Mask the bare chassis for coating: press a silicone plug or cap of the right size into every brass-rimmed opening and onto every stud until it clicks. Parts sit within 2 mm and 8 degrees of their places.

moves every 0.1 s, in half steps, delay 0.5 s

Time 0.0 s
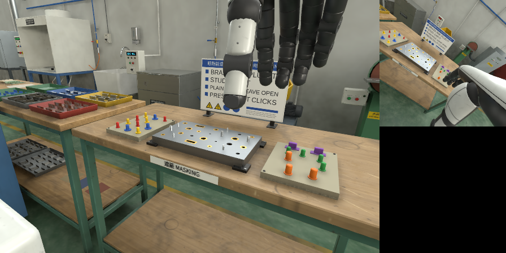C520 R522505316499600500553500585136t521485675i530648677m506649678r482650673l460647646e409423297

hold
B502497500
B508488500
R502500501 B515476500
B522465500
B528457500
B532451500
B532449500
B532449500
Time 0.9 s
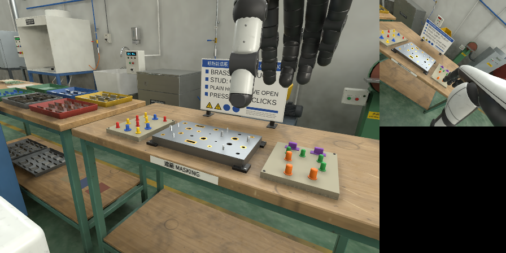C520 R528505316500600500553500585136t521485675i530648677m506649678r482650673l460647646e414423297

B529454500
B526460500
B520468501
B513480501
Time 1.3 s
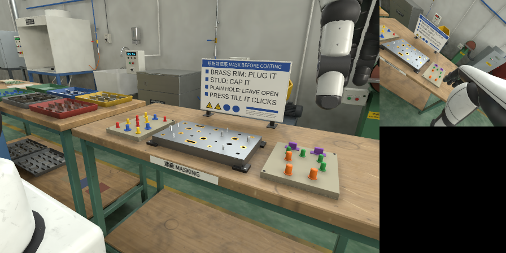C520 R553505317500600500553500585136t521485675i530648677m506649678r482650673l460647646e439423297

B506491500
hold
hold
hold
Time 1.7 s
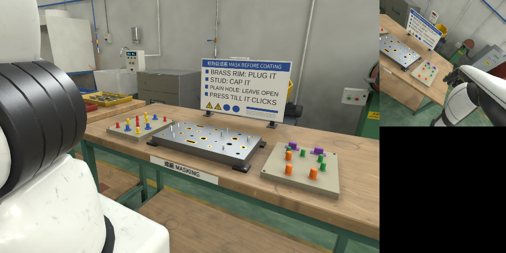C520 R575506317499600500553501585136t521485675i530648677m506649678r482650673l460647646e460423298

hold
hold
hold
hold
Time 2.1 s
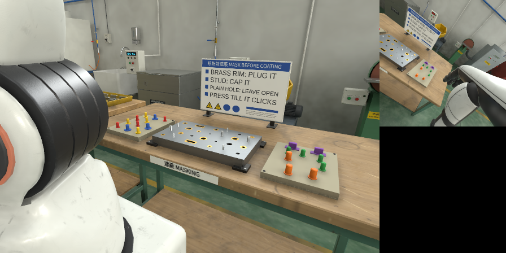C520 R576505317499600500553501585136t521485675i530648677m506649678r482650673l460647646e462423298

R500506500e500506500
R500516500e500518500
R497528501e500530500
R497538501e500538500
R499548502e500542500
R500552500e503542499
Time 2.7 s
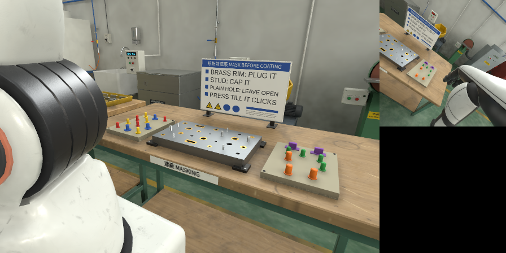C520 R576506317499600500553500585136t521485675i530648677m506649678r482650673l460647646e462424298

R500548500e502542501
R498540499e500542500
R497538501e498542499
R499540502e500542500
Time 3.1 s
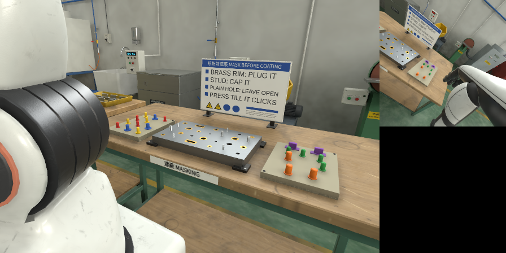C520 R576513317499600500553501585136t521485675i530648677m506649678r482650673l460647646e462431298

R499542502e500542500
R500542500e500542500
R498540499e500542500
R498540499e500542500
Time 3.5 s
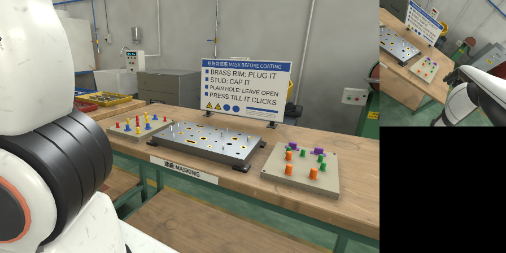C520 R576523317499600500553501585136t521485675i530648677m506649678r482650673l460647646e462440298

R499538502e500540500
R499538502e500540500
R500538500e500540500
R498538499e500542500
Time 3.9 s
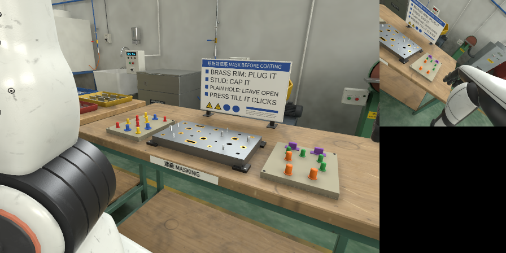C520 R576533317499600500553501585136t521485675i530648677m506649678r482650673l460647646e463450298

R500538500e500542500
R500530500e497540501
R499520502e497532501
hold
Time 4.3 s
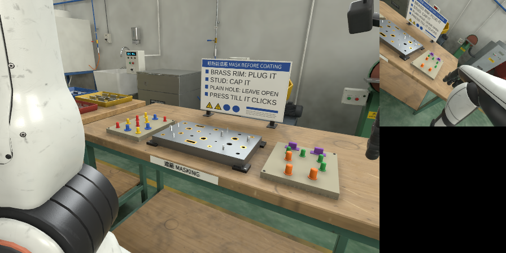C520 R576541317499600500553501585136t521485675i530648677m506649678r482650673l460647646e462458298

hold
hold
R498502499
hold
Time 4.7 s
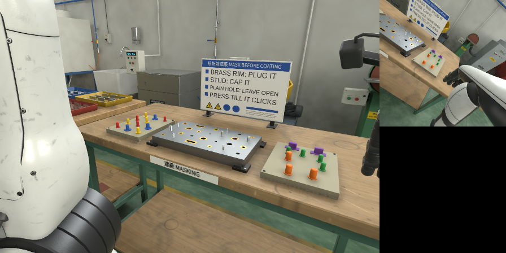C520 R576549317499600500553500585136t521485675i530648677m506649678r482650673l460647646e462467298

hold
Ri499500500m500491500r500498500
Ri496500500m500463493r500472500l501489505
Ri493500500m501429466r501427480l505450508
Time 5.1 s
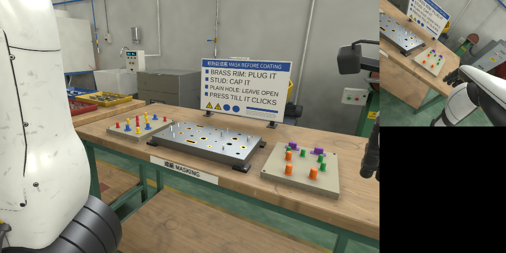C520 R576549317499600500553500585136t521485675i530648677m506649678r482650673l460647646e462467298

Ri493500499m503430436r503416438l510416479
Rm503461446r503448428l509428439
Rm502489473r502485455l508470440
Rm500497490l500499467
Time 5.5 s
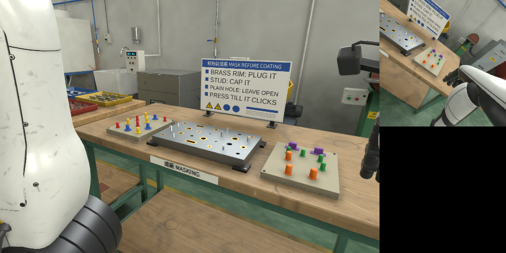C520 R576549317499600500553500585134t521485675i528648677m506632677r482639673l460644648e462467298

Rm500499493r501500497l500501489
R498500503t500502501i500499500r500501494l500500494
R491500513500498500500t500508501i500493500
R482500527500496500500t500511501i500492499
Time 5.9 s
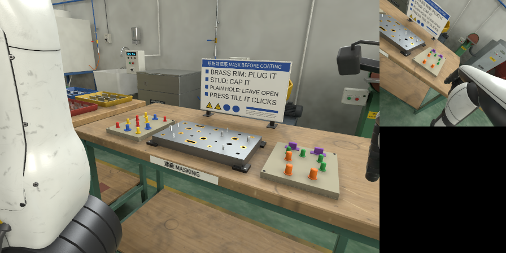C520 R576549317500600500553500585097t521484675i521643678m509563613r485556600l470554597e462467298

R471500543500494500500t500513501i500492499
R462502558500492500500i500491500
R452502574503488499500i500488500
R443502587503486499500t500503498i500488500
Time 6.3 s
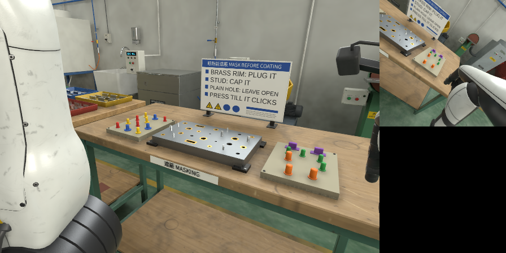C520 R575549319499600500552500586089t521489676i521636679m509562606r486557594l470556585e461467298

R441500590503486499500t500509500i500489500
R438500594503486499500t500511500i500488500
R438502591504488501500t500511500i500488500
R436502590504488501500t500510500i500488500
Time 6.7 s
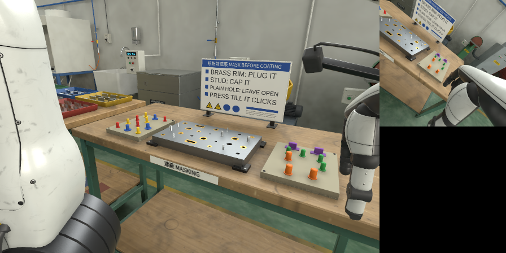C520 R566550333500600500545500589070t522500677i521623678m509562606r486557594l470556584e455467298

R436502590504486501500t500510500i500488500
R437502588504486501500t500510500i500488500
R436502587504486501500t500511500i500487500
R432502589504486501500t500511500i500494500
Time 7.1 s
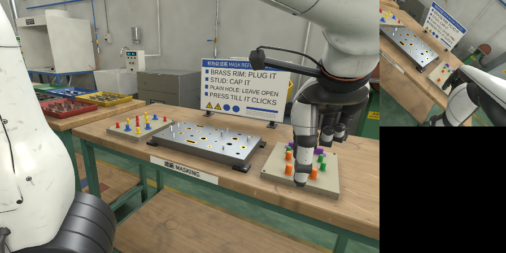C520 R553550353500600500537500593050t522513677i522607678m509562606r486557594l470556584e448468295

R433502588506486502500t500512500i500494500
R432500585506486502500t500512500
R430502585504486501500t500512500
R428502584504486501500t500506499i501493498m500500499r500501499
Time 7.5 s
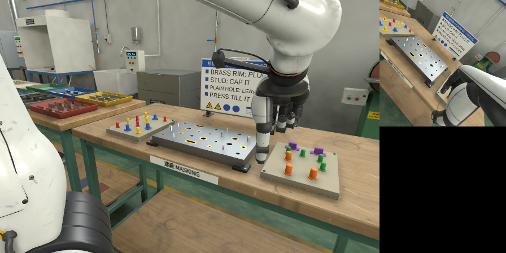C520 R541551370500600500528500596031t522525677i522594678m509561605r486557594l470556584e446469290

R428502580505488503500t500501500i500500499m500501500r500501500
R426502580505488503500t499502500i499502500
R424502579504486501500m500500501
R423502577504486501500t500502500
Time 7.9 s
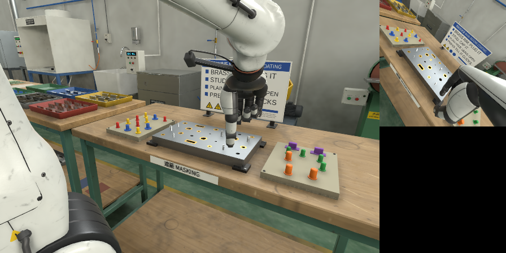C520 R526551389500600501517499598013t522540677i522588679m509562605r486557594l470556584e449468287

R419502576506486502500
R420502574506486502500
R417502572506486502500
R418502570503486502500
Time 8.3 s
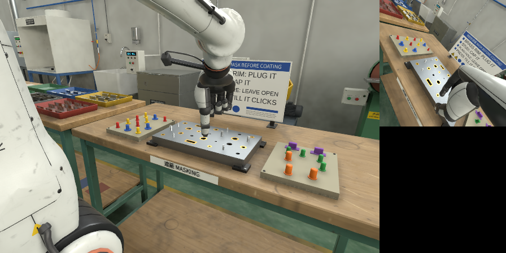C520 R510552406500600502508498600010t521544677i522588678m509562606r486557594l470556584e455468288

R414502568503486502500
R416502567505488503500
R414502565506488502500
R412502564504486501500
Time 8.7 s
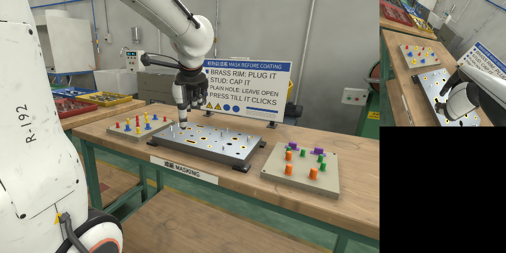C520 R492553423500600503497497600009t521544677i522588678m509562606r486557594l470556584e460467294

R412504562503486502500
R411504563505486503500
R412504562505488503500
R411502559503488502500
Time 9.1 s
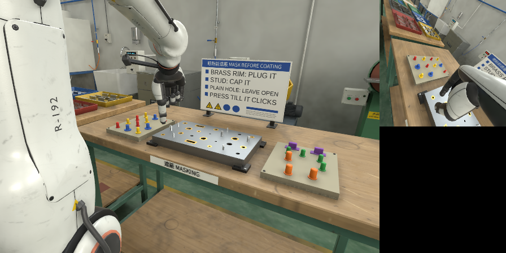C520 R474554438500600504487496599009t521544677i522588678m509562606r486557594l470556584e463467304

R421504551503488502500
R434504543503490502500
R449502534505492503500
R466502523503494502500
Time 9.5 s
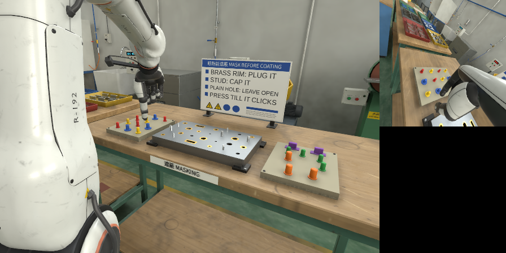C520 R454555451499600505477495597009t521544677i522588678m509562606r486557594l470556584e462469316

R482506512
R495508504
R501506498
hold
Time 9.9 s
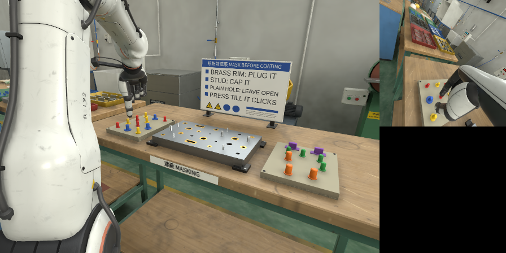C520 R438556462499600506469494595009t521544677i522588678m509562606r486557594l470556584e460472326

hold
R502498497502500501500
hold
hold
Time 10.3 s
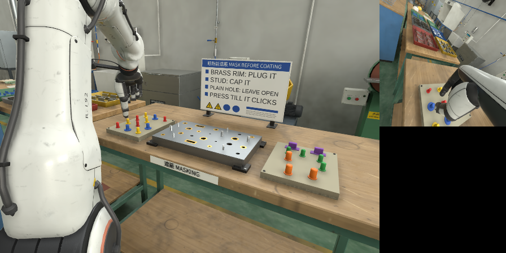C520 R436558463498600506468494595009t521544677i522588678m509562606r486557594l470556584e459472328

hold
hold
R501496498
R502496497
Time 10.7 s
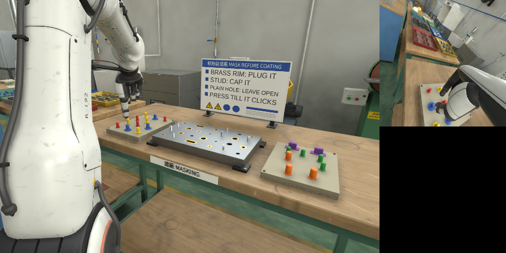C520 R436558463497600506468493595009t521544677i522588678m509562606r486557594l470556584e459472328

R502496497
hold
hold
hold
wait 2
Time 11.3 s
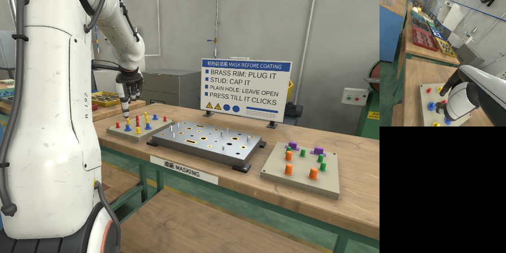C520 R436558463497600507468493595009t521544677i522588678m509562606r486557594l470556584e459472328

hold
R503530499
R506562502
R506568499
R504548498t500503500i500498500
R502528497t500506500i501496500
R501514498i501495500
R499502497t500505500i501495500
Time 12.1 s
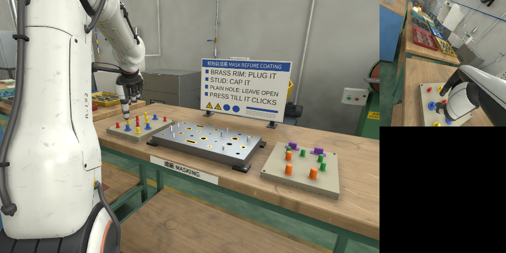C520 R437566463498600506468493595009t521544677i522588678m509562606r486557594l470556584e459473330

R499500497t500505500i500496500
Rt500502499i500498499
Rt501508497i501493497m500500497r500500498l501500498
R499496497t502513495i502488495m500499495r500500496l501501496
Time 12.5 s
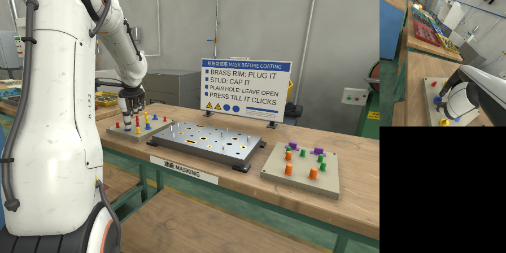C520 R437572463497600506468493595002t522549677i523584678m509562606r486557594l470556584e459474332

R499486497t501515495i502486495r500500496
R502470497i502487496m500500495r500500496l501501496
R507450497m500500495r500500496l501501497
R514436497m500500496r500501496l500501497
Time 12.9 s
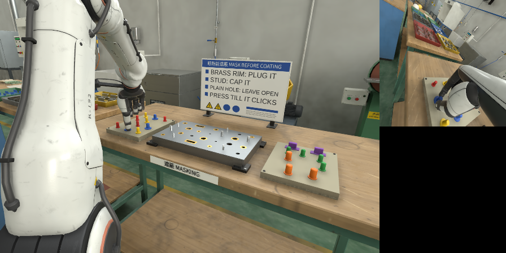C520 R437572463497600506468493595000t521551677i523582678m509562605r486557593l470556584e459474332

R539434495m500500496r500501496l500501497
R569440493m500500496r500501496l500501497
R591462493t502514496m500500496r500501496l500501497
R599484491m500500496r499501497l500501497
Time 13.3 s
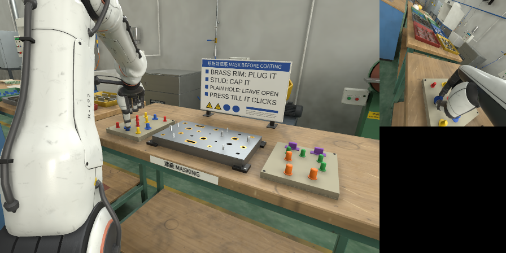C520 R438565463497600507468493595000t521552676i523581678m509562598r486557587l470557578e460473330

R606496491
R606498491m500501497r499502498
R605498490
R605498490
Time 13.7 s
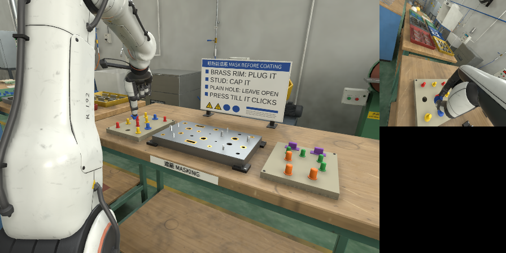C520 R450555462497600507468493595000t521552676i523581678m509562594r486558582l469559575e463472327

R605498490
R604500492
R592506491
R574514493
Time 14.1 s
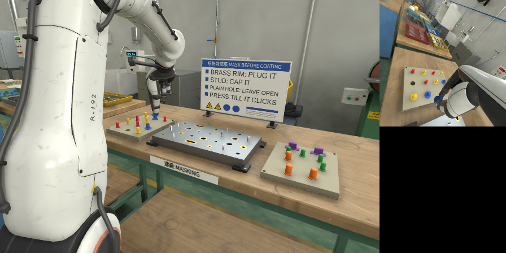C520 R473554461497600507468493595000t521552676i523581678m509563590r485560580l469559573e468472327

R549520494
R527526496
R511522495
R502514497
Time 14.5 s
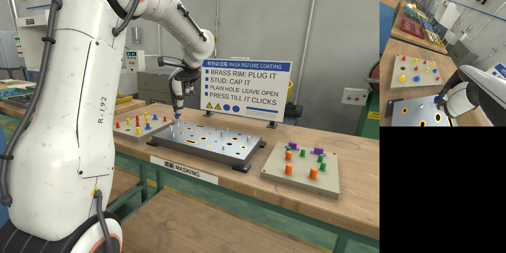C520 R495555459497600507468493595000t521552676i523581678m509563589r485560580l469559573e474474330

R499506497
R498500499501500498500
hold
hold
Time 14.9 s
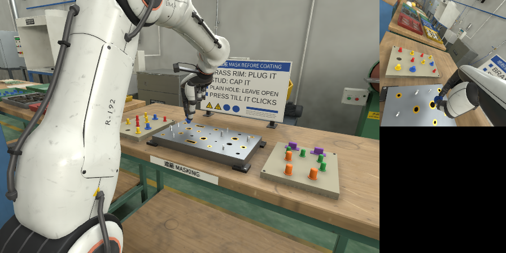C520 R502560459497600506468493595000t521552676i523581678m509563589r485560580l469559573e477476333

hold
hold
hold
R502510497
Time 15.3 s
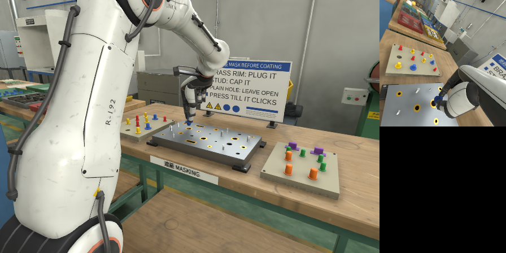C520 R502561459498600507468493595000t521552676i523581678m509563589r485560580l469559573e477476333

R502520497
R501524496
R501518496
R499510497
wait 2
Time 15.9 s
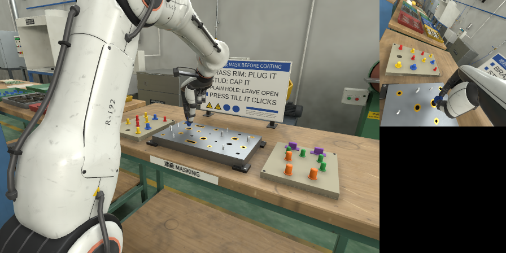C520 R502564459498600507468493595000t521552676i523581678m509563589r485560580l469559573e477476333

hold
R501510498t502517494i503483494m500501499r500501499
R501520498t502518494i503482494
R499524497i503482493
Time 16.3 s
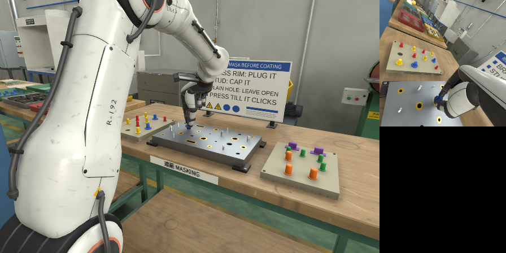C520 R502566458497600507468493595000t522552676i523581678m509563589r485560580l469559573e478476334

R501522496
R499520497
R499514497
hold
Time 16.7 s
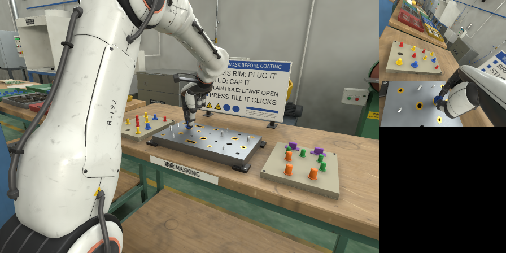C520 R502567459497600507468493595000t522552676i523581678m509564589r486561579l469559572e478476334

hold
R499506497
R499500497t501513496i501487496
R499498497t500505499i500495499
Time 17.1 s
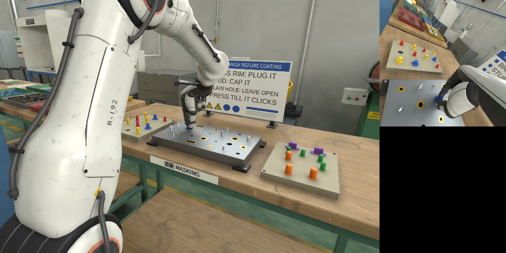C520 R502569458498600507468492595000t522552676i524581677m509564589r486561579l469559572e478476334

R499496497t500499500i501500500
R501496498i501501500
R501494498t500498499i500501499
R499482497i499502499
R498468496t500497500i499503500
R490454501
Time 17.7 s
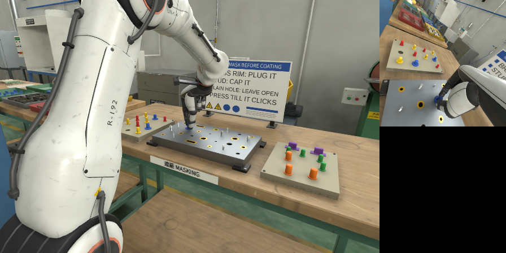C520 R502569458498600507468493595000t521551676i523582678m509564589r486561579l469559572e478476334

R475448505500502500500t500497501m500498507r500498506l501497504
R447458508i499501500m500499506r500498505l500498504
R422472513500504500500t500498500i499501500m500499510r500498509l501498508
R410486517500506500500i499501500r500499507
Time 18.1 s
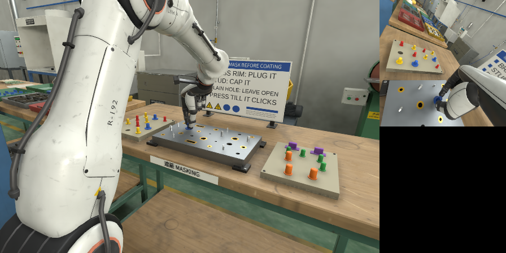C520 R502566458497600507468493595004t521549676i523584677m509564589r486561579l469559572e477476333

R407494518500506500500t500499500m499501506r500499507l500500504
R404498518500506500500m499500503r500500503l500500502
R408498516m500500503r500500502l500500502
R419498514502504501500m500500503
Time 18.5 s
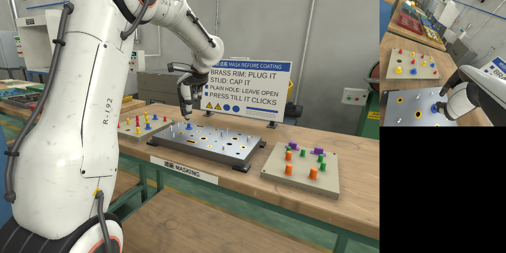C520 R494557460497600507470493595007t521546677i522587678m509562594r486559585l469557576e473474331

R432496513502504501500m500500503r500499501l501499502
R448496509
R462498506502502501500
R480504501
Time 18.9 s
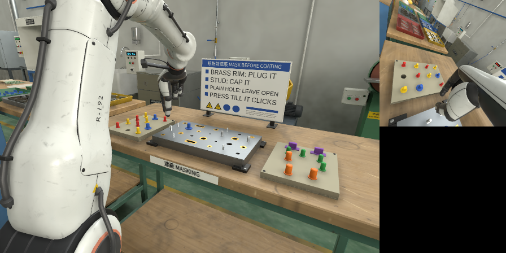C520 R473556465498600506474494596009t521545676i522588678m509562602r486558592l469556582e467473331

R494508498
hold
hold
hold
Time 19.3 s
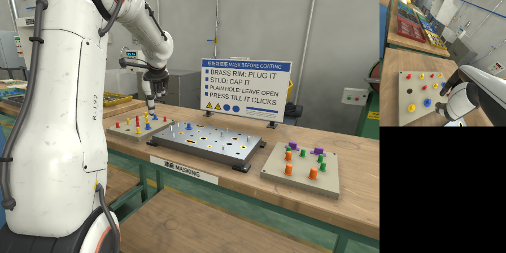C520 R460556468499600506476494597009t521545677i522588678m509562605r486557594l470555585e464474332

hold
hold
hold
hold
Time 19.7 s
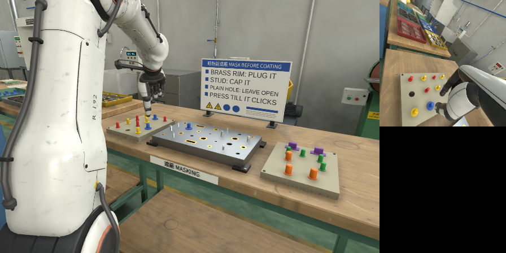C520 R458558468498600507477493597009t521545677i522588678m509562605r486557594l470555585e464474332

R499530497
R499562497
R499568497
R499548497t500503500i500498500
R501526496t500505500i500496500
R501514496i500496500
Rt500504500i500496500
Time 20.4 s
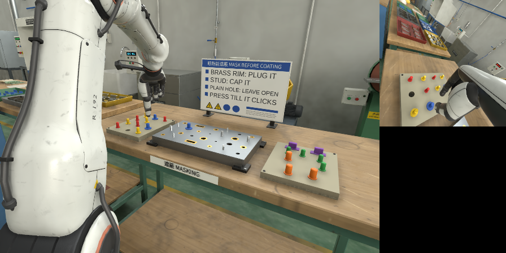C520 R458562468498600507477493597009t521545677i522588678m509562605r486557594l470555585e464474333

R501500498t500504500i500496500
Rt500501500i500495500
Rt500503499i500497499
R499496497t501509497i501492497m500500497r500501497l500501497
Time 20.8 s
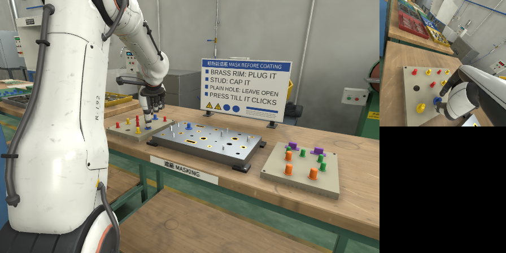C520 R458572468498600507477493597004t521548677i522585678m509562605r486557594l470555585e464475335

R501486496t501515495i502488495m500499495r500500496l501501496
R502470497i502487495m500500495r500500496l501501496
R505448496t501514495i502486495m500500495r500500496l501501496
R514434490m500500496r500500496
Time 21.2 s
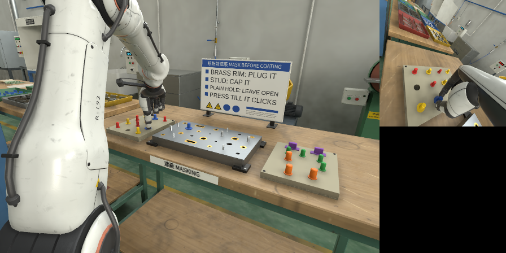C520 R458572468498600507477493597001t521550677i522582679m509562605r486557594l470555585e464475335

R537430476m500500496r500501496l500501497
R562442460m500500496r500501496l500501497
R582464448m500500496r500501496l500501497
R588486443m500500496r500501496l500501497
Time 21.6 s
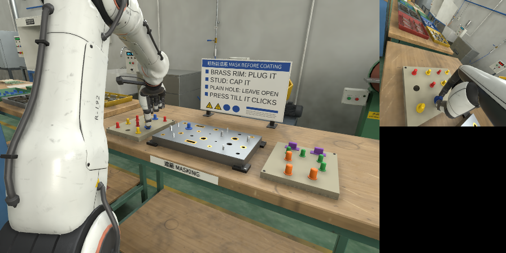C520 R458568468498600507477493597000t521552676i523581678m509562600r486557589l470557580e464475334

R593496442498500499500m500500496l500501497
R594498440m500501497r499502498
R594500440
R594502440
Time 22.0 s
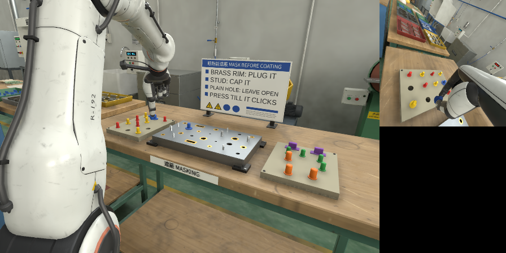C520 R468555462498600508477492597000t521552676i523581678m509562595r486558584l470558576e466471325

R593502442t502514496m500501499r500502499
R592502443
R582506448
R566514457
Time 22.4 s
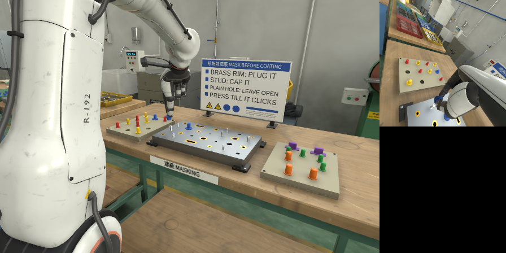C520 R487554450498600508477492597000t521552676i523581678m509563590r486559580l469559573e469470318

R546524470
R528530483
R510524492
R503516495
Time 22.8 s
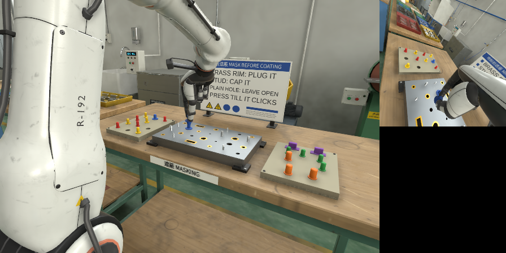C520 R507554438498600508477492597000t521552676i523581678m509564590r486561580l469559572e471469314

hold
hold
hold
hold
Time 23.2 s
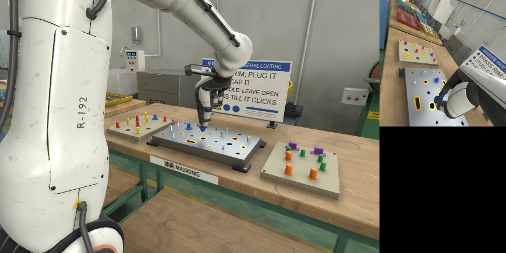C520 R515560433498600507477493597000t521552676i523581678m509564589r486561580l469559572e473470315

hold
hold
R501510498
R499522497
R499526497
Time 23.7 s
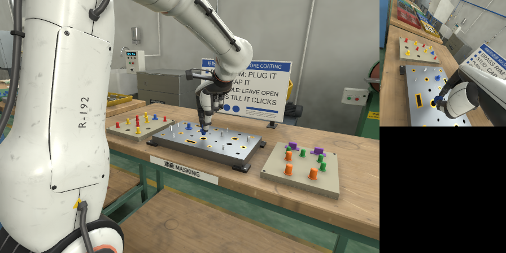C520 R516561433498600507477493597000t521552676i523581678m509564589r486561580l469559572e473470315

R499520497
R501510498
hold
hold
R499510497t502516495i503484495
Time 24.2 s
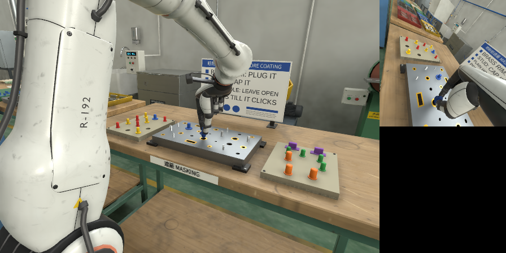C520 R515565433498600506477493597000t521552676i523581678m509564589r486561580l469559572e474470316

R499520497t502518494i503482494
R499524497t502519494
R499524497i503482493
hold
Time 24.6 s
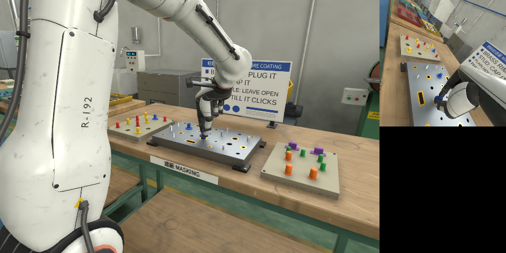C520 R516566433498600507477493597000t521552676i523581678m509564589r486561580l469559572e474470317

hold
R499506497
R499500497t502514496i502486496
R501498498t501505499i501495499
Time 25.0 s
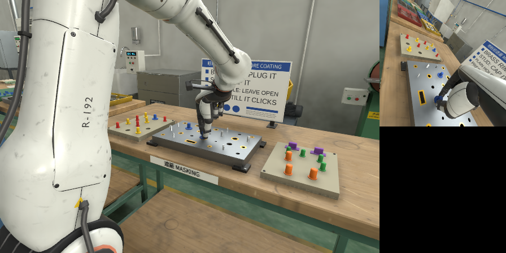C520 R516569433498600507477493597000t521552676i523581678m509564589r486561580l469559572e475470317

Rt500499500i500500499
R499498497t500499500i500501500
R499494497t500498500i500501500
R498480499t500498500i500502500
R497466501t500497499i499503499
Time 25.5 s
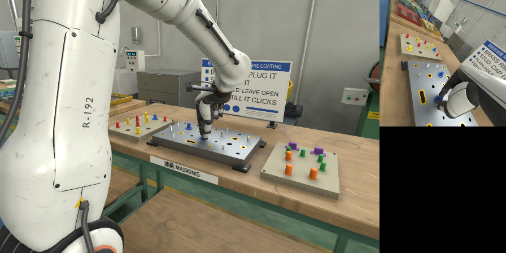C520 R516569433498600507477493597000t522552676i523582678m509564589r486561580l469559572e475470317

R491452511
R479446525t500498500i499502500m500500503r500499502l500499502
R458458549t500498501m500498509r500499505l501497508
R441476571i500501501m500499506r500498505l500499506
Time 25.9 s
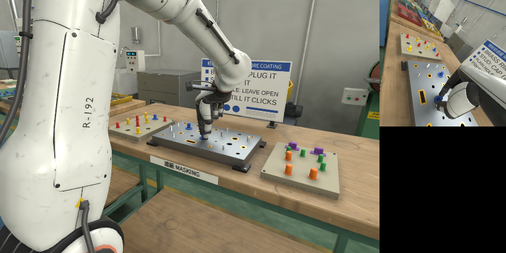C520 R516568432498600507477493597003t521549676i523584678m509564589r486561580l469559572e474470317

R432490582m499499509r500497509l500499503
R431496584m499499507r500498507l500500502
R432498582m499499507r500499506l501500502
R431498584i499500500m500500503l501500502
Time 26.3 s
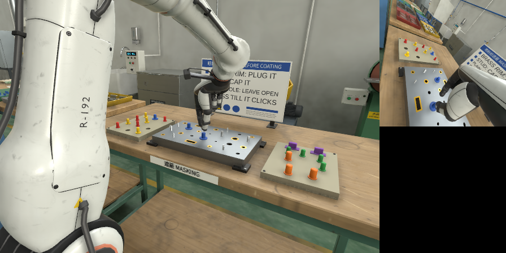C520 R512558437498600507477493597008t521546676i522587678m510564591r486560581l469558574e473470317

R432498582m500500502r500500502l500500502
R433498583l500500502
R432496585l500500502
R432498582
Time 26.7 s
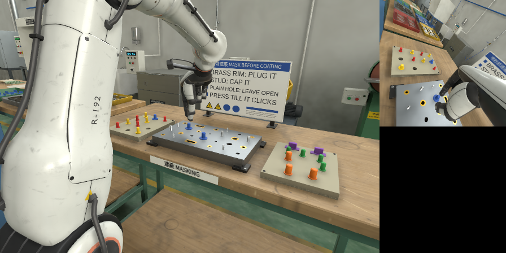C520 R496556457499600505477495597008t521545677i522588678m509561603r486557592l469557580e473473328

R432498582l501499501
R435498581l501499501
R440498573
R449498562
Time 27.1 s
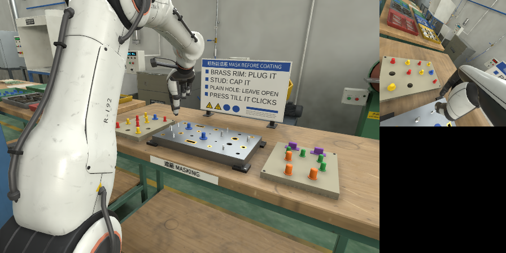C520 R483557474499600505477495597008t521545677i522588678m509561605r486557593l469557582e471479342

R462496547l500500501
R474498533
R486502517
R497508505
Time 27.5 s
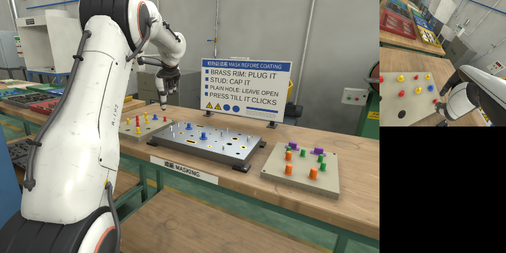C520 R469557492499600505477495597008t521545677i522588678m509561605r486557594l470556584e468489356

R501504498
hold
hold
hold
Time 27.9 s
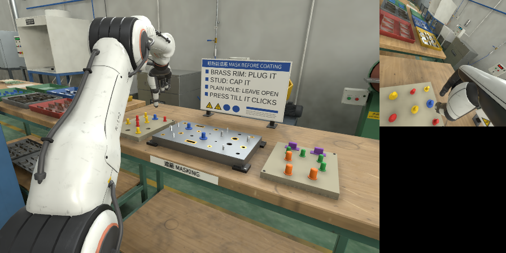C520 R461557501499600506477494597008t521545677i522588678m509561605r486557594l470556585e466496363

hold
hold
hold
R502530497
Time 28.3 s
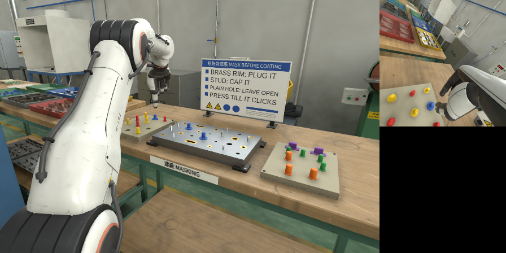C520 R461558502499600507477493597008t521545677i522588678m509561605r486557594l470556585e466495363

R502560497
R502566497
R501544498t500503500i500496500
R501524498t500505500i501494500
R499514497i501493500
Rt500504500i501493500
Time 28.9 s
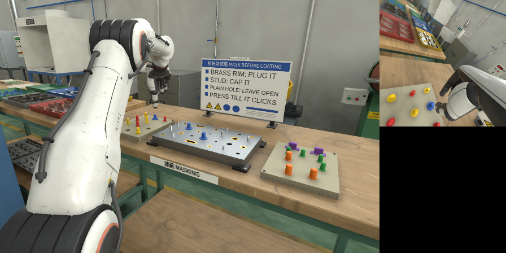C520 R461562501499600507477493597008t521545677i522588678m509561605r486557594l470556585e466496363

Rt500499500i500498499
R502498497t501505498i501493497m500500499r500500499l501500499
Rt501512496i502489496m500500496r500500496l501500496
R501496498t501516495i502486495m500500495
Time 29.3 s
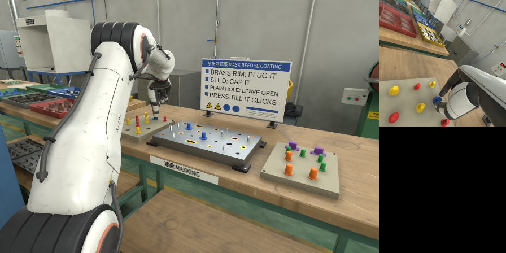C520 R461572502499600506477493597002t521549677i522583679m509561605r486557594l470556585e466496364

R499484497m500500495r500500496l501501496
R501470496m500500495r500500496l501501496
R503450495t502514496m500500496r500500496
R509436489m500500496r500501496l500501497
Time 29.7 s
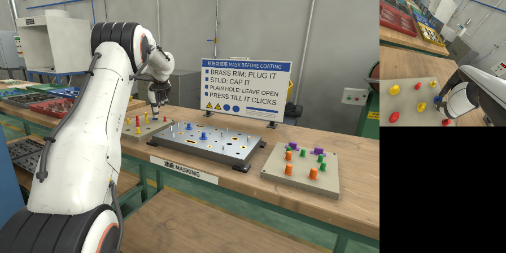C520 R461572502499600507477493597000t521549676i523580678m509562605r486557593l470556584e466496364

R530432472m500500496r499501496l500501497
R551438455m500500496r499501496l500501497
R569460442m500500496r499501497l500501497
R576482435m500501496r500502497
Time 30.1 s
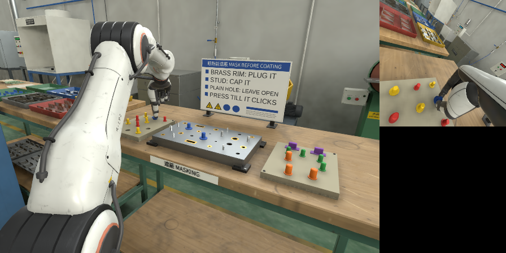C520 R461567501499600507477493597000t521550676i523580678m509562597r486557586l470557578e466495363

R581496431
R580498433
R583500432m500501499r499502499l500501499
R581500431
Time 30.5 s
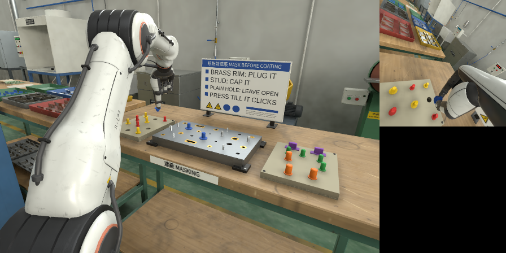C520 R471555493499600508477492597000t521550676i523580678m509562592r486558582l469558574e469488355

R581498431
R581498431
R580500433
R580500433
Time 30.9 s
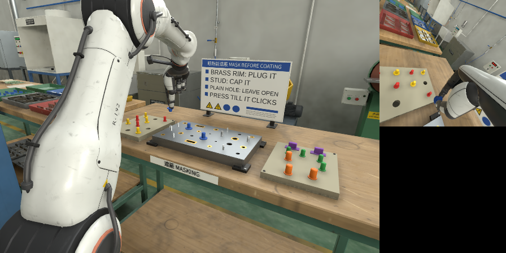C520 R488554479498600508477492597000t521550676i523580678m509564590r486560580l469559573e474481344

R581498431
R581500431
R581500431
R581500431
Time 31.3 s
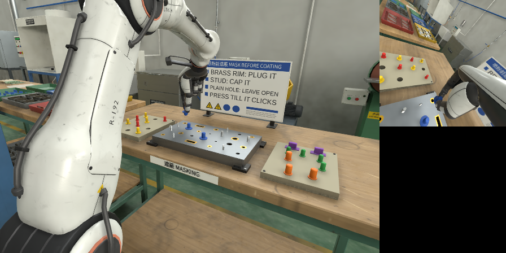C520 R503554467498600508477492597000t521550676i523580678m509564589r485561579l469560572e478477335

R580500433
R579502435498500499500
R570508441
R559514450
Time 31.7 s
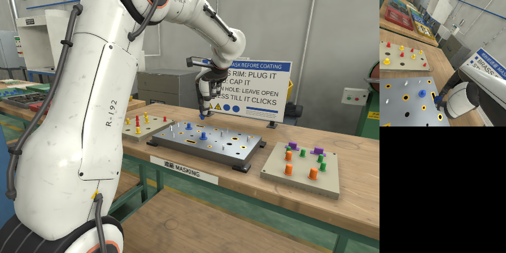C520 R520554452498600508477492597000t521550676i523580678m509564589r485561579l469560572e481475329

R538522468
R519526482
R508522491
R502516497
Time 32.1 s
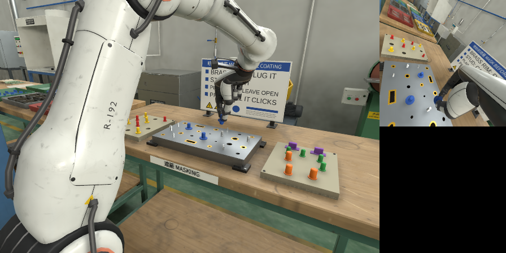C520 R537554438498600508477492597000t521550676i523580678m509564589r485561579l469560572e485474324

hold
hold
hold
hold
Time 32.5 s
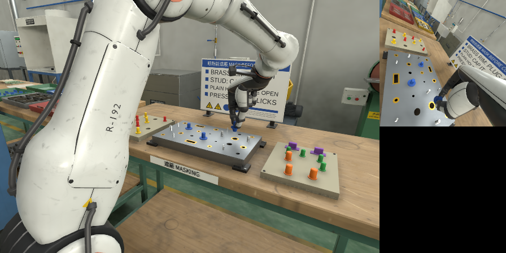C520 R544559432498600507477492597000t521550676i523580678m509564589r485561579l469560572e488475325

hold
R498498499t503515496
hold
hold
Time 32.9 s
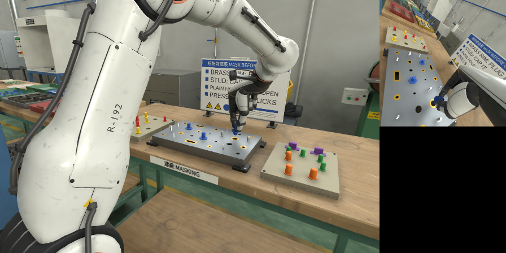C520 R545561432499600507477493597000t521550676i523580678m509564589r485561579l469560572e488475325

hold
hold
hold
hold
R499512497
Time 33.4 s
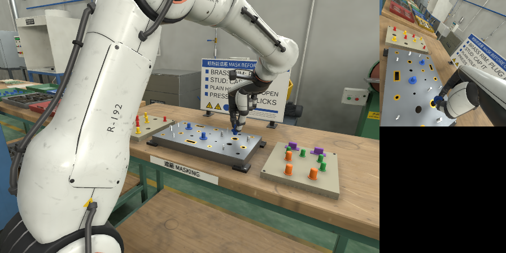C520 R545561432499600507477493597000t522551676i523580678m509564589r485561579l469560572e488475325

R499524497
R499528497
R499520497
R498508499
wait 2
R499512497t503518494i503483494
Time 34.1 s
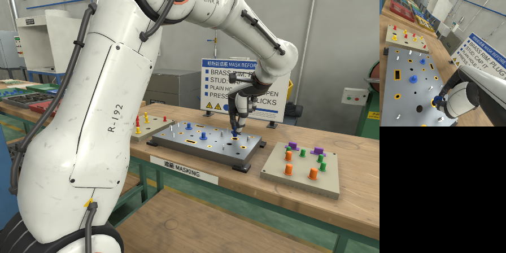C520 R545565432498600507477493597000t522551676i523580678m509564589r485561579l469560572e488476326

R499520497t503519493
R499524497
R499524497i503482494
hold
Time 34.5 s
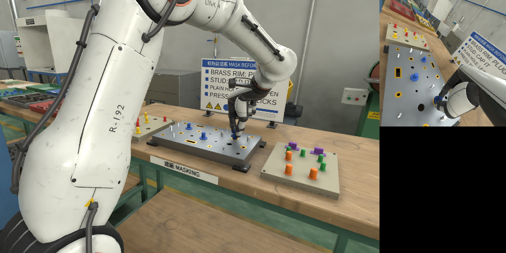C520 R545566432498600507477493597000t522551676i523580678m509564589r485561579l469560572e489476326

hold
hold
R498506499
R498500499t501513496i502485495
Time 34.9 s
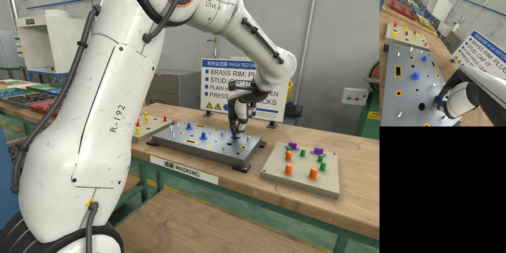C520 R545569432499600507477493597000t522552676i523580678m509564589r485561579l469560572e489476326

R497498498t501504499i501495499
R497496498t500499500i500501500
Ri500501500
R498494499t501499500i500501500
R498480499t501498500i500502500
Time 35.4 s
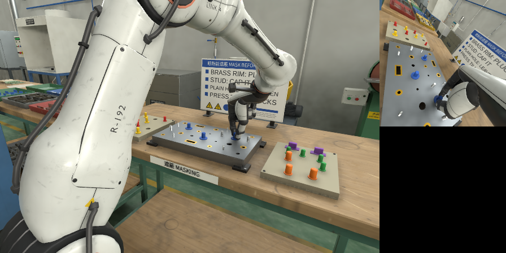C520 R545569432499600507477493597000t522552676i523581678m509564589r485561579l469560572e489476326

R497466498t500496500i499506499m500499502r500499502l500499502
R486452500t500494500m500501505l500500504
R468446505t499496501m500500507r500497508l500498505
R438458514500498500500t500500501m500495508r500498506l502497508
R413474519t500501500m500498509
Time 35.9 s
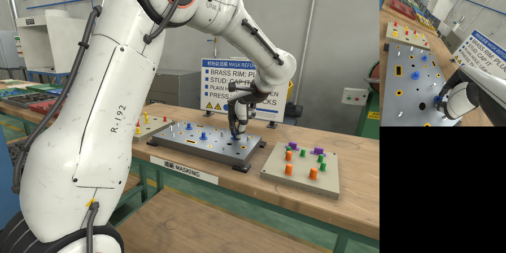C520 R545567432498600507477493597004t522549676i523583679m509564589r485561579l469560572e489476326

R399488522500496500500t500501500i500499500m499500507r500500503l501500502
R396494523m499502505r500500503l500500502
R394498523500498500500m500500503r500500503
R394498523500498500500r500500503
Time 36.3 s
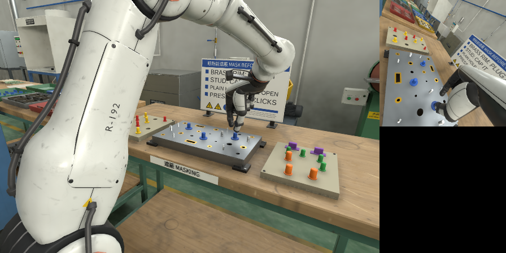C520 R540558433499600507477493597011t521544677i522589678m509564596r486558585l468558577e484474323

R398498521502496501500r500500503l501499501
R396498523l501499501
R399498522502496501500
R398498521r500500501
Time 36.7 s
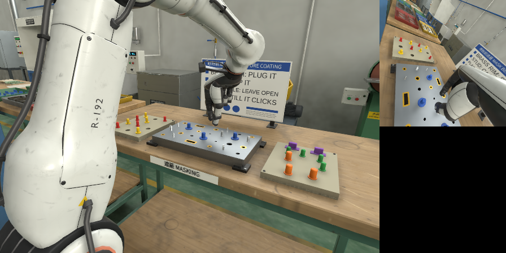C520 R515556440499600507475493597009t522545677i522588678m509562605r486558590l469556583e475471319

R395498522501496503500
R396496523
R398498524502498501500
R399498522502498501500
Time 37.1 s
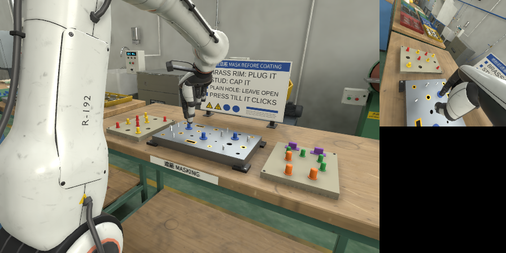C520 R495556444499600507473493596009t522545677i522588678m509562606r486558593l470555584e469469317

R409498519502496501500
R425498515
R445498511
R460500507
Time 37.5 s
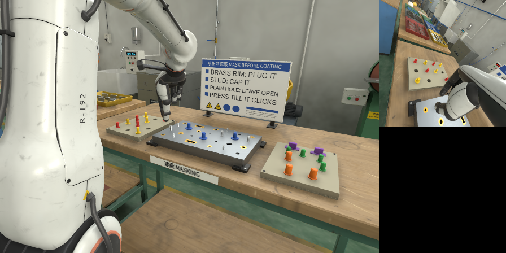C520 R470556451499600506471494595009t522545677i522588678m509562606r486557594l470555584e465469318

R479502503
R494506498
R501506498
hold
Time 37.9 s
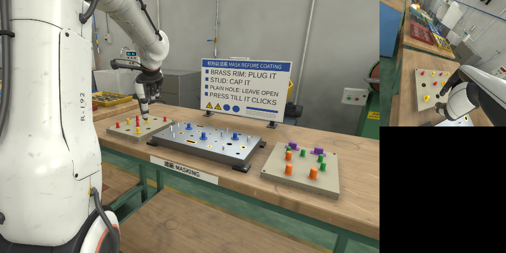C520 R454557454499600506469494595009t522545677i522588678m509562606r486557594l470555584e463470320

hold
hold
hold
R502498497
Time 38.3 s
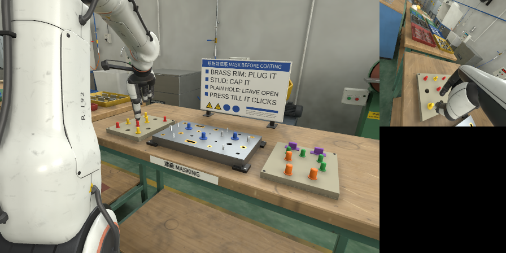C520 R450558455499600506469493595009t522545677i522588678m509562606r486557594l470555584e462470321

R505498496
hold
hold
hold
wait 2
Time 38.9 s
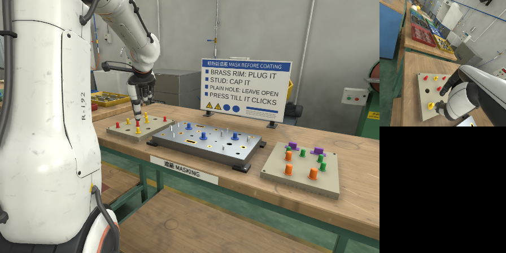C520 R450558455498600507469493595009t522545677i522588678m509562606r486557594l470555584e462470321

hold
R499528497
R498556496
R498560496
R501546498t500503500i500498500
R501528498t500505500i500495500
R502516497t500505500
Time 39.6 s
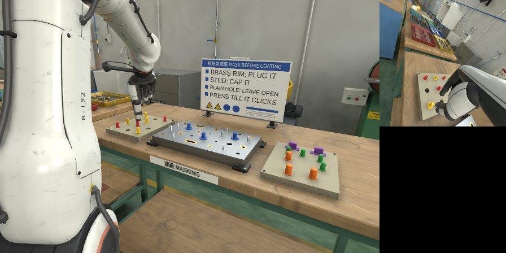C520 R450560455498600507469493595009t522545677i522588678m509562606r486557594l470555584e462470321

Rt500505500i501495500
Rt500505500i501495500
Rt499505500i500495500
Rt500503499i500497499
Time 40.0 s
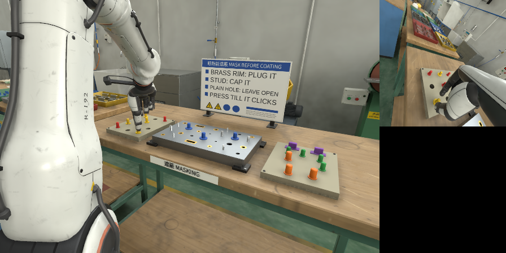C520 R450570455498600506469493595006t522546677i522587678m509562606r486557594l470555584e462471325

R501496498t501508497i501493497m500500497r500500497l500501498
R501486498t501513495i502488495m500499495r500500496l501500496
R502470497t501513495i502487495r500500496l501501496
R505448496t501513496i502487496m500500495r500500496l501501496
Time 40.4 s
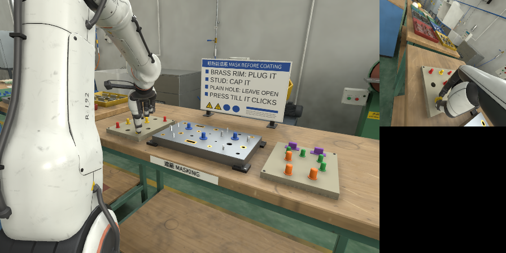C520 R450572455498600507469493595000t522551677i523582679m509562606r486557594l470555584e462471325

R516434494m500500495r500500496l501501497
R544434488m500500496r500501496l501501497
R574444482m500500496r500501496l500501497
R595466479t501514496m500500496r500501496l500501497
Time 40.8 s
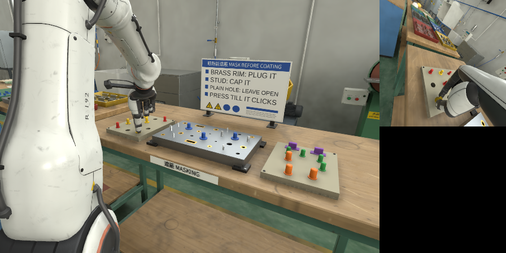C520 R450570455498600507469493595000t522553676i523581678m509561602r486557590l470556581e462471324

R604486477m500500496r500501496l500501497
R607498475m500501496l500501497
R606500474r499502498
R594506478m500501498r499502498
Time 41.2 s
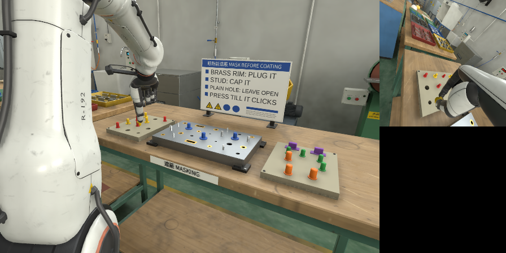C520 R457557454498600507469493595000t522553676i523580678m509561596r486558585l470557577e464469319

R577514481m500501498
R554522487
R529526493
R512524496
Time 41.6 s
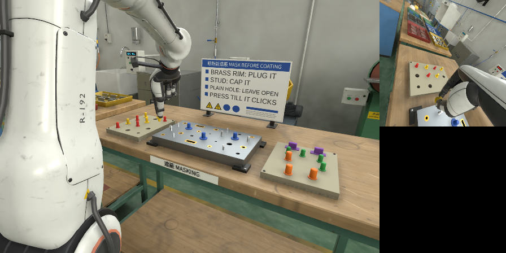C520 R479554449498600507469492595000t522553677i523580678m510562591r486559581l469559573e468469318

R504516498
hold
hold
hold
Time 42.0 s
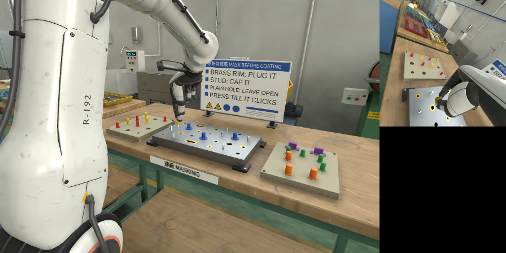C520 R493558446497600507469493595000t522553677i523580678m510564589r486560580l469559572e471470320

hold
R499498497
R499498497500498500500
hold
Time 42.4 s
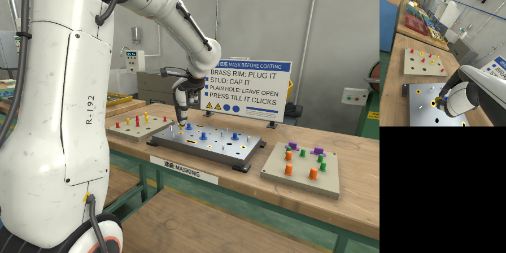C520 R494561446498600507469493595000t522553677i523580678m510564589r486560580l469559572e471470320

hold
R499498497
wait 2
R499510497
R499520497
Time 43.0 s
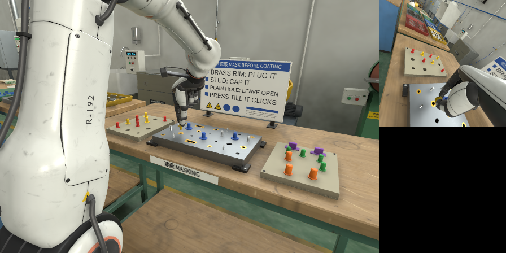C520 R494561446498600506468493595000t522553677i523580678m510564589r486560580l469559572e471470320

R499524497
R499518497
R501510496
hold
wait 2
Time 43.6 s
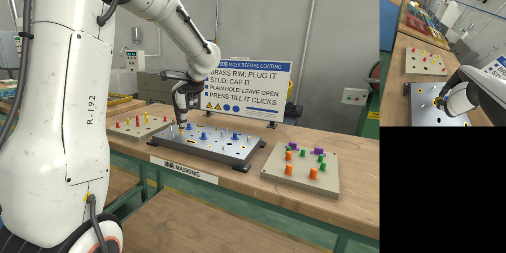C520 R494565446498600506468493595000t522553677i523580678m510564589r486560580l469559572e471471321

R501510498t502517494i503483494
R501520498t502518494r500501499
R499524497
R499522497i503482493
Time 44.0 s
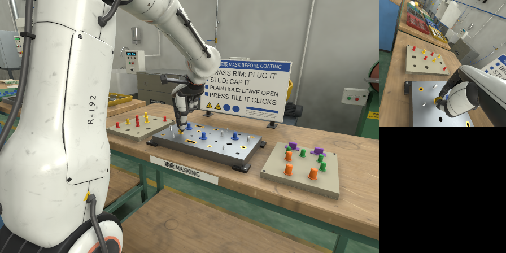C520 R494566445498600507468493595000t522553677i523580678m510564589r486560580l469559572e472471321

R499518497
R499514497
hold
hold
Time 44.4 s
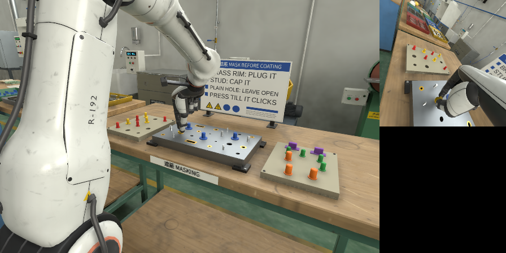C520 R494568445498600507468493595000t522553676i523580678m510564589r486561579l469559572e472471322

R499506497
R499500497t501513496i502487496
R499498497t501504499i501495499
R499498497t500499500i500500499
R498496499t500499500i500501500
R499494497t500498500i500501500
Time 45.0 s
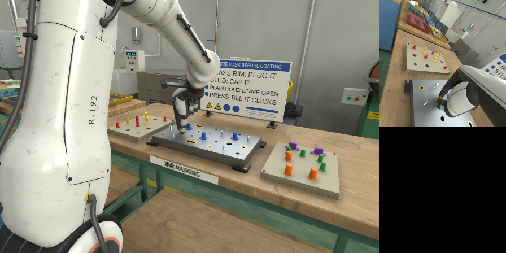C520 R494569445498600507468493595000t522553676i523580678m510564589r486561579l469559572e472471322

R499482497t501498500i500502500
R498466499t500494500i499505500m500499503r500499502l500499502
R489452505i499506500
R474448514500502500500i499503500m499499509r500497508l501497507
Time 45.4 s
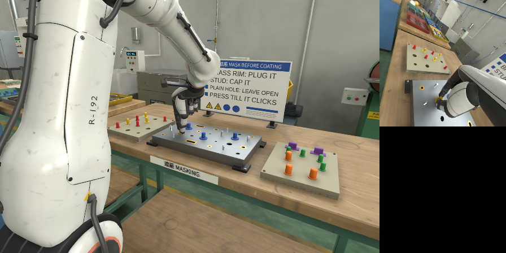C520 R494568445498600506468493595000t521551677i523582678m510564589r486561579l469559572e472471322

R447460530m499499506r500498506l501498505
R423474545500502500500
R413488553500504500500m500500503r500500503l500500502
R412496554m500500503l500500502
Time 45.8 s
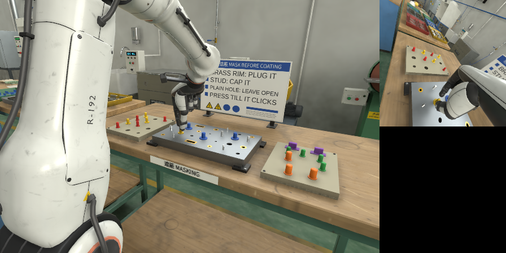C520 R493562446498600507468493595007t521546677i522587678m510563591r486560581l469558574e471470321

R413498553503504499500m500500503r500500503l501500502
R411498552502504501500m500500503r500500503l501500502
R412496550502504501500m500500503r500500503l501500502
R411498552m500500503r500500503l500500503
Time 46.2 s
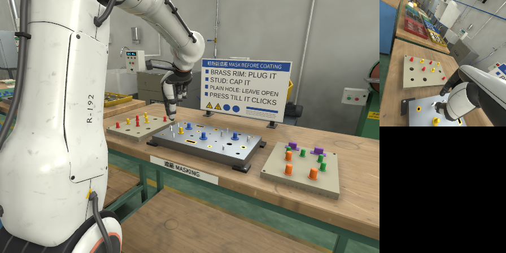C520 R478556455498600506471494595008t521545677i522588678m509561598r486558588l469556579e468471324

R411498552504504501500m500500503r500499502
R414498551m500501503
R423498545503502502500
R436498539502502501500
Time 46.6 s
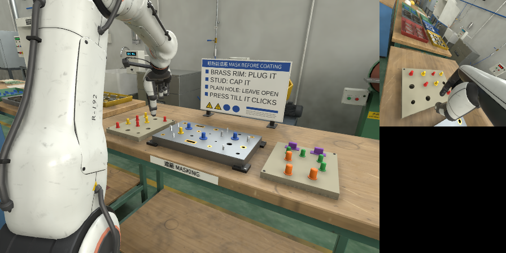C520 R459556467498600505473495596008t521545677i522588678m509561602r486558592l470556582e464474332

R451498528
R464498519504502501500
R482502510
R496508502
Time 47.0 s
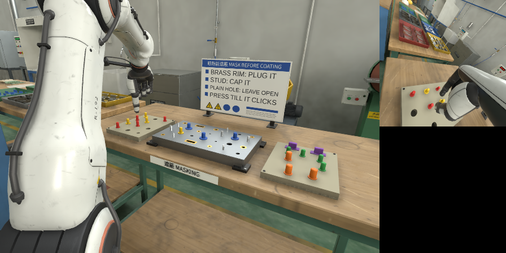C520 R439556480499600506476494597009t521545677i522588678m509562605r486557594l469556584e459478341

hold
R502500497500500500500
hold
hold
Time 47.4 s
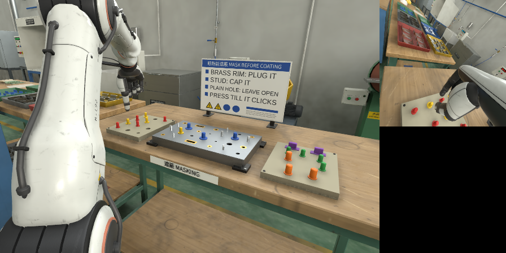C520 R432557484499600507477493597009t521545677i522588678m509562606r486557594l469556584e456481346

hold
R499498497
hold
hold
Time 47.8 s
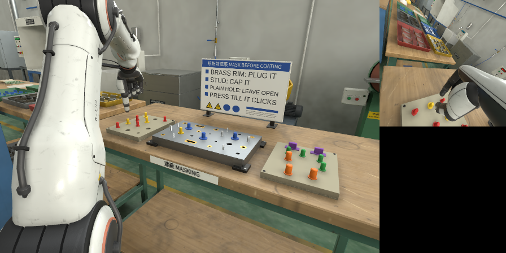C520 R432558484499600507477493597009t521545677i522588678m509562606r486557594l469556584e456481346

hold
R499528497
R499558497
R499566497
R499546497t500503500i500497500
R501528496t500505500i500495500
R499514497t500505500i501495500
Rt500505500i501495500
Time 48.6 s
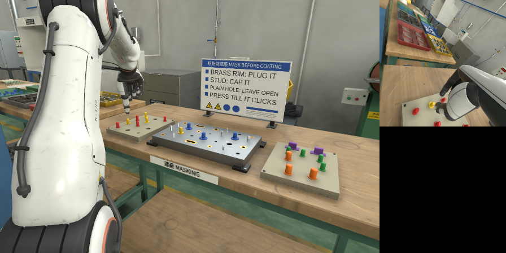C520 R432564484499600506477493597009t521545677i522588678m509562606r486557594l469556584e456482347

Rt500505500i501495500
Rt500500499i500495500
R502498497t500504498i500495498m500500499r500500499
R502496497t501510497i501491496m500500495r500500496l501500497
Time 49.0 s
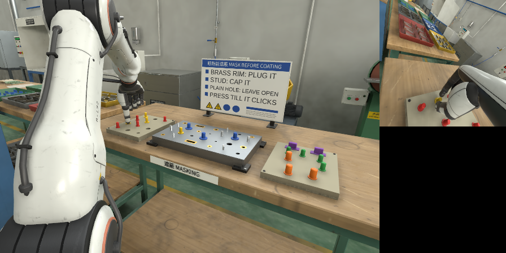C520 R432572484499600507477493597002t521549677i522583678m509562606r486557594l469556584e456483349

R501484498t502516495i502488495r500500496l501501496
R501468498t501514496m500500495r500500496
R505450496m500500496r500500496l501501497
R515436495m500500496r500500496l501501497
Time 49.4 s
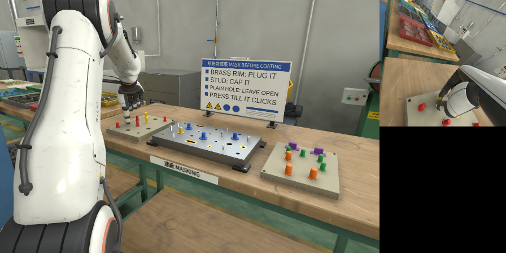C520 R432572484499600507477493597000t521550676i523580678m509562605r486557593l469556584e456483349

R542434491m500500496r500501496l500501497
R571440490m500500496r500501496l500501497
R593464487m500500496r500501496l500501497
R603484486m500500496r499501496l500501497
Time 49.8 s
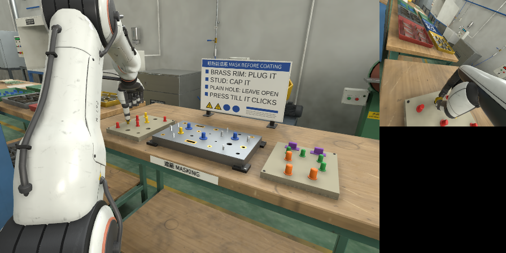C520 R433564484499600507477493597000t521552676i523580678m509562598r486557587l470557579e456482347

R605496485m500500496l500501497
R605498485m500501497r499502498
R606498484
R604498484
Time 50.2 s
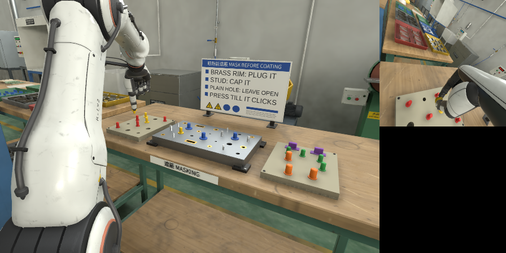C520 R446555482499600507477493597000t521552676i523580678m509563594r486558583l470559575e461480343

R608498485m500500499r500502499
R603500486
R590504487
R575512487
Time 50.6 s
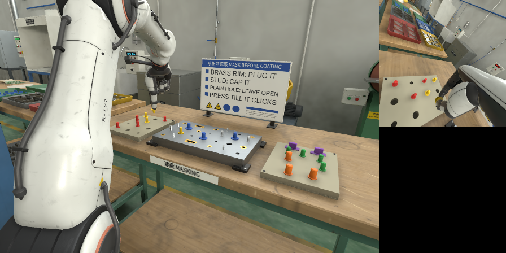C520 R469554479498600507477493597000t521552676i523580678m510564590r486559580l469560573e468479342

R550520492
R529526495
R512522496
R502514497
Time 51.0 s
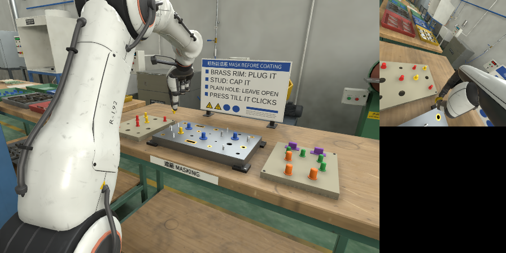C520 R490555477498600507477493597000t521552676i523580678m510564589r486561579l469560572e475480343

hold
hold
hold
hold
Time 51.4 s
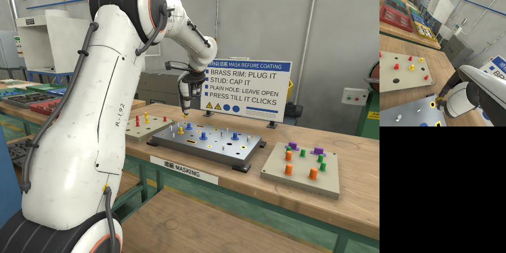C520 R498560476498600506477493597000t521552676i523580678m510564589r486561579l469560572e478482344

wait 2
R499510497
R499522497
R499526497
R499518497
R501508496
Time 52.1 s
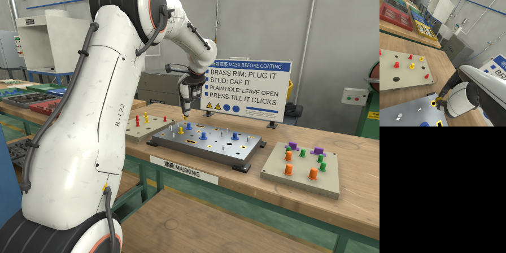C520 R498561476499600507477493597000t521552676i523580678m510564589r486561579l469560572e478482344

hold
hold
hold
R501512498t502517495i503484495
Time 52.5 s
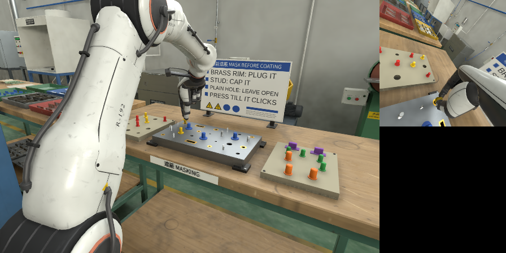C520 R498566476499600506477493597000t521552676i523580678m510564589r486561579l469560572e478482345

R501522498t502517494i503483494
R499524497t502517494
R499522497
R499520497
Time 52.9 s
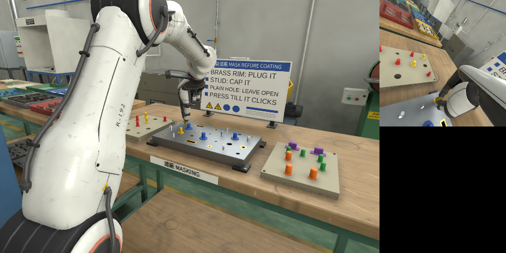C520 R498566475499600507477493597000t521552676i523580678m510564589r486561579l469560572e478482345

hold
hold
R501506498
R502500497t502513496i502487495
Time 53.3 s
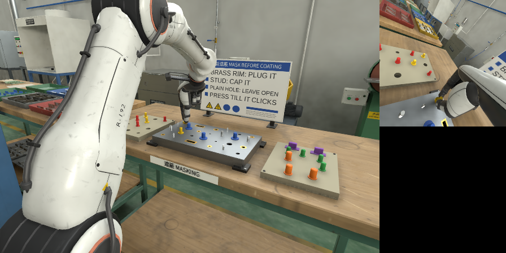C520 R498569476499600507477493597000t521553676i523580678m510564589r486561579l469560572e478482345

R501498498t501504499i501496499
R499496497t500499500i500501500
Rt500499500
R499494497t500499500i500501500
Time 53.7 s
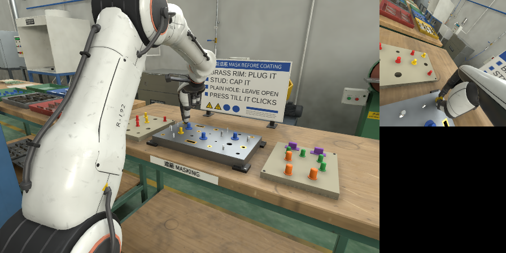C520 R498569476499600507477493597000t521553676i523580678m510564589r486561579l469560572e478482345

R501482498t500498500i500502500
R499468497t500495500i499506500m500499502r500499502l500499502
R490452501t500495500m500500503l500500504
R473448504t500497500m499499510r500497508l500498505
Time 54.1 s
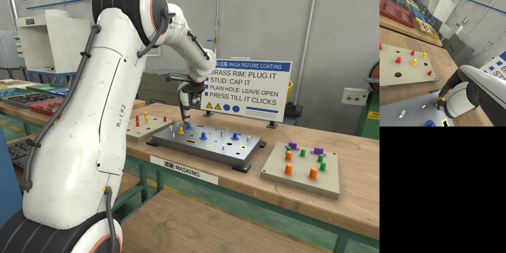C520 R498569476499600507477493597001t521551676i523582678m510564589r486561579l469560572e478482345

R446456513m499499506r500498506l501497508
R422472520m500497507
R407486525m500498506r500500503l501498504
R407494525r500500503l501500502
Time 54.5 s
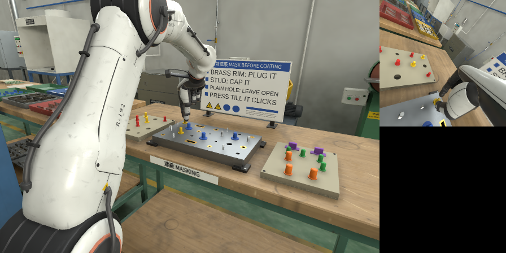C520 R497563476498600507477493597007t521546676i523587678m510563591r486560581l469559574e477482344

R407498525m500501503r500500503l501500502
R410496524502500501500m500501502r500500503
R416496522m500501502r500500503
R431498517m499501502
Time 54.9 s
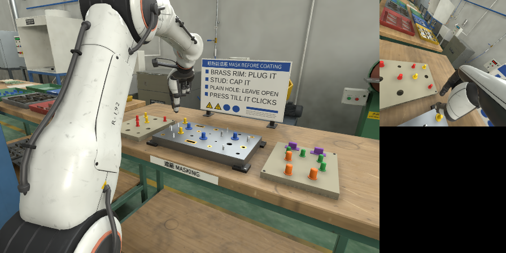C520 R479556481499600506477494597007t521545676i522588678m509560602r486558589l469555583e472481345

R449498512r500499502
R461498508
R481502504
R496508499
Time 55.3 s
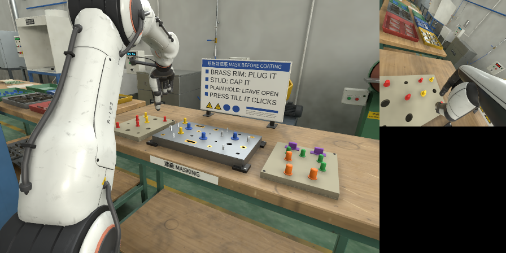C520 R462556486499600506477494597008t521545676i522588678m509561604r486558592l470556584e466483348

R502506497
hold
hold
hold
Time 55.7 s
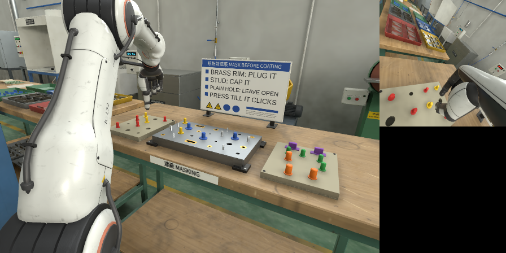C520 R453557489499600506477493597008t521545676i522588678m508562605r486557594l470556584e463484350

hold
hold
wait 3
R499530497
R501560498
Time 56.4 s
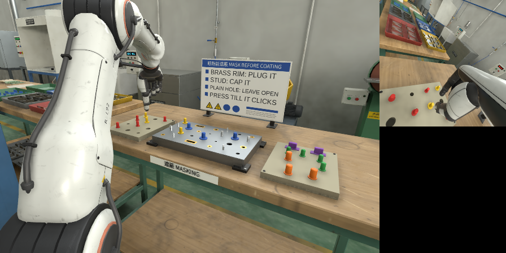C520 R453558489498600507477493597008t521545676i522588678m508562605r486557594l470556584e463484350

R501564498
R501544498t500501501i500497500
R501528496t500504501i500494500
R501516496i500494500
Rt500506500i500494500
Rt500506500i501494500
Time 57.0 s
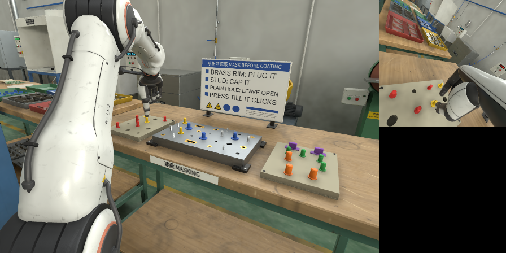C520 R453568489498600506477493597008t521545676i522588678m508562606r486557594l470556584e463485352

R499498497t500503500i501494500
Rt500506498i501494498m500500499r500500499
R499498497t501511496i502490496m501500496r500500496l500501497
R501486498t501516494i502486494m501500495l501500496
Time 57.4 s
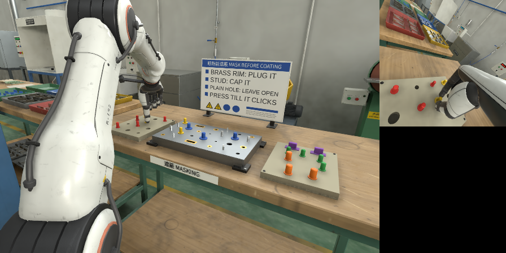C520 R453572489498600507477493597001t521550677i522582679m508562606r486557594l470556584e463486353

R502470497m500500495r500500496l501501496
R505450496i502485495m500500495r500500496l501501496
R512440493t502515496m500500496r500500496
R534434484m500500496r500501496l500501497
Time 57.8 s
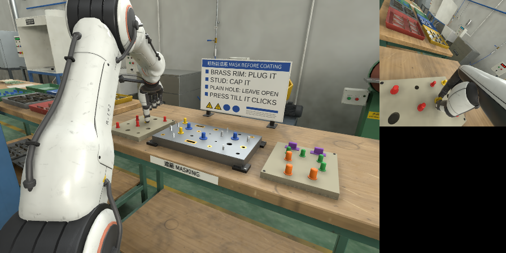C520 R453572489498600507477493597000t521551677i523579679m509562604r486557592l470556583e463486352

R559438472m500500496r500501496l500501497
R576460464m500500496r499501496l500501497
R586482461m500500496r499501496l500501497
R592496458m500501496
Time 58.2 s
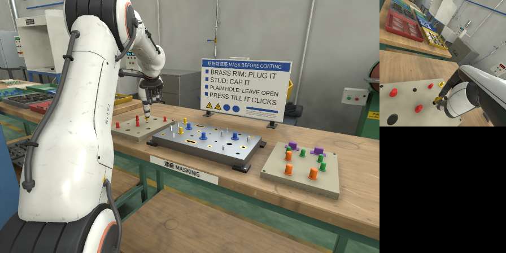C520 R454563488498600507477493597000t521552676i523579678m509562597r486557587l470557578e463484351

R594498459r500502498l500501498
R594498459
R592498458
R590498458m500501499r499502499
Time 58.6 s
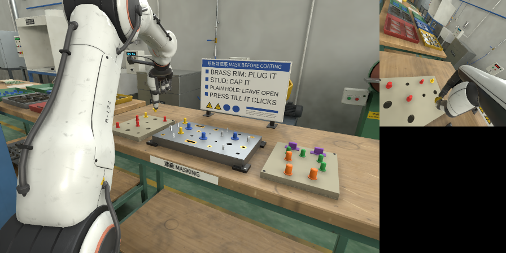C520 R469554482498600507477492597000t521552677i523579679m509562592r486558582l469559574e468480344

R592498458
R594500459
R591500459
R590500461
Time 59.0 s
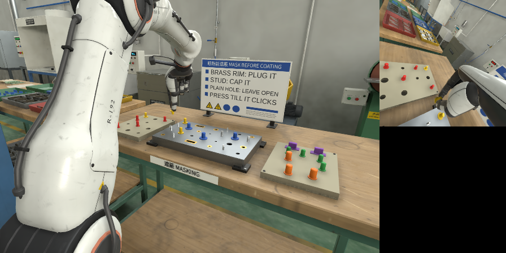C520 R492554472498600507477492597000t521552677i523579679m509563590r486560580l469560572e474478339

R588500460
R579506463
R566512469
R545520479
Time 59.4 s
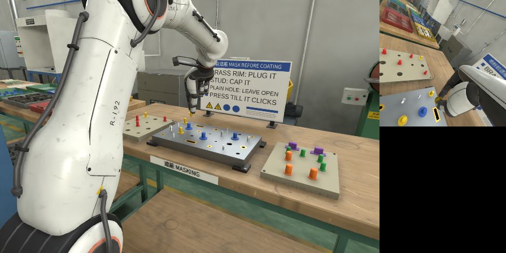C520 R510554465498600507477492597000t521552677i523579679m509564589r485561579l469560572e479478336

R524524489
R509522494
R502514497
R499506497
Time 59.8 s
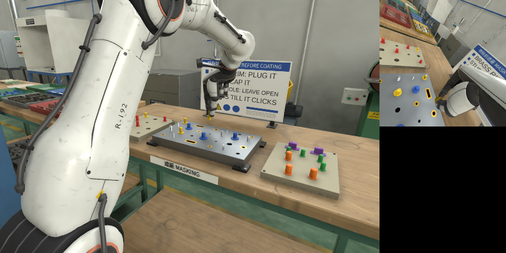C520 R527556457498600507477493597000t521552677i523579679m509564589r485561579l469560572e485479335

hold
R498498499
hold
hold
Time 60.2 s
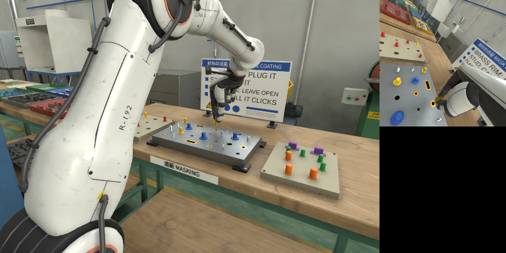C520 R530561456498600507477493597000t521552677i523579679m509564589r485561579l469560572e487480336

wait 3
R498508499
R500518500
R500522500
R501518498t503515496
R499510497
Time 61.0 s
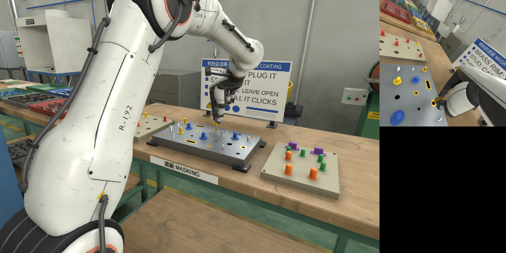C520 R530561456498600507477493597000t521552677i523579679m509564589r485561579l469560572e487480336

hold
hold
R499510497t503518494i503481493
R499520497t503519493
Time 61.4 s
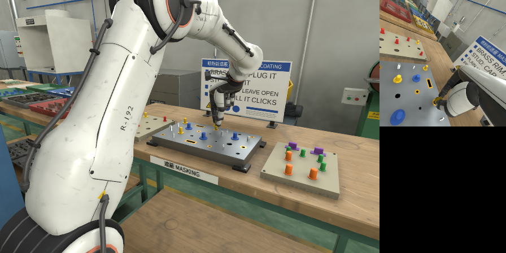C520 R530566456498600507477493597000t521552677i523579679m509564589r485561579l469560572e488481337

R499524497i503480492
R499522497
R499520497
hold
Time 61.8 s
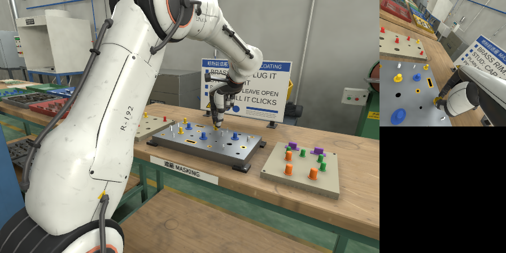C520 R530566456498600507477493597000t522552677i523579679m509564589r485561579l469560572e488481337

R499512497500500500500
hold
hold
R499504497
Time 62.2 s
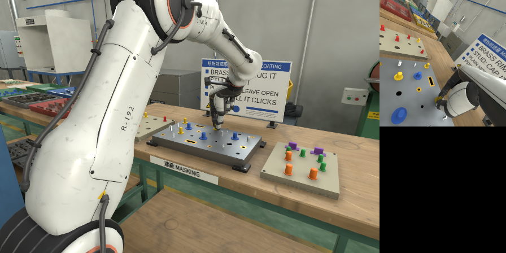C520 R530569456498600507477493597000t522552677i523579678m509564589r485561579l469560572e488481338

R499498497t502515496i502486495
R499498497t501505499i501495499
R499498497t500499500i500501500
R499496497
R499494497t500498499i500501499
R499480497t500498500i499502500
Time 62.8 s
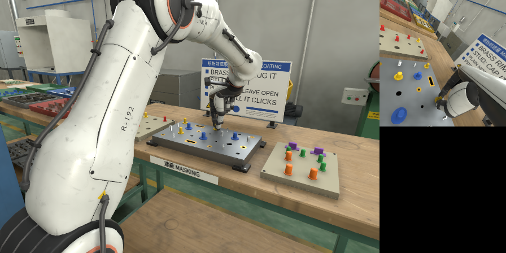C520 R530569456498600507477493597000t522552677i523579678m509564589r485561579l469560572e488481337

R498466499t500495500i499506500m500499502r500499502l500499502
R487452506i499507500m500501505
R470448516m500500507r500497508l501497507
R445456533i500502500m499498511r500498506l502496506
R425476549l501498507
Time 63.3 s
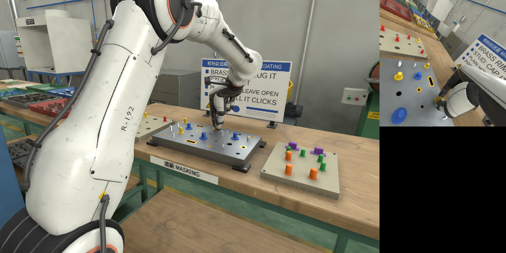C520 R530568456498600507477493597002t521549676i523581678m509564589r485561579l469560572e488481337

R413490555m500500503r500500503l501500505
R412496554m500500503r500500503
R410496553r500500503l501500503
R411496556r500500503
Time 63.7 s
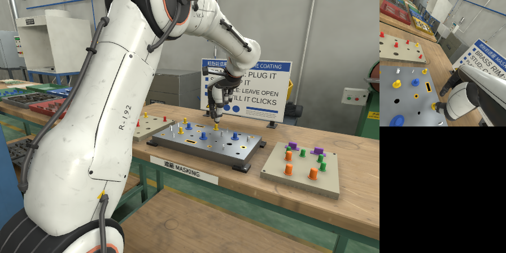C520 R526558459498600507477493597010t521545677i522589678m509564596r486558585l469557577e485479337

R411498556m500500502r500500503
R411498556m500500501
R411498556
R411496556r500499501
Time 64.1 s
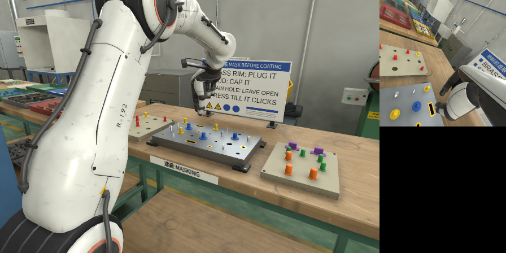C520 R504556473498600506477494597009t521545677i522588678m509562604r486558590l470556584e479481342

R412496554
R412498554
R412498554
R413498555
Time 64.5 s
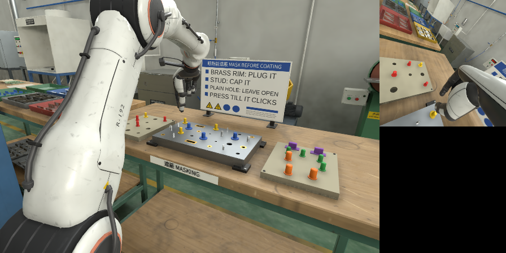C520 R487556484498600506477494597009t521545677i522588678m509562605r486558593l470555585e474485350

R422496549
R435498541
R451496530
R465498520
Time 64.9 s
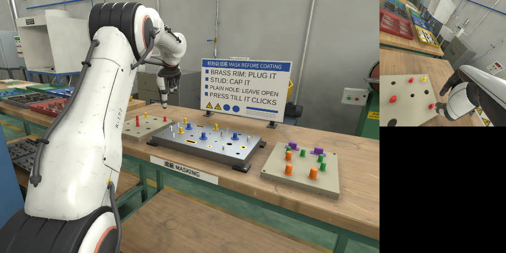C520 R468556497499600506477494597009t521545677i522588678m509562605r486557594l470555585e468493360

R481502511
R496508502
R501504498
hold
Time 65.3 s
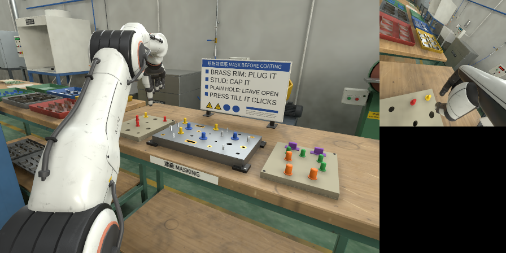C520 R451556508499600506477494597009t521545677i522588678m509562605r486557594l470555585e462503369

hold
hold
R502498497
hold
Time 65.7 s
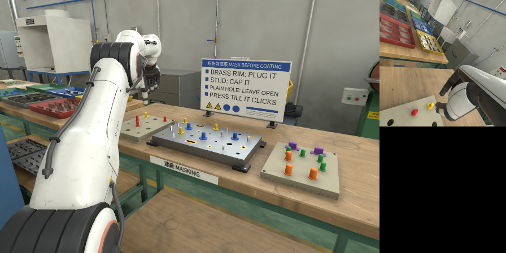C520 R448558509499600507477493597009t521545677i522588678m509562605r486557594l470555585e461505371

hold
hold
R499530497
R501560498
R501564498
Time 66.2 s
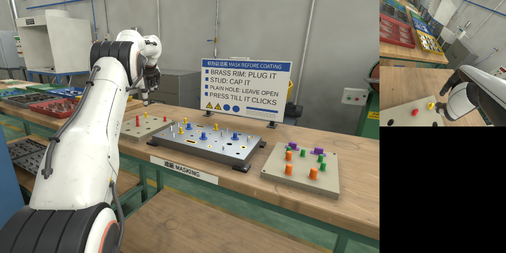C520 R448558509498600507477493597009t521545677i522588678m509562605r486557594l470555585e461505370

R502546497t500503500i500497500
R501526496t500505500i500495500
R501512496t500505500i500494500
R499504497t500505500i501494500
Rt500504500i501494500
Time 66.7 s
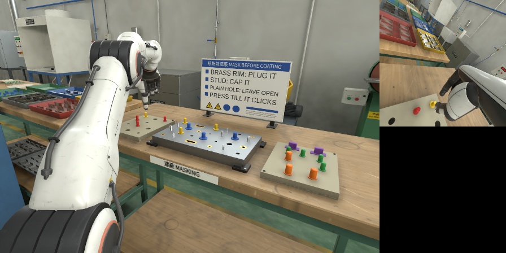C520 R448566510499600507477493597009t521545677i522588678m509562605r486557594l470555585e461505370

Rt500499500
Rt501505498i501495498m500500499r500500499l500500499
R502496497t501510497i501490496m500500496r500500496l500500496
R502484497t502515495i502488495m500500495r500500496l501500496
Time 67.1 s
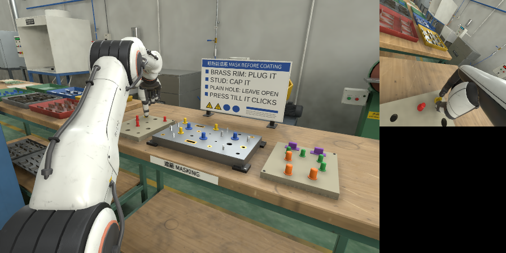C520 R448572509498600507477493597001t521550677i522583678m509562605r486557594l470555585e461504370

R502468497t501514496m500500495r500500496l501501496
R503448495t501514496i502488496m500500496r500500496l501501496
R510436488i502487496m500500496r500501496
R531432468m500500496r500501496l501501497
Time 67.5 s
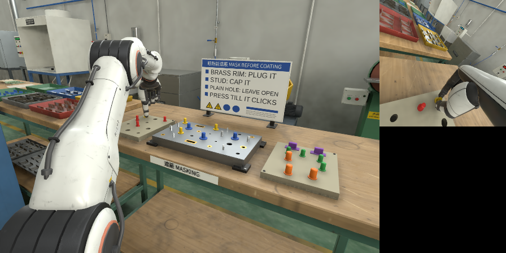C520 R448572509498600507477493597000t522551676i523579678m509562604r486557592l470556583e461504370

R554440447m500500496r500501496l500501497
R569460431m500500496r500501496l500501497
R575484425m500500496r500501497l500501497
R578496425m500500496r499501497
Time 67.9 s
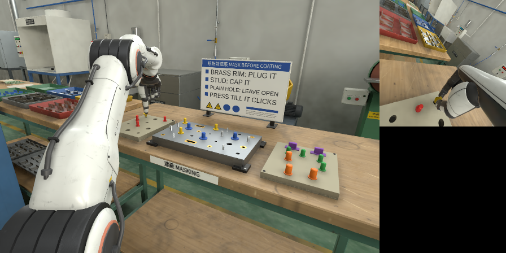C520 R449564509498600507477493597000t521552676i523580678m509562598r486557587l470556579e462503369

R580498421m500501497r499502498l500501498
R579500420
R580500421
R578498425t502513496r500502499
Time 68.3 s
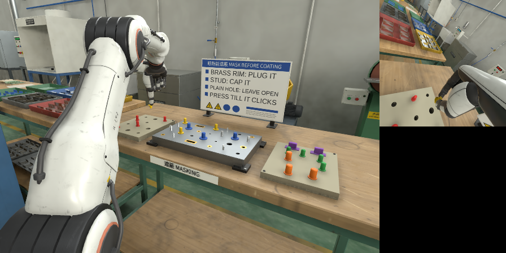C520 R463554496498600508477492597000t521552676i523580678m509563592r486558582l470558574e467489356

R579498423
R579500423
R577500424
R578500425
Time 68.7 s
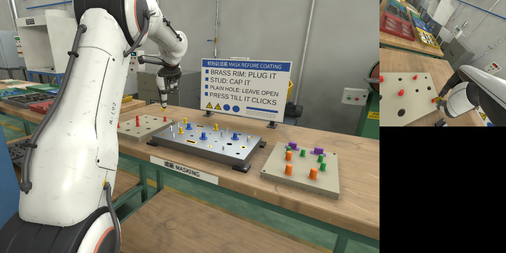C520 R478554481498600508477491597000t521552676i523580678m509564590r486559580l469559572e471480342

R579500423
R578500425
R579500423
R578498425
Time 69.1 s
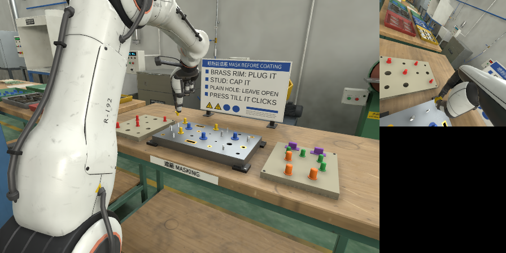C520 R495554465498600508477491597000t522552676i523579678m509564590r486561579l469559572e474475331

R578500425
R578500425
R578500425
R578500425
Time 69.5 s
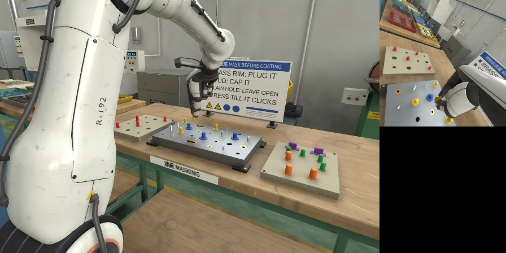C520 R511554449498600508477491597000t522552676i523579678m509564590r486561579l469559572e476472323

R578500425
R568506432
R558514445
R539524463
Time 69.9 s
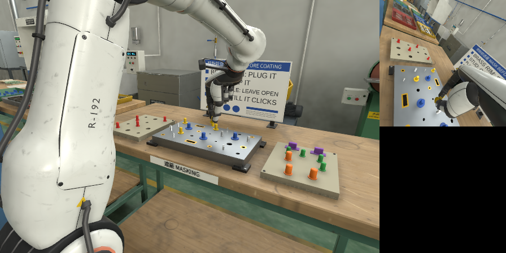C520 R528554433498600508477491597000t522552676i523579678m509564590r486561579l469559572e478471318

R521528478
R508524491
R502516497
hold
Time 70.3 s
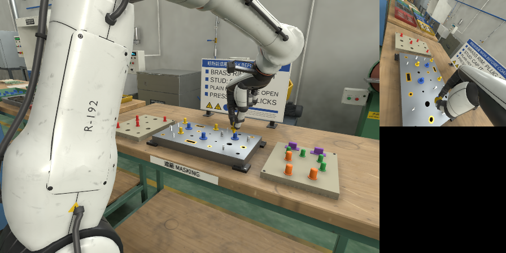C520 R545556417498600508477491597000t522552676i523579678m509564590r486561579l469559572e482471315

hold
hold
hold
hold
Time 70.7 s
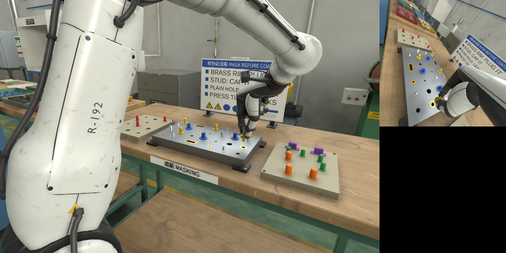C520 R548560414498600507477492597000t522552676i523579678m509564590r486561579l469559572e484472316

hold
R498510499
R500520500
R500524500
R501518498
R499510497
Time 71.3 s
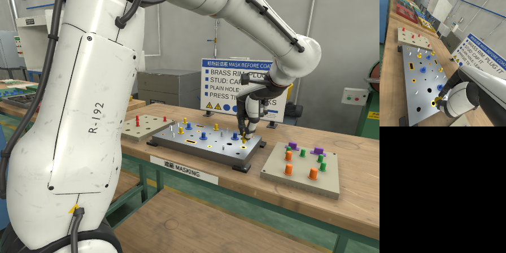C520 R548561414498600507477493597000t522552676i523579678m509564590r486561579l469559572e484472316

hold
hold
R498512499t503517495i503483494
R498522499t503518494i503482493
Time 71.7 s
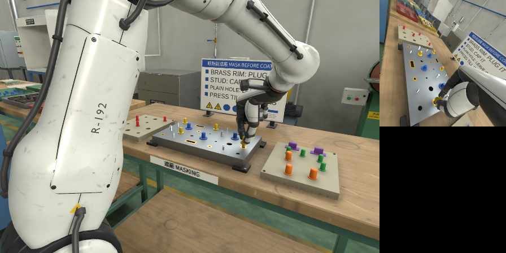C520 R548566414498600507477493597000t522552676i523579678m509564590r486561579l469559572e485472317

R498524499
R499522497
hold
hold
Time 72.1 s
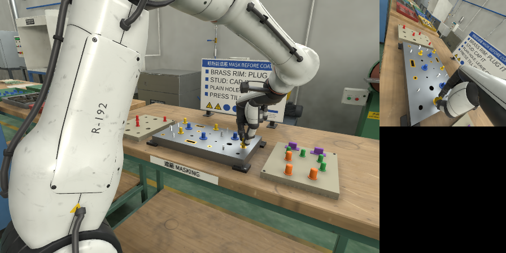C520 R548567414498600507477493597000t522552676i524579678m509564590r486561579l469559572e485472317

R498506499
R498500499t502513496i502487495
R498498499t501504499i501495499
Rt500499500i500501500
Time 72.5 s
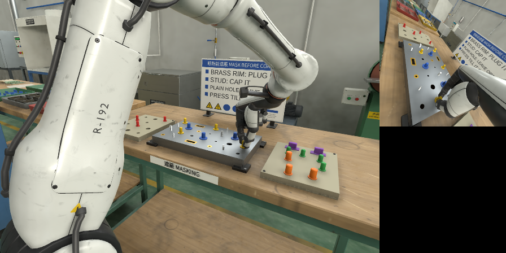C520 R548569414498600507477492597000t522553676i524579678m509564590r486561579l469559572e486473318

R498498499t500499500
R498494499t500499500i499501500
R498480499t500498500i499502500
R497466501t500495500i499506500m500499502r500499502l500499502
R485452505t500494500i499506500m500499507
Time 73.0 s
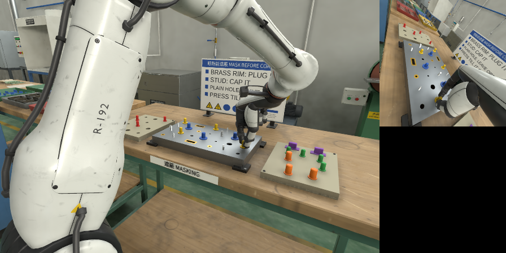C520 R548569414498600507477493597001t522551676i524581678m509564590r486561579l469559572e486473317

R468448512t500497500m500499505r500497508l501497507
R439458527m500499510r500498506l501498505
R414474537
R402490541m499500507r500500503l500500502
R399494544l501500502
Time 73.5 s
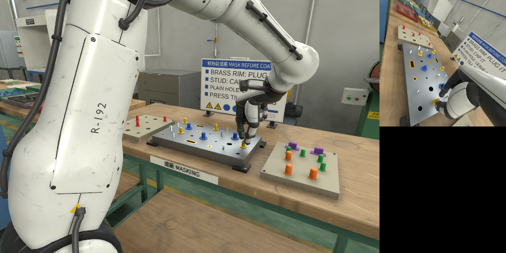C520 R547562415498600507477493597007t521546676i522586678m509563593r486560581l469558574e484472316

R402498543m500500502r500500503l501500502
R399498544r500500503l501500502
R400500542r500500503l500500503
R400498542r500500503
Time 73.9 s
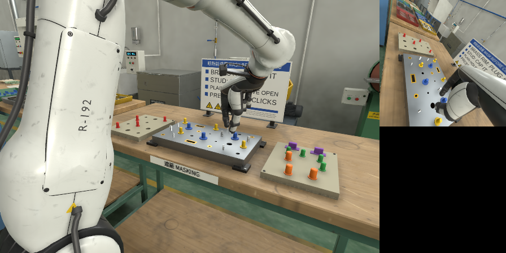C520 R528556423498600506477493597008t521545676i522588679m509561604r486558588l469556580e476470313

R398498543r500499502l500500502
R399498544
R402498543
R401498545
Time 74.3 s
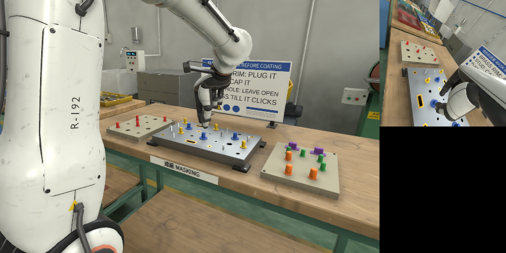C520 R509556432499600506477494597008t521545676i522588679m509561605r486558592l470556582e470468312

R402498543
R400498542
R400498542
R401498545
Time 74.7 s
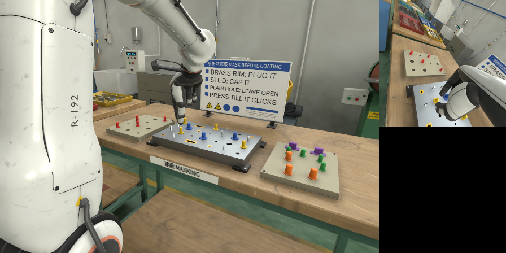C520 R484556443499600506477494597008t521545676i522588679m509561605r486557594l469556584e467468313

R402500543
R402498543
R402498543
R403498542
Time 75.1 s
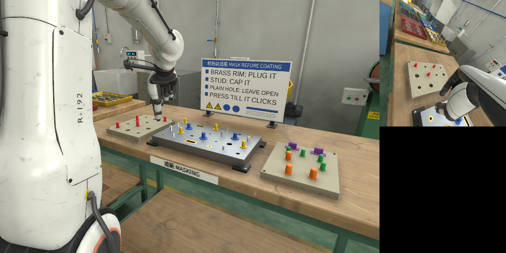C520 R465556452499600506477494597008t521545676i522588679m509561605r486557594l469556584e464469318

R413498538
R429498532
R445498526
R460498517
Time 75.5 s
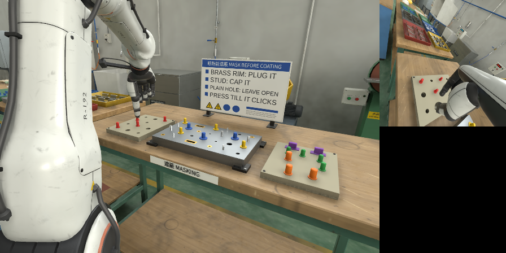C520 R444556462499600506477494597008t521545676i522588679m509561605r486557594l469556584e460471326

R481504507
R494508501
R501508498
hold
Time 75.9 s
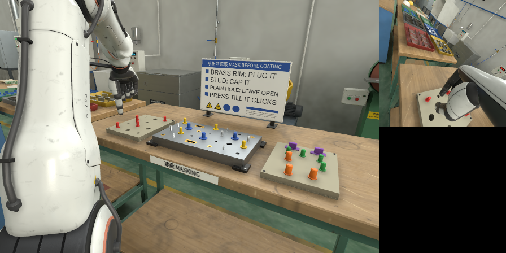C520 R427556470499600506477494597008t521545676i522588679m509561605r486557594l469556584e456475334

hold
hold
hold
hold
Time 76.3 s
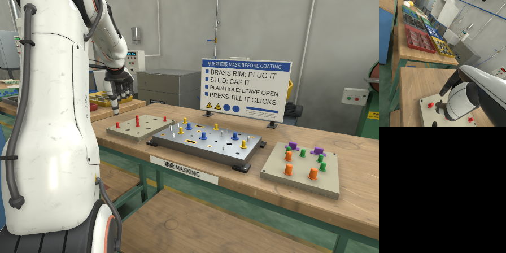C520 R424558471499600507477493597008t521545676i522588679m509561605r486557594l469556584e455475335

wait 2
R501528496
R501558496
R499564497
R501544498t500502500i500496500
R501526498t500505500i500494500
R501516498i501493499
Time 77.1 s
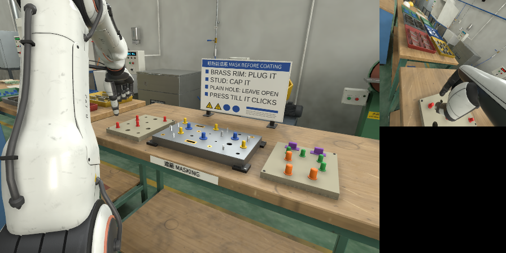C520 R425560471499600507477493597008t521545676i522588679m509561605r486557594l469556584e455476335

Rt500504500i501493499
Rt500504500i501495500
Rt500501500i500499500
Rt501506498i501494498m500500498r500501498l501500498
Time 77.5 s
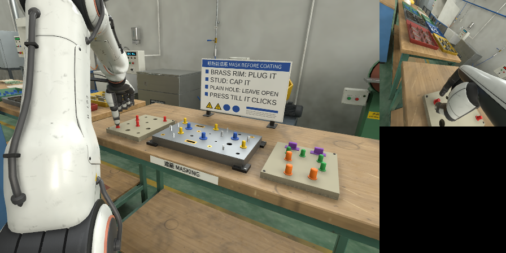C520 R425570471499600507477493597006t521546676i522586679m509561605r486557594l469556584e454477338

Rt501511496i502489496m500500495r500500496l501501496
R501486496t501513495i502488495r500500496
R502472497t501514496i502487495m500500495r500500496l501501496
R505452496m500500496r500500496l501501497
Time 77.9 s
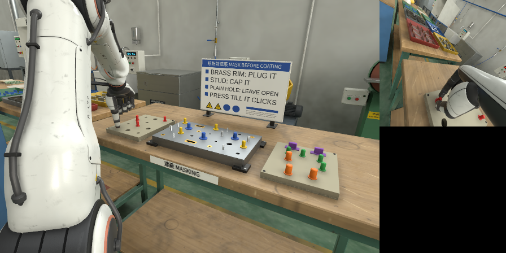C520 R425572471498600507477493597000t522550677i523580679m509561605r486557594l469556584e454477338

R510442492m500500496r500500496l500501497
R529434481m500500496r499501496l500500497
R554438469m500500496r499501496l500501497
R573460457m500500496r500501496l500501497
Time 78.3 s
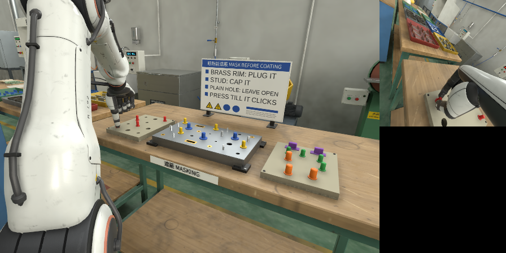C520 R425570471498600507477493597000t522551676i523579678m509562600r486557590l470557580e455477337

R581482453m500501496r500501497l500501497
R584496452
R587498452m500502498r499502498
R588498450
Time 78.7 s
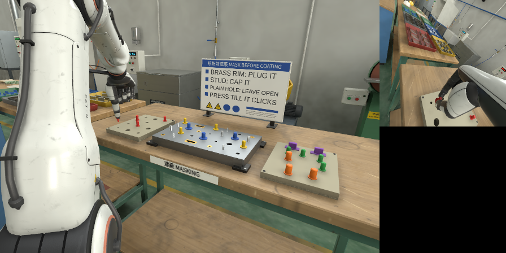C520 R429558469499600508477492597000t522551676i523579678m509562595r486558584l470558576e457473331

R588500450
R585500451
R585502451r500502499
R577508455
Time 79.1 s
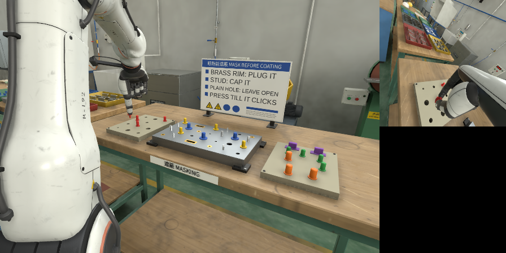C520 R446554459498600508477492597000t522551676i523579678m509563590r486559581l469559573e461470320

R562514464
R540522476
R524526485
R512524493
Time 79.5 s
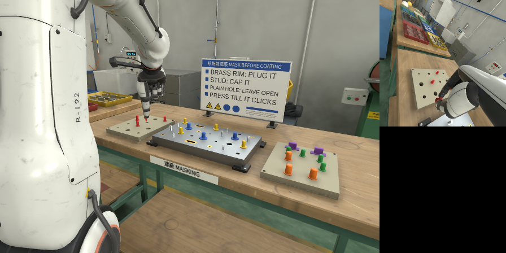C520 R465554449498600508477492597000t522551676i523579678m509564589r485560580l469559573e464468312

R504516498498500499500
hold
hold
hold
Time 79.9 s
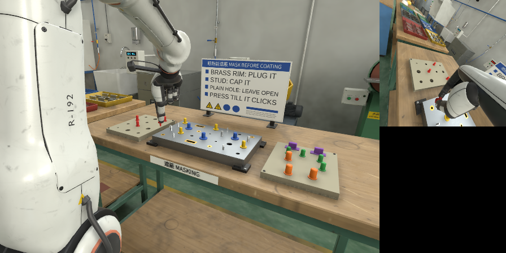C520 R476558442498600508477492597000t522551676i523579678m509564589r486561579l469559572e465468310

hold
hold
hold
R499510497
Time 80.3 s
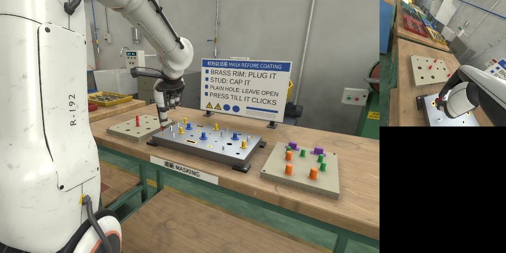C520 R477561442498600507477493597000t522551676i523579678m509564589r486561579l469559572e465468311

R501520498
R501524498
R501518498
R501510498
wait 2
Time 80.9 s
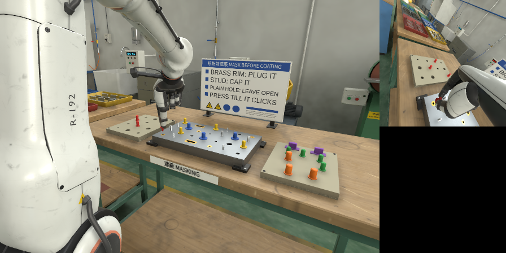C520 R477563442498600507477493597000t522551676i523579678m509564589r486561579l469559572e465468312

R501512496t502516495i502485495
R499520497t502518494i502483494
R499524497
R499522497
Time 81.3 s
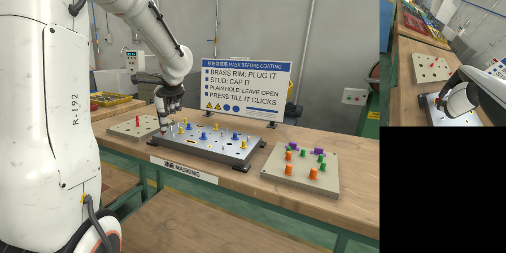C520 R477566442498600507477493597000t522551676i523579678m509564589r486561579l469559572e465468313

R501518498
hold
hold
R499506497
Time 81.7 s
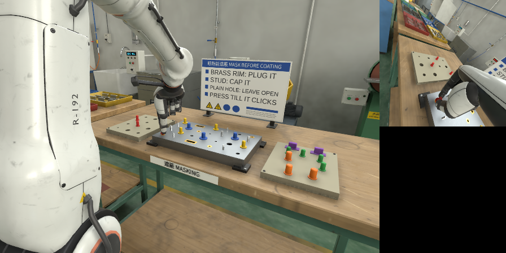C520 R477568442498600507477493597000t522552676i523579678m509564589r486561579l469559572e465468313

R499500497t501513496i502486495
R499498497t501504499i501495499
Rt500499500i500501500
R501496498t500499500
R501494498t500498500i500501500
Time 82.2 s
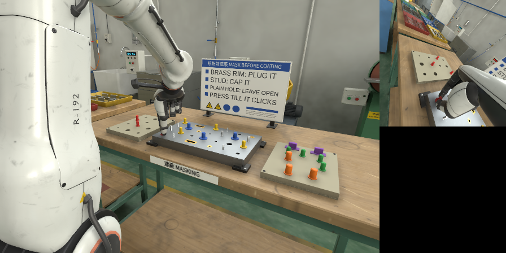C520 R477569442498600507477493597000t522552676i523579678m509564589r486561579l469559572e466468313

R501482498t501498500i500502500
R498468499t500495500i499506499m500499502r500499502l500499502
R491454506t500496500i499506499m500501505l500499504
R482450517i499504500m500500507r500497508l500498504
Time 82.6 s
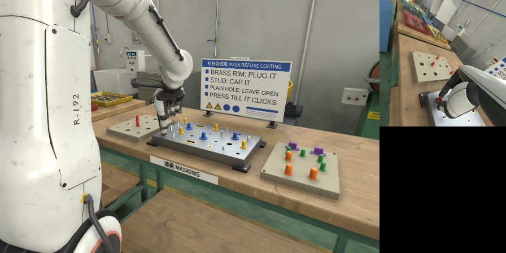C520 R477568442498600507477493597001t521551676i523581678m509564589r486561579l469559572e465468313

R462458540m500495508r500498505l502496505
R444474559m499498509r500496506l502498505
R435486570m499500507r500498505l501499504
R433494569t500499500m499501505
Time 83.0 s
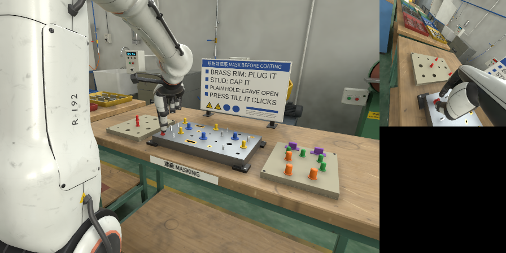C520 R476562442498600507477493597008t521546676i522586677m510564592r486560581l469558575e465468312

R433498569r500500503l500500503
R433498569m500500501r500501502
R441498561r500501502l500500502
R451498549
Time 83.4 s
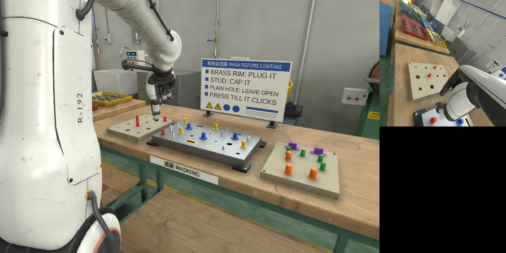C520 R466556454499600506477494597008t521545676i522588678m509562603r486556590l470555581e464470319

R463498538
R472498527r500500501
R487504513
R496508502
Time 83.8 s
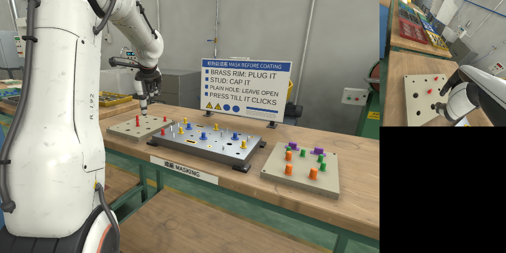C520 R451556469499600505477495597009t521545676i522588678m509561605r486557593l470555584e462474333

hold
hold
hold
hold
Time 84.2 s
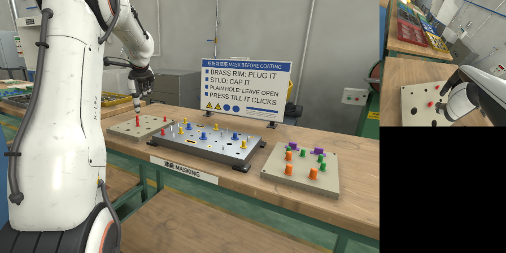C520 R445557476499600506477494597009t521545676i522588678m509561605r486557594l469555584e461477338

hold
hold
hold
R501530498
R500560500
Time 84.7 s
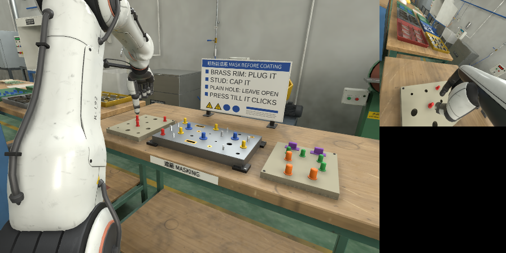C520 R445558476499600507477493597009t521545676i522588678m509561605r486557594l469555584e461477338

R498568499
R499544497t500501500i500498500
R501528496t500504500i500496500
R502514497i500496500
R501504498t500503500i501495500
Rt500503500i501495500
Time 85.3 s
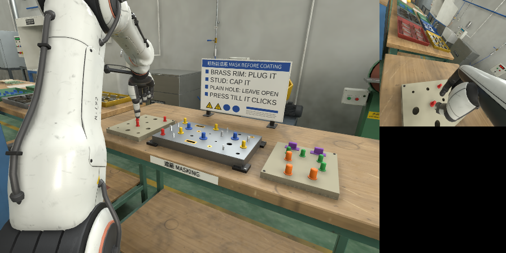C520 R445566476499600506477493597009t521545676i522588678m509561605r486557594l469555584e460478341

Rt500503500i501495500
Rt500503500i500495500
R499494497i500497499r500500499
R499486497t501507498i501492497m500500496r500501496l501501497
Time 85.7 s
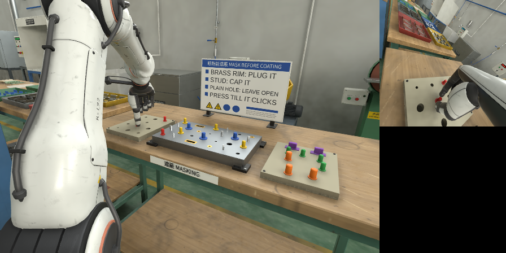C520 R445572476498600507477493597002t521548676i522583678m509562605r486557594l469555584e461479342

R502472497t501513496i502488495r500500496l501501496
R505452496m500500495r500500496l501501496
R512440493t501514496i502487496m500500495r500500496l501501496
R534436484r500500496
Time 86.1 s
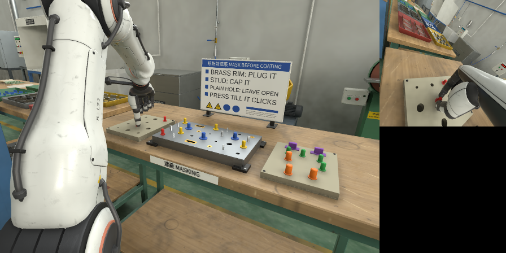C520 R445572476499600507477493597000t521550677i523580679m509562605r486557594l469555584e460479342

R559438476m500500496r500501496l500501497
R579458468m500500496r500501496l500501497
R588482464
R591496464m500500496r499501496l500501497
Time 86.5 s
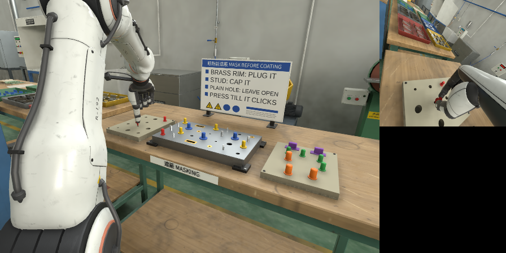C520 R446565476499600507477493597000t522551676i523579678m509562600r486557589l470556580e461477339

R593498463
R594498463m500501496r499502498l500501498
R595500462
R594500463m500501498r500502499
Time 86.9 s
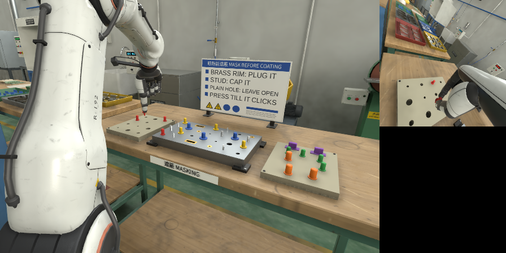C520 R459554471498600507477492597000t521551676i523578678m509562595r486558584l470558576e465474332

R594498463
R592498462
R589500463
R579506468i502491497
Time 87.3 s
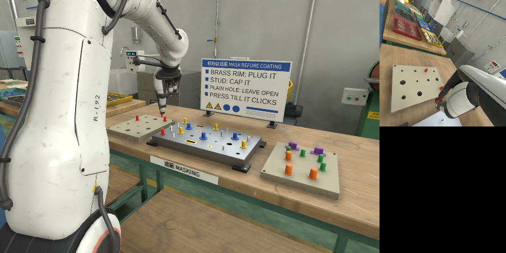C520 R479554463498600507477492597000t521551676i523578678m509563590r486559580l469559573e469473328

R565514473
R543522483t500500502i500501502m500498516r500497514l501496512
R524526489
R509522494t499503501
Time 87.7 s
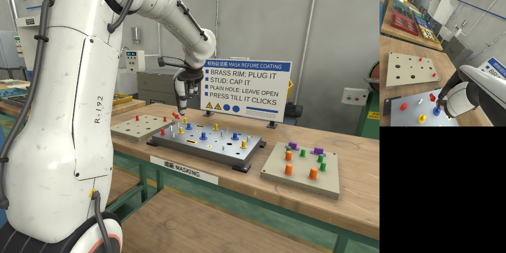C520 R499554456498600507477492597000t522556675i524573677m509564589r486561580l469559572e474473326

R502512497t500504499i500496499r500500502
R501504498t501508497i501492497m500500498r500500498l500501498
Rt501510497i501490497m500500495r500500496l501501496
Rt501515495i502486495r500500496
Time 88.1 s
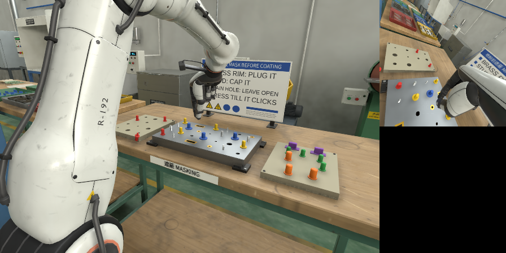C520 R511558451498600507477493597000t522555677i524574679m509561599r486558588l470556580e477473327

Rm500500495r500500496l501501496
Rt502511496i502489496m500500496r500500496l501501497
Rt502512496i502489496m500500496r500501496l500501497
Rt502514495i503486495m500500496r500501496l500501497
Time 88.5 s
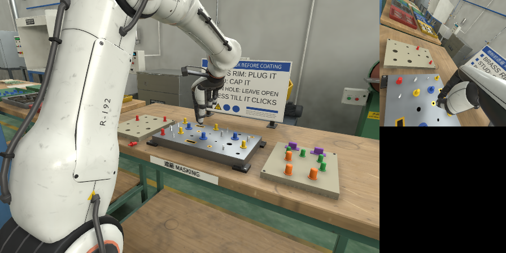C520 R512561451498600507477493597000t521557677i524573678m509562603r486557592l469556583e478474327

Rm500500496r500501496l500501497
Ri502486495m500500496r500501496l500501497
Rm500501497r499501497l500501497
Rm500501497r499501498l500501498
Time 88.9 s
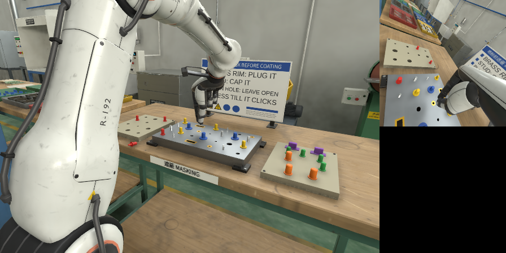C520 R512561451498600507477493597000t521557676i524573678m509562597r486558587l470557578e478474327

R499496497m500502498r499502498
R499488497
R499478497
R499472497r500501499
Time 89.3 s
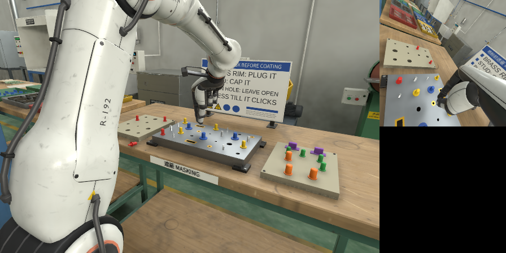C520 R512561451498600507477493597000t521558676i524573678m509562592r486559582l469558574e478474327

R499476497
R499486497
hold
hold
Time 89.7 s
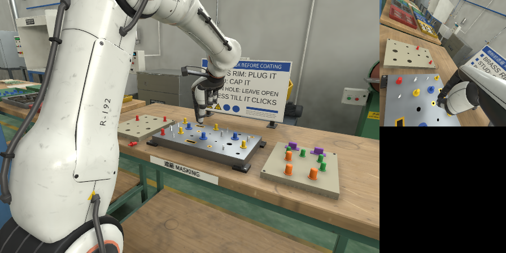C520 R512560451498600507477493597000t521558676i524573678m509564589r485561580l469559572e477473327

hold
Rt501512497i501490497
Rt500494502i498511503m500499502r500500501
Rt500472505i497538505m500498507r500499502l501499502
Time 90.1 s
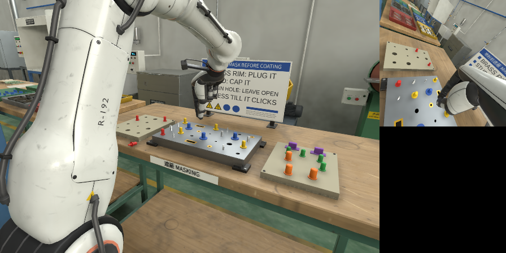C520 R512556451498600507477493597000t521558676i524573678m509564589r486561579l469559572e477473326

Rt498448503i496559501m500501510r500499506
Rt502446499i498554496m500499512r500497511l500499506
Rt502464496i501531495r500498506l501497510
Rt501476495i502517496m500499505r500500503
Rr500500503l501498504
Rl500500502
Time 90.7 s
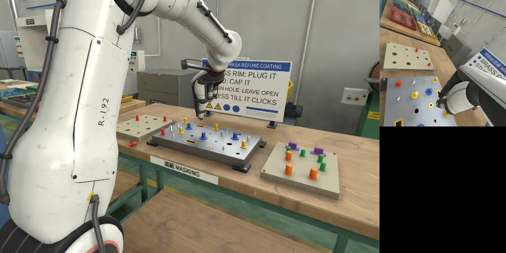C520 R512556451498600507477493597021t521539681i521600683m509562594r486560581l469559574e477473326

R499492497t500507501i500494501r500499503
R495480497t500514501i500488501
R481476492500498500500t500514501i500490500
R457482486499492502500t500511500i500493499r500500501
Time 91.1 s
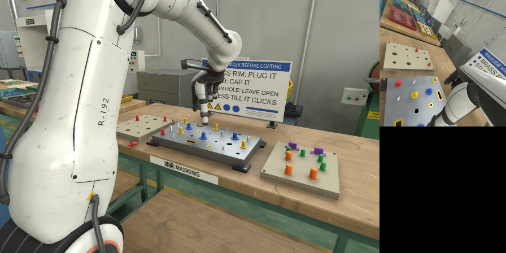C520 R512556451498600507477493597093t522489676i521645677m509562605r486558590l470555583e477473326

R433492482498484503500t500511500i500492499
R413496479497478505500t500511500i500489500
R406498476495474504500t500511500i500489500
R404498475495472504500t500510500i500488500
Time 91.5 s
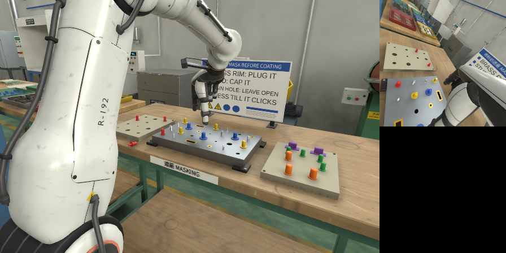C520 R511554451498600507477493597080t522497677i522635679m509562605r486557593l469555585e476473325

R401498476494472506500t500508498i500488494
R399498475493472507500t500508493i500488486
R401498476494474506500t500509486i501489480
R402498474494474506500t500507486i502490486
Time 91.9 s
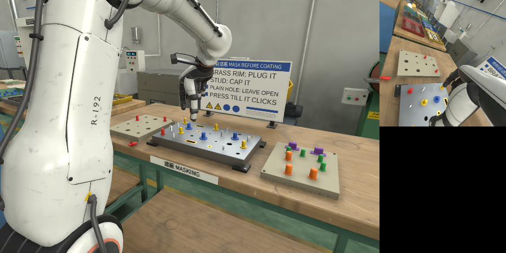C520 R495552447495600505465494593060t521511677i522623678m509562605r486557594l469556585e472471322

R404510475492472504500i502490494
R413532479492472504500t501506491i501491499
R433554485494476506500t503511494
R459566490494478506500t502510496i501495500
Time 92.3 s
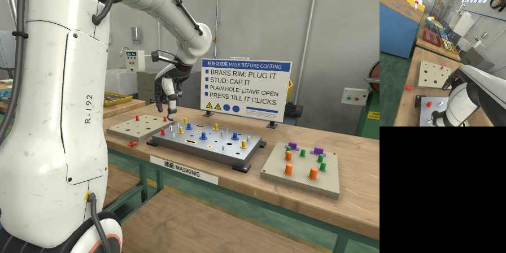C520 R471552441493600499445497583035t522526669i522603663m509562605r486557594l469556585e468470320

R482562495495482504500t501507499
R494550498496488502500
R499536497499492502500
R501522498t500502500
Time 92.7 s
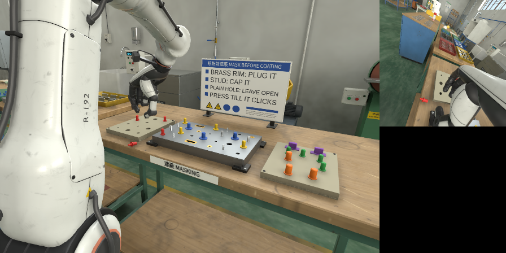C520 R454557437492599493431499572023t523533657i524592657m509562605r486557594l469556585e466471323

R502510497
Rt500502500
R499500497t500500499i500498499r500500499l501500499
Rt500501500i499500500r499500500l501500500
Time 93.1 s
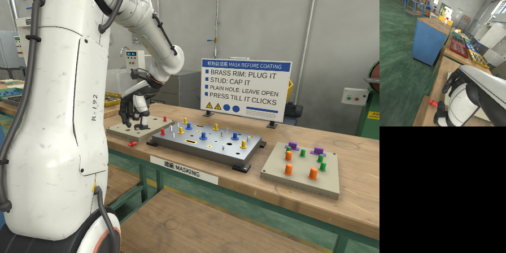C520 R450569436491599489422501563013t524541655i525589657m509562605r486557594l469556585e467473330

Rr499500500
Ri500501500r500500501
hold
hold
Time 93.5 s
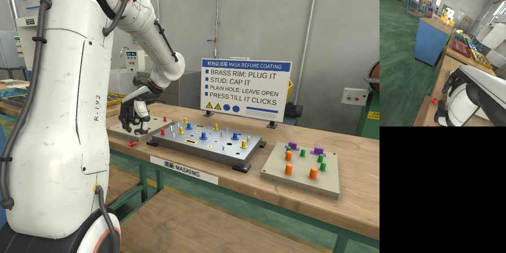C520 R450572436491599489422500562010t524544654i525588657m509562605r486557594l470556585e467473331

hold
R503514499500496500500
R504532501499494502500
R503540499499492502500
R502538497500492500500
R502532497
R501524498
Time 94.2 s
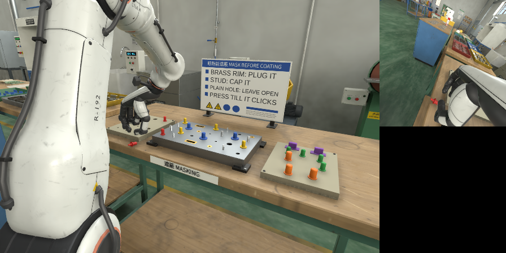C520 R450572436491599489422500562010t524544655i525589656m509562605r486557594l470555585e467474331

R501514498
R501508498
hold
R499500497
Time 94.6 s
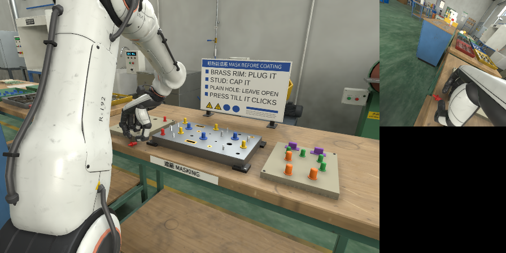C520 R450582436491599487418500558010t524544655i525589656m509562605r486557594l470555585e468476336

Rt500503500i500497500
Rt500505500i500495500
hold
Rt500503500i501495500
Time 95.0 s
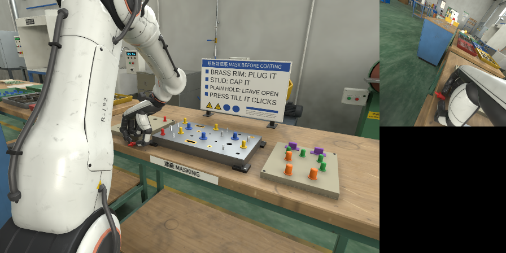C520 R450584436491599487418500558010t524544655i525589656m509562605r486557594l470555585e469477337

Rt500502500i501495500
Rt500502500i501495500
Rt500503500i500495500
Rt500500499i500499499r500500499
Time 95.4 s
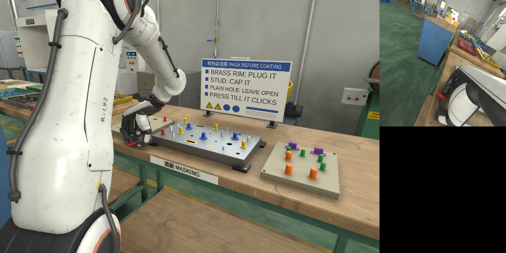C520 R450584436491599488418500558004t524548655i525585657m509562605r486557594l470555585e469477337

Rt500502498i500498498m500500497r500500497l500500497
Ri501497498m500499495r500500496l501500496
Rt501504499r500500496
Rm500500495r500500496l501501496
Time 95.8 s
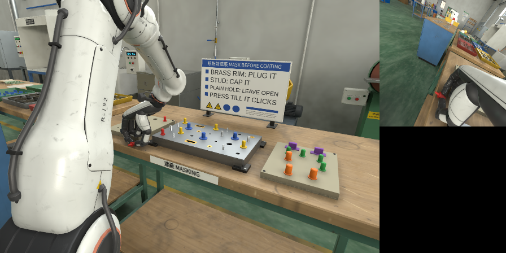C520 R450584436491599488418500558000t524550655i526580657m509562605r486557594l470555585e469477337

R502496497i500497499m500500495r500500496
R502490497m500500496r500501496l500501497
R501482498i500496498m500500496r500501496l500501497
R501480498
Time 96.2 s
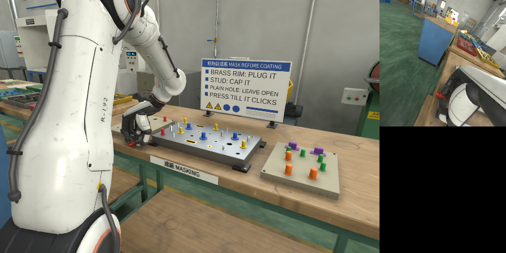C520 R450584436491599488418500558000t524551654i526579656m509561601r486557591l470556582e469477337

R499478497m500501497r499501497l500501497
R499478497
R499474497m500501498r499502498
R502470497
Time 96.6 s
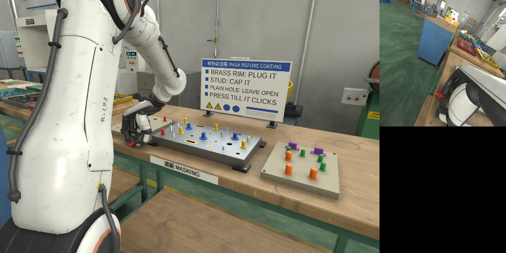C520 R450583436491599488418500558000t524551654i526579657m509561596r486557586l470557578e469476337

R502464497
R501464498
R501466498
R499480497
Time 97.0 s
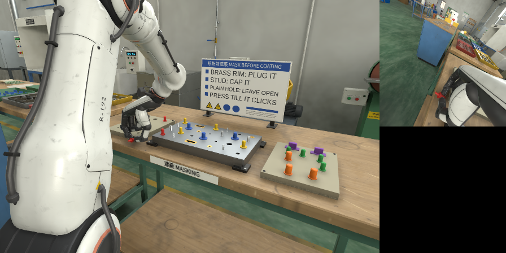C520 R450578436491599488418500558000t524551654i526579656m510563592r486559582l469558574e468475335

hold
hold
R501498498
hold
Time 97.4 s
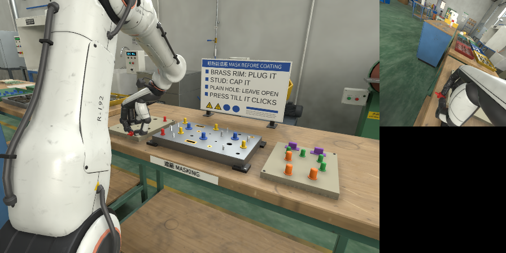C520 R450571436491599488418500558000t524551654i526579656m510563591r485559582l469558574e468474333

hold
hold
hold
R502494497t500504499i501495498r500501499l500501499
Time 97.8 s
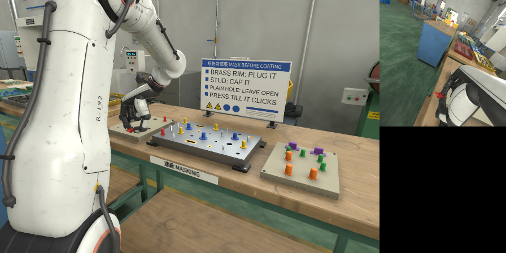C520 R450570436491599488418500558000t524551654i526579656m510563591r485559582l469558574e468474333

R502490497t500505498m500501499r500502498
R501484498m500501498
R499480497i501495498
R499476497504502498500
R499472494509504494500
R497468493518506488500
R497470493524508482500
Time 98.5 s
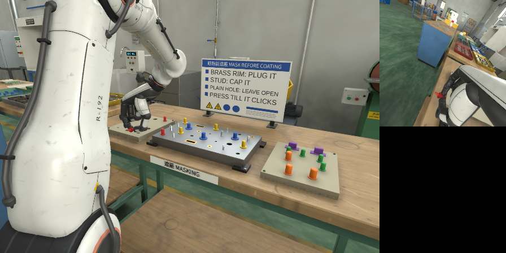C520 R450569436491599488418500558000t524551654i526579657m510564590r486561580l469559573e468474332

R496470492528510480500
R496472492529510478500
R497472493527510477500
R496472495527510477500
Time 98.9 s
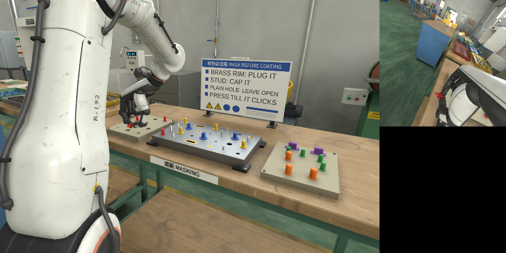C520 R450564436494600493420500560000t524551654i526579657m510564589r486561580l469559573e466471325

R497472498527508477500
R496474499527508477500
R497476501525510476500
R498478503525510476500
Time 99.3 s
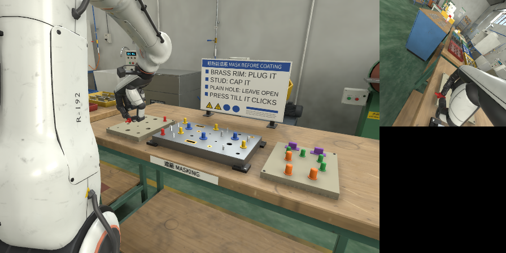C520 R450558437512598514425500566000t524551654i526579657m510564589r486561580l469559573e462468310

R497480505521508478500
R498484506518508480500
R498488506517506482500
R498490506515506484500
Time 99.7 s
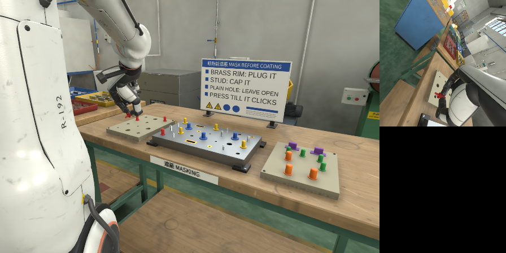C520 R450553438528592529429499570000t524551654i526579657m510564589r486561580l469559573e461467297

R500492507514506485500
R502494508513506484500
R502494508513506484500
R501494510513506484500
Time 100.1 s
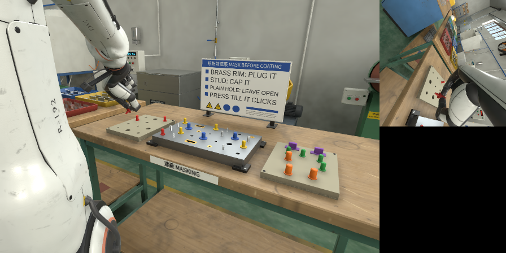C520 R451548440544581540434499575000t524551654i526579657m510564589r486561580l469559573e462467293

R501496513513506484500
R503498514514506483500
R501500517518506480500
R501502520521508475500
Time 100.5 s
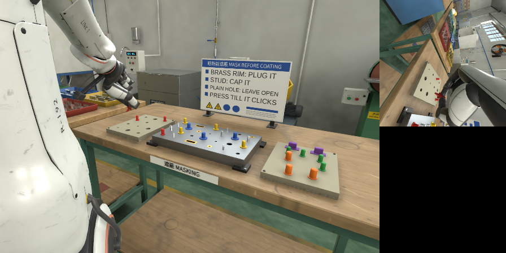C520 R451546442555570546437499578000t524551654i526579657m510564589r486561580l469559573e462467293

R502504523520510473500
R501506524521510471500
R501506527521510468500
R501506527521510468500
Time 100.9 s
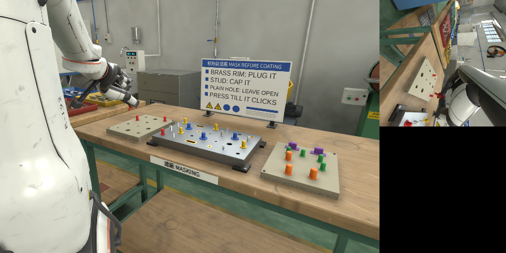C520 R451545445564560549440499580000t524551654i526578657m510564589r486561580l469559573e461467297

R502508523519510472500t502505498l501500499
R502510518515508477500
R505508515512508479500
R505508511508506484500
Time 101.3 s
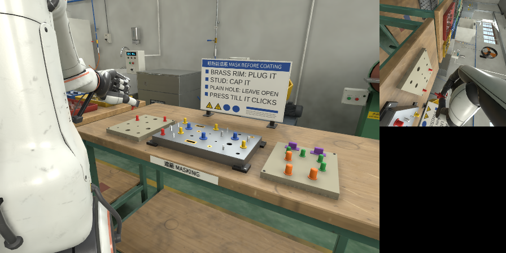C520 R452545451577538551446497584000t524551654i526578657m510564589r486561580l469559573e456468309

R502510504505504489500
R503512499
R502508497501500498500
hold
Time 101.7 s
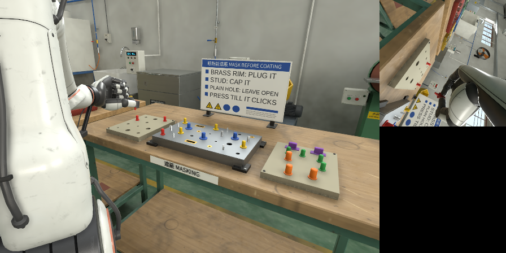C520 R452546456585517549451497587000t525551654i526578657m510564589r486561580l469559572e450471321

hold
hold
hold
hold
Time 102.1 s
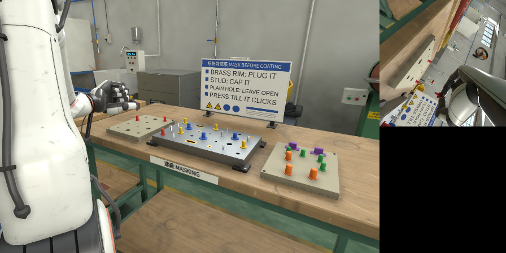C520 R452548457588510547453497588000t525551654i526578657m510564589r486561580l469559572e448472325

hold
R503498499
hold
hold
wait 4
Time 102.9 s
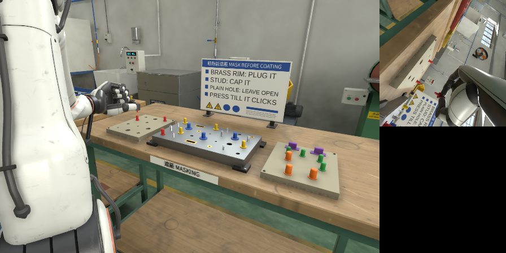C520 R453548457587510548453497588000t525551654i526578657m510564589r486561580l469559572e448472325

R498528499
R494560498
R497572498
R499566497503500499500
R501558498
R501546498
R501534498
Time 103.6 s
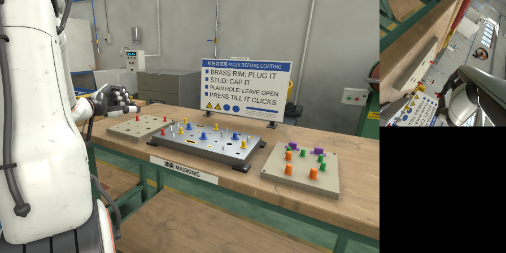C520 R452555457587510547453497588000t525551654i526578657m510564589r486561580l469559572e446474329

R501524498
R501518498
R501514498
R503510499
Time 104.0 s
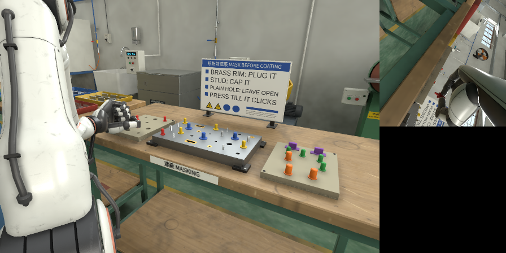C520 R452568457587509548453496588000t525551654i526578657m510564589r486561580l469559572e442479337

R503506499
R501502498
R499500497
hold
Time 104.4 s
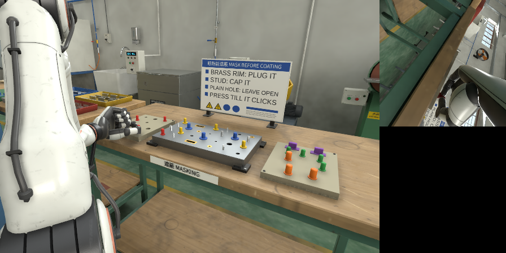C520 R452572457587509548453496588000t525551654i526578657m510564589r486561580l469559572e440481340

hold
Rt500504499
Rt500501499i500499499
Rt500499500i500501500
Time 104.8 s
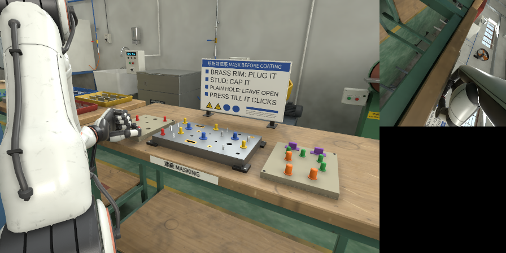C520 R452574457587509548453496588000t525551654i526578657m510564589r486561580l469559572e440481341

Rt500499500i500501500
Rt500498500i500502500
Rt501497500i500502500
Rt500494500i499507500m500499502r500499502l500499502
Rt500494500i499509500m500499508r500500505
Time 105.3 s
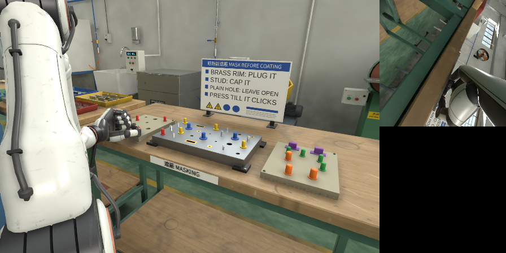C520 R452574457587509548453496588000t524551654i526579657m510564589r486561580l469559572e440481341

Rt500496500m500497510r500499506l501497507
Rm499499510r500495506l501498504
Rm499500507r500496506l502497505
Rm500501505r500499507l501498504
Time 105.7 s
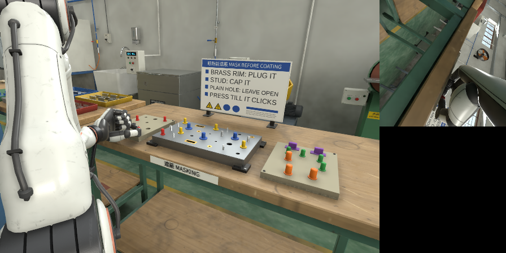C520 R452574457587509548453496588005t525547654i526583657m510564590r486561580l469559573e440481341

hold
Rl500500502
Rl500501502
hold
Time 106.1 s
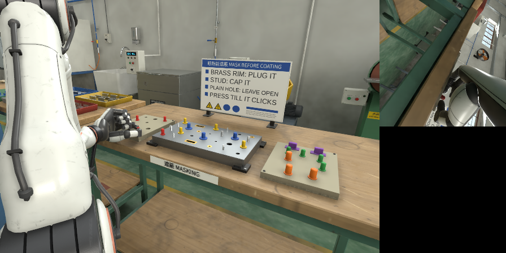C520 R452574457587509548453496588012t525543654i525590657m509561602r486556589l470555579e440481341

R501496498l500501502
R501488498
R501478498
R501466498l501500500
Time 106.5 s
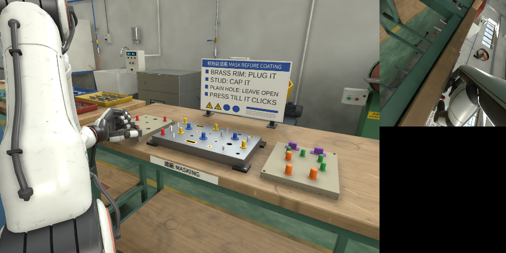C520 R452574457587509548453496588012t525543654i525590657m509562605r486557594l469555584e440481341

R501456498
R502444497
R502438497
R501456498
R500480500
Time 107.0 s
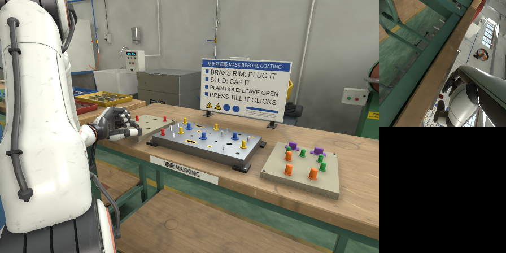C520 R452571457587509548452496588012t525543654i525590657m509562605r486557594l469555585e441479338

R501494498
R501494498500500500500
R501490498
R501488498
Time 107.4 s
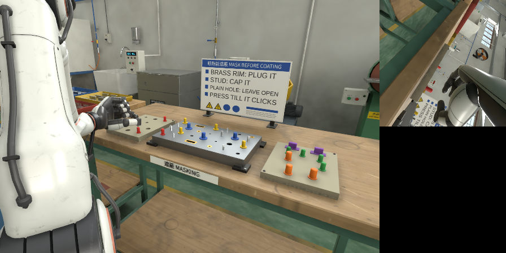C520 R452559457587509548452496588012t525543654i525590657m509562605r486557594l470555585e445475331

R501488498
R501488498
R501488498
R501488498
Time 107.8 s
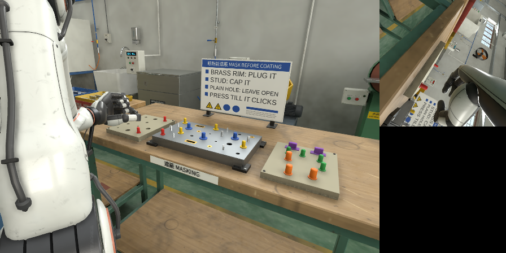C520 R452558457587509548453496588012t525543654i525590657m509562605r486557594l470555585e445475331

R501488498
R501488498
R502488497
R501488498499500502500
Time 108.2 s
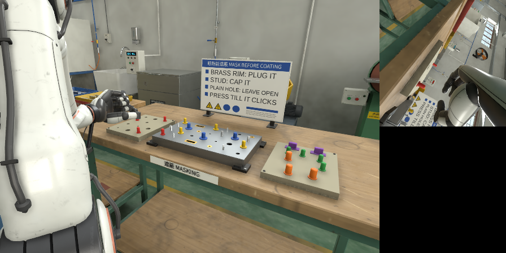C520 R452555457587509548453496588012t525543654i525590657m509562605r486557594l470555585e446474329

R503486499494504513500
R502482501489508524500
R502480501489510528500
R500480500487510530500
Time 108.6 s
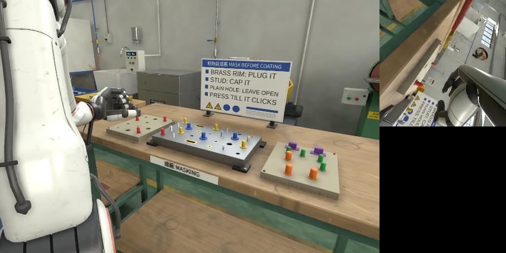C520 R452553457587509548453496588012t525543654i525590657m509562605r486557594l470555585e446474328

R502482501486510532500
R502480501489510531500
R502480501491510532500
R504480501491510532500
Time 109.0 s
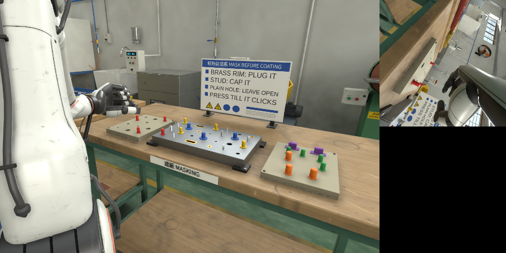C520 R452551457588522543457496590012t525543654i525590657m509562605r486557594l470555585e448472324

R504480501491510532500
R504482501491510532500
R504480501492510533500
R506482502494510532500
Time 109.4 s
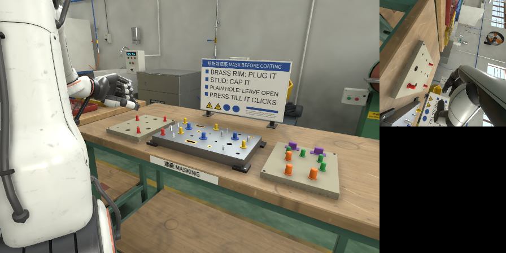C520 R452549457583544533465496594012t525543654i525590657m509562605r486557594l470555585e451470320

R506482502494510532500
R506484502495510533500
R507484500495510533500
R508484498495510533500
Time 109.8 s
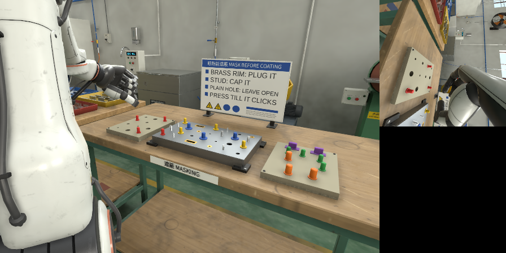C520 R452546457572565523474495596012t525543654i525590657m509562605r486557594l470555585e453470319

R507484500498510532500
R507484500498510532500
R508484498498510532500
R508484498500510533500
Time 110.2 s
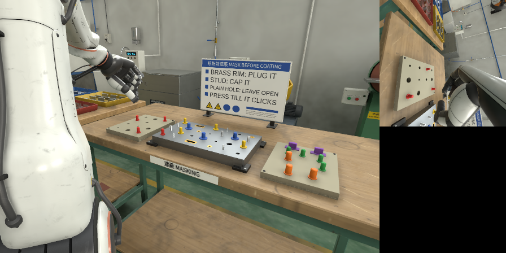C520 R452544458556581514483494598012t525543654i525590657m509562605r486557594l470555585e455470319

R508484498500508533500
R508486498499508531500
R506492499501506520500
hold
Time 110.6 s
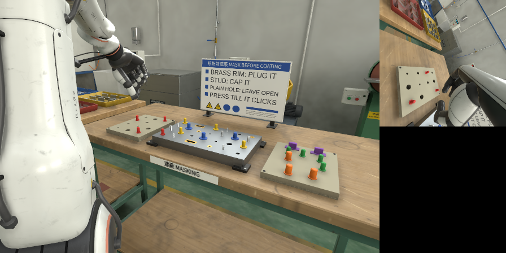C520 R452541458533594508493494600012t525543654i525590657m509562605r486557594l470555585e457469318

hold
hold
R504494498501502510500
R505490496500506519500
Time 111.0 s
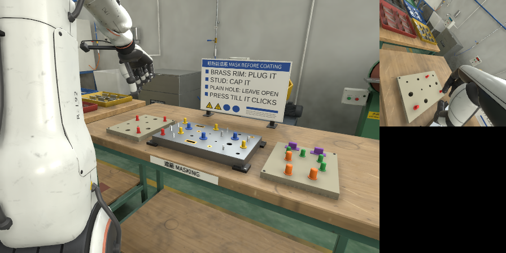C520 R453539458514599506500494600012t525543654i525590657m509562605r486557594l470555585e459469317

R507490497500506519500
R504494498501504513500
R504496498502502508500
hold
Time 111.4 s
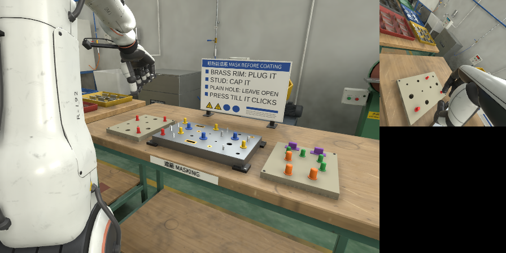C520 R452539458512599507500493600012t525543654i525590657m509562605r486557594l470555585e460469317

hold
hold
Rt500499502i499502502
Rt500491511i497514513
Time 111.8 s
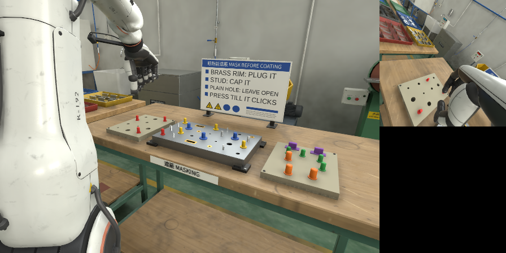C520 R453538458500600507505493600012t525543654i525590657m509562605r486557594l470555585e460469316

Rt500475521i496535521
Rt500458519i498547515
Rt500457508i500537503
Rt497472500i501517498
Ri500507498
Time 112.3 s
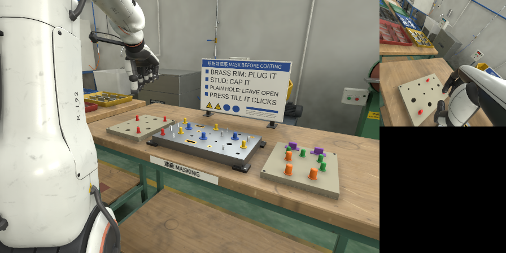C520 R453538458500600507505493600014t525542656i524592659m509562605r486557594l470555585e461469316

Rt498495498
Rt499497499
R499504497500496500500t499507501i500495502
R498514496500490500500t500514501i500490501
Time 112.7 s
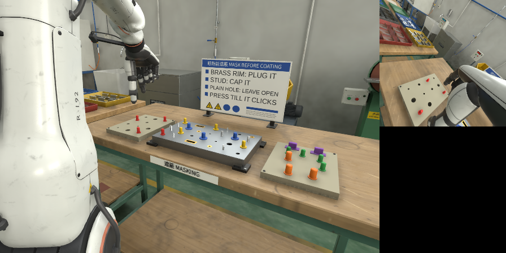C520 R453538458500600507505493600089t525493677i521644677m509562605r486557594l470555585e461469316

R497530493500482500500t500515501i500489501
R496544492500476500500t500511500i500489500
R496550492500470500500t500511500i500489500
R496556492502468501500t500512500i500489500
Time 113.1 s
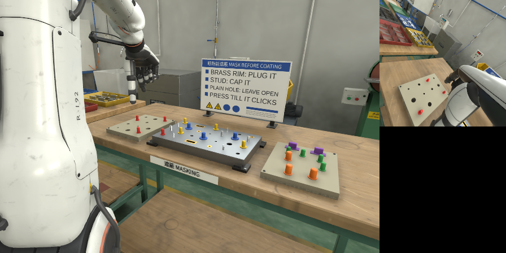C520 R453538458500600507505493600098t521485675i521647677m509562605r486557594l470555585e461469316

R497548493502472501500t500511500i500489500
R499538494502476501500t500510500i500489500
R499526497501484503500t500509500i500489500
R502520497t500509500i500488500
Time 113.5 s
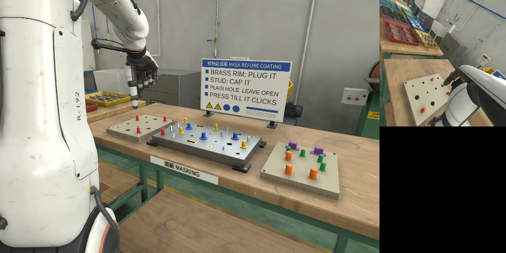C520 R451546457500600506489494599072t521503677i521631678m509562605r486557594l470555585e461469318

R502510497t500509500i500488500
Rt500509500i500487500
Rt500510500i500487500
Rt500510500i500487500
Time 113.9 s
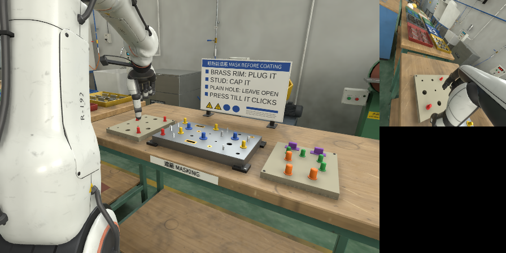C520 R450555456498600507469493595050t521518677i521616678m509562605r486557594l470555585e462470321

Rt500511500i500493500
Rt500507500
Rt500503499i501494499m499500499r500500499l500500499
Rt500503500i500498500m499500501r500500501l501500500
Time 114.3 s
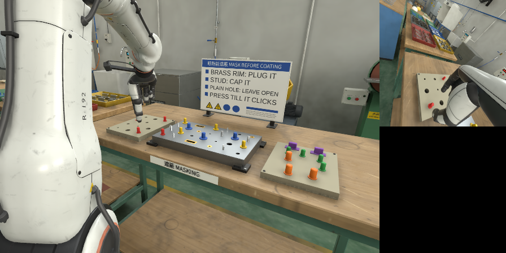C520 R450558456497600507468493595030t521529677i522600678m509562605r486557594l470555585e462470322

Rt500502499i500497499m500500501r500500501l501500500
Rt500506499i500495499m500500498r500500498l500500498
Rt500499500i500501500m500499500r500500499l499500500
Rt500502500i500499500m500500499l500500499
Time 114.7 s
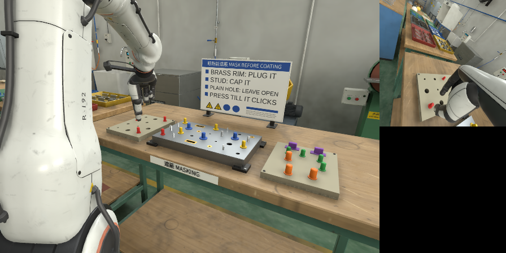C520 R450558456497600507469493595013t522541677i522589678m509562605r486557593l470555584e462470321

Rt499500501i499504501m500500501r500500501l501500501
R499504497r500500501l501500501
R499530497m500500501
R501556496i500501500
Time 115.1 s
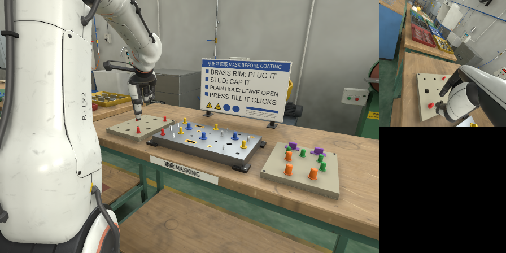C520 R450558456497600507469493595008t522544676i522586678m509561605r486557593l469555584e462470321

R502560497
R501544498t500504500i500496500
R501528498t500506500i500495500
R502516497t500506500i500494500
Rt500505500i501494500
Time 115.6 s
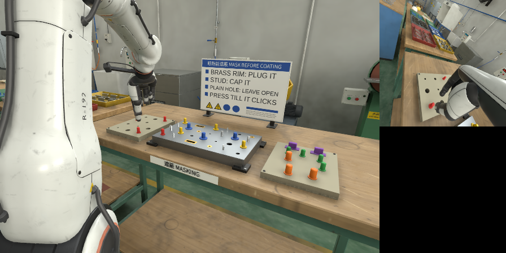C520 R450562456497600507468493595009t521545677i522588678m509562605r486557594l470555585e462471323

Rt500505500i501494500
Rt501503499i501497499
Rt501508497i501492497m500500497r500500497l500500498
R499496497t502513495i502487495m500499495r500500496l501500496
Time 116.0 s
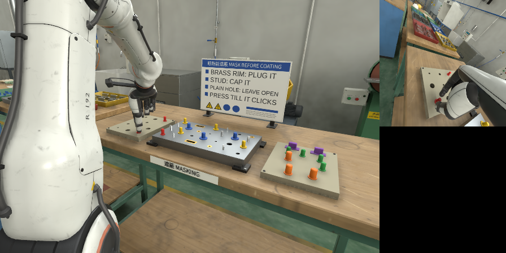C520 R450571456497600506468493595002t521549677i522584678m509562605r486557594l470555585e463471326

R499486497t501514495i502486495r500500496
R501472498t501514495m500500495r500500496l501501496
R507454497t501514496m500500495r500500496l501501496
R514440497m500500496r500501496
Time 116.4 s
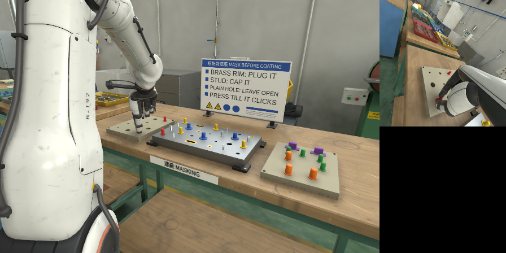C520 R450572456497600507469493595000t521551677i523581679m509562605r486557594l470555584e463471326

R537434495m500500496r500501496l500501497
R562442493m500500496r499501496l500501497
R586462492m500500496r499501496l500501497
R598482490m500501496l500501497
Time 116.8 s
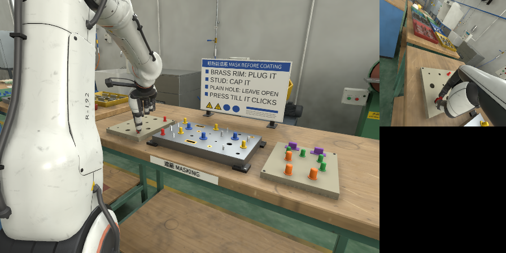C520 R450568456497600507468493595000t521552676i523580678m509562599r486557588l470556579e463471324

R602494490498500499500m500501497r500502498l500501498
R599498491
R601498492m500501498r500502499l500501499
R599500491
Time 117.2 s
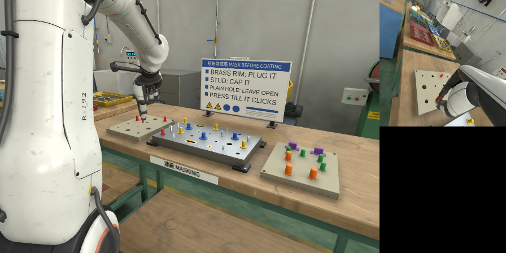C520 R460556455497600507469492595000t521552676i523580678m509562594r486558583l470558575e465470321

R599500491
R598502490
R586506492
R569512493
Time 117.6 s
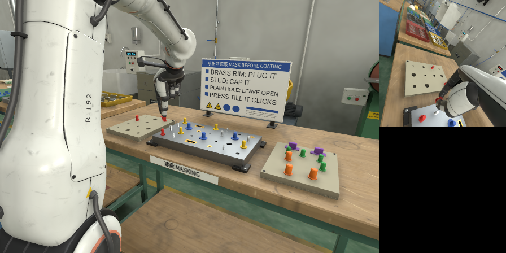C520 R482554453497600507468493595000t521552676i523580678m509563590r486559580l469559573e470471323

R547520495
R527524496
R511522498
R502514497
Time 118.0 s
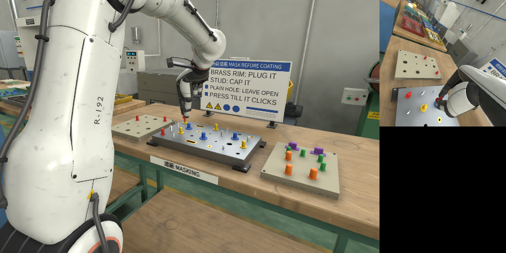C520 R503555452497600507468493595000t521552676i523580678m509564589r486560580l469560572e476473327

hold
R499500497
hold
hold
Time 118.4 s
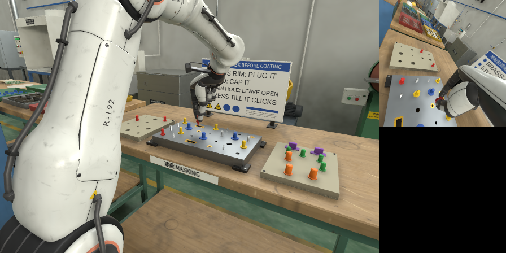C520 R512560451497600506468493595000t521552676i523580678m509564589r486560580l469560572e479475330

hold
hold
hold
hold
hold
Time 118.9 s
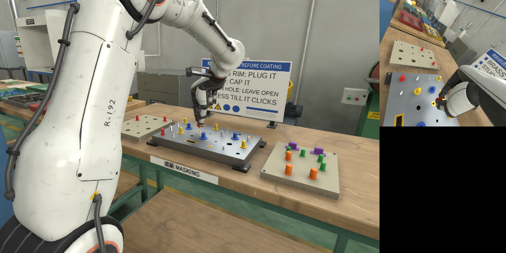C520 R512561451498600506468493595000t521552676i523580678m509564589r486560580l469560572e479475330

R498496499
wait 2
R499498497
hold
R499500497
R501510496
R502520494
R501524496
R499520497t502514496r499501499
R499510497
hold
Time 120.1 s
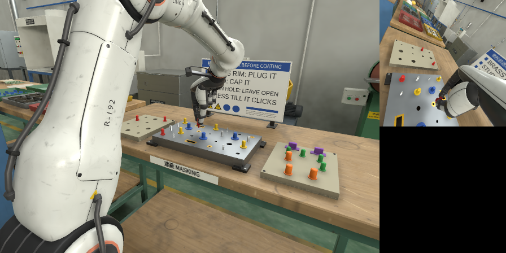C520 R512562451498600506468493595000t521552676i523580678m509564589r486560580l469560572e479475330

hold
hold
R499510497t503518494i503483494
R499520497t503519494i503482494
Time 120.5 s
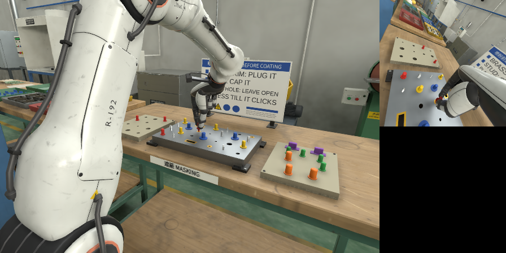C520 R512566451497600506468493595000t521553677i523580678m509564589r486561580l469560572e480475330

R499524497i503482493
R499522497500500500500
R499518497
hold
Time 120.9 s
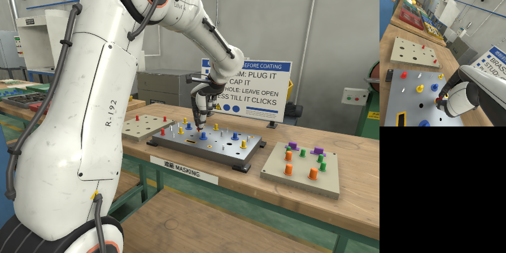C520 R512567451498600506468493595000t521553677i523580678m509564589r485561579l469560572e480475330

hold
R499506497
R499500497t502514495i502486495
R499498497t501505499i501495499
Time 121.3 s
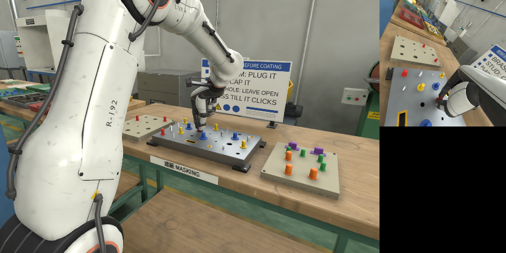C520 R512569451498600507469493595000t521553676i523580678m509564589r485561579l469560572e480475331

R499498497t500499500i500501500
R499496497t500499500
R499494497t500498500i500501500
R499480497t500498500i499502500
R498466499t500495500i499505500m500499502r500499502l500499502
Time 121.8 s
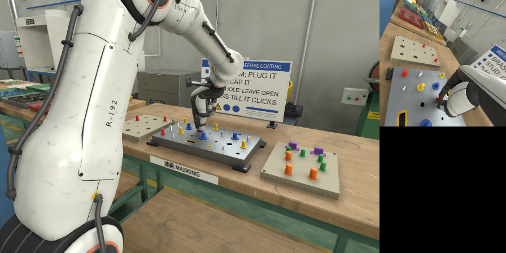C520 R512569451498600507468493595000t521553676i523580678m509564589r485561579l469560572e480476331

R487452506t500495500i499506499m500500503
R473448516m500498510r500497508l501497507
R446458531500502500500i500502500m500499506r500498505l502496506
R423474548m499499510r500499503l501498507
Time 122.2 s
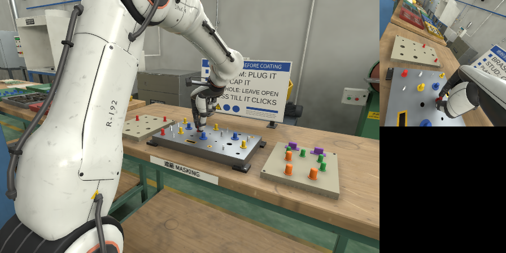C520 R512567451498600506468493595002t521550677i523583679m509564589r485561579l469560572e480475330

R412490554500504500500m499500507r501498505l501500505
R410496553m499500506
R410496553503502499500r500499504l501500503
R410496553503504499500r499501502
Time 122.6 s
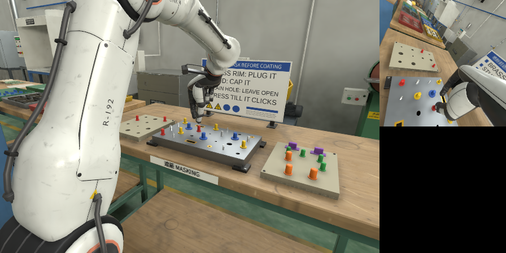C520 R506557455498600507469493595009t521545677i522589678m510562597r486558586l469556578e477474330

R409496555m500500501r499501502
R409498555502502501500r500501502
R414500554502504501500
R413498553
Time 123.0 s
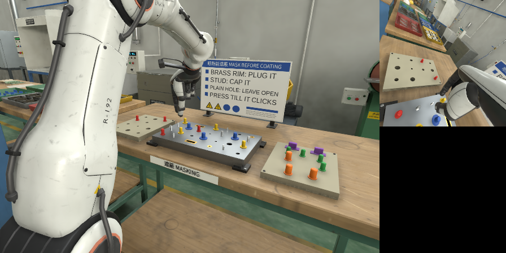C520 R487556467498600506471494596009t521545677i522589678m509561604r486556591l470556584e473476335

R409496555504502501500
R412498554504504501500
R422498547
R434498538
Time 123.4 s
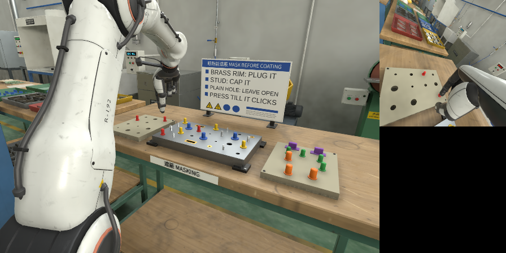C520 R467556479498600505474494596008t521545677i522589678m509561605r486557594l470555585e468480343

R451498530502502501500
R464498522
R482504510
R494508501
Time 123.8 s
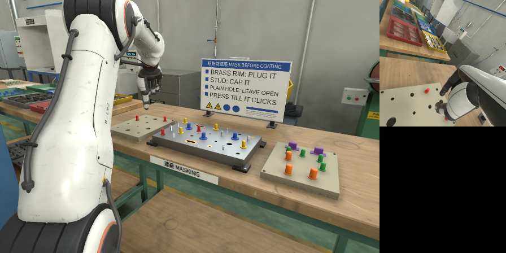C520 R448556491499600506476494597008t521545677i522589678m509561605r486557594l470555585e462486353

hold
hold
hold
hold
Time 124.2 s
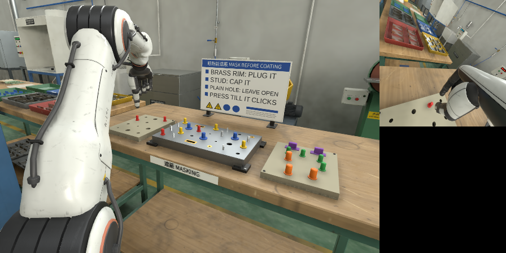C520 R440557497499600506477494597008t521545677i522589678m509561605r486557594l470555585e458490358

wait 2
R502528497
R502558497
R502566497
R499546497t501503500i500498500
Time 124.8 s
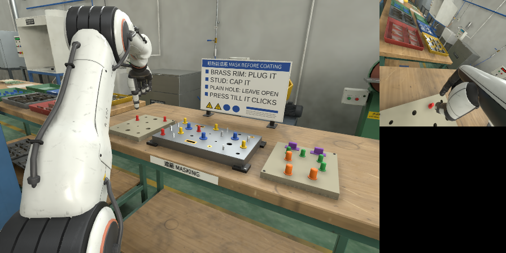C520 R440558497498600507477493597008t521545677i522589678m509561605r486557594l470555585e459490358

R499526497t500505500i500495500
R499514497t500505500
Rt500505500i500495500
Rt500505500i500495500
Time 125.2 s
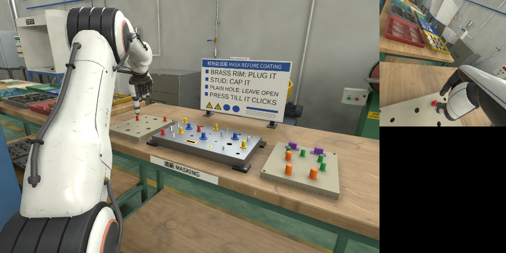C520 R440569497498600506477493597008t521545677i522588678m509561605r486557594l470555585e459491359

R501496498t500505500i500495500
Rt500503499i500497499l500500499
R501496498t501508497i501492497m500500497r500500497l500500497
R502484497t501513495i502487495m500499495r500500496l501500496
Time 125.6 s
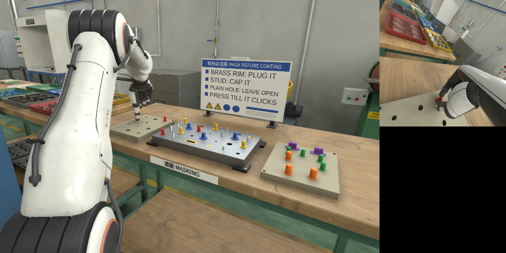C520 R440572497498600506477493597000t521551677i522583678m509561605r486557594l470555585e458492359

R502468497t501514495m500500495r500500496l501501496
R504448493t501515496i502487496m500500495r500500496l501501496
R510438485m500500495r500500496l501501496
R529434467m500500496r500501496l501501497
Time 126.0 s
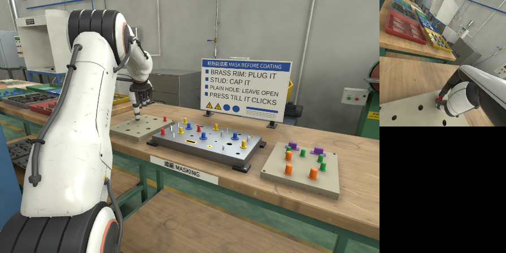C520 R440572497498600506477493597000t521552677i523581678m509562604r486557592l470556583e458492359

R551440448m500500496r500501496l500501497
R567464431500500500500m500500496r499501496l500501497
R575484422m500500496r499501496l500501497
R576498421m500500496l500501497
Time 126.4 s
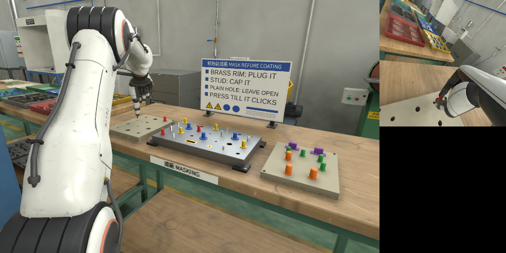C520 R442561495498600507477493597000t521553677i523581678m509562597r486557587l470557578e459489357

R576500421m500501497r500502498
R576500421
R575500422m500502498r500502499
R576500421
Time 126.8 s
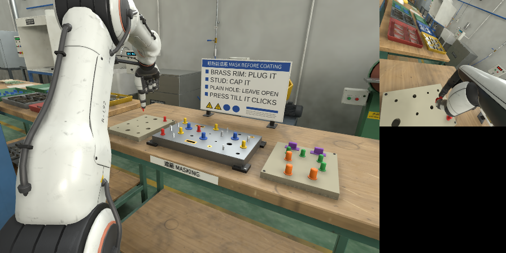C520 R454554482498600508477492597000t521553677i523581678m509562593r486558582l470558574e463480343

R576500421
R576500421
R576500421
R575500422
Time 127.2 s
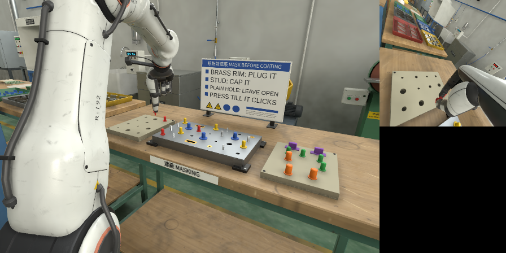C520 R470554466498600508477491597000t521553677i523581678m509564590r486560580l469559572e467473329

R578500422
R576502421
R576502421
R575500422
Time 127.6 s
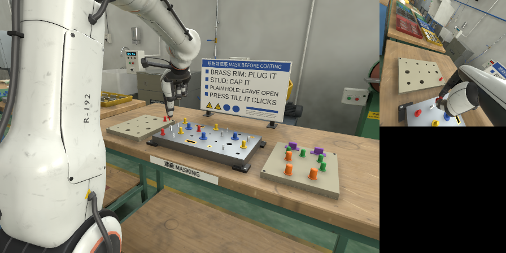C520 R486554449498600508477491597000t521553677i523581678m509565589r486560580l469559572e468469317

R575502425
R567508431
R555514443
R538522460
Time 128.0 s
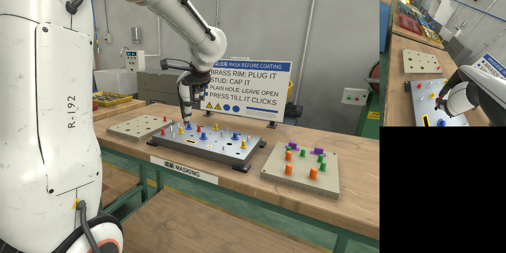C520 R505555431498600508477491597000t521553677i523581678m509565589r486560580l469559572e467468309

R521528478
R509526489
R503516495
R501508498
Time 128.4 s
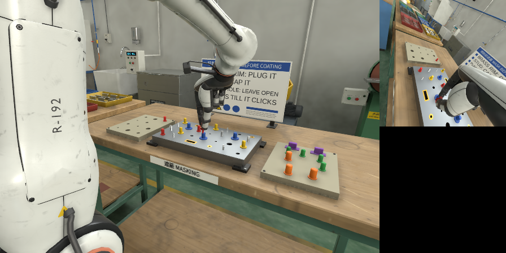C520 R517556418498600508477492597000t521553677i523581678m509565589r486560580l469559572e467467305

hold
hold
hold
hold
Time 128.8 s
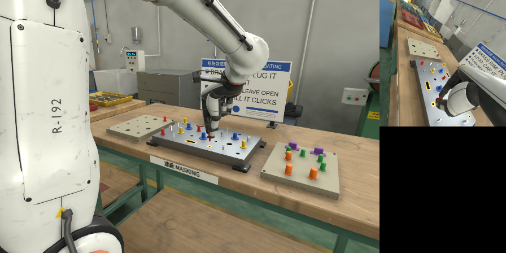C520 R519561415498600507477493597000t521553677i523581678m509565589r486560580l469559572e468468306

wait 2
R499508497
R498516496
R498520496
R499518497
R499512497t502513495i502486495r499501499l500501500
R501504498501500498500
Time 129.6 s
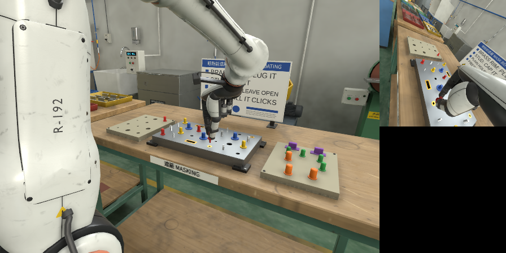C520 R520562415498600507477493597000t521553677i523581678m509565589r486560580l469559572e469468306

hold
hold
R498508499t502517495i502485495
R498518499t502519494i503483494
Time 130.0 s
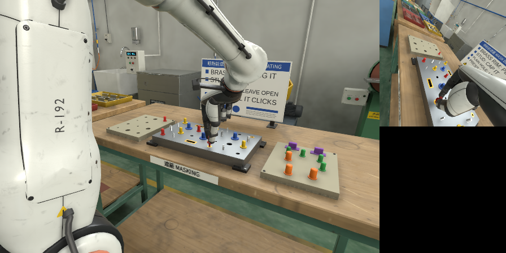C520 R519566415498600507477493597000t521553677i523581678m509565589r486560580l469559572e469468307

R499522497
R499520497i503482493
R499518497
hold
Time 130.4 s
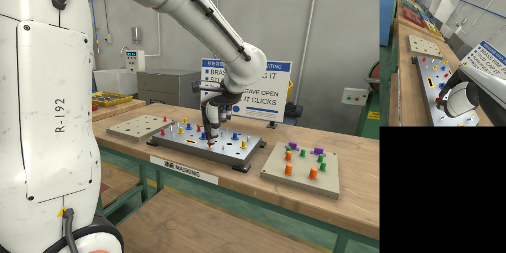C520 R519566415499600507477493597000t522553676i523580678m509565589r485561579l469560572e469468307

hold
R499504497
R499500497t502514496i502487496
R500498500t501505499i501495499
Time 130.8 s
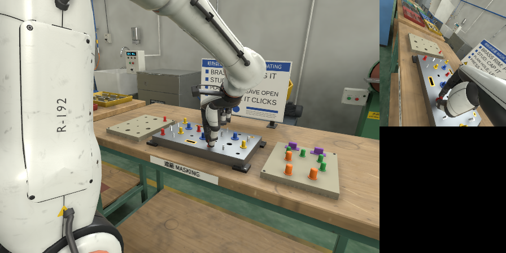C520 R519569415499600507477492597000t522553676i523580678m509565589r485561579l469560572e470468308

Rt500499500i500501500
R499498497t500499500
R499494497t500499499i500502499
R501482498t500498500
R499468502t500494500i499505500m500499502r500499502l500499502
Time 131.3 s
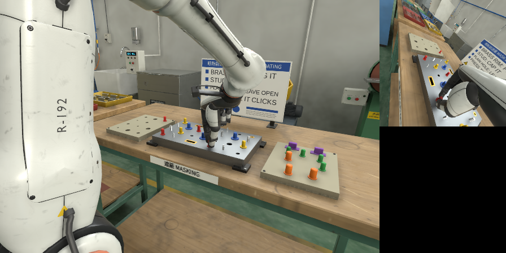C520 R519568415499600507477493597000t521553677i523581678m509565589r485561579l469560572e470468307

R493454510i499506500m500498509r500500505l501496504
R485450523i499504500m500499506r500498505l501498504
R469460547m500499509r501495506l501498507
R457474570m500499508r500497506
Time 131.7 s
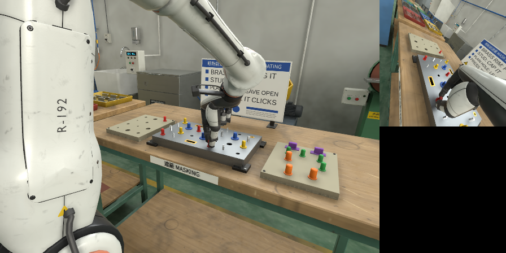C520 R519568415499600507477493597001t521551676i523583678m509565589r485561579l469560572e469468307

R450488584m500500507r500498505l501500503
R450494584l501500502
R450498584m499500502r500500503l500500502
R450498584l500500503
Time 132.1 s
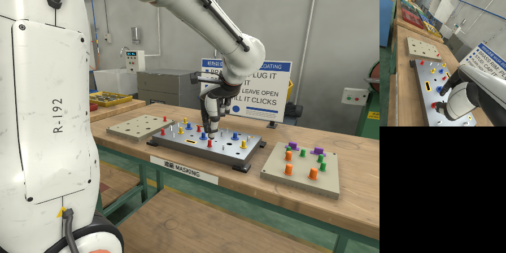C520 R516558421499600507477493597009t521545677i522589678m509562597r486558586l469557578e468468307

R450498584r500501502
R450498584m500500501l501499501
R450498584r500501501l501499501
R450498584
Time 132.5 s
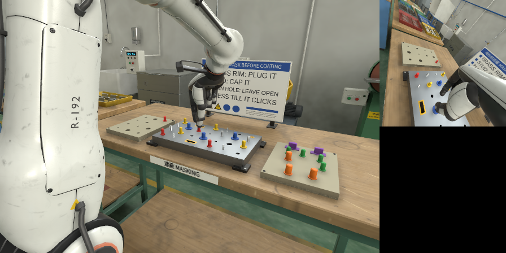C520 R507556437499600506477494597009t521545677i522589678m509562604r486556591l470556582e471469316

R448496586
R450498584
R451498582
R451498582
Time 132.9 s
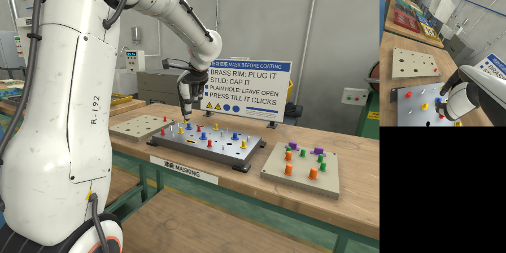C520 R496556456499600505477495597008t521545677i522589678m509562605r486557593l470555584e473473328

R456496574
R464498562
R472496546
R481498533
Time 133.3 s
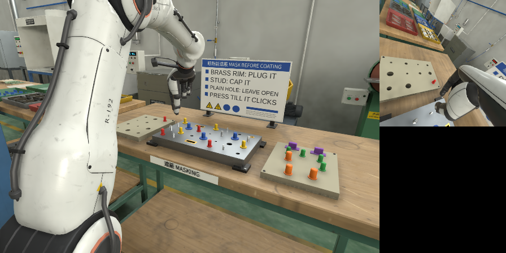C520 R485556475499600505477495597008t521545677i522589678m509562605r486557594l470555585e472480343

R491502518
R499508504
R502506497
R502500497502500501500
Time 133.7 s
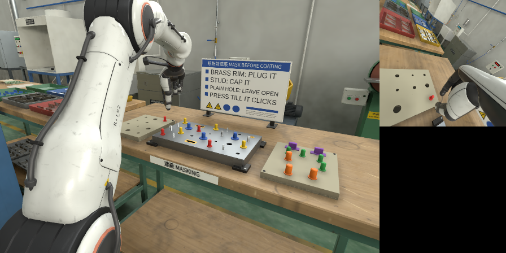C520 R475556491499600506477494597008t521545677i522589678m509562605r486557594l470555585e471488354

hold
hold
hold
hold
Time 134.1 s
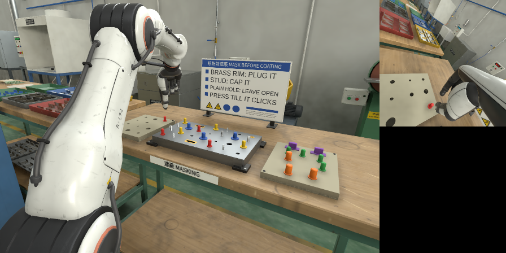C520 R474558494499600507477493597008t521545677i522589678m509562605r486557594l470555585e471489356

hold
hold
hold
R501530496
R501558496
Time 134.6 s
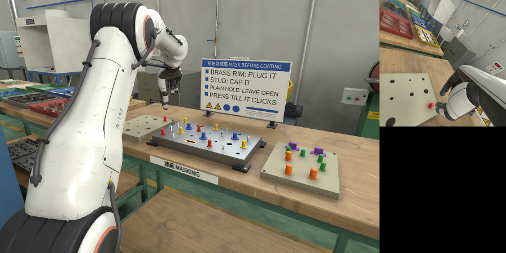C520 R474558494499600507477493597008t521545677i522589678m509562605r486557594l470555585e471489356

R501564498
R501544498t500503500i500499500
R501526496t500505500i500497500
R499514497
R501504498t500504500i500496500
Rt500504500i500496500
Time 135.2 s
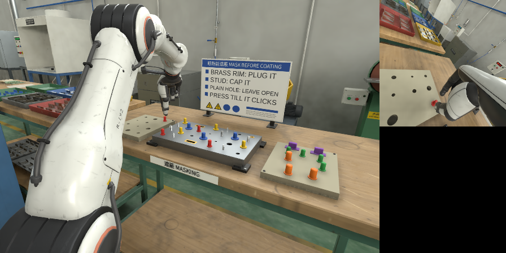C520 R474568494499600507477493597008t521545677i522589678m509562605r486557594l470555585e471490357

Rt500504500
Rt500504500i501496500
R499496497t500503499i500497499m500500499l500500499
R499484497t500508497i501492497m500500496r500500496l500501497
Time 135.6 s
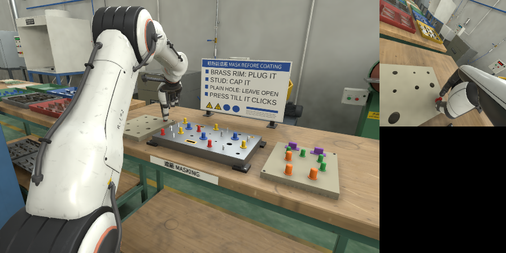C520 R474572494499600507477493597002t522550677i522585678m509562606r486557594l470555585e471491358

R501468496t501513495i502488495m500499495l501500496
R504446493i502489496m500500495r500500496l501501496
R515436488t501513496i502489497m500500495r500500496l501501496
R539432473m500500496r500500496l501501496
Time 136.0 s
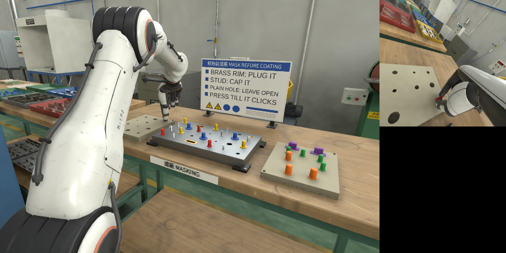C520 R474572494499600507477493597000t522553677i522582678m509562605r486557594l470555584e471491357

R565444456m500500496r500501496l500501497
R582464444m500500496r500501496l500501497
R589486441m500500496r500501496l500501497
R591498438m500500496r499501496l500501497
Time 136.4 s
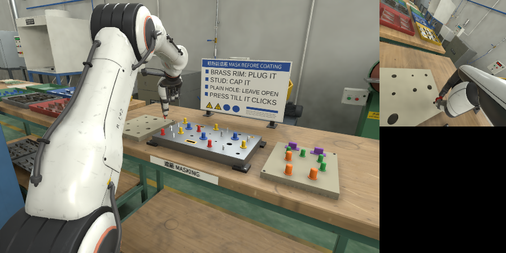C520 R475562493499600507477493597000t522554676i523582677m509562599r486557588l470556579e471489355

R591500438m500501496
R593500439t502512496m500501497r499502498l500501498
R594500437
R594500437
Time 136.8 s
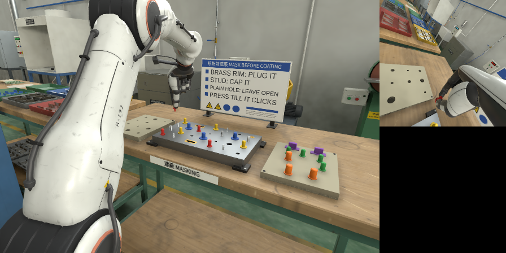C520 R491554482499600508477492597000t521554676i523582678m509562594r486558583l470558575e476483347

R591500438m500501499r500502499
R591498438
R593500439
R596500438
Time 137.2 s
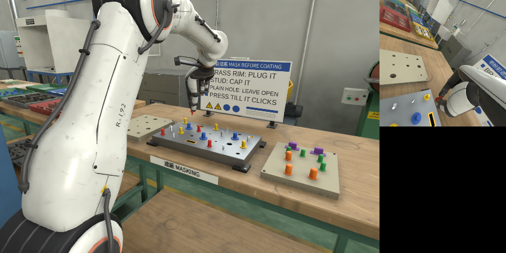C520 R514554468498600508477492597000t522554676i523582678m509563590r485560580l469559572e481480340

R592500441
R591500438
R590500439
R581506446
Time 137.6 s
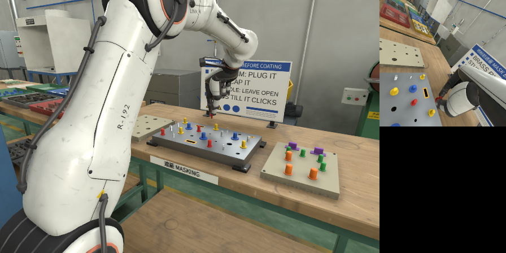C520 R531554456498600508477492597000t522554676i523582678m509564589r486561579l469559572e487479335

R564514458
R546522470
R527526482
R510524492
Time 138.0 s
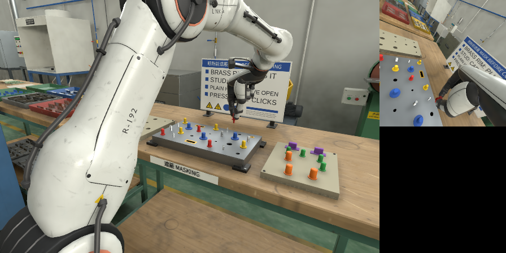C520 R551554443498600508477492597000t522554676i523582678m509564589r486561579l469559572e494481333

R501514498
R498506499
hold
hold
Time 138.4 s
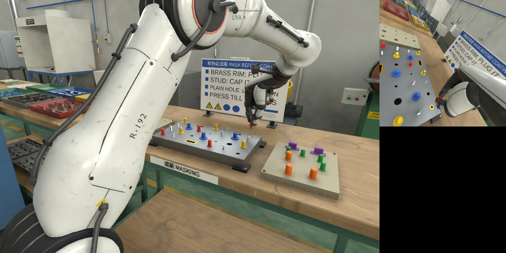C520 R562559437498600507477492597000t522554676i523582678m509564589r486561579l469559572e499483332

hold
hold
hold
hold
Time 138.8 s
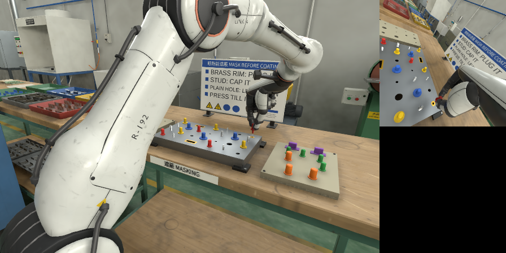C520 R562561436498600507477493597000t522554676i523582678m509564589r486561579l469559572e500484332

R497510498
R498522496
R499524497
R501518498
R498510499
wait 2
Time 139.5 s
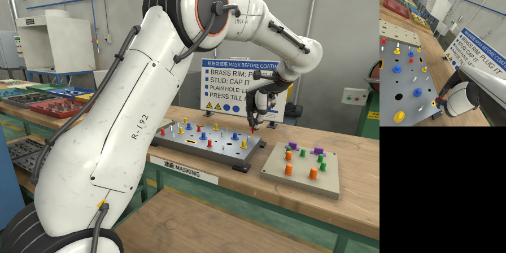C520 R562564436498600507477493597000t522554676i523582678m509564589r486561579l469559572e500484333

hold
R499510497t503516495i502485495
R499520497t503517494i502484494
R501524498i503483494
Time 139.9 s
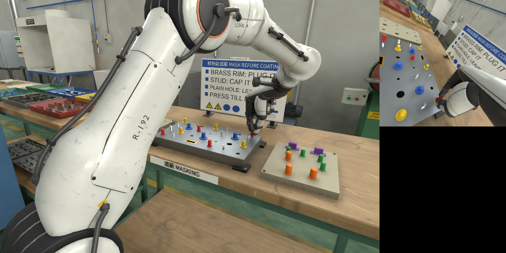C520 R562566436498600507477493597000t522554676i523582678m509564589r486561579l469559572e500484333

R500522500i503483494
R498518499
hold
hold
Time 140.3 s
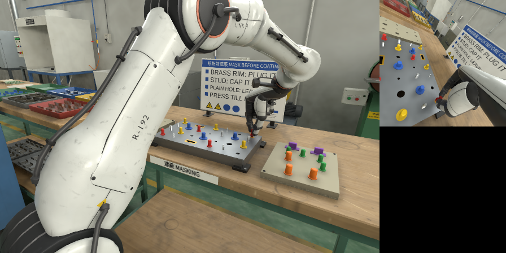C520 R562568436498600507477493597000t522554676i523581678m509564589r486561579l469559572e500484333

R498506499
R498500499t502513496i502488496
R498498499t501504499i501496499
Rt500499500i500501500
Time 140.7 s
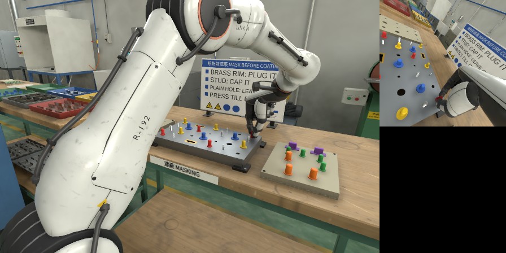C520 R562569436498600507477493597000t523554676i523581678m509564589r486561579l469559572e501484333

R497496498t500499500
R497494498t500499500i499502500
R498482499t500498500i499502500
R499470497t500497500i499504500
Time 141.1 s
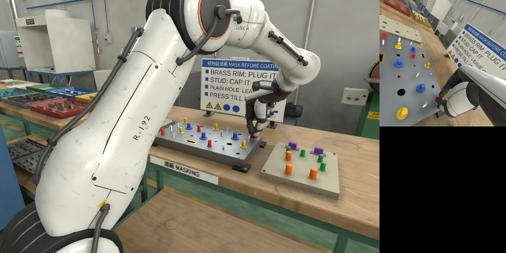C520 R562569436498600507477493597000t522552676i523582678m509564589r486561579l469559572e501485333

R507454490t500497500i500502500
R516448479t500496500i500502500m500500503r500499502l500499502
R535456458m500498509r500497509l501497508
R551470440t499498500i499501500m500499506r500498506l501498505
R562484428i499501500m500499509r500496506l502497505
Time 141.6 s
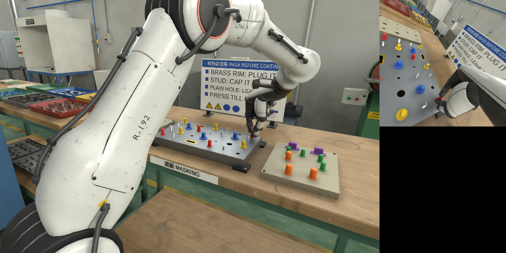C520 R562564436498600507477493597004t522549676i522586678m509564589r486561579l469559572e500484333

R562494428500500500500t499499500m499499508r500498505l501498504
R556500434t500499500m499500507r500498504
R546500444r500500503l500500502
R537500458m500500502r500501502l500500502
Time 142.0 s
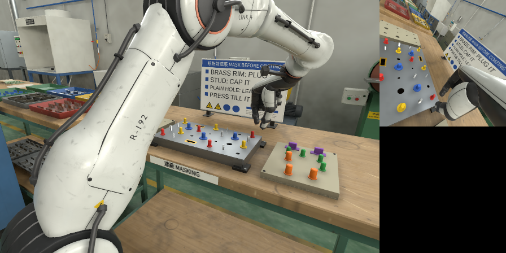C520 R569557428499600507477493597007t522546676i522587678m509562596r486559586l469557578e501483329

R525502469r500501502l500501502
R511506483r500501502
R502508494
Rl501500501
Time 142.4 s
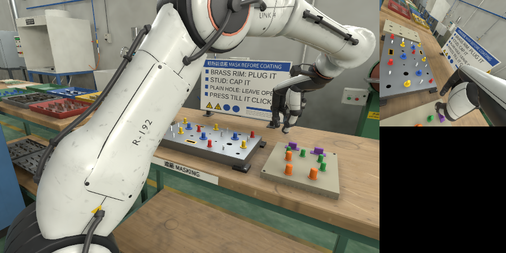C520 R582556413499600508477492597009t521545676i522588678m509562604r486556592l470555582e506484325

hold
hold
hold
hold
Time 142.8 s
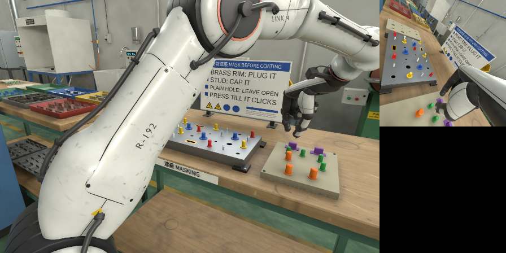C520 R585557410498600507477492597008t521545676i522588678m509561605r486557594l469555584e508485324

R497498501
hold
hold
hold
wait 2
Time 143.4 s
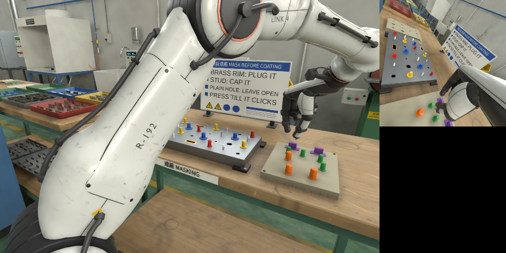C520 R585558410498600507477493597008t521545676i522588678m509561605r486557594l470555585e508485324

hold
R498530499
R499560497
R501566498
R498548499t500502500i500498500
R498526499t500504500i501496500
R498514499i501495500
Rt500504500i501495500
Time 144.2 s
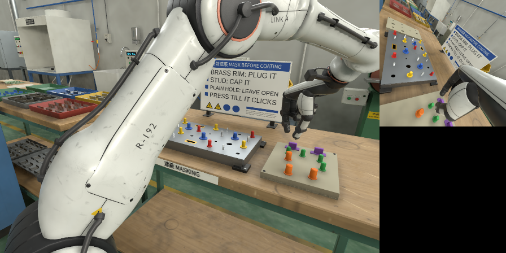C520 R584562410498600507477493597008t521545676i522588678m509561605r486557594l470555585e509486325

R498500499t500503500i500496500
Rt500503500i500495500
Rt500501499i500498499
R498496499t500506498i501494498m500500498r500500497l500501498
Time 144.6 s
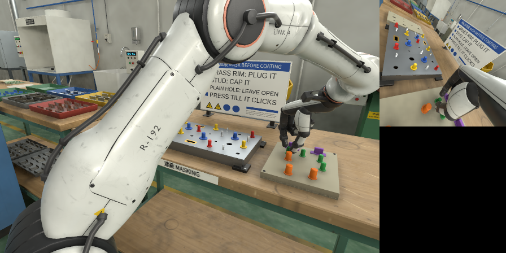C520 R585571410498600507477493597004t522548676i522585678m509561605r486557594l470555585e510487325

R498486499t501512496i502490496m500499495r500500496l501500496
R497472498t501513496i502488496r500500496l501501496
R492454497m500500495r500500496l501501496
R481442497m500500495r500500496l501501496
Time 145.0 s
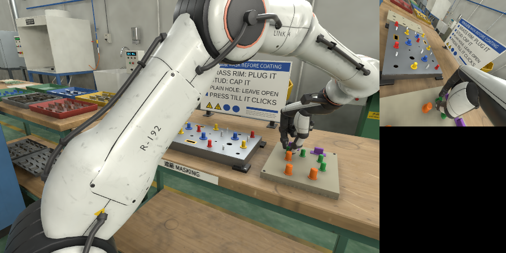C520 R585572410498600507477493597000t522550677i523581679m509562605r486557594l470555585e510487325

R453444498m500500496r500501496
R423456497m500500496r500501496l500501497
R407474496m500500496r499501496l500500497
R400488496m500500496r499501496l500501497
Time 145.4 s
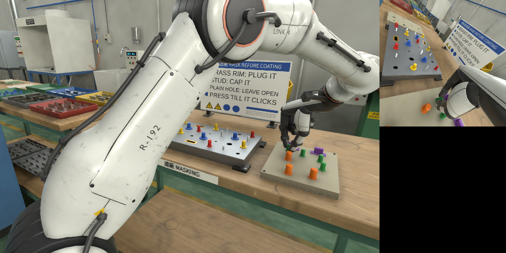C520 R584568410498600507477493597000t521552676i523580678m509561601r486557590l470556581e509486325

R398498498m500501496r499501497l500501497
R401498497
R400498496m500501497r500502498l500501499
R403498494
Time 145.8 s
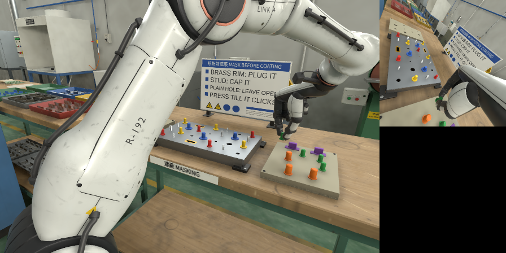C520 R570557410499600507477492597000t521552676i523580678m509562594r486558584l470557576e497478320

R412500495
R426500497
R446504498
R461506498
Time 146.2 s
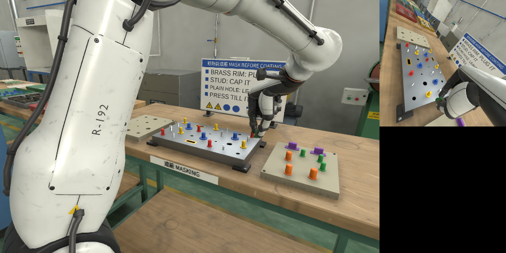C520 R551557410499600507477493597000t521552676i523580678m509563591r486559581l469559573e481471313

R479510498
R494510498
R501508498
hold
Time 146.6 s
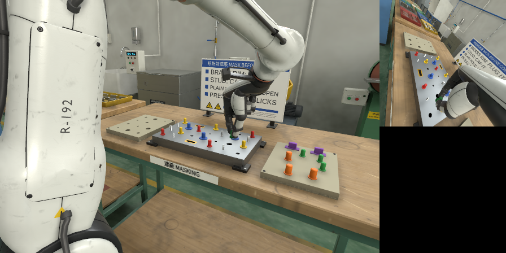C520 R533558409499600507477493597000t521552676i523580678m509563589r486560580l469559573e471468307

hold
hold
hold
hold
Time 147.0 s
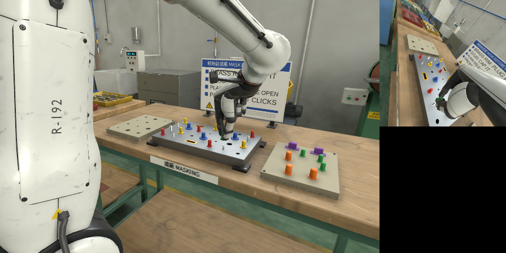C520 R530560409499600507477493597000t521552676i523580678m509563589r486560580l469559573e471468306

hold
R501498498
hold
hold
R499500497
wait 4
R501510498
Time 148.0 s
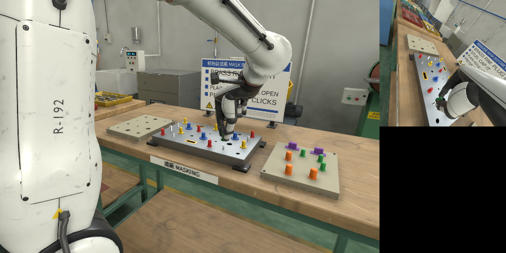C520 R530560409499600507477493597000t521552676i523580678m509563589r486560580l469559573e471468306

R501522498t502512497m500501500r500501499
R499526497
R498520499
R498510499
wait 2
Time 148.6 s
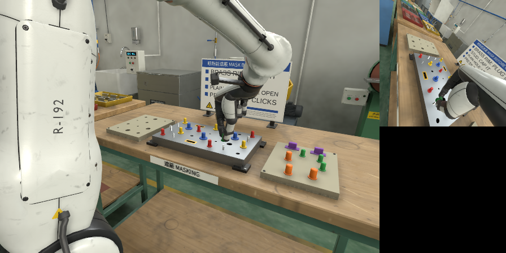C520 R530562409499600507477493597000t521552676i523580678m509563589r486560580l469559573e471468307

R501508498
R501516498t502509497i501491497
Rt500503499i500497499
Rt500499500i500501500
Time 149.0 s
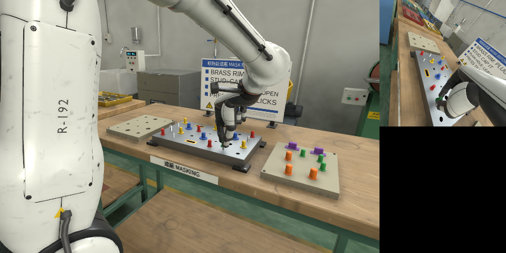C520 R530566409498600507477493597000t522552676i523580678m509564589r486561579l469559573e472468308

R498496499t500499500i500501500
R498492499t500498500i500502500
R499476497t500498500i500502500
R501462496t500496500i499504500
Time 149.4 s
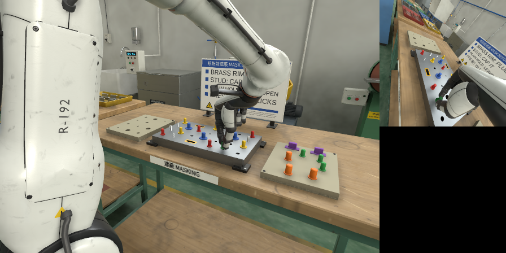C520 R530568409498600507477493597000t522552676i523580678m509564589r486561579l469559573e473468308

R501470496i499504500m500500503r500499502l500499502
Rm500501506r500496505l500499504
Ri500502500m500499506r500498508l500498504
Rt500503500i500498500m499498513r500498512l501497510
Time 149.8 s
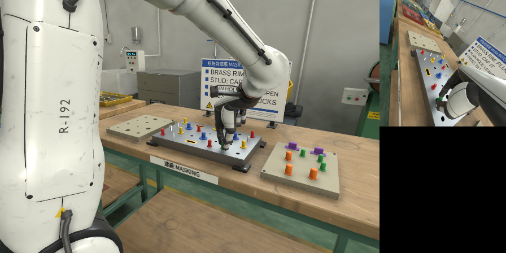C520 R530566409499600507477493597003t522549676i523583678m509564589r486561579l469559573e472468308

Rt500504500i500496500
Rt500504500i500496500
Rt500503500i500495500m500500502
Rt500503500i501496500
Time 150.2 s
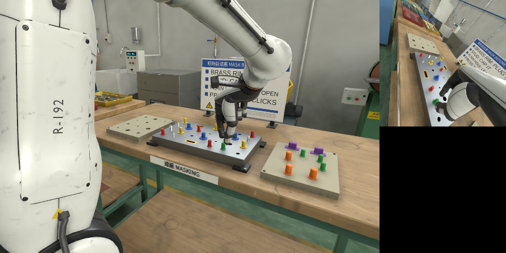C520 R530562408499600507477493597009t521546676i522587678m509564594r486558583l469558576e471468307

Rt500503500i501495500
Rt499503500i500495500
Rt500503500i500495500
Rt500504500i501495500
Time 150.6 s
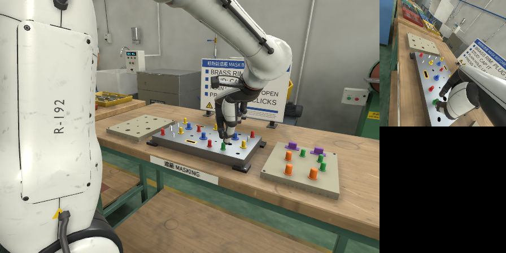C520 R530562408499600507477493597001t522550676i523583678m509562605r486557594l469555584e471468307

Rt500504500i500497500
Rt500504500
R500502500t500501500i500497499
R500508500t500505499i501493498m500500498r500500498l501500499
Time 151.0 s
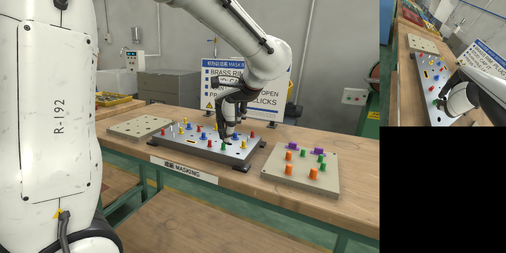C520 R530562408499600507477493597000t521553676i523577678m509562606r486557594l469555585e471468307

R499520497t501510497i502489496m500499495r500500496l501501496
R499528497t501514495i502485495r500500496
R501520498m500500495r500500496l501501496
R499516497t501508497i502491497m500500495r500500496l501501497
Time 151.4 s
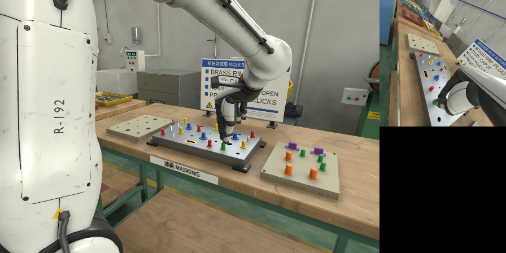C520 R530562408499600507477493597000t521556677i523575679m509562606r486557594l469555585e471468307

Rt500507498i501493498r500501496l500501497
Rt501509498i501493498m500501498
Rr499502499
R499518497m500501500
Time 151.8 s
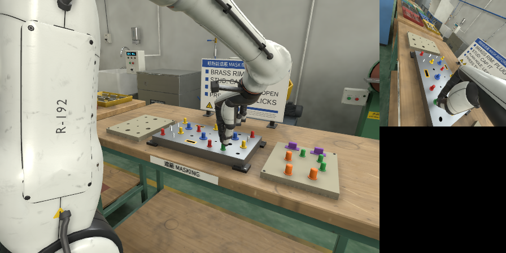C520 R530565409499600508477492597000t521557677i524572678m509561601r486557590l470556581e472468307

R499520497m500500501l500500501
hold
hold
hold
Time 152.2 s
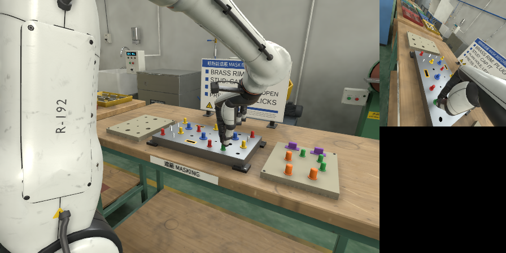C520 R530565409499600508477492597000t521555677i524571678m509562596r486558586l470557577e472468307

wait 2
R499504497
R501490496
R502476497t500505498i500498499m500500502r500499502l501499502
R508466498t500496499i498511502m500500506r500500503l500500502
R528464497t500490500i498515501m500500508r500500503l500500502
R553470496t500491500i498516501r500500503l500500502
R580480495i499510499r500500503l500500502
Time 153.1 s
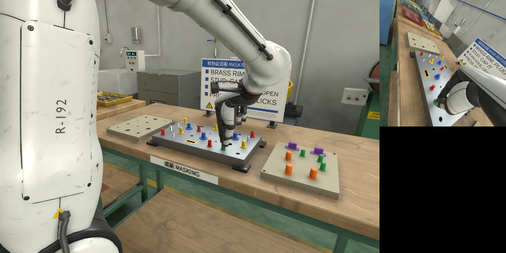C520 R530564409499600507477492597000t521555677i524571678m509562597r486559586l469557578e472468307

R594490495r500500503l501500502
R601498495l501500502
R604498494r500499502l501499501
R605500493l500499501
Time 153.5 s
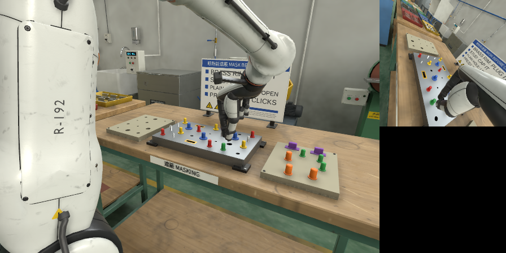C520 R534558408499600507477493597002t521548677i522581679m509562604r486558589l469557580e474468308

R603500493
R601500495l501499501
R601498495
R590498494
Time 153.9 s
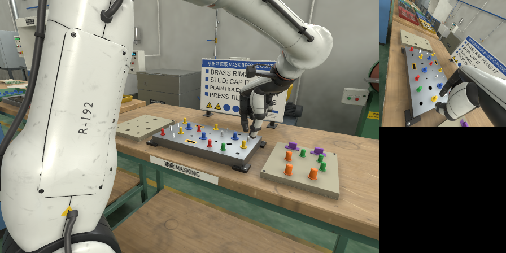C520 R558556407498600507477493597009t521545677i522587679m509562606r486558593l469557583e488473315

R574498496
R555498496
R540500498
R520504499
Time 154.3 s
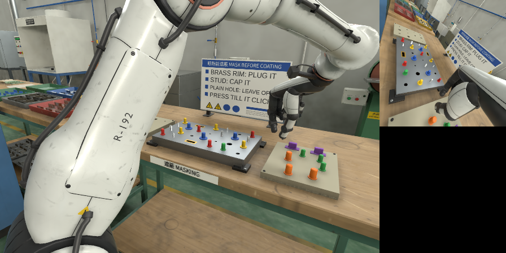C520 R580556406498600507477493597009t521545677i522587679m509562606r486557594l470555584e504482321

R506508499
R497506501
hold
hold
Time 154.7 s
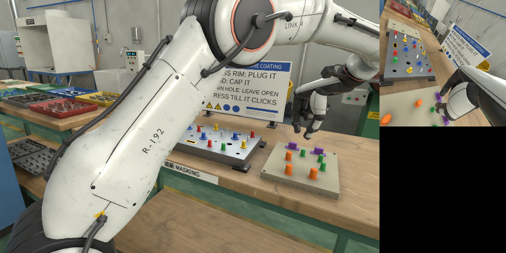C520 R594556405498600507477493597009t521545677i522587679m509562606r486557594l470555585e515490324

hold
hold
hold
R497498498
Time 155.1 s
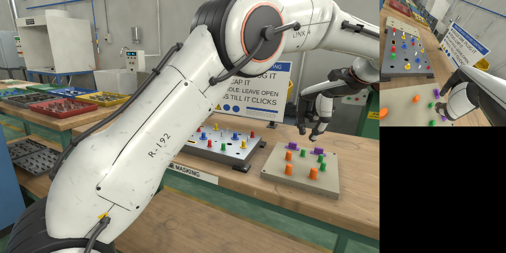C520 R595558406498600507477493597009t521545677i522587679m509562606r486557594l470555585e516491325

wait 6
R497528501
R497558501
R498564499
R498546499t500504500i500496500
R498526499t500506500i500494500
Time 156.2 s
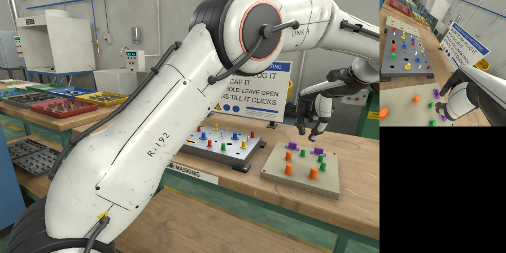C520 R595558406498600507477493597009t521545677i522587679m509562606r486557594l470555585e515491324

R498514499t500506500i501493500
Rt500506500i501493500
R498500499t500501499i500497499
Rt501506498i501493497m500500499r500500499l500500499
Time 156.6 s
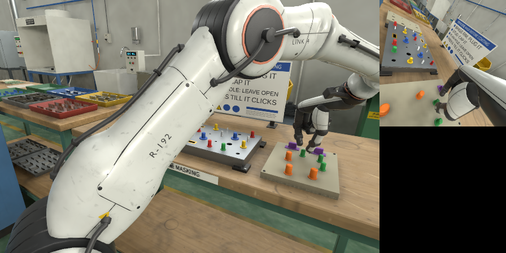C520 R594570406498600507477493597008t521545677i522587679m509562606r486557594l470555585e517492325

Rt501511496i502489495m500499495r500500496l501501497
R498496499t502515495i503486495l501501496
R498486499i502487496m500500495r500500496l501501496
R498470499m500500495r500500496l501501496
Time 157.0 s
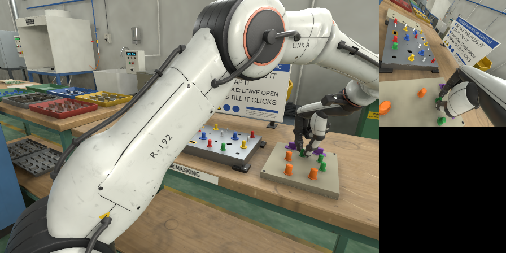C520 R594571406498600507477493597000t521550677i522581679m509562605r486557594l470555585e517492325

R492452502i502486495m500500496r500500496
R481440511t501509498i502490497m500500496r500501496l500501497
R457444532t501505499i501494498m500500496r500501496l500501497
R435456551t501506498i501493498m500500496r500501496l500501497
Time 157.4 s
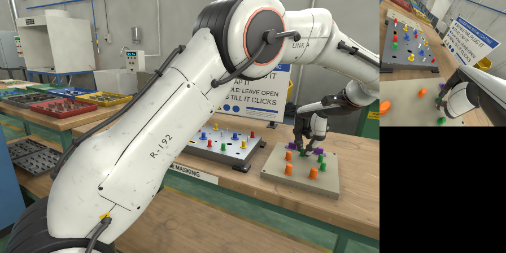C520 R595571406498600507477493597000t521552676i523580678m509562600r486557590l470556580e517492325

R422478561t501507498m500501496
R418490563t501509498i501492498r499502498l500501498
R417496565500500500500t501510497i501491497m500501497r499502498
R418496563t501512497i501489496m500501498
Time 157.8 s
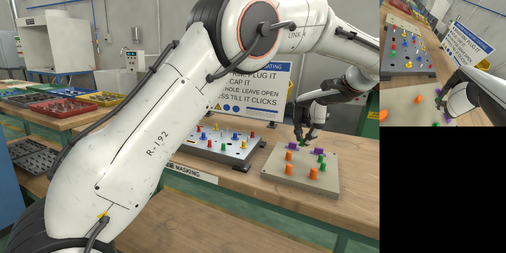C520 R590560409498600507477492597000t521551677i523580678m509562595r486558584l470558576e513489325

R418498563t501513496i502488495r500502498
R418498563t501514495i502487495l500500499
R417498565t502514496
R418496563
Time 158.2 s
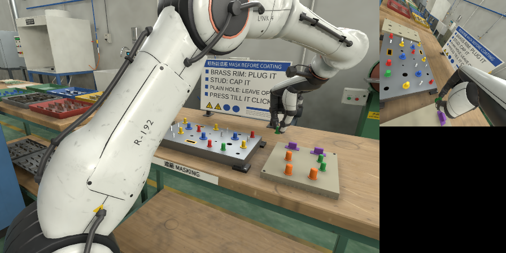C520 R571557425498600506477494597000t521551677i523580678m509563590r486560581l469559573e503483328

R429498554
R441500545
R456504534
R467508524
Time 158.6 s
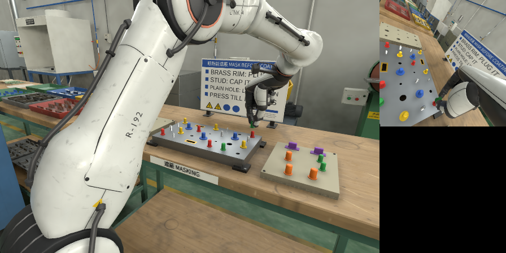C520 R555557437498600506477494597000t521551676i523580678m509564589r486561579l469559572e495481331

R483510511
R493510503t501509497i501491497
Rt501506498i501495498
Rm500500501r500500501l501500501
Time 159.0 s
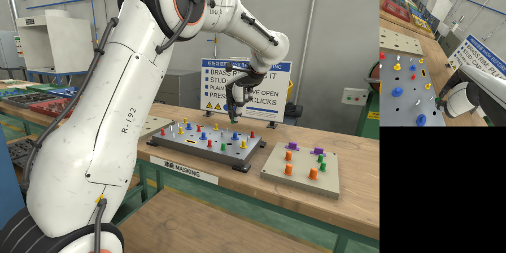C520 R542558448499600506477494597000t521551676i523579678m509564589r486561579l469559572e491480334

Ri501494499
Rm500499501r500499501
hold
hold
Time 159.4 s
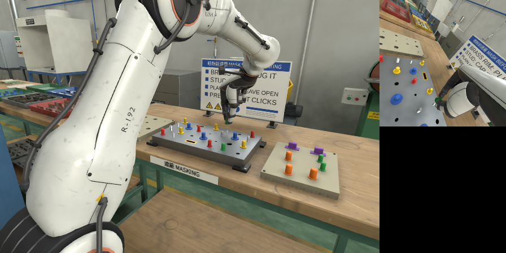C520 R540560450499600507477493597000t521551676i523580678m509564589r486561579l469559572e490480335

hold
R502498497
hold
hold
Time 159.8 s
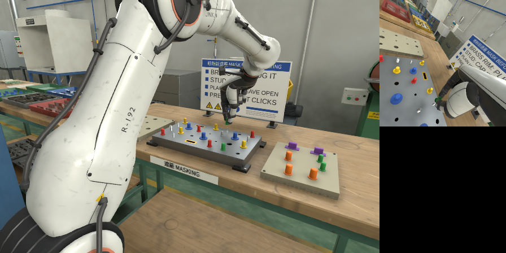C520 R540560450499600507477493597000t522551676i523581679m509563591r486560581l469559573e490480334

hold
hold
hold
hold
R499510497
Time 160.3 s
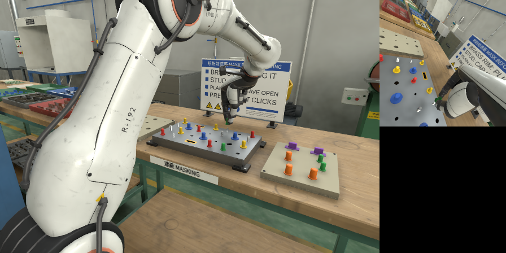C520 R540560450499600507477493597000t522551676i523581679m509563591r486560581l469559573e490480334

R501522498
R501526498
R501518498
R499510497
R499502497
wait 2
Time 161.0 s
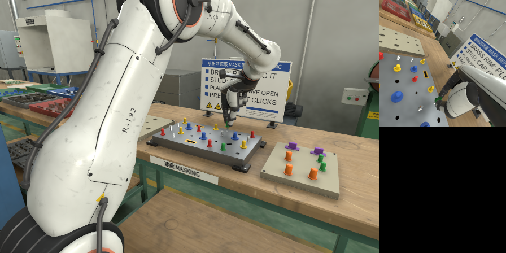C520 R541564450498600507477493597000t522551676i523581679m509563591r486560581l469559573e491481335

R499508497
R498514499t501504499i501494498m500500501l500500501
R498510499t500501500i500498500m500500501
Rt500499500i500501500m500500499l500500499
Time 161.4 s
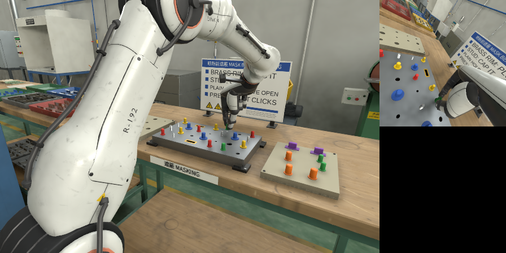C520 R541565450499600507477493597000t522551676i523581679m509563591r486560581l469559573e491481335

R501496498t500499500i500502500m500500499l500500499
R501492498t500499500i500502500
R499478494t500498500i499503500
R497464493t500495500i499507500m500499502r500499502l501499502
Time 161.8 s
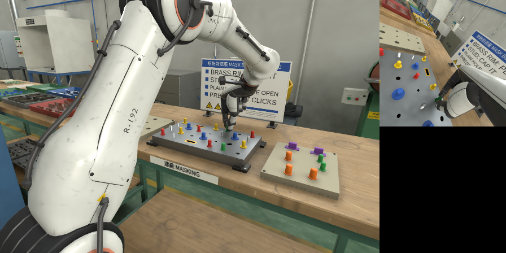C520 R541567450498600507477493597001t522550677i523581679m509563591r486560581l469559574e491481336

R496472495i499506499m500499507r500500505l500500504
R499490497t500498500m500499506r500499505l501499505
Ri500501500m500497506r500496506
Rt500504500i500497500m499500509r500498509l502497508
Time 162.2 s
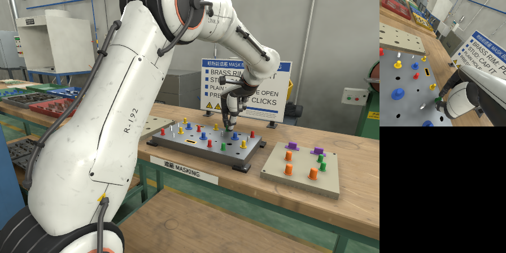C520 R541566450499600507477493597003t521549677i523583679m509563591r486560581l468559573e491481335

Rt500506500i500495500
Ri500494500
Rt500504500i500495500l500500501
Rt500504500i501494500
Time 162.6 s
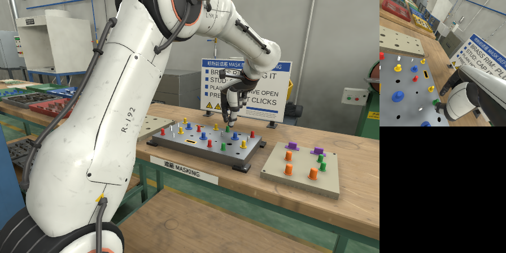C520 R541562449499600507477493597009t521545677i522589678m509561598r486558587l469558578e491480334

Rt500504500i501494500
Rt500504500i501494500
Rt500504500i501495500
Rt500504500i500496500
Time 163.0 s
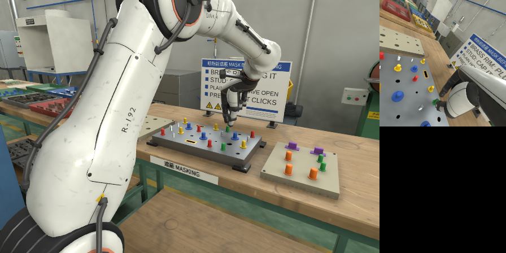C520 R541562449499600507477493597000t521551677i522582678m509562605r486557594l470555585e491480334

R498502499t500502499i500496499
R498508499t500507498i501492497m500500498r500500498l500500498
R499520497t501510497i502491497m501500496r500500496l500501497
R499526497t501509498i501496499m501500495r500500496l501501496
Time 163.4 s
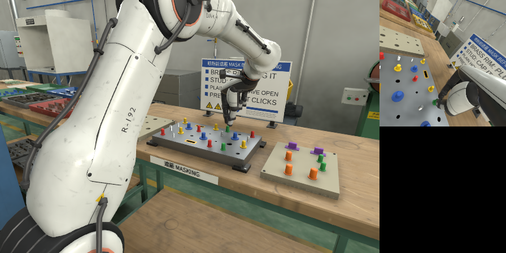C520 R541562449499600507477493597000t522556677i524576679m508562605r486557594l470555585e491480334

R499520497t501518495i502487496m500500496r500500496l501501497
Rt501513496i501492497m500500496r500500496l500501497
Rt501510497i501493498m500500496r500501496l500501497
Rm500500498
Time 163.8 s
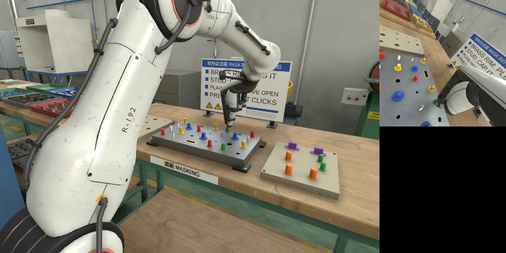C520 R540564449499600507477493597000t521555677i524571678m509562603r486557592l470556583e491481335

R499514497
R499502497r499500500l500500501
R499488497
R502476497t500504498i500498499m500500502r500500502l500499502
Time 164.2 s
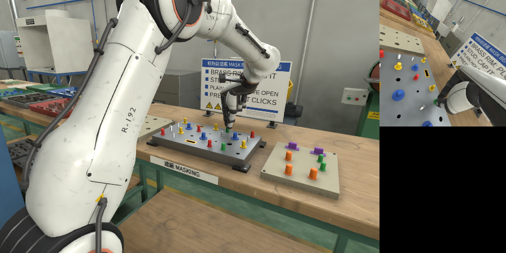C520 R540565449499600508477492597000t521556677i524572678m509562597r486558587l470557578e491481335

R504466493t500495499i499508500m500500506r500500503l501498504
R520464480t500489500i498512501m500500508l501498505
R536466466t500489500i498517501m500499505r500500503
R557476449i499509499m500500503r500500503l500500503
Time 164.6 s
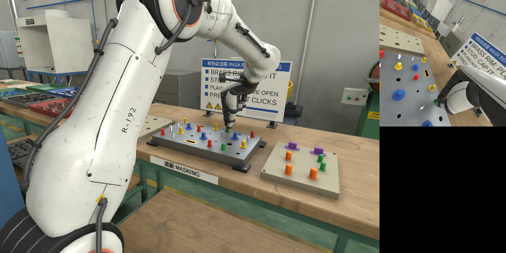C520 R540564449499600507477493597000t521556677i524572678m509562597r486558586l469558578e491481335

R570488441i500503499r500500503
R575496437r500500502
R575500437r500499502
R577500433
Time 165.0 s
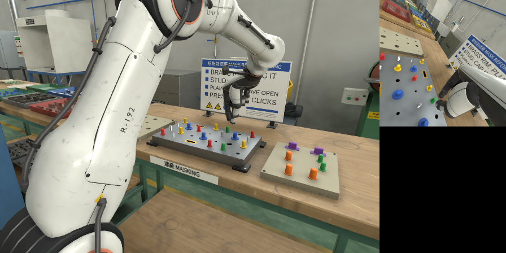C520 R545557445499600507477493597005t521547677i522585679m509562605r486558590l470555583e491480332

R576500435
R574500434
R573498436
R575498437
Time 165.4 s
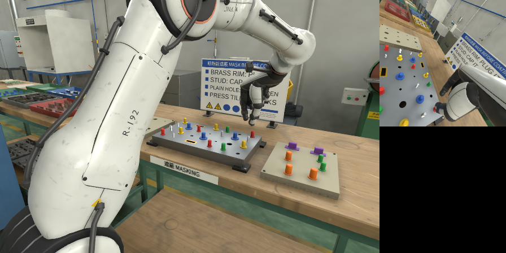C520 R560556432499600507477492597009t521545676i522588678m509562606r486557593l469555585e497481329

R575500437
R573500436
R572500437
R565498445
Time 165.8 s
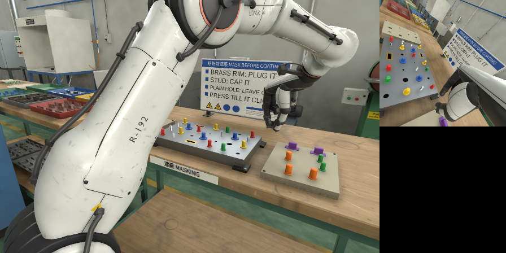C520 R577556418498600508477492597009t521544676i522588678m509562606r486557594l469555585e504483326

R552500453
R540498464
R529500474
R514504485
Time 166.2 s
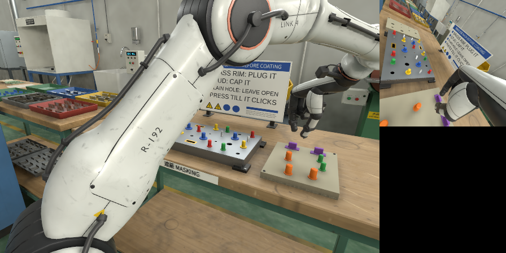C520 R593556405498600508477492597009t521544676i522588678m509562606r486557594l469555585e514489324

R502508497
hold
R496502499
hold
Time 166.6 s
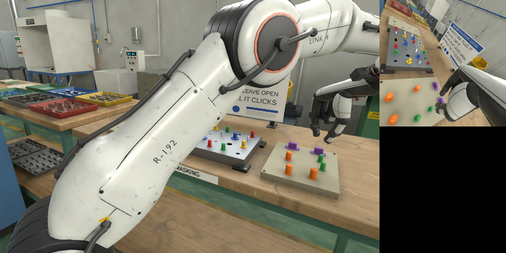C520 R603556396498600507477492597009t521544676i522588678m509562606r486557594l469555585e521495322

hold
hold
hold
R497496501
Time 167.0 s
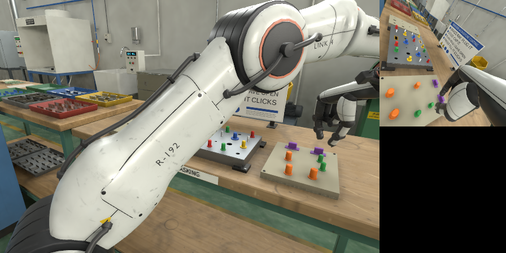C520 R604558396498600507477493597009t521544676i522588678m509562606r486557594l469555585e521495322

hold
hold
hold
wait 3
R497530501
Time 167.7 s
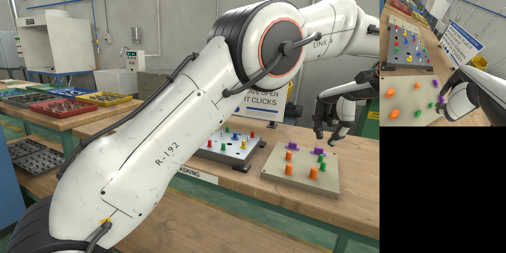C520 R604557396498600507477493597009t521544676i522588678m509562606r486557594l469555585e521495322

R497562501
R497566501
R498544499t500502500i500498500
R498524499t500504500i500496500
R498514499t500504500i500495500
Rt500504500i500495500
R497500498t500503500i501495500
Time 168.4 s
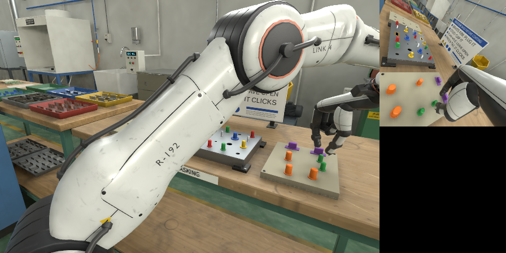C520 R604568396498600507477493597009t521544676i522588678m509562606r486557594l469555585e522496322

Rt500503500i501495500
R498498499t500501499i500498499
R498496499t501506498i501494497m500500497r500501498l501500498
R498486499t501512496i501489496m500499495r500500496l501501496
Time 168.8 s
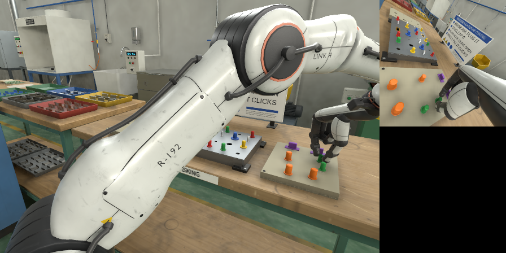C520 R604572396498600507477493597002t521549676i522583678m509562606r486557594l469555585e522496323

R497470501t501513496i502488496r500500496
R492452502m500500495r500500496l501501496
R481440504m500500495r500500496l501501496
R453446513m500500496r500501496
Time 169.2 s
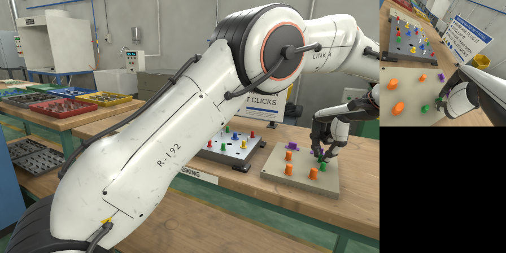C520 R604572396498600507477493597000t521550676i523580678m509562605r486557593l470555584e522496322

R424456524m500500496r500501496l500501497
R406472529m500500496r500501496l500501497
R403488532t503512497m500500496r499501496l500501497
R401496531m500500496r499501497l500501497
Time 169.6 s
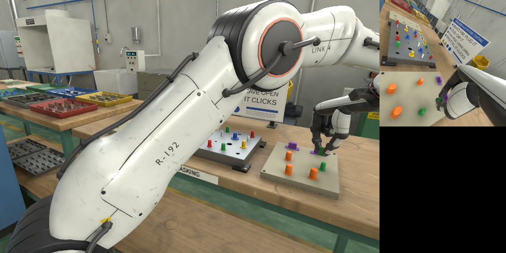C520 R602563397499600507477493597000t521551676i523579678m509562598r486557588l470557579e520494322

R404498530
R404498530m500501497r500502498l500501498
R403498532
R404496530
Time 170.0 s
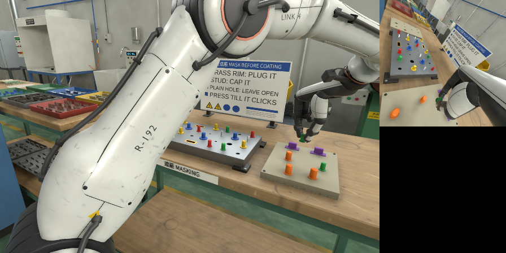C520 R584557403499600507477493597000t521551676i523579678m509562593r486558582l470558575e506482321

R402496529
R402498529
R401498531
R404498530
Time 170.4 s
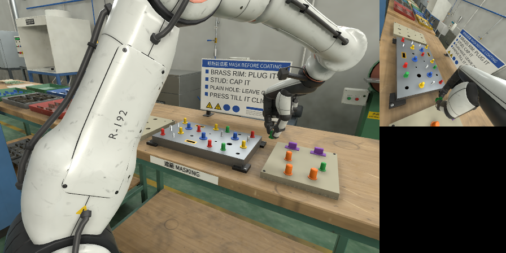C520 R563557410499600507477493597000t522551676i523579678m509563589r486560580l469560572e492475318

R404496530
R404496530
R404498530
R404498530
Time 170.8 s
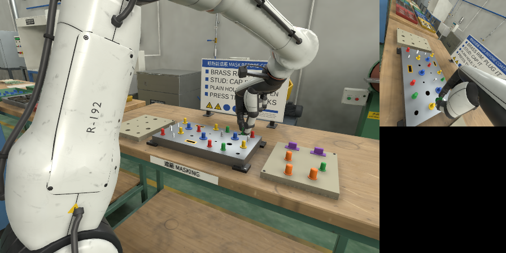C520 R542557417499600506477494597000t522551676i523579678m509563589r486560580l469560572e480471315

R404498530
R404498530
R405498528
R417498524
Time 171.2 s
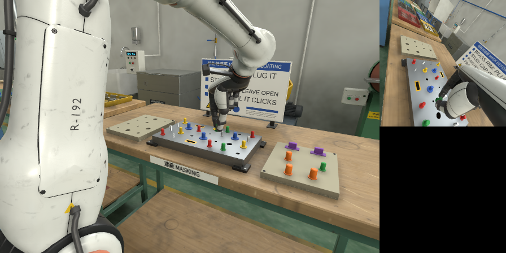C520 R521557424499600506477494597000t522551676i523579678m509563589r486560580l469560572e472469311

R428500522
R446504517
R465508510
R482510505
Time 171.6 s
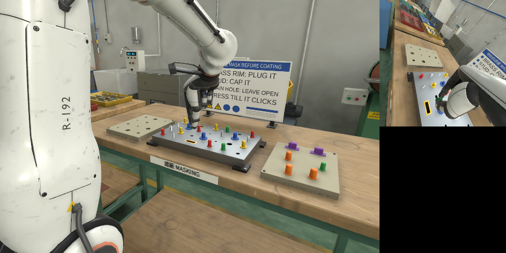C520 R500557431499600506477494597000t522551676i523579678m509563589r486560580l469560572e467468308

R496510499
R499506497
hold
hold
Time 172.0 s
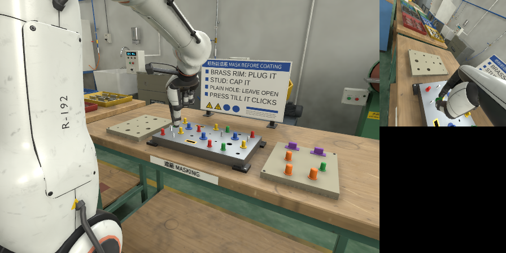C520 R488558435499600506477494597000t522551676i523579678m509563589r486560580l469560572e465468307

hold
hold
R502498497
hold
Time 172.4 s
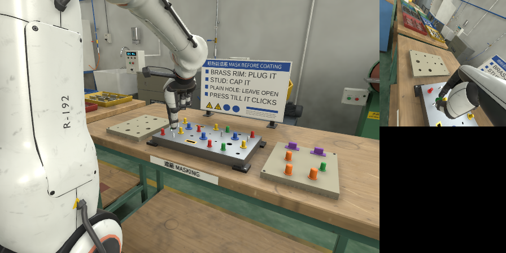C520 R487560435499600507477493597000t522551676i523579678m509563589r486560580l469560572e465468308

R502500497
hold
hold
R501498498
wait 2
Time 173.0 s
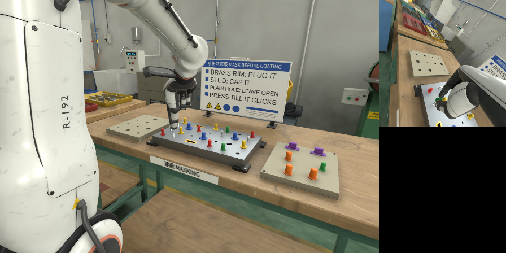C520 R487560435499600507477493597000t522551676i523579678m509563589r486560580l469560572e465468308

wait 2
R501510498
R501522498
R501526498
R501518498
R499510497
R499502497
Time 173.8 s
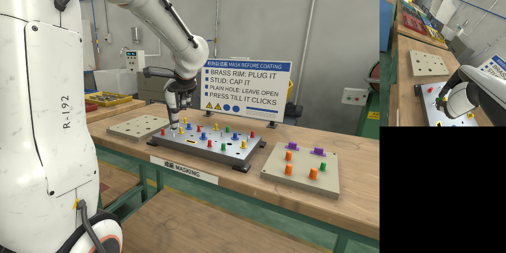C520 R487561435499600507477493597000t522551676i523579678m509563589r486560580l469560572e465468308

hold
hold
R501508498
R501514498t501509497i501492497m500501500
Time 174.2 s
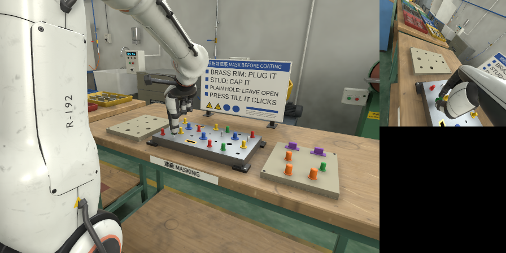C520 R488565435499600507477493597000t522551676i523579678m509563589r486560580l469560572e466468309

Rt500503499i500497499
Rt500499500i500501500m500499500
Rt500499500i500501500m500499500
R499492497t500498500i500502500
R501476496i500502500
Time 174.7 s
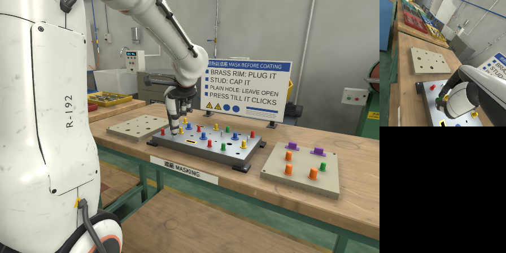C520 R488567435499600507477493597000t522551676i523579678m509563589r486560580l469560572e466468310

R501462496t500496500i499504500
R501470496t500497500i499504500m500500503r500499502l500499502
Ri499504500m500500506r500499505l501498505
R501498498499500502500m500499505r500499505l502496506
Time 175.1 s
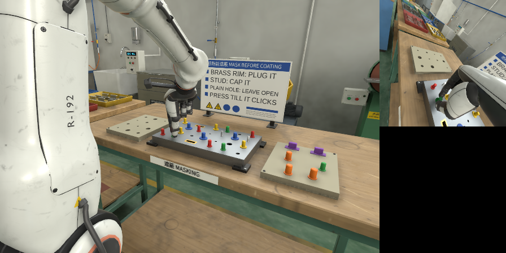C520 R488567435499600507477493597002t521549676i523581678m510563589r486560580l469560572e466468310

Rt500502500i500498500m499499513r500498512l501497510
Rt500504500i500496500
hold
Rt500503500i500496500
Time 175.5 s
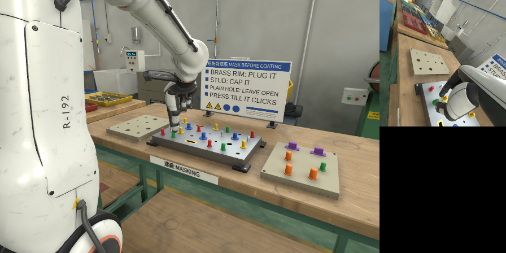C520 R488562435499600507477493597007t521545676i522585678m510563591r486559581l469559573e465468308

Rt500503500i501496500
Ri501496500
Rt500503500i501496500
Rt500503500i500496500
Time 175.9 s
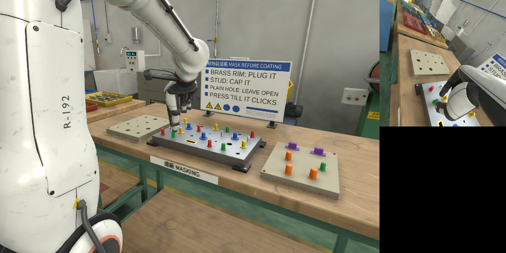C520 R488562435498600507477493597003t521548676i522584678m509561605r486557593l470555584e465468308

Rt500503500i500496500
Rt500503500i500496500
Rt499503500
R499504497t499503500
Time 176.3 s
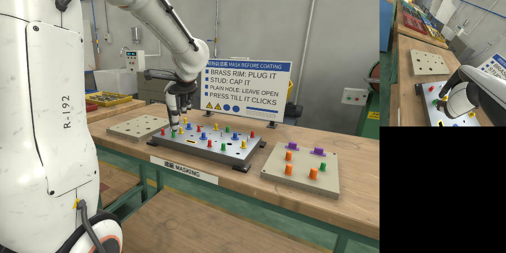C520 R488562435498600507477493597000t522552676i523579678m509562605r486557594l470555584e465468308

R499510497t500504500
R501520498t500501499i500497499
R501524498t500505498i501492498m500500498r500500498l501500498
R501518498t501510497i502487496m500499495r500500496l501501496
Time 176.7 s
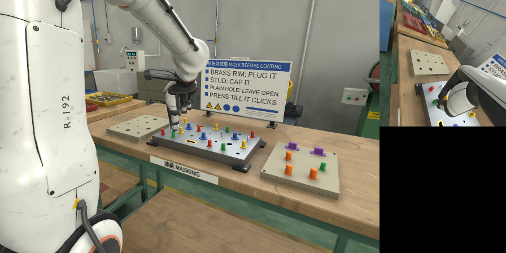C520 R488562435498600507477493597000t522555676i523575678m509562605r486557594l470555584e465468308

Rt501507498i501493498r500500496
Rm500500495r500500496l500500496
Rr500501496l500501497
Rm500501497
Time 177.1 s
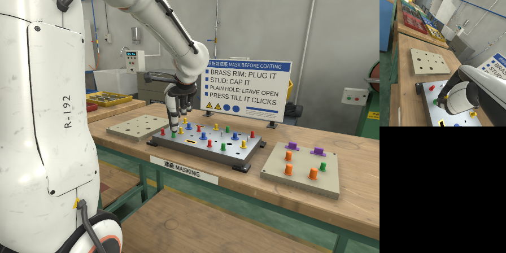C520 R488564435498600507477493597000t521556676i523574678m509562605r486557594l470555584e466468309

R501516496
R501518496
hold
hold
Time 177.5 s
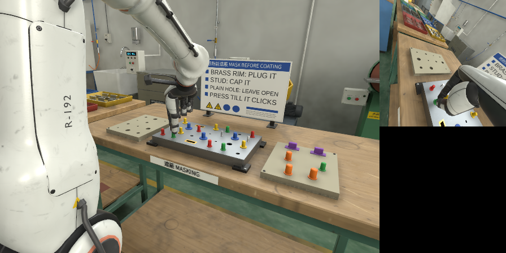C520 R488565435498600507477492597000t521556676i524572678m509561598r486557588l470557579e466468309

R501504496
R501488496
R503474495t500503499i500499499m500500502r499500501l500499502
R509464494t500495500i499509501m500500506r500500503
R529464485t500490500i498515501m500500508l500499502
R550470475t500490501i498512500m500500503r500500503l500500502
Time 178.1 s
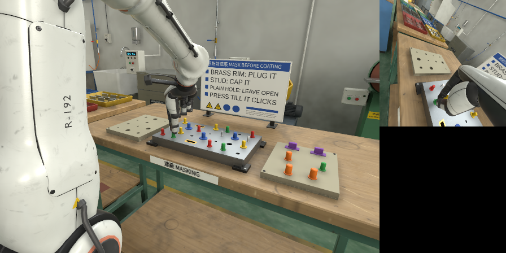C520 R488565435498600507477492597000t521556676i524572678m509562597r486558587l470557578e466468309

R571480465i499507499m500500503r500500503l500500502
R587490459m500500501r500500503l500500502
R596496456t500499500r500500503l501500502
R596498456l501500502
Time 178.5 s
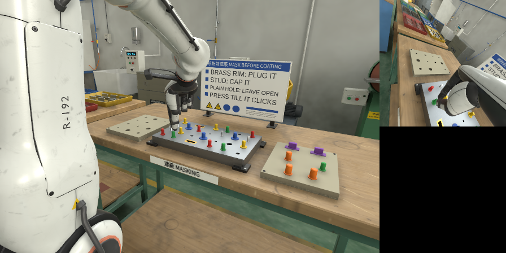C520 R489559434498600507477493597000t521554676i523578679m509562601r486558589l469556580e465468307

R596500456l501499502
R595502457
R596502456
R596500456
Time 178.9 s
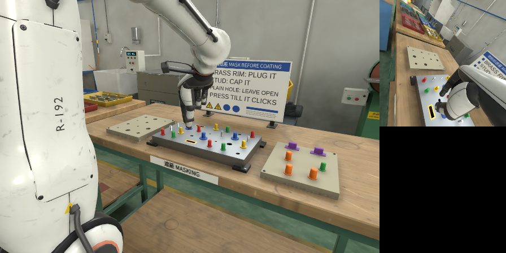C520 R505556426498600507477492597008t521545677i522587678m509562606r486558592l469556583e467468306

R596500456
R593500456
R593500456
R595500457
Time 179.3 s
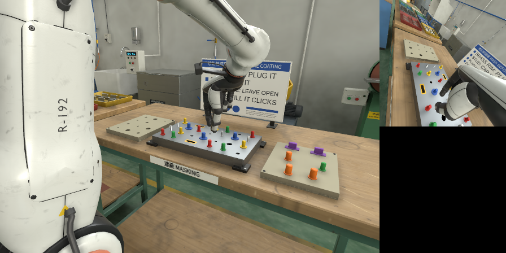C520 R526556417498600507477492597008t521545677i522587678m509562606r486558594l470555585e472468309

R593500456
R595500454
R593500456
R592500458
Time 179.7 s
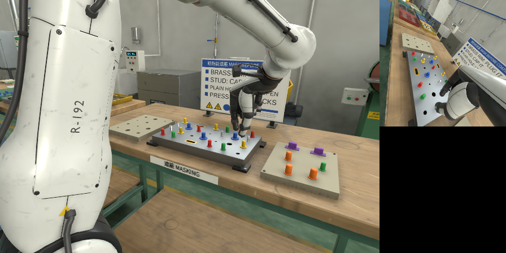C520 R549556406497600507477492597008t521545677i522587678m509562606r486558594l470555585e482471312

R593500456
R591500457
R581500460
R567500467499500497500
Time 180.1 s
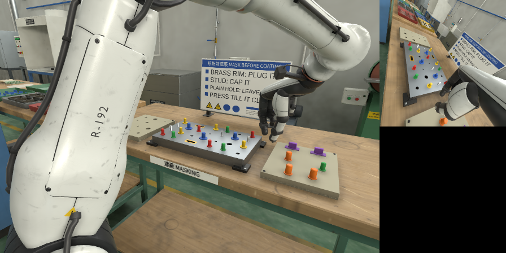C520 R570556397497600507477492597008t521545677i522587678m509562606r486558594l470555585e494475315

R553498475
R537498484
R518504490
R502508497
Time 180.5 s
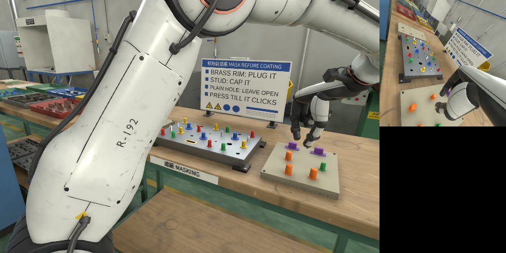C520 R588556389497600507477493597008t521545677i522587678m509562606r486558594l470555585e508482316

R497506501
hold
hold
hold
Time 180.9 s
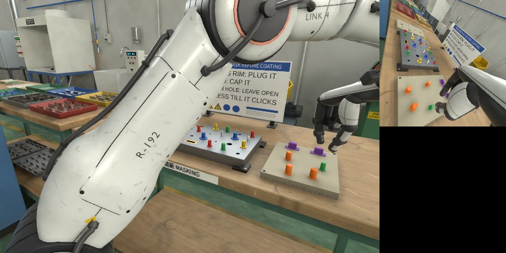C520 R599557384498600507477493597008t521545677i522587678m509562606r486558594l470555585e515487316

hold
hold
R496498499
hold
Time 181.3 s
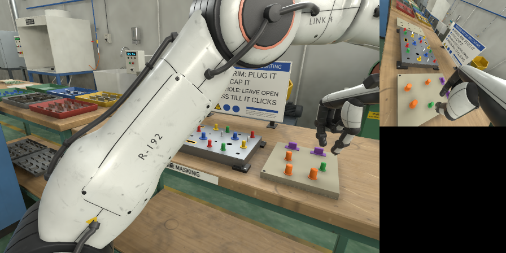C520 R599558384498600507477493597008t521545677i522587678m509562606r486558594l470555585e515487316

R496496499
hold
hold
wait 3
R498530499
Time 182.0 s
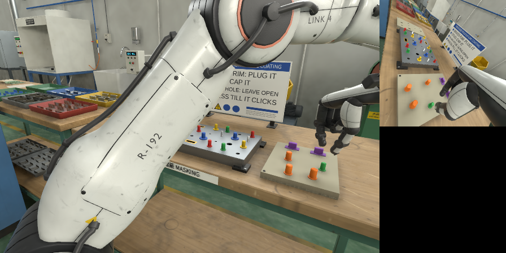C520 R598558384498600507477493597008t521545677i522587678m509562606r486558594l470555585e515487316

R498560499
R498566499
R497546498t500504499i500498500
R497526498t500506500i500496501
R498514499i500496500
Rt500504500i501494500
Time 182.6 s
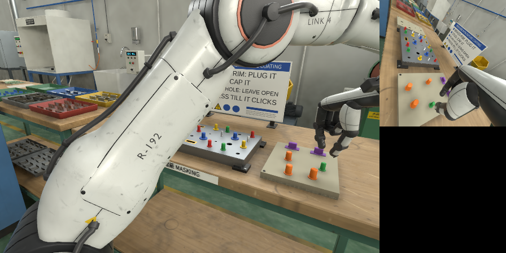C520 R598564384498600507477493597008t521545677i522587678m509562606r486558594l470555585e515488316

Rt500505500i501494500
Rt500502499i500499499
Rt501507498i501494498m500500498r500500498l500500498
R496496499t501512496i501490496m500499495r500500496l501500496
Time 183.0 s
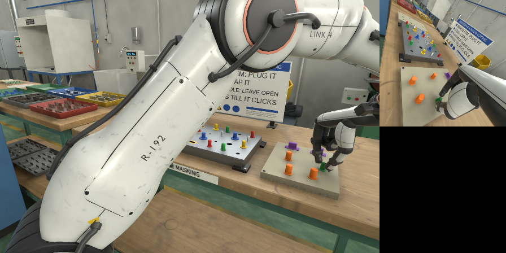C520 R598572384498600507477493597001t521550677i522584679m509562605r486558594l470555585e516489316

R496486499t501514495i502487495r500500496
R497472501m500500495r499500496l501501496
R493452503t502514496i502487496m500500495r499500496l501501496
R485440509m500500496r500500496
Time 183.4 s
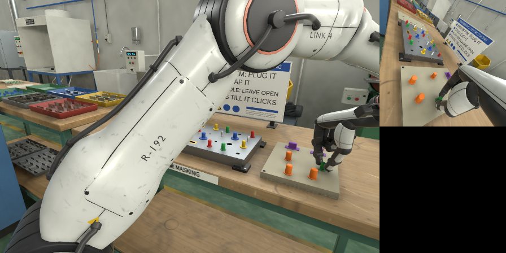C520 R598572384498600507477493597000t521551677i523582678m509562605r486558594l470555584e516489316

R459442526m500500496r500501496l500501497
R435456544m500500496r500501496l500501497
R422474557m500500496r500501496l500501497
R417488560t503514496m500500496r500501496l500501497
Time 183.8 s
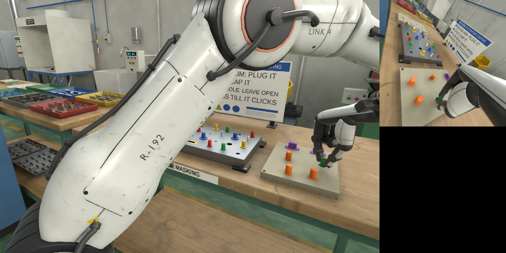C520 R598565385498600507477493597000t520553676i523581678m509562597r486557587l470556578e515487316

R417498558
R414498558m500501497r499502498l500501499
R418498556
R417498558
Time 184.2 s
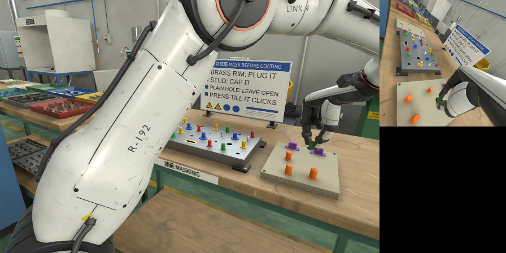C520 R586557393499600507477493597000t520553676i523581678m509562593r486558583l470558575e506481317

R417498558
R418496559
R418496559
R416498559
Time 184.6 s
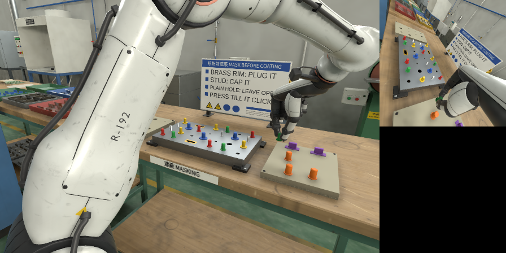C520 R566557408499600506477494597000t521553677i523581678m509563589r486560580l469559573e495476318

R417498558
R417498558
R418496559
R419496557
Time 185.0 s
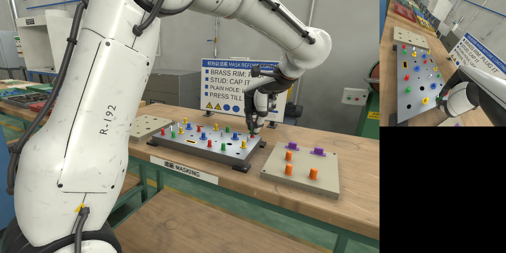C520 R548557421499600506477494597000t521553677i523581678m509563589r486560580l469559573e487473319

R417498558
R417498558
R419498557
R418498559
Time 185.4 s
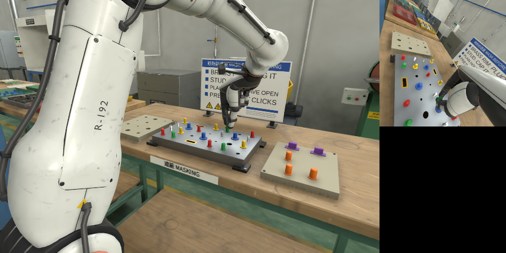C520 R530557435499600506477494597000t521553677i523581678m509563589r486560580l469559573e481472321

R419498557
R420498555
R427498553503500502500
R440500544
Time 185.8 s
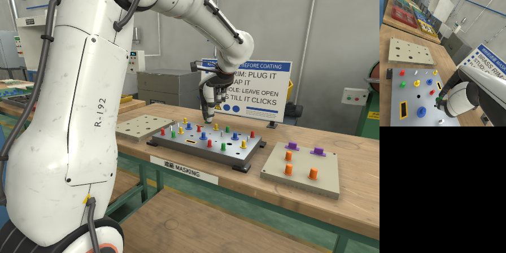C520 R515557446499600506477494597000t521553677i523581678m509563589r486560580l469559573e477472324

R455502532
R468508520
R485510509t504514496m500501500r500501499
R497510501
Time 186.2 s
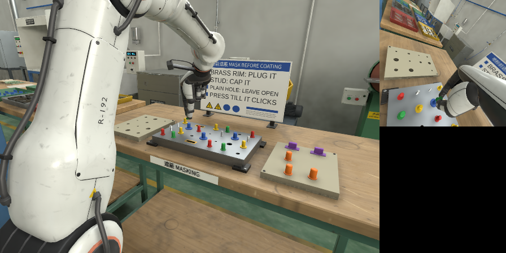C520 R497557459499600506477494597000t521553677i523581678m509563589r486560580l469559573e474474330

hold
hold
R501498498
hold
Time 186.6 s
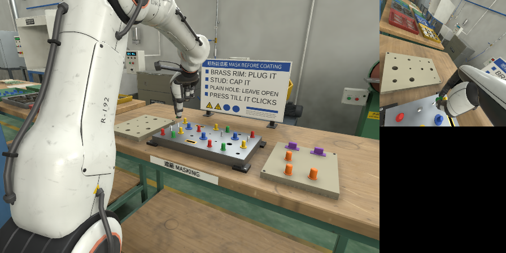C520 R490559464498600506477494597000t521553677i523581678m509564589r486560580l469559573e473475333

hold
hold
R502496497
R503496495
R503498495
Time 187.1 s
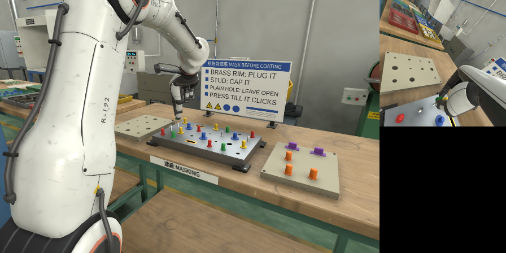C520 R490560464498600507477493597000t522553677i523581678m509564589r486561580l469559573e473475333

hold
hold
hold
hold
hold
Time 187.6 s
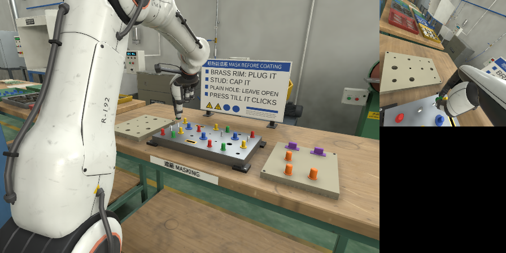C520 R491560464498600507477493597000t522553677i523581678m509564589r486561580l469559573e473475333

R501508496
R502520494
R502524494
R502518497
R501510496
hold
R499498497
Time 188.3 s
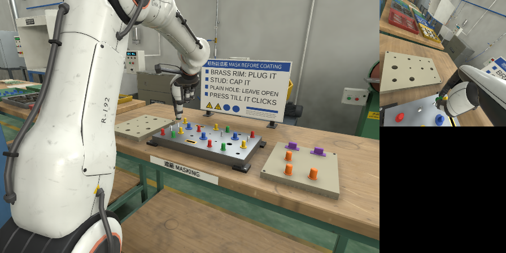C520 R491562464498600507477493597000t522553677i523581678m509564589r486561580l469559573e473475333

R501498498
hold
Rt501514496
R499502497
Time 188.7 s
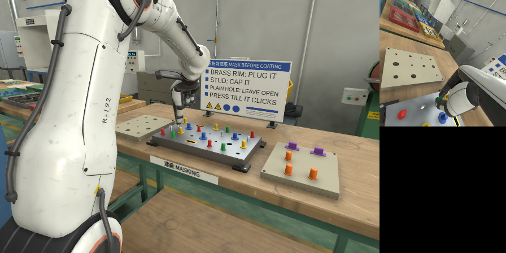C520 R491565463498600507477493597000t522553677i523581678m509564589r486561580l469559573e473475333

R499512497
R501514498t501507498i501493498
R501504498t501500500i500499500
Rt501499500i500501500
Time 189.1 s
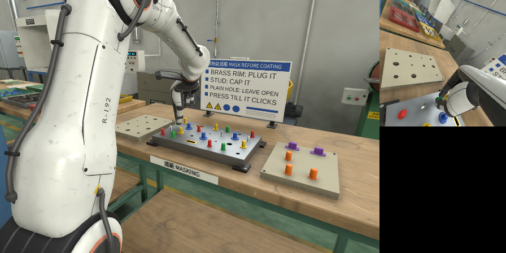C520 R491565464498600507477493597000t522553677i523581678m509564589r486561580l469559573e473475333

R499492497t501498500i500501500
R499484497t500498500i500502500
R499466497t500498500i499503500
R499464497t500495499i499506499m500497504r500500504l500499502
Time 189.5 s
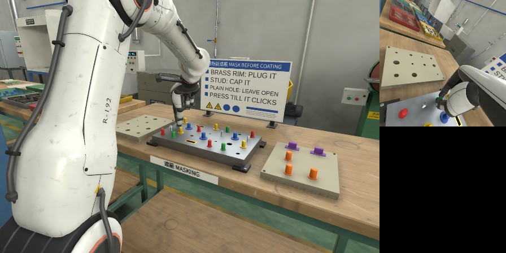C520 R491568464498600507477493597000t521552677i523581678m509564589r486561580l469559573e473476334

Ri499504500m500499505r500498505l501497508
R501496498t500497500m500499510r500497510l500499506
Rm499500507l500499503
Rt500505500i501494499m499500510r500499508l501499506
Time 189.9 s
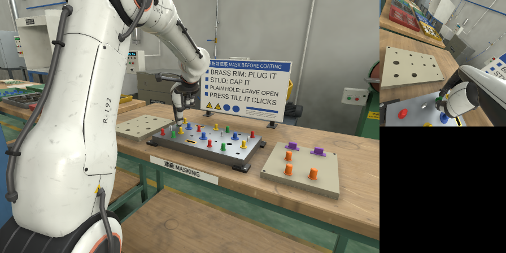C520 R491566464498600507477493597003t522549677i523583679m509564589r486561580l469559573e473475333

Ri501493500
Rt500505500m500500504
Rt500504500i501495500
Rt500504500i501494500
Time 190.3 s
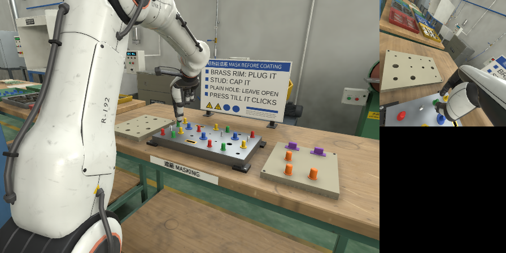C520 R491562464498600507477493597009t522545677i522588679m509562598r486558588l469557579e473475333

Rt499504500i500494500
Rt499504500i500494500
Rt500504500
R499500497t500504500
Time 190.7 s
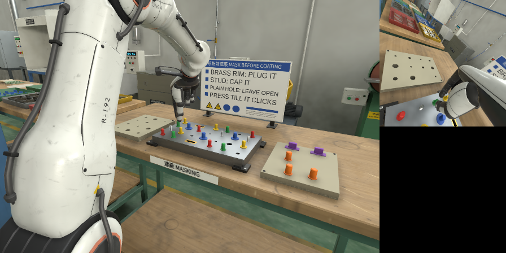C520 R491562464498600507477493597000t522550677i523582679m509562605r486557594l470556585e473475333

R499504497t501503499i501496499r500500499
R499512497t501507497i502492497m500500497r500500497l500500498
R499522497t501511496i502488496m500499495r500500496l501500496
R499524497t501514496i502486495r500500496l501501496
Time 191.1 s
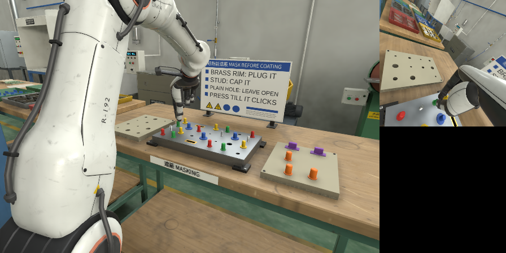C520 R491562464498600507477493597000t521555677i523575679m509562605r486557594l470556585e473475333

R501516496t501511497i502488496m500500495r500500496l501501496
Rt501506499i501493498m500500495r500500496l501501497
Rt501506498r500501496l500501497
Rm500501498
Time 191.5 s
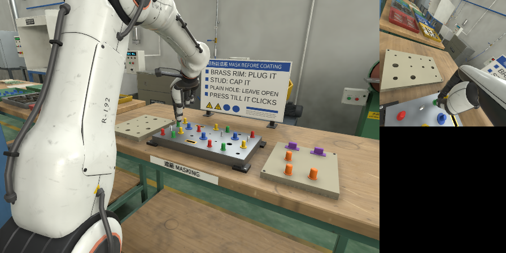C520 R491564464498600507477493597000t522557676i524573678m509562603r486557592l470556583e473475333

R501508496t501508498i501493498m500501500r500501499
R501494496l500500501
R503480495t501506498i501495498m500500502r499501501
R503468495t500499499i499505501m500500504r500500503l501498503
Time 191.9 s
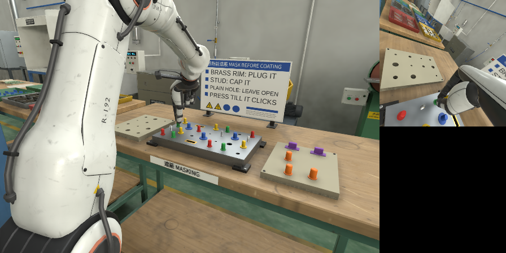C520 R491565464498600508477492597000t521556677i524572678m509561597r486557587l470557578e473475333

R516462487t500491500i499507499m500500507r500501505l501498504
R534464474t500489500i498515501m500500507r500501505l501498504
R554472459i498515501r500500503
R571482446i499507500r500499502l500500502
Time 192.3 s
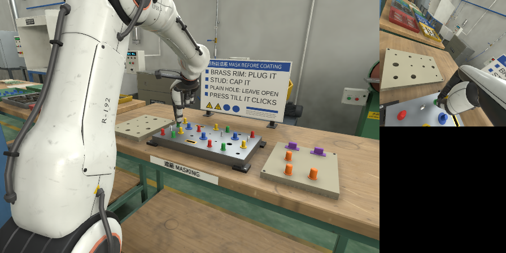C520 R491564464498600507477493597000t521556677i524573678m509562596r486558586l469557578e473475333

R583490440r500499502l500500502
R585496436
R586500435r500499501
R584500438
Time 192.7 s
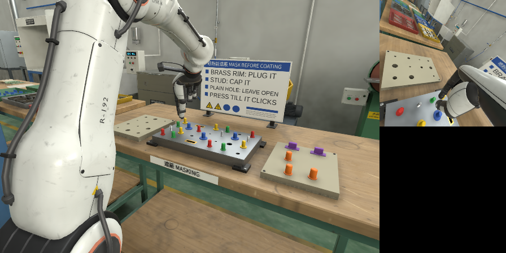C520 R498557459498600507477493597007t521546676i522587679m509562605r486559591l470555583e474474329

R584500438
R586500439
R587500437
R584500438
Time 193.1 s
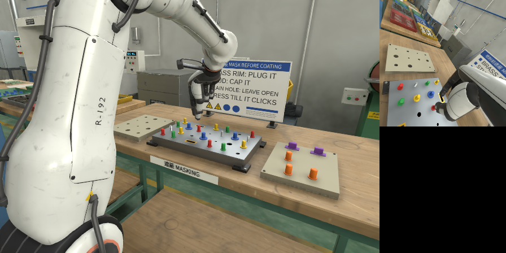C520 R513555447498600508477492597008t521545676i522587678m509562605r486558593l470555584e477472323

R584500438497500498500
R584500438
R584498438
R587500437
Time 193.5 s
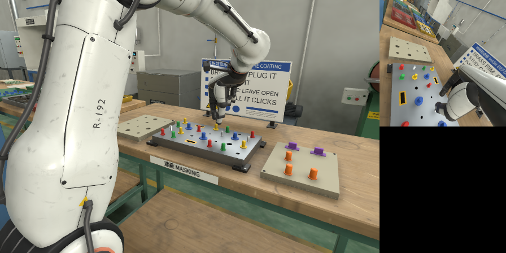C520 R532555434498600508477492597008t521545676i522587678m509562605r486557594l470555584e481472321

R583500440
R584500438
R579498442
R569500450
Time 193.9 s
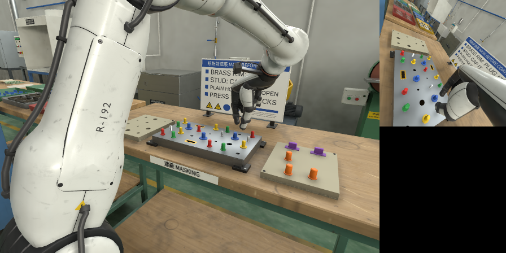C520 R550555421498600507477492597008t521545676i522587678m509562605r486557594l470555584e488474319

R552500460
R539498470
R525502480
R510508492
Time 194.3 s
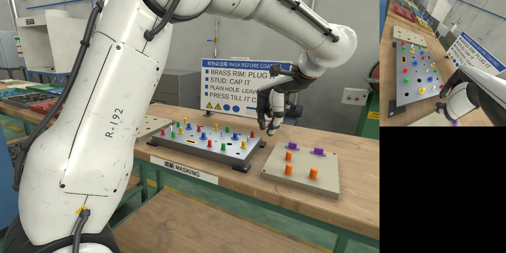C520 R571555406498600507477492597008t521545676i522587678m509562605r486557594l470555584e497477319

R502508497
hold
hold
hold
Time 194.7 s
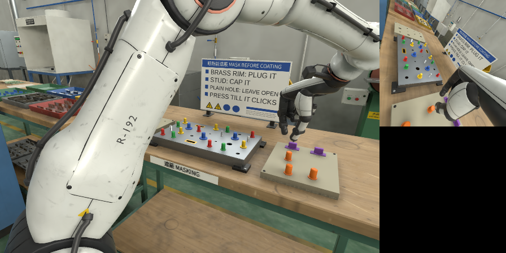C520 R580555400498600507477493597008t521545676i522587678m509562605r486557594l470555584e502480318

hold
hold
R494498501
hold
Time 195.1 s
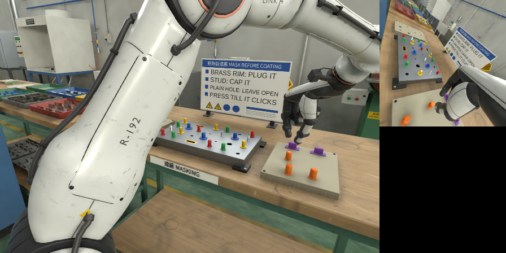C520 R581557399498600507477493597008t521545676i522587678m509562605r486557594l470555584e503480318

hold
hold
hold
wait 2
R498532499
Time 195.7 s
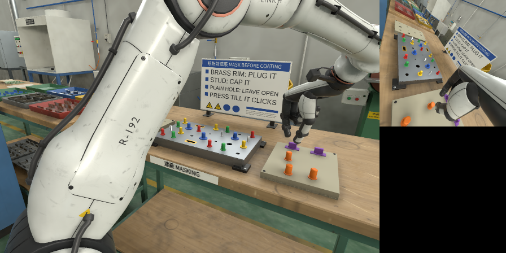C520 R580557400498600507477493597008t521545676i522587678m509562605r486557594l470555584e502480318

R499562497
R499566497
R499546497t500502500i500497500
R498528499t500504500i500495500
R498514499t500504500i501495500
R498504499t500504500i501495500
Rt500502499i500497499l500501500
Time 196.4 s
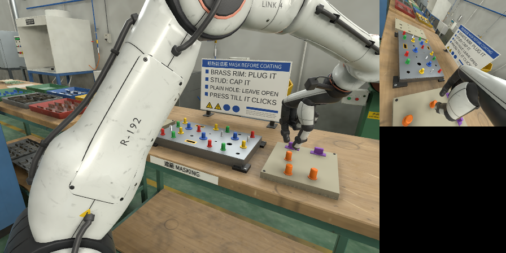C520 R580566399498600506477493597008t521545676i522587678m509562605r486557594l470555584e504481319

R498500499t501507498i501492497m500500497r500501497l500501497
Rt501512496i502487495m500499495r500500496l501501496
Rt501513496m500500495r500500496l501501496
Rt501513496i502488496m500500495r500500496l501501496
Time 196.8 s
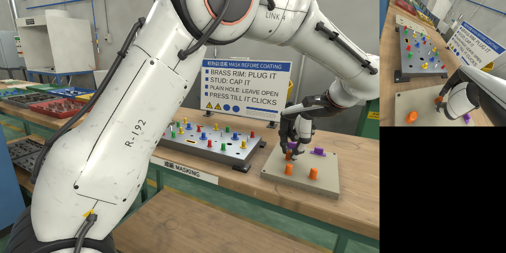C520 R580571399498600507477493597003t521548677i523583679m509562605r486557594l470555584e505482320

R498490499m500500496r500500496l501501497
R498478499m500500496r499501496l501501497
R494460501m500500496r499501496l500501497
R489444505t502513496m500500496r500501496l500501497
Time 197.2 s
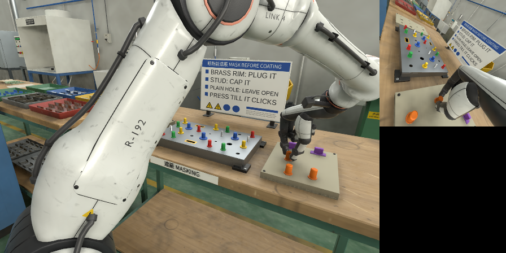C520 R580572400498600507477493597002t521549676i523581678m509562601r486557590l470556581e505482320

R473442523m500500496r500501496l500501497
R452454547m500500496l500501497
R432470568m500501496r499502498
R427486571
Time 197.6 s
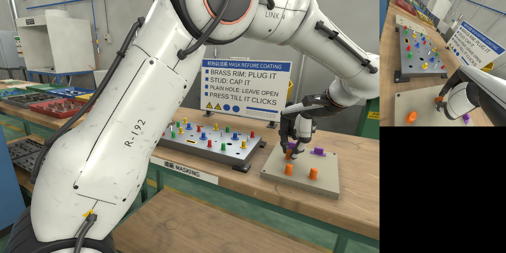C520 R580569400498600507477493597002t521549676i523581678m509563596r486558585l470558577e504481319

R429494568
R437498559r500502499
R449498548
R464498534
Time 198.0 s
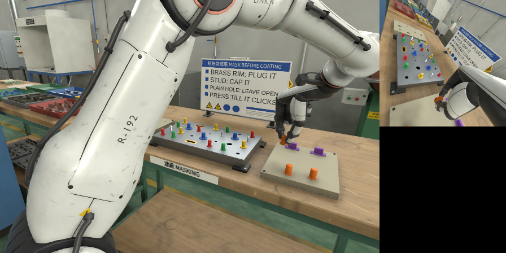C520 R573558407498600506477493597002t522549676i523582678m509563591r486559581l469559573e498478320

R475504520
R488508507
R498508499
hold
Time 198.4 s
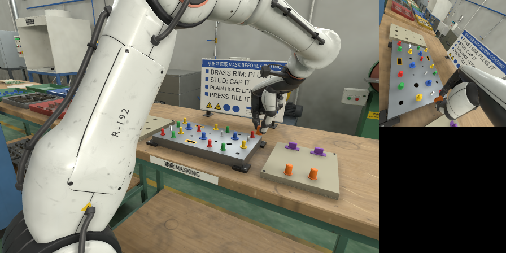C520 R558557423499600506477494597002t522549676i523582678m509564589r486561580l469559572e492477323

R501500498
hold
hold
hold
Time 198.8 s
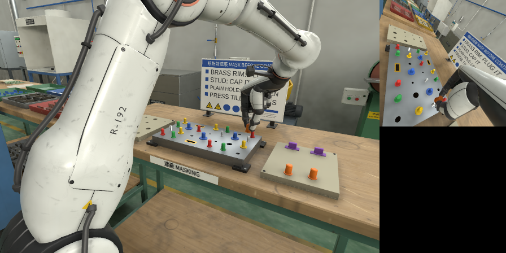C520 R554559426499600506477494597002t522549676i523582678m509564589r486561579l469559572e491476324

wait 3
R499508497
R501518498
R501522498
R499518497
R499510497
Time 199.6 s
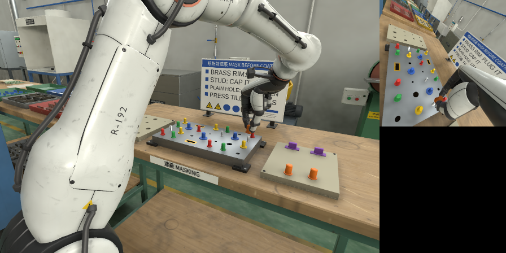C520 R555559425498600506477493597002t522549676i523582678m509564589r486561579l469559572e492476324

hold
hold
hold
R498510499
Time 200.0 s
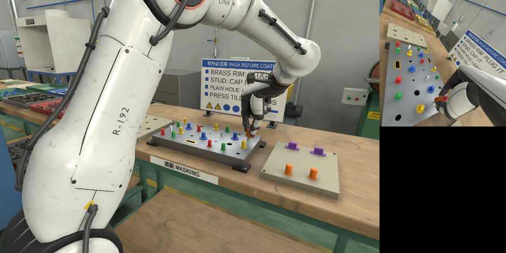C520 R555563425498600506477493597002t522549676i523582678m509564589r486561579l469559572e492477325

R498522499t501510497i501491497
Rt500503499i500497499
Rt500499500i500501500
Rt500499500i500501500
R499492497t500499500i500502500
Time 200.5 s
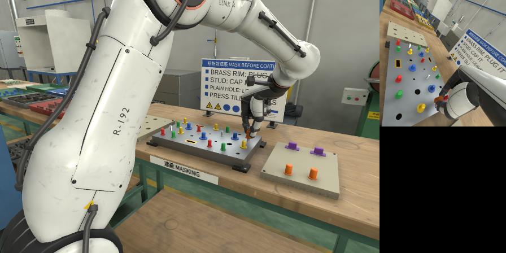C520 R555564425498600507477493597002t522549676i523582678m509564589r486561579l469559572e493477325

R499476497t500498500
R499462494i499502500
R498470496m500500501r500500501l500500501
Ri499503500m500500503r500500504l500499502
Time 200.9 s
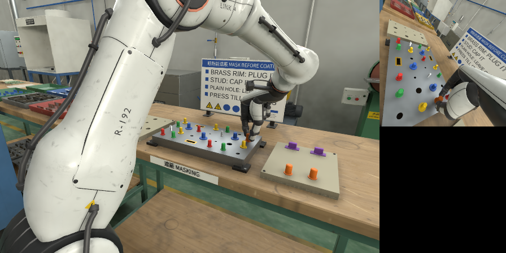C520 R555567425498600506477493597005t521547676i522583678m509564589r486561579l469559572e493477325

Rm500498510r500497508l501497507
R499498497t500502500i500497500m499498515r500496513l501497511
Rt500504500l501498509
Ri501495500
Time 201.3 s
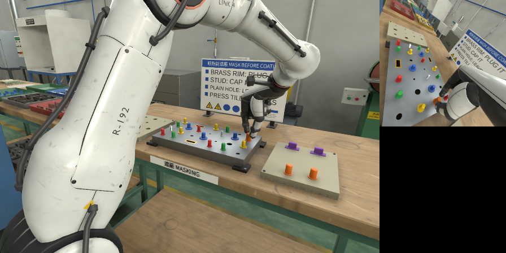C520 R555562425499600507477493597007t521546676i522585678m509564589r486561579l469559572e492476324

Rt500503500i501495500
Rt500503500i501495500
Rt500503500i500495500
Rt500503500i500495500
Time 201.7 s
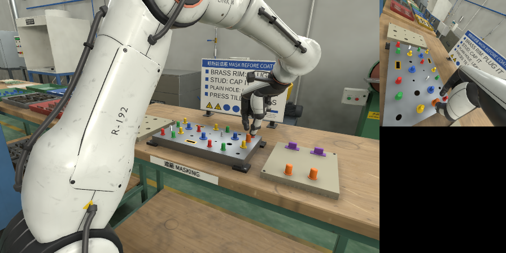C520 R555561425498600506477493597005t521547676i522585678m509561603r486557591l469556582e492477324

Rt500503500i501495500
Rt500503501
Rt500503501i500498500
Rt500505500
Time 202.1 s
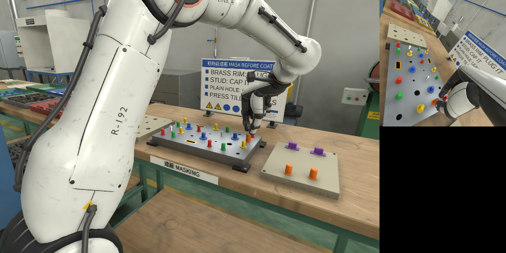C520 R555561425498600506477493597000t522552676i523578678m508562605r486557594l470555584e492477324

R498502499t500503499i500497499
R498508499t500506498i501494498m500500499r500500498l500500499
R498520499t501510497i502490497m501500496r500500496l501501497
R499526497t501515495i502485495m501500495r500500496l501501496
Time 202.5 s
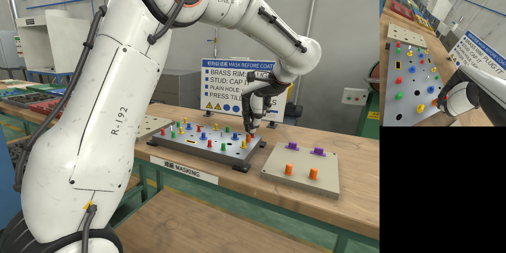C520 R555561425498600506477493597000t522554677i524574679m508562605r486557594l470555584e492477324

R499520497i502486495m500500495r500500496l501501496
Rt501511497i502491497m500500495r500500496l501501497
Rt500505499i500498499m500500496r500500496l500501497
Rm500500499r500501499l500500499
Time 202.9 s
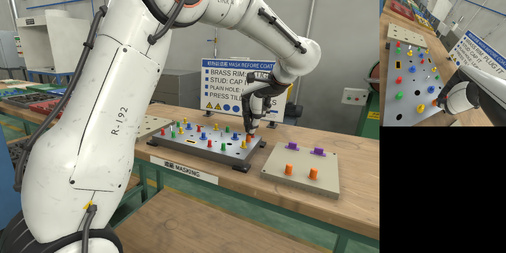C520 R555563425498600507477493597000t522557677i524573678m509562604r486557592l470556583e492477324

R499516497t501515495i502486495m500500501l500499501
R499502497t501511497i502492497m500501499r499501499l500500499
R499488497t501509497i501493498m500501499l500500499
R501476496t501505498i500501500m500500501r500500501l501500501
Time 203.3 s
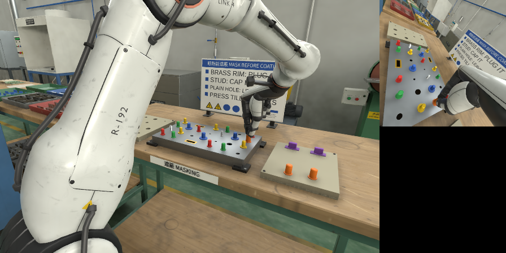C520 R555564425499600507477493597000t521556677i524572678m509562597r486557587l470557579e492477324

R502468489t500497499i498510501m500499506r500498504l501498504
R509468472t500490500i498516501m500500508r500497505l501498504
R515472452t500490500i498514500m500500507r500499504l501498504
R523480432m500500503r500500503l500500503
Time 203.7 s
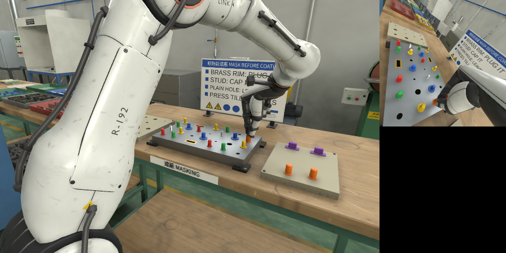C520 R555563425498600506477493597000t521555677i524570678m509563596r486558586l469557577e492477324

R528490418r500501502
R530496410r500501502l500501501
R532498411
R532500411
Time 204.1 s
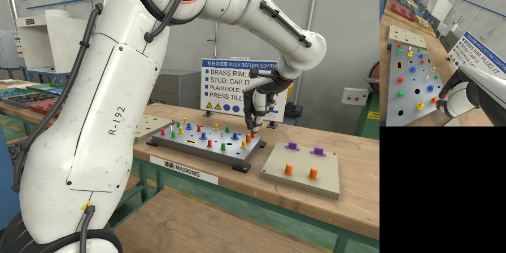C520 R557557419499600507477493597005t521547677i522585679m509562605r486556591l470555582e491475321

R531500413
R527500419
R522498433
R517500449
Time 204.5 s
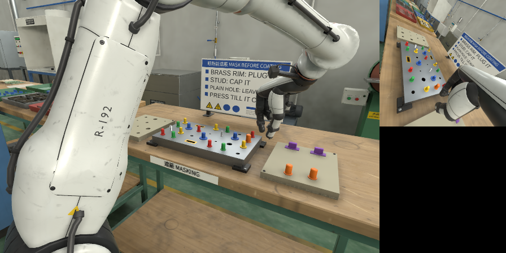C520 R564556401499600508477492597008t521545677i522587679m509562606r486557594l470555584e489473314

R513502463
R506506480
R501510491
hold
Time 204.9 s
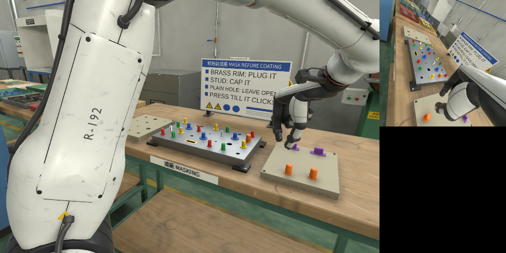C520 R569556384499600508477492597008t521545677i522587679m509562606r486557594l470555584e490472310

hold
hold
hold
hold
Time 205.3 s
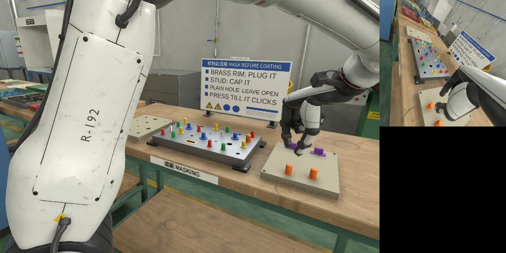C520 R571557379498600507477493597008t521545677i522587679m509562606r486557594l470555584e490473309

hold
R500530500
R500560500
R500566500
R499546502t500503500i501496500
R498528499t500505500i501494500
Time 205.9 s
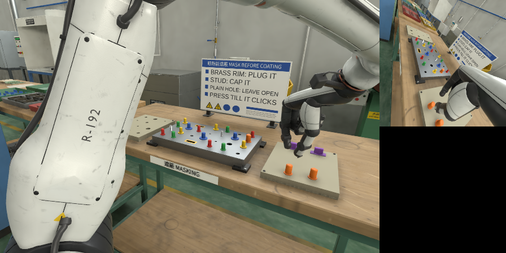C520 R571557379498600507477493597008t521545677i522587679m509562606r486557594l470555584e490473309

R497514498t500505500i501493500
R498506499t500500499i501493500
Rt501504499i501495498r500500499
R498500499t501509497i501491496m500500496r500501496l501501497
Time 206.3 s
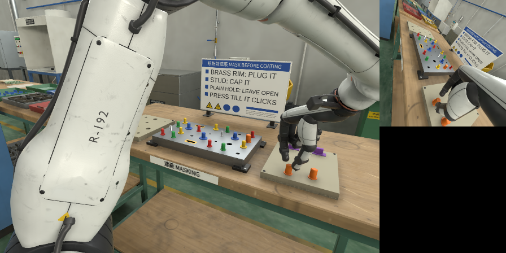C520 R571570380498600506477493597006t521546677i522585679m509562605r486557594l470555584e494474310

Rt501514496i501489495m500499495r500500496l501501496
R498496499m500500495r500500496l501501496
R498484499t501510497i501492497m500500495r500500496l501501496
R498470499t501505499i501496499m500500496r500500496
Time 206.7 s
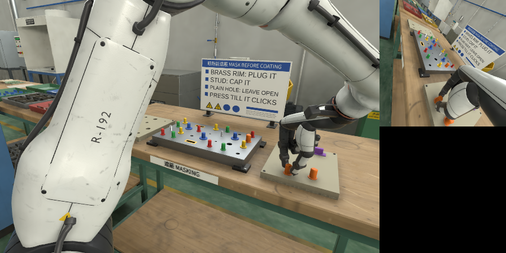C520 R571572380498600507477493597003t521547676i523580679m509562605r486557594l470555584e494474310

R494454506m500500496r500501496l500501497
R487444516m500500496r500501496l500501497
R470446542m500500496l500501497
R454458566m500501497r499501498
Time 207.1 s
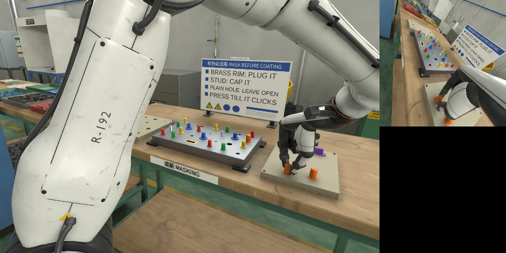C520 R571570379498600507477493597000t521550676i523580678m509562599r486557588l470557579e494474310

R444478581t501507499i501493498m500501497r499502498
R442492584t501506499i501494498m500501498l500500499
R441498586t501507498i501493498m500501498r500502498
R441498586t501509497i501492497l500501499
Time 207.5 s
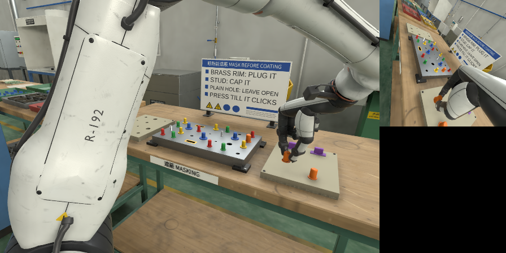C520 R567559386498600507477493597001t521549676i523581678m509562593r486558583l470558575e490472310

R441498586t501510497i501490497r500501498l500501499
R442498584t501511497i501489496m500500499
R441498586t502512497i502488496
R442498584
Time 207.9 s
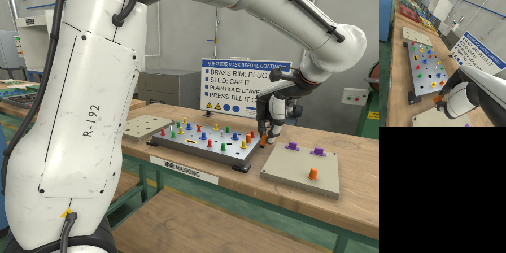C520 R556557402498600505477494597001t521549676i523580678m509564591r486560581l469559574e485472313

R447498577504500501500t501513496i502487496
R455498564
R468500548
R478502533
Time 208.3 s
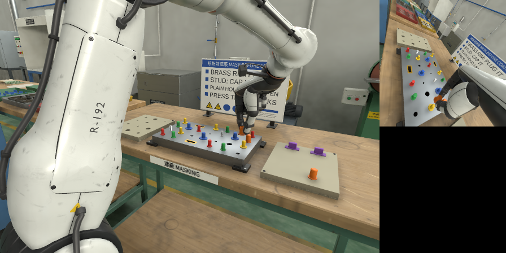C520 R544557421498600505477495597001t522550676i523580678m509564590r486561580l469560573e484472318

R489506517
R496508502
R499506497
Rt501508498i501491497
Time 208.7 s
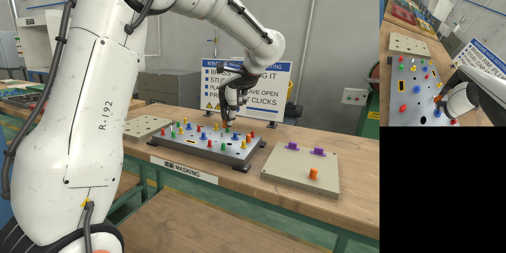C520 R535557436498600506477494597000t521551676i523580678m509564589r486561580l469560573e483474324

Rt501504499i501495498
Rm500500501
Rr500500501l501499501
Rm500499501
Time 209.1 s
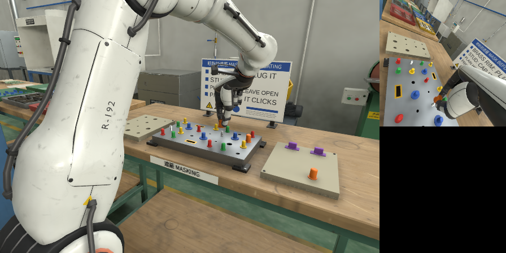C520 R533559438498600506477493597000t521551676i523580678m509564589r486561580l469560573e483474325

R499500497
hold
R501498496
hold
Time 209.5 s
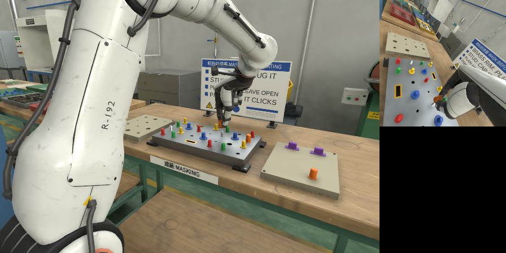C520 R533559438498600507477493597001t522550676i523581678m510564590r486561580l469559573e483474325

hold
hold
hold
hold
hold
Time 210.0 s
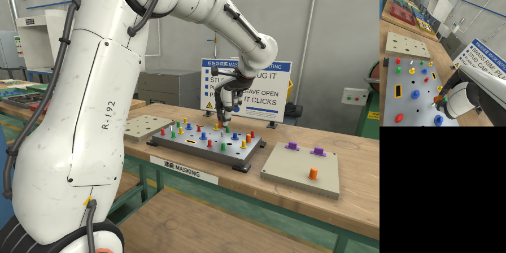C520 R533559438498600507477493597001t522550676i523581678m510563591r486561581l469559573e483474324

R504510501
R507522500
R507526497
R502520497
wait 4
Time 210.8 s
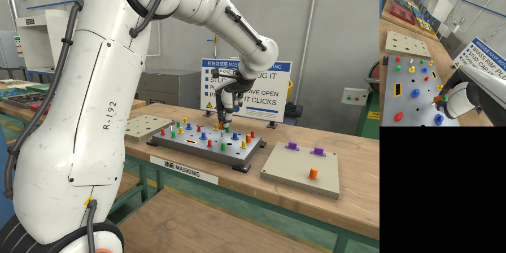C520 R534562438498600507477493597001t522550676i523581678m510563591r486561581l469559573e484475326

R501512498
R501522498t500504499i500496499m500500501
R499518497t500501500i500499500m500500501
R498502499t500499500i500501500m500500499
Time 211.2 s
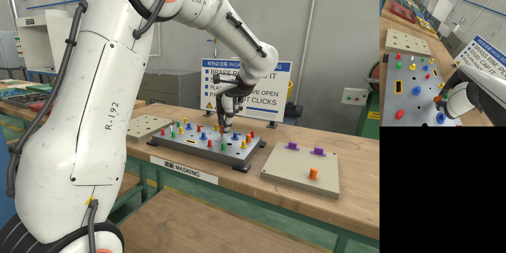C520 R534564438498600507477493597001t522550676i523581678m510563591r486561581l469559573e484475326

Rt500499500m500500499
R499492497t500498500i500502500
R496474495t500498500
R493458493t500497500i499504500
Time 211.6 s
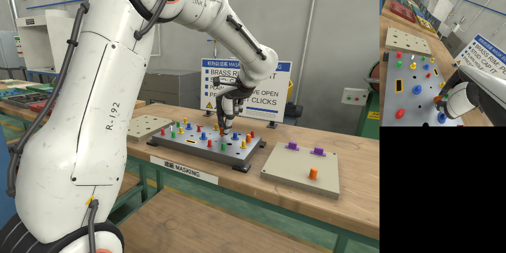C520 R535567438498600507477493597001t522550676i523581678m510563591r486561581l469559573e485475327

R492466495
Ri499503500m500500503r500499502l500499502
Ri500502500m500496506r500500505l500499505
R501498498t500504500i500497500m499499514r500497512l501497511
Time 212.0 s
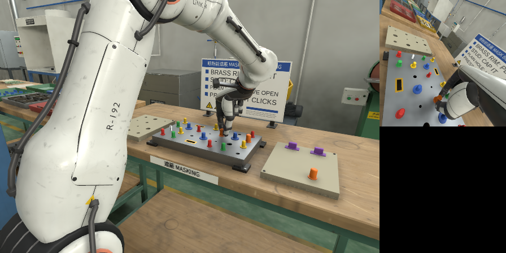C520 R534567438498600507477493597004t521547677i523583678m510563591r486561581l469559573e485475326

Rt500505500i500495500
Rt500505500i500495500l501499505
Rt500505500i501494500
Rt500504500i501494500
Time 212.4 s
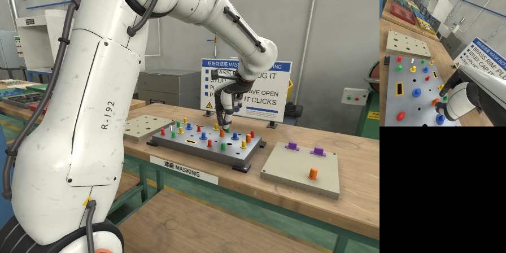C520 R533561438498600507477493597008t521545677i522587678m510563592r486560582l469558575e483474325

Rt500504500i501494500
Rt500504500i501495500
Rt500505500i500496500
Rt500505500
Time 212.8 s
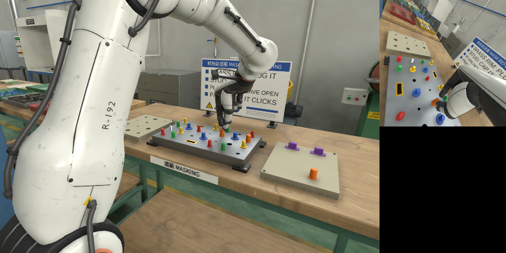C520 R533561438498600507477493597000t521550677i522582678m509562605r486557593l470555585e483474325

R499502497t500504499i501494498l500500499
R499508497t500505498m500500498r500500499l500500498
R498520499t500506498r500500498
R498526499t500505499i499500500r500500499
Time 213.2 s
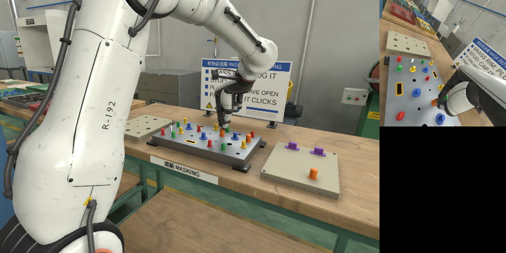C520 R533561438498600507477493597000t522555677i524575679m509562605r486557593l470555585e483474325

R499520497t501516496i502488496m500500497r500501497l501501498
Rt501511497i501493498m500500495r500500496l501501496
Rr500500496
Rm500500497r500501497
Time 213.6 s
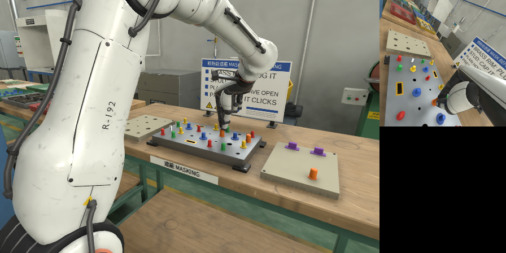C520 R533563438498600507477493597000t521555677i524571678m509562604r486557592l470555583e484474325

R498516499
R499502497
R499488497
R501476496t500506498i500499499m500500502r499500501l500500501
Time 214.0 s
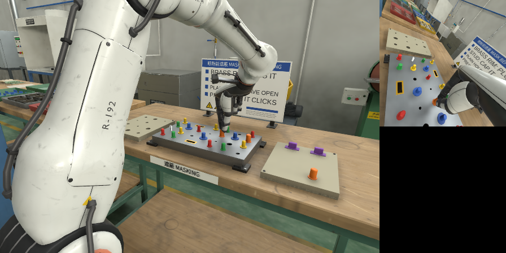C520 R533564438498600508477492597000t521555678i524571678m509562599r486557589l470556580e484474325

R505466492t500497499i498511502m500500505r499500503l500500502
R518466476t500490500i498515501m500500507r500498505l500498504
R532472459t500491500i498516501r500498504l501498504
R547482440t500494500i499510499r500500503l500500503
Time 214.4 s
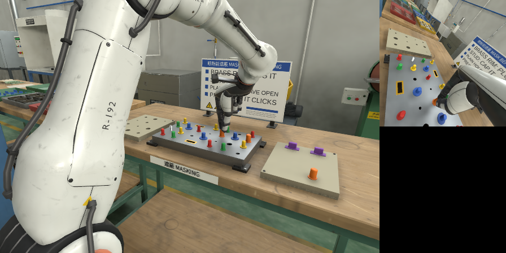C520 R533563437498600507477493597000t521555678i524571678m509562598r486558587l470556579e484474325

R557490428r500501502
R562496424l500501501
R563498422
R563500422t500499500
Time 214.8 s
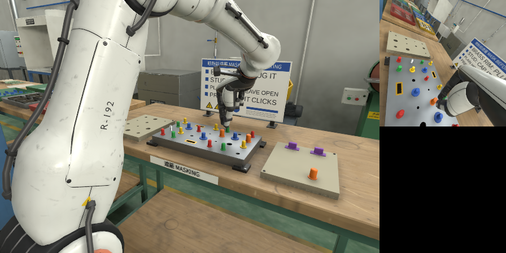C520 R536557434499600507477493597001t521549677i522581679m509562604r486557591l470555582e483473322

R562498424
R562498424
R561500425
R563500422
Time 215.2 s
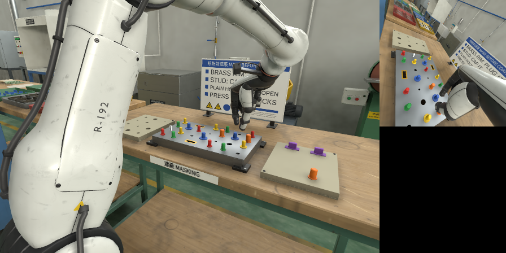C520 R549556419498600508477492597008t521545677i522587679m509562605r486557593l469556585e485473317

R563500422
R561500425
R559502424
R553500434
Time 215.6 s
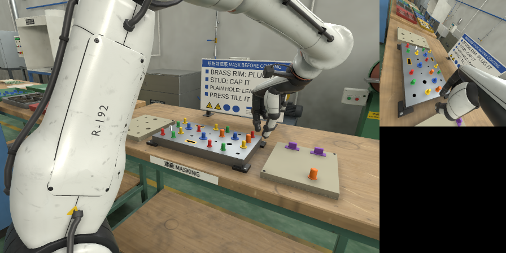C520 R562555403498600508477492597009t521545677i522587679m509562605r486557593l469556585e490473314

R547498443
R533500457
R524502468
R512504482
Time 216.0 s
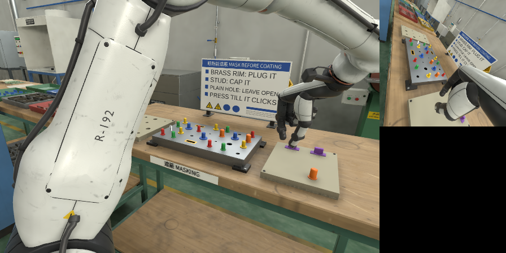C520 R576556386498600508477492597009t521545677i522587679m509562605r486557594l469556585e496475311

R503508495498500499500
hold
R497502501
hold
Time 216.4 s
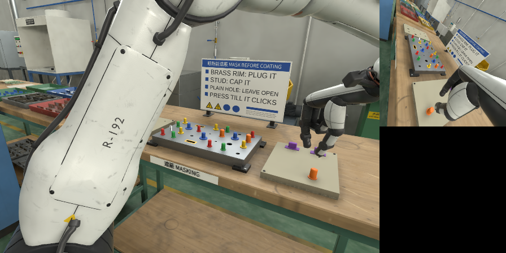C520 R585556375498600508477492597009t521545677i522587679m509562605r486557594l469556585e502477310

hold
R498498499
hold
hold
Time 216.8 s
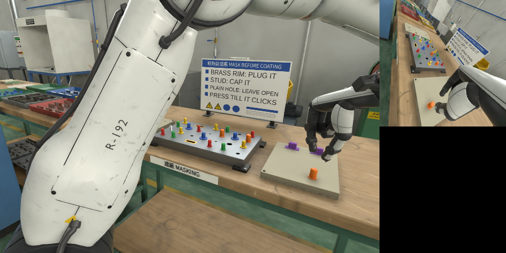C520 R586557374498600507477493597009t521545677i522587679m509562605r486557594l469556585e502478310

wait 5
R497498501
hold
hold
hold
R496530499
R496560499
R497564501
R498546499t500504500i500496500
R498526499t500506500i500494500
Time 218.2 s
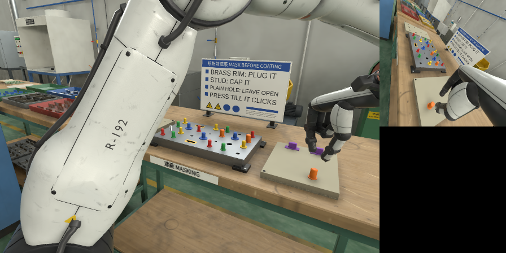C520 R586558374498600507477493597009t521545677i522587679m509562605r486557593l469556585e502478310

R498514499t500506500i501493500
R498506499t500501499i500497499
Rt501506498i501493498m500499499r500500499l501500499
Rt501511496i502489496m500500495r500500496l501500496
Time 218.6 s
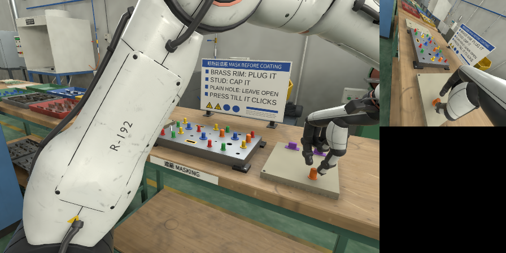C520 R586570374498600507477493597006t521547677i522585679m509562605r486557594l469556585e504479311

Rt501515496i502486495
R498496499m500500495r500500496l501501496
R498484499t502514496m500500496r500500496l501501496
R497470501m500500496r500501496
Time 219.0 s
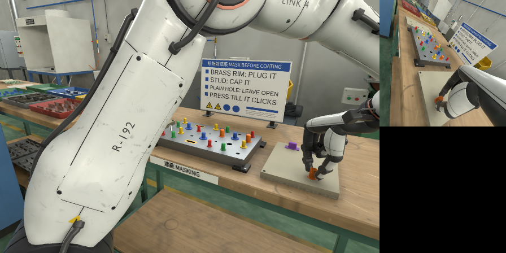C520 R586572374498600507477493597002t521549677i522582678m509562605r486557593l470556585e505479311

R491452503m500500496r500501496l500501497
R481442511m500500496r500501496l500501497
R456446531m500500496r499501496l500501497
R431460550m500500496r499501497l500501497
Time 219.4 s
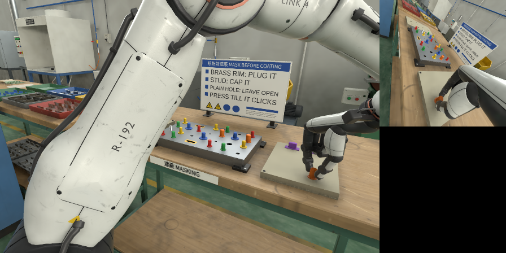C520 R586571374498600507477493597001t521550676i523581678m509563598r486557588l470557579e504479311

R419478562m500501496r499501497
R415490564
R415498564r500502499l500501499
R415498564
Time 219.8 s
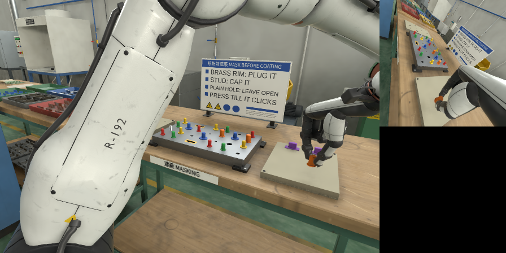C520 R581560377498600507477493597001t521550676i523581678m509563593r486558583l470558575e499476310

R414498561
R413498563
R415498564
R415498564
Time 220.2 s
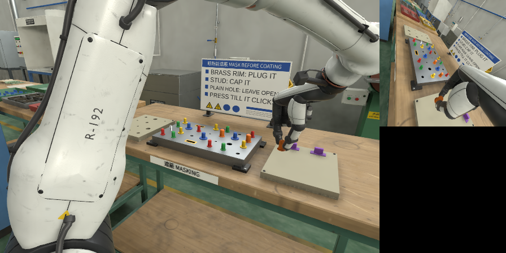C520 R561557393498600506477494597001t521550676i523581678m509564590r486560580l469559573e487472311

R416498562
R416498562
R416498562
R416498562
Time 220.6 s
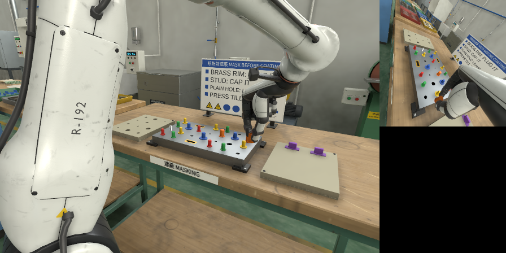C520 R543557407499600506477494597001t521550676i523581678m509564590r486560580l469560572e478470311

R416498562
R416498562
R418496563
R418498563
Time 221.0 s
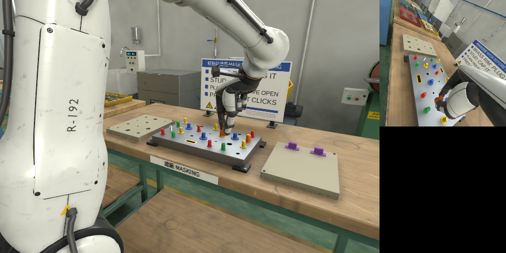C520 R525557421499600506477494597001t521550676i523581678m509564590r486560580l469560572e473469311

R416498562
R418498563
R428498555
R439498546
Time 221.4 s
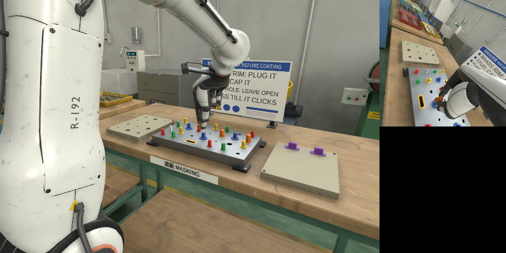C520 R509557434499600506477494597001t521550676i523581678m509564590r486560580l469560572e470469313

R453498536
R467502524
R484504513
R496508502
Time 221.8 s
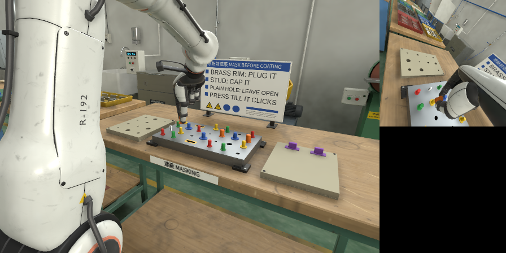C520 R491557447499600506477494597001t521550676i523581678m509564590r486560580l469560572e469470318

R501506498
R502502497
hold
hold
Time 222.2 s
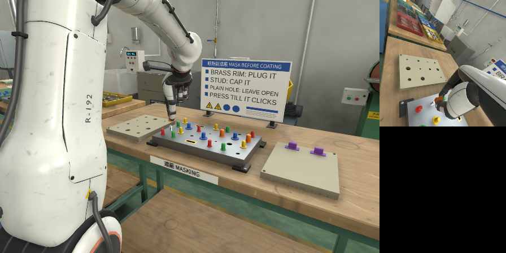C520 R483558453499600506477494597001t521550676i523581678m509564590r486560580l469560572e468470322

hold
hold
hold
R502498497
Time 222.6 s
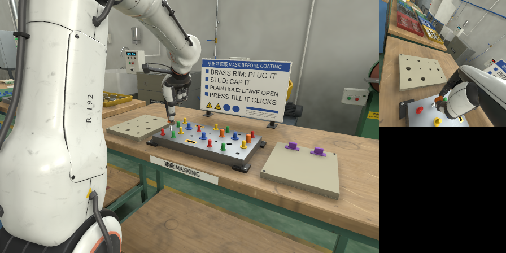C520 R483559453499600507477493597001t521550676i523581678m509564590r486560580l469560572e468471322

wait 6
R501508496
R501518496
R502522497
R502520497
hold
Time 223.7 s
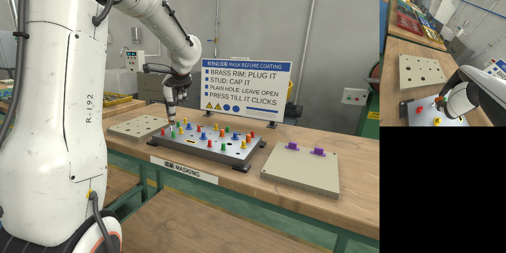C520 R484559453499600507477493597001t521550676i523581678m509564590r486560580l469560572e468470322

R499500497
hold
hold
R501512498
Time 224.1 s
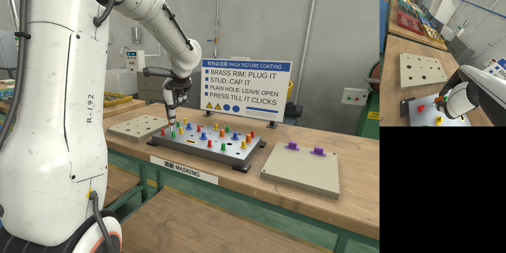C520 R484563453499600507477493597001t521550676i523581678m509564590r486560580l469560572e469471323

R501522498t502511497i501491497
R501516498t501504499i501497499
Rt500499500i500501500
R499496497t500498500i500501500
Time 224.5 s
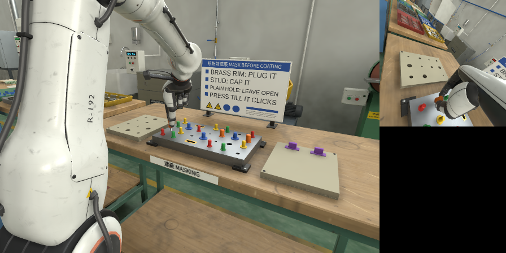C520 R484564453499600507477493597001t521550676i523581678m509564590r486560580l469560572e469471323

R499492497t500498500i500501500
R501474496t500498500i500502500
R500460493t500497500i499504500
R502468494m500500501r500500501l500500501
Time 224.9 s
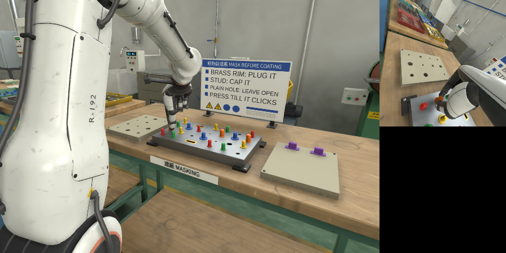C520 R484567453499600507477493597002t522549677i523582678m509564590r486560580l469560572e469471324

Rt500499500i499503500m500497505r500499502l501497504
R501498498m500499505r500497509l500498504
Rt500504500i500496500m499499514r500497513l501497511
Rt500506500i501494500
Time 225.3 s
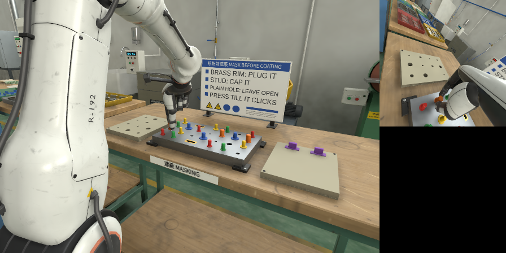C520 R484564453499600507477493597006t521546677i523584678m509564590r486560580l469560572e469471322

Ri501494500
Rt500505500i501494500l501500501
Rt500504500i500494500
Rt500505500i500494500
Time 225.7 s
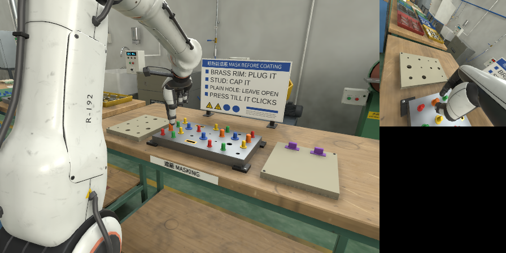C520 R484561452499600507477493597009t521545677i522588678m509562595r486558587l469557577e468470321

Rt500505500i501495500
Rt500505500
Rt500501499i501497499
R499502497t500505498i500494498m500500499r500500499l500500499
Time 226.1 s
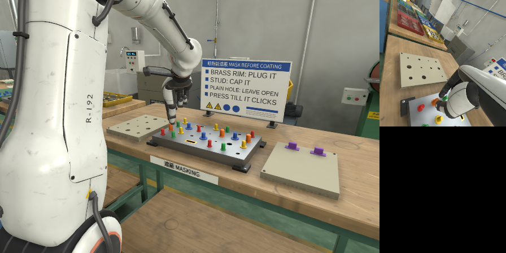C520 R484561452499600507477493597000t521552677i523580679m508562605r486557594l470556585e468470322

R499508497t500510497i501489496m501500496r500500496l500500497
R500520500t501515496i502485495m501500495r500500496l501500496
R501526498m500500495r500500496l501501496
R501518496m500500495r500500496l501501496
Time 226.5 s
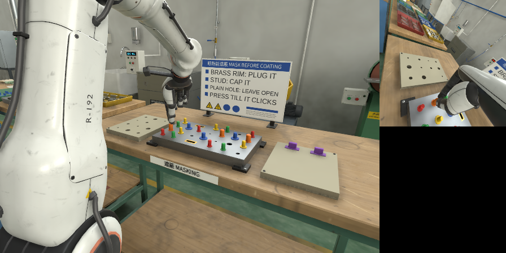C520 R484561452499600507477493597000t522556677i524575679m508562605r486557594l470556585e469470322

Rt501509497i501492497m500500496r500500496l501501497
R501516498m500500496r500501496l500501497
Rt501510497i502491497m500501496l500501497
R501514498t501515495i502486495m500501496r500501497l500501497
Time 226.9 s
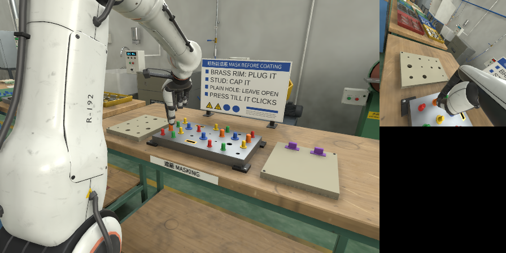C520 R484564453499600507477493597000t521557677i524572678m509562600r486557590l470556580e469471322

R501502498m500501496r499501497l500501497
R502488497t501514495i502487495
R505474496500502500500t501508497i501493497m500500502r500500501l501500502
R513466494500504500500t500496499i499506500m500500504r500500505l500499505
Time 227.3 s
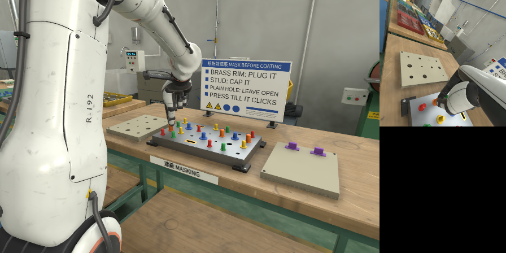C520 R484564452499600508477492597000t521557677i524573678m509562595r486557585l470557577e469471322

R535468487500508500500t500488500i498514501m500499511r500499505l501498509
R558478481500512500500t500488501i498517502m500499506r500499509l501498507
R580486473500516500500i499509500m500500503l501498504
R594494471500518500500m500500503r500500503l500499502
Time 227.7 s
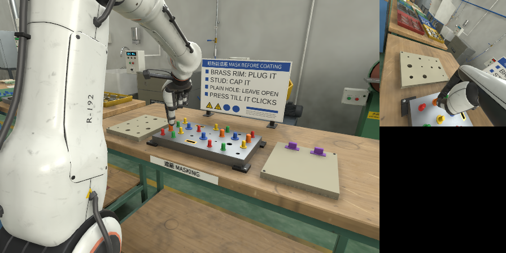C520 R484562452499600507477493597000t521558676i524573678m509563591r486558582l469559574e468471321

R600496468500520500500r500500502
R600498468500522500500m500500503l500500501
R603500467498522499500m500500502
R602500469498520499500m500500502
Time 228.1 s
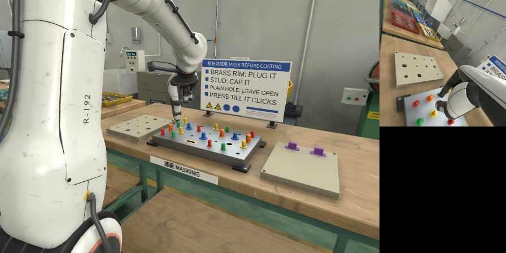C520 R493557450499600507484493598007t521546676i522588680m509562600r486557591l470556583e469470318

R602500469499520497500
R600498468499522497500
R601498466499522497500
R602498469499520497500
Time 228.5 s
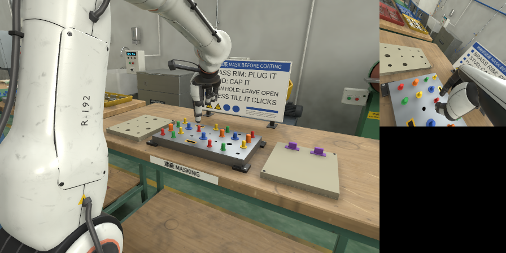C520 R518556442499600507502493600009t521545677i522588678m509562604r486557594l470555585e473470317

R601498470499520497500
R600498468499522497500
R601500466499522497500
R599498469501520498500
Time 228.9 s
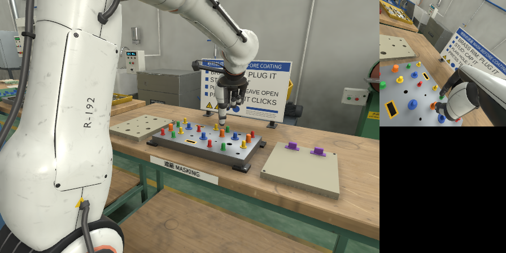C520 R537556436500600507516493598009t521545677i522588678m509562605r486557594l470555585e477471318

R601498470499520497500
R598498471498522499500
R590498473499520497500
R573498476499516497500
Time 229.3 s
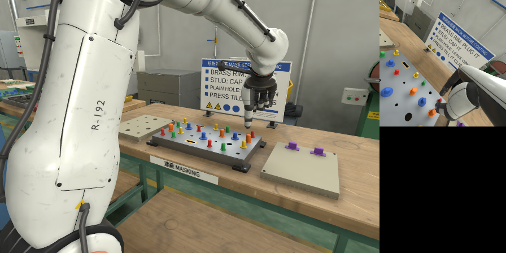C520 R562556429501600507533493594009t521545677i522588678m509562605r486557594l470555585e484473320

R555496481499512497500
R539498488501508498500
R522504493
R505510496499502497500
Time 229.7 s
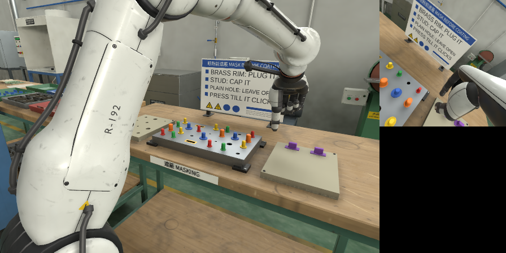C520 R582557423501600506545494589009t521545677i522588678m509562605r486557594l470555585e492476323

hold
hold
hold
hold
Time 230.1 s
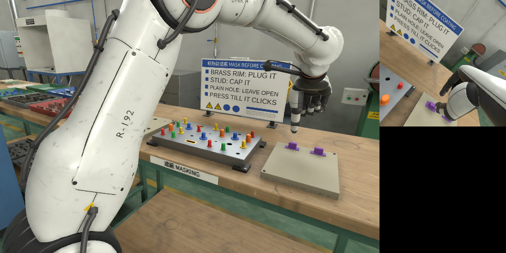C520 R593557420502600506552494585009t521545677i522588678m509562605r486557594l470555585e497479324

hold
hold
R497498501
hold
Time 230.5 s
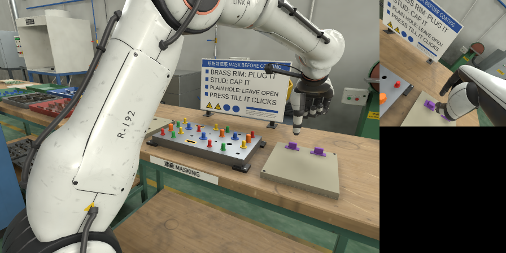C520 R593558419503600506553493585009t521545677i522588678m509562605r486557594l470555585e496478324

hold
R498498499
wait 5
R497530498
R496562499
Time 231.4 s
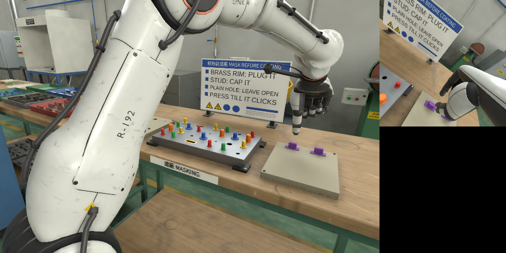C520 R593558420503600506552493585009t521545677i522588678m509562605r486557594l470555585e496478324

R497566501
R498548499t500504500i500496500
R499528497t500506500i500494500
R499514497t500506500i500494500
R498504499t500505500i501494500
Rt500505500i501494500
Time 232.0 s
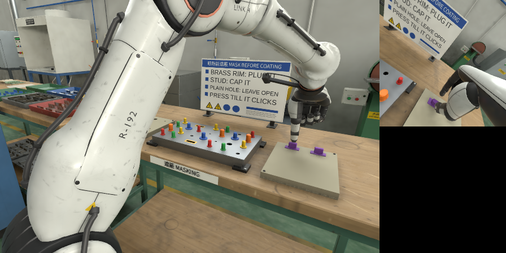C520 R593568420503600506552494585009t521545677i522588678m509562605r486557594l470555585e498480325

Rt501503499i501496499
Rt501510496i501490496m500500497r500501497l500501498
R498498499t502516494i503484494m500499495r500500496l501501496
R498484499t502518494i503483494r500500496
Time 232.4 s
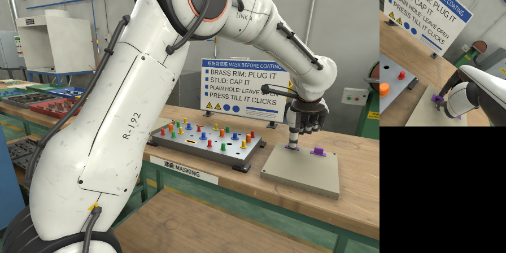C520 R593572420503600506552493585000t521551677i522582679m509562605r486557594l470555585e498480326

R497468498t502518494m500500495r500500496l501501496
R494448498m500500495r500500496l501501497
R484438499m500500496r500501496l501501497
R458434501m500500496r500501496l500501497
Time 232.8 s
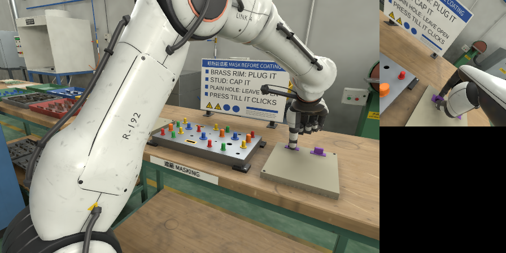C520 R593572420503600506552494585000t521552676i523580678m509562601r486557591l470556582e498480326

R430440502m500500496r500501496l500500497
R407462503m500500496r499501496l500501497
R397484504m500501496r499501497l500501497
R394498505
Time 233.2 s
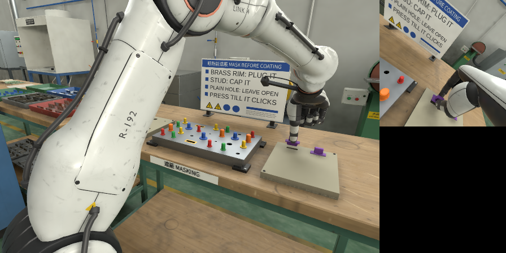C520 R591563420503600506553493585000t521552676i523580678m509562596r486557586l470557578e496478324

R394500505m500502498r500502498l500501498
R394498505
R394498505
R394500505
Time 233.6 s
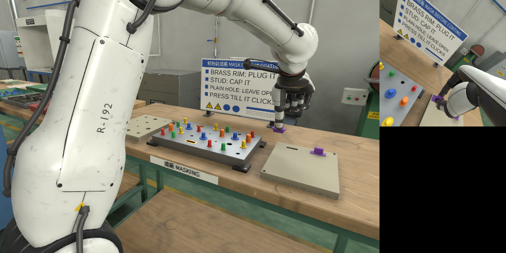C520 R570554421504600506553492585000t521552676i523580678m509563591r486558581l469559573e483472317

R394500505
R394498505
R392498503
R392498503
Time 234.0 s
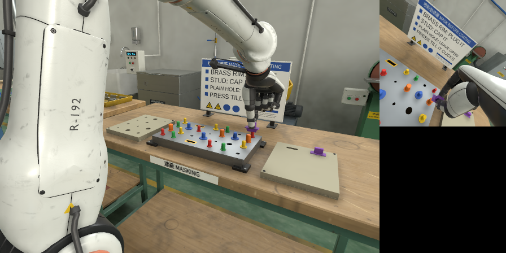C520 R550554422504600506553492585000t521552676i523580678m510564589r486560580l469560572e471468309

R397500504
R409506504
R426514504
R450522503
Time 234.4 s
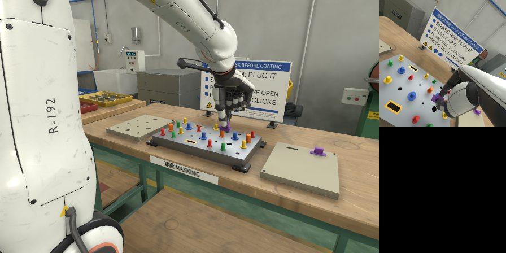C520 R527554424505600506553492585000t521552676i523580678m510564589r486560580l469560572e463467301

R471528500
R488526500
R498516499
hold
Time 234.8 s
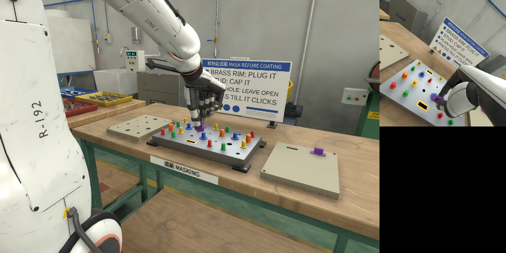C520 R508556425505600506553492585000t521552676i523580678m510564589r486560580l469560572e460467295

R501500498502500501500
hold
hold
hold
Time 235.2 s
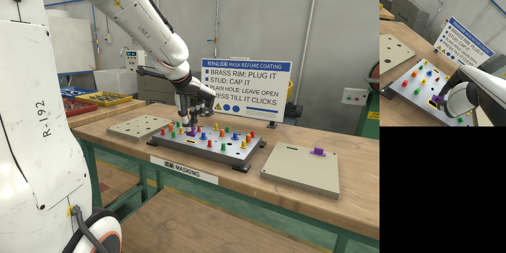C520 R504561425504600506552493585000t521552676i523580678m510564589r486560580l469560572e461467296

hold
R501500498
hold
R502500497
hold
R501498498
hold
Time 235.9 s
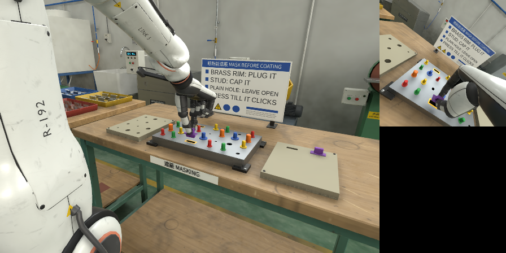C520 R504561425504600506552493585000t521552676i523580678m510564589r486560580l469560572e461467296

hold
hold
Rt503517495r499501499
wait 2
R500512500500504500500
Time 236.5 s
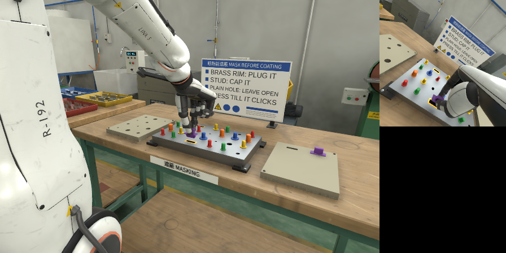C520 R504561425504600506552493585000t521552676i523580678m510564589r486560580l469560572e461467296

R498524499500506500500
R498528499
R498520499
hold
R501504498
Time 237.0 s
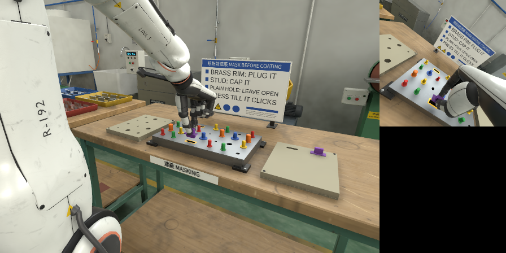C520 R504562425504600506553493584000t522553676i523580678m510564589r485561579l469560572e461467296

R501502498
hold
Rt503518494i503481493
R501510498t503519493i503480492
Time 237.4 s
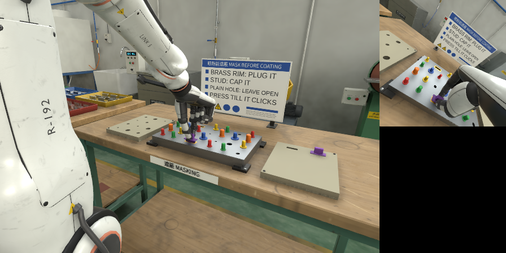C520 R503567425504600506555493583000t522553676i523580678m510564589r485561579l469560572e461467298

R501518498
R501522498
R499524497
R501522498
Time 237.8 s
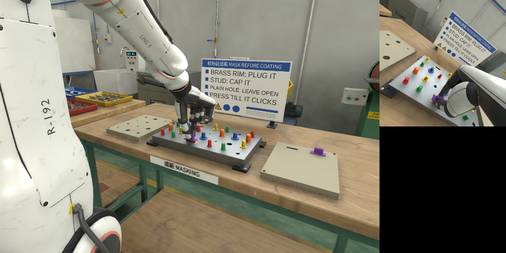C520 R503567425504600506555493583000t522553676i523580678m510564589r485561579l469560572e461467298

R501516498
Rt502520494
hold
R499514497
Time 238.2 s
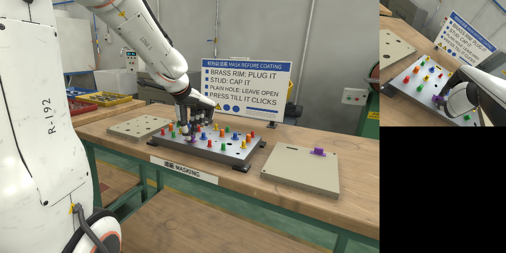C520 R504569425504600507555492583000t521552676i523579678m510564589r485561579l469560572e462467299

R499508497
R501500498t502515495i503486495
R501498498t501505499i501495499
Rt500499500i500500499
R501498498t499499500i499501500
R501494498t500498500i500501500
R501482498t500498500i500502500
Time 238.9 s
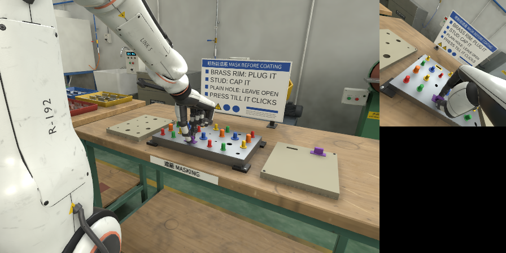C520 R504569425504600506555493583000t521552676i523579678m510565589r485561579l469560572e461467299

R503466499t500495499i499506499m500499502r500499502l500499502
R514452497t500496500i499506500m500501505r501496504
R532450492m499499507r500498508l501497507
R563460488m499498511r500499506l502496506
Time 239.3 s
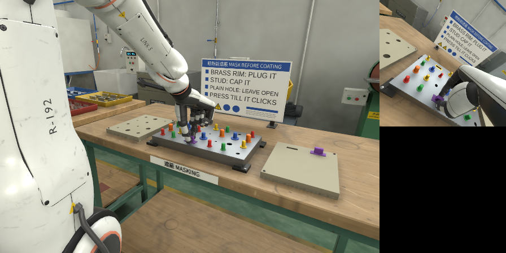C520 R504568425504600506555493583002t521550677i523582678m510565589r485561579l469560572e461467298

R588474486r500500504l501498507
R604488484m500500503r500500503l501499505
R606496484m500500503r500500503l500501504
R606500484r500500503l500500502
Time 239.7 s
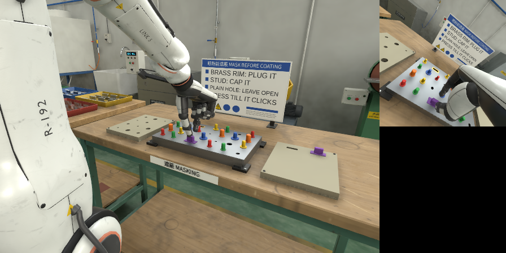C520 R507560425504600506555493583010t521545677i522588678m509564594r486557584l469558575e461467296

R606498484501498498500r500500503
R605498483m500500501r500500503l501500501
R606500481m500500501
R605500483
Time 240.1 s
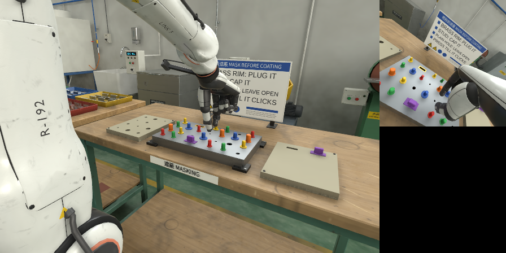C520 R527556422503600506555493584009t521545677i522588678m509562602r486557590l470555583e463467300

R602498483499500497500
R605498483
R602500483
R602500483
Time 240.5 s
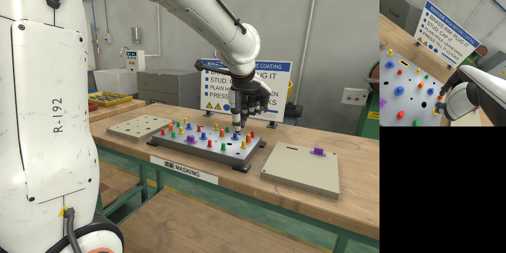C520 R550556418502600506553494584009t521545677i522588678m509562605r486557593l470556585e470468308

R602498483
R602498483502500497500
R599498484
R589498484501500498500
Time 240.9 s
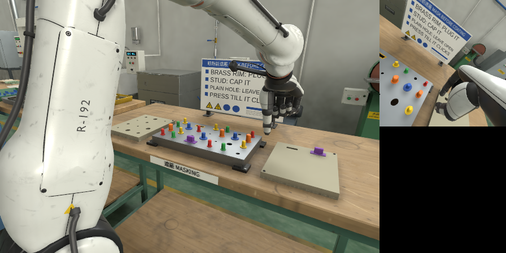C520 R573557415503600506553494585009t521545677i522588678m509562605r486557594l470556585e482471315

R574498486
R557498490
R540498493
R521502497
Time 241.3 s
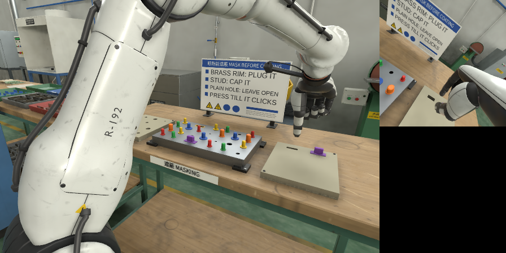C520 R596557412503600506553493585009t521545677i522588678m509562605r486557594l470556585e496477321

R507508497
hold
hold
hold
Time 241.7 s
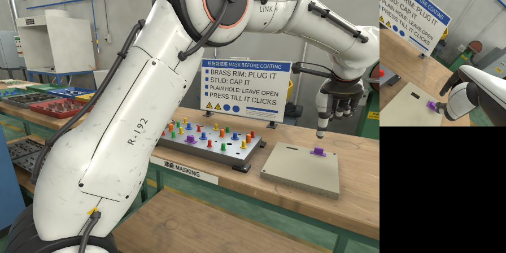C520 R609557409503600506553494585009t521545677i522588678m509562605r486557594l470556585e505483323

hold
hold
hold
R496498499
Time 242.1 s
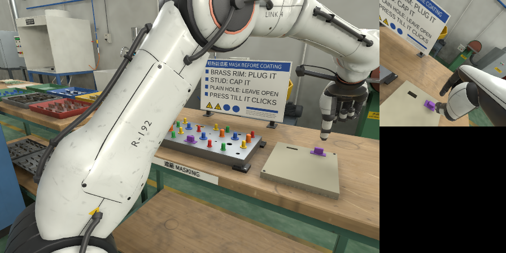C520 R610558409503600506553493585009t521545677i522588678m509562605r486557594l470556585e506483323

hold
hold
hold
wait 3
R496530499
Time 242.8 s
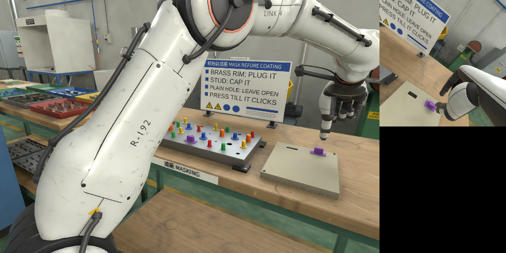C520 R610558409503600506553493585009t521545677i522588678m509562605r486557594l470556585e506483323

R496560499
R497564501
R498546499t500503500i500497500
R497528498t500505500i500495500
R497516498t500505500i500494500
Rt500505500i500494500
R498500499t500505500i501494500
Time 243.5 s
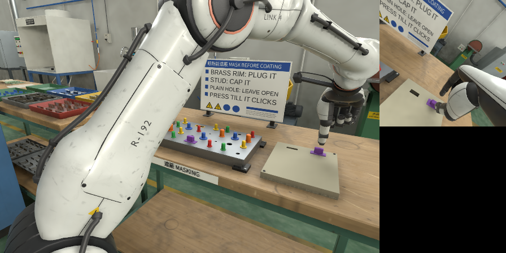C520 R610566410503600506553493585009t521545677i522588678m509562605r486557594l470556585e507484324

Rt500501499i500498499
Rt501507497i502493497m500500499r500500499l500500499
R498496499t501513496i502486495m500499495r500500496l500500496
R498484499t502518494i503483494r500500496l501500496
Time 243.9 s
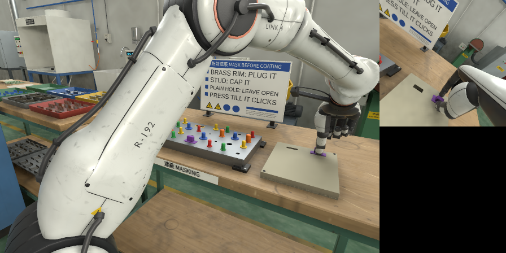C520 R610572410503600506553493585001t521550677i522582678m509562605r486557594l470556585e507485324

R498470499m500500495r500500496l501501496
R494450501m500500495r500500496l501501496
R487436506m500500496r500500496
R464434519m500500496r500501496l500501497
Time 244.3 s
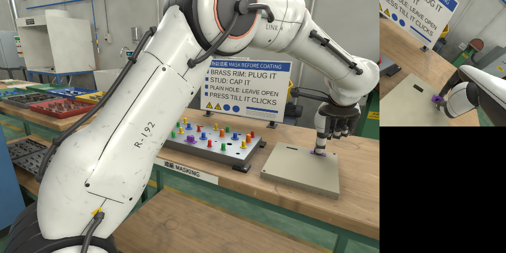C520 R610572410503600506553493585000t521551676i523580678m509562605r486557593l470556584e507485324

R438440533m500500496r500501496l500501497
R418462544498498499500m500500496r499501496l500501497
R413484548m500500496r499501497l500501497
R408496552
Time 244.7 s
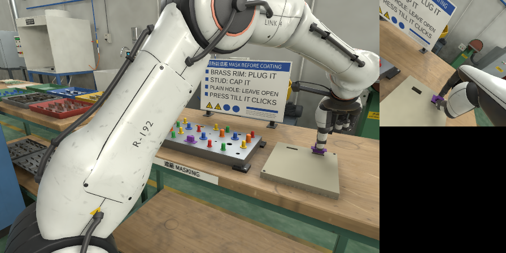C520 R609563410503600507553493585000t521552676i523580678m509562597r486557586l470557578e505483324

R408498552m500502498r500502498l500501498
R407498551
R409498551
R409498551
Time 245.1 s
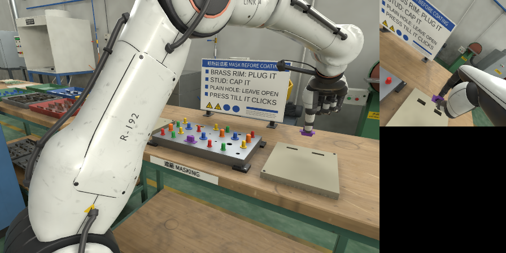C520 R595555418504600506552493585000t521552676i523580678m509562592r486558582l470558574e495478323

R408498552
R407498551501500503500
R409498551
R410500549
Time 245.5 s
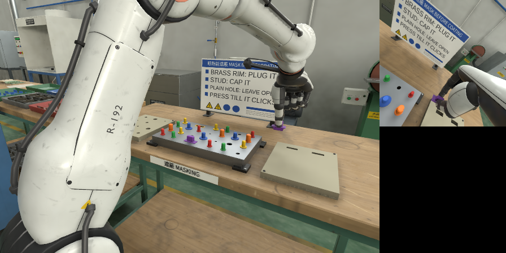C520 R576555429504600506552493585000t521552676i523580678m509564590r486560580l469559572e486474323

R409498551
R410496549
R409498551
R409498551
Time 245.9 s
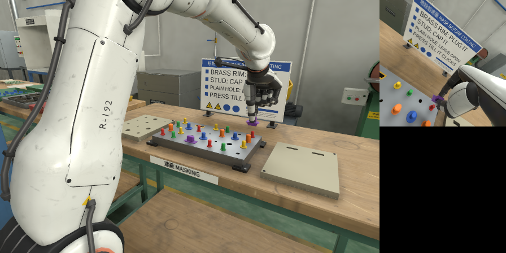C520 R556554441504600506553493585000t521552676i523580678m509564590r486560580l469559572e480473324

R413500548
R422506542502498501500
R435512534
R460518521
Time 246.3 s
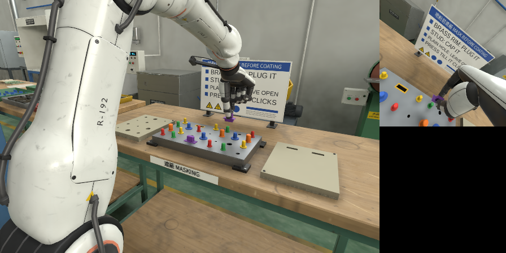C520 R536555452504600506553493585000t521552676i523580678m509564590r486560580l469559572e475473327

R475524512
R491524503t503516495m500500499r499501499
R498514499
hold
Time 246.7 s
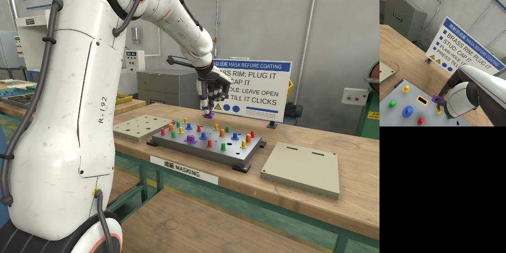C520 R517556464504600506552493585000t521552676i523580678m509564590r486560580l469559572e472474332

hold
hold
hold
hold
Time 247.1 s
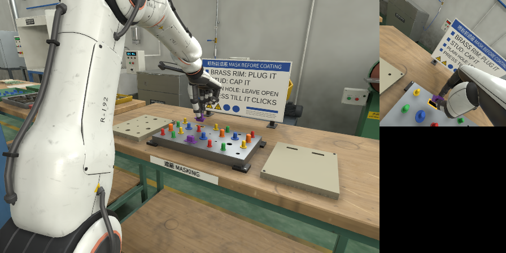C520 R514561466504600506552493585000t522552676i523580678m509564589r486560579l469559572e471475333

R502498497
R503500495
hold
hold
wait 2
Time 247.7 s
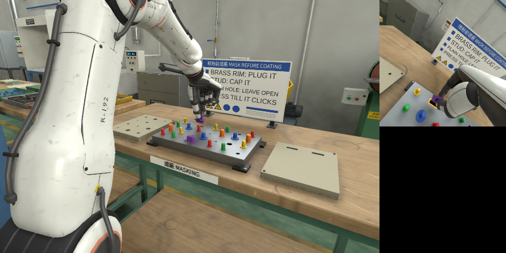C520 R514561466503600506552493585000t522552676i523580678m509564589r485561579l469559572e471475333

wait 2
R498510499498508499500
R498520499500514500500
R498524499500510500500
R499520497
R499510497
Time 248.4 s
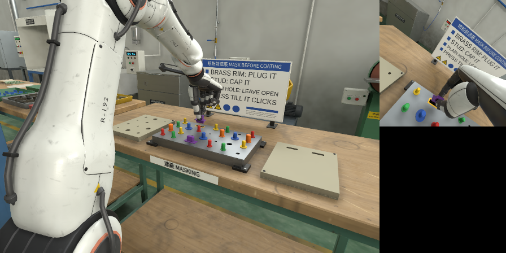C520 R514562465503600506552493585000t522552676i523580678m509564589r485561579l469559572e471475333

hold
hold
R501510498t504518494i503482493r500501500
R501518498t504519494i503481493
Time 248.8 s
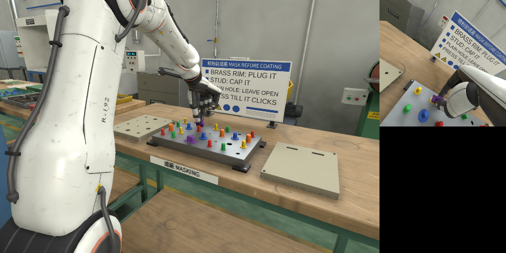C520 R514566466504600506557493582000t522552676i523580678m509564589r485561579l469559572e471476335

R501522496
R501524496
hold
hold
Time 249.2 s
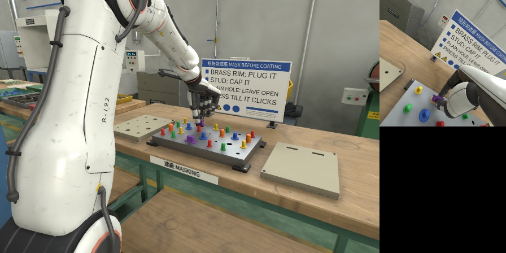C520 R514567466504600506557493582000t522552676i524579678m509564589r485561579l469559572e471476336

hold
R499506497
R499498497t502514496i501486495
Rt501505499i500495499
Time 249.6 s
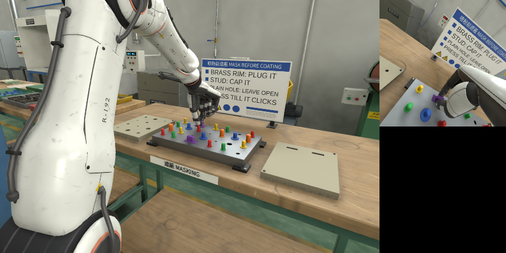C520 R514569466504600506557492582000t522552676i524579678m509564589r486561579l469559572e471476336

R502496497t500499500i501500500
Ri501501500
R502492497t500499499i500501499
R499480497t500498499i499502499
R499462497t500495500i499506500m500499503r500499502l500499502
R499444494t500495500i499507500r500500505
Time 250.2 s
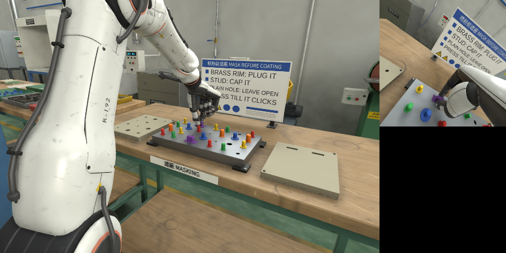C520 R514569466504600506557493582000t522551677i523580678m509564589r486561579l469559572e471476336

R498430492i499504500m500499509r500499506l501497507
R491416485t500499500m500499506r501495506l501499504
R485408476r500496506l501498507
R482414469m500498506r500499507l501499506
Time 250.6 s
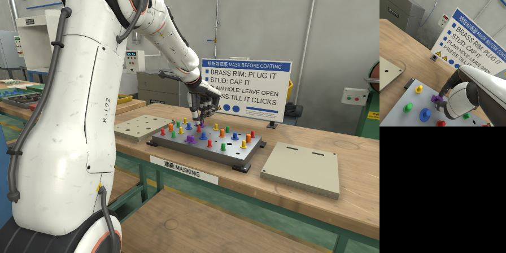C520 R514566466504600506557493582003t522549676i523582678m509564589r486561580l469559572e471476335

R481428466l501499505
R484450473
R489468481i499500500m499501502r500500501
R495484489m499501502
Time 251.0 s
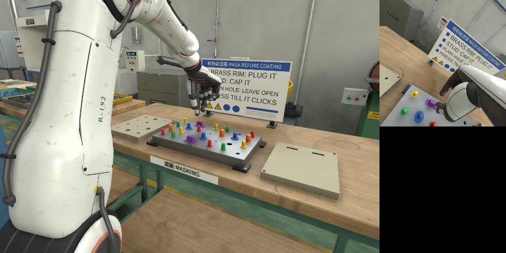C520 R513550464504600506558493581009t522545676i522588678m509562597r486557587l469557578e469473329

Rm500501502
Rm500501502
hold
hold
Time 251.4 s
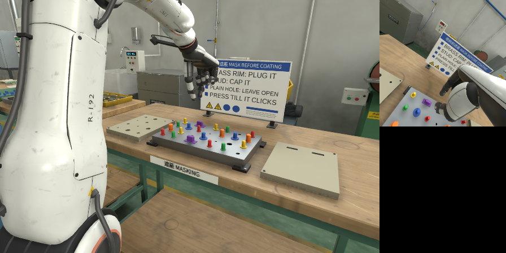C520 R509537458504600506558492581008t522545676i522588678m509560603r486557593l470555584e467471323

hold
hold
hold
hold
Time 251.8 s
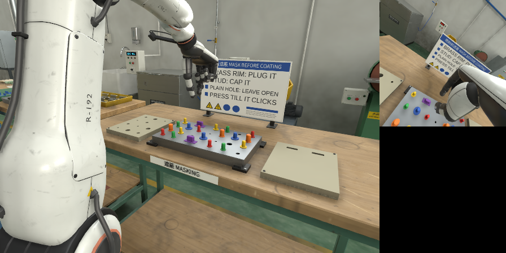C520 R509536457504600506558493582009t522545676i522588678m509561605r486557594l470555584e467471322

hold
hold
hold
hold
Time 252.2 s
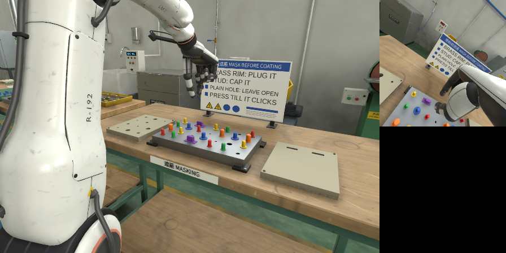C520 R509536457504600506558493582009t522545676i522588678m509561605r486557594l470555584e467471322

hold
hold
hold
hold
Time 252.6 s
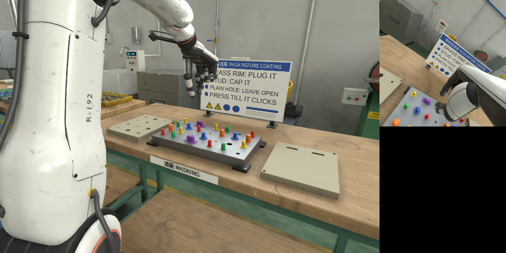C520 R509536457504600506558493582009t522545676i522588678m509561605r486557594l470555584e467471322

done
